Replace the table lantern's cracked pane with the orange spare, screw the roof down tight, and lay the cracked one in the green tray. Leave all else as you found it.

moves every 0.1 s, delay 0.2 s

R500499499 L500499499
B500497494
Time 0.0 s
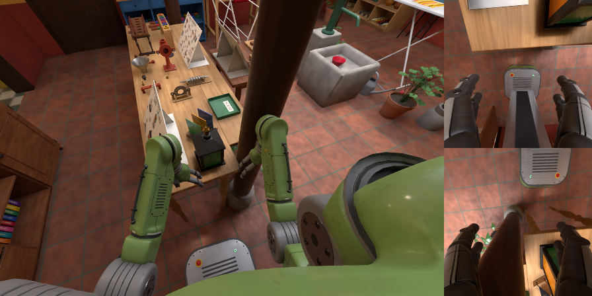C556 R536662337500600500404500472126t518426647i518574647m482574647r482426647e543627266 L460658315500600500596500528126t518574647i518426647m482426647r482574647e450616242

B501488480
L501500499 B502477462
B502468448
B501463440
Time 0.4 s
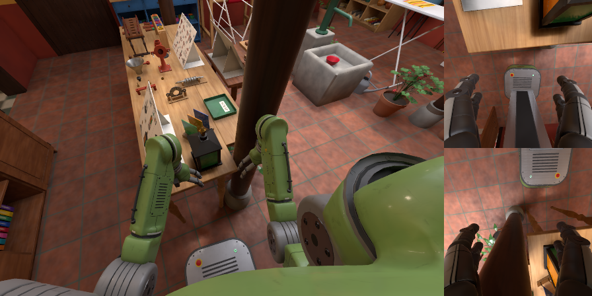C555 R538661338501600500404501472126t518426647i518574647m482574647r482426647e546626267 L462658316501600500596499528126t518574647i518426647m482426647r482574647e453616243

B501463439
B502467445
R497498496 B502476459
B501487478
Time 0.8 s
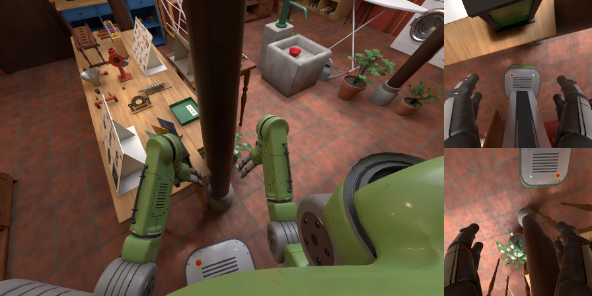C556 R536662336499600500404499472126t518426647i518574647m482574647r482426647e541626264 L459658314500600499596501528126t518574647i518426647m482426647r482574647e448616240

hold
hold
hold
hold
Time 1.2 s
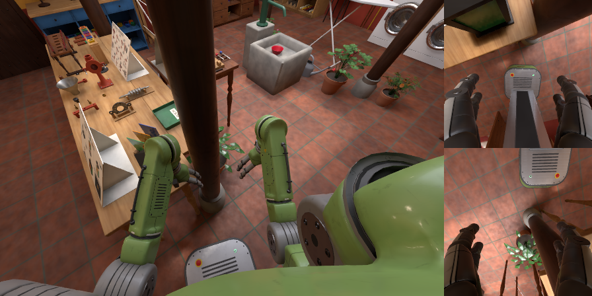C556 R535662337500600500404500472126t518426647i518574647m482574647r482426647e542626265 L459658315500600500596500528126t518574647i518426647m482426647r482574647e449616241

hold
hold
hold
hold
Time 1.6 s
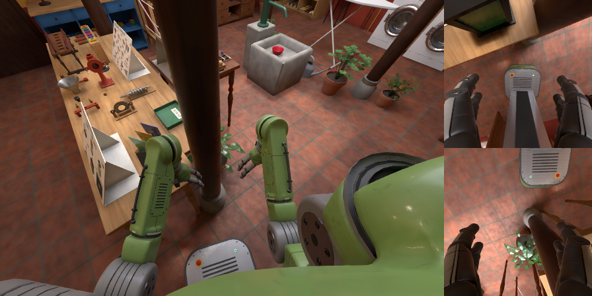C556 R536662337500600500404500472126t518426647i518574647m482574647r482426647e543626265 L460658315500600500596500528126t518574647i518426647m482426647r482574647e450616241

hold
hold
R491497497500503500500t500503500i500497500m500497500r500503500 L491498500500498500500t500497500i500504500m500504500r500496500
R481493496500506500500t500509500i500491500m500491500r500509500 L481497501500496500500t500491500i500509500m500509500r500491500e498503501
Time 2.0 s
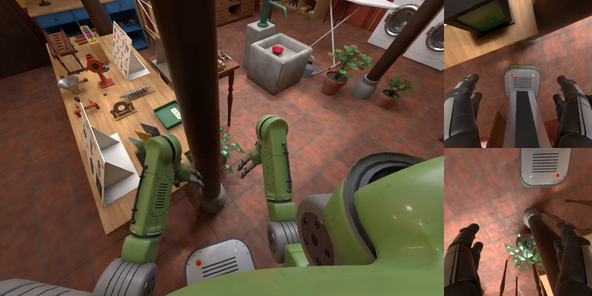C556 R537662337500600500404500472126t518426647i518574647m482574647r482426647e544627266 L460658315500600500596500528126t518574647i518426647m482426647r482574647e451616242

R468489494500510500500t500512500i500489500m500488500r500512500 L467495501500494500500t500488500i500512500m500512500r500488500e496503502
R456485492500514500500t500510500i500489500m500489500r500511500 L456494502500492500500t500490500i500511500m500511500r500489500
R449483490500516500500t500507500i500489500m500489500r500511500e498491502 L449493503500490500500t500493500i500511500m500511500r500489500e494499507
R447483489500517501500t500505500i500489500m500489500r500511500 L447493503500490501500t500494500i500511500m500511500r500489500
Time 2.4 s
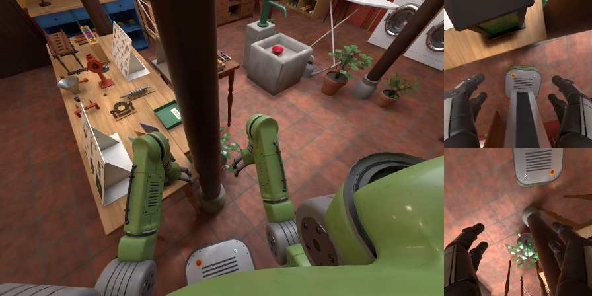C556 R523658335500600500401500486107t518438647i518562647m482561647r482439647e542623266 L447657316501600500593500536107t518562647i518439647m482439647r482561647e449617242

R446482490500517501500t500505500i500489500m500489500r500511500 L446493501500490501500t500495500i500511500m500511500r500489500
R446482490500517501500t500506500i500489500m500489500r500511500 L446493498500490501500t500494500i500511500m500511500r500489500
R447483490500517501500t500507500i500489500m500489500r500511500 L446493493501490501500t500493500i500511500m500511500r500489500
R447483490500517501500t500508500i500489500m500489500r500511500 L447493489501490501500t500492500i500511500m500511500r500489500
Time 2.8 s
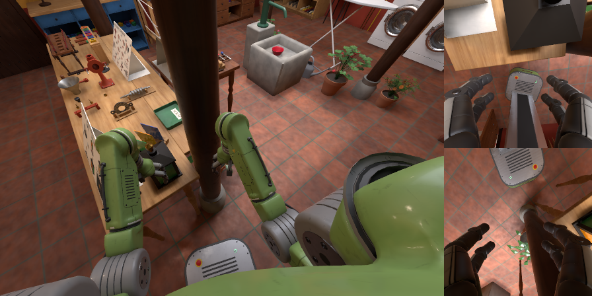C556 R501651331501600500401501511087t518446647i518548647m482548647r482452647e539617270 L425655316501600500587499550086t518554647i518452647m482452647r482548647e445615246

R446483491500517502500t500509500i500489500m500489500r500511500 L448494484500490501500t500491500i500512500m500512500r500488500
R446483491501517502500t500509500i500488500m500488500r500512500 L450495480500491501500t500491500i500512500m500512500r500488500
R447481493500518501500t500509500i500488500m500488500r500512500e484495508 L451496475500491501500t500491500i500512500m500512500r500488500e488501500
R447480496500518501500t500510500i500494500m500494500r500506500 L453496473500491501500t500490500i500506500m500506500r500494500
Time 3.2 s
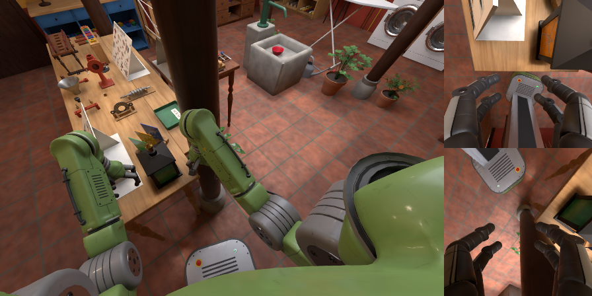C556 R481646327501600500405501532066t518455647i518537647m482536647r482464647e532611274 L405653311501600500579499561065t518545647i518464647m482464647r482536647e442614248

R447480503500518501500t500512499i500494499m500494499r500506499 L457496473499492501500t500488500i500505500m500505500r500495500
R448481510500519501500t500512499 L461496474499493501500t500488500
R450481518500519502500t500510498i500481495m500481495r500519495e458480526 L470497480499495501500t500489498i500519495m500519495r500481495e493498500
R453481525501518502500t500501500i500499500m500499500r500501500e458477527 L481498487500497501500t500498500i500501500m500501500r500499500
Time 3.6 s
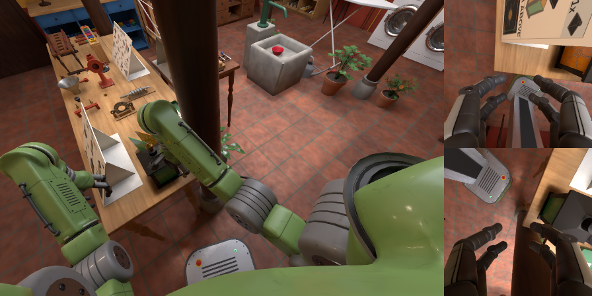C556 R458638327501600500417501556043t518469647i518527647m482527647r482473647e517604282 L385651300501600500571499570042t518531647i518473647m482473647r482527647e436613247

R457482531501518502500t500504499i500496499m500496499r500504499e461474529 L492499494500498501500t500499500
R461484535501518502500t500500501i500508502m500508502r500492502e462473530
R464484536501517502500t500501501e465474530 L502498499
R467485534501515502500e469475529 Li500499500m500499500r500501500
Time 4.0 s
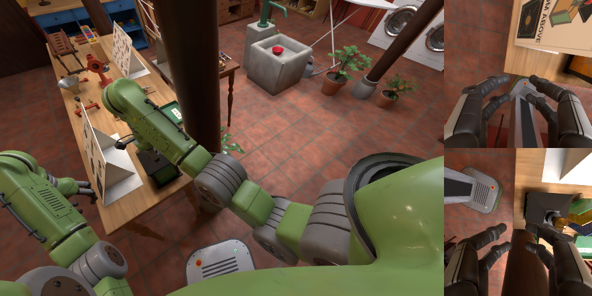C556 R439631337502600499435502576029t518475646i518520645m482520645r482480645e500593293 L378651295500600501568499573032t518525647i518477647m482477647r482523647e434612247

R475487527502511502500e477482522 Le499499501
R484491518502507502500e485489514 Le499497501
R493495509501504502500
hold
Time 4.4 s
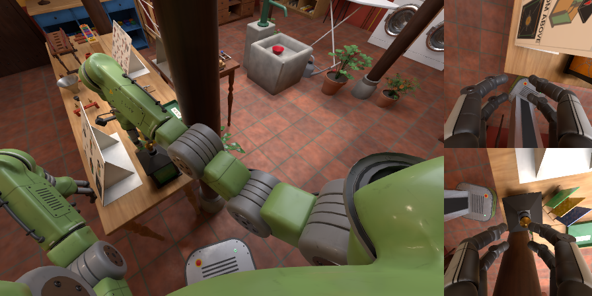C556 R425625349502600499451502587034t518475647i518525646m482525646r482475646e486580304 L378649295500600500568500573034t518525647i518475647m482475647r482525647e434611246

hold
R503499501501500501500
hold
hold
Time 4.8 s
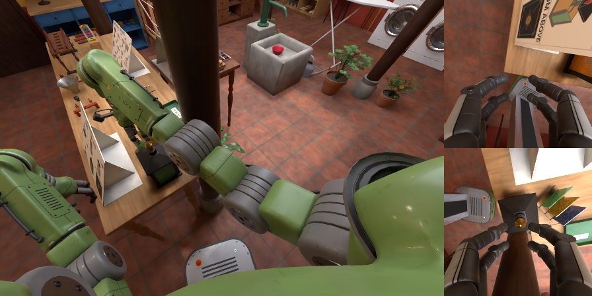C556 R424624351500600500453500588034t518475647i518525646m482525646r482475646e484579306 L378649295500600500568500573034t518525647i518475647m482475647r482525647e434610247

R501499499
hold
R503498498
R504498498 L503498498
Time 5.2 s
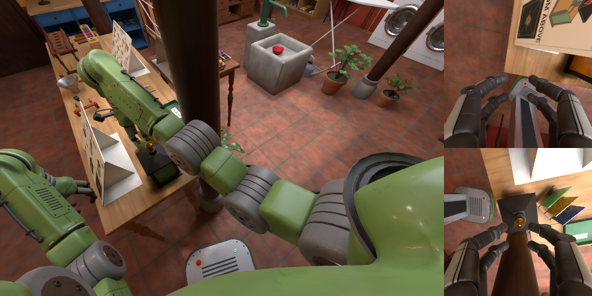C556 R424624351500600500453500589034t518475647i518525646m482525646r482475646e484579306 L378649295500600500568500573034t518525647i518475647m482475647r482525647e434610247

hold
hold
hold
R501507500
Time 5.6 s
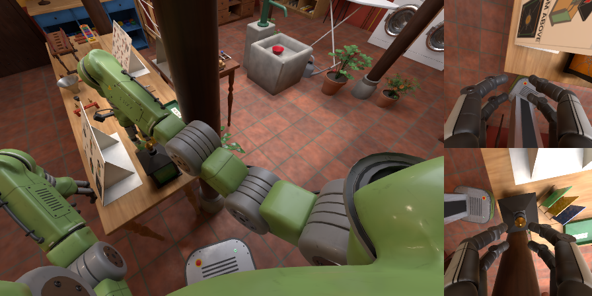C556 R424624351500600500453500588034t518475647i518525646m482525646r482475646e485579306 L379649295500600500568500573034t518525647i518475647m482475647r482525647e434610246

R501516501
R501525502
R501529501
R502527500
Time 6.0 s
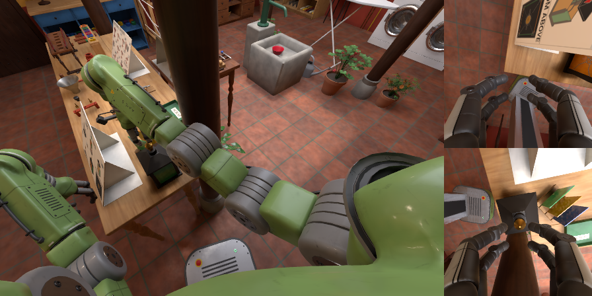C556 R424628351500600500453500588034t518475647i518525646m482525646r482475646e485581306 L379649295500600500568500573034t518525647i518475647m482475647r482525647e434610246

R502522500
R502517499
R502514499
R501507499
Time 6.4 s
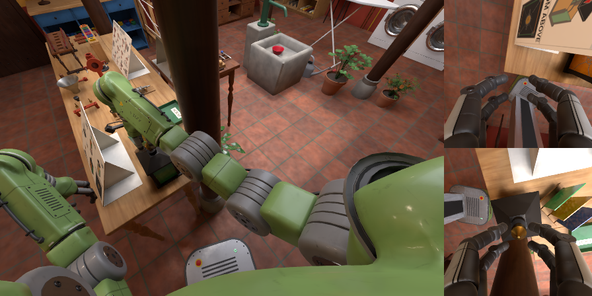C556 R424640352501600500453500589034t518475647i518525646m482525646r482475646e485590306 L379649295500600500568500573034t518525647i518475647m482475647r482525647e434610246

hold
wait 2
Rt500505500i500495500m500495500r500505500
hold
Rt500505500i500495500m500495500r500505500
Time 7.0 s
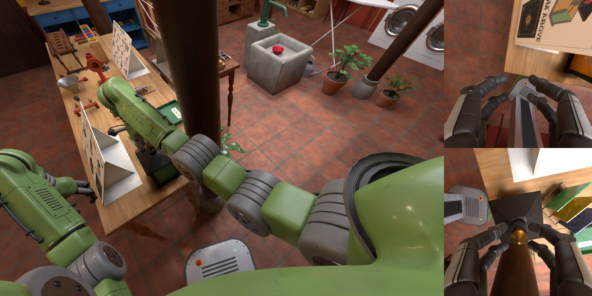C556 R424642352500600500453500588034t518475647i518525646m482525646r482475646e485591306 L379649295500600500568500573034t518525647i518475647m482475647r482525647e434610246

Rt500505500i500495500m500495500r500505500
Rt500505500i500495500m500495500r500505500
Rt500505500i500495500m500495500r500505500
Rt500505500i500495500m500495500r500505500
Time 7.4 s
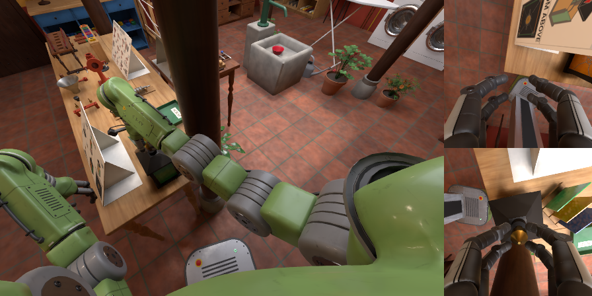C556 R424642352500600500453500588020t518482647i518519647m482518647r482482647e485591306 L379649295500600500568500573034t518525647i518475647m482475647r482525647e434610246

Rt500505500i500495500m500495500r500505500
Rt500505500i500498500m500495500r500505500
Rt500505500i500501500m500495500r500505500
Rt500500499m500500499r500505500
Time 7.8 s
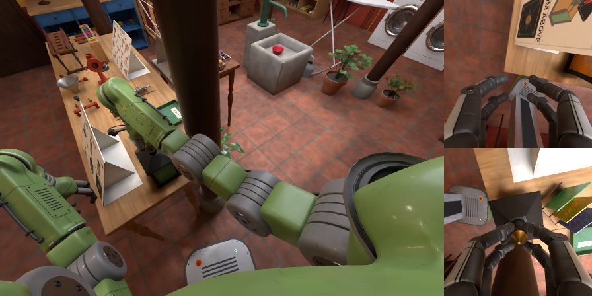C556 R424642352500600500453500588011t518488647i518515647m482513647r482487647e485591305 L379649295500600500568500573034t518525647i518475647m482475647r482525647e434610246

Rr500505500
Rt500503499i500497499m500497499r500501499
Rt500510497i500488496m500487496r500509496
Rt500515494i500480491m500479491r500516491
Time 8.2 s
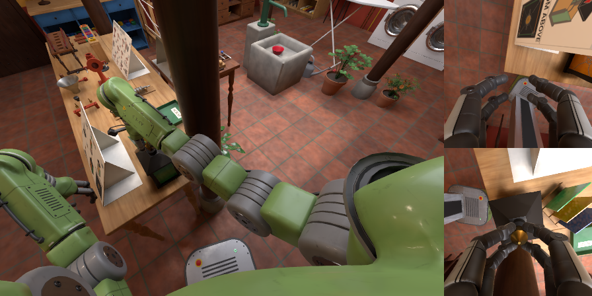C556 R424642352500600500453500588010t519489646i518515647m482513647r482492647e485591306 L379649295500600500568500573034t518525647i518475647m482475647r482525647e434610246

Rt500515493i500478490m500479490r500519490
R502499499500488500500t499514493m500481490
R502498499500467500500t498512494i500480490m500481490r500518490e500492500
R502498499500452500500t498512494m500481490
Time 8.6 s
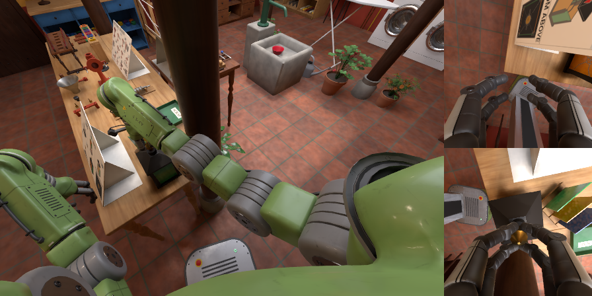C556 R424643352500600500453500588000t520495645i518511646m482507645r482495645e485591305 L379649295500600500568500573034t518525647i518475647m482475647r482525647e434610246

R502499499500448501500t498512493i500479489m500480489r500520489
R502499500500447501500t498513493m500479489
R501499500500447500500i500478489
R501499499500446500500
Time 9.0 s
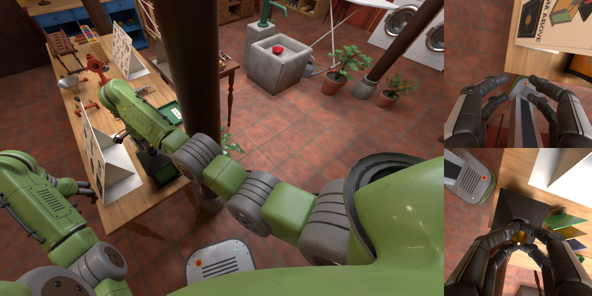C556 R424644352500600500411500546000t520496645i518511645m482507645r482495645e486590305 L379650295500600500568500573034t518525647i518475647m482475647r482525647e434611246

R501499499501446500500
R501499499500447500500e499497501
R501499499500447500500
R501499499500447500500e499499501
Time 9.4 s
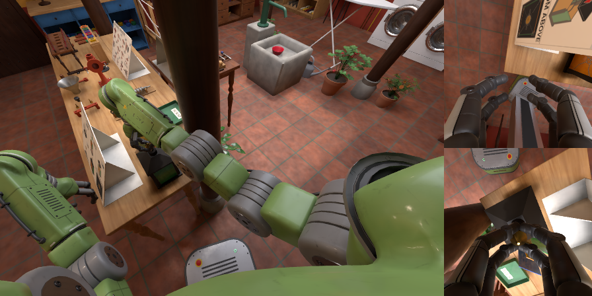C556 R424644352499600500405500470000t520497645i518510645m482506645r482495645e486587305 L379650295500600500568500573034t518525647i518475647m482475647r482525647e434611246

R501499499501446500500
R501500498501446500500e498501501 Le499499501
R501500498500447499500
R501500498500447499500
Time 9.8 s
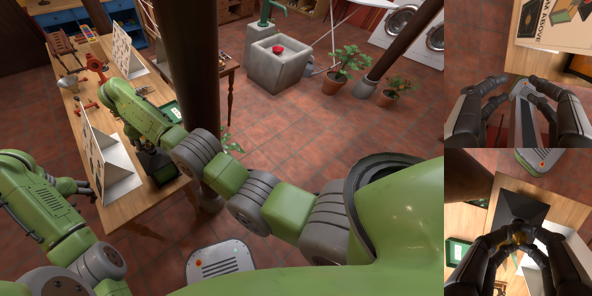C556 R423643352499600500463500407000t520497644i518510645m482506645r482495645e486585305 L379649295500600500568500573034t518525647i518475647m482475647r482525647e434610246

R502500498500446500500
R502500498500446500500
R502500498500447500500
R502500499500447500500
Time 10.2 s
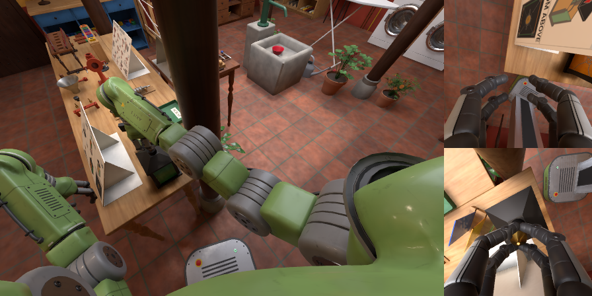C556 R423643352500600500531500405000t520497645i518510645m482506645r482495645e485583305 L379649295500600500568500573034t518525647i518475647m482475647r482525647e434610246

R502500499501446500500
R502500499501447500500
R502500499500447500500
R502500499500447500500
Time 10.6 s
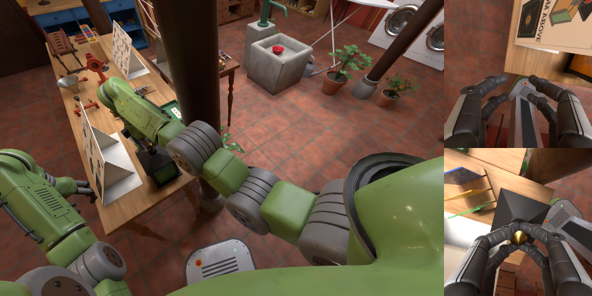C556 R423643352500600500589500455000t520497644i518510645m482506645r482495645e486579305 L379649295500600500568500573034t518525647i518475647m482475647r482525647e434610246

R502500499501447500500
R502500499501446500500
R502500500500446500500
R502500500500446500500
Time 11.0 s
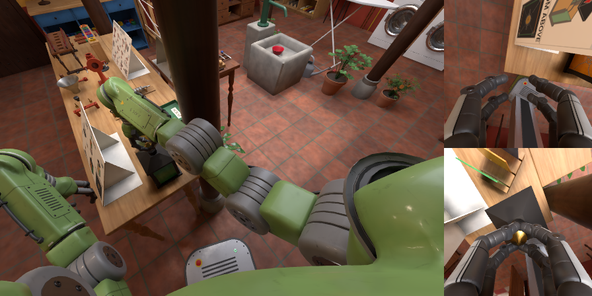C556 R423642352500600500595500531000t520497644i518510645m482506645r482495645e486577305 L379649295500600500568500573034t518525647i518475647m482475647r482525647e434610246

R501500500501447500500
R501500500501458500500
R501500500500479500500
hold
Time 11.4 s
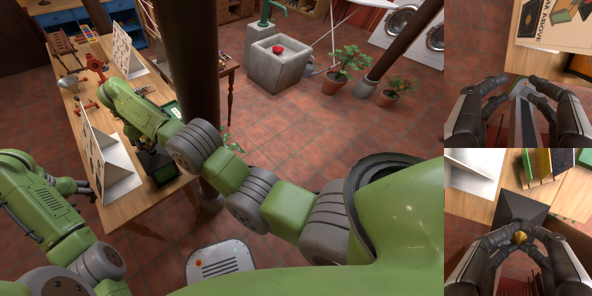C556 R423642352500600500545500589000t520497644i518510645m482506645r482495645e485577305 L379649295500600500568500573034t518525647i518475647m482475647r482525647e434610247

hold
R501500499500502501500e500506500
R501500499500503501500t499506496i500486493m500487493r500513493e500508500
R501500500500504500500t499493500i500499499m500502499r500498499
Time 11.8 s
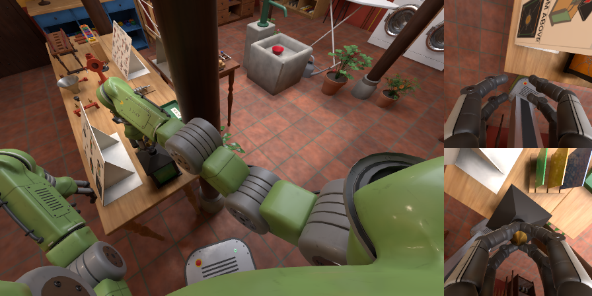C556 R423642352500600500527500596000t520497644i518510645m482506645r482495645e485577306 L378649295500600500568500573034t518525647i518475647m482475647r482525647e434610247

R501500500500509500500t499485502i500509501m500512501r500487501
R501500499500526500500t499485502i500511502m500514502r500486502
R501500498500544501500t498487502i500511502m500514502r500486502
R501499499501553501500t499495501i500505501m500507501r500493501
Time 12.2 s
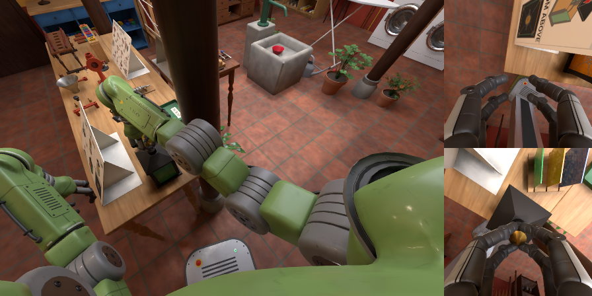C556 R424642352500600500534500594006t520490645i518511645m482509645r482491644e485578305 L378648295500600500568500573034t518525647i518475647m482475647r482525647e434609246

R501498499500554500500t499500500i500501500m500501500r500499500
R502499499500554500500t500502500i500499500
R502499499500554500500
R502500499500553500500i500499500m500499500
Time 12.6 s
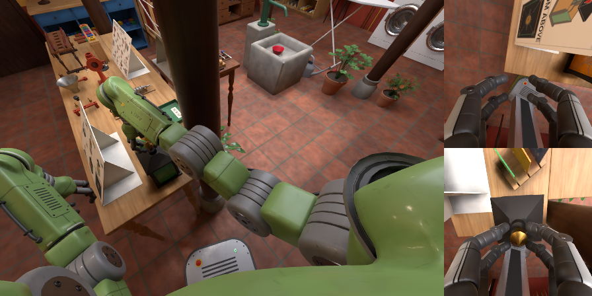C556 R424642352500600500587500549026t518479647i518521647m482521647r482479647e486583305 L379648295500600500568500573034t518525647i518475647m482475647r482525647e434609246

R501498499500553500500
R502499499500554500500
R502499499500554501500
R502500499500554500500
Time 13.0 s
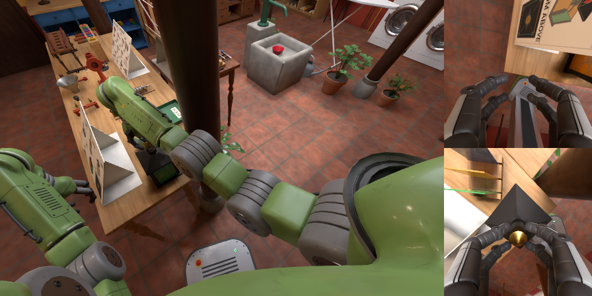C556 R424642352500600500596500473023t518481647i518520647m482520646r482480646e485587305 L379648295500600500568500573034t518525647i518475647m482475647r482525647e434609246

R502499499500553500500
R501499499500553500500
R501500499500554500500
R501499499500554500500
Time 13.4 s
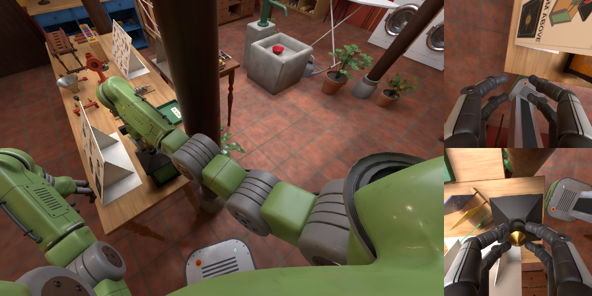C556 R424642352500600500548500412023t518481647i518520647m482519646r482480646e485591306 L379648295500600500568500573034t518525647i518475647m482475647r482525647e434609246

R502499499500554500500
R502498499500553501500
R502499499500553501500
R502499499500554500500
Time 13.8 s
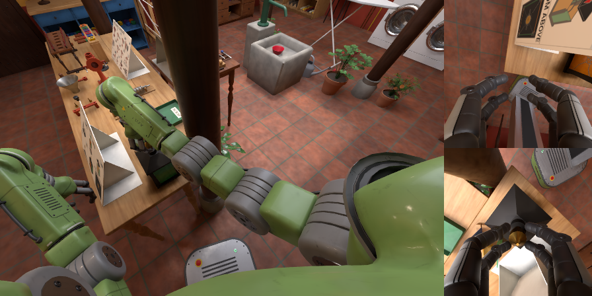C556 R423642352500600500461500408023t518481647i518520647m482519646r482480646e484595306 L379648295500600500568500573034t518525647i518475647m482475647r482525647e434609246

R502499499500554500500
R501499499500553500500
R502500499500553501500
R502499499500554501500
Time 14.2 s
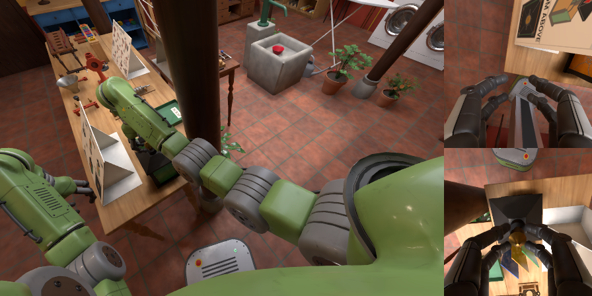C556 R423642352500600501411500454023t518481647i518520647m482519646r482480646e484596306 L379648295500600500568500573034t518525647i518475647m482475647r482525647e434609246

R502499499499554500500
R501498499500553500500
R502499499500548500500
R502499499500531501500
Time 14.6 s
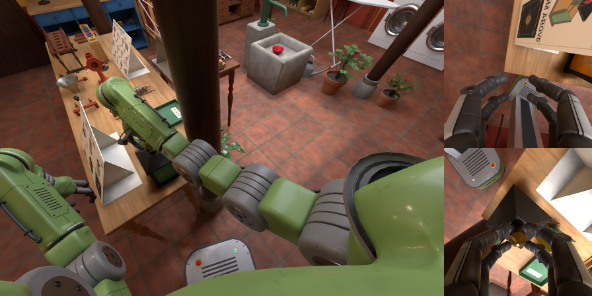C556 R423642352500600500405500531023t518481647i518520647m482519646r482480646e484597307 L379648295500600500568500573034t518525647i518475647m482475647r482525647e434609246

R502499499500513501500
hold
hold
Rt500503500i500497500m500498500r500502500
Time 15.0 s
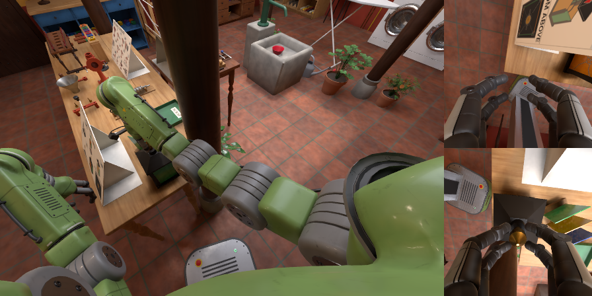C556 R423642352500600500430500571023t518481647i518520647m482519646r482480646e484598307 L379648295500600500568500573034t518525647i518475647m482475647r482525647e434609246

Rt500505500i500495500m500496500r500505500
Rt500505500i500495500m500496500
Rt500505500i500495500m500495500r500505500
Rt500505500i500495500m500495500r500505500
Rt500505500i500495500m500495500r500505500
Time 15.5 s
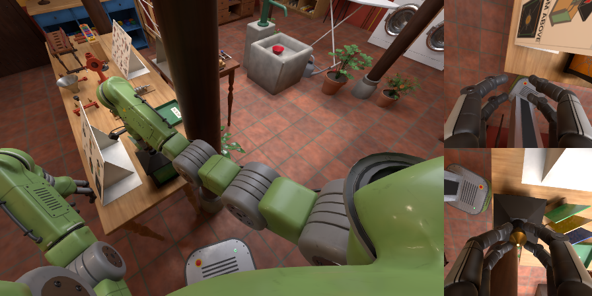C556 R423642352500600500430500571014t518486647i518515647m482516646r482484646e484598307 L379648295500600500568500573034t518525647i518475647m482475647r482525647e434609246

Rt500505500i500495500m500495500r500505500
Rt500506500i500494500m500501500r500499500
Rt500506500i500494500r500499500
Rt500504498i500494497m500493498r500507498
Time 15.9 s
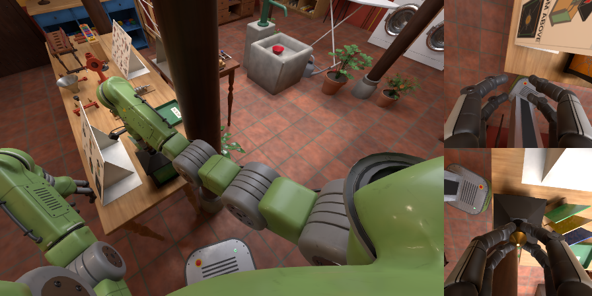C556 R423642352499600500430500571004t519491647i518510647m482512647r482488647e484598307 L379648295500600500568500573034t518525647i518475647m482475647r482525647e434609246

Rt500508495i500487493m500485494r500515494
Rt500511493i500482490m500480491r500520491
R502499499500496500500t499512494m500481491r500519491
R502498499500478500500
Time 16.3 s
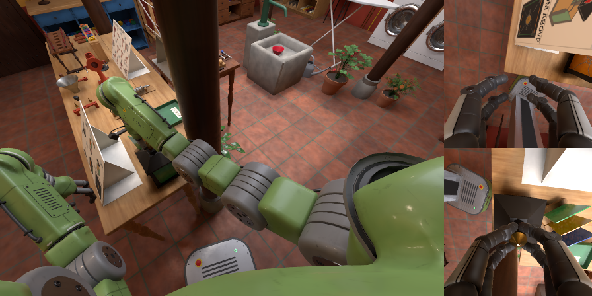C556 R424642352500600500430500571000t519494646i518507646m482510646r482490646e484598307 L379648295500600500568500573034t518525647i518475647m482475647r482525647e434609246

R502498499500458500500t499510495m500484493r500517492
R502498499500447500500t499511495i500482491m500483492r500518492
R502498499500445500500t499512494i500480490m500481491r500520490
R502498499501445500500t499514493i500478488m500479489r500523489
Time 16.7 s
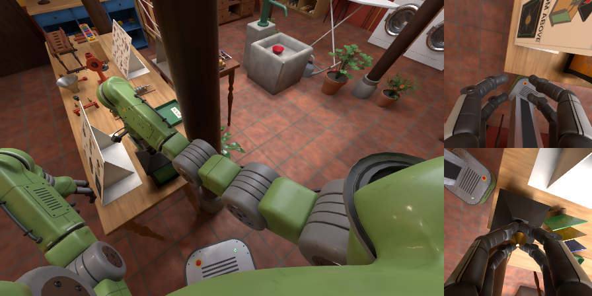C556 R424642352500600500411500546000t520495646i518507646m482508645r482491646e484598306 L379648295500600500568500573034t518525647i518475647m482475647r482525647e434609246

R502498499501446500500t499515492i500476487m500478488r500524488
R502498499500445500500
R502498499500445499500
R502498499500445500500
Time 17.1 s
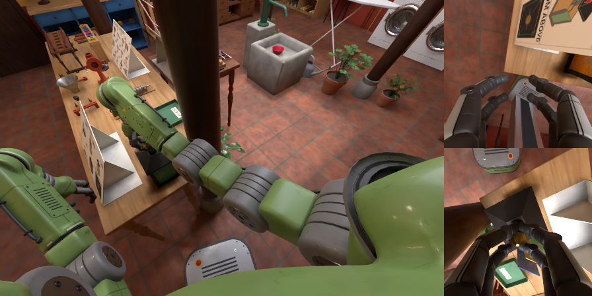C556 R424642352500600500405500468000t520496645i518507646m482507645r482492646e484597306 L379648295500600500568500573034t518525647i518475647m482475647r482525647e434609246

R503498499500445500500r500522488
R503498500500446500500
R502498500501446500500
R502497500500445500500
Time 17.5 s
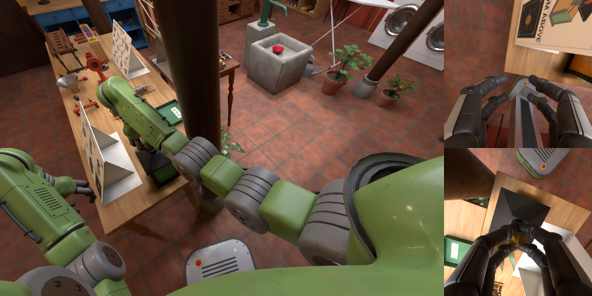C556 R424642352500600500468500405000t520497645i518507646m482506645r482493646e485594306 L379648295500600500568500573034t518525647i518475647m482475647r482525647e435609246

R502497500500445500500
R502498500500446500500
R502498500501445500500
R502498500500445501500
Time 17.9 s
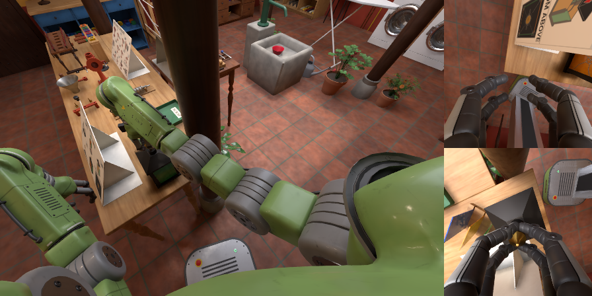C556 R424642352501600500537499407000t520497645i518507646m482506645r482493646e485592306 L379648295500600500568500573034t518525647i518475647m482475647r482525647e434609246

R501498500500445500500
R501498500500446500500
R501497500500445500500
R501498500500445501500
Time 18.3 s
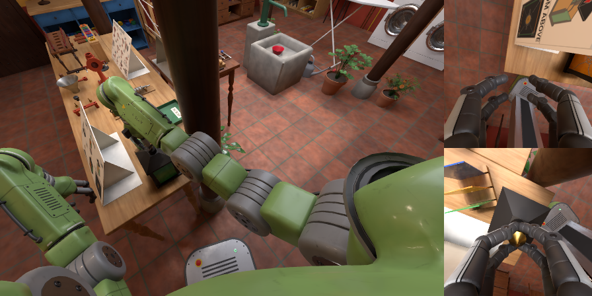C556 R424642352501600500593499462000t520497645i518507646m482506645r482493646e485589306 L379648295500600500568500573034t518525647i518475647m482475647r482525647e434609246

R501498500500445501500
R501497499500445500500
R501498499500445500500
R501498499500446500500
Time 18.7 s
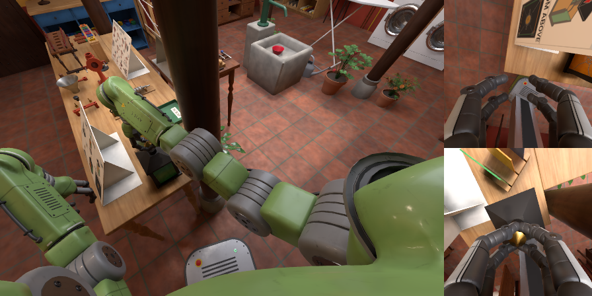C556 R424642352500600500591500541000t520497645i518507646m482505645r482493646e485585306 L379648295500600500568500573034t518525647i518475647m482475647r482525647e434609246

R501497499500449500500
R501498498500467500500m500480489
hold
hold
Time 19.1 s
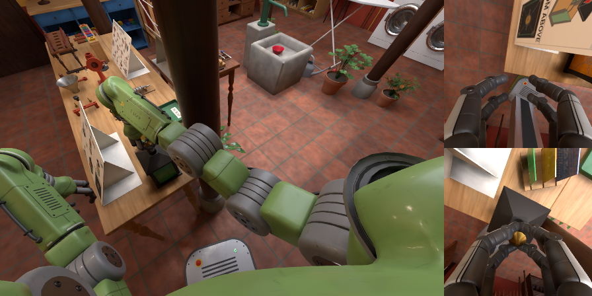C556 R424642352500600500529499596000t520497645i518507646m482505645r482493646e485580305 L379648295500600500568500573034t518525647i518475647m482475647r482525647e434609246

hold
Rt498511493i500478488m500483490r500520489
R501498498500502500500t499501498i500491495m500495497r500507496e499502502
R501498498500504500500t499489501i500506499m500509501r500493500e499506502 Le499500501
R501498498500509500500t499485502i500512501m500514502r500488501e498509502 Le499499501
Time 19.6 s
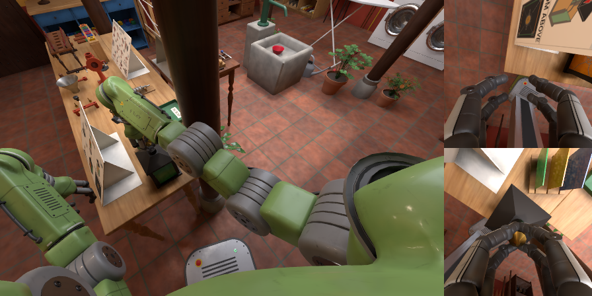C556 R424642352500600501525499597000t520497645i518507646m482505645r482493646e485580305 L379648295500600500568500573034t518525647i518475647m482475647r482525647e434609246

R501497498500526500500t498484502i500513501m500515502r500487501e498514502 Le499498501
R502499499500544500500i500510501m500511501r500489501
R502501499500553500500t499498500i500503500m500503500r500496500
R502500500500555500500m500499500r500501500
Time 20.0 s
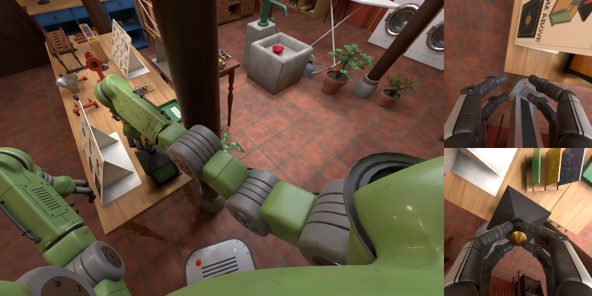C556 R423641352500600500550500586023t519480647i518519647m482519647r482481646e485585305 L379647295500600500568500573034t518525647i518475647m482475647r482525647e434608246

R502499499500554501500t500502500r500502500
R502499499501554501500i500499500
R502500499500554500500
R502499499500555500500
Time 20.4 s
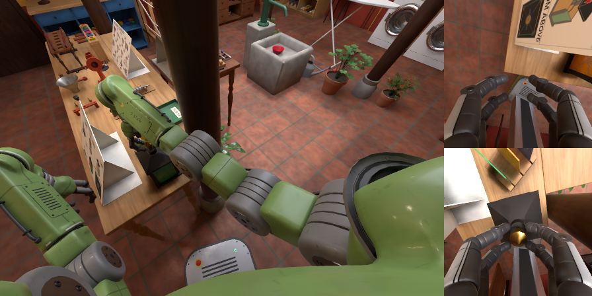C556 R424641352500600500594500533025t518480647i518520647m482520647r482480646e485589306 L379648295500600500568500573034t518525647i518475647m482475647r482525647e434608246

R502499499500555500500
R501499499500554500500
R501499499500554500500
R502499499500554500500
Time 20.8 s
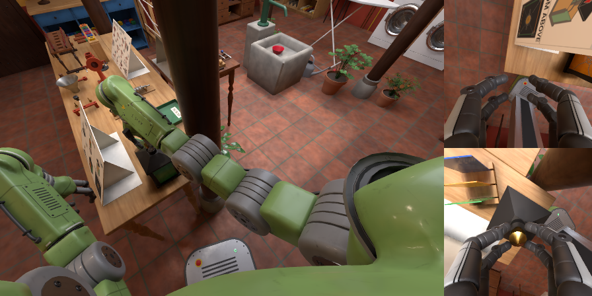C556 R424641352500600500584500446023t519481647i518520647m482520647r482480647e484593306 L379648295500600500568500573034t518525647i518475647m482475647r482525647e434608246

R502499499500554500500
R502499499501554500500
R502499498500555500500
R502499499500554500500
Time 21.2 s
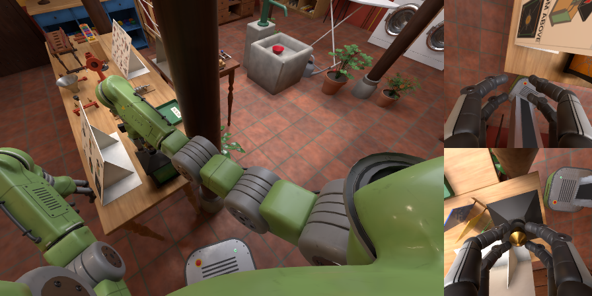C556 R424641352500600500520500402023t519481647i518520647m482520647r482480647e484595306 L379648295500600500568500573034t518525647i518475647m482475647r482525647e434608246

R502499500500554500500
R501499499500554501500
R502499499501555501500
R502499499500555500500
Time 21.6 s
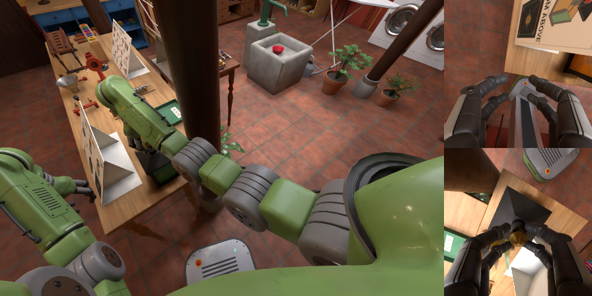C556 R424641352501600500452500412023t519481647i518520647m482520647r482480647e484596307 L379648295500600500568500573034t518525647i518475647m482475647r482525647e434608246

R502499498500554500500
R502499499500554500500
R502499499500554500500
R501498499500555501500
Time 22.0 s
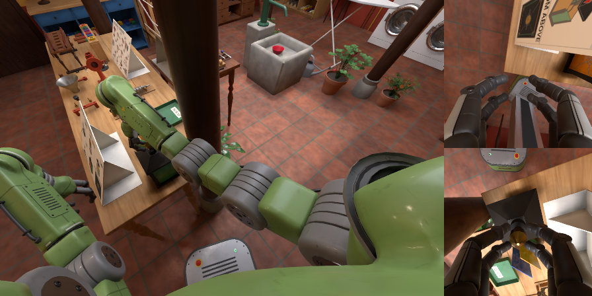C556 R424641352500600500403500474023t519481647i518520647m482520647r482480647e483597307 L379648295500600500568500573034t518525647i518475647m482475647r482525647e434608246

R501499499501554501500
R502500499500549500500
R502499499500531500500
R502498499500513500500
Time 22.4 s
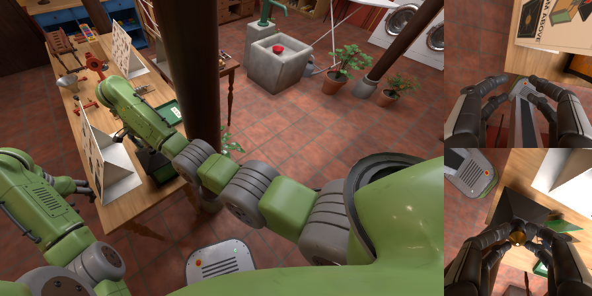C556 R423641352500600500419500559023t519481647i518520647m482520647r482480647e483598307 L379648295500600500568500573034t518525647i518475647m482475647r482525647e434608246

hold
hold
hold
Rt500505500i500495500m500495500r500505500
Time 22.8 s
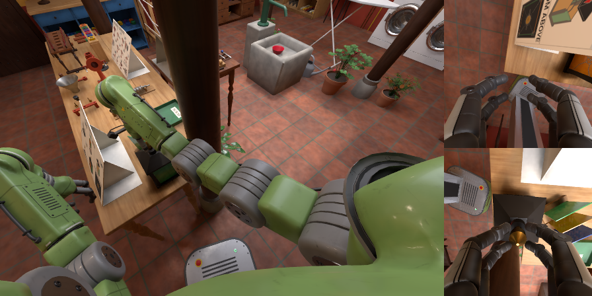C556 R424641352501600500432500574023t519481647i518520647m482520647r482480647e483598307 L379648295500600500568500573034t518525647i518475647m482475647r482525647e434608246

hold
Rt500505500i500495500m500495500r500505500
Rt500505500i500495500m500494500r500505500
Rt500505500i500495500m500495500r500505500
Rt500505500i500495500m500494500r500505500
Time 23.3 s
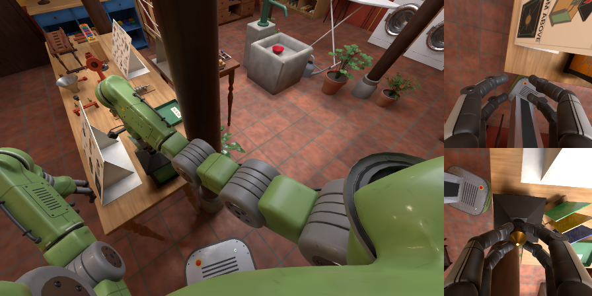C556 R424641352501600500432500574011t519487647i518514647m482514647r482486647e483598307 L379648295500600500568500573034t518525647i518475647m482475647r482525647e434608246

Rt500500499i500494500m500499500r500501500
Rt500504498i500495498m500494498r500505498
Rt500511495i500486493m500485493r500515493
Rt500517492i500479488m500477488r500523488
R502499499500488501500t500516492i500478488m500476487r500523488
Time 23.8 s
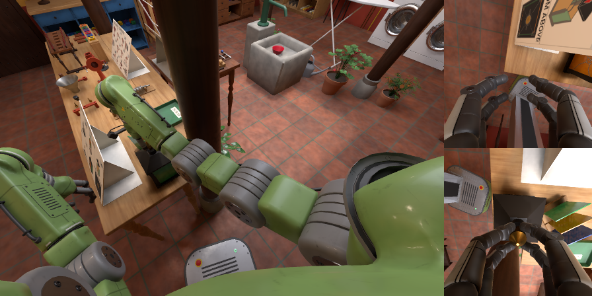C556 R423641352500600500432500573005t519489647i518510647m482511647r482488647e483598307 L379648295500600500568500573034t518525647i518475647m482475647r482525647e434608246

R502498498500467501500t499514493r500522488
R503498498500452500500i500479489r500521489
R502497498501446500500
R502497498500445500500r500521489
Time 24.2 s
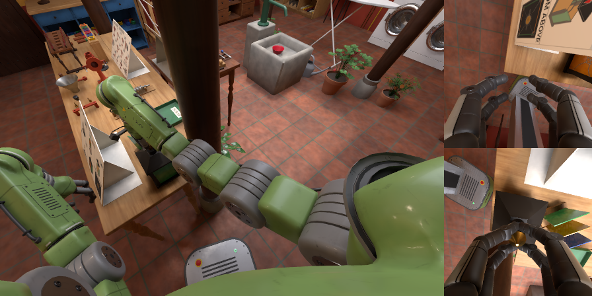C556 R424641352500600500413500549000t520496644i518508645m482505645r482493645e484598306 L379648295500600500568500573034t518525647i518475647m482475647r482525647e435608246

R503497498500445500500
R503497499500445500500
R503497499500445500500
R503497499500445500500
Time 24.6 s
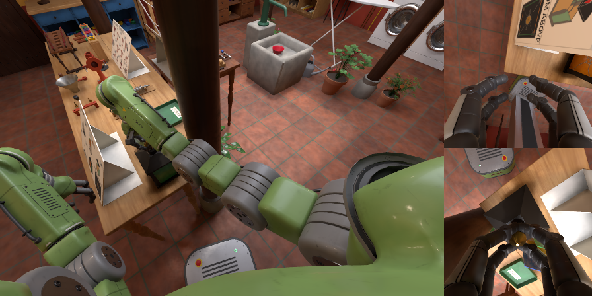C556 R424641352500600500402500481000t520496644i518508645m482505645r482493645e484598306 L379648295500600500568500573034t518525647i518475647m482475647r482525647e435608246

R503497499501445500500
R503497499501446500500
R503497499501446500500
R503497499500445500500
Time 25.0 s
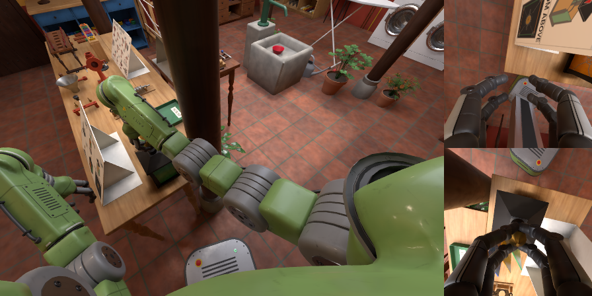C556 R424641352500600500446500416000t520496644i518508645m482505645r482493645e485597306 L379648295500600500568500573034t518525647i518475647m482475647r482525647e435608246

R503497500500445500500
R502497500501445500500
R502497500501445500500
R502497500501445500500
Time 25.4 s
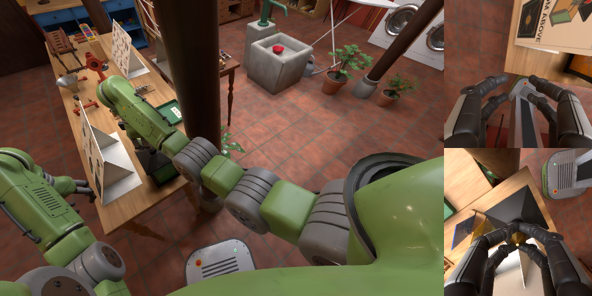C556 R424641352500600500524500403000t520496644i518508645m482505645r482493645e485595306 L379648295500600500568500573034t518525647i518475647m482475647r482525647e435608246

R502497500500446500500
R502497500500445500500
R502497500501445500500
R502497500501445501500
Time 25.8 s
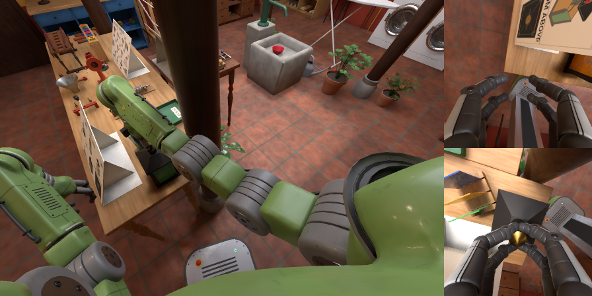C556 R424641352500600500587500450000t520496644i518508645m482505645r482493645e485592306 L379648295500600500568500573034t518525647i518475647m482475647r482525647e434608246

R502497500500446500500
R502497499500446500500
R501497499501445500500
R501497499500445501500
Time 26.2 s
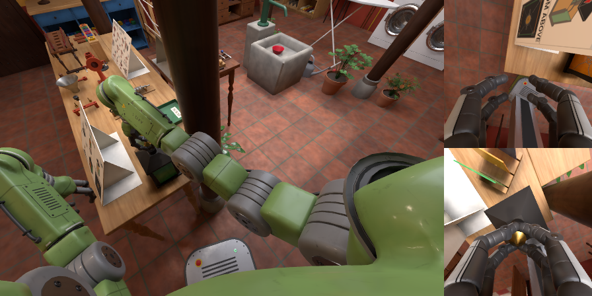C556 R424641352500600500593500538000t520496644i518508645m482505645r482493645e485587306 L379648295500600500568500573034t518525647i518475647m482475647r482525647e434608246

R501497499500445500500
R501498499500457500500
R501498499500479500500
hold
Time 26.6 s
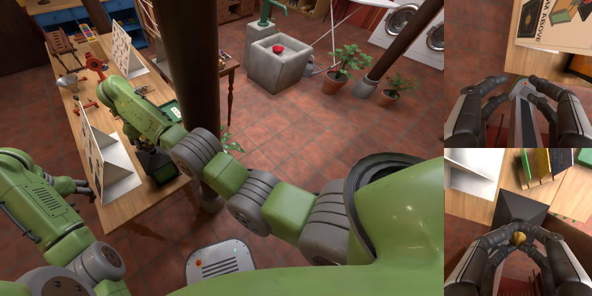C556 R424641352500600500546500589000t520496644i518508645m482505645r482493645e485584305 L379648295500600500568500573034t518525647i518475647m482475647r482525647e434608246

hold
Ri500478489
R502498498500502501500t499506497i500486493m500488493r500514493
R502498498500504501500t499494501i500500499m500502499r500499499
R501498499500509500500t499486502i500510501m500513501r500489501
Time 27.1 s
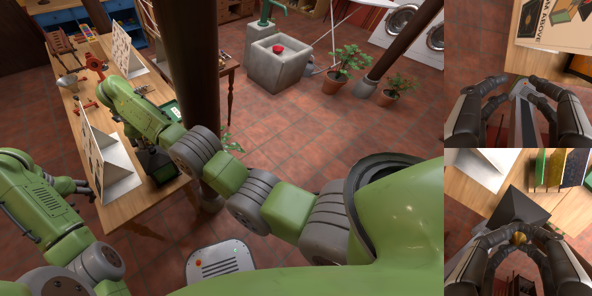C556 R424641352500600500529500596000t520496644i518508645m482505645r482493645e485583305 L379648295500600500568500573034t518525647i518475647m482475647r482525647e434608246

R501498498500526500500t499485502i500512501m500514502r500487502
R502498498500544500500t498487501i500513501m500513502r500488502
R502500499500553500500t499496500i500506501m500506501r500494501
R502500500500555500500t499500500i500501500m500501500r500499500
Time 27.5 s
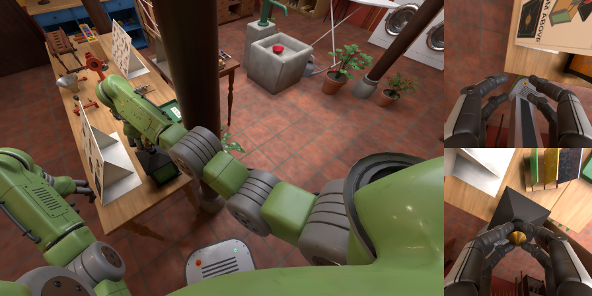C556 R423641352499600500546500589015t519484646i518515646m482515646r482485646e485584305 L379648295500600500568500573034t518525647i518475647m482475647r482525647e434608246

R502500499500555500500t500502500r500501500
R502499499500554500500
R502499499500554500500m500499500
R502499499500555501500
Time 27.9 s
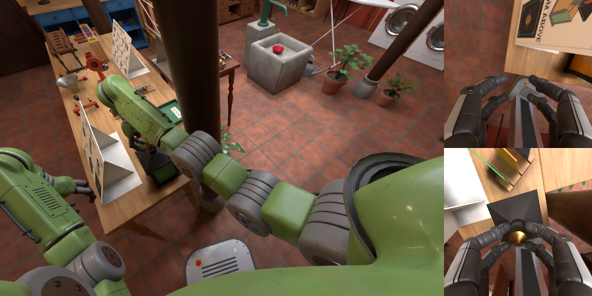C556 R424641352500600500596500529025t518480647i518520647m482520647r482479647e485589306 L379648295500600500568500573034t518525647i518475647m482475647r482525647e434608246

R502499499500555501500
R502500499500554500500
R501499499500554500500
R501499498499554500500
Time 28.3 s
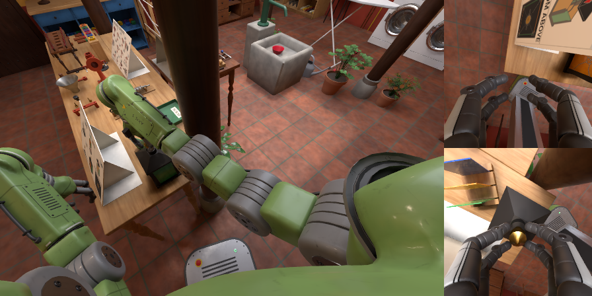C556 R424641352499600500582501443024t518480647i518520646m482520647r482480647e485593306 L379648295500600500568500573034t518525647i518475647m482475647r482525647e434608246

R502499499499555500500
R502499500500555500500
R502499499500554500500
R501498499500554500500
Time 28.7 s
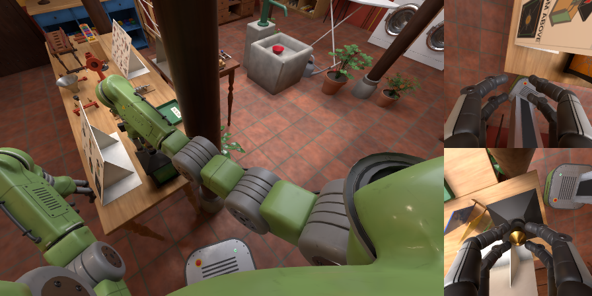C556 R424641352500600500525500403024t518480647i518520646m482519647r482480647e484594306 L379648295500600500568500573034t518525647i518475647m482475647r482525647e434608246

R502499499500555500500
R502499498500555500500
R502499499500554501500
R501499499500554501500
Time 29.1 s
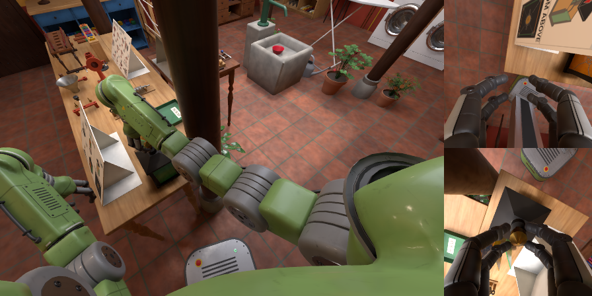C556 R424641352500600500448500415024t518480647i518520646m482519647r482480647e484596307 L379648295500600500568500573034t518525647i518475647m482475647r482525647e434608246

R502500499500554500500
R502499499500554500500
R502498499500555501500
R502499499500555501500
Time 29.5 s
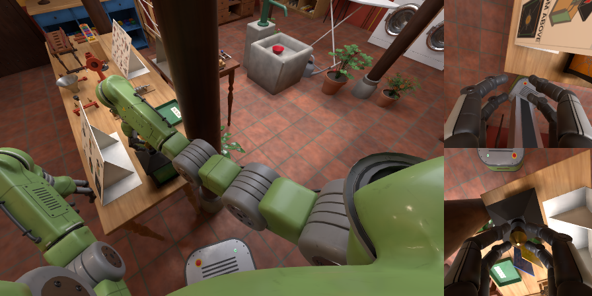C556 R424641352500600500402500478024t518480647i518520646m482519647r482480647e484598307 L379648295500600500568500573034t518525647i518475647m482475647r482525647e434608246

R502499499500554500500
R502499499500549500500
R501499499500531501500
R502499499500513501500
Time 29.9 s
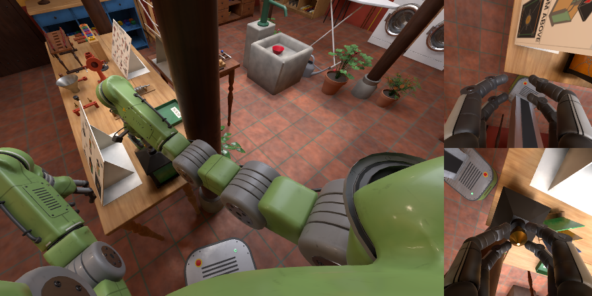C556 R424641352500600500417500556024t518480647i518520646m482519647r482480647e484598307 L379648295500600500568500573034t518525647i518475647m482475647r482525647e434608246

R502499499500503500500
hold
hold
hold
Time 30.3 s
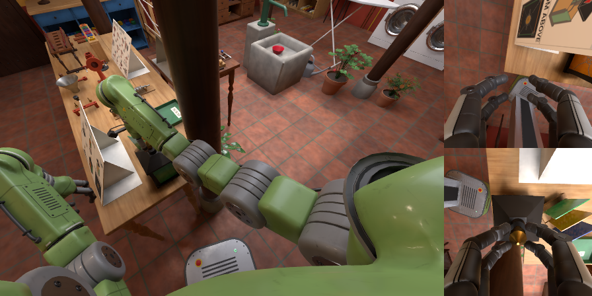C556 R424641352500600500436499577024t518480647i518520646m482519647r482480647e484599307 L379648295500600500568500573034t518525647i518475647m482475647r482525647e434608246

Rt500505500i500495500m500495500r500505500
hold
Rt500505500m500495500r500506500
Rt500505500i500495500m500495500r500506500
Rt500505500i500495500m500495500r500506500
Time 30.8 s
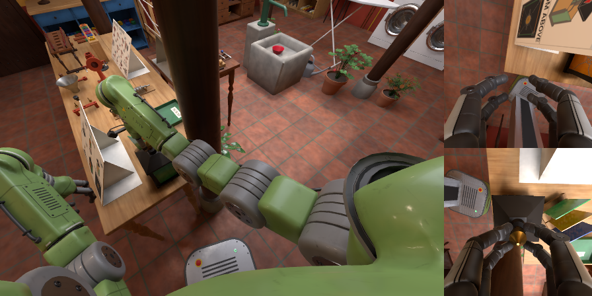C556 R424641352500600500436499577014t518485646i518516646m482515647r482485647e484598307 L379648295500600500568500573034t518525647i518475647m482475647r482525647e434608246

Rt500505500i500495500m500495500r500506500
Rt500499500i500498500m500497500r500503500
Rt500506497i500491496m500491496r500509496
Rt500512494i500483492m500483491r500517491
Rr500517491
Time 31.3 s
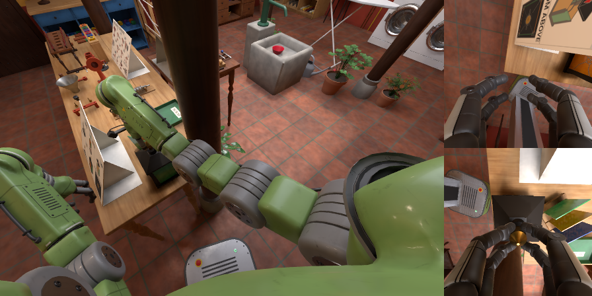C556 R424641352500600500436499577008t519489647i518512647m482511647r482489648e484598307 L379648295500600500568500573034t518525647i518475647m482475647r482525647e434608246

R502498499500488500500t499511495i500484493m500485493r500516492
R502497498500467500500i500485493
R502497498500451500500t499509496m500487494
R502497498500446500500t499510495i500484492m500486493r500515492
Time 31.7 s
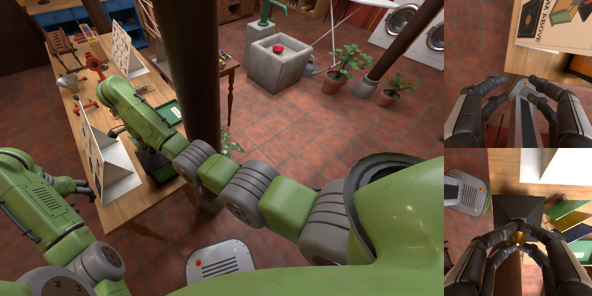C556 R424641352500600500431500573001t519492645i518509646m482506645r482493645e484598307 L379648295500600500568500573034t518525647i518475647m482475647r482525647e434608246

R502497498500445500500t499511495i500482491m500483492r500518491
R502497498500445500500t499513494i500479489m500481490r500520489
R503497498500445500500t499513493i500478488m500480489r500521488
R503497498500445500500i500478489
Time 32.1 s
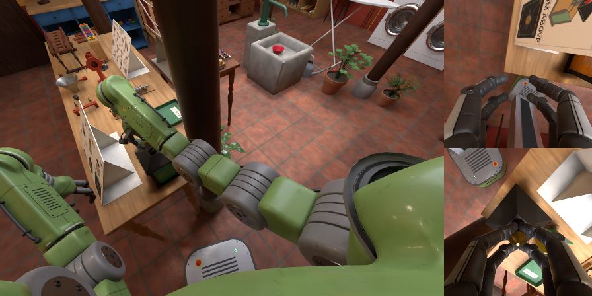C556 R424641352500600500400500496000t520494645i518509645m482506645r482494645e484597306 L379648295500600500568500573034t518525647i518475647m482475647r482525647e435608246

R503497498500445500500
R503497498500445500500
R503497499500446500500
R503497499500445500500
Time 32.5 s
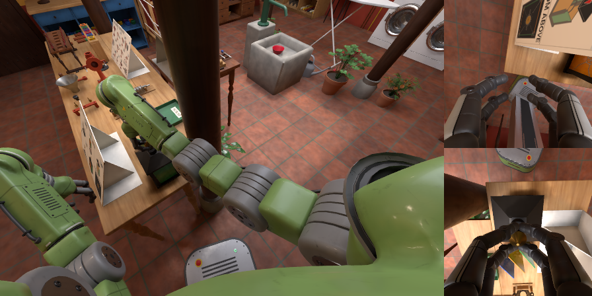C556 R424641352500600500427500431000t520495644i518509645m482506645r482494645e485597306 L379648295500600500568500573034t518525647i518475647m482475647r482525647e435608246

R504497499501445500500r500521489
R503497500501445500500
R503497500500446500500
R503497500500445500500t498509495
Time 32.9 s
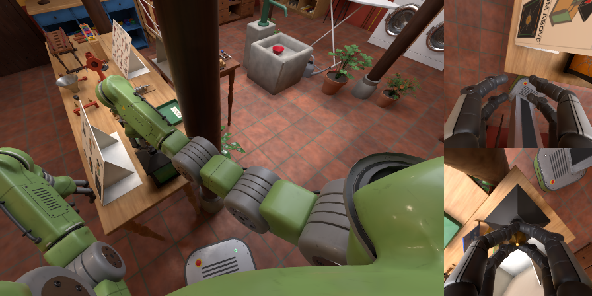C556 R424641352500600500509500400000t520497643i518508645m482505645r482494645e485594306 L379648295500600500568500573034t518525647i518475647m482475647r482525647e435608246

R503497500500445500500t498510495i500479489r500522488
R502497500500446500500
R502497500500446501500
R502497500501445501500
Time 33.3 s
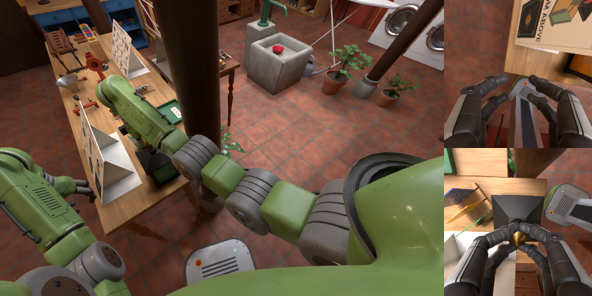C556 R424641352500600500572499430000t520497643i518508645m482505645r482493645e485592306 L379648295500600500568500573034t518525647i518475647m482475647r482525647e435608246

R502497500501445501500
R502497500500445500500
R501497499500445500500
R501497499500445500500
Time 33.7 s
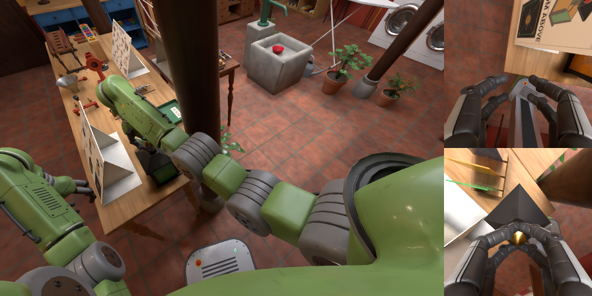C556 R424641352500600500600500504000t520497644i518508645m482505645r482493645e485589306 L379648295500600500568500573034t518525647i518475647m482475647r482525647e434608246

R501497499500446501500
R501497499500446501500
R502497498500457500500
R502498498500478500500 L501499499
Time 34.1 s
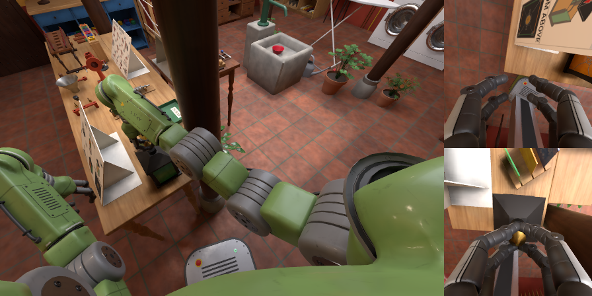C556 R424641352500600500559500581000t520497644i518508645m482505645r482494645e485584305 L379648295500600500568500573034t518525647i518475647m482475647r482525647e434608246

hold
hold
R502498498500502500500t499508496i500482491m500484492r500518491
R502498498500503500500t499502498i500488494m500491495r500511494
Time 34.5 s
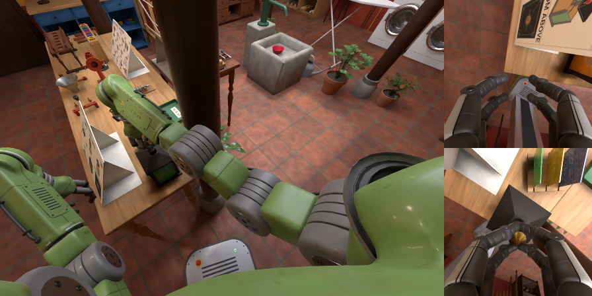C556 R424641352500600500532500595000t520497644i518508645m482505645r482494645e486583305 L379648295500600500568500573034t518525647i518475647m482475647r482525647e435608246

R502498498500504500500t499492502i500501499m500504500r500498499
R501498498500508500500t499485503i500510501m500513502r500488501
R501498498500526500500t499484503i500512501m500514502r500487501
R501498498500544500500t498487502i500511502m500513502r500487502
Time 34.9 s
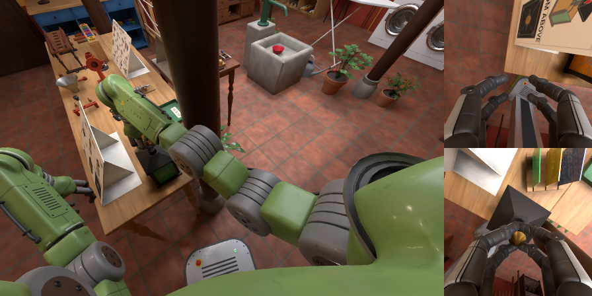C556 R424641352500600500536500593000t521495644i518508645m482506645r482493645e486583305 L379648295500600500568500573034t518525647i518475647m482475647r482525647e434608246

R502500499500553500500t498496501i500505501m500505501r500494501
R502500499500554500500t499500500i500501500m500501500r500499500
R503500499500554500500t500502500r500501500
R502500499500554500500i500499500
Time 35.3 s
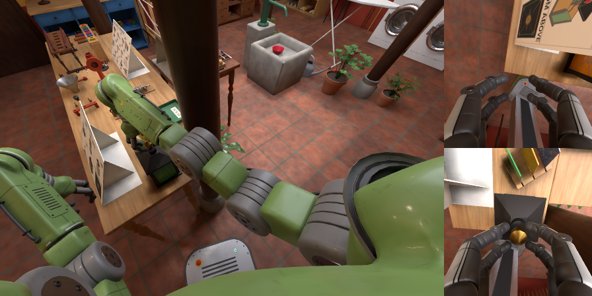C556 R424640352500600500579500561026t519478647i518520647m482521647r482479647e485586306 L379648295500600500568500573034t518525647i518475647m482475647r482525647e434608246

R502499499500554500500m500499500
R502498499500554500500
R502499499500554500500
R501500499500554500500
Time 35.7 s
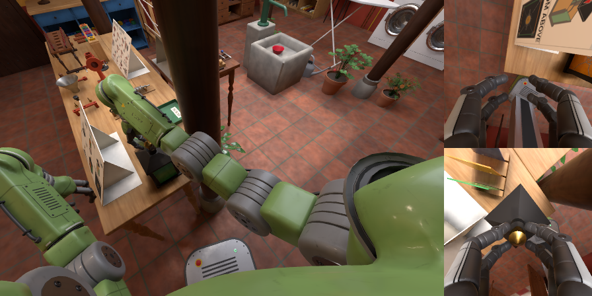C556 R424640352500600500599500486023t519480647i518520647m482520647r482480647e485590306 L379648295500600500568500573034t518525647i518475647m482475647r482525647e434608246

R501500499500554500500
R502499499500554500500
R502498499500554500500
R502499499500554500500
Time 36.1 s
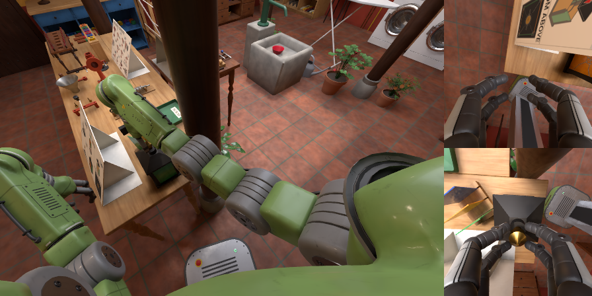C556 R424641352500600500559500419023t519480647i518519647m482519647r482480647e485593306 L379648295500600500568500573034t518525647i518475647m482475647r482525647e434608246

R501499499500554500500
R502499499500554500500
R502499499500554500500
R502500499500554500500
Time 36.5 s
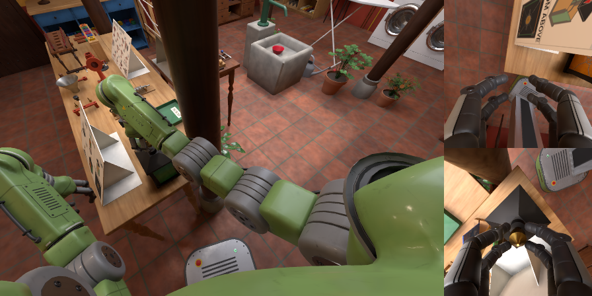C556 R424641352500600500483500401023t519480647i518519647m482519647r482480647e484595306 L379648295500600500568500573034t518525647i518475647m482475647r482525647e434608246

R502499499500554500500
R502498499500554500500
R502499499500554500500
R501499499500554501500
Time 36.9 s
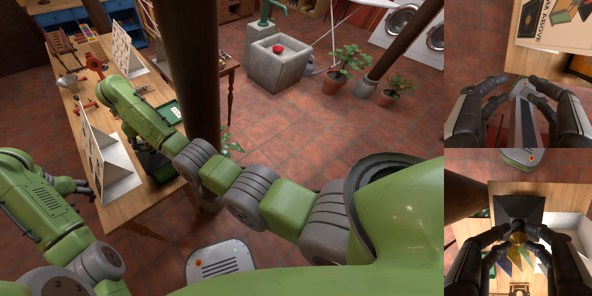C556 R424640352500600500418500443023t519480647i518519647m482519647r482480647e484597307 L379648295500600500568500573034t518525647i518475647m482475647r482525647e434608246

R501499499500554501500
R502499499500554500500
R502499499500553500500
R502499499500549500500
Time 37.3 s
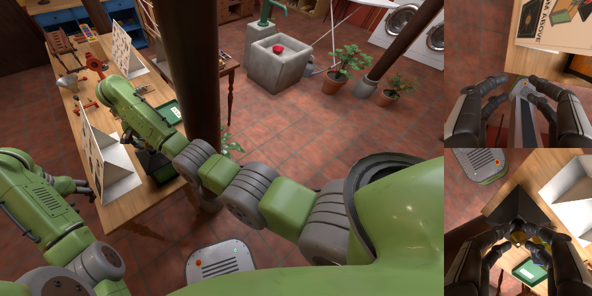C556 R424641352500600500404500529023t519480647i518519647m482519647r482480647e483598307 L379648295500600500568500573034t518525647i518475647m482475647r482525647e434608246

R502499499500532500500
R502498499500513501500
hold
R502499499500500500500
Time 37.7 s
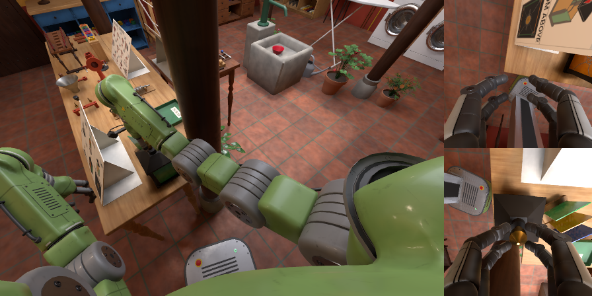C556 R424641352500600500435500576023t519480647i518519647m482519647r482480647e483598307 L379648295500600500568500573034t518525647i518475647m482475647r482525647e434608246

hold
hold
Rt500504500i500497500m500497500r500503500
Rt500506500i500495500m500495500r500505500
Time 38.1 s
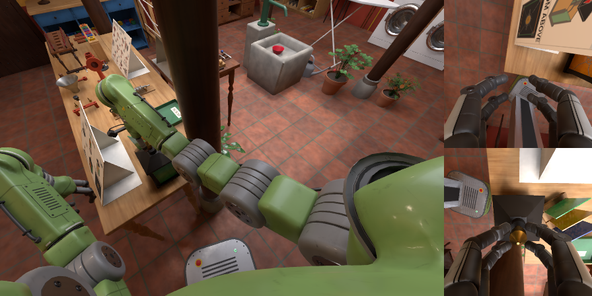C556 R424640352500600500437500577023t519480647i518519647m482519647r482480647e483598307 L379648295500600500568500573034t518525647i518475647m482475647r482525647e434608246

Rt500506500i500495500m500494500r500505500
Rt500506500i500494500m500494500r500505500
Rt500506500i500494500m500494500r500505500
Rt500501500i500494500m500494500r500505500
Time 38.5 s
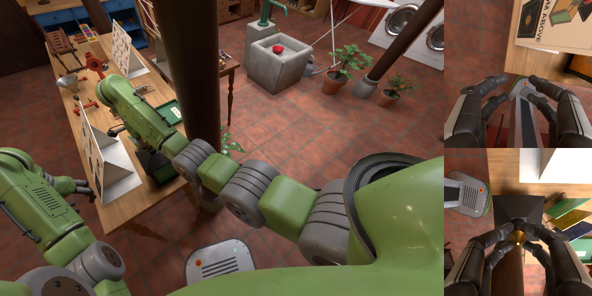C556 R424640352500600500437500577013t519487647i518515647m482514647r482485647e483598307 L379648295500600500568500573034t518525647i518475647m482475647r482525647e434608246

Ri500500499m500494500r500505500
Rm500493499r500501500
Rt500506498i500492497m500493497r500506498
Rt500512495i500483493m500486492r500514493
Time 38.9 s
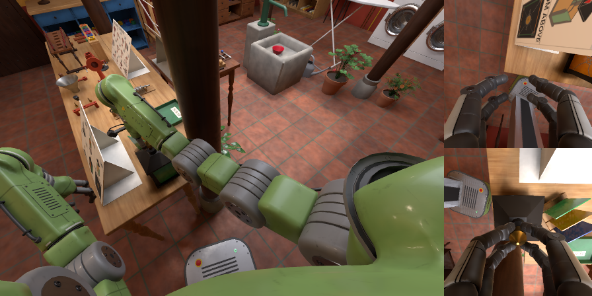C556 R424640352500600500437500577009t519488647i518513647m482509648r482489647e484598307 L379648295500600500568500573034t518525647i518475647m482475647r482525647e434608246

R502499498500496500500t500515493i500479491m500482490r500517491
R502499498500478500500i500480491m500483491r500516492
R502498498500458500500
R502498498500447500500t498511495i500480491m500483491r500516492
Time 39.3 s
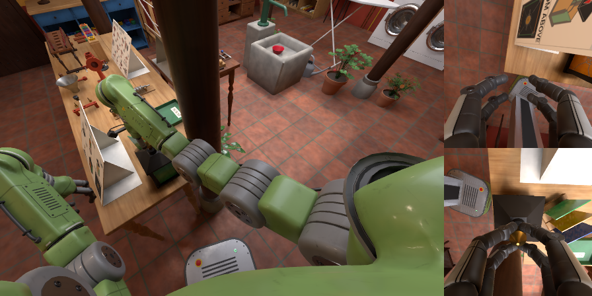C556 R424641352500600500432500573001t520493646i518509646m482506646r482493645e484598307 L379648295500600500568500573034t518525647i518475647m482475647r482525647e435608246

R502498498500445501500t498511494i500478489m500481489r500519490
R503498498500445501500t498513494i500476488m500479488r500521489
R503498498500445500500
R503498498501444500500
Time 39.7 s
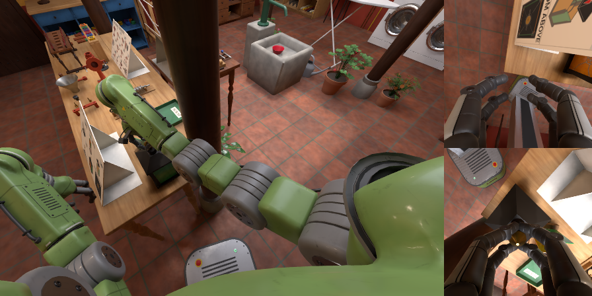C556 R424641352499600500400499497000t520496644i518508646m482506645r482493645e484598306 L379648295500600500568500573034t518525647i518475647m482475647r482525647e435608246

R503498498501444500500t498512493i500476487m500478488
R503498498500445500500
R503498499500445499500
R503498499501444500500
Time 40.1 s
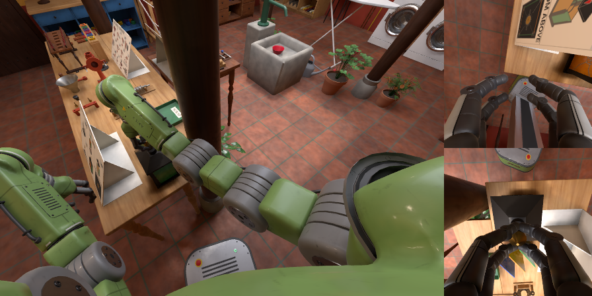C556 R424641352499600500426500433000t520496645i518508646m482505645r482493645e485597306 L379648295500600500568500573034t518525647i518475647m482475647r482525647e435608246

R503498499501445500500
R503498499500445500500
R503498499500445500500
R503498500500445500500
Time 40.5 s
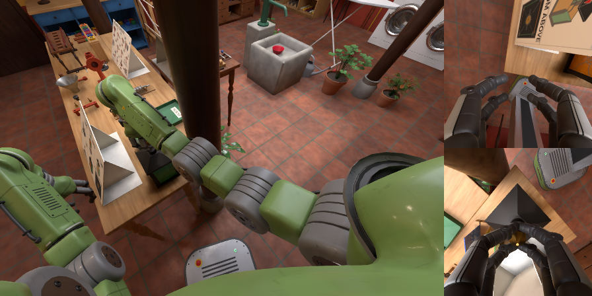C556 R424641352500600500498500400000t520496645i518508646m482505645r482493645e485595306 L379648295500600500568500573034t518525647i518475647m482475647r482525647e435608246

R503498500501445500500
R503498500501445500500
R502497500501445500500
R502497500500445500500
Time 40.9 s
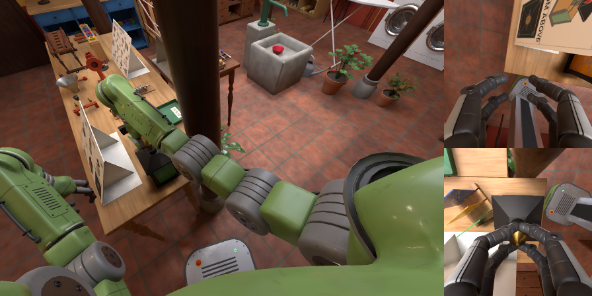C556 R424641352500600500578500437000t520496645i518508646m482505645r482493645e485592306 L379648295500600500568500573034t518525647i518475647m482475647r482525647e435608246

R502497500500445500500
R502497500500445501500
R502497499501445501500e501495500
R502497499501445500500
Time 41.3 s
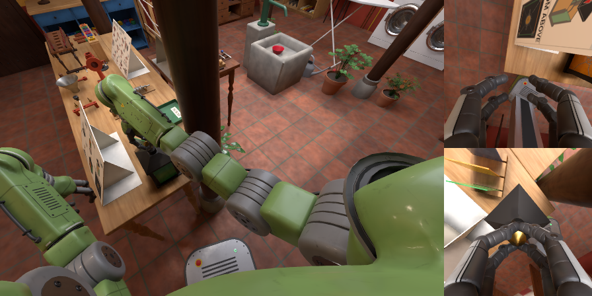C556 R424640352500600500599500513000t520496645i518508646m482505645r482493645e485588306 L379648295500600500568500573034t518525647i518475647m482475647r482525647e434608246

R501498499500446500500
R501499499500446500500
R502499499500449500500
R502497499500467500500
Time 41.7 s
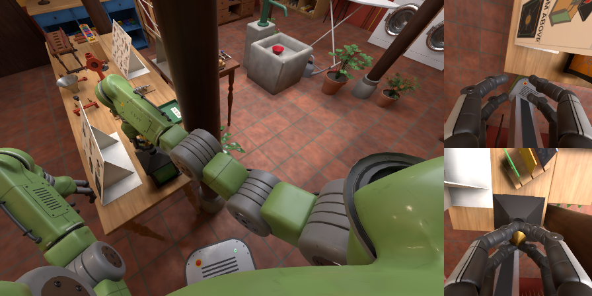C556 R424640352500600500559500580000t520496645i518508646m482505645r482493645e485585305 L379648295500600500568500573034t518525647i518475647m482475647r482525647e434608246

R502496499
R502496499
R502497498
hold
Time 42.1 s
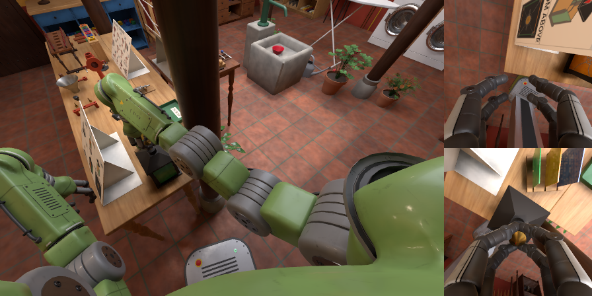C556 R424640352500600500534500594000t520496645i518508646m482505645r482493645e486583305 L379648295500600500568500573034t518525647i518475647m482475647r482525647e434608246

hold
hold
R502491499
R503484498e499495501 L502499500
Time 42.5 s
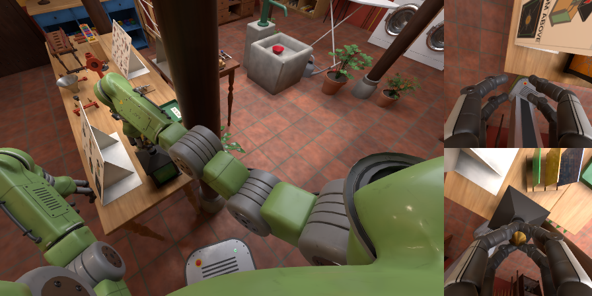C556 R424639352500600500534500594000t520496644i518508646m482505645r482493645e486583305 L379648295500600500568500573034t518525647i518475647m482475647r482525647e434608246

R508480492500503500500e504499497 L507498502500497500500
R515483485500506500500 L514498505500493500500
R526489475500511500500e507501494 L522497510500488500500e504509503
R536497465499515500500 L528497514500484500500
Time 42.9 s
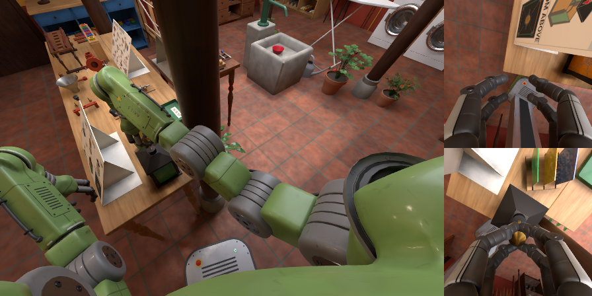C556 R426633350500600500537500593000t520496644i518508646m482505645r482493645e487582304 L380648296500600500566500575034t518525647i518475647m482475647r482525647e435608246

R542501462500517500500 L532496516500482500500
R544503462500518499500 L534496516500481500500
R544507465499519499500 L533496518500480500500
R545512469499519499500 L530497520500480499500
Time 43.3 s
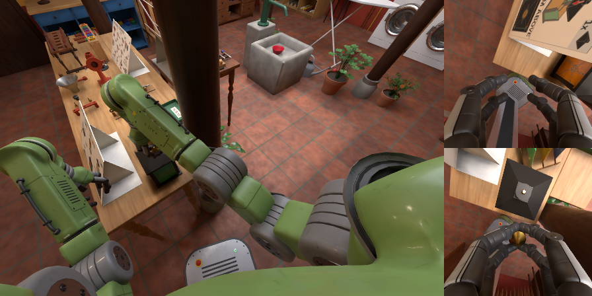C556 R440631337498600501556500583000t520496644i518508646m482505645r482493645e499588294 L392646302500600500546500589034t518525647i518475647m482475647r482525647e438611247

R546517475499519498500 L528495523501481499500
R547521479498519498500 L525493525501481500500
R547525483498519499500 L523492527500481500500
R547527487499519499500 L520491529500481500500
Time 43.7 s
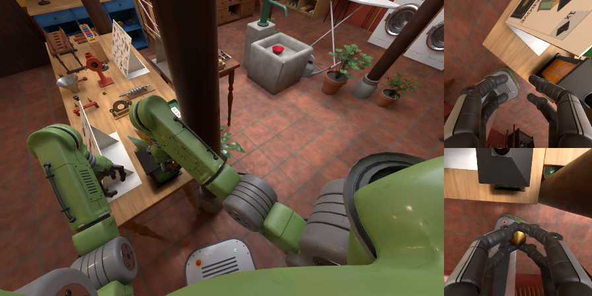C556 R459637325499600501576500565000t520496644i518508646m482505645r482493645e516598282 L403644312500600500519500598034t518525647i518475647m482475647r482525647e440610249

R548528490499518498500 L518489531501480500500
R548528491499518498500 L517489532501480500500
R548529493499518499500 L516489533501481500500
R548528495500518499500 L516489533501481500500
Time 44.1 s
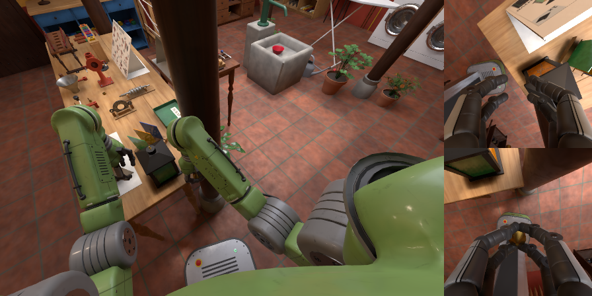C556 R481649320499600500592501539000t520496644i518508646m482505645r482493645e534613270 L412640327500600499486501599034t518525647i518475647m482475647r482525647e439605260

R547525497500517499500 L516488533501480500500
R543522499499516499500 L516489532501480500500
R533517500499512499500 L515489531501482500500e501487525
R522511500500508499500 L513490529501483500500e501486522
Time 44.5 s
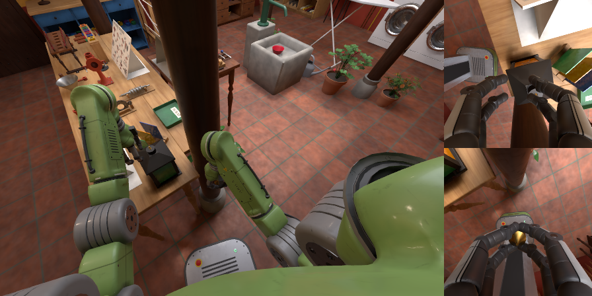C556 R498659319498600501598501518000t520496644i518508646m482505645r482493645e543620262 L418636340500600499461501592034t518525647i518475647m482475647r482525647e438602269

R512505500 L510492522502487500500e501490517
R505502499500501499500 L506495513502491500500
L503497505
R500499499500500499500
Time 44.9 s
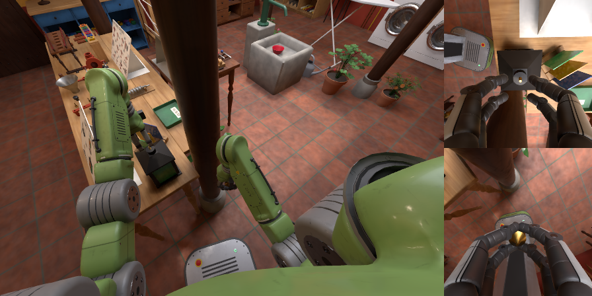C556 R506663320499600500600501508000t520496644i518508646m482505645r482493645e546623257 L423633351500600499442500582034t518525647i518475647m482475647r482525647e439596279

R500499499 L500499499
L499499499500500500500
hold
hold
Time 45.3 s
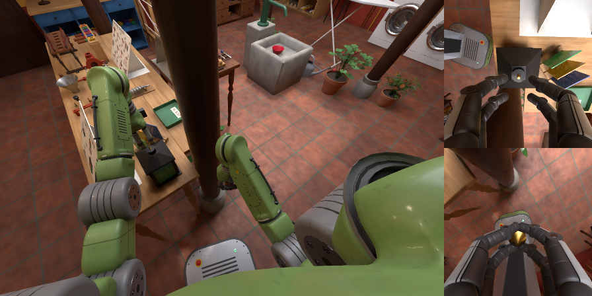C556 R506663320500600500600500508000t520496644i518508646m482505645r482493645e546623258 L423633352500600500440500580034t518525647i518475647m482475647r482525647e439596281

hold
hold
R499500499
hold
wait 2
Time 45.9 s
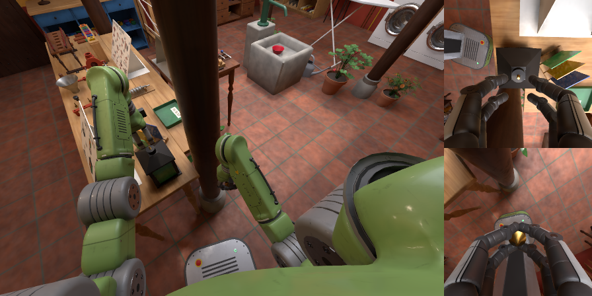C556 R506663320500600500600500508000t520496644i518508646m482505645r482493645e546623258 L423633352500600500440500580034t518525647i518475647m482475647r482525647e439596281

L500507499e500501498
L500515499e500504497
L500524499e500509496
L500529500
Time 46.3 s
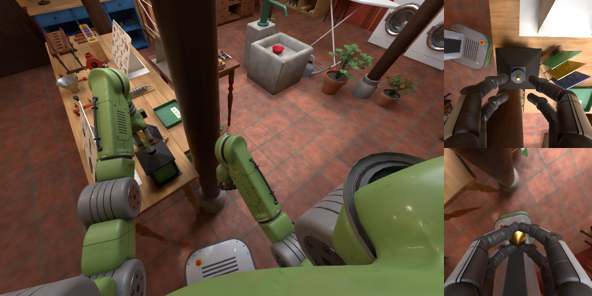C556 R506664320500600500600500508000t520496644i518508646m482505645r482493645e546623258 L423636352500600500440500580034t518525647i518475647m482475647r482525647e439597280

L500526500
L501521499
L501516499
L501513499
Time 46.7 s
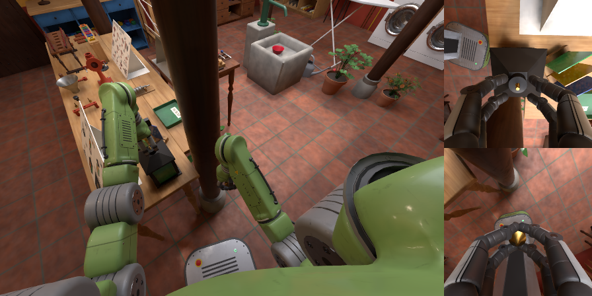C556 R506663320500600500600500508000t520496644i518508646m482505645r482493645e546623258 L423647352500600500440500580034t518525647i518475647m482475647r482525647e439603279

L500507498
hold
L500500499
hold
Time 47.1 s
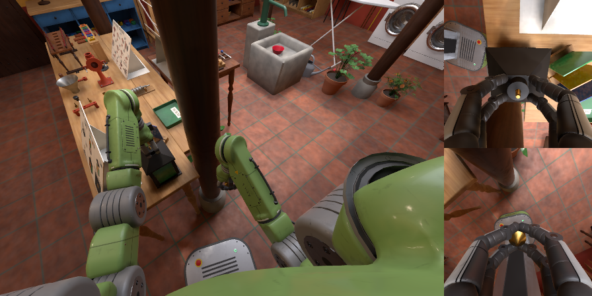C556 R506663320500600500600500508000t520496644i518508646m482505645r482493645e546623258 L423651352500600500440500580034t518525647i518475647m482475647r482525647e439605279

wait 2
Lt500495500i500505500m500505500r500495500
hold
Lt500495500i500505500m500505500r500495500
Lt500495500i500505500m500505500r500495500
Lt500495500i500505500m500505500r500495500
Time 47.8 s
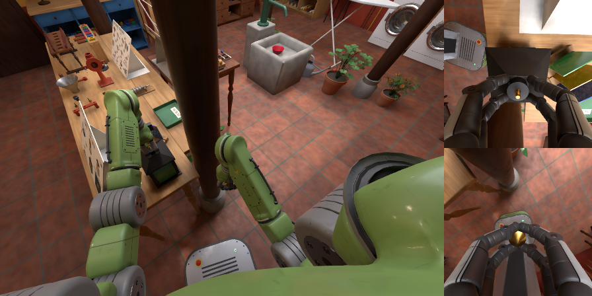C556 R506663320500600500600500508000t520496644i518508646m482505645r482493645e546623258 L423651352500600500440500580027t518521647i518478647m482478647r482522647e439605279

Lt500495500i500505500m500505500r500495500
Lt500501500i500506500m500506500r500494500
Lt500497499i500505498m500505498r500495498
Lt500490496i500514494m500514494r500487494
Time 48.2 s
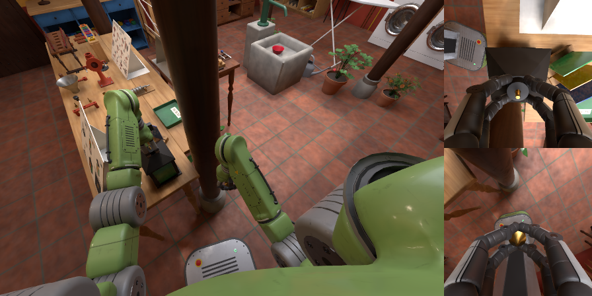C556 R506663320500600500600500508000t520496644i518508646m482505645r482493645e546623258 L423651352500600500440500580017t518516647i518483647m482483647r482517647e439605279

L500499499500499500500t500487495i500518492m500518492r500483492
Lt500488495r500483493
Re500499501 Le499504502
Lt499490496
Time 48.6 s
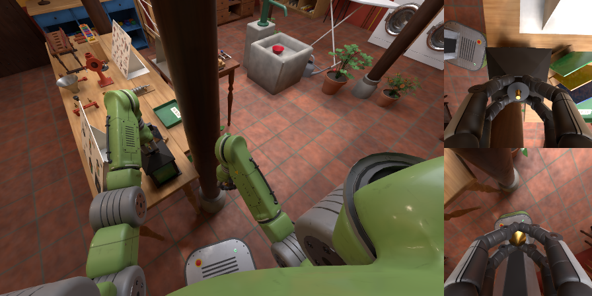C556 R506663320500600500600500508000t520496644i518508646m482505645r482493645e546623258 L423651352500600500440500580010t519513646i518487646m482488645r482513646e439605279

L500494499i500516493m500514494
L500487499
L500479499
L500473499t499489496i500517493m500515493r500483493
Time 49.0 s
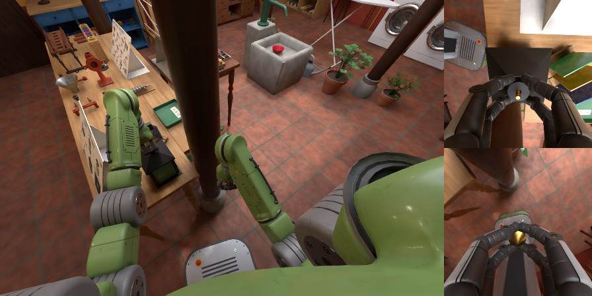C556 R506663320500600500600500508000t520496644i518508646m482505645r482493645e546622257 L423650352500600500439500580008t520512645i518487646m482489645r482512645e439606279

Re499499501 L500465499t499488495i500519491m500518492r500481491e498484506
L501458499t499486494i500522490m500520491r500479490
L501460492502500500500t498485493i500523489m500521490r500477489
L502469479505500501500m500521489
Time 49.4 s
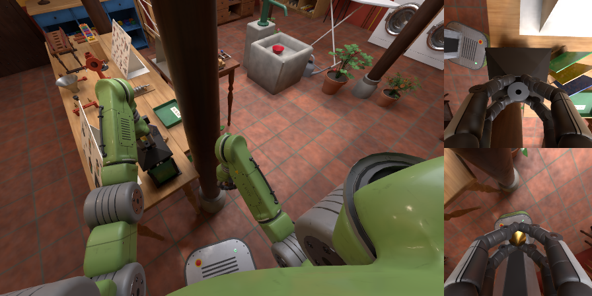C556 R506663320500600500600500508000t520496644i518508646m482505645r482493645e546622257 L423640352500600500440500580007t520511645i518488646m482489645r482512645e439600280

L502483466508500502500i500524488
L503495457510500503500
L501504451511500503500
L498509449510501503500
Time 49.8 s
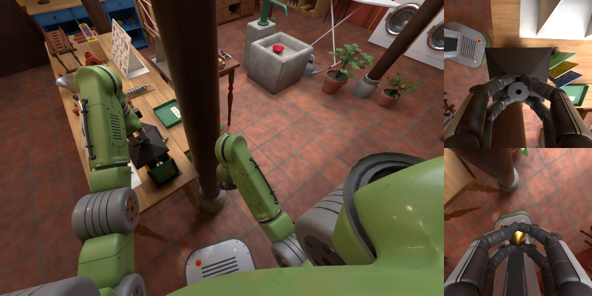C556 R506663319500600500600500508000t520496644i518508646m482505645r482493645e546622257 L423627342498599510440491579006t520510645i518488646m482490645r482511646e442600265

L490514452506500502500
L478520459499500501500
L469524465495500500500
L466526468493500500500
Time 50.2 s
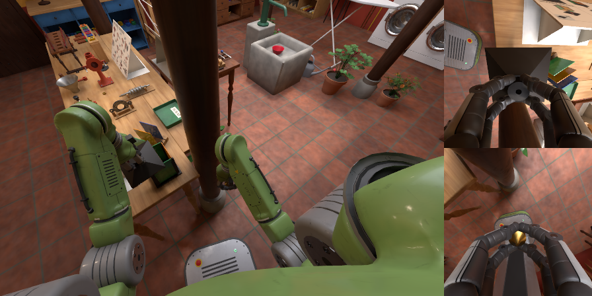C556 R506663320500600500600500508000t520496644i518508646m482505645r482493645e546622258 L421631324494597523440478577006t520510645i518488646m482490645r482511646e445612247

L467530471492500500500
L471536475492500500500
L513485509504500501500
hold
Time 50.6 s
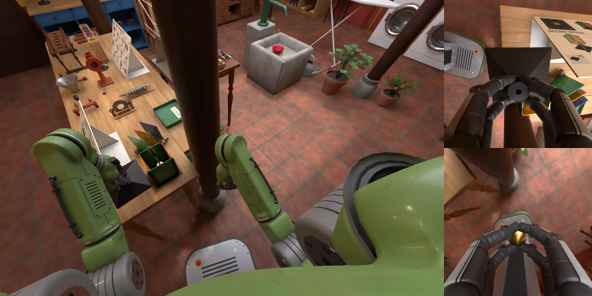C556 R506663320500600500600500508000t520496644i518508646m482505645r482493645e546622258 L408642312495599515440485579006t520510645i518488646m482490645r482511646e445615242

L515480509
hold
hold
L496505496499501500500
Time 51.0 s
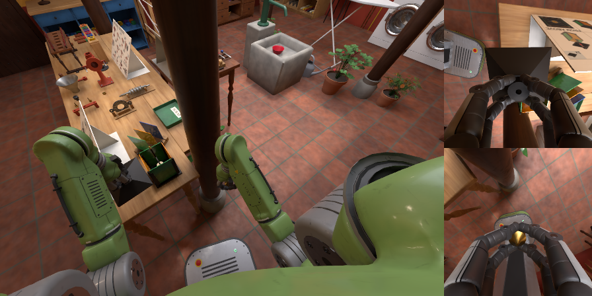C556 R506663320500600500600500508000t520496644i518508646m482505645r482493645e546622258 L411638314494598518440482578006t520510645i518488646m482490645r482511646e444614243

L491513493498501500500
L487522491496501500500
L485528490495501500500
L487534491496501500500
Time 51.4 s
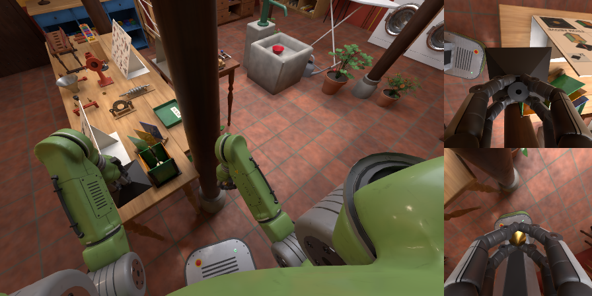C556 R506663320500600500600500508000t520496644i518508646m482505645r482493645e546622258 L410641313494599516441484579006t520510645i518488646m482490645r482511646e445615242

L490539493496501499500
L493540494496500498500
L494540495496500498500
L494541496496500499500
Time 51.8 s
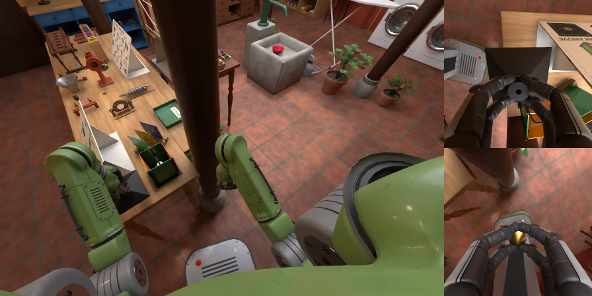C556 R506663320500600500600500508000t520496644i518508646m482505645r482493645e546622258 L404659309496600508442491581006t520510645i518488646m482490645r482511646e444623242

L494540497497500499500
L495535498498500499500
L496529499498500499500
L497521500
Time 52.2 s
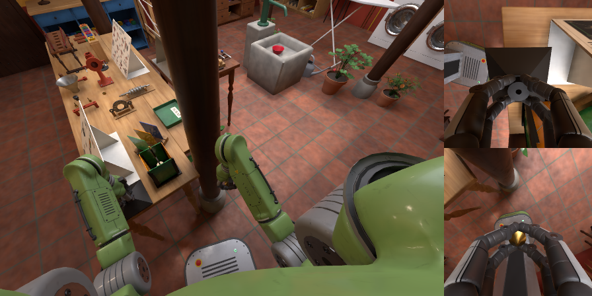C556 R506663320500600500600500508000t520496644i518508646m482505645r482493645e546622258 L401674308499600503442497581006t520510645i518488646m482490645r482511646e443628243

L498515501
L498512500500500500500
L499509500
L499504500500500500500
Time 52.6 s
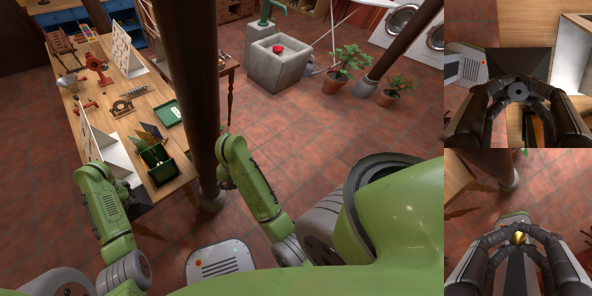C556 R506663320500600500600500508000t520496644i518508646m482505645r482493645e546622258 L399685308500600501442499582006t520510645i518488646m482490645r482511646e442631244

hold
L501500499
Le499505501
hold
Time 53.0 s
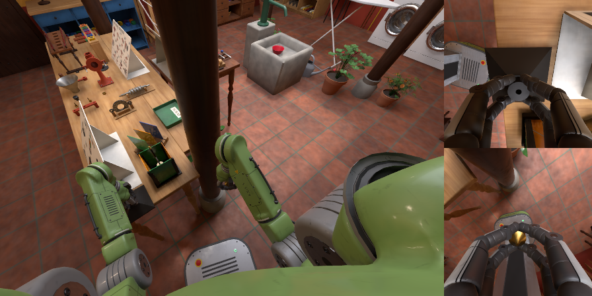C556 R506663320500600500600500508000t520496644i518508646m482505645r482493645e546622258 L399688309500600500442500582006t520510645i518488646m482490645r482511646e441632245

hold
Lt499486494i500523489
Lt499492496i500516493m500513494r500485493
L500499499t499503499i500502498m500499499r500499498
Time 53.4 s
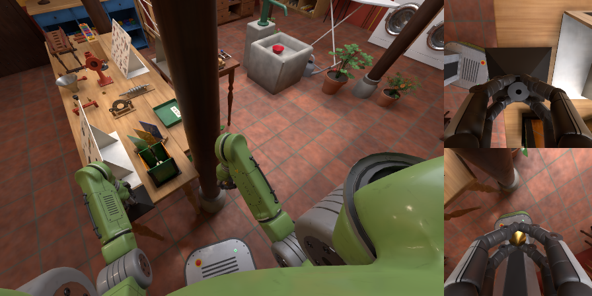C556 R506662320500600500600500508000t520496644i518508646m482505645r482493645e546621258 L399687309500600500442500582005t521509645i518488646m482490645r482511646e441632245

L500496499t499512501i500491501m500489501r500509501
L500488499t499512502i500490501m500487502r500511501
L501478500500499500500t498511502i500490501m500487502r500511501
L505469502500494500500t498504501m500494501r500506501
L508464506500489500500t499500500i500499500m500499500r500501500
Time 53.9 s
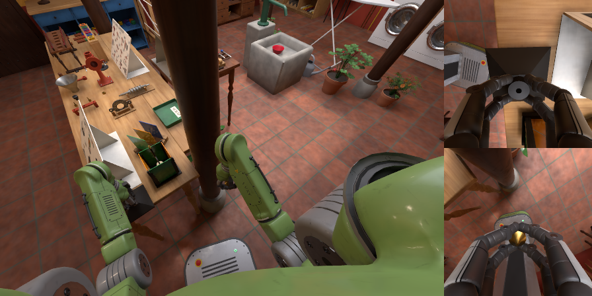C556 R506662320500600500600500508000t520496644i518508646m482505645r482493645e546621258 L399685309500600500442500581022t520519646i518482646m482482646r482518646e441632245

L511464509499485500500
L513468511499482500500r500498500
L513470512500480500500m500501500
L513469512500480499500e499482511
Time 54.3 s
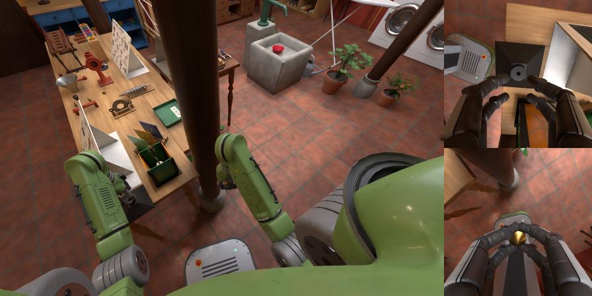C556 R506662320500600500600500508000t520496644i518508646m482505645r482493645e546621258 L402669312500600500429500570029t518523647i518477647m482477647r482523647e440626248

L514469511500480499500
L513471510500481500500
L513473511499481500500
L511474513499480500500
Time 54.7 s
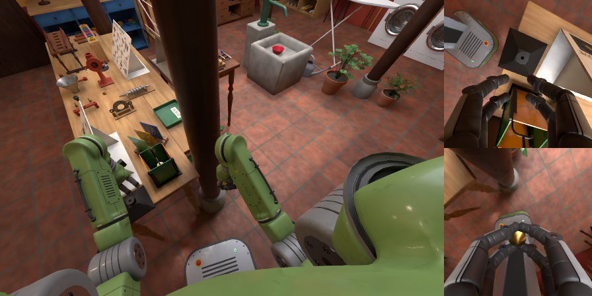C556 R506664320500600500600500508000t520496644i518508646m482505645r482493645e546622258 L407660316500600500413500549029t518522647i518478647m482478647r482522647e440622251

L508478514500480500500
L506483514500481500500
L504487515500481499500
L502491516501481499500
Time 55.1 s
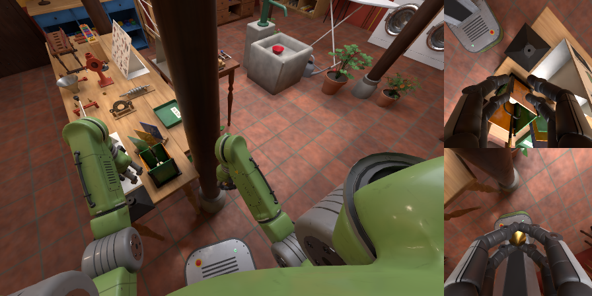C556 R506664320500600500600500508000t520496644i518508646m482505645r482493645e546622258 L412648323500600499402500518029t518522647i518478647m482478647r482522647e439612258

L500493516501481500500
L500494516500480500500
L500493517500480500500
L501493517501481500500
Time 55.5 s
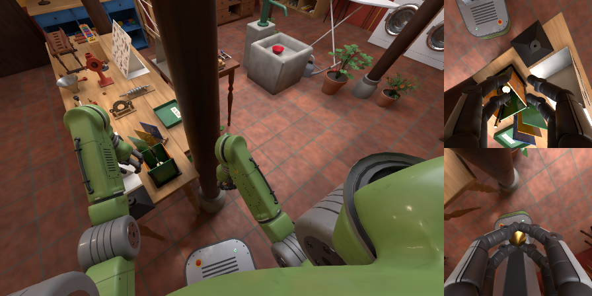C556 R506663320500600500600500508000t520496644i518508646m482505645r482493645e546622258 L412645329500600499400500493029t518522647i518478647m482478647r482522647e438610262

L501493517501481501500
L500493516501481501500
L500494516501481500500
L500494514501483500500
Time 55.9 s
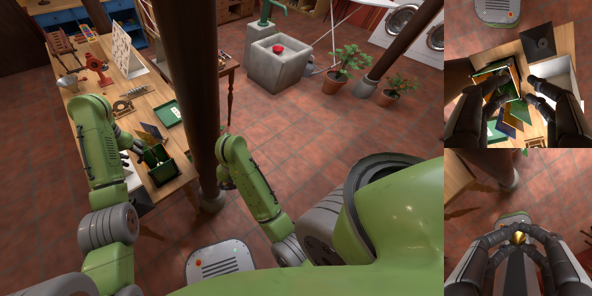C556 R506663320500600500600500508000t520496644i518508646m482505645r482493645e546622258 L412642337500600499406500465029t518522647i518478647m482478647r482522647e436607269

L500495511500487500500
L501496507500491500500
L501498503
hold
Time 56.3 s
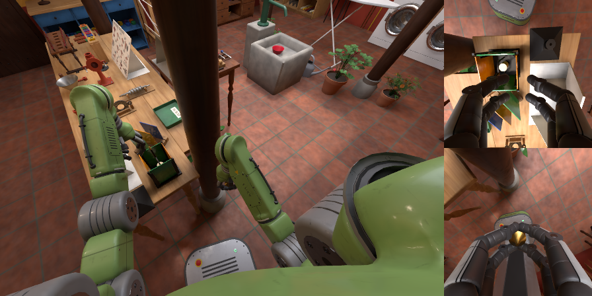C556 R506663320500600500600500508000t520496644i518508646m482505645r482493645e546622257 L412640343500600499418500443029t518522647i518478647m482478647r482522647e435605275

L500499499501500500500
hold
hold
L501508498t500496500i500503500m500503500r500497500
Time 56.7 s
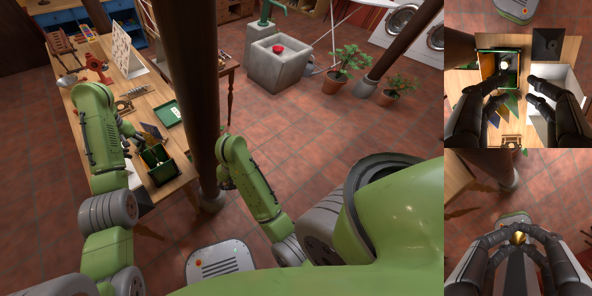C556 R506663320500600500600500508000t520496644i518508646m482505645r482493645e546622258 L412640344500600500420500440029t518522647i518478647m482478647r482522647e435605276

L501518497t500497499i500504499m500504499r500496499e502511496
L501526497t500492497i500512496m500512496r500488496e502512493
L500528499t500498500i500501500m500502500r500498500e502512493
L500528499t500494499i500508498m500508498r500492498e502512494
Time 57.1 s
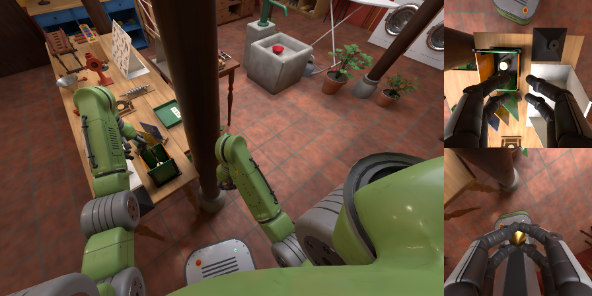C556 R506664320500600500600500508000t520496644i518508646m482505645r482493645e546622257 L412645344500600499420500440022t518519646i518481646m482481646r482519646e435609275

L500526499t500502501i500497502m500496502r500504502
L501526499
L501525499
L501523499
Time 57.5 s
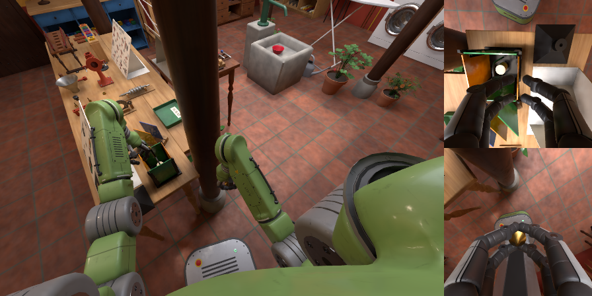C556 R506663320500600500600500508000t520496644i518508646m482505645r482493645e546622258 L412655344500600499420500440012t518515645i518486645m482487645r482513645e436612273

L500518499
L500510499
hold
hold
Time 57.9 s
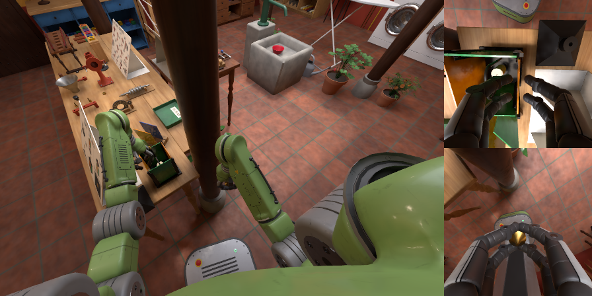C556 R506663320500600500600500508000t520496644i518508646m482505645r482493645e546622258 L412665344500600499420500440019t518518646i518483646m482482647r482518647e436618272

hold
Lt500496500i500505500m500505500r500495500
hold
Lt500496501i500505500m500505500r500495500
Lt500496501i500505500m500505500r500495500
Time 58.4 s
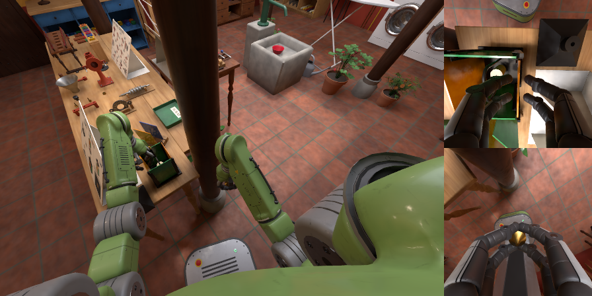C556 R506663320500600500600500508000t520496644i518508646m482505645r482493645e546622258 L412666344500600500420500440017t518517646i518483647m482483647r482517647e436618272

Lt500496500i500505500m500505500r500495500
Lt500494500i500505500m500505500r500495500
Lt500494500i500505500m500506500r500495500
Lt500495500i500505500m500505500r500495500
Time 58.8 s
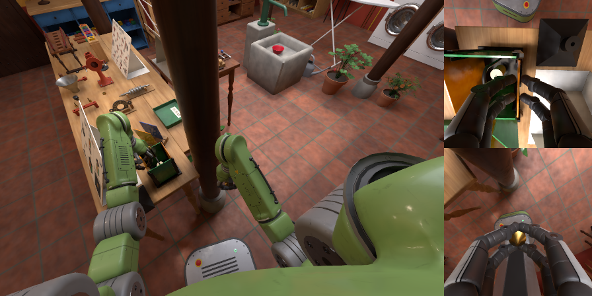C556 R506663320500600500600500508000t520496644i518508646m482505645r482493645e546622258 L412666344500600500420500440005t518511647i518490647m482489647r482510647e436618272

L500495499t500495497i500509496m500509496r500491496
L500486499t500485490i500523486m500523486r500477486
L500473499t500476484i500535475m500535475r500465475
L501461499t500474483i500536474m500536473r500464473
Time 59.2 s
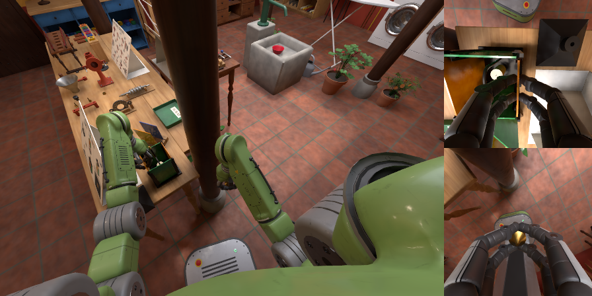C556 R506663320500600500600500508000t520496644i518508646m482505645r482493645e546622258 L412666344500600500420500440000t519508647i518492648m482492648r482508648e436618272

L501455499t500475484i500535475m500535474r500465474
L501453499m500535475r500465475
L501452499
L501452499
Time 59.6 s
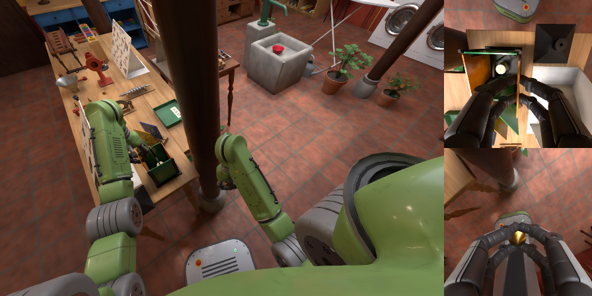C556 R506663320500600500600500508000t520496644i518508646m482505645r482493645e546622258 L412651344500600500420500440000t518506645i518494646m482494646r482506646e436610273

L496456501
L488462505
L478472511500500500500
L468484516e483476519
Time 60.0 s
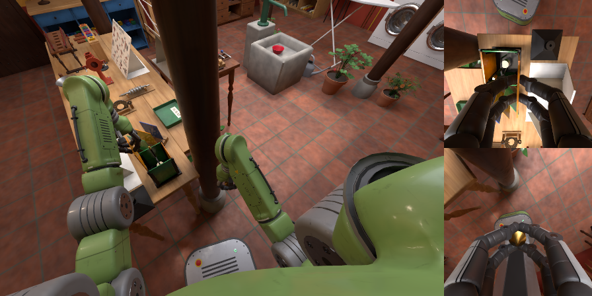C556 R506663320500600500600500508000t520496644i518508646m482505645r482493645e546622258 L411632344500600500420500440000t518506645i518494646m482494646r482506646e435596275

L461492519e479481522
L459495520501500501500e477488524
L465495517e480491520
L475494512
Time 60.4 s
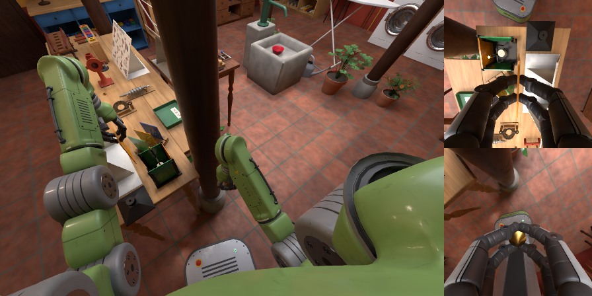C556 R506664320500600500600500508000t520496644i518508646m482505645r482493645e546623257 L397625351501600499420500440000t518506645i518494646m482494646r482506646e425585286

L485496507
L494498502
hold
hold
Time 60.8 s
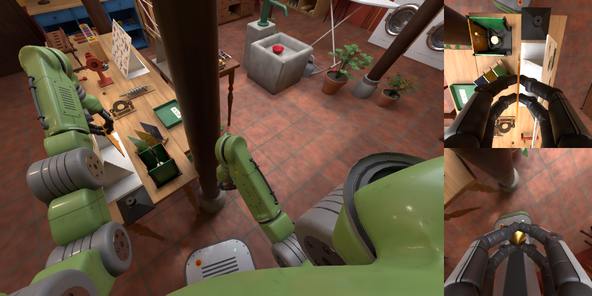C556 R506664320500600500600500508000t520496644i518508646m482505645r482493645e547622257 L388623356500600499420500440000t518506645i518494646m482494646r482506646e421582290

hold
hold
B502501496
B510504485
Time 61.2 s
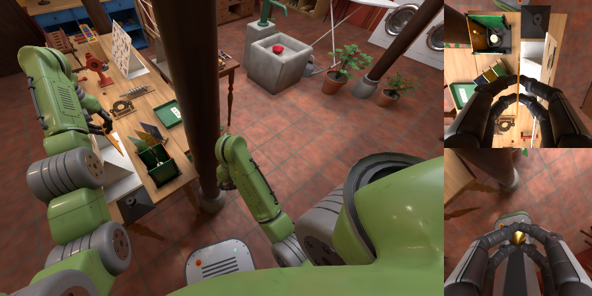C556 R506664320500600500600500508000t520496644i518508646m482505645r482493645e546623257 L387623356500600500420500440000t518506645i518494646m482494646r482506646e420582290

B520507469
L499501503 B529509455
B537511444
B542513437
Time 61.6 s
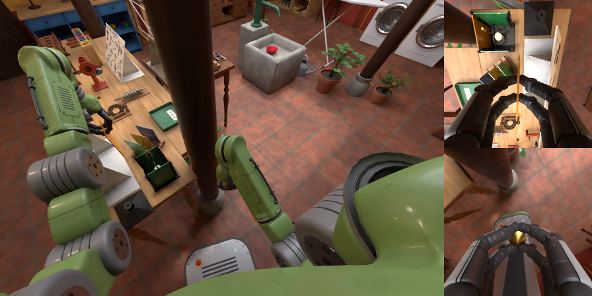C555 R506663321500600500600500508000t520496644i518508646m482505645r482493645e545623261 L386622357499600501420500440000t518506645i518494646m482494646r482506646e420583296

B544514433
B542513434
B538512440
B532510450
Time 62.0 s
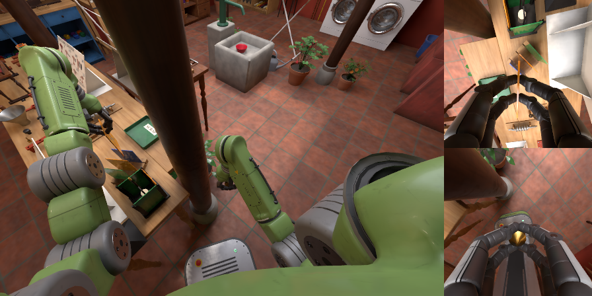C556 R506664320500600500600500508000t520496644i518508646m482505645r482493645e547622258 L387624356500600500420500440000t518506645i518494646m482494646r482506646e422582294

B524508462
B515505477
Lt500476485
hold
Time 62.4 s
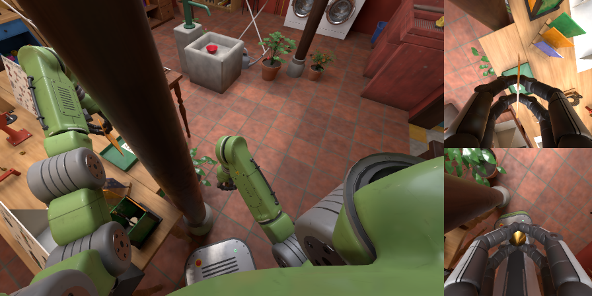C556 R506664319500600500600500508000t520496644i518508646m482505645r482493645e547622255 L387624356500600500420500440000t518506645i518494646m482494646r482506646e421582288

hold
hold
hold
hold
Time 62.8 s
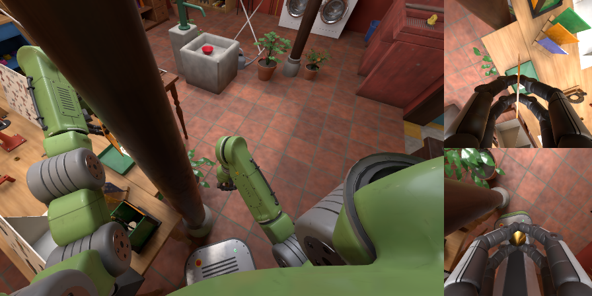C556 R506663319500600500600500508000t520496644i518508646m482505645r482493645e547622257 L387623356500600500420500440000t518506645i518494646m482494646r482506646e421582290

hold
hold
hold
hold
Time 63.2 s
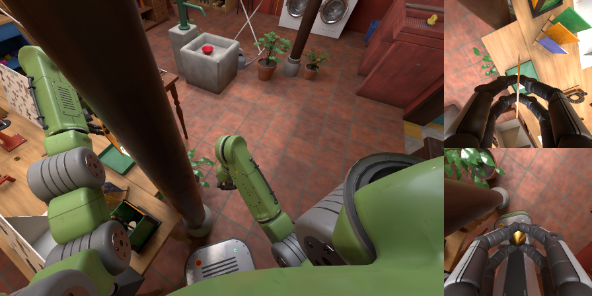C556 R506664320500600500600500508000t520496644i518508646m482505645r482493645e546622257 L387624356500600500420500440000t518506645i518494646m482494646r482506646e421582290

L498502500500503501500
L495506503500506503500
L490511506500510504500
L487515507500513506500
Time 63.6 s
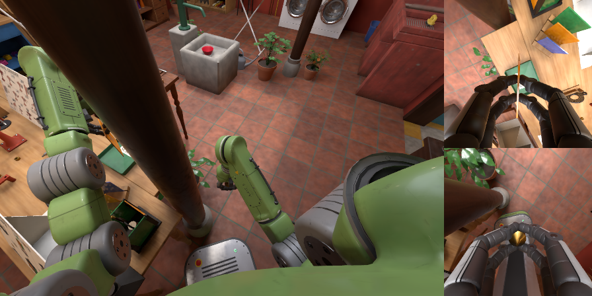C556 R506664320500600500600500508000t520496644i518508646m482505645r482493645e546623258 L386624357499600500419499441000t518506645i518494646m482494646r482506646e420583291

L484518507500516507500
L484518507500517507500
L483518508500517508500
L483519508500517508500
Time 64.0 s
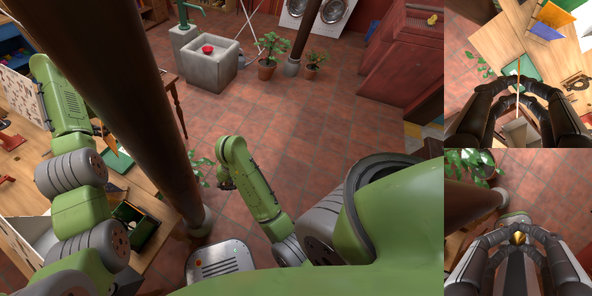C556 R506664320500600500600500508000t520496644i518508646m482505645r482493645e546622257 L381630359492600500410493457000t518506645i518494646m482494646r482506646e420586292

L484519508500517508500
L483518508500517508500
L483519508500518508500
L483519508500517508500
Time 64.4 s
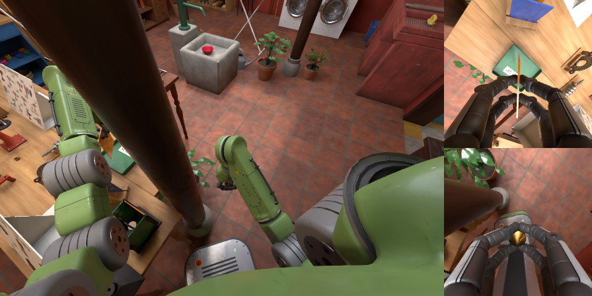C556 R506664320500600500600500508000t520496644i518508646m482505645r482493645e546623257 L372640364481598503403481483000t518506645i518494646m482494646r482506646e418591294

L483519507500517507500
L483519508500517507500
L483519508501518508500
L483518508501518508500
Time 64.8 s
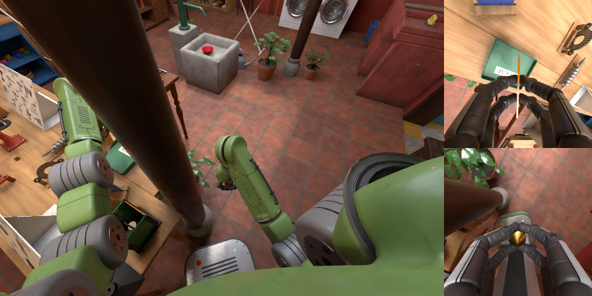C556 R506664320500600500600500508000t520496644i518508646m482505645r482493645e546623257 L364649368472596507404472508000t518506645i518494646m482494646r482506646e417595295

L483519507500517508500
L483519507500516508500
L487523506501513506500
L491524504501510504500
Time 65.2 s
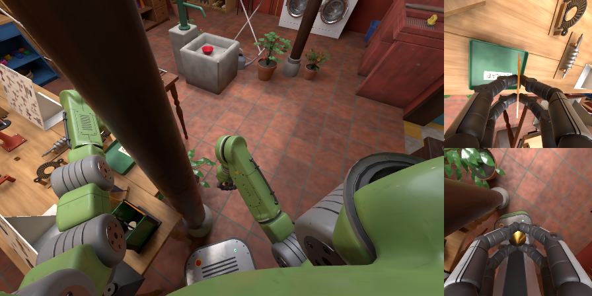C556 R506664320500600500600500508000t520496644i518508646m482505645r482493645e547623257 L357656371466593514412463529000t518506645i518494646m482494646r482506646e416598295

L496523501
L499518500501502502500
L501515499
L502513499
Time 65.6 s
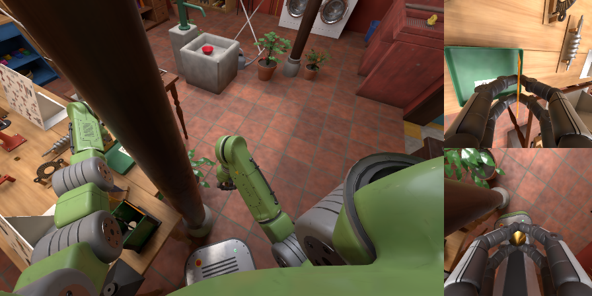C556 R506664320500600500600500508000t520496644i518508646m482505645r482493645e547623257 L353667373463591519419459542000t518506645i518494646m482494646r482506646e414601295

L501506499
L501501499
hold
hold
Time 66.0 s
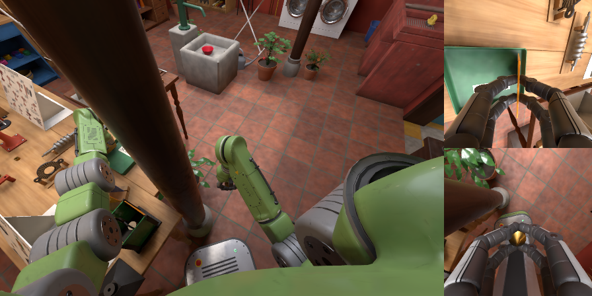C556 R506664320500600500600500508000t520496644i518508646m482505645r482493645e547622257 L352672374462591520420458542000t518506645i518494646m482494646r482506646e414602295

hold
Lt500477486i500535474m500535474
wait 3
Lt500488494i500520490m500520490r500480490
Lt500499500i500501500m500501500r500499500
Lt500501500i500499500m500499500r500501500
Lt500501499i500499499m500499499r500501499
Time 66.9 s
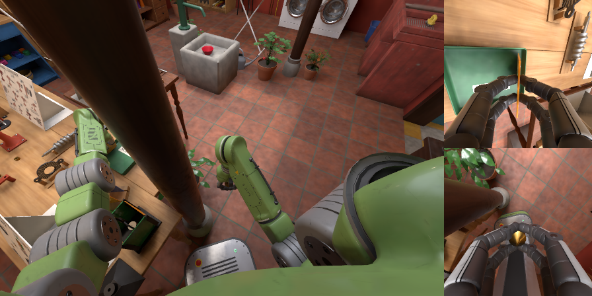C556 R506664320500600500600500508000t520496644i518508646m482505645r482493645e547623257 L352672374462591520420458542000t518508646i518494646m482493646r482507647e414602295

Lt500501499i500499499m500499499r500501499
Lt500502499i500498499m500498499r500502499
Lt500509500i500490500m500490500r500510500
Lt500514501i500485501m500485501r500514501
Lt500518501i500482501m500482501r500518501
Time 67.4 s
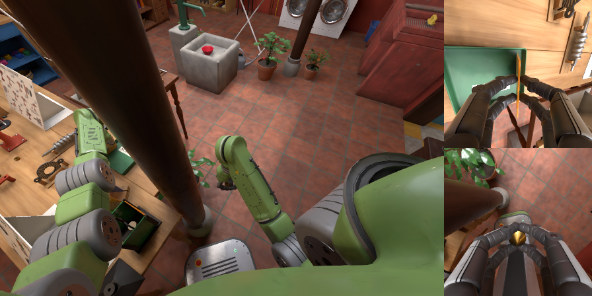C556 R506664320500600500600500508000t520496644i518508646m482505645r482493645e547623257 L352672374462590520420457542003t518510645i518491646m482491646r482509646e414602295

Li500487500m500487500r500514500
Li500492500
hold
hold
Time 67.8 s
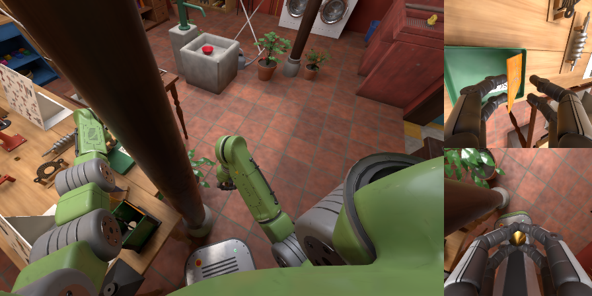C556 R506664320500600500600500508000t520496644i518508646m482505645r482493645e546623257 L352672374462590520420457542039t518528646i518473647m482473647r482527647e414602295

hold
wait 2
L503500498
L507502496500500499500
L510505494500500498500
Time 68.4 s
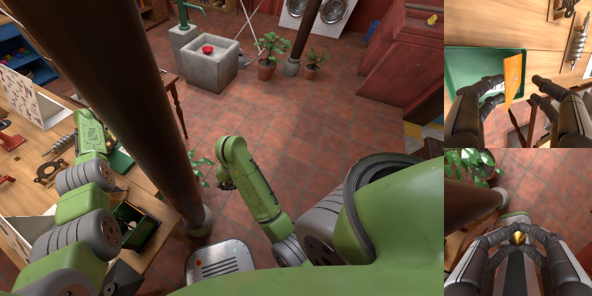C556 R506664320500600500600500508000t520496644i518508646m482505645r482493645e546623257 L352672374462590520420457542045t518530646i518469647m482469646r482531646e414602295

L510506493500500498500
L510508493500500498500
L511510494501500497500
L511512494501500497500
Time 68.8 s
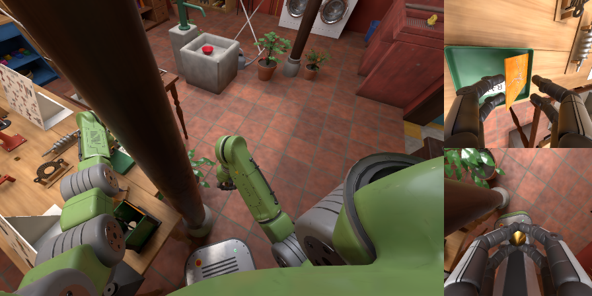C556 R506664320500600500600500508000t520496644i518508646m482505645r482493645e546623257 L356675372464591520419459542045t518530646i518469647m482469646r482531646e416606293

L510514493500500497500
L509516494500500497500
L508517495501500497500
L507517495501500497500
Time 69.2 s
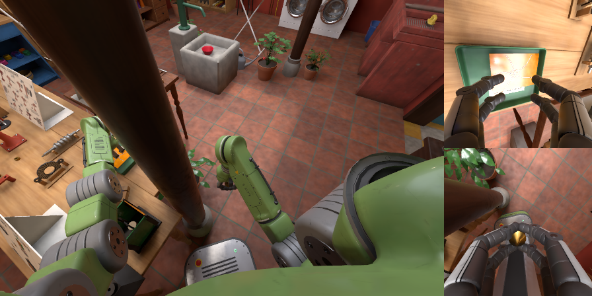C556 R506664320500600500600500508000t520496644i518508646m482505645r482493645e546623257 L361682369469593520417463541045t518530646i518469647m482470646r482531646e417610290

L505517496500500497500
L504517496500501497500
L502515498501501497500
L501514498
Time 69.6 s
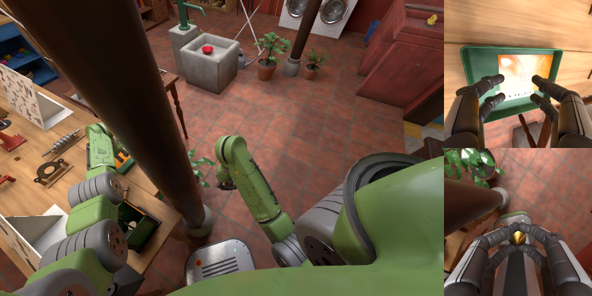C556 R506664320500600500600500508000t520496644i518508646m482505645r482493645e546623257 L363690368473594521415467542045t518530646i518469647m482470646r482531646e417612290

L500511499501500498500
L502508498
L506503496
L510498494500500500500
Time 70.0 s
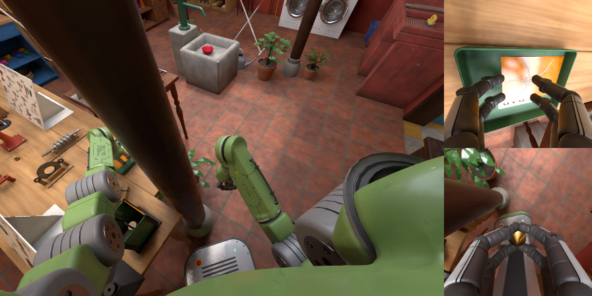C556 R506664320500600500600500508000t520496644i518508646m482505645r482493645e546623257 L363695368476595522414469542045t518530646i518469647m482470646r482531646e415611291

L512496492e509508491
L510490494500500499500
L506485497498500498500
L502478499497500497500
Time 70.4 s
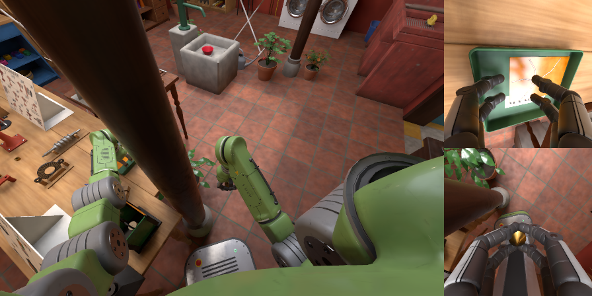C556 R506665320500600500600500508000t520496644i518508646m482505645r482493645e546623257 L367695366477595522414470542045t518530646i518469647m482470646r482531646e419616287

L500471500496500496500
L499466496495501495500
L499459489494505495500
L499461480494510495500
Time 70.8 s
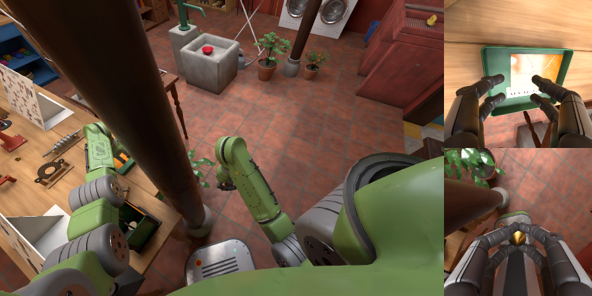C556 R506665320500600500600500508000t520496644i518508646m482505645r482493645e546623257 L368685365481597518413475543045t518530646i518469647m482470646r482531646e418613288

L499466472495514496500
L499472468496517497500
L498475467496518498500
L499477466496518498500
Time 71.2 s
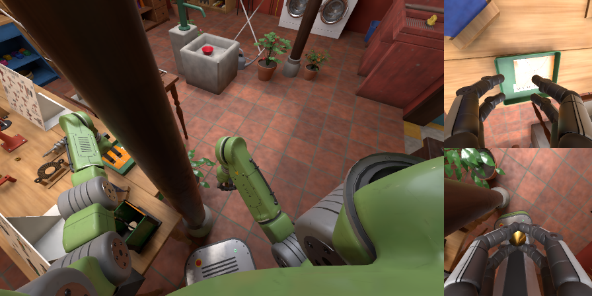C556 R506665320500600500600500508000t520496644i518508646m482505645r482493645e546623257 L367669355490599513422484560045t518530646i518469647m482470646r482531646e416609282

L500479466496518498500
L501483464496518498500
L502486463495518499500
L503489462495518499500
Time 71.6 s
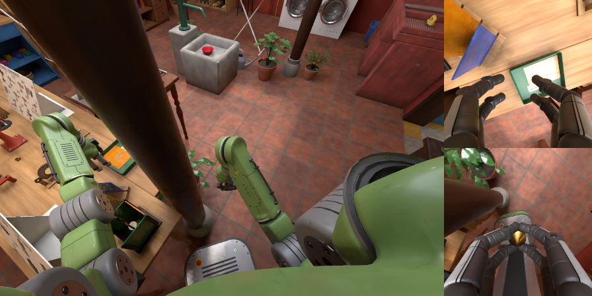C556 R506665320500600500600500508000t520496644i518508646m482505645r482493645e546623257 L367660341495599511440488579045t518530646i518469647m482470646r482531646e417608274

L504493462495518499500
L505497461495518499500
L506499459495518499500
L506501460496517499500
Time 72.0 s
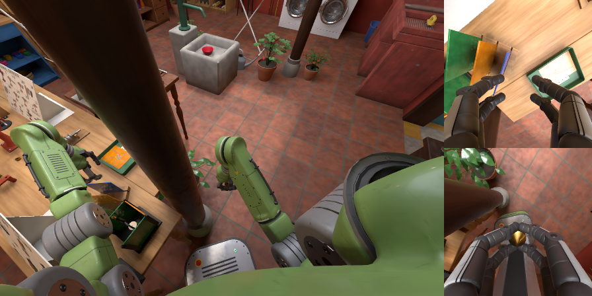C556 R506665320500600500600500508000t520496644i518508646m482505645r482493645e546623258 L369657325498600506463494593045t518530646i518469647m482470646r482531646e421607265

L506502462496516499500
L506501469496514500500e509503485
L504501478497510500500e506505490
L502501487498506499500e502504495
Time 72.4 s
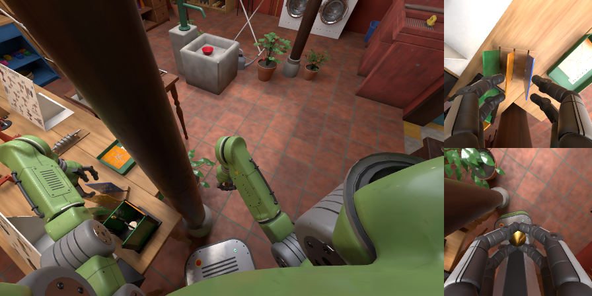C556 R506665320500600500600500508000t520496644i518508646m482505645r482493645e546623258 L371657311499600502483498598045t518530646i518469647m482470646r482531646e425607258

L501500494e500502499
Le500502500
hold
hold
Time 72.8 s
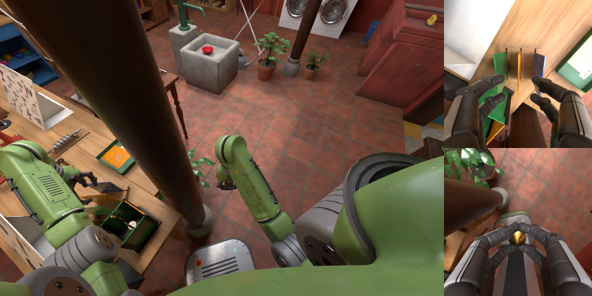C556 R506664320500600500600500508000t520496644i518508646m482505645r482493645e546622258 L372657307500600501490499600045t518530646i518469647m482470646r482531646e427608255

hold
hold
L501502499t500495500i500506500m500505500r500495500
L500505499501500501500t500489500i500511500m500511500r500489500
L500506499502500501500t500489500i500512500m500511500r500489500
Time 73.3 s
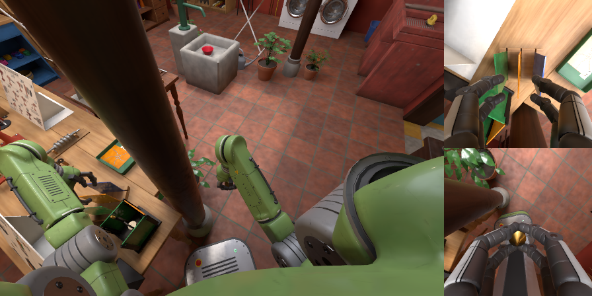C556 R506663320500600500600500508000t520496644i518508646m482505645r482493645e546622258 L372656307500600500490500600045t518530646i518469647m482470646r482531646e426608255

L500506499502500500500t500497499i500506498m500506499r500495499
L500506499502500500500t500488496i500519493m500518494r500482494
L500506499502500501500t500500501i500501500m500501500r500499500
L501506499502500501500t500491497i500512496m500512496r500488496
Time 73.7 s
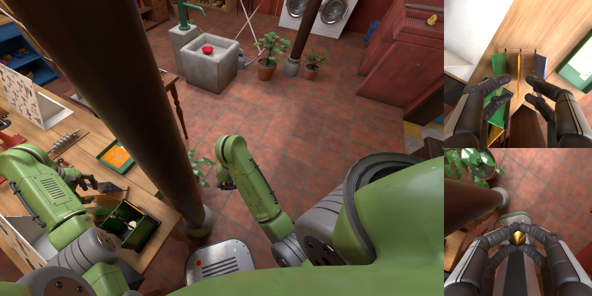C556 R506663320500600500600500508000t520496644i518508646m482505645r482493645e546622258 L371659307500600503490497599022t518520646i518481646m482481646r482520646e427610254

L501506499502500500500t500504502i500493503m500494503r500506503
L500506499502500500500
L500507499r500507503
L500508499
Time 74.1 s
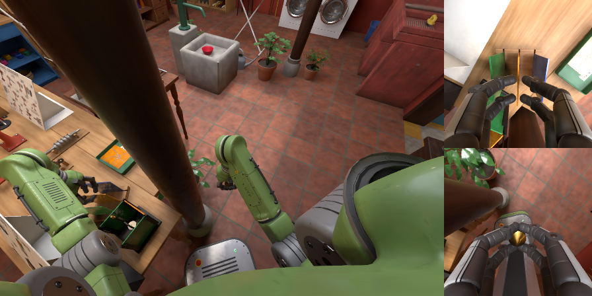C556 R506663320500600500600500508000t520496644i518508646m482505645r482493645e546622258 L371662307499600505490495599011t518515645i518487644m482487645r482513645e428613253

L501508499
L501507499
L501507500
L500506500
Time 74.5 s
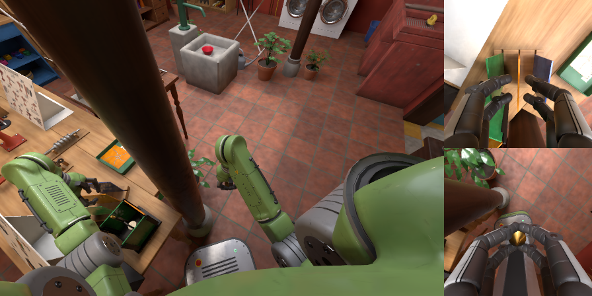C556 R506663320500600500600500508000t520496644i518508646m482505645r482493645e546622258 L371666307499600506490494599020t518518647i518482646m482482646r482518646e428615252

L501505499
L501503499
hold
hold
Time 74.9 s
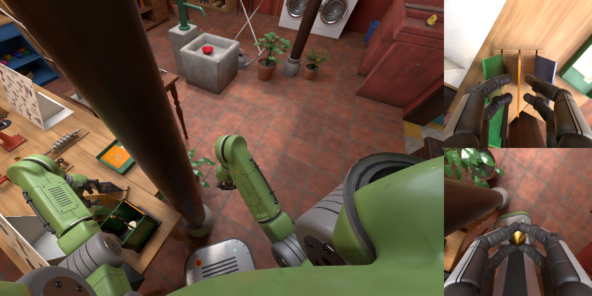C556 R506663320500600500600500508000t520496644i518508646m482505645r482493645e546622258 L371669307499600506490494599020t518518647i518482646m482482646r482518646e428616252

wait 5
Lt500495500i500504500m500505500r500495500
hold
Lt500495500i500504500m500505500r500495500
Lt500495500i500504500m500505500r500495500
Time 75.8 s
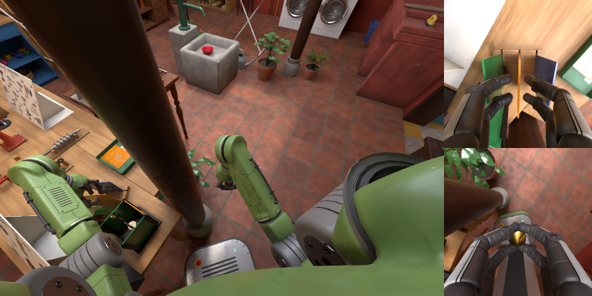C556 R506663320500600500600500508000t520496644i518508646m482505645r482493645e546622258 L371669307499600506490494599016t518516647i518484646m482484647r482516647e428616252

Lt500495500i500504500m500505500r500495500
Lt500495500i500504500m500505500r500495500
Lt500495500i500504500m500505500r500495500
Lt500495500i500504500m500505500r500495500
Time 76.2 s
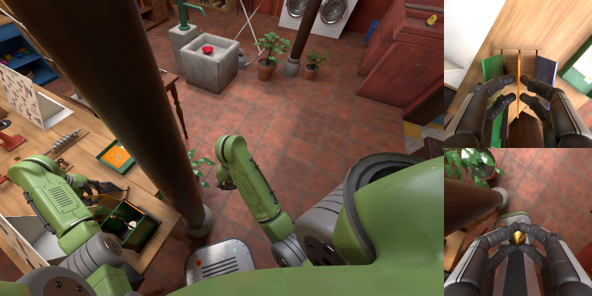C556 R506663320500600500600500508000t520496644i518508646m482505645r482493645e546622258 L371669307499600506490494599005t518509647i518488646m482490647r482510647e428616252

Lt500501500i500504501m500500499r500498500
Lt500494497i500507497m500509496r500492496
L500500500t500484491i500521488m500524487r500478487
Lt500474485i500533478m500536477r500466477
L501495499t500473483i500535475m500538473r500464474
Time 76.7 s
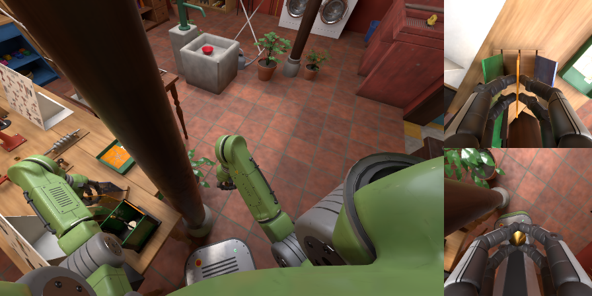C556 R506663320500600500600500508000t520496644i518508646m482505645r482493645e546622258 L371669307499600506490494599000t518507647i518492647m482492647r482507647e428616252

L501486498
L503477498
L506470498m500537474
L512466500498500500500t500475484
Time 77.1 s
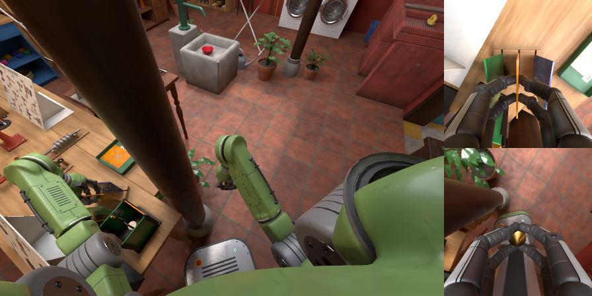C556 R506663320500600500600500508000t520496644i518508646m482505645r482493645e546622258 L371664307499600506490494599000t519505646i518493646m482493646r482506646e428614252

L518463502496500500500e502486506
L520466502496500499500e501489507
L516474502497500499500e500492506
L510484501498500499500e500494505
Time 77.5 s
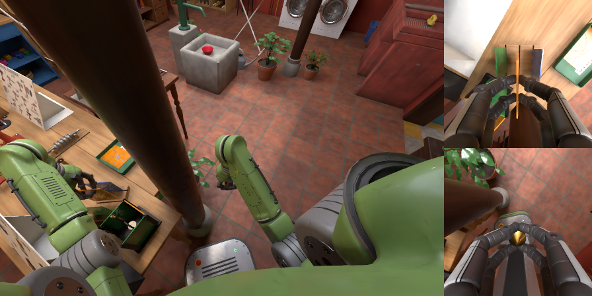C556 R506663320500600500600500508000t520496644i518508646m482505645r482493645e546622258 L376651307499600503490497599000t519505646i518493646m482493646r482506646e429610253

L505493500
hold
hold
R501499499
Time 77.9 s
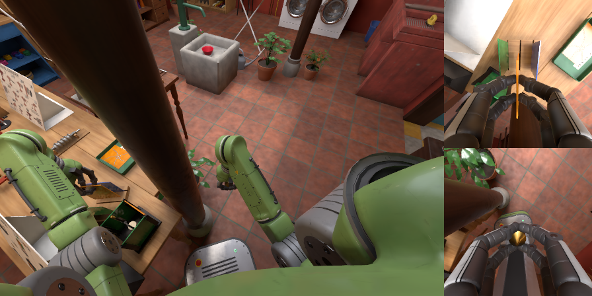C556 R506664320500600500600500508000t520496644i518508646m482505645r482493645e546623258 L380646308500600501490499600000t519505646i518493646m482493646r482506646e430608254

R501495499e500495500 L501494499e499494501
R501487499e500488501 L501486499e499487501
R501479499e499481501 L501479499e499480501
R501474499e499476501 L501474499e499475501
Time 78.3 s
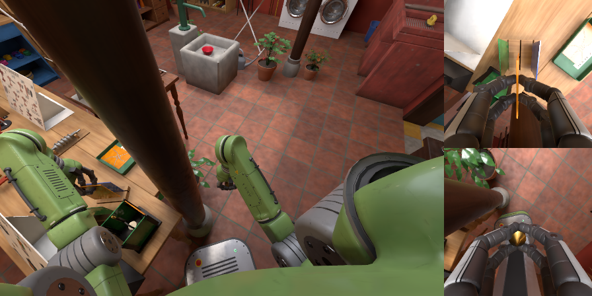C556 R506664320500600500600500508000t520496644i518508646m482505645r482493645e546623258 L380646308500600501490499600000t519505646i518493646m482493646r482506646e430608254

R501472500e499474501 L501472499e499473501
R501475499e500475501 L501474499e499475501
R501476499e500476500 L501475499e499476501
R501479499e500478500 L501478499e500478501
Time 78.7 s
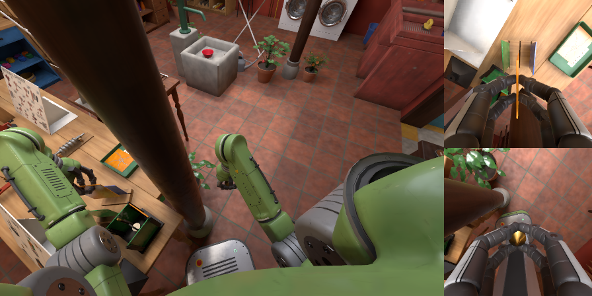C556 R506662320500600500600500508000t520496644i518508646m482505645r482493645e546623258 L380645308500600501490499600000t519505646i518493646m482493646r482506646e430608254

R501484499e500482500 L501484499e500482500
R501493499 L501492499e500492501
Re500497500 Le500498500
hold
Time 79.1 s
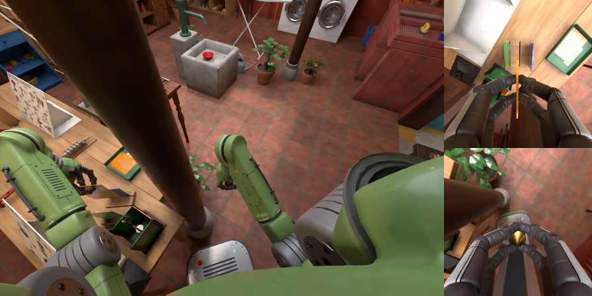C556 R506663320500600500600500508000t520496644i518508646m482505645r482493645e546622258 L380645308500600501490499600000t519505646i518493646m482493646r482506646e430607254

hold
hold
L501499500
L501499502 B499500502
L502499505500501500500 B498499504
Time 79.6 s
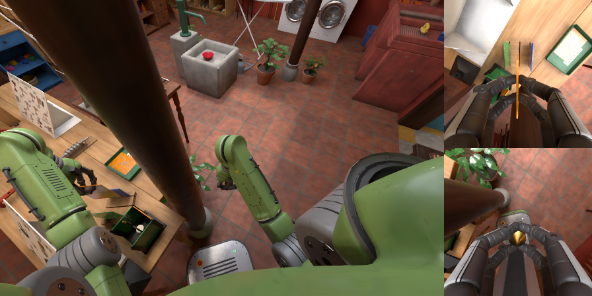C556 R506663320500600500600500508000t520496644i518508646m482505645r482493645e546622258 L380645308500600501490499600000t519505646i518493646m482493646r482506646e430607254

L503499508500502500500 B496499506
L504498511500502500500 B495498508
L504498513500502501500i500535474 B494498511
L505498515500502500500 B493498513
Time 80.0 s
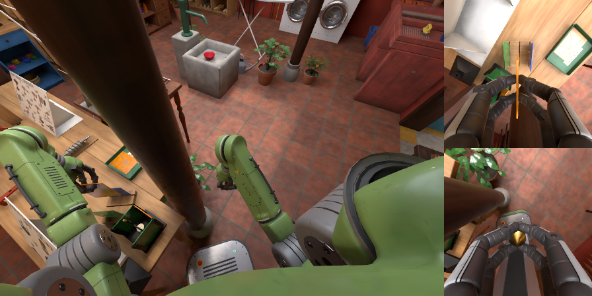C556 R506663320500600500600500508000t520496644i518508646m482505645r482493645e547622257 L380646310500600500492500600000t519505646i518493646m482493646r482506646e429607255

L506498518501503500500 B492498514
L506499521501503500500 B491497516
L506499523500504500500 B490496518
L508498524500504500500 B489496519
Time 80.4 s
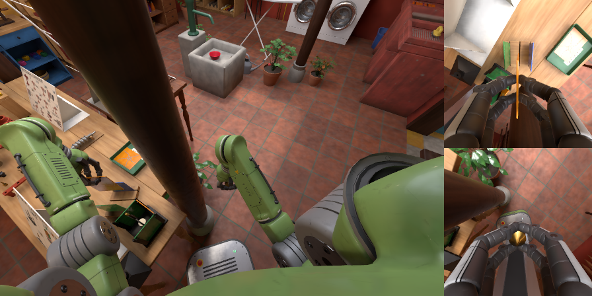C556 R506663320500600500600500508000t520496644i518508646m482505645r482493645e547622257 L382645318500600500496500600000t519505646i518493646m482493646r482506646e427606260

L509498526501504501500 B489496520
L510498527501504501500 B488496521
L511498529501505500500 B487496523
L511499529501505500500 B487496523
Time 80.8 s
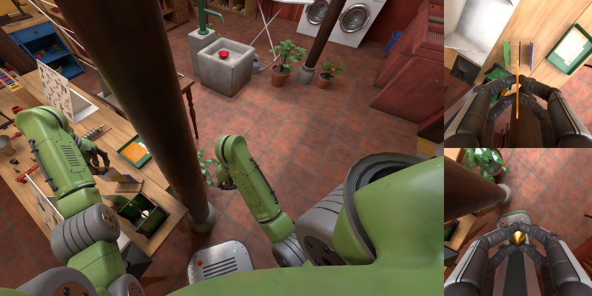C556 R506663320500600500600500508000t520496644i518508646m482505645r482493645e547622257 L384645330500600500502500600000t519505646i518493645m482493646r482506646e426605268

L511498529501505500500 B487495524
L513498530501505500500 B486495524
L514498531501505500500 B486495525
L514498530501505500500 B486495524
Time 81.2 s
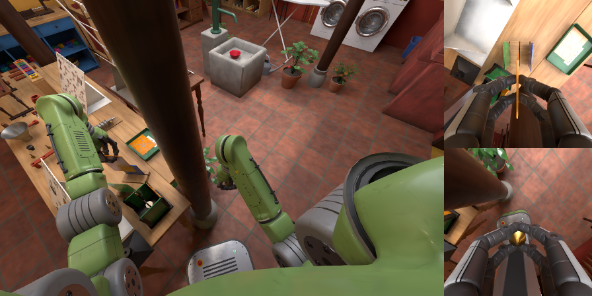C556 R506663320500600500600500508000t520496644i518508646m482505645r482493645e547622257 L388645341500600500508500600000t519505646i518493645m482493646r482506646e425603276

L514498529501505500500 B487495524
L515499529501505501500 B487496524
L515499528501504501500 B487496524
L514499527501504500500 B487496522
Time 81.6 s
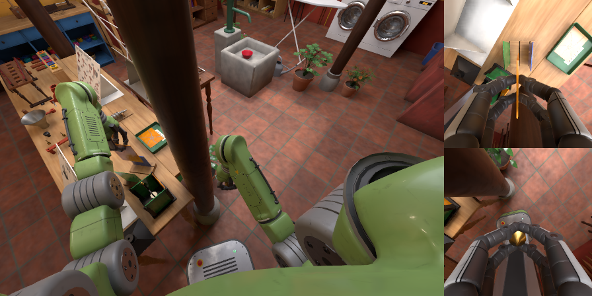C556 R506663320500600500600500508000t520496644i518508646m482505645r482493645e546622257 L394645356500600499516501599000t519505646i518493645m482493646r482506646e425599287

L514498524501504500500 B488496521
L514498523501504500500 B488496520
L514498522502504500500 B489496519
L513498519502504500500 B490497518
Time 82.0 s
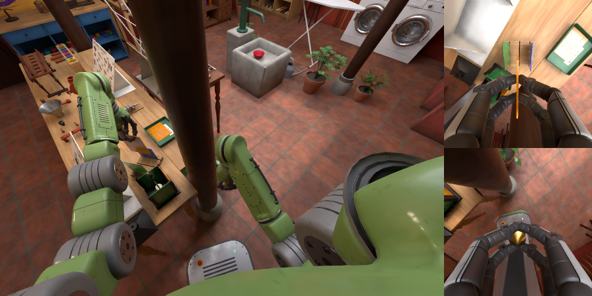C556 R506663320500600500600500508000t520496644i518508646m482505645r482493645e547622257 L400645367500600499522501597000t519505646i518493645m482493646r482506646e426595296

L512499517501503500500 B491497516
L510499516501503500500 B492497514
L509499513501503500500 B493498512
L508499510 B494498511
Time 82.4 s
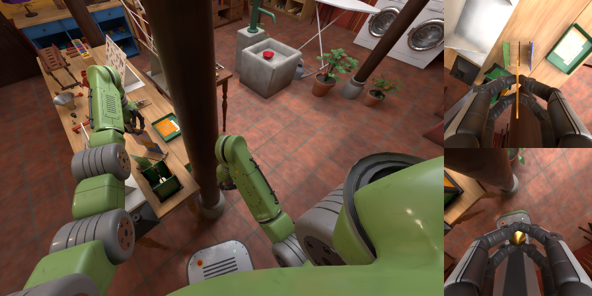C556 R506663320500600500600500508000t520496644i518508646m482505645r482493645e546622257 L404645375500600500527500596000t519505646i518493645m482493646r482506646e427592302

L506498508500501500500 B496498508
L505498505501501500500 B497499506
L504499503501501500500 B498500504
hold
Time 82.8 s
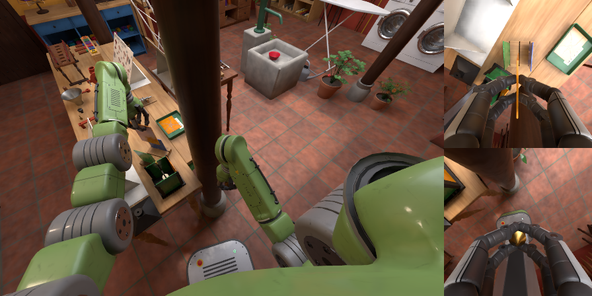C556 R506663320500600500600500508000t520496644i518508646m482505645r482493645e546622257 L408645381500600500530500595000t519505646i518493645m482493646r482506646e429588306

L500498499
hold
hold
hold
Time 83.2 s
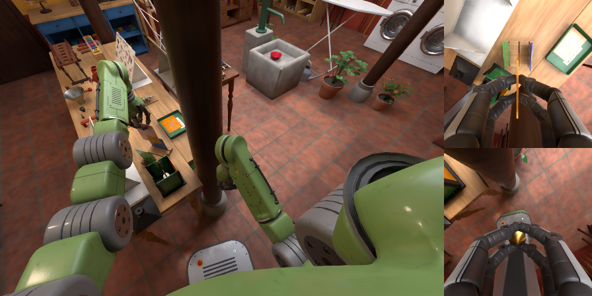C556 R506663320500600500600500508000t520496644i518508646m482505645r482493645e546622257 L408645382500600501531499595000t519505646i518493645m482493646r482506646e429588307

L498498490500503500500
L494498480500506500500
L491499468500511500500
L490498459500515500500
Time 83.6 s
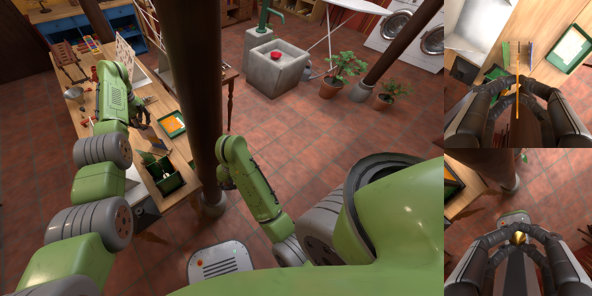C556 R506663319500600500600500508000t520496644i518508646m482505645r482493645e546622257 L408645380500600501532499595000t519505646i518493645m482493646r482506646e429589305

L494499452499517500500
L500499451499518500500
L508499451499519500500
L513498453498518500500
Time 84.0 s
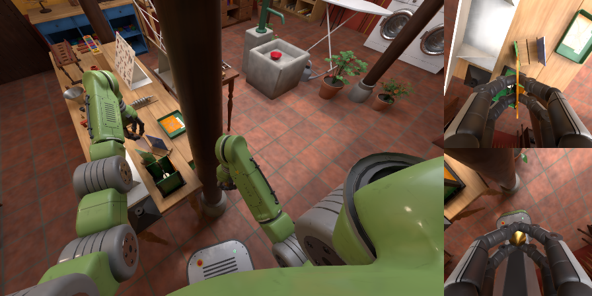C556 R506663319500600500600500508000t520496644i518508646m482505645r482493645e547622257 L405645362500600502553499585000t519505646i518493645m482493646r482506646e430599287

L519499456498517500500
L522500461498516500500
L518505472498512500500
L511509484498507500500
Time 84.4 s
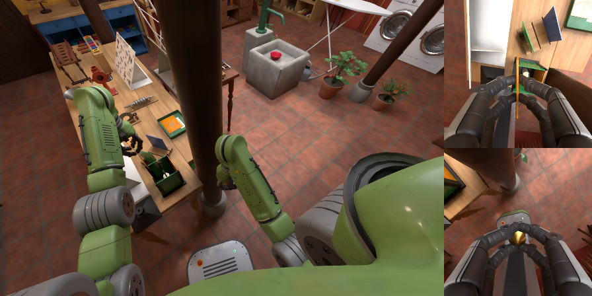C556 R506663320500600500600500508000t520496644i518508646m482505645r482493645e546622257 L410645346500600502571499571000t519505646i518493645m482493646r482506646e435603275

L505510494
L501508498
L500504499
hold
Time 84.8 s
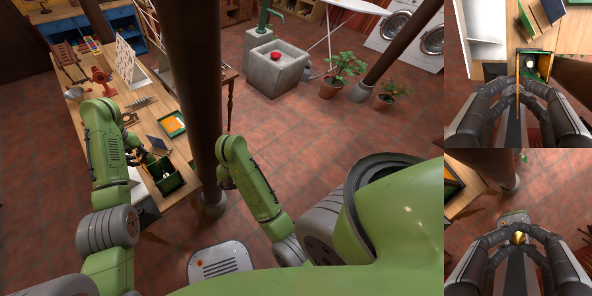C556 R506663320500600500600500508000t520496644i518508646m482505645r482493645e546622258 L415648338500600500579500562000t519505646i518493645m482493646r482506646e438605267

L501499498
hold
hold
hold
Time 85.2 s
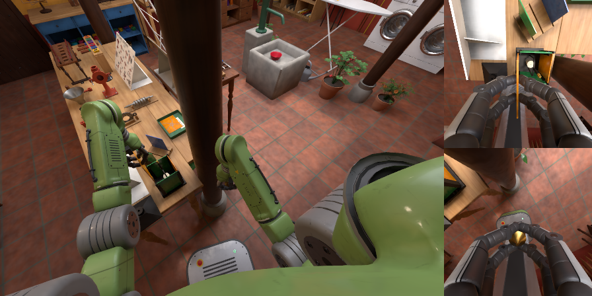C556 R506663320500600500600500508000t520496644i518508646m482505645r482493645e546622257 L415649338500600500579500562000t519505646i518493645m482493646r482506646e438606267

L501504499500501500500
L502509498500502500500
L501511498
L501509498
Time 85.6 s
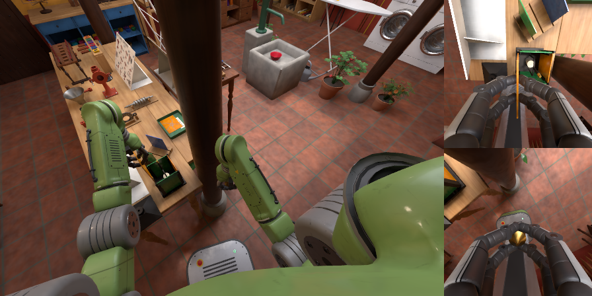C556 R506663320500600500600500508000t520496644i518508646m482505645r482493645e546622257 L415651338500600500579500561000t519505646i518493645m482493646r482506646e439607266

L500508499
L501507499
L501506499
L500506499
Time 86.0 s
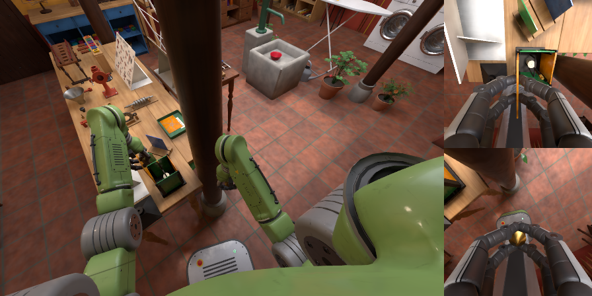C556 R506663320500600500600500508000t520496644i518508646m482505645r482493645e546622257 L415654338500600500580500560000t519505646i518493645m482493646r482506646e439609266

L500505499
L501504499
L501502499
hold
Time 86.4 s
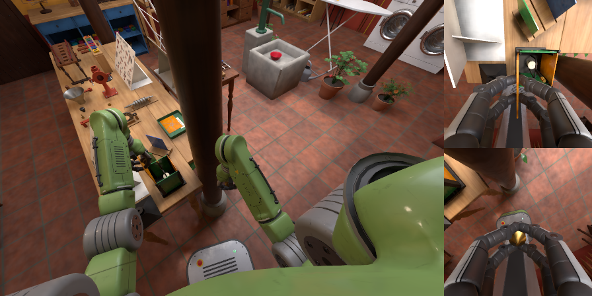C556 R506663320500600500600500508000t520496644i518508646m482505645r482493645e546622257 L415657338500600500580500560000t519505646i518493645m482493646r482506646e439610266

hold
L501505499
L501513499
L501523499
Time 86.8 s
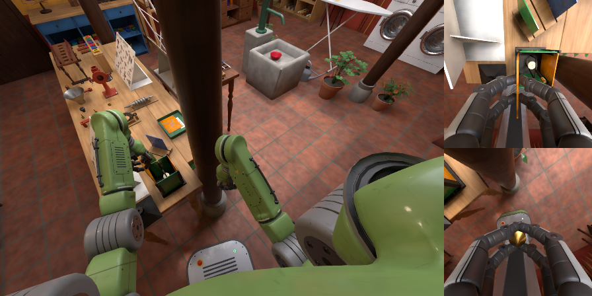C556 R506663320500600500600500508000t520496644i518508646m482505645r482493645e546622257 L415658338500600500580500560000t519505646i518493645m482493646r482506646e439611266

L500529499
L500532499
L500532499
L501532499
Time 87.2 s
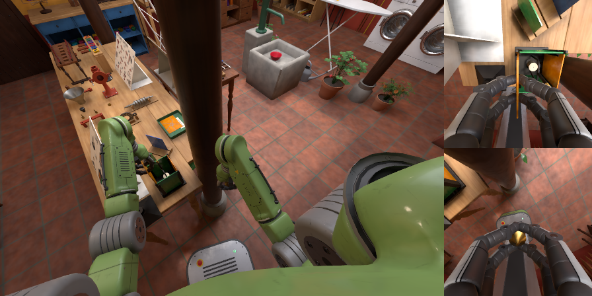C556 R506663320500600500600500508000t520496644i518508646m482505645r482493645e546622257 L415669338500600499580501560000t519505646i518493645m482493646r482506646e439617265

L501531499
L501524499
L500516499
L500510499
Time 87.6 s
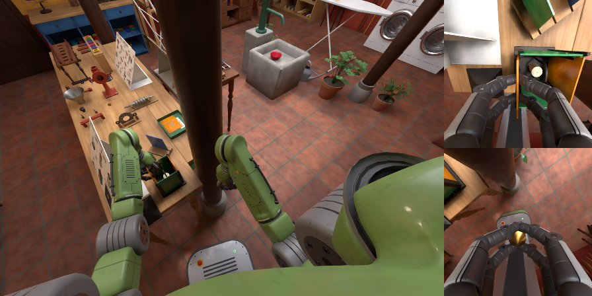C556 R506663320500600500600500508000t520496644i518508646m482505645r482493645e546622257 L416682338500600499580501560000t519505646i518493645m482493646r482506646e439621265

L501507499
hold
L500501498
hold
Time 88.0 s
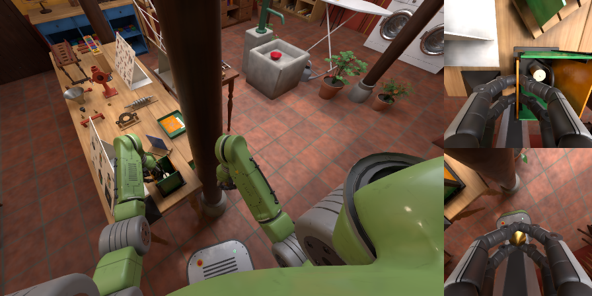C556 R506663320500600500600500508000t520496644i518508646m482505645r482493645e546622257 L416687338500600500580500560000t519505646i518493645m482493646r482506646e439624265

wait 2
Lt500487493i500520489m500520489r500480489
Lt501500500i500501500m500501500r500499500
Lt500501500i500499500m500499500r500501500
Lt500501500i500499500m500499500r500501500
Lt500501499i500499499m500499499r500501499
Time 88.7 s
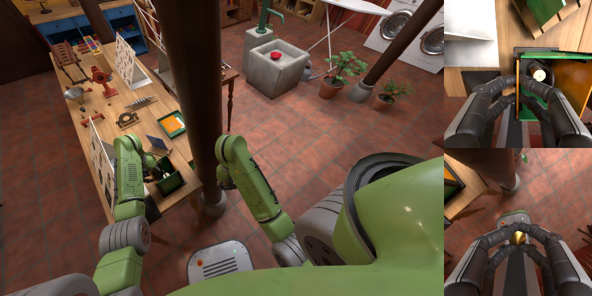C556 R506663320500600500600500508000t520496644i518508646m482505645r482493645e546622258 L415687338500600500580500560000t519507646i518491646m482492647r482508646e439624265

Lt500502499i500498499m500498499r500502499
Lt500510500i500491500m500491500r500509500
Lt500510501i500490501m500491501r500510501
L501499499i500494501r500507501
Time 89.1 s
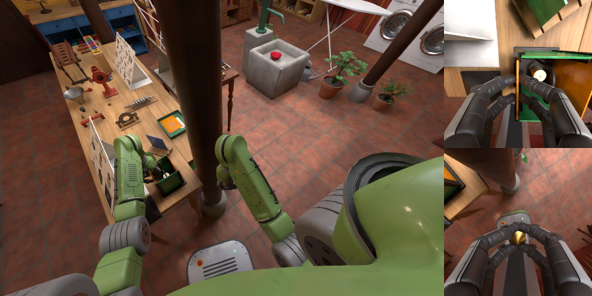C556 R506663320500600500600500508000t520496644i518508646m482505645r482493645e546622257 L415688338500600500580500560007t519511646i518488645m482488646r482511646e439624264

hold
L500494499m500499500
L500485499
L500474499
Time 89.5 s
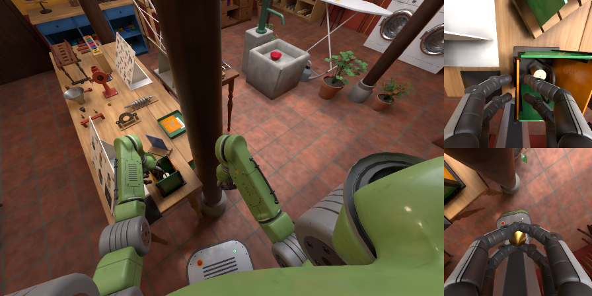C556 R506663320500600500600500508000t520496644i518508646m482505645r482493645e546622258 L415687338500600500580500560020t519518647i518482646m482482647r482517647e439624264

L501465499
L500464496500497500500
L499472489500492500500
L498481483500487500500
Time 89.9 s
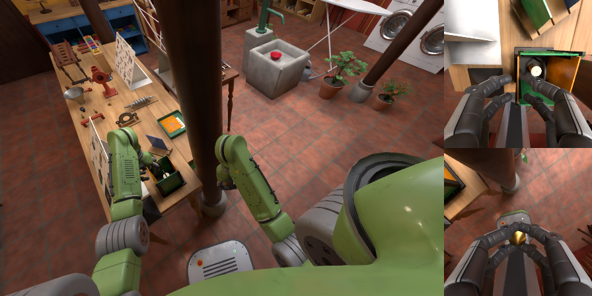C556 R506663320500600500600500508000t520496644i518508646m482505645r482493645e546622257 L415674337500600500579500561020t519518647i518482646m482482647r482517647e439619264

L497490478499483500500
L497495476499481500500
L497497476499480500500
L497497476500480500500
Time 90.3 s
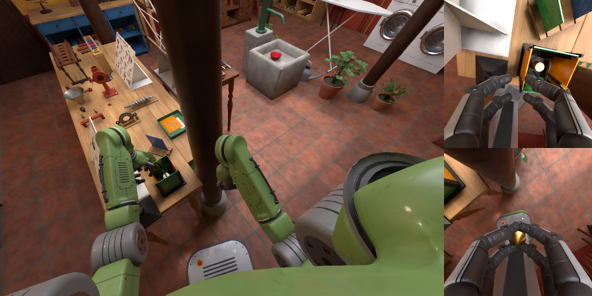C556 R506663320500600500600500508000t520496644i518508646m482505645r482493645e546622258 L414669330500600500565500576020t519518647i518482646m482482647r482517647e440619259

L497497476500481500500
L497497476499481499500
L497497477499481499500
L496501479500481500500
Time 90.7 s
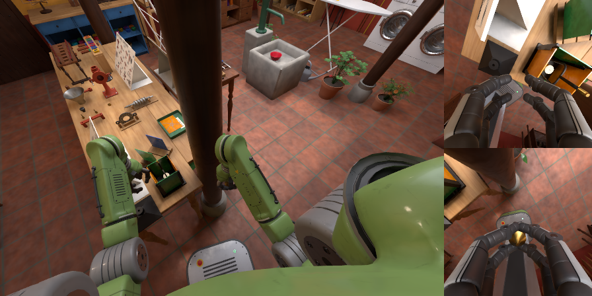C556 R506663320500600500600500508000t520496644i518508646m482505645r482493645e546622258 L413668320500600501541499591020t519518647i518482646m482482647r482517647e442621251

L495504481500480500500
L495509484499480500500
L494514488499481500500
L493518492500481500500
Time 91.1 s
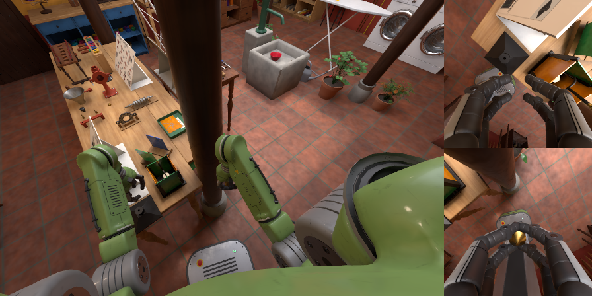C556 R506663320500600500600500508000t520496644i518508646m482505645r482493645e546622258 L411669312500600501512499599020t519518647i518482646m482482647r482517647e444623245

L492520493500481500500
L492520493500481500500
L493520492500480500500
L493519492500480500500
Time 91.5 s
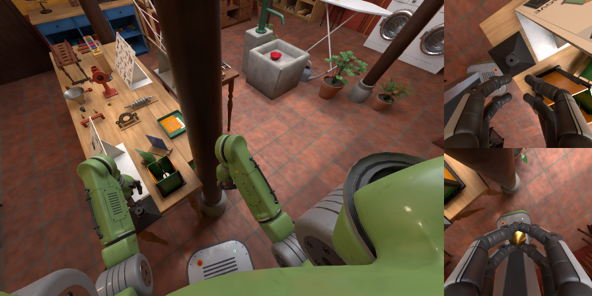C556 R506663320500600500600500508000t520496644i518508646m482505645r482493645e546622258 L408677309500600500484500599020t519518647i518482646m482482647r482517647e444627242

L493519492500481500500
L492519493500482501500
L493519493500482501500
L494515494501485500500
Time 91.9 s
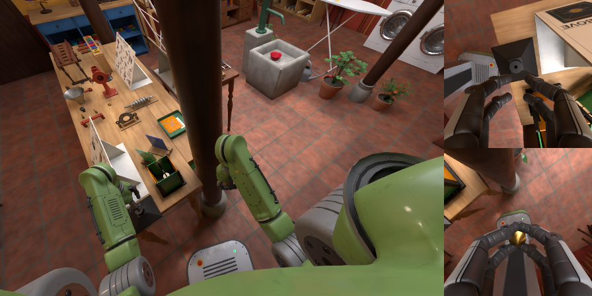C556 R506663320500600500600500508000t520496644i518508646m482505645r482493645e546622258 L404686305500600500454500589020t519518647i518482646m482482647r482517647e445632241

L496510496501489500500
L499506497500494500500
L500502498500497501500
hold
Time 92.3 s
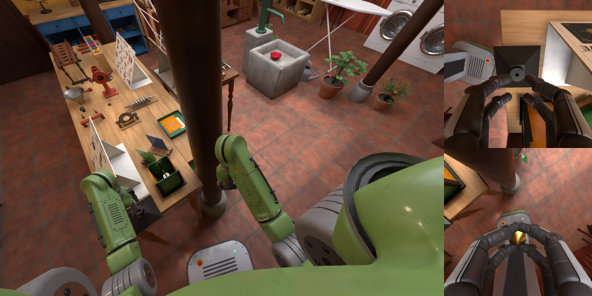C556 R506663320500600500600500508000t520496644i518508646m482505645r482493645e546622258 L403691304501600500439500580020t519518647i518482646m482482647r482517647e445634240

L500499499500500500500
hold
hold
L501500499
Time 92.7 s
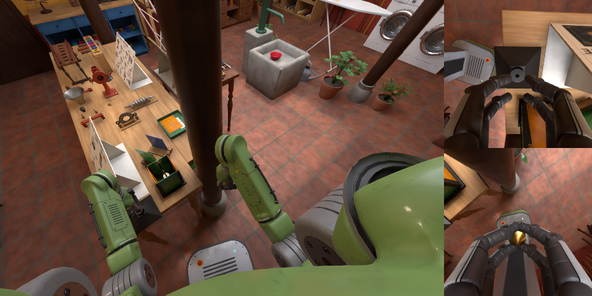C556 R506663320500600500600500508000t520496644i518508646m482505645r482493645e546622258 L402692304500600500438500579020t519518647i518482646m482482647r482517647e445635240

L501504498t500505500i500495500m500495500r500506500
L501511498t500507500i500493500m500493500r500508500
L500519497500499500500
L500525497
L500525497r500501500
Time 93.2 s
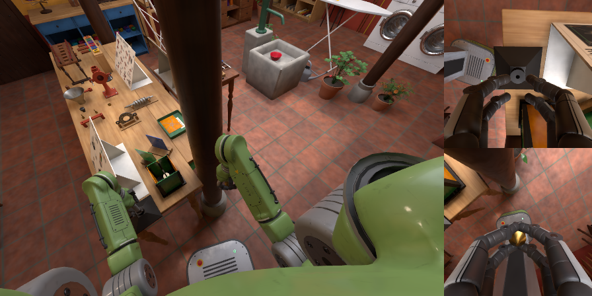C556 R506663320500600500600500508000t520496644i518508646m482505645r482493645e546622258 L402694303500600500438500579028t519522647i518478646m482478647r482522647e445635239

L500520499
L500515499
L500512499
L501508499
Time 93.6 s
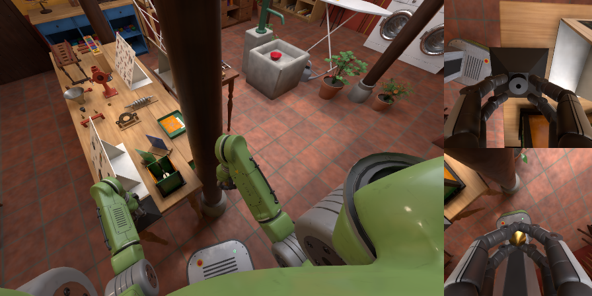C556 R506663320500600500600500508000t520496644i518508646m482505645r482493645e546622258 L402704303501600500438501578034t519525647i518475646m482475647r482525647e445638239

L501504499
L501501499500500501500
hold
hold
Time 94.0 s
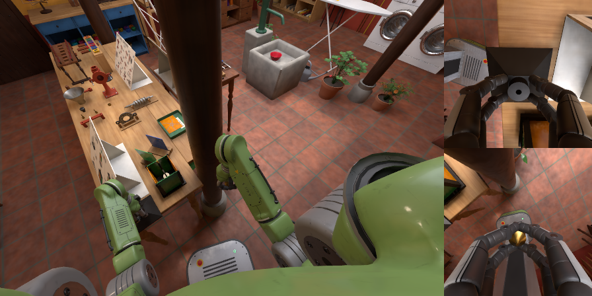C556 R506663320500600500600500508000t520496644i518508646m482505645r482493645e546622258 L402708303500600500438500578034t519525647i518475646m482475647r482525647e445639239

L500499499
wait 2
Lt500497500i500502500m500504500r500497500
Lt500495500i500504500m500506500r500495500
Lt500495500i500504500r500495500
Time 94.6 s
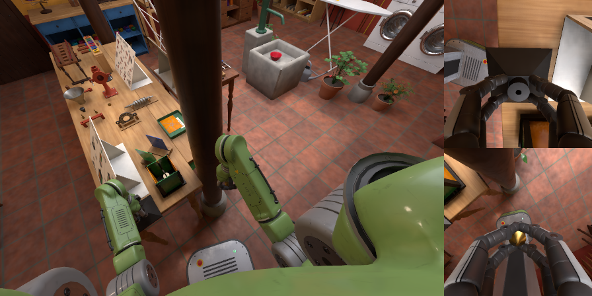C556 R506663320500600500600500508000t520496644i518508646m482505645r482493645e546622258 L402708303500600500438500578034t519525647i518475646m482475647r482525647e445639239

Lt500495500i500504500m500506500r500495500
Lt500495500i500504500m500506500r500495500
Lt500495500i500504500m500506500r500495500
Lt500499500i500504500m500506500r500495500
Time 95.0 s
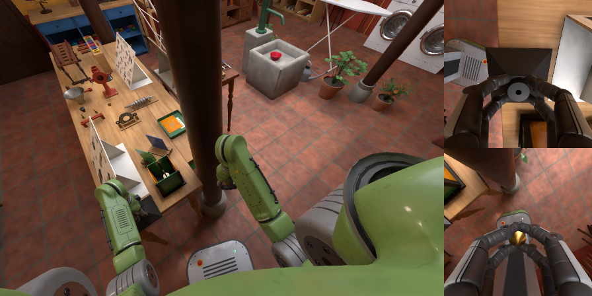C556 R506663320500600500600500508000t520496644i518508646m482505645r482493645e546622258 L402708303500600500438500578023t519518647i518479646m482482647r482519647e445639239

Li500504501m500501500r500500499
Li500504500m500500499
Li500502500r500501500
Lt500492498i500508497m500512496r500489497
Lt500487495i500515493m500519492r500481493
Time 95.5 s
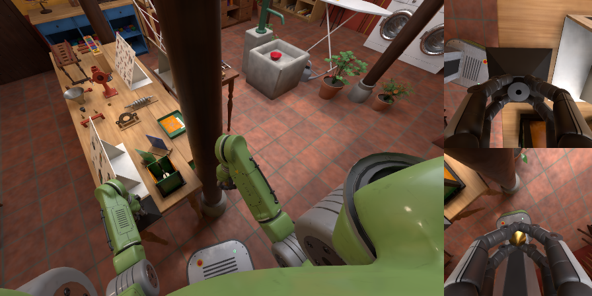C556 R506663320500600500600500508000t520496644i518508646m482505645r482493645e546622258 L402708303500600500438500578017t519517647i518484647m482485647r482518646e445639239

L500498499t499487495i500517493m500520492r500481493
L500492499t499488495i500516493m500517493r500484493
L501483499i500517493m500517493r500484493
L504471498t499487494i500519491m500519491r500481492
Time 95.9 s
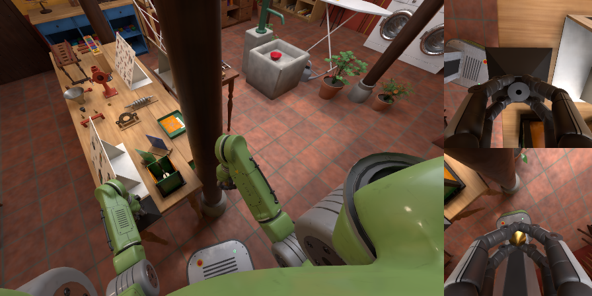C556 R506663320500600500600500508000t520496644i518508646m482505645r482493645e546622258 L402708302500600500438500578010t520513646i518487646m482491645r482512645e445639239

L507461497t499488495i500517493m500517492r500484493
L509455498t498487495i500519492m500519491r500481492
L509452501500501499500t498485493i500521490m500521489r500479490
L509451504t498484493i500523489m500522488r500478489
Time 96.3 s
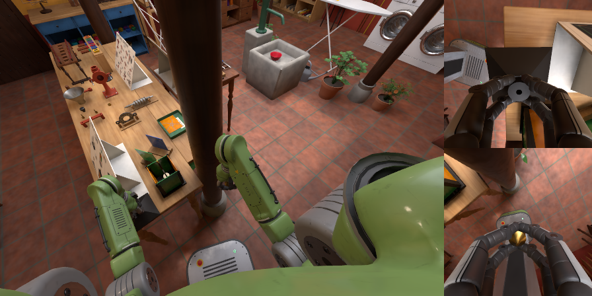C556 R506663320500600500600500508000t520496644i518508646m482505645r482493645e546622258 L404693302499600500438499578009t520512646i518487646m482492645r482511645e447635237

L509451506r500478489
L510452507
L512452508
L516454511
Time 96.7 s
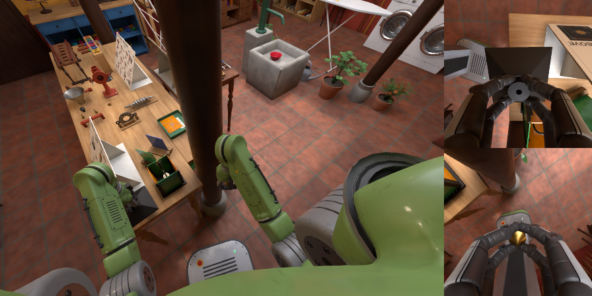C556 R506663320500600500600500508000t520496644i518508646m482505645r482493645e546622258 L407675304500600501438499579008t520511646i518487646m482492645r482511645e446631238

L521457516
L525461520
L526465524
Re500501500 L525471532e498474524
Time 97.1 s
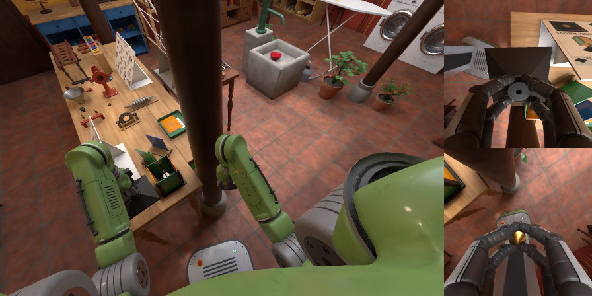C556 R506663320500600500600500508000t520496644i518508646m482505645r482493645e546622258 L415657310500600500438500579008t520511646i518488646m482492645r482511645e445621243

L521477540
L514486546
L509494550
L506498549
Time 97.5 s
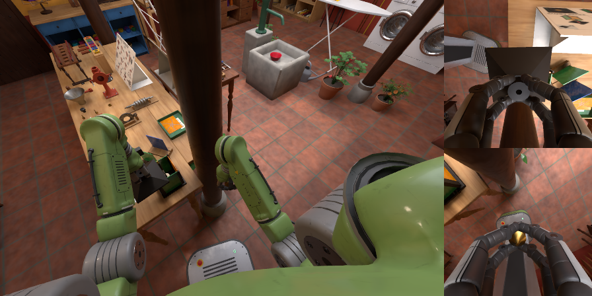C556 R506664320500600500600500508000t520496644i518508646m482505645r482493645e546623258 L424647327500600499438501579008t520511646i518487646m482492645r482511645e443611258

L504499543
L503503528
L502507512
L501506502
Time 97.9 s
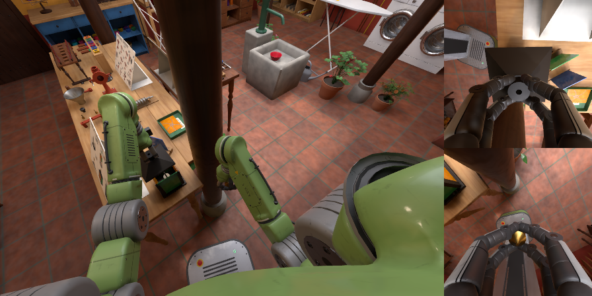C556 R506664320500600500600500508000t520496644i518508646m482505645r482493645e546623257 L426647344500600499438501579008t520511646i518488646m482492645r482511645e441609271

hold
L499499499
hold
hold
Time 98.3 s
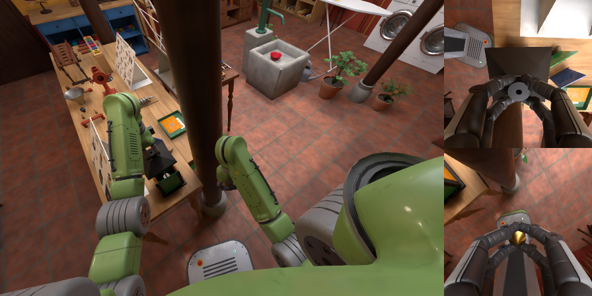C556 R506664320500600500600500508000t520496644i518508646m482505645r482493645e546623258 L426649346500600500438500579008t520511646i518488646m482492645r482511645e441612275

hold
L502506498501502500500
L503515497501503500500e501508497
L502520497500503500500e501508495
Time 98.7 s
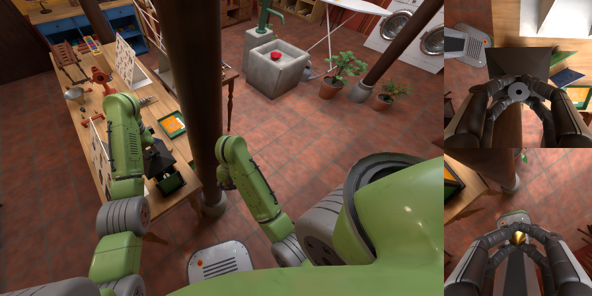C556 R506664320500600500600500508000t520496644i518508646m482505645r482493645e546623257 L426651346500600500439500579008t520511646i518488646m482492645r482511645e441613274

L501521499
L501520499
L501518500
L500517499
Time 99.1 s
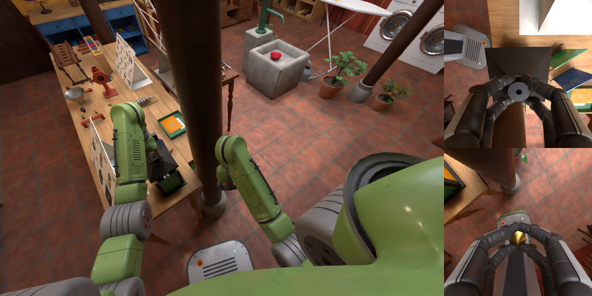C556 R506664320500600500600500508000t520496644i518508646m482505645r482493645e546623258 L427659346501600500441500581008t520511646i518488646m482492645r482511645e441616273

L500517498
L500514498
L500511498
L501508499
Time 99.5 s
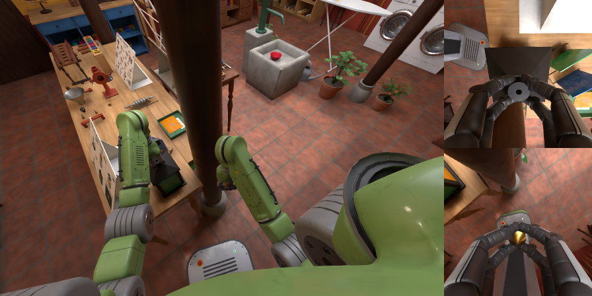C556 R506664320500600500600500508000t520496644i518508646m482505645r482493645e546623257 L427667346500600500441500581008t520511646i518488646m482492645r482511645e442620272

L501507499
L501505499
L500504499
hold
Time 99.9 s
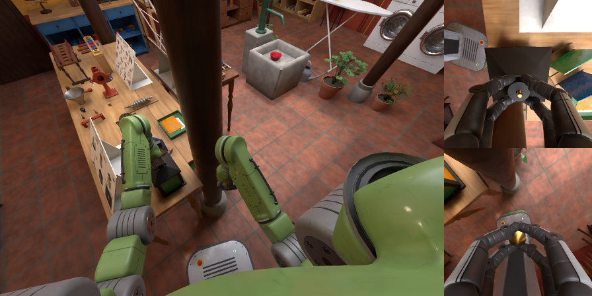C556 R506664320500600500600500508000t520496644i518508646m482505645r482493645e546623257 L427671346500600500441500581008t520511646i518488646m482492645r482511645e442623271

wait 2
L500501499t498485493
Lt499491495i500516493m500514493r500485493
L500499499t499502499i500502498m500498499r500500499
R499499499 L500497499t499510501i500492501m500487501r500510501
R492498495500499500500 L500490499t499510501i500490501m500485501r500511501
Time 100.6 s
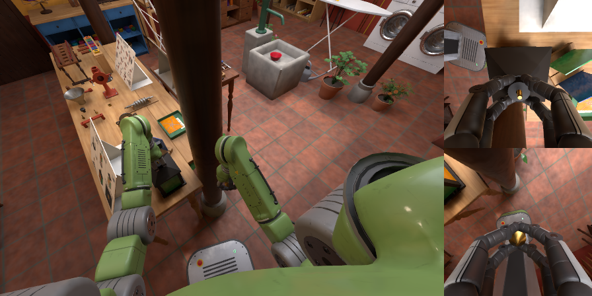C556 R506664320500600500600500508000t520496644i518508646m482505645r482493645e546623258 L427672346500600500441500581008t521512646i518487646m482492645r482511645e441623272

R482497490500497500500 L500482498t498510501i500490501m500486501r500511501
R470495483500495500500 L497475495t498504501i500495501m500493501r500506501
R460492478500494500500 L492471490t499500500i500499500m500499500r500501500
R452491477500493500500e488493513 L482475480r500499500e498493499
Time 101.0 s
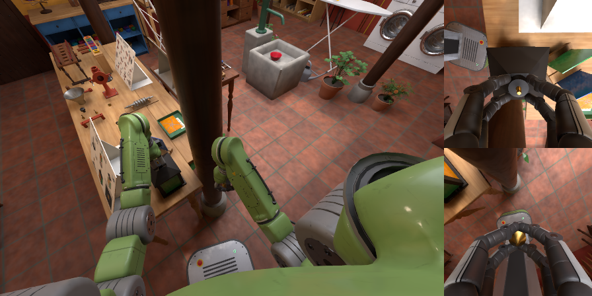C556 R501663317500600500599500510000t520496644i518508646m482505645r482493645e545623259 L426667346500600501441500581030t519523647i518478647m482477646r482523646e441620271

R448490480500492501500 L471482470m500502500
R447489489500491501500 L466486464i500501500r500499500
R447487499500490501500 L465487463
R449484512500489501500 L465489463
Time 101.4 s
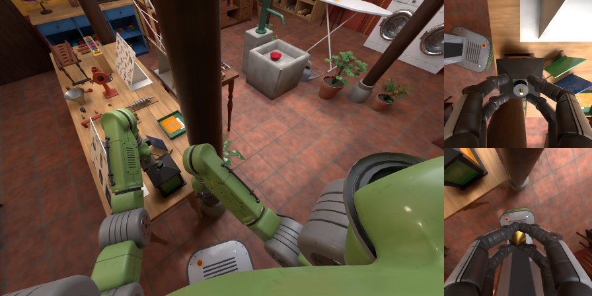C556 R483661309501600500598499520000t520496644i518508646m482505645r482493645e540621263 L419658339500600501441499581029t518522647i518477647m482477646r482523647e439619267

R452483524500489501500 L465491463
R457483533500489502500 L465492463
R461483537500489502500 L465494463
R462482539501489502500 L465496462499500501500
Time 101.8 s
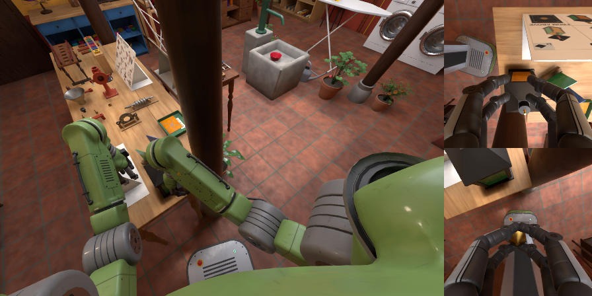C556 R459654315502600500593499536000t520496644i518508646m482505645r482493645e518613277 L403653321501600501441499581028t518522647i518478647m482478647r482522647e437616255

R463482539501489502500e478490518 L465497462e496490485
R463483539501490502500 L467498464e495493489
R463483539500490501500 L471499468e494499493
R466484537501490501500e465464530 L479500477
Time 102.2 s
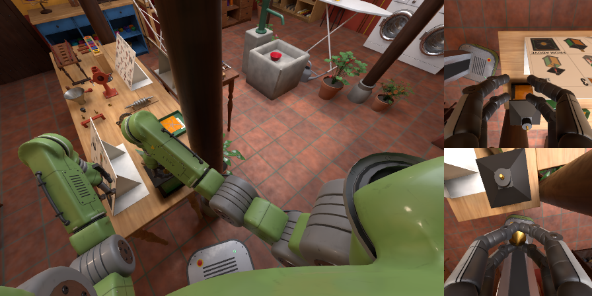C556 R444649328500600500587500549000t520496644i518508646m482505645r482493645e506607287 L390652308500600501441499581028t518522647i518478647m482478647r482522647e436614250

R471487533501492501500e472466525 L487499485
R482495522501495502500e483481516 L494499491
R494505510
R501505503501499502500
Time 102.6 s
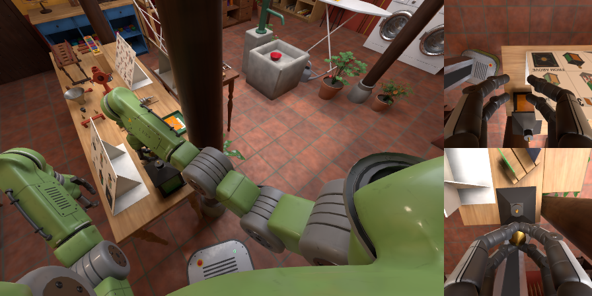C556 R429643343502600499580499561000t520496644i518508646m482505645r482493645e491593299 L380652297500600501441499581028t518522647i518478647m482478647r482522647e435613247

hold
R502500499501500501500
hold
hold
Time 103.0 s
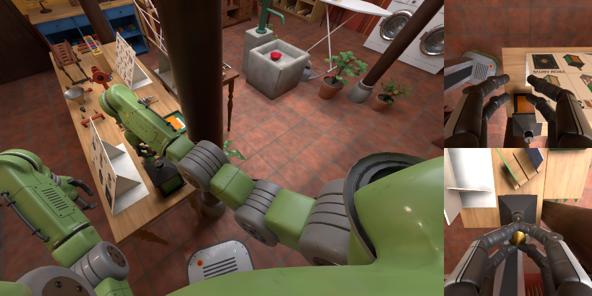C556 R427644346500600500578500562000t520496644i518508646m482505645r482493645e489592301 L380651296500600501441499581028t518522647i518478647m482478647r482522647e434612247

R501499500
hold
hold
R503498499 L503498498
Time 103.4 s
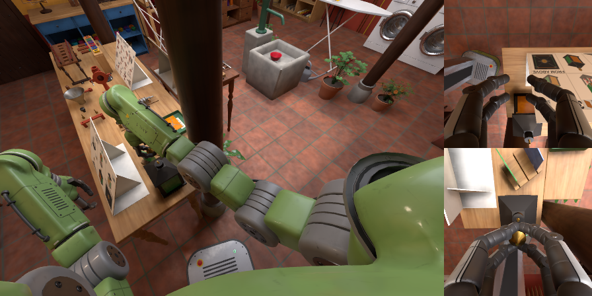C556 R427644346500600500578500562000t520496644i518508646m482505645r482493645e489592301 L380651296500600500441500581028t518522647i518478647m482478647r482522647e435612247

R503498499
L502499499
R502499499
hold
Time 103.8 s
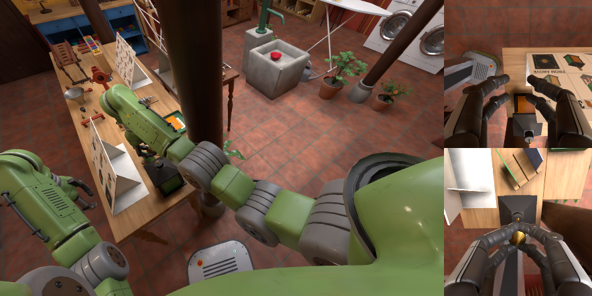C556 R427644346500600500578500562000t520496644i518508646m482505645r482493645e489592301 L380651296500600500441500581028t518522647i518478647m482478647r482522647e435612246

hold
R502507499
R502516500
R502523500
R501525500
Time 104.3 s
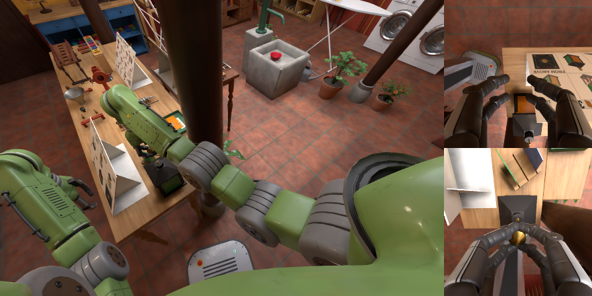C556 R427645346500600500578500562000t520496644i518508646m482505645r482493645e489593301 L380651296500600500441500581028t518522647i518478647m482478647r482522647e435612246

R501522499
R501514499
R502507499
hold
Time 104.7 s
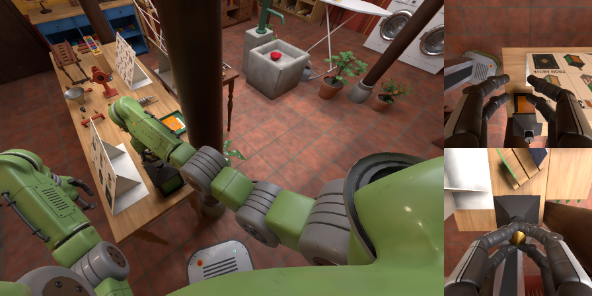C556 R427656347500600500578500562000t520496644i518508646m482505645r482493645e490598301 L380651296500600500441500581028t518522647i518478647m482478647r482522647e435612246

hold
hold
R502500499
R502501499
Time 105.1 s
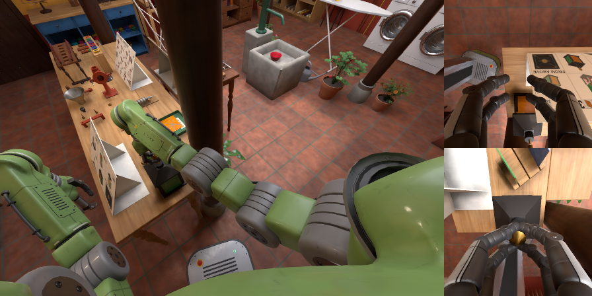C556 R427657347500600500578500562000t520496644i518508646m482505645r482493645e490599301 L380651296500600501441500581028t518522647i518478647m482478647r482522647e435612247

R501503499
R501505499
R502506498
R502506499
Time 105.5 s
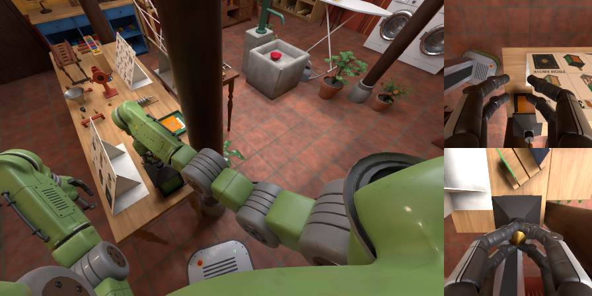C556 R427659347500600500578500562000t520496644i518508646m482505645r482493645e490600301 L380651296500600500441500581028t518522647i518478647m482478647r482522647e435612247

hold
hold
hold
R503500499500522500500
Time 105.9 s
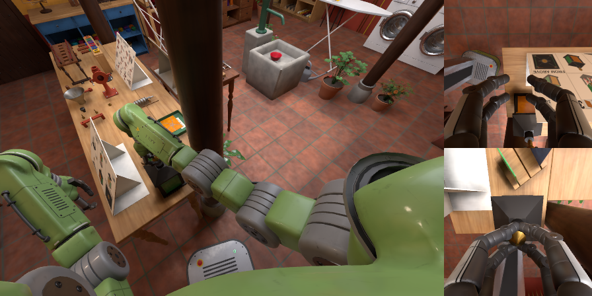C556 R427661347500600500578500562000t520496645i518507646m482505645r482493645e490601301 L380651296500600500441500581028t518522647i518478647m482478647r482522647e435612246

R503500498500544500500
R503500498500554500500
R503500498500555500500
R503500498500556500500
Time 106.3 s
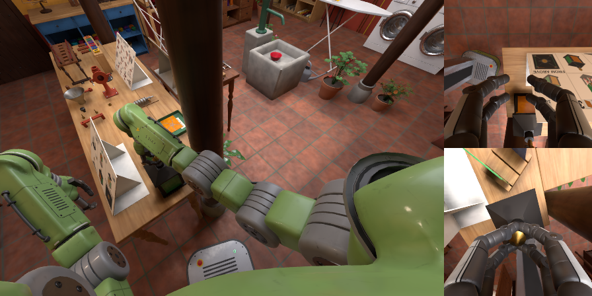C556 R427661346500600500599500517000t520496645i518507646m482505645r482493645e490603301 L380651296500600500441500581028t518522647i518478647m482478647r482522647e435612246

R503500498500556500500
R503500498500556500500
R503500499500555500500
R503500499500555500500
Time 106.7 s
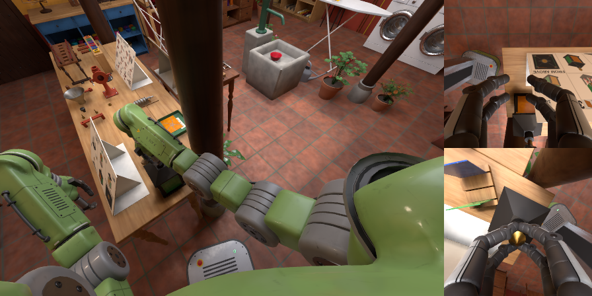C556 R427661346500600500586500448000t520495645i518507646m482504645r482493645e490605301 L380651296500600500441500581028t518522647i518478647m482478647r482522647e435612246

R503500499500555500500
R503500499500556500500
R503500499500556500500
R503500499500555500500
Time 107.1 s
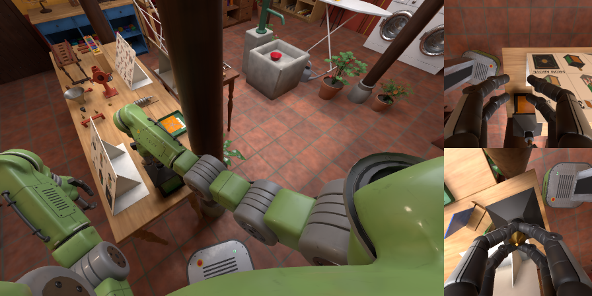C556 R427661346500600500522500402000t520496645i518507646m482504645r482493645e490607301 L380651296500600501441500581028t518522647i518478647m482478647r482522647e435612247

R503500498500555500500
R503500498499555500500
R503500498499555500500
R503500498500555500500
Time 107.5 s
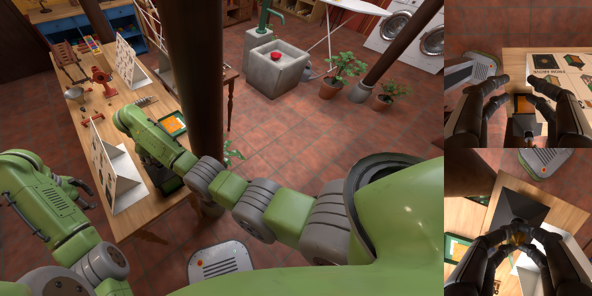C556 R427661346500600501445500417000t520496645i518507646m482504645r482493645e490609300 L380651296500600500441500581028t518522647i518478647m482478647r482522647e435612246

R503500498500556500500
R503500498500556500500
R503500498499555500500
R503500498499555500500
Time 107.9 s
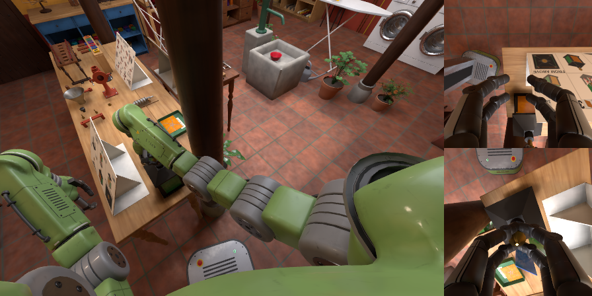C556 R427661346500600501400500492000t520496644i518507646m482505645r482493645e489610301 L380651296500600500441500581028t518522647i518478647m482478647r482522647e435612246

R503500498500555500500
R503500498500556500500
R503500498500552500500
R503500498500533500500
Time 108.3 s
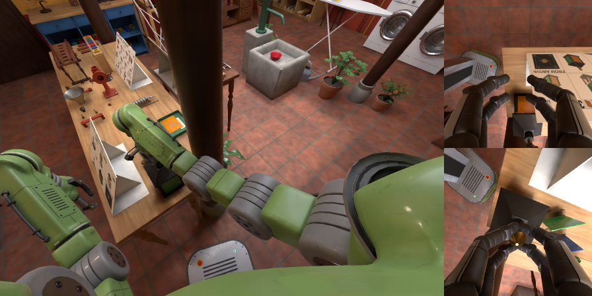C556 R427661347500600500419500559000t520496644i518507646m482505645r482493645e489610301 L380651296500600500441500581028t518522647i518478647m482478647r482522647e435612246

hold
hold
hold
Rt499510495i500480489m500482490r500519490
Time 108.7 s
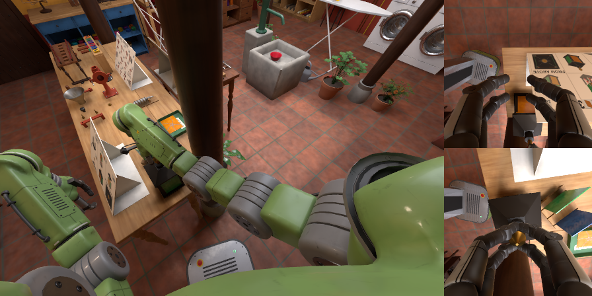C556 R427661347500600500448500585000t520496644i518507646m482505645r482493645e489610301 L380651296500600500441500581028t518522647i518478647m482478647r482522647e435612246

R502500498500499500500t499500499i500492496m500495496r500507496
R502500498500496500500t499489501i500507500m500509500r500493500
R502500498500491500500t499485502i500512501m500514501r500488501
R502499498500474500500t498485502i500513501m500516502r500486502
R502498498500457500500i500511501m500512502
R502499498500449500500t499498500i500503500m500504500r500497500
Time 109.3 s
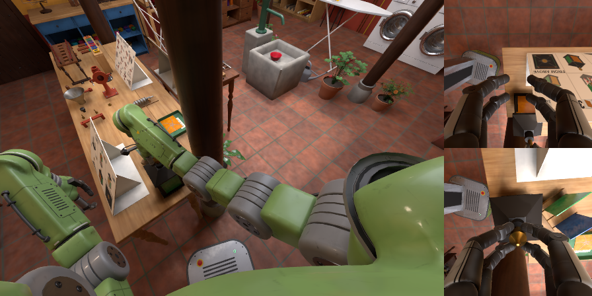C556 R427661347500600500438500579016t520484646i518515646m482514646r482485646e489611301 L380651296500600501441500581028t518522647i518478647m482478647r482522647e435612246

R501499499499447500500t500501500m500499500
R501499499500447500500i500498500r500501500
R502498499500447500500
R502499498500446500500
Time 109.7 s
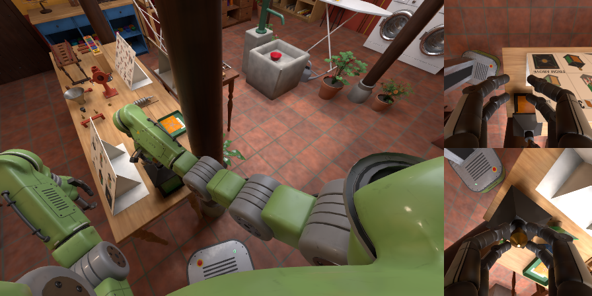C556 R427661346500600500401500516025t519480646i518521647m482521647r482480646e489610301 L380651296500600500441500581028t518522647i518478647m482478647r482522647e435612247

R502498499500446500500
R502499499500447500500
R502499499500447500500
R502499499500447500500
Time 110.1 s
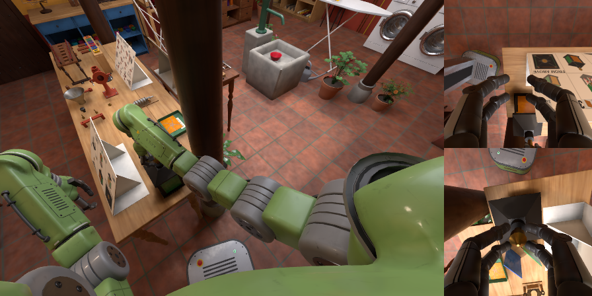C556 R427661346500600500419500441024t519480646i518520647m482520647r482480646e489609301 L380651296500600500441500581028t518522647i518478647m482478647r482522647e435612247

R502498500500447500500
R502498500500446500500
R502499499500446500500
R501499499500447500500
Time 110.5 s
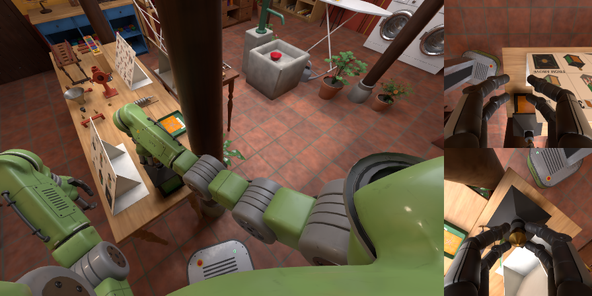C556 R427661346500600500495500400024t519480646i518520647m482519647r482480646e489607301 L380651296500600500441500581028t518522647i518478647m482478647r482522647e435612247

R501499499500447500500
R501499499500446500500
R502499499500447500500
R502499499500447501500
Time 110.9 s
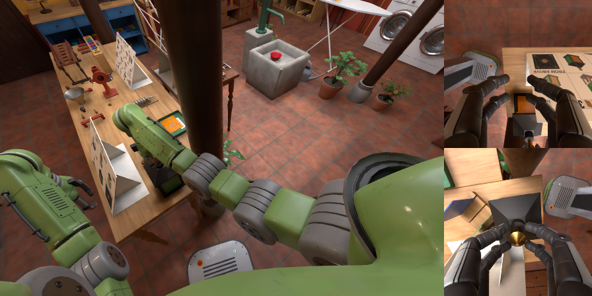C556 R427661346500600500560500420024t519480646i518520647m482519647r482480646e489606301 L380651296500600500441500581028t518522647i518478647m482478647r482522647e435612247

R502499499500447501500
R502499499500447500500
R501499499500446500500
R501499499500446500500
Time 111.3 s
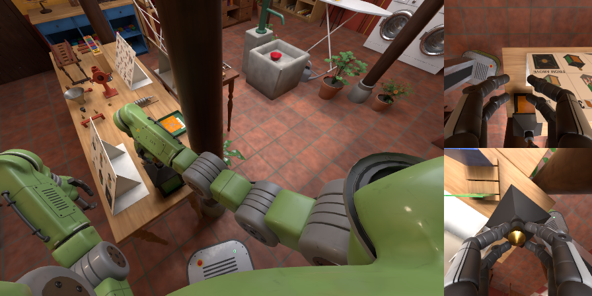C556 R427661346500600500599500485024t519480646i518520647m482519647r482480646e490604301 L380651296500600500441500581028t518522647i518478647m482478647r482522647e435612247

R501499499500447500500
R502499499500447500500
R502499499500447501500
R502499499500447501500
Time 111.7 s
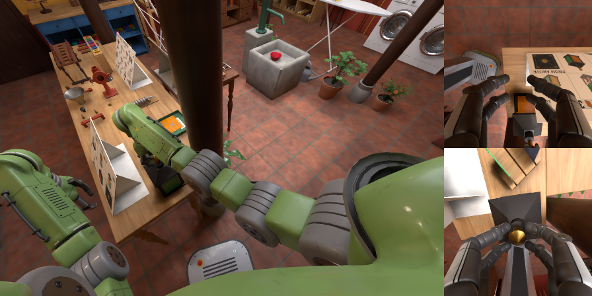C556 R427661346501600500580500560024t519480646i518520647m482519647r482480646e489601301 L380651296500600500441500581028t518522647i518478647m482478647r482522647e435612247

R502499499500451500500
R501499499500469500500
R501499499500488500500
R502499499500497500500
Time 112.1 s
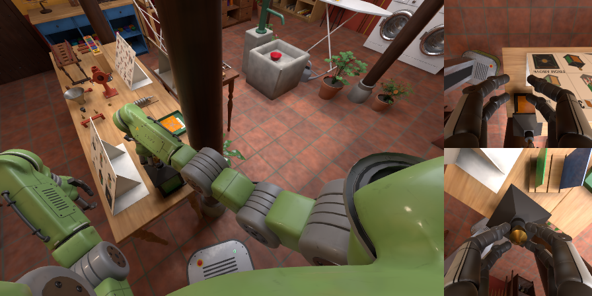C556 R427661346500600500520500598024t519480646i518520647m482519647r482480646e490598301 L380651296500600500441500581028t518522647i518478647m482478647r482522647e435612247

hold
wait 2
Rt500504500i500495500m500495500r500505500
hold
Rt500504500i500495500m500495500r500505500
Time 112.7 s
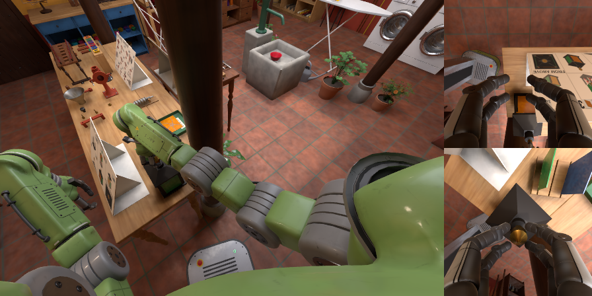C556 R427661346500600500515500599024t519480646i518520647m482519647r482480646e490598301 L380651296500600500441500581028t518522647i518478647m482478647r482522647e435612247

Rt500504500i500495500m500495500r500505500
Rt500504500i500499500m500495500r500505500
R501499499t500504500m500495500r500505500
Rt500499500m500495500r500505500
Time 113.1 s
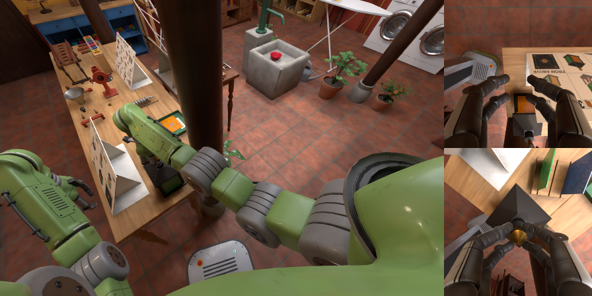C556 R427661346500600500515500599014t519485646i518515647m482514647r482486647e490598301 L380651296500600500441500581028t518522647i518478647m482478647r482522647e435612247

Rm500497500r500505500
Rm500500499r500505500
Rt500503499i500495498m500495498r500504498
Rt500510497i500486495m500486494r500512494
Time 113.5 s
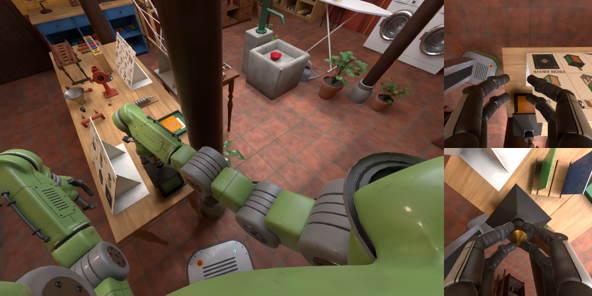C556 R427661346500600500515500599014t519486646i518515647m482510647r482492647e490598301 L380651296500600500441500581028t518522647i518478647m482478647r482522647e435612247

Rt500515494i500478490m500478489r500519489
R501499499500512500500t500510495i500483492m500484492r500515492
R502499499500533500500t499509496i500484493m500484492r500516492
R502498498500548501500t499509496i500484493m500483492r500516492
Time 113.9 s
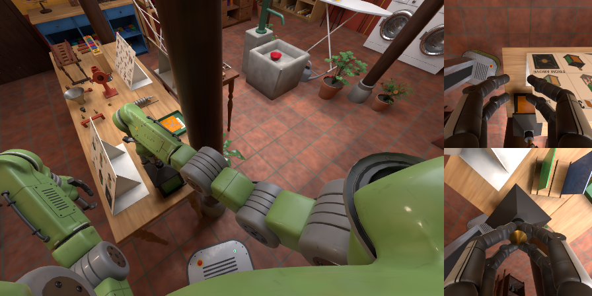C556 R427661346500600500521500598003t520491645i518510645m482506646r482495645e490598301 L380651296500600500441500581028t518522647i518478647m482478647r482522647e435612246

R501498498500554501500t499510495i500482491m500480490r500519490
R501498499500554500500t499512494i500480490m500478488r500521489
R501498499501554500500t499513494i500479489m500477487r500522488
R501498499501554500500
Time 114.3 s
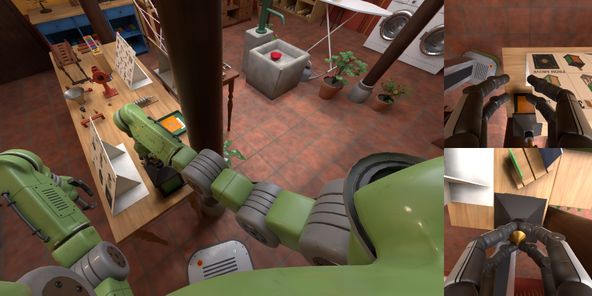C556 R427661346500600499582500557001t520492644i518509645m482506646r482494645e489601301 L380651296500600500441500581028t518522647i518478647m482478647r482522647e435612246

R501498499501554501500
R501498500500554500500
R501498500500554500500
R502498500500554500500
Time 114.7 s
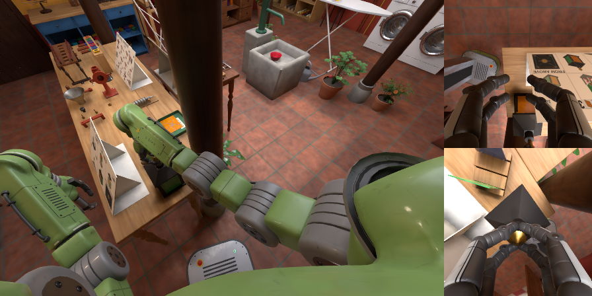C556 R427661346500600500600500491000t520494644i518508645m482505645r482494645e490604301 L380651296500600501441500581028t518522647i518478647m482478647r482522647e435612246

R502498500501554500500
R502498500501554500500
R502498500501554500500
R502498500500554500500
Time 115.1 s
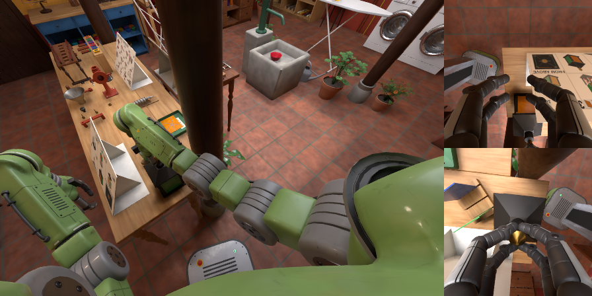C556 R427661346500600500563500423000t520494644i518508645m482505645r482494645e490606301 L380651296500600500441500581028t518522647i518478647m482478647r482522647e435612247

R503498500500554500500
R503498500500554500500
R503498500500554500500
R503498500500554500500
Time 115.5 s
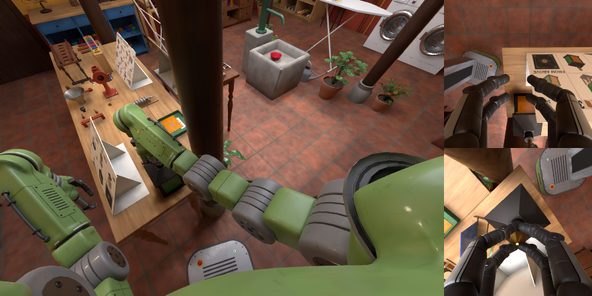C556 R427661346500600500480500402000t520494644i518508645m482505645r482494645e490608301 L380651296500600500441500581028t518522647i518478647m482478647r482522647e435612246

R503498499500554500500
R503498499500554500500
R503498499500554500500
R503498499500554500500
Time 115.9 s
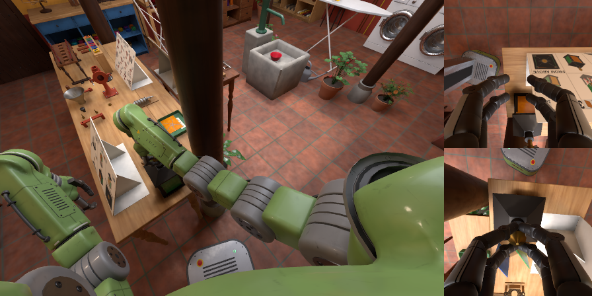C556 R427661346500600500421500438000t520494644i518508645m482505645r482494645e490609301 L380651296500600500441500581028t518522647i518478647m482478647r482522647e435612246

R503498498500554500500
R503498498499554500500
R503498498499554500500
R503498498500554500500
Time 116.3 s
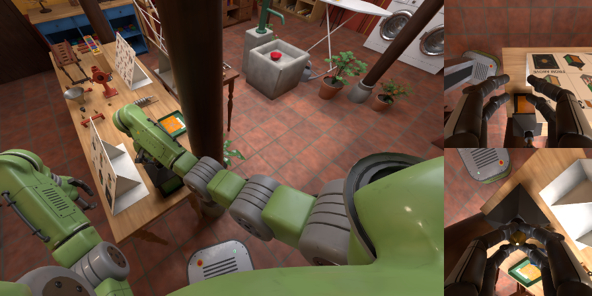C556 R427661346500600501401500513000t520494644i518508645m482505645r482494645e489610301 L380651296500600500441500581028t518522647i518478647m482478647r482522647e435612246

R503498498500554500500
R503498498500542501500
R502498498500521501500
hold
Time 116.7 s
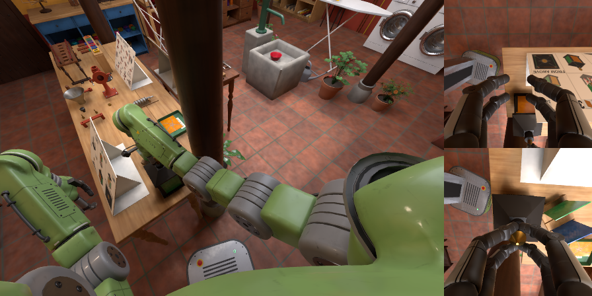C556 R427661347500600500443500582000t520494644i518508645m482505645r482494645e489611301 L380651296500600500441500581028t518522647i518478647m482478647r482522647e435612246

hold
Rt499508496i500484492m500481490r500518490
R502498498500498500500t499503498i500490495m500489494r500511494
R502498498500496500500t499494501i500502499m500503499r500497499
R502498498500491500500t499488502i500510501m500513501r500488501
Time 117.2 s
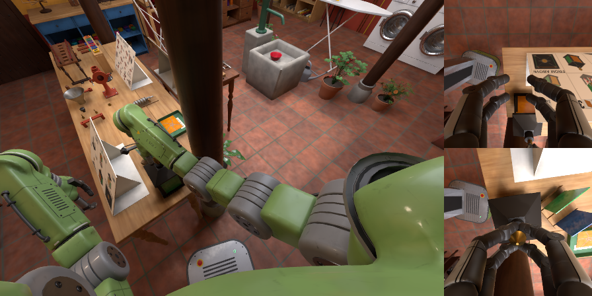C556 R427661347500600500447500585000t520494644i518509645m482505645r482494645e489611301 L380651296500600500441500581028t518522647i518478647m482478647r482522647e435612246

R502498498500474500500t499487502i500511501m500514501r500486501
R502499498500457500500t498490502i500510502m500514502r500487502
R502500498500448500500t499497501i500504501m500506501r500494501
R502500499500447500500i500500501m500501500r500499500
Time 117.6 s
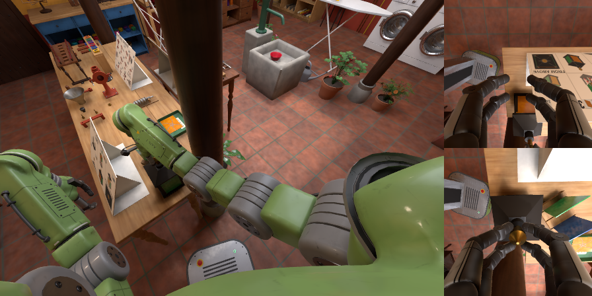C556 R427661347500600501426499567021t519482646i518518646m482517646r482483646e489611301 L380651296500600501441500581028t518522647i518478647m482478647r482522647e435612246

R501499500500447500500i500499500
R502499500500447500500
R502499499500446499500m500499500r500501500
R502500499500446499500
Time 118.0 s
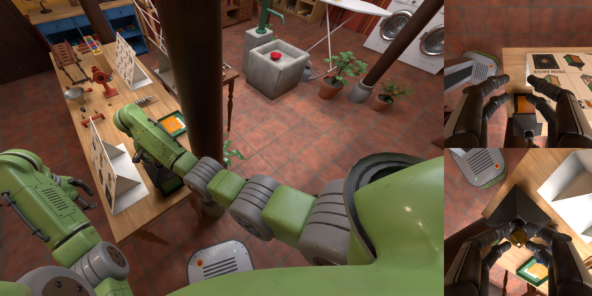C556 R427661347499600500400499506024t518480647i518520647m482520647r482480647e489610301 L380651296500600501441500581028t518522647i518478647m482478647r482522647e435612247

R501499499500447500500
R502499499500447500500
R502499499500446500500
R502499499500446500500
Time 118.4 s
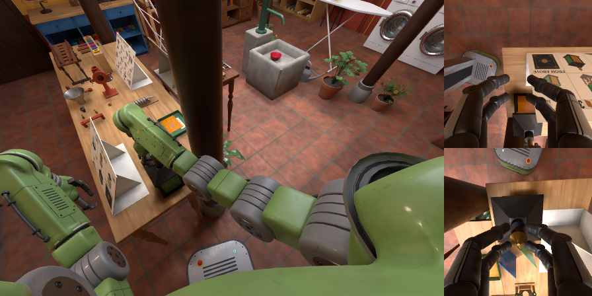C556 R427661347500600500426500433024t519480647i518520647m482520647r482481647e489609301 L380651296500600500441500581028t518522647i518478647m482478647r482522647e435612247

R501499499500447500500
R501498499500447500500
R502499499500447500500
R502499499500447500500
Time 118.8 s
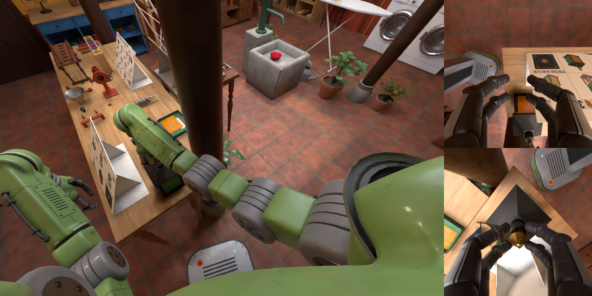C556 R427661347500600500495500400024t519480647i518520647m482520647r482481647e489608301 L380651296500600500441500581028t518522647i518478647m482478647r482522647e435612247

R502499499500447500500
R501499499500446501500
R501499499500446501500
R502499499501447500500
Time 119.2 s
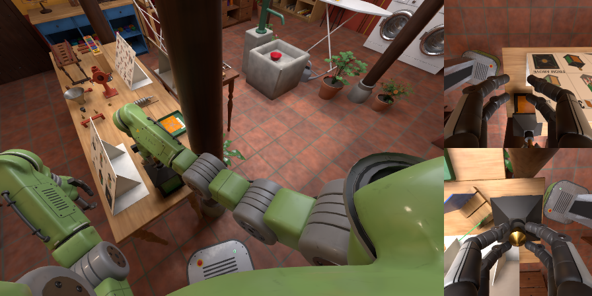C556 R427661347500600500567500426024t519480647i518520647m482519647r482481647e489606301 L380651296500600500441500581028t518522647i518478647m482478647r482522647e435612247

R502499499501447500500
R501499499500447500500
R501499499500447500500
R502499499500446500500
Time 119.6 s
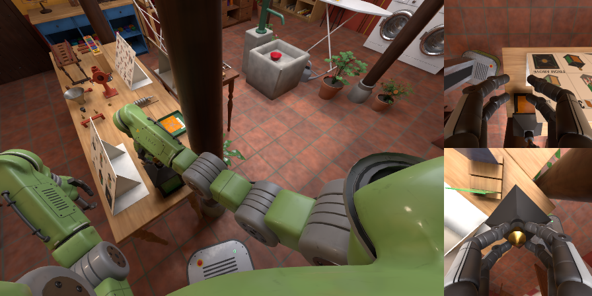C556 R427661346500600500600500496024t519480647i518520647m482519647r482481647e490604301 L380651296500600500441500581028t518522647i518478647m482478647r482522647e435612247

R502499499500446500500
R502499499500447500500
R502499499500448500500
R501499499500452500500
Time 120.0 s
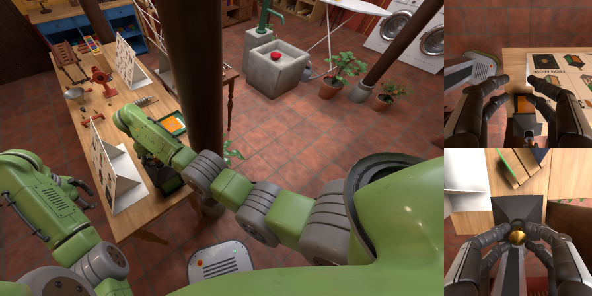C556 R427661346500600500573500568024t519480647i518520647m482519647r482481647e490601301 L380651296500600500441500581028t518522647i518478647m482478647r482522647e435612247

R501499499500469500500
R501499499500487500500
hold
hold
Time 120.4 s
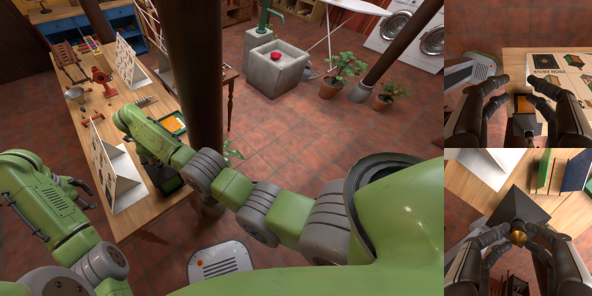C556 R427661346500600500517500598024t519480647i518520647m482519647r482481647e489598301 L380651296500600500441500581028t518522647i518478647m482478647r482522647e435612247

hold
Rt500506500i500495500m500495500r500505500
R502499499
Rt500506500i500494500m500495500r500505500
Rt500506500i500494500m500495500r500505500
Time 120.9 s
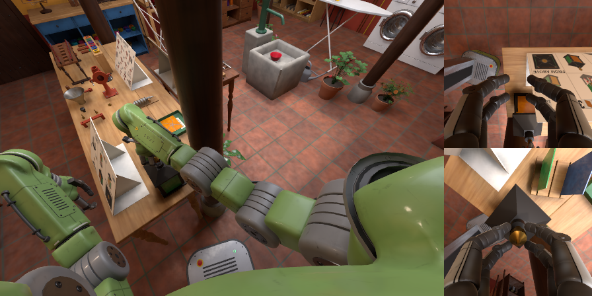C556 R427661346500600500515500599019t519483647i518518647m482517647r482483647e489598301 L380651296500600500441500581028t518522647i518478647m482478647r482522647e435612247

Rt500506500i500494500m500495500r500505500
Rt500501500i500499500m500495500r500505500
Rt500499499m500498500r500505500
Rm500500499r500506499
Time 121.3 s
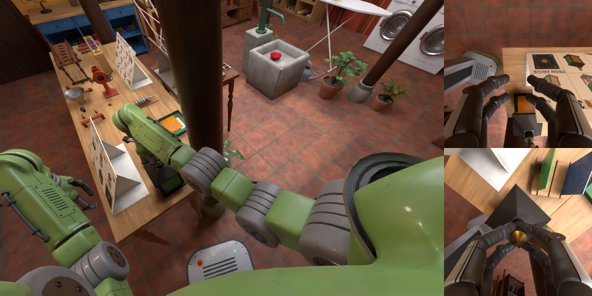C556 R427661346500600500515500599007t519489648i518512647m482512647r482489647e490598301 L380651296500600500441500581028t518522647i518478647m482478647r482522647e435612247

Rr500506499
Rt500508497i500490496m500490496r500509496
Rt500514494i500481491m500481492r500517491
Rt500518492i500474487m500475488r500524486
R502499499500512501500
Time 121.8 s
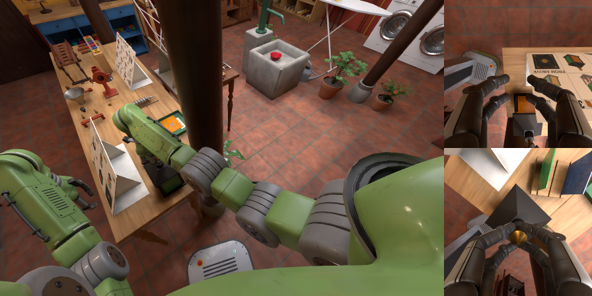C556 R427661346500600500515500599006t519490646i518512647m482509645r482493647e490598301 L380651296500600501441500581028t518522647i518478647m482478647r482522647e435612247

R502498499500533501500
R502498498500548500500t498510495i500480490m500482491r500520490
R502498498500553500500t498511494i500479489m500481490r500521488
R501499498500554501500t498512494i500478488m500479489r500522487
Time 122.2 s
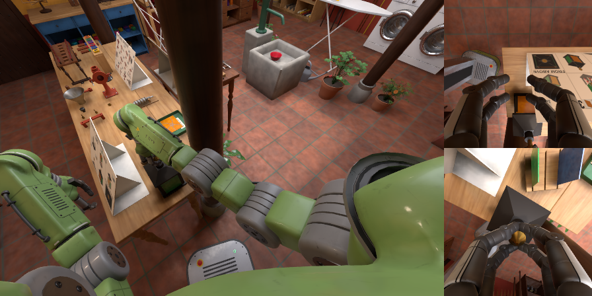C556 R427661346500600500553500585000t520495644i518508645m482506645r482494646e490600300 L380651296500600500441500581028t518522647i518478647m482478647r482522647e435612246

R501499498500554501500
R502498499500554500500r500522488
R501498499500554500500
R501499499500554500500
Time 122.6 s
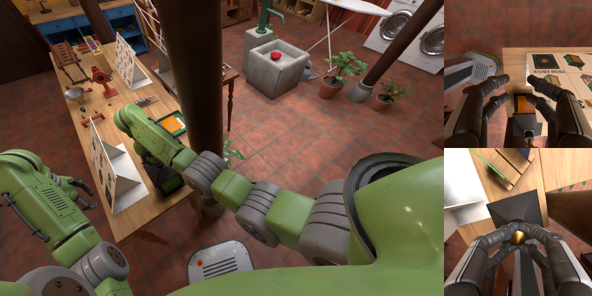C556 R427661346500600500595500531000t520496644i518508645m482505645r482494645e490603301 L380651296500600501441500581028t518522647i518478647m482478647r482522647e435612246

R501498499500554500500
R502498500500554500500
R502499500501554500500
R502499500501554500500
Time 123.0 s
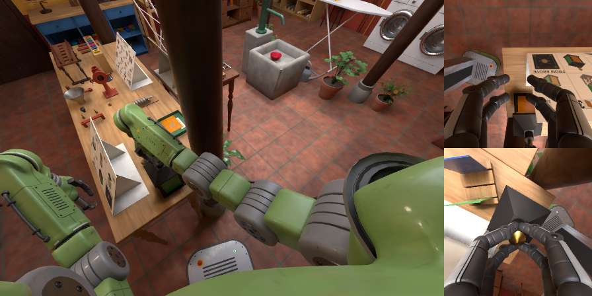C556 R427661346500600499589500454000t520496644i518508645m482505645r482494646e489605301 L380651296500600501441500581028t518522647i518478647m482478647r482522647e435612247

R502499500500554500500
R502499500500554500500
R503499500500554500500
R503499500500554500500
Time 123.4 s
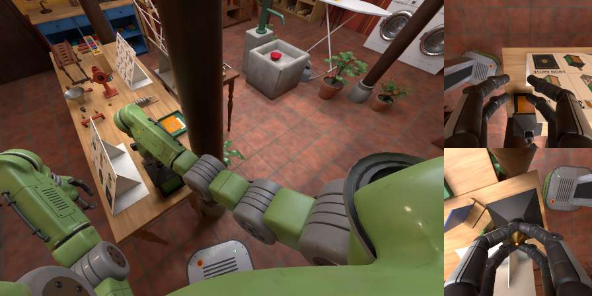C556 R427661346499600500519500402000t520496644i518508645m482505645r482494646e490608301 L380651296500600501441500581028t518522647i518478647m482478647r482522647e435612247

R503499500500554500500
R503499500500554500500
R504499500500554500500
R504499499499554500500
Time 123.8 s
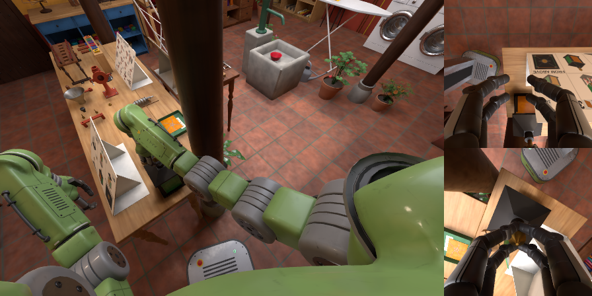C556 R427662346499600500452500412000t520496644i518508645m482505645r482494646e490609301 L380651296500600500441500581028t518522647i518478647m482478647r482522647e435612247

R504499499499554500500
R504499499499554499500
R504499498500554499500
R504499498500554500500
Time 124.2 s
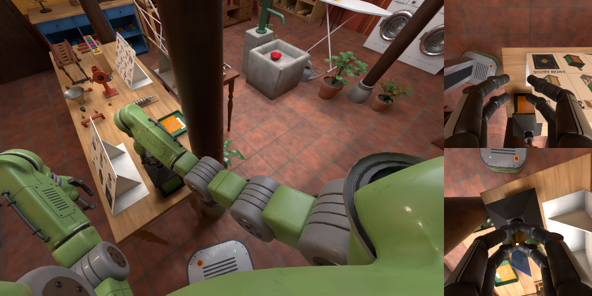C556 R427662346499600500401499483000t520496644i518508646m482505645r482494646e490610301 L380651296500600500441500581028t518522647i518478647m482478647r482522647e435612246

R504499498499554500500
R504499498499554500500
R503499498500554500500
R503499498500542500500
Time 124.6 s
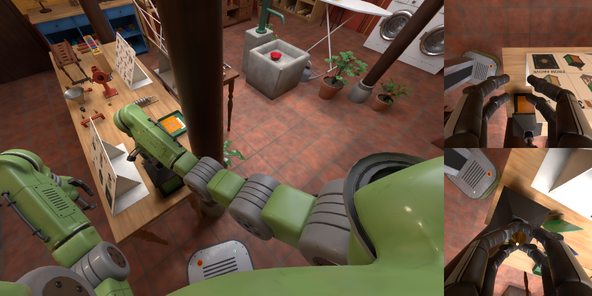C556 R427662346500600500419500559000t520496644i518508646m482505645r482494646e489611301 L380651296500600500441500581028t518522647i518478647m482478647r482522647e435612246

R503498498500521500500
hold
hold
R503499497499500501500
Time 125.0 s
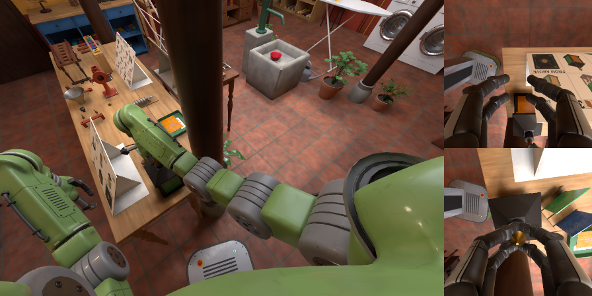C556 R427662347500600501447500585000t520496644i518508646m482505645r482494646e489611301 L380651296500600500441500581028t518522647i518478647m482478647r482522647e435612246

hold
hold
R503499498500498500500t499509495i500480490m500482490r500520489
R503498497500497500500t499500498i500492495m500494496r500507495
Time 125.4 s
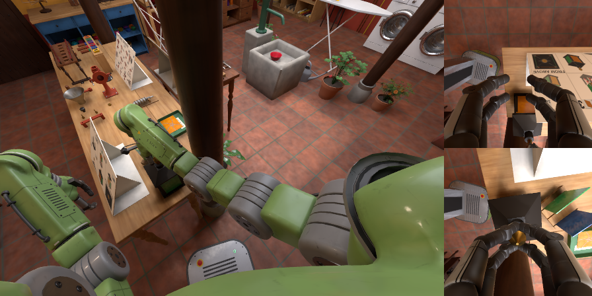C556 R427662346499600500448500585000t520496644i518508646m482505645r482494646e489611301 L380651296500600500441500581028t518522647i518478647m482478647r482522647e435612246

R503499497500496500500t499489502i500506500m500509501r500492500
R502499498500491500500t499485503i500511501m500514502r500487501
R503498498500474500500t499484503i500512501m500515502r500486501
R502499498500456500500t498490501i500510501r500489501
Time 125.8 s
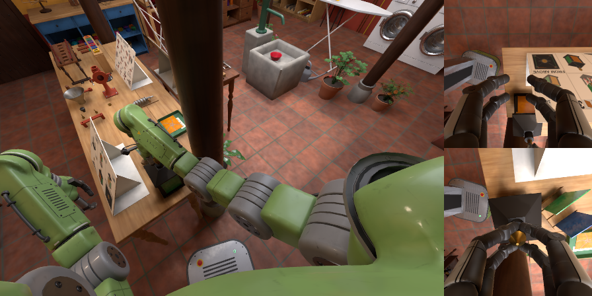C556 R427662346500600500444499583005t520491645i518511645m482509645r482491645e490611301 L380651296500600500441500581028t518522647i518478647m482478647r482522647e435612246

R502500498500448500500t499498500i500503500m500503500r500496500
R501500499500447500500i500499500r500500501
R501499500500447500500t500502500m500499500r500502500
R501499500500447500500m500499500
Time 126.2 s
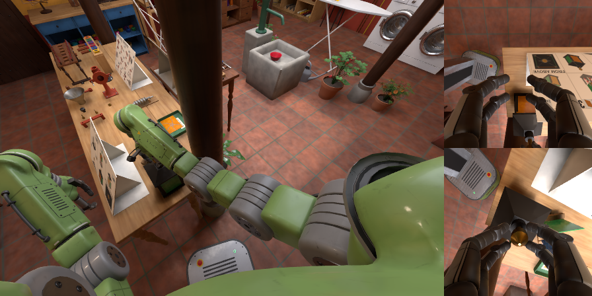C556 R427661346499600500406499534027t519479647i518521647m482521647r482479646e489611301 L380651296500600501441500581028t518522647i518478647m482478647r482522647e434612247

R502499499500446500500r500501500
R502499498500446500500
R502499499500447500500
R501499499501447500500
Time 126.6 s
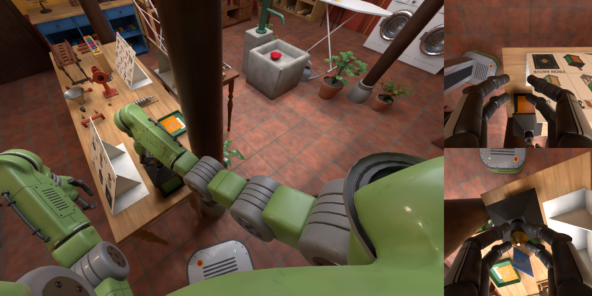C556 R427662346499600500414499448023t519480647i518519646m482520647r482480647e489610301 L380651296500600500441500581028t518522647i518478647m482478647r482522647e435612246

R502499499501447500500
R502499499500447500500
R501499500500447500500
R501499499501446500500
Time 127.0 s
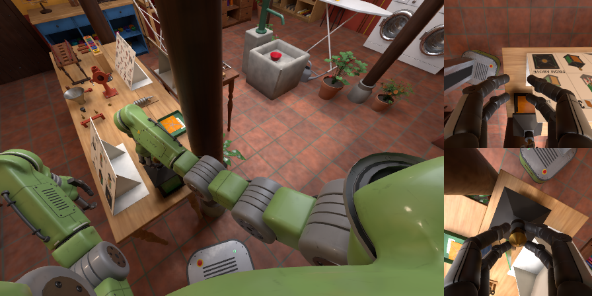C556 R427662346500600500476500403023t519480647i518519646m482520647r482481647e489608301 L380651296500600500441500581028t518522647i518478647m482478647r482522647e435612247

R502499499501446500500
R502499499500447500500
R502499499500447500500
R501499499500447500500
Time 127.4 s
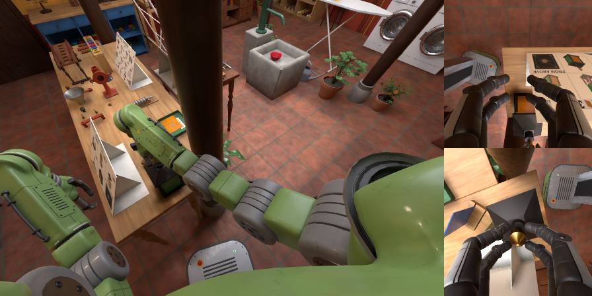C556 R427662347500600500544500410023t519480647i518519646m482520647r482481647e489607301 L380651296500600500441500581028t518522647i518478647m482478647r482522647e435612247

R501499499500447500500
R501498499500447501500
R502499499500447501500
R502499499501446500500
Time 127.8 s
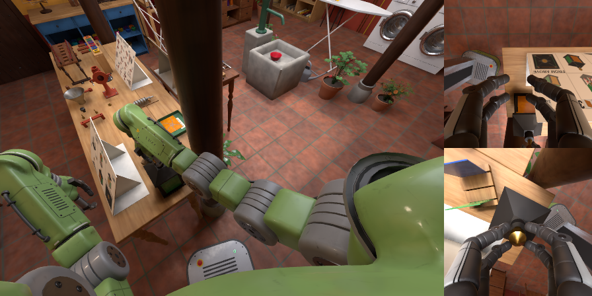C556 R427662346500600500594500467023t519480647i518519646m482520647r482481647e489605301 L380651296500600500441500581028t518522647i518478647m482478647r482522647e435612247

R502499499501446500500
R502499499500447500500
R502499499500447500500
R501499499500447500500
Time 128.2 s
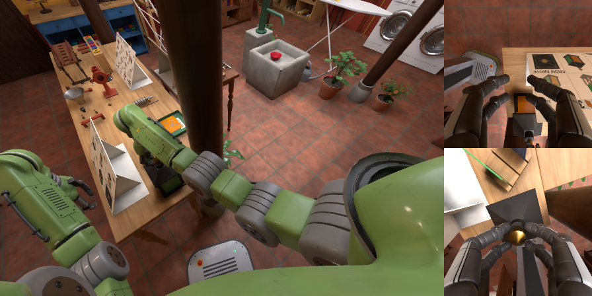C556 R427661346500600500585500553023t519480647i518519646m482520647r482481647e490602301 L380651296500600500441500581028t518522647i518478647m482478647r482522647e435612247

R501500499500447500500
R501499499500452501500
R502499499500469501500
R502498499500487500500
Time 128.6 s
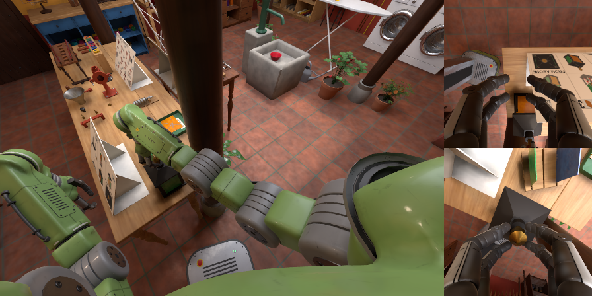C556 R427662346500600500533500594023t519480647i518519646m482520647r482481647e490600301 L380651296500600500441500581028t518522647i518478647m482478647r482522647e435612247

R502499499
hold
hold
hold
hold
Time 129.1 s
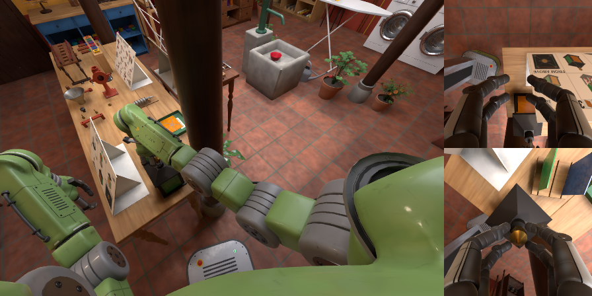C556 R427662346500600500514500599023t519480647i518519646m482520647r482481647e490599301 L380651296500600500441500581028t518522647i518478647m482478647r482522647e435612247

Rt500503500i500498500m500497500r500503500
Rt500505500i500495500m500495500r500505500
Rt500505500m500495500r500505500
Rt500505500i500495500m500495500r500505500
Rt500505500i500495500m500495500r500505500
Rt500505500i500495500m500495500r500505500
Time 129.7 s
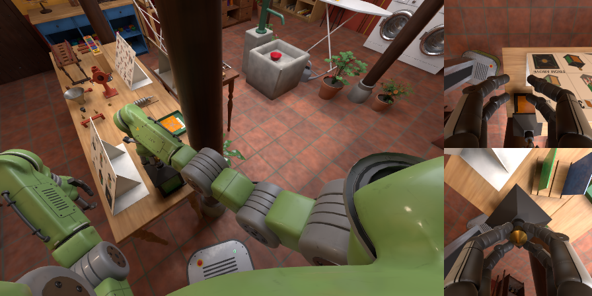C556 R427661346500600500514500599014t519485647i518515646m482515647r482485647e490599301 L380651296500600500441500581028t518522647i518478647m482478647r482522647e435612247

Rt499500500i500501500m500495500r500505500
Rm500495500r500505500
Rm500494500r500506500
Rt500502499i500498499m500496499r500503499
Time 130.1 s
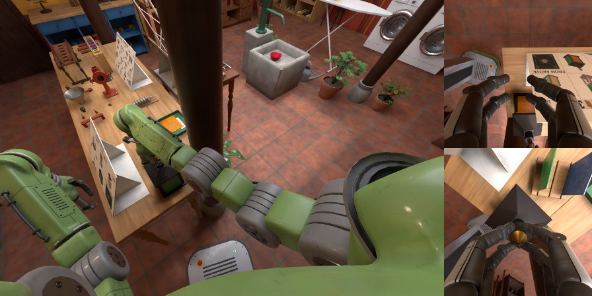C556 R427661346500600500514500599011t518487647i518514647m482510647r482491647e490599301 L380651296500600500441500581028t518522647i518478647m482478647r482522647e435612247

Rt500509497i500488496m500491496r500509496
Rt500515493i500479491m500483490r500517490
R501499500500504500500t500516492i500478489m500481489r500519489
R501498500500522500500t500512495i500483493m500484492r500516492
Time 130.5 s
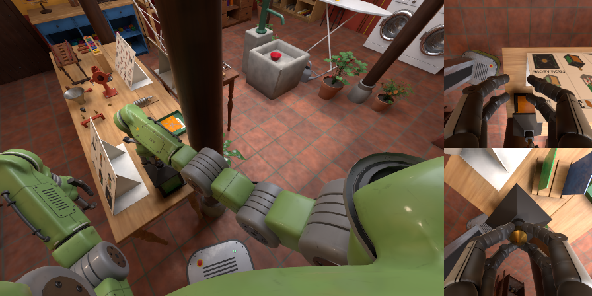C556 R427662346500600500514500599006t519490646i518512646m482507646r482494646e490599301 L380651296500600500441500581028t518522647i518478647m482478647r482522647e435612247

R501498499501542500500
R501497499501552500500i500484493m500483492r500517492
R501498500500554501500t499512494i500481491m500481490r500519490
R502498500500554501500t499514493i500478489m500478488r500522488
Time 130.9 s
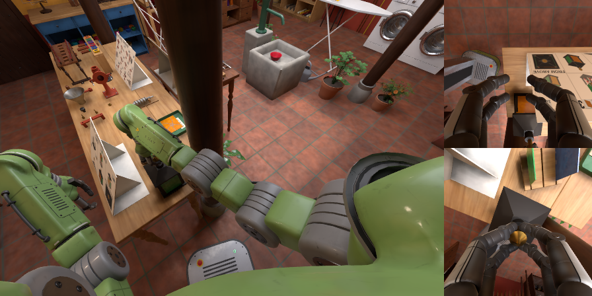C556 R427662346500600500553500585002t520492645i518510646m482506646r482494646e490600301 L380651296500600500441500581028t518522647i518478647m482478647r482522647e435612247

R502498500501554500500t499515493m500477487r500523487
R501498499500554500500i500479489
R501498500500554500500r500524487
R501498500500554500500
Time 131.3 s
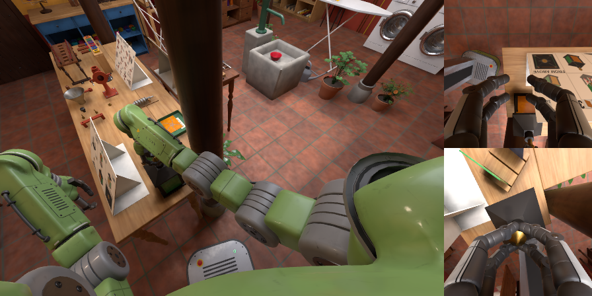C556 R427662346500600500598500522000t520496644i518508645m482505646r482494646e490603301 L380651296500600500441500581028t518522647i518478647m482478647r482522647e435612247

R502498500501554500500
R502498500501554500500
R502498500500554500500
R502498500500554500500
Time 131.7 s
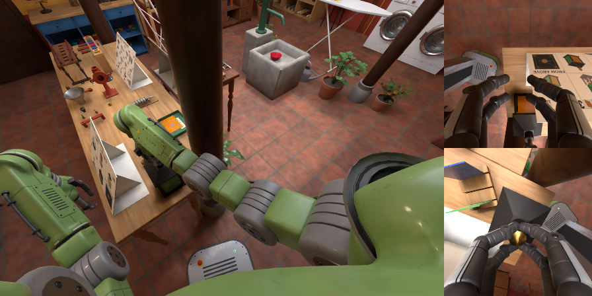C556 R427662346500600500584500445000t520496644i518508645m482505646r482494646e490606301 L380651296500600501441500581028t518522647i518478647m482478647r482522647e435612247

R502498500500554500500
R502498500501554500500
R503498500500554500500
R503498500500554500500
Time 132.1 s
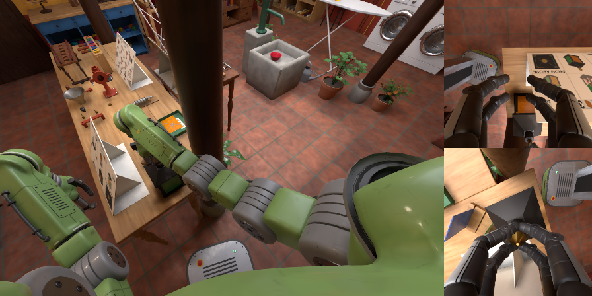C556 R427662346500600500520500402000t520496644i518509645m482506646r482494646e490608301 L380651296500600500441500581028t518522647i518478647m482478647r482522647e435612247

R503498500500554500500
R503498499500554500500
R503498499500554500500
R503498499500554500500
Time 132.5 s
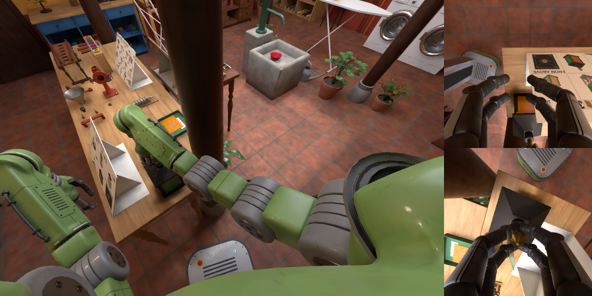C556 R427662347500600500436500423000t520496644i518509645m482506646r482495646e490609301 L380651296500600500441500581028t518522647i518478647m482478647r482522647e435612246

R503498499500554500500
R503498499500554501500
R503498499500554501500
R503498499500554500500
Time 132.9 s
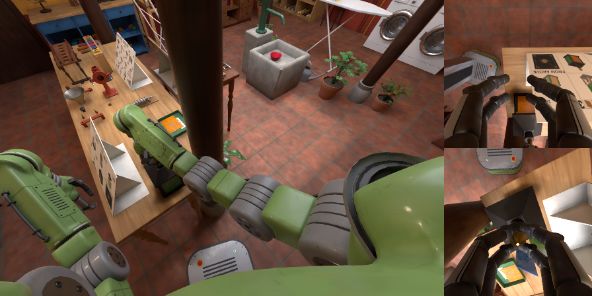C556 R427662347500600501400500492000t521496644i518509645m482506646r482495646e489611301 L380651296500600500441500581028t518522647i518478647m482478647r482522647e435612246

R502498498500554500500
R502498498500554500500
R502498498500550501500
R502498498500532501500
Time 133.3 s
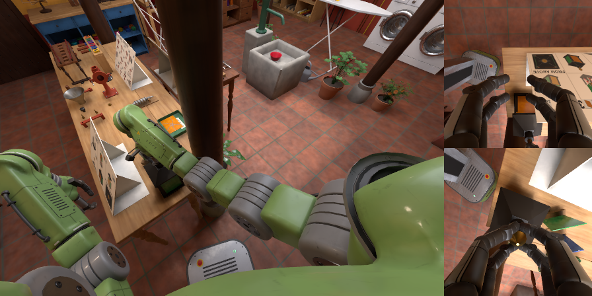C556 R427662347500600501425500566000t521496644i518509646m482506646r482495646e489611301 L380651296500600500441500581028t518522647i518478647m482478647r482522647e435612246

hold
R502498499500502500500
hold
Rt498509495i500481491m500480490r500521489
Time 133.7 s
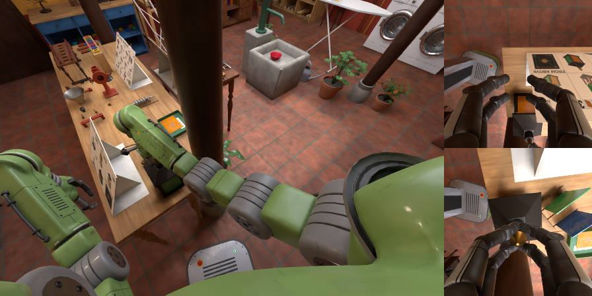C556 R427662346500600501447499585000t521496644i518509646m482506646r482495646e489611301 L380651296500600500441500581028t518522647i518478647m482478647r482522647e435612246

Rt498507497i500485493m500483492r500517492
hold
R502498498r500518491
Rt498508496i500484492
R501497498t498509495i500482491m500481490r500520490
Rt498510494i500480490m500479488r500522488
Rt498509495i500482491m500481490r500520490
Rt498510495i500480490m500479489r500522488
Rt499508496i500483492m500482491r500519490
R501497498500499501500t499499499i500493497m500494496r500506496
R502498498500497501500t499488501i500506500m500509499r500492499
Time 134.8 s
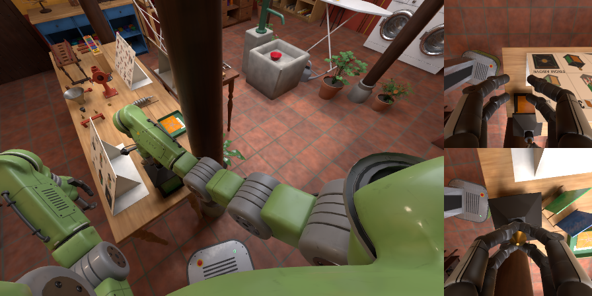C556 R427662346500600501446500584000t521496645i518509646m482506646r482494646e489611301 L380651296500600500441500581028t518522647i518478647m482478647r482522647e435612246

R502498498500495500500t499485502i500510501m500514500r500487500
R501497498500484500500t498485502i500511501m500515501r500486501
R501499498500465500500t498493501i500508500r500489501
R502500499500451500500t499498500i500503500m500503500r500496500
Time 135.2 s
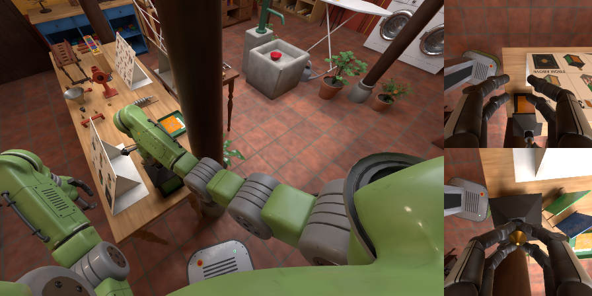C556 R427661346500600501441499581016t520484646i518516646m482515646r482485646e489611301 L380651296500600500441500581028t518522647i518478647m482478647r482522647e435612246

R502500500500446500500t500501500m500499500r500501500
R502499500500446499500i500499500r500502500
R502499500500446499500t500501500
R502499499500446500500
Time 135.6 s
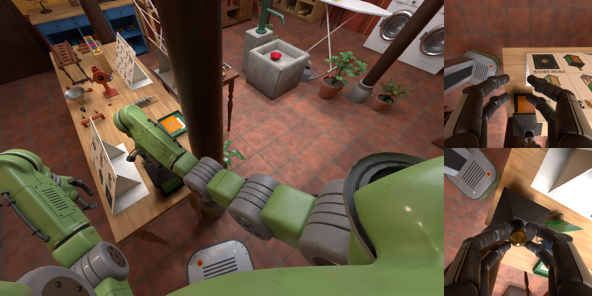C556 R427662346499600500405499532025t518480647i518521647m482521646r482479646e489611301 L380651296500600501441500581028t518522647i518478647m482478647r482522647e435612247

R502499498500446500500
R502499498500446500500
R501499499500446500500
R501499500500446500500
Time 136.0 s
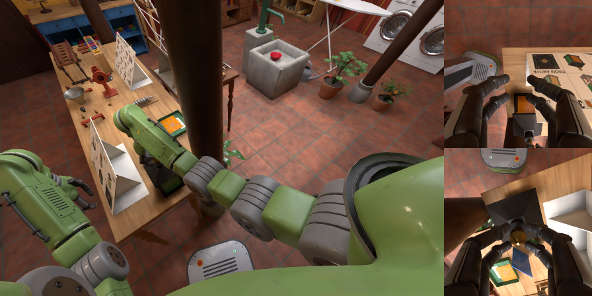C556 R427662346500600500411500455024t519481646i518520646m482519646r482481646e489610301 L380651296500600500441500581028t518522647i518478647m482478647r482522647e435612246

R502499500500446500500
R502499499500446500500
R502499499501446500500
R501499499501446500500
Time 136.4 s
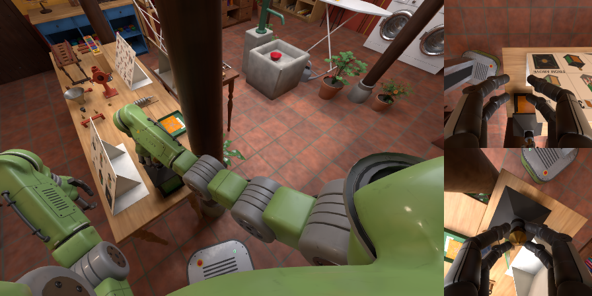C556 R427662347500600500479500402023t519481646i518520646m482519646r482481646e489608301 L380651296500600500441500581028t518522647i518478647m482478647r482522647e435612247

R501499498500446500500
R502499498500446500500
R502499499500446500500
R502499500500446500500
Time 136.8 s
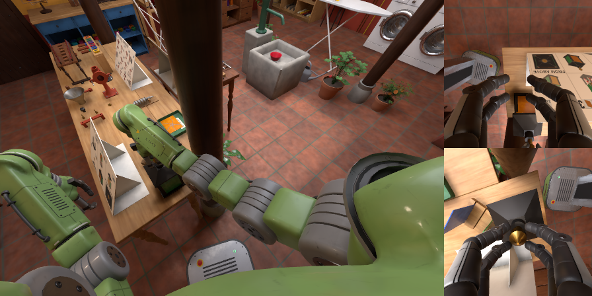C556 R427661346500600500556500417023t519481646i518520646m482519646r482481646e489606301 L380651296500600501441500581028t518522647i518478647m482478647r482522647e435612247

R502499500500446500500
R501499499500446500500
R501499499501446500500
R502499499501446500500
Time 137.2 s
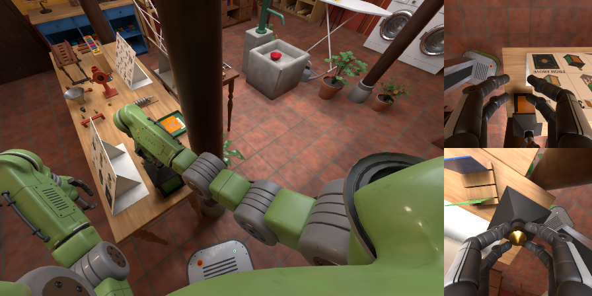C556 R427662347500600500598500482023t519481646i518520646m482519646r482481646e489604301 L380651296500600500441500581028t518522647i518478647m482478647r482522647e435612247

R502499499500446500500
R501498499500447500500
R501499499500447500500
R502500499500446500500
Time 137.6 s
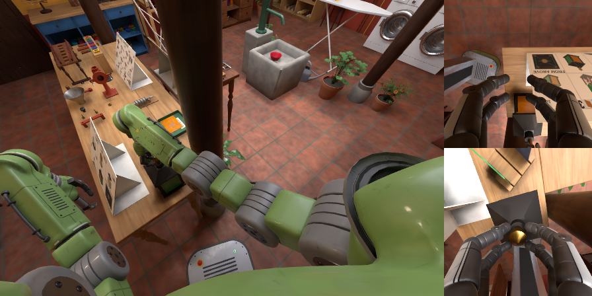C556 R427661347500600500581500558023t519481646i518520646m482519646r482481646e489602301 L380651296500600501441500581028t518522647i518478647m482478647r482522647e435612247

R502499499500447500500
R502499499500459500500
R501499499500479500500
R502499499500493500500
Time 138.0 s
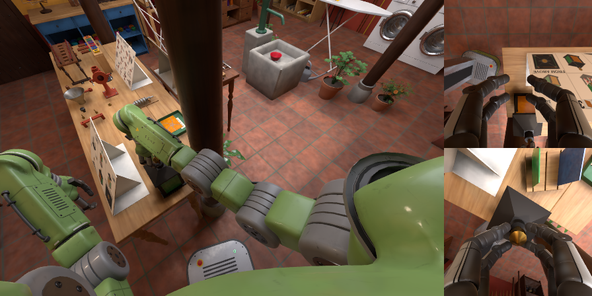C556 R427661346500600501518499598023t519481646i518520646m482519646r482481646e490599300 L380651296500600500441500581028t518522647i518478647m482478647r482522647e435612247

hold
hold
hold
hold
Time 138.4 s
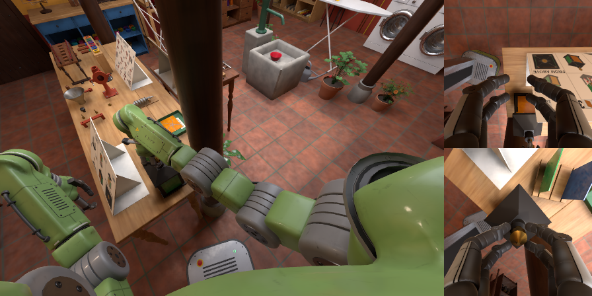C556 R427662346500600500507500600023t519481646i518520646m482519646r482481646e490599300 L380651296500600500441500581028t518522647i518478647m482478647r482522647e435612247

R501499499
R501500500
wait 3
Rt500505500i500495500m500496500r500505500
hold
Rt500505500i500495500m500496500r500505500
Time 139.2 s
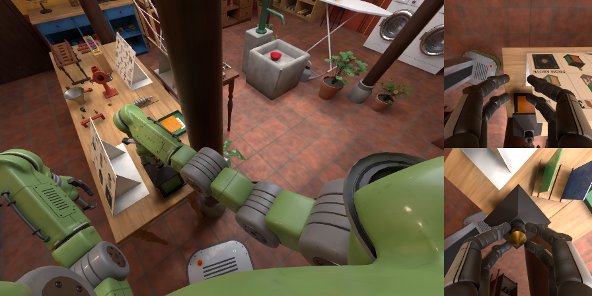C556 R427662347500600500507500600023t519481646i518520646m482519646r482481647e490599301 L380651296500600500441500581028t518522647i518478647m482478647r482522647e435612247

Rt500505500i500495500m500495500r500505500
Rt500505500i500495500r500505500
R501499499t500505500i500495500m500495500r500505500
Rt500499500i500495500m500495500r500501500
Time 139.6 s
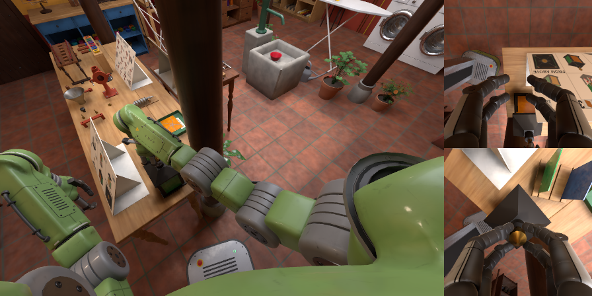C556 R427662347500600500507500600011t519487647i518514647m482515646r482486647e490599301 L380651296500600500441500581028t518522647i518478647m482478647r482522647e435612247

Rt500501499i500498499m500499499r500503499
Rt500508497i500490496m500490496r500512495
Rt500515494i500482491m500482491r500521490
Rt500517492i500477488m500477488r500525487
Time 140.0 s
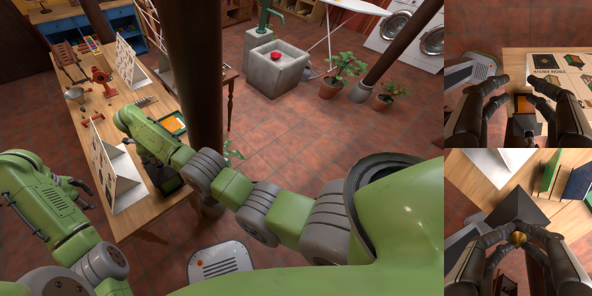C556 R427662347500600500507500600006t519489647i518510647m482511647r482488647e489599301 L380651296500600500441500581028t518522647i518478647m482478647r482522647e435612247

Ri500479488
R501498499500512500500t499513493i500478488m500479489r500523488
R501498498500533500500
R501498498500548501500
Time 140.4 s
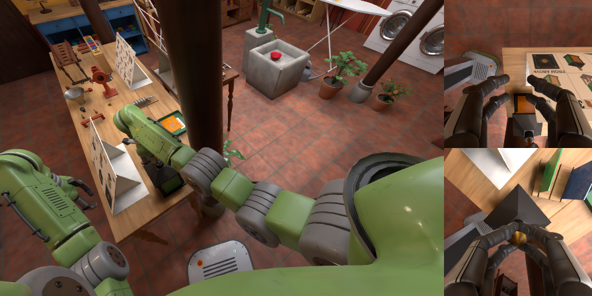C556 R427662347500600500513500599000t520495645i518507645m482506644r482493645e489599301 L380651296500600500441500581028t518522647i518478647m482478647r482522647e435612246

R501498499500553501500
R501498499500554500500
R501498499500554500500
R501499499500554500500
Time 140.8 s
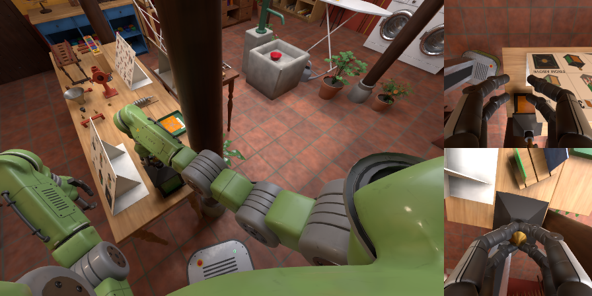C556 R427662346500600500577500564000t520495645i518507645m482506644r482493645e489602301 L380651296500600500441500581028t518522647i518478647m482478647r482522647e435612246

R501499499500554500500
R501498499500554500500
R501498499500554500500
R501498499500554500500
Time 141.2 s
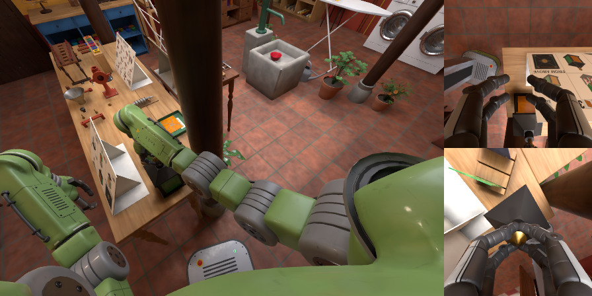C556 R427662346500600500600500500000t520495645i518507645m482506644r482493645e489604301 L380651296500600501441500581028t518522647i518478647m482478647r482522647e435612247

R502498499500554500500
R502498499500554500500
R502498499500554500500
R502498499500554500500
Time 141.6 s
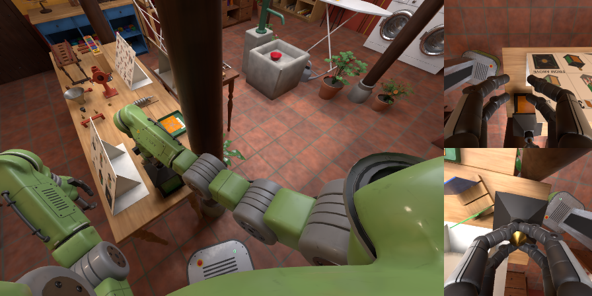C556 R427662346500600499562500422000t520495645i518507645m482506644r482493645e489607301 L380651296500600500441500581028t518522647i518478647m482478647r482522647e435612246

R502498499500554500500
R502498499500554500500
R502498499500554500500
R502498499500554500500
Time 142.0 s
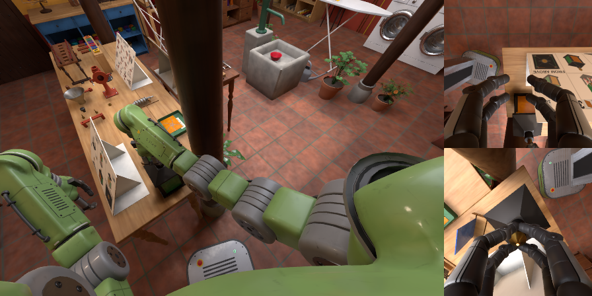C556 R427662346500600500497500400000t520495645i518507645m482506644r482493645e489608301 L380651296500600500441500581028t518522647i518478647m482478647r482522647e435612246

R502498499500554500500
R502498499500554500500
R502498499500554500500
R502498499500554500500
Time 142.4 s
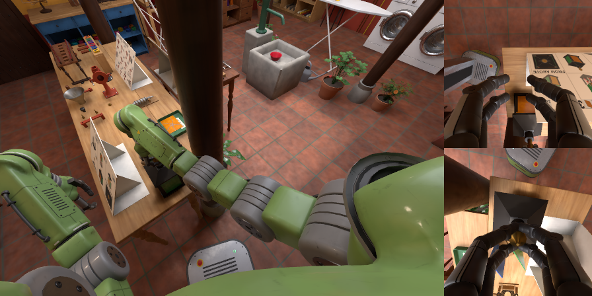C556 R427662346500600500420500440000t520495645i518507645m482506644r482493645e489610301 L380651296500600500441500581028t518522647i518478647m482478647r482522647e435612246

R502498499500554500500
R502498498500554500500
R502498498500555500500
R502498498500554500500
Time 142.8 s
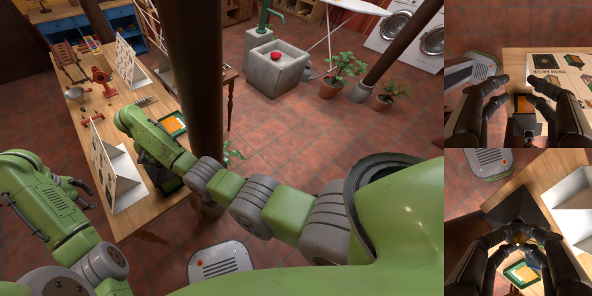C556 R427662346500600500400500505000t520495645i518507645m482506645r482494645e489610301 L380651296500600500441500581028t518522647i518478647m482478647r482522647e435612246

R502498498500554501500
R502498498500543501500
R502498498500522500500t498514493m500479489
hold
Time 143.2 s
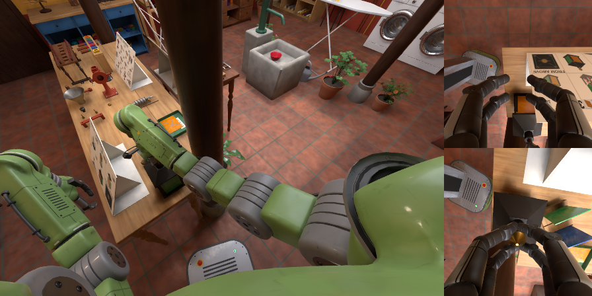C556 R427662346500600500435500576000t520494645i518504645m482508645r482498644e489611301 L380651296500600500441500581028t518522647i518478647m482478647r482522647e435612246

hold
R502498498500502500500
hold
hold
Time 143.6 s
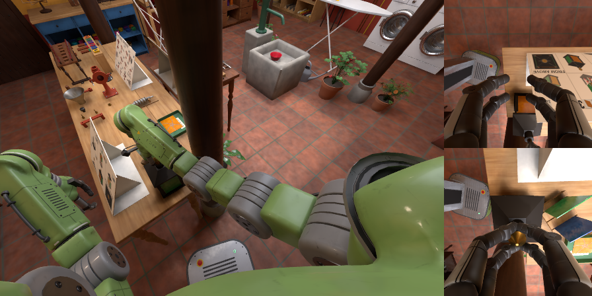C556 R427662346500600500439500579000t520494645i518504645m482508645r482498644e489611301 L380651296500600500441500581028t518522647i518478647m482478647r482522647e435612246

R502498498500517500500
R502498498500530500500
R502498498501523500500
R502497498501510500500
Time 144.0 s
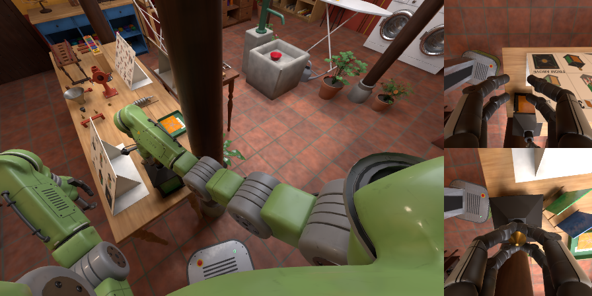C556 R427662346500600499457501590000t520493645i518504644m482508645r482498644e489611301 L380651296500600500441500581028t518522647i518478647m482478647r482522647e435612246

hold
hold
Rt499513493i500485491m500480490r500513491
R502497498500501501500t499503497i500497497m500492496r500501497
R502497498500498501500t499492500i500511501m500506500r500487501
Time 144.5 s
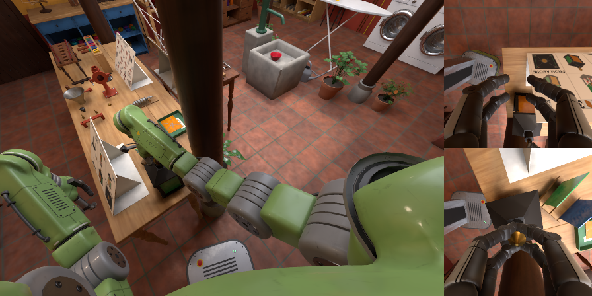C556 R427662346500600500463500593000t520493646i518503644m482509645r482499644e489611301 L380651296500600500441500581028t518522647i518478647m482478647r482522647e435612246

R502497498499494500500t499488501i500516502m500510501r500482502
R502497498500480500500t498488502i500519504r500479504
R502498497500465501500t498492501i500513502m500506501r500482503
R502499498500457500500t499498501i500504501r500493501
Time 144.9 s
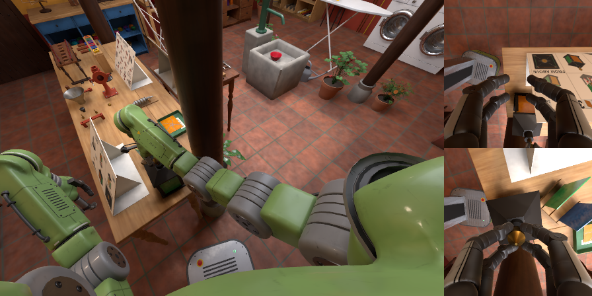C556 R427662346500600500449500586020t519481646i518517646m482517646r482484646e489611301 L380651296500600500441500581028t518522647i518478647m482478647r482522647e435612246

R501499499500455500500t500501500i500499500r500501500
R501500500500454500500
R502500500500455500500
R502499499500455500500i500499500
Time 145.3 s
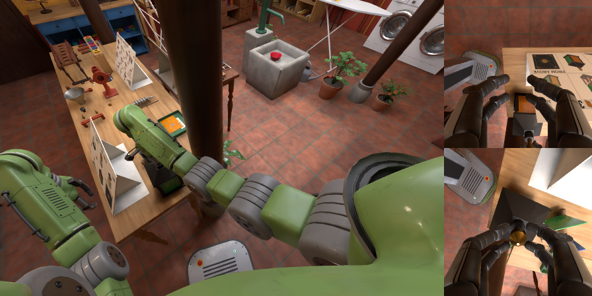C556 R427662346500600500407500537025t518480647i518521647m482519646r482479647e489611301 L380651296500600501441500581028t518522647i518478647m482478647r482522647e435612247

R502499498500455500500r500501500
R502498498500455500500
R502499499500459500500
R501499499500473500500
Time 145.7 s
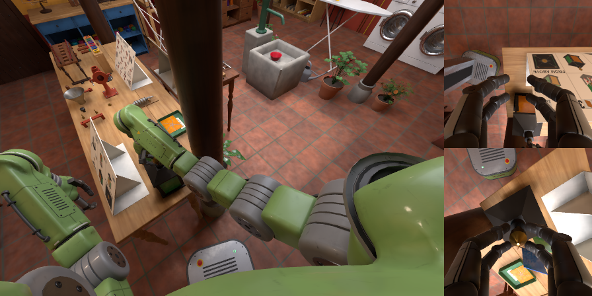C556 R427662346500600500404500472024t518480647i518520647m482519646r482480647e489610301 L380651296500600500441500581028t518522647i518478647m482478647r482522647e435612246

R501500499500489500500
hold
hold
R502498499
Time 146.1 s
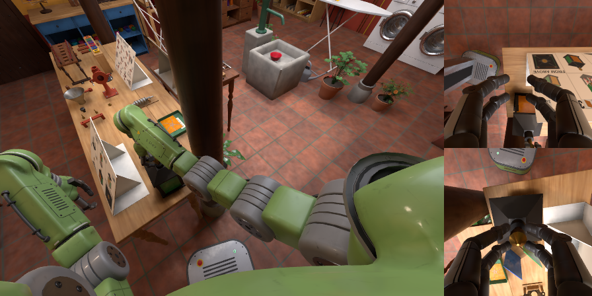C556 R427662346500600500414500449024t518480647i518520647m482519646r482481647e489610301 L380651296500600500441500581028t518522647i518478647m482478647r482522647e435612247

hold
Rt500503500i500497500m500498500r500503500
Rt500505500i500495500m500496500r500505500
Rt500505500i500495500m500496500r500505500
Rt500505500i500495500m500496500r500505500
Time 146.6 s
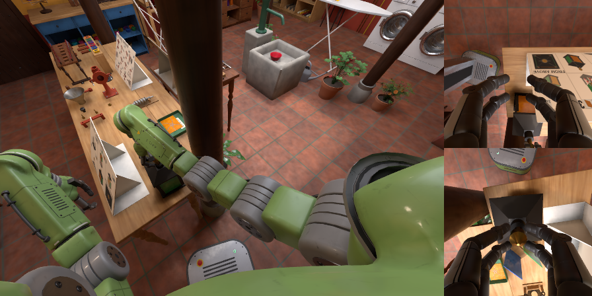C556 R427662346500600500414500449023t518481647i518519647m482519646r482481647e489610301 L380651296500600501441500581028t518522647i518478647m482478647r482522647e435612247

Rt500505500i500495500m500496500r500505500
Rt500505500i500495500m500496500r500505500
Rt500505500i500495500m500496500r500505500
Rt500501499i500498499m500499499r500502499
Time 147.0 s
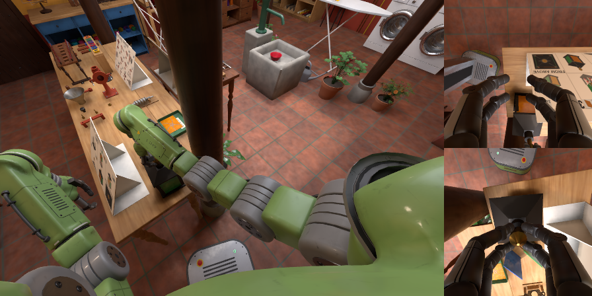C556 R427662346500600500414500449009t518488647i518512647m482514646r482488647e489610301 L380651296500600500441500581028t518522647i518478647m482478647r482522647e435612247

Rt500506497i500490495m500490496r500511495
Rt500512493i500481490m500481491r500519490
Rt500516492i500476487m500476488r500524487
Ri500479489
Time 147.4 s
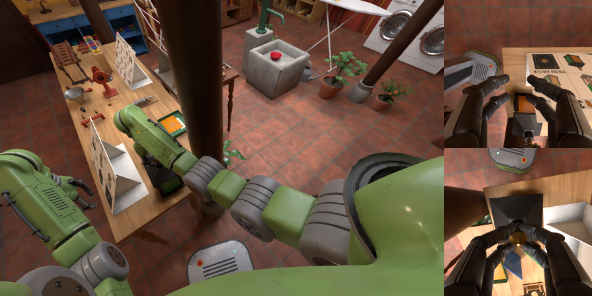C556 R427662346500600500414500449002t518491646i518509646m482511646r482490646e489610301 L380651296500600500441500581028t518522647i518478647m482478647r482522647e435612247

R502497500501503500500m500480489
R502496500501521500500m500481490
R502496499500542501500t499512494
R502497500500552501500m500480490r500521489
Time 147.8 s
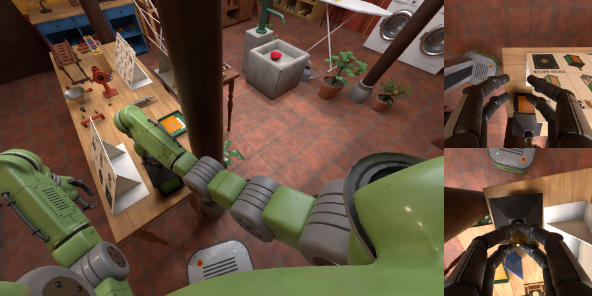C556 R427662346500600500408500460000t519494644i518505644m482508645r482493645e489610301 L380651296500600500441500581028t518522647i518478647m482478647r482522647e435612246

R502496499500550500500t499513494
R502496499501533500500t499515493i500483490
Rm500478489
hold
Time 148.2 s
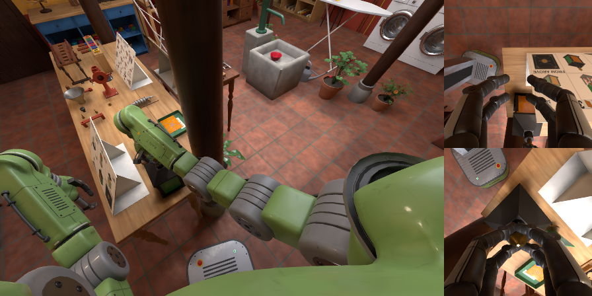C556 R427663346500600500402500521000t519492646i518501644m482510645r482499644e489611301 L380651296500600500441500581028t518522647i518478647m482478647r482522647e435612246

R502495500500503501500t499517492
hold
Ri500484490
Rm500477489
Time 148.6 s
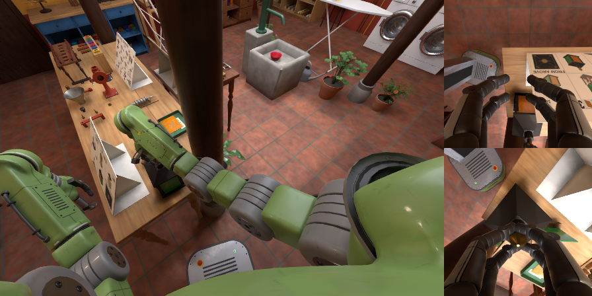C556 R427663346500600500403500522000t519492646i518501644m482510645r482500644e490611301 L380651296500600500441500581028t518522647i518478647m482478647r482522647e435612246

R502495499501506500500
R502495499500522500500
R502495499500537500500
R502495499501529500500r500515490
R501495499501513501500m500476488
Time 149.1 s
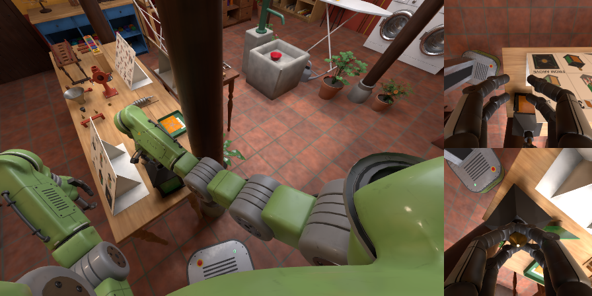C556 R427663346500600500406500533000t519491646i518501644m482510646r482500644e490611301 L380651296500600500441500581028t518522647i518478647m482478647r482522647e435612246

Rr500515490
hold
hold
R501497499
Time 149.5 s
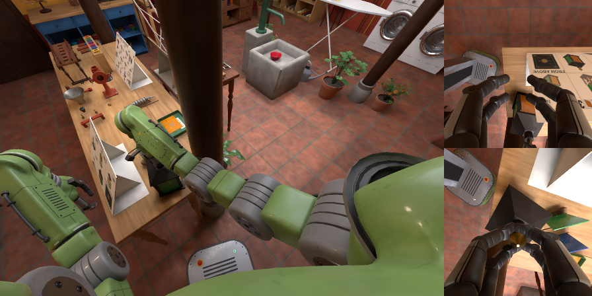C556 R427663346499600500416500554000t519491646i518500643m482510646r482501644e489611301 L380651296500600500441500581028t518522647i518478647m482478647r482522647e435612246

R501499499
R501500499
R501502499500505500500
R501502499500515499500
R501502499500524499500t500519491
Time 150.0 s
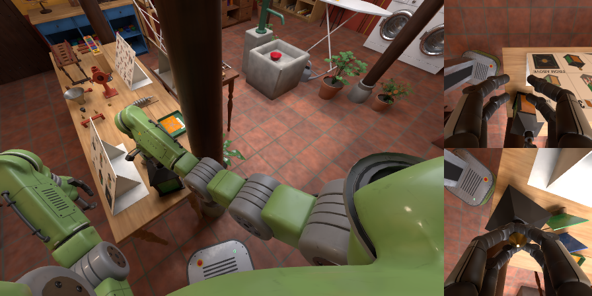C556 R427663347499600500416499555000t519491646i518500643m482510646r482501644e489611301 L380651296500600501441500581028t518522647i518478647m482478647r482522647e434612247

R501501499500519500500
R501501498500509500500
Ri500487492r500512492
hold
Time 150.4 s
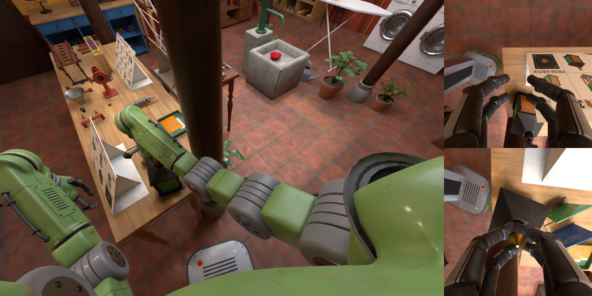C556 R427663347499600500431500572000t519489647i518498642m482512647r482503642e489611301 L380651296500600500441500581028t518522647i518478647m482478647r482522647e434612247

R501500498t500515493i500490494m500480490r500509494
R501499498t500505498i500497498m500493497r500503498
R501498498t500499500i500501500m500501500r500499500
R501496498i500502500r500498500
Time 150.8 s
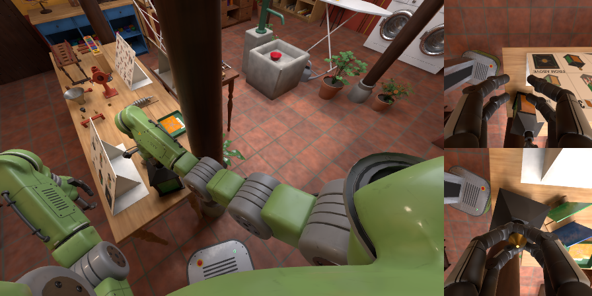C556 R427663347499600500431500573000t519488647i518497642m482513647r482503642e489611301 L380651296500600500441500581028t518522647i518478647m482478647r482522647e434612246

R501493498t500500499i500503500m500500499r500497500
R501486498t500500499i500505500m500500499r500496500
R501476498t500497499i500512501m500503499r500489501
R502463497501500501500t500492499i500524503m500508499r500476503
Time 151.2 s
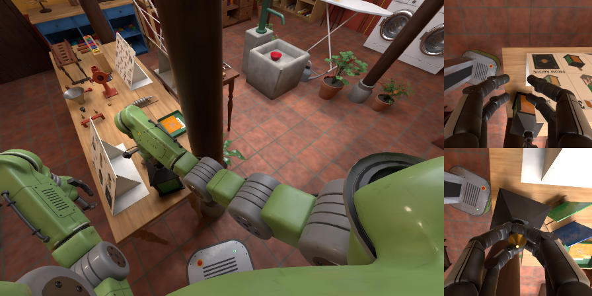C556 R427663346500600500432500573000t519485648i518497642m482516648r482503642e489611300 L380651296500600500441500581028t518522647i518478647m482478647r482522647e435612246

R506456493501498501500t499491500i500529503m500509500r500472502
R520476478500492499500i500518502m500506500r500481501
R529491468499486498500i500506501r500493501
R533499465499483498500i500499501r500501501
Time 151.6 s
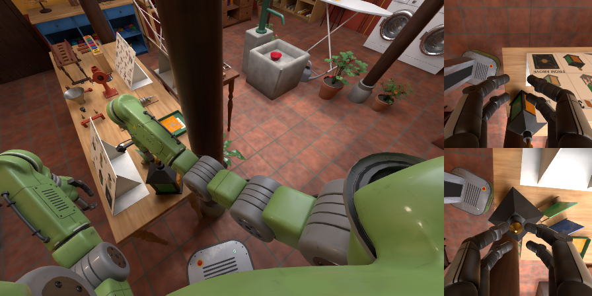C556 R429649343498600502428497570033t518476647i518525646m482524647r482475646e490611300 L380651296500600501441500581028t518522647i518478647m482478647r482522647e435612246

R532501466499483498500
R533502465498482497500
R535501462498481497500
R535500461499482497500
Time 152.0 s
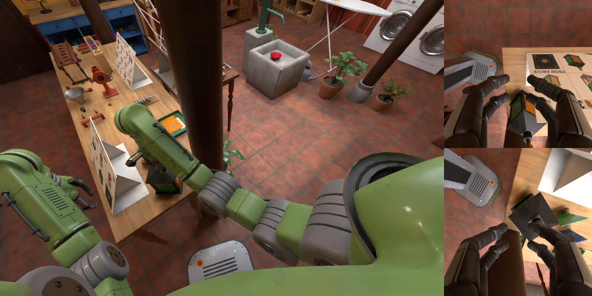C556 R440647331497600502415497553033t518476647i518525647m482524647r482476647e499615291 L380651296500600500441500581028t518522647i518478647m482478647r482522647e435612247

R534500463499483498500
R527501471499486498500
R519502480498490497500
R511504489498494497500e511490492
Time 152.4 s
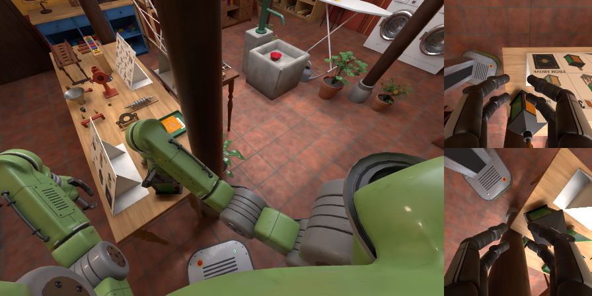C556 R453645317497600502405497530033t518476647i518524647m482524647r482476647e514613280 L380651297500600501441500581028t518522647i518478647m482478647r482522647e434612247

R506504495
hold
hold
hold
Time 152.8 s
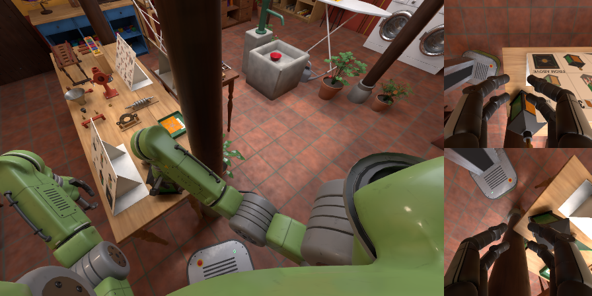C556 R457647313499600500403499523033t518476647i518524647m482524647r482476647e519611276 L380653297500600500441500581028t518522647i518478647m482478647r482522647e434613247

hold
hold
hold
hold
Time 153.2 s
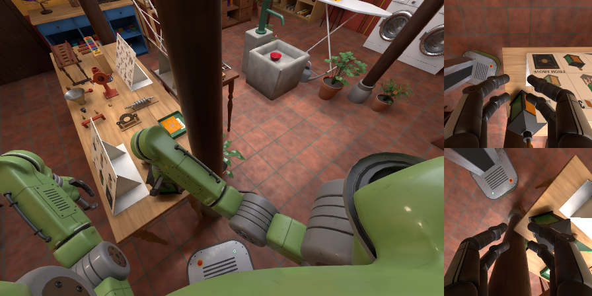C556 R457647313500600500403500523033t518476647i518524647m482524647r482476647e519611276 L380652297500600501441500581028t518522647i518478647m482478647r482522647e434613247

R501500500
hold
R502500499
hold
hold
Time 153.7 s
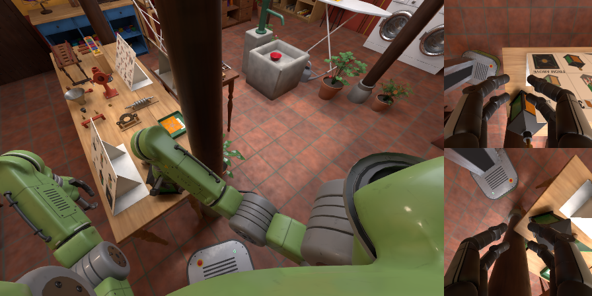C556 R457647313500600500403500523033t518476647i518524647m482524647r482476647e519611276 L380652297500600500441500581028t518522647i518478647m482478647r482522647e434613247

R496500505500498500500
R490501512500497500500
R483501520500495500500
R478502527500494501500
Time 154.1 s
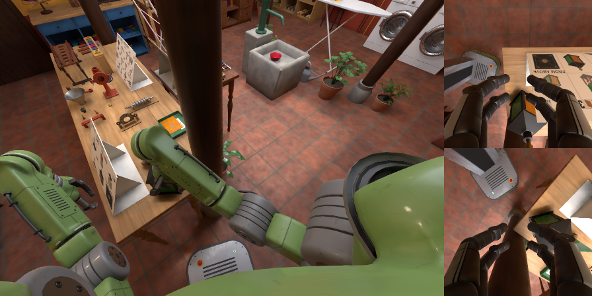C556 R456648314500600500402500522033t518476647i518524647m482524647r482476647e518611276 L380652297500600501441500581028t518522647i518478647m482478647r482522647e434613247

R474502532501493501500
R471502534501492501500
R471502535501491501500
R471502534501491501500
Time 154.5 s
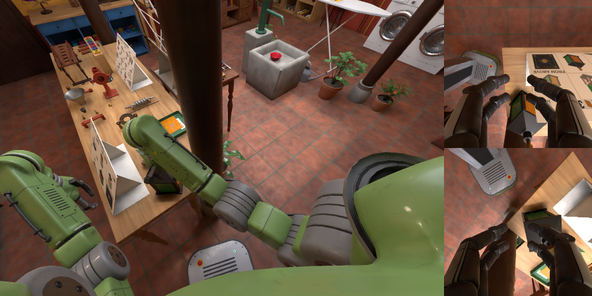C556 R447649324501600500401501514033t518476647i518524647m482524647r482476647e508610284 L380652297500600501441500581028t518522647i518478647m482478647r482522647e434613247

R473502532501492502500
R476501528501493502500
R483500521501495502500
R490500514501497502500
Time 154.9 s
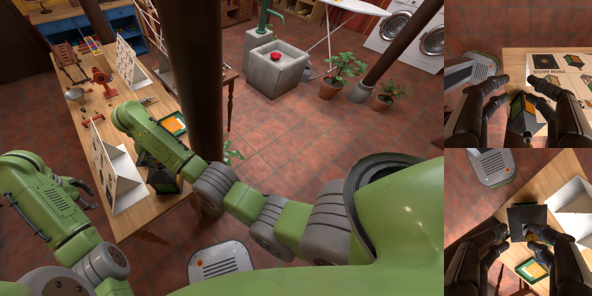C556 R433651340501600499400501500033t518476647i518524647m482524647r482476647e493603298 L380652296500600501441499581028t518522647i518478647m482478647r482522647e435613246

R496500507
R500499502501499501500
R501499499
hold
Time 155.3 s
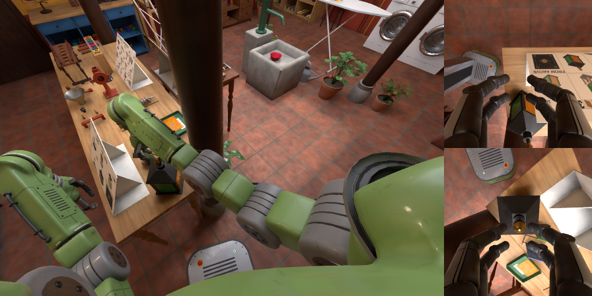C556 R429651345500600499400500496033t518476647i518524647m482524647r482476647e490601300 L380652296500600500441500581028t518522647i518478647m482478647r482522647e435613246

hold
hold
R501507499
R500515499
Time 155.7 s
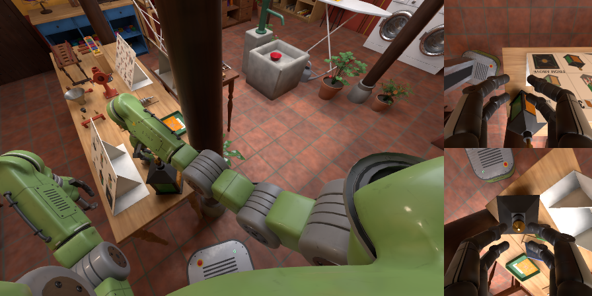C556 R428651346500600500400500495033t518476647i518524647m482524647r482476647e490601300 L380652296500600501441500581028t518522647i518478647m482478647r482522647e435613247

R500520498
R501521499
R502521499
R502520499
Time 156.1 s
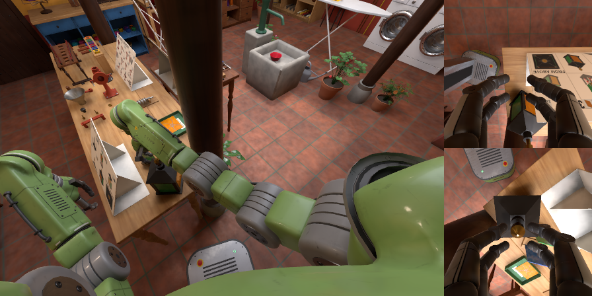C556 R428658345500600500400500495033t518476647i518524647m482524647r482476647e490603300 L380652296500600500441500581028t518522647i518478647m482478647r482522647e435613246

R502520499
R501520499
R501517499
R502514499
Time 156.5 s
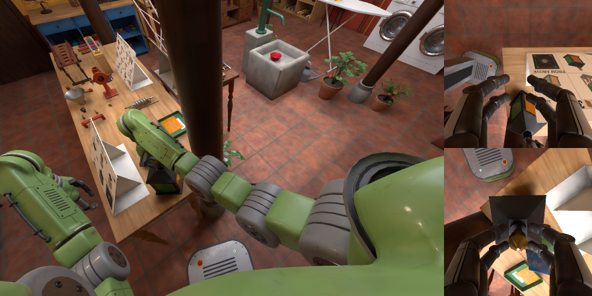C556 R428667346500600500400500495033t518476647i518524647m482524647r482476647e490607300 L380652296500600501441500581028t518522647i518478647m482478647r482522647e435613246

R502508499
hold
hold
R501499499
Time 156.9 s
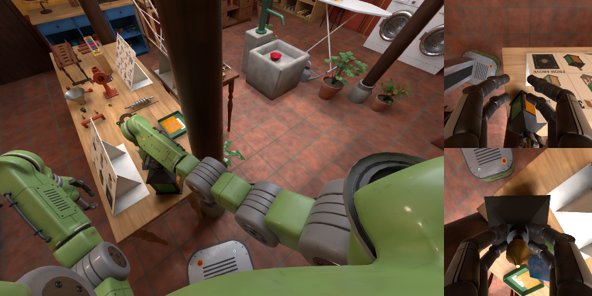C556 R428672345500600500400500495033t518476647i518524647m482524647r482476647e491609300 L380652296500600500441500581028t518522647i518478647m482478647r482522647e435613246

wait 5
R502498499
hold
hold
hold
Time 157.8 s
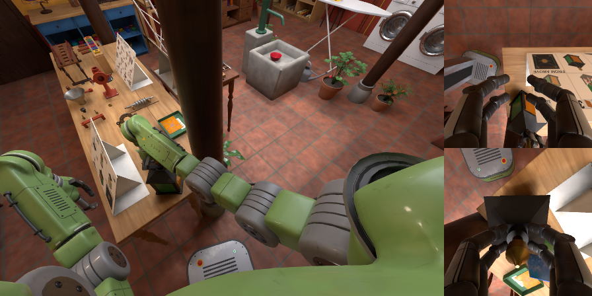C556 R428672345500600500400500495033t518476647i518524647m482524647r482476647e491609300 L380652296500600500441500581028t518522647i518478647m482478647r482522647e435613246

Rt500506500i500495500m500495500r500505500
hold
Rt500506500i500495500m500495500r500505500
Rt500506500i500495500m500495500r500505500
Rt500506500i500495500m500495500r500505500
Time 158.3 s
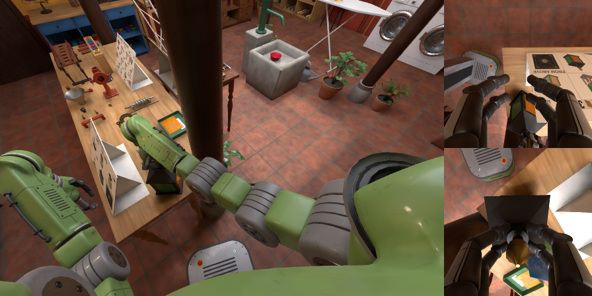C556 R428672345500600500400500495024t518481647i518520647m482520647r482480647e491609300 L380652296500600500441500581028t518522647i518478647m482478647r482522647e435613246

Rt500501499i500495500m500495500r500506500
Rt500502499i500499500m500499500r500502500
Rt500511496i500488495m500487495r500513495
Rt500518493i500478490m500478490r500522490
Rt500518492i500477489m500477489r500523489
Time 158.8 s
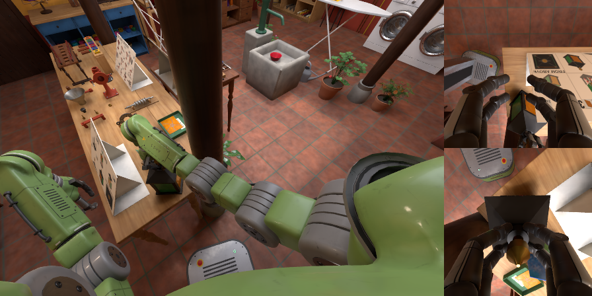C556 R428672345500600500400500495017t518483647i518516647m482517647r482484647e491609300 L380652296500600501441500581028t518522647i518478647m482478647r482522647e435613247

Rt499516493i500479490
R501496499500499500500r500521490
R502495499500495500500t499516493i500476489m500478489r500524488
R501495499500491500500t498518491i500473486m500474487r500527486
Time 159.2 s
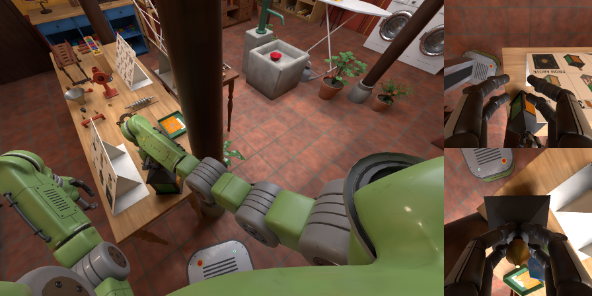C556 R428672345500600500400500495006t520490645i518512645m482511645r482488646e491609300 L380652296500600500441500581028t518522647i518478647m482478647r482522647e435613246

R501495499500487500500t498520489i500470483m500471484r500529483
R502495499501484501500i500469483
R502495498500482501500
R502495498500481500500r500528484
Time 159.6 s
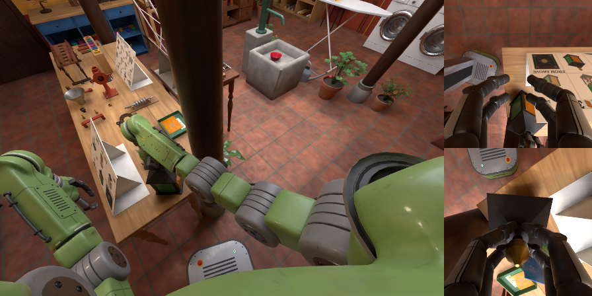C556 R428672345500600500401500483004t521493645i518513646m482509645r482490645e491609299 L380652296500600500441500581028t518522647i518478647m482478647r482522647e435613246

R502495498500481500500
R502495498500481500500
R503495498499483499500
R503495498499486499500
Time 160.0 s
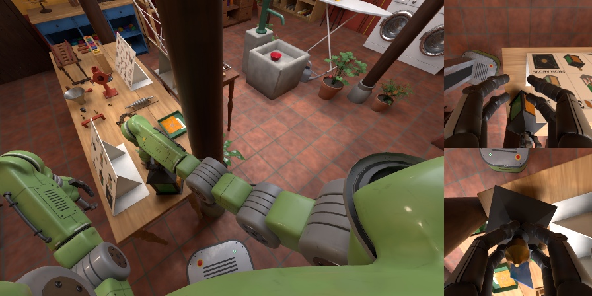C556 R428672345499600501410500457001t524497644i518513646m482505644r482490645e492609299 L380652296500600500441500581028t518522647i518478647m482478647r482522647e436613246

R502496499499489500500
R502497499
R502497499500496499500
hold
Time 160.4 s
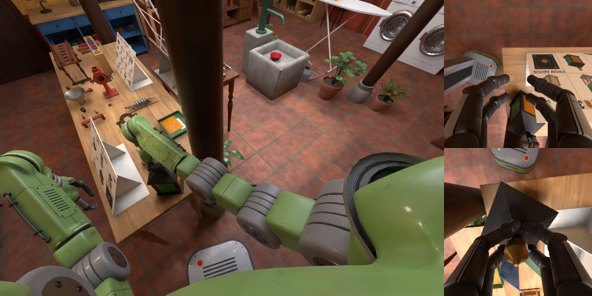C556 R428672345499600500417500444000t525498643i518513646m482502643r482492644e492609299 L380652296500600500441500581028t518522647i518478647m482478647r482522647e435613246

R502497499499497499500
hold
hold
R502496499
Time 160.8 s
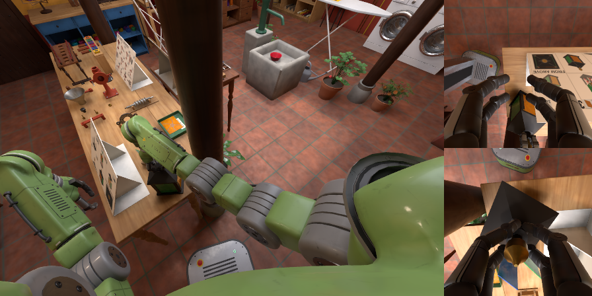C556 R428672345499600501418500443000t526498643i518513646m482502643r482492644e491609299 L380652296500600500441500581028t518522647i518478647m482478647r482522647e435613246

R502495499
R502494499
R502493499
R502492499
R502491499
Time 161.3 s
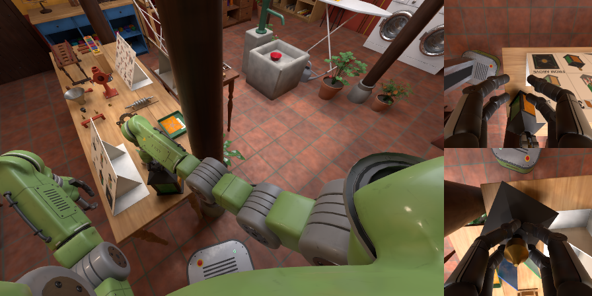C556 R428672345499600501418500443000t525498643i518513646m482502643r482492644e492609299 L380652296500600500441500581028t518522647i518478647m482478647r482522647e435613246

R502490499
R501489499
hold
hold
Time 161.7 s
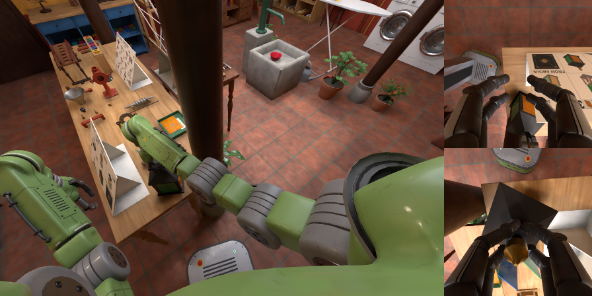C556 R428672345499600500419500442000t525496644i518512646m482503644r482493644e492609298 L380652296500600500441500581028t518522647i518478647m482478647r482522647e435613245

hold
hold
hold
Rt495512494i500470483m500478486r500528484
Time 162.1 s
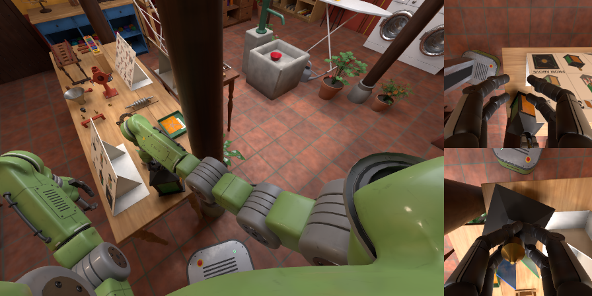C556 R428672345500600500419500441000t523501642i518510645m482503643r482492645e492608299 L380652296500600500441500581028t518522647i518478647m482478647r482522647e436613246

hold
hold
Rt495513492i500468481m500476485r500529483
R502492499501498500500
R502492499501495500500
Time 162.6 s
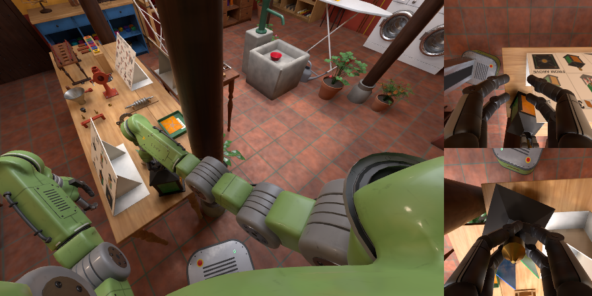C556 R428671345500600500420499441000t524501642i518510647m482503644r482493645e492608299 L380652296500600500441500581028t518522647i518478647m482478647r482522647e435613246

R502492499500491500500
R503492499500487499500
R503493499500485499500
R503494498500484499500
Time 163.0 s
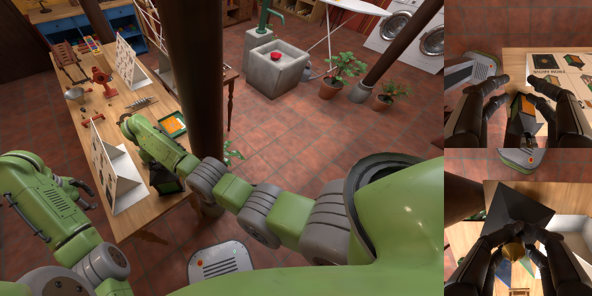C556 R428671345499600500426499433000t523503642i518509646m482502644r482493646e492608299 L380652296500600500441500581028t518522647i518478647m482478647r482522647e435613246

R503495498499485498500
R502495498499487498500
R502495498499490497500t495512493r500530481
R502496498499493497500
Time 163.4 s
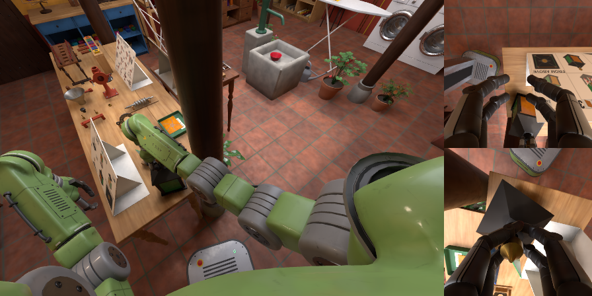C556 R428671345498600501442499419000t523503642i518508646m482501643r482492646e492608299 L380652296500600500441500581028t518522647i518478647m482478647r482522647e435613246

R502497497
R502500497
R502502498
R502504498
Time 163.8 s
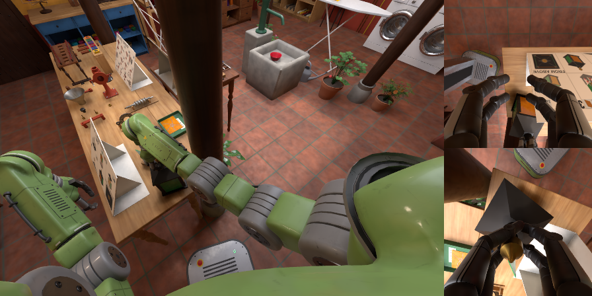C556 R428670345497600501448499414000t523503642i518508646m482501643r482491646e492608299 L380652296500600500441500581028t518522647i518478647m482478647r482522647e435613246

R502505497
R501505497
hold
hold
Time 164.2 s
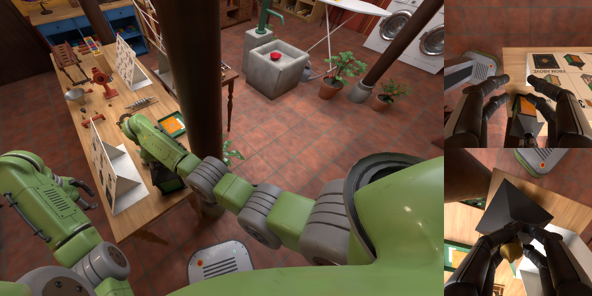C556 R427671346497600501448499414000t523503642i518508646m482499642r482491646e491608300 L379652296500600501441499581028t518522647i518478647m482478647r482522647e434613247

hold
R502502497499499497500t496509495i500473484m500484490r500528484
R502500497t497495501i500492494m500501499r500510494
R502498498t497476505i500514500m500523504r500487500
R502497499t497468505i500523501m500530505r500480500
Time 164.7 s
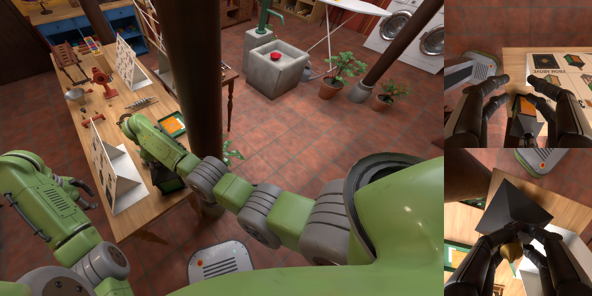C556 R427671346497600501449499414000t523503642i518508646m482499642r482491646e491608300 L380652297500600501441500581028t518522647i518478647m482478647r482522647e434613247

R503496501t496466504i500525502r500480500
R503496502t495473502i500513501r500485499
R504496502t494481500r500490498
R506497504t494483501
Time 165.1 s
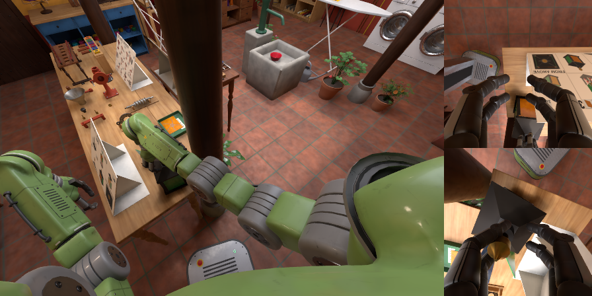C556 R428670346497600499449498414038t524475645i518528647m482527647r482472647e492607300 L380652296500600500441500581028t518522647i518478647m482478647r482522647e435613246

R507497506t493486501
R507497506t494500501i500493499m500493499r500505499
R506498506t495512498i500482495m500481495r500519496
R505498505t495520495i500472490m500471489r500530491
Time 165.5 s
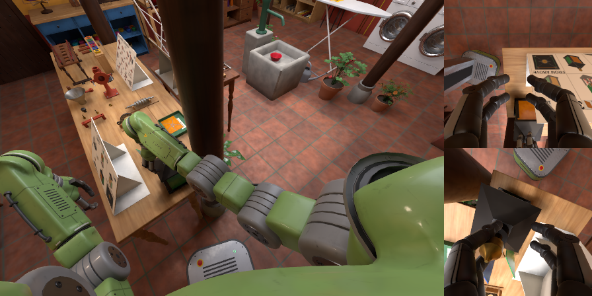C556 R429670347498600499449498414047t524467645i518530647m482529647r482467646e492607301 L380652297500600501441500581028t518522647i518478647m482478647r482522647e435613247

R503495504t495516495i500480492m500481492
Rt495505499i500497500m500499500r500511496
R500493498t495503500i500503504m500505505r500509498
Rt495496501i500511506m500510506r500498500
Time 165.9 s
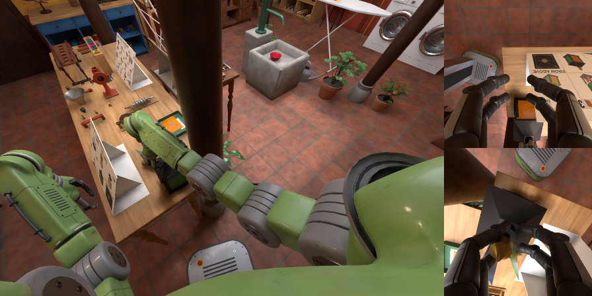C556 R430670348499600499449499414007t523483644i518506639m482505638r482483645e492607301 L380652296500600500441500581028t518522647i518478647m482478647r482522647e435613246

Rt495493501i500513504m500513504r500495500
Rt495493500i500513502m500513502r500494499
Rt495495500i500510501m500510501r500495499
Rt495496500i500506501m500507501r500497499
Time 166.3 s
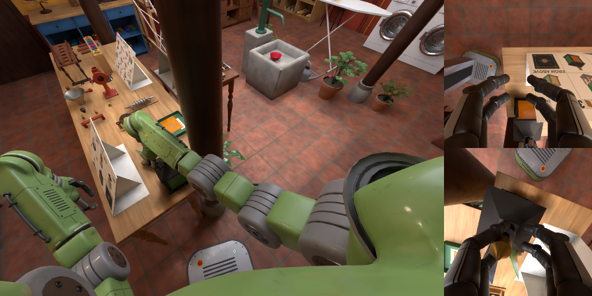C556 R430670347499600499449499414020t524479646i518515644m482514644r482480646e492607300 L380652296500600501441500581028t518522647i518478647m482478647r482522647e435613246

Rt495503500i500497501m500497501r500504499
Rt495501500i500499501m500497501r500499500
R502494501t495496500i500504500m500504500r500496500
R500493500t494501500i500499500m500499500r500502500
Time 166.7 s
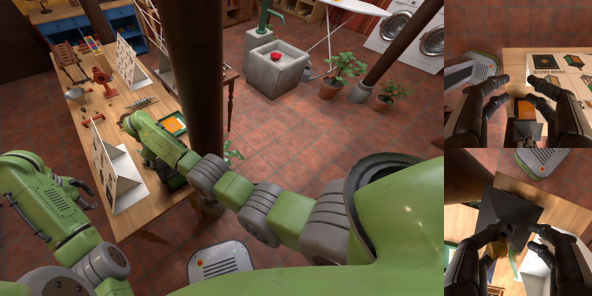C556 R430670347499600499449498414030t524476646i518522646m482523646r482477646e492606301 L380652296500600500441500581028t518522647i518478647m482478647r482522647e435613246

R498493500t494495500i500505500m500506500r500495500
R497493498
R494494495t495503500i500497500m500497500r500504499
R492494494t495509500i500490500m500489500r500509499
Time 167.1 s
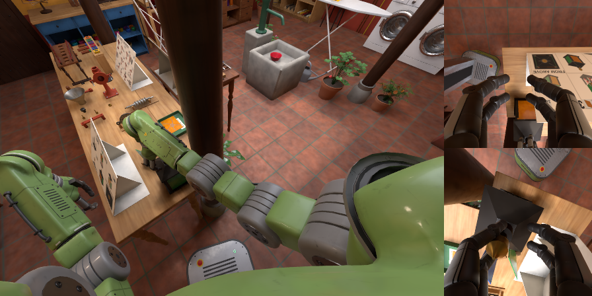C556 R429669347499600499449498414034t524475647i518524646m482524646r482475647e492606301 L380652296500600500441500581028t518522647i518478647m482478647r482522647e435613246

R490494492
R489496491
R489497492t494495499i500510500m500510500r500495498
R491498494i500511500
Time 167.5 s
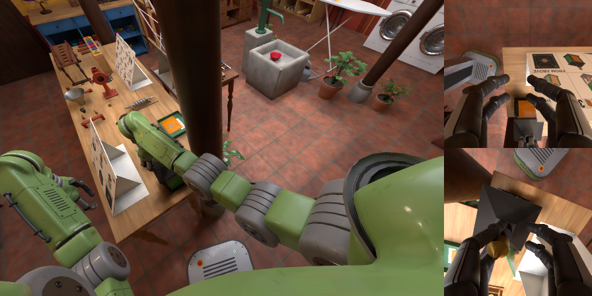C556 R425669344500600499449499414026t524476648i518518646m482517646r482477648e488604300 L380652296500600500441500581028t518522647i518478647m482478647r482522647e434613246

R494500497t494498499i500506500m500507500r500501498
R497502499t495510499i500491500m500491500r500513498
R498504499
R498506499
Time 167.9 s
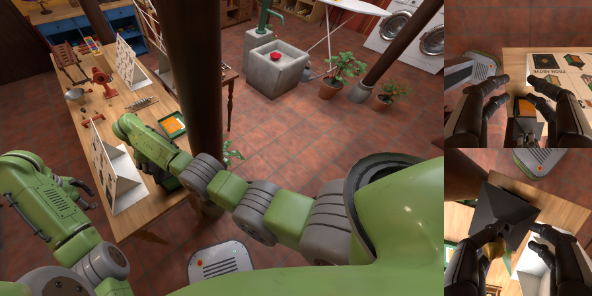C556 R423668343500600499448499415038t524471647i518526646m482526646r482469648e487603300 L380652297500600501441500581028t518522647i518478647m482478647r482522647e434613247

R498506499t494494500i500509500m500510500r500497499
hold
hold
hold
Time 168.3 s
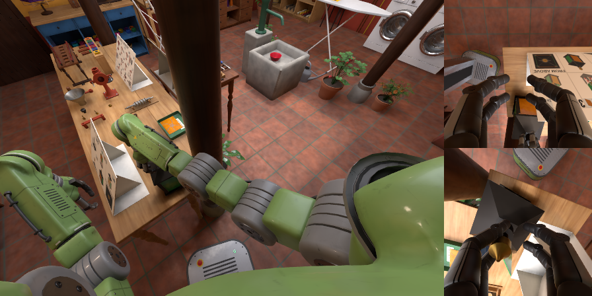C556 R422669344500600500448500415023t524479646i518518647m482518647r482475648e485604300 L379652297500600501441499581028t518522647i518478647m482478647r482522647e433613247

Rt495507501i500491500m500491500r500513499
Rt495510500i500488500m500487500
R498506498
Rt494494500i500508500m500507500r500498499
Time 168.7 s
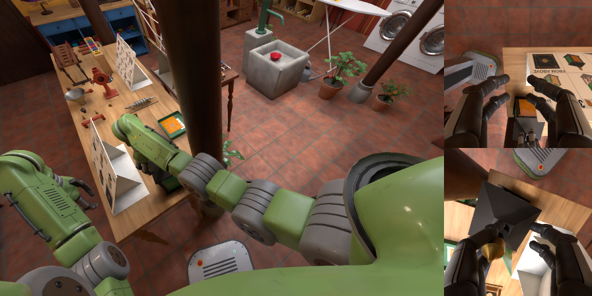C556 R422669344500600500448500415032t524475647i518523647m482524647r482471648e486604300 L379652297500600501441499581028t518522647i518478647m482478647r482522647e433613247

hold
R499506499
R501505499
R503505499t495510500i500488499m500488499r500514498
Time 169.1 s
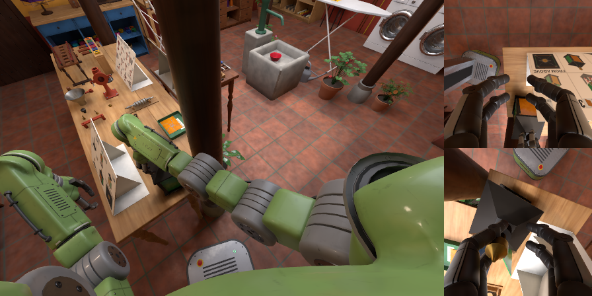C556 R422669344500600500448500415037t524473646i518526647m482526647r482469648e486604300 L379652297500600501441499581028t518522647i518478647m482478647r482522647e433613248

R504505499
R505505498t494499500i500500499m500500499r500503499
R505505498t494493500i500509500m500509500r500498499
R505505498
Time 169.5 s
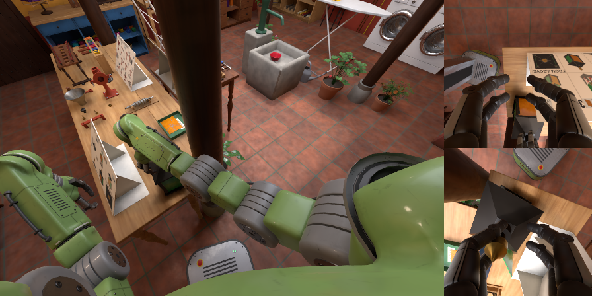C556 R424669343500600500448500415025t524478647i518520646m482519647r482473648e487605299 L379652297500600500441499581028t518522647i518478647m482478647r482522647e433613247

R505505498
R504505498
R503505498
hold
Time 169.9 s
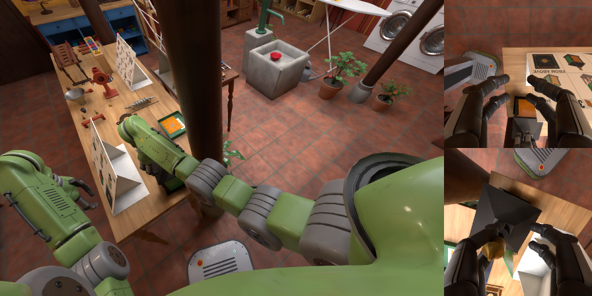C556 R427670343498600501448500414041t524471647i518528646m482527647r482469647e491609298 L380652297500600500441500581028t518522647i518478647m482478647r482522647e434613247

hold
R500504497499498497500e496494502
R502505496499491497500e498493501 Le500501500
R505505495499483498500
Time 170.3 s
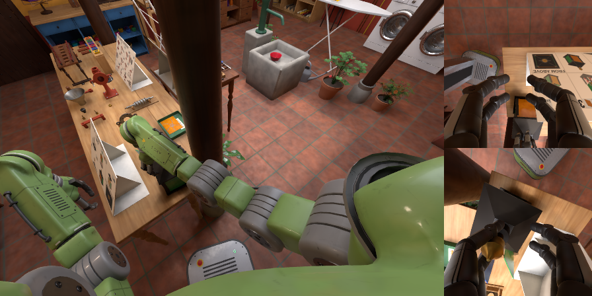C556 R427670343498600501448499414042t524471647i518528646m482528647r482469647e491609298 L379652296500600501441499581028t518522647i518478647m482478647r482522647e434613247

R507505496499479498500
R507506496499478497500
R507506497499478496500
R507506497498479496500
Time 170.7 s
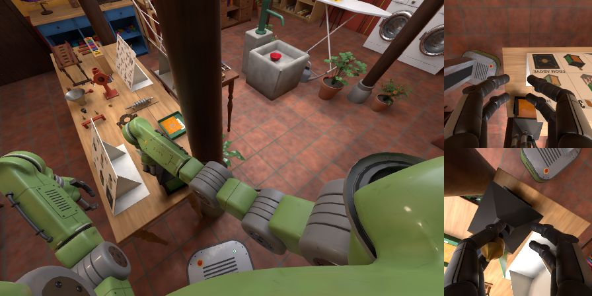C556 R429671343497600501465500406039t524474646i518528646m482528647r482465647e493610297 L380653297500600500441500581028t518522647i518478647m482478647r482522647e434614247

R506506498498479497500
R506506498499478497500
R506507498499478496500
R505507499498480496500t497502502i500487500m500487500r500525499
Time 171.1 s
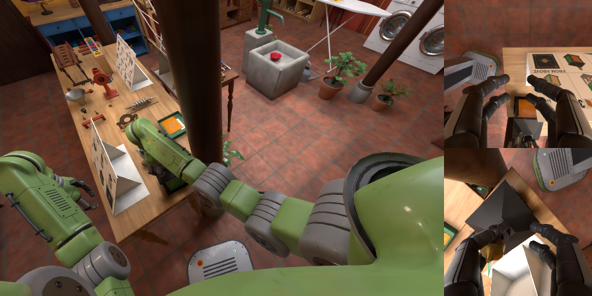C556 R431671343497600501493501400034t522479645i518528646m482528647r482459647e495611297 L379653297500600501441499581028t518522647i518478647m482478647r482522647e433614247

R502506498498486497500
hold
hold
hold
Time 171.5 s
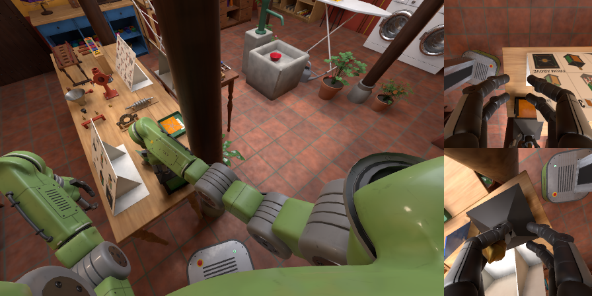C556 R433672344497600502518502402018t520486645i518520647m482519647r482459649e496610296 L379653297500600500441499581028t518522647i518478647m482478647r482522647e433614247

hold
hold
R504507496498492497500
R506507497498485496500
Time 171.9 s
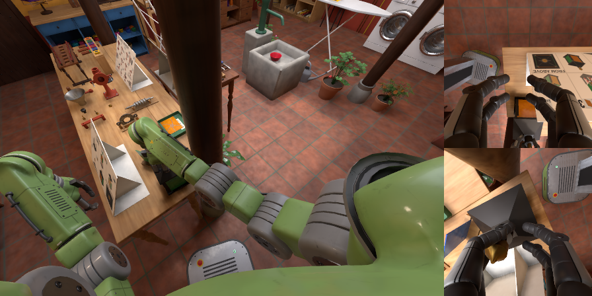C556 R433671344497600502519503402011t520488645i518515646m482515646r482461649e496610296 L380653296500600500441499581028t518522647i518478647m482478647r482522647e434614247

R507506498498482496500
R506505499498483497500
R504505498498489497500
hold
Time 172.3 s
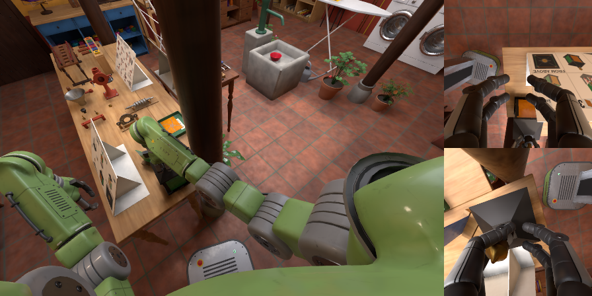C556 R435671345498600502534502406010t520490644i518515646m482515646r482460649e497610296 L380653296500600500441500581028t518522647i518478647m482478647r482522647e434614246

hold
hold
R502506494
hold
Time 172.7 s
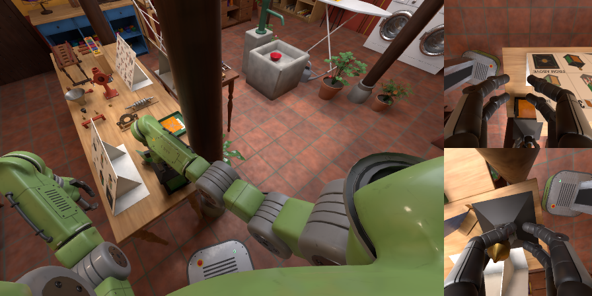C556 R435671345499600501542502409009t520490644i518515646m482515646r482460649e497609297 L380653296500600500441500581028t518522647i518478647m482478647r482522647e434614246

hold
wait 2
R504506496498492498500
R506505498498485498500
R506505499498482498500
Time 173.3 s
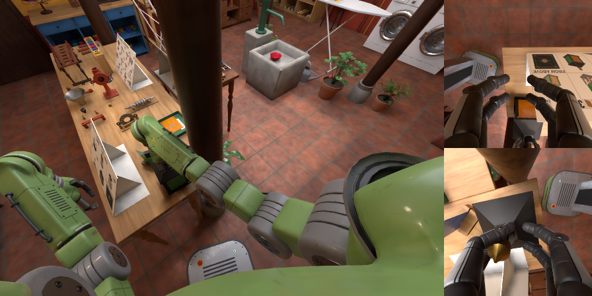C556 R435671345499600502542502409012t519488645i518515646m482515646r482461649e497609297 L380653296500600500441500581028t518522647i518478647m482478647r482522647e434614246

R506505499499481498500t499495501
R506505500499481499500
R506505501499481499500
R506504502499482499500
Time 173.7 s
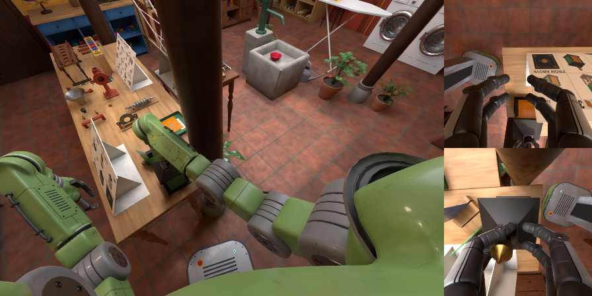C556 R437671347499600501561501421012t519488645i518515646m482515646r482461649e498608298 L380653296500600500441500581028t518522647i518478647m482478647r482522647e434614246

R505504502499482498500
R506504502499484498500
R506503502499486499500
R507503500499492499500
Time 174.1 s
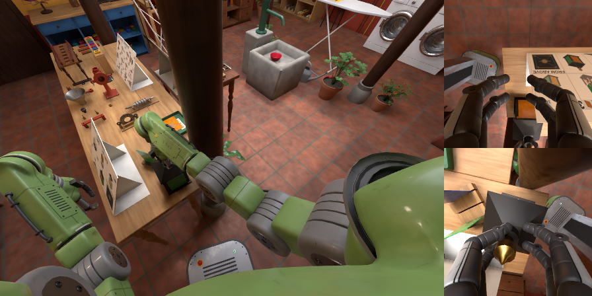C556 R438671350500600501582501442017t519483646i518515646m482515646r482467649e498606300 L380653296500600500441500581028t518522647i518478647m482478647r482522647e435614246

hold
hold
hold
R506502499t500498500i500502500m500502500r500513497
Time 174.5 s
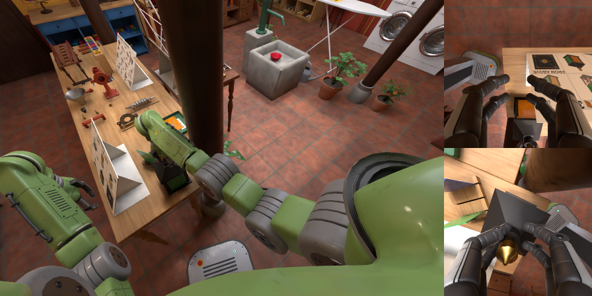C556 R438671351500600500587501451018t519482646i518515646m482515646r482467649e498605300 L380653296500600501441500581028t518522647i518478647m482478647r482522647e435614246

R505501499t500490501i500511501m500511501r500505498
R505501500t500482501i500520501m500521501r500497498
R504500500t500482500i500521500m500521500r500494497
Rr500494497
R502502498500502500500m500507499r500496498
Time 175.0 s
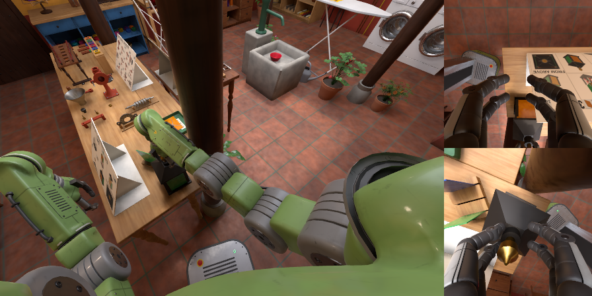C556 R437671351500600500587500451045t519468647i518529647m482529648r482465648e497605301 L380653296500600501441500581028t518522647i518478647m482478647r482522647e435614246

R500501499500504500500t500499500
R499500499500505500500
R499499498500506500500r500501501
R499499498500506500500
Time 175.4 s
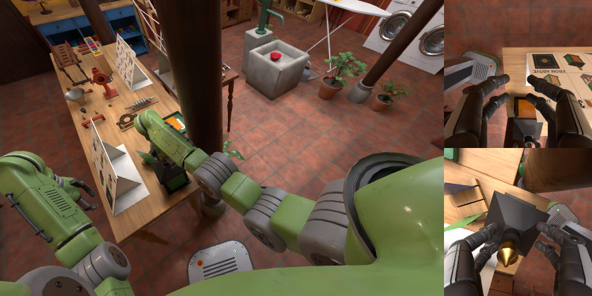C556 R437671351500600500585500447063t519461647i518539647m482539647r482460646e496605301 L380653296500600500441500581028t518522647i518478647m482478647r482522647e434614246

R499499498500507500500
R499499499500507500500
R500499499500507500500
R500499499500507500500
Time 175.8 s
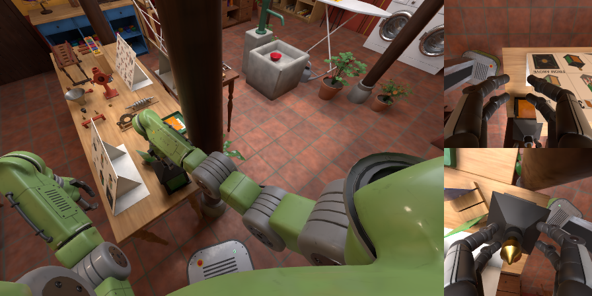C556 R436671351500600500579500439063t519461647i518539647m482539647r482461647e495604301 L380653296500600501441500581028t518522647i518478647m482478647r482522647e435614247

hold
hold
hold
R502491499
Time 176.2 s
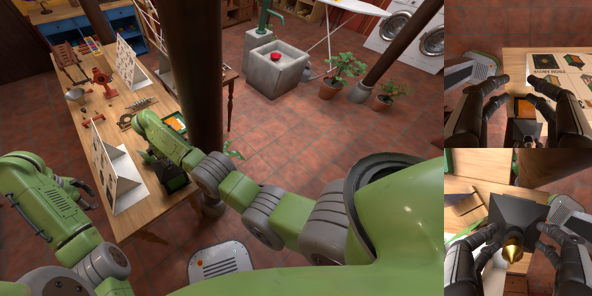C556 R435671351500600500575500434063t519461647i518539647m482539647r482461647e495604302 L380653296500600500441500581028t518522647i518478647m482478647r482522647e435614246

R501482499
R501472499
R501465498
R501461497500501500500
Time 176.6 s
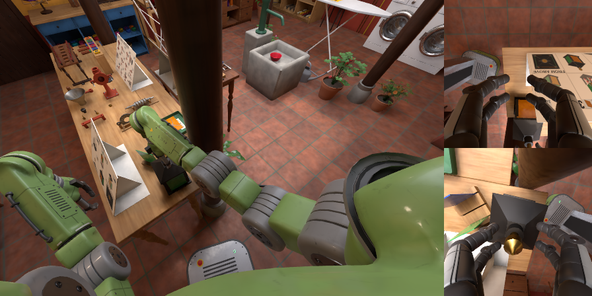C556 R435666351500600500575500434063t519461647i518539647m482539647r482461647e495603301 L380653296500600500441500581028t518522647i518478647m482478647r482522647e435614246

R501464493500503500500
R498476478500508500500
R496489462499514499500
R498496455499517499500
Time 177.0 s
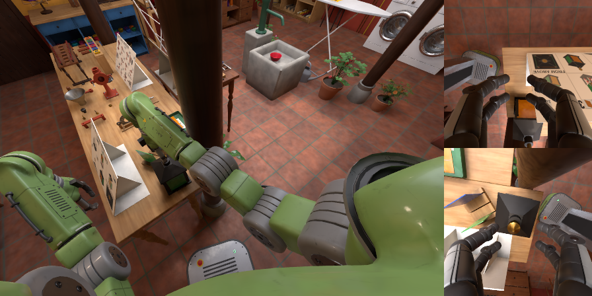C556 R435651349500600501573501431063t519461647i518539647m482539647r482461647e495597301 L380653296500600500441500581028t518522647i518478647m482478647r482522647e435614246

R501497455500518500500
R506499456500518500500
R512499458499518500500
R518499460499518499500
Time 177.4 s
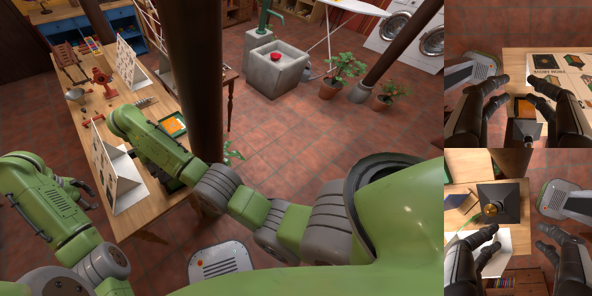C556 R434649331499600501554501416063t519461647i518539647m482539647r482461647e498601291 L380653296500600500441500581028t518522647i518478647m482478647r482522647e435614247

R522499462499518499500
R525500465499517499500
R526500470499515499500
R521500477499512499500
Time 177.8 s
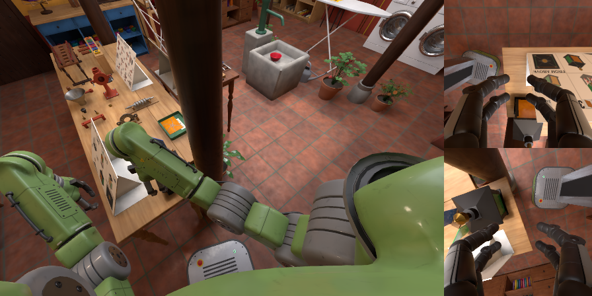C556 R442648315499600501530501405063t519461647i518539647m482539647r482461647e506607281 L380653297500600500441500581028t518522647i518478647m482478647r482522647e434614247

R514500485499508499500
R508500492499504499500
hold
hold
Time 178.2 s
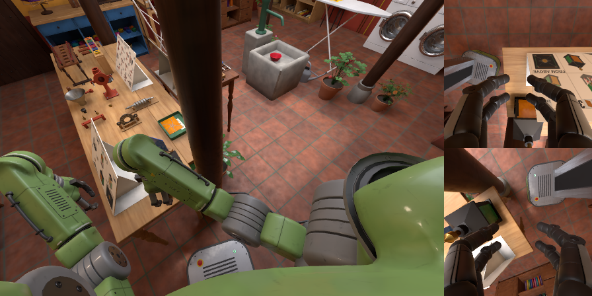C556 R449648307500600500515501401063t519461647i518539647m482539647r482461647e515610275 L380653297500600501441500581028t518522647i518478647m482478647r482522647e434614247

hold
hold
hold
hold
hold
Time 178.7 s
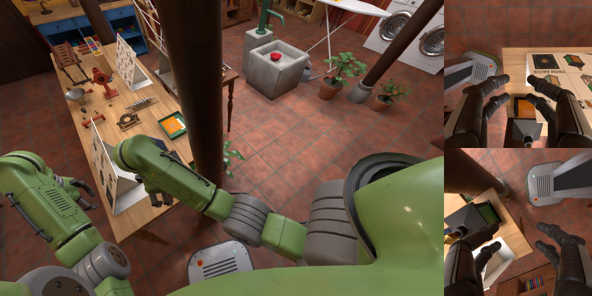C556 R449648306500600500515500401063t519461647i518539647m482539647r482461647e515610274 L380653297500600500441500581028t518522647i518478647m482478647r482522647e434614247

hold
hold
hold
hold
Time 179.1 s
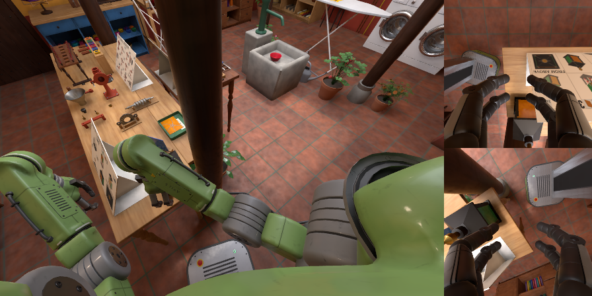C556 R449648306500600500515500401063t519461647i518539647m482539647r482461647e515610275 L380653297500600500441500581028t518522647i518478647m482478647r482522647e434614247

hold
hold
hold
hold
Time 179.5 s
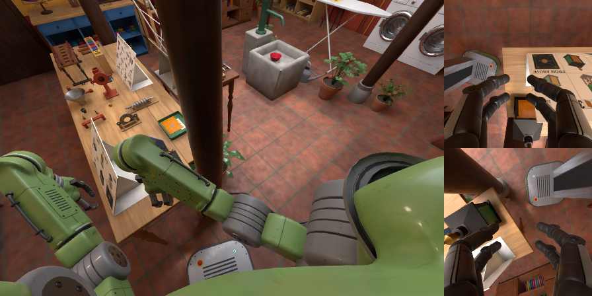C556 R449648306500600500515500401063t519461647i518539647m482539647r482461647e515610275 L380653297500600500441500581028t518522647i518478647m482478647r482522647e434614247

done
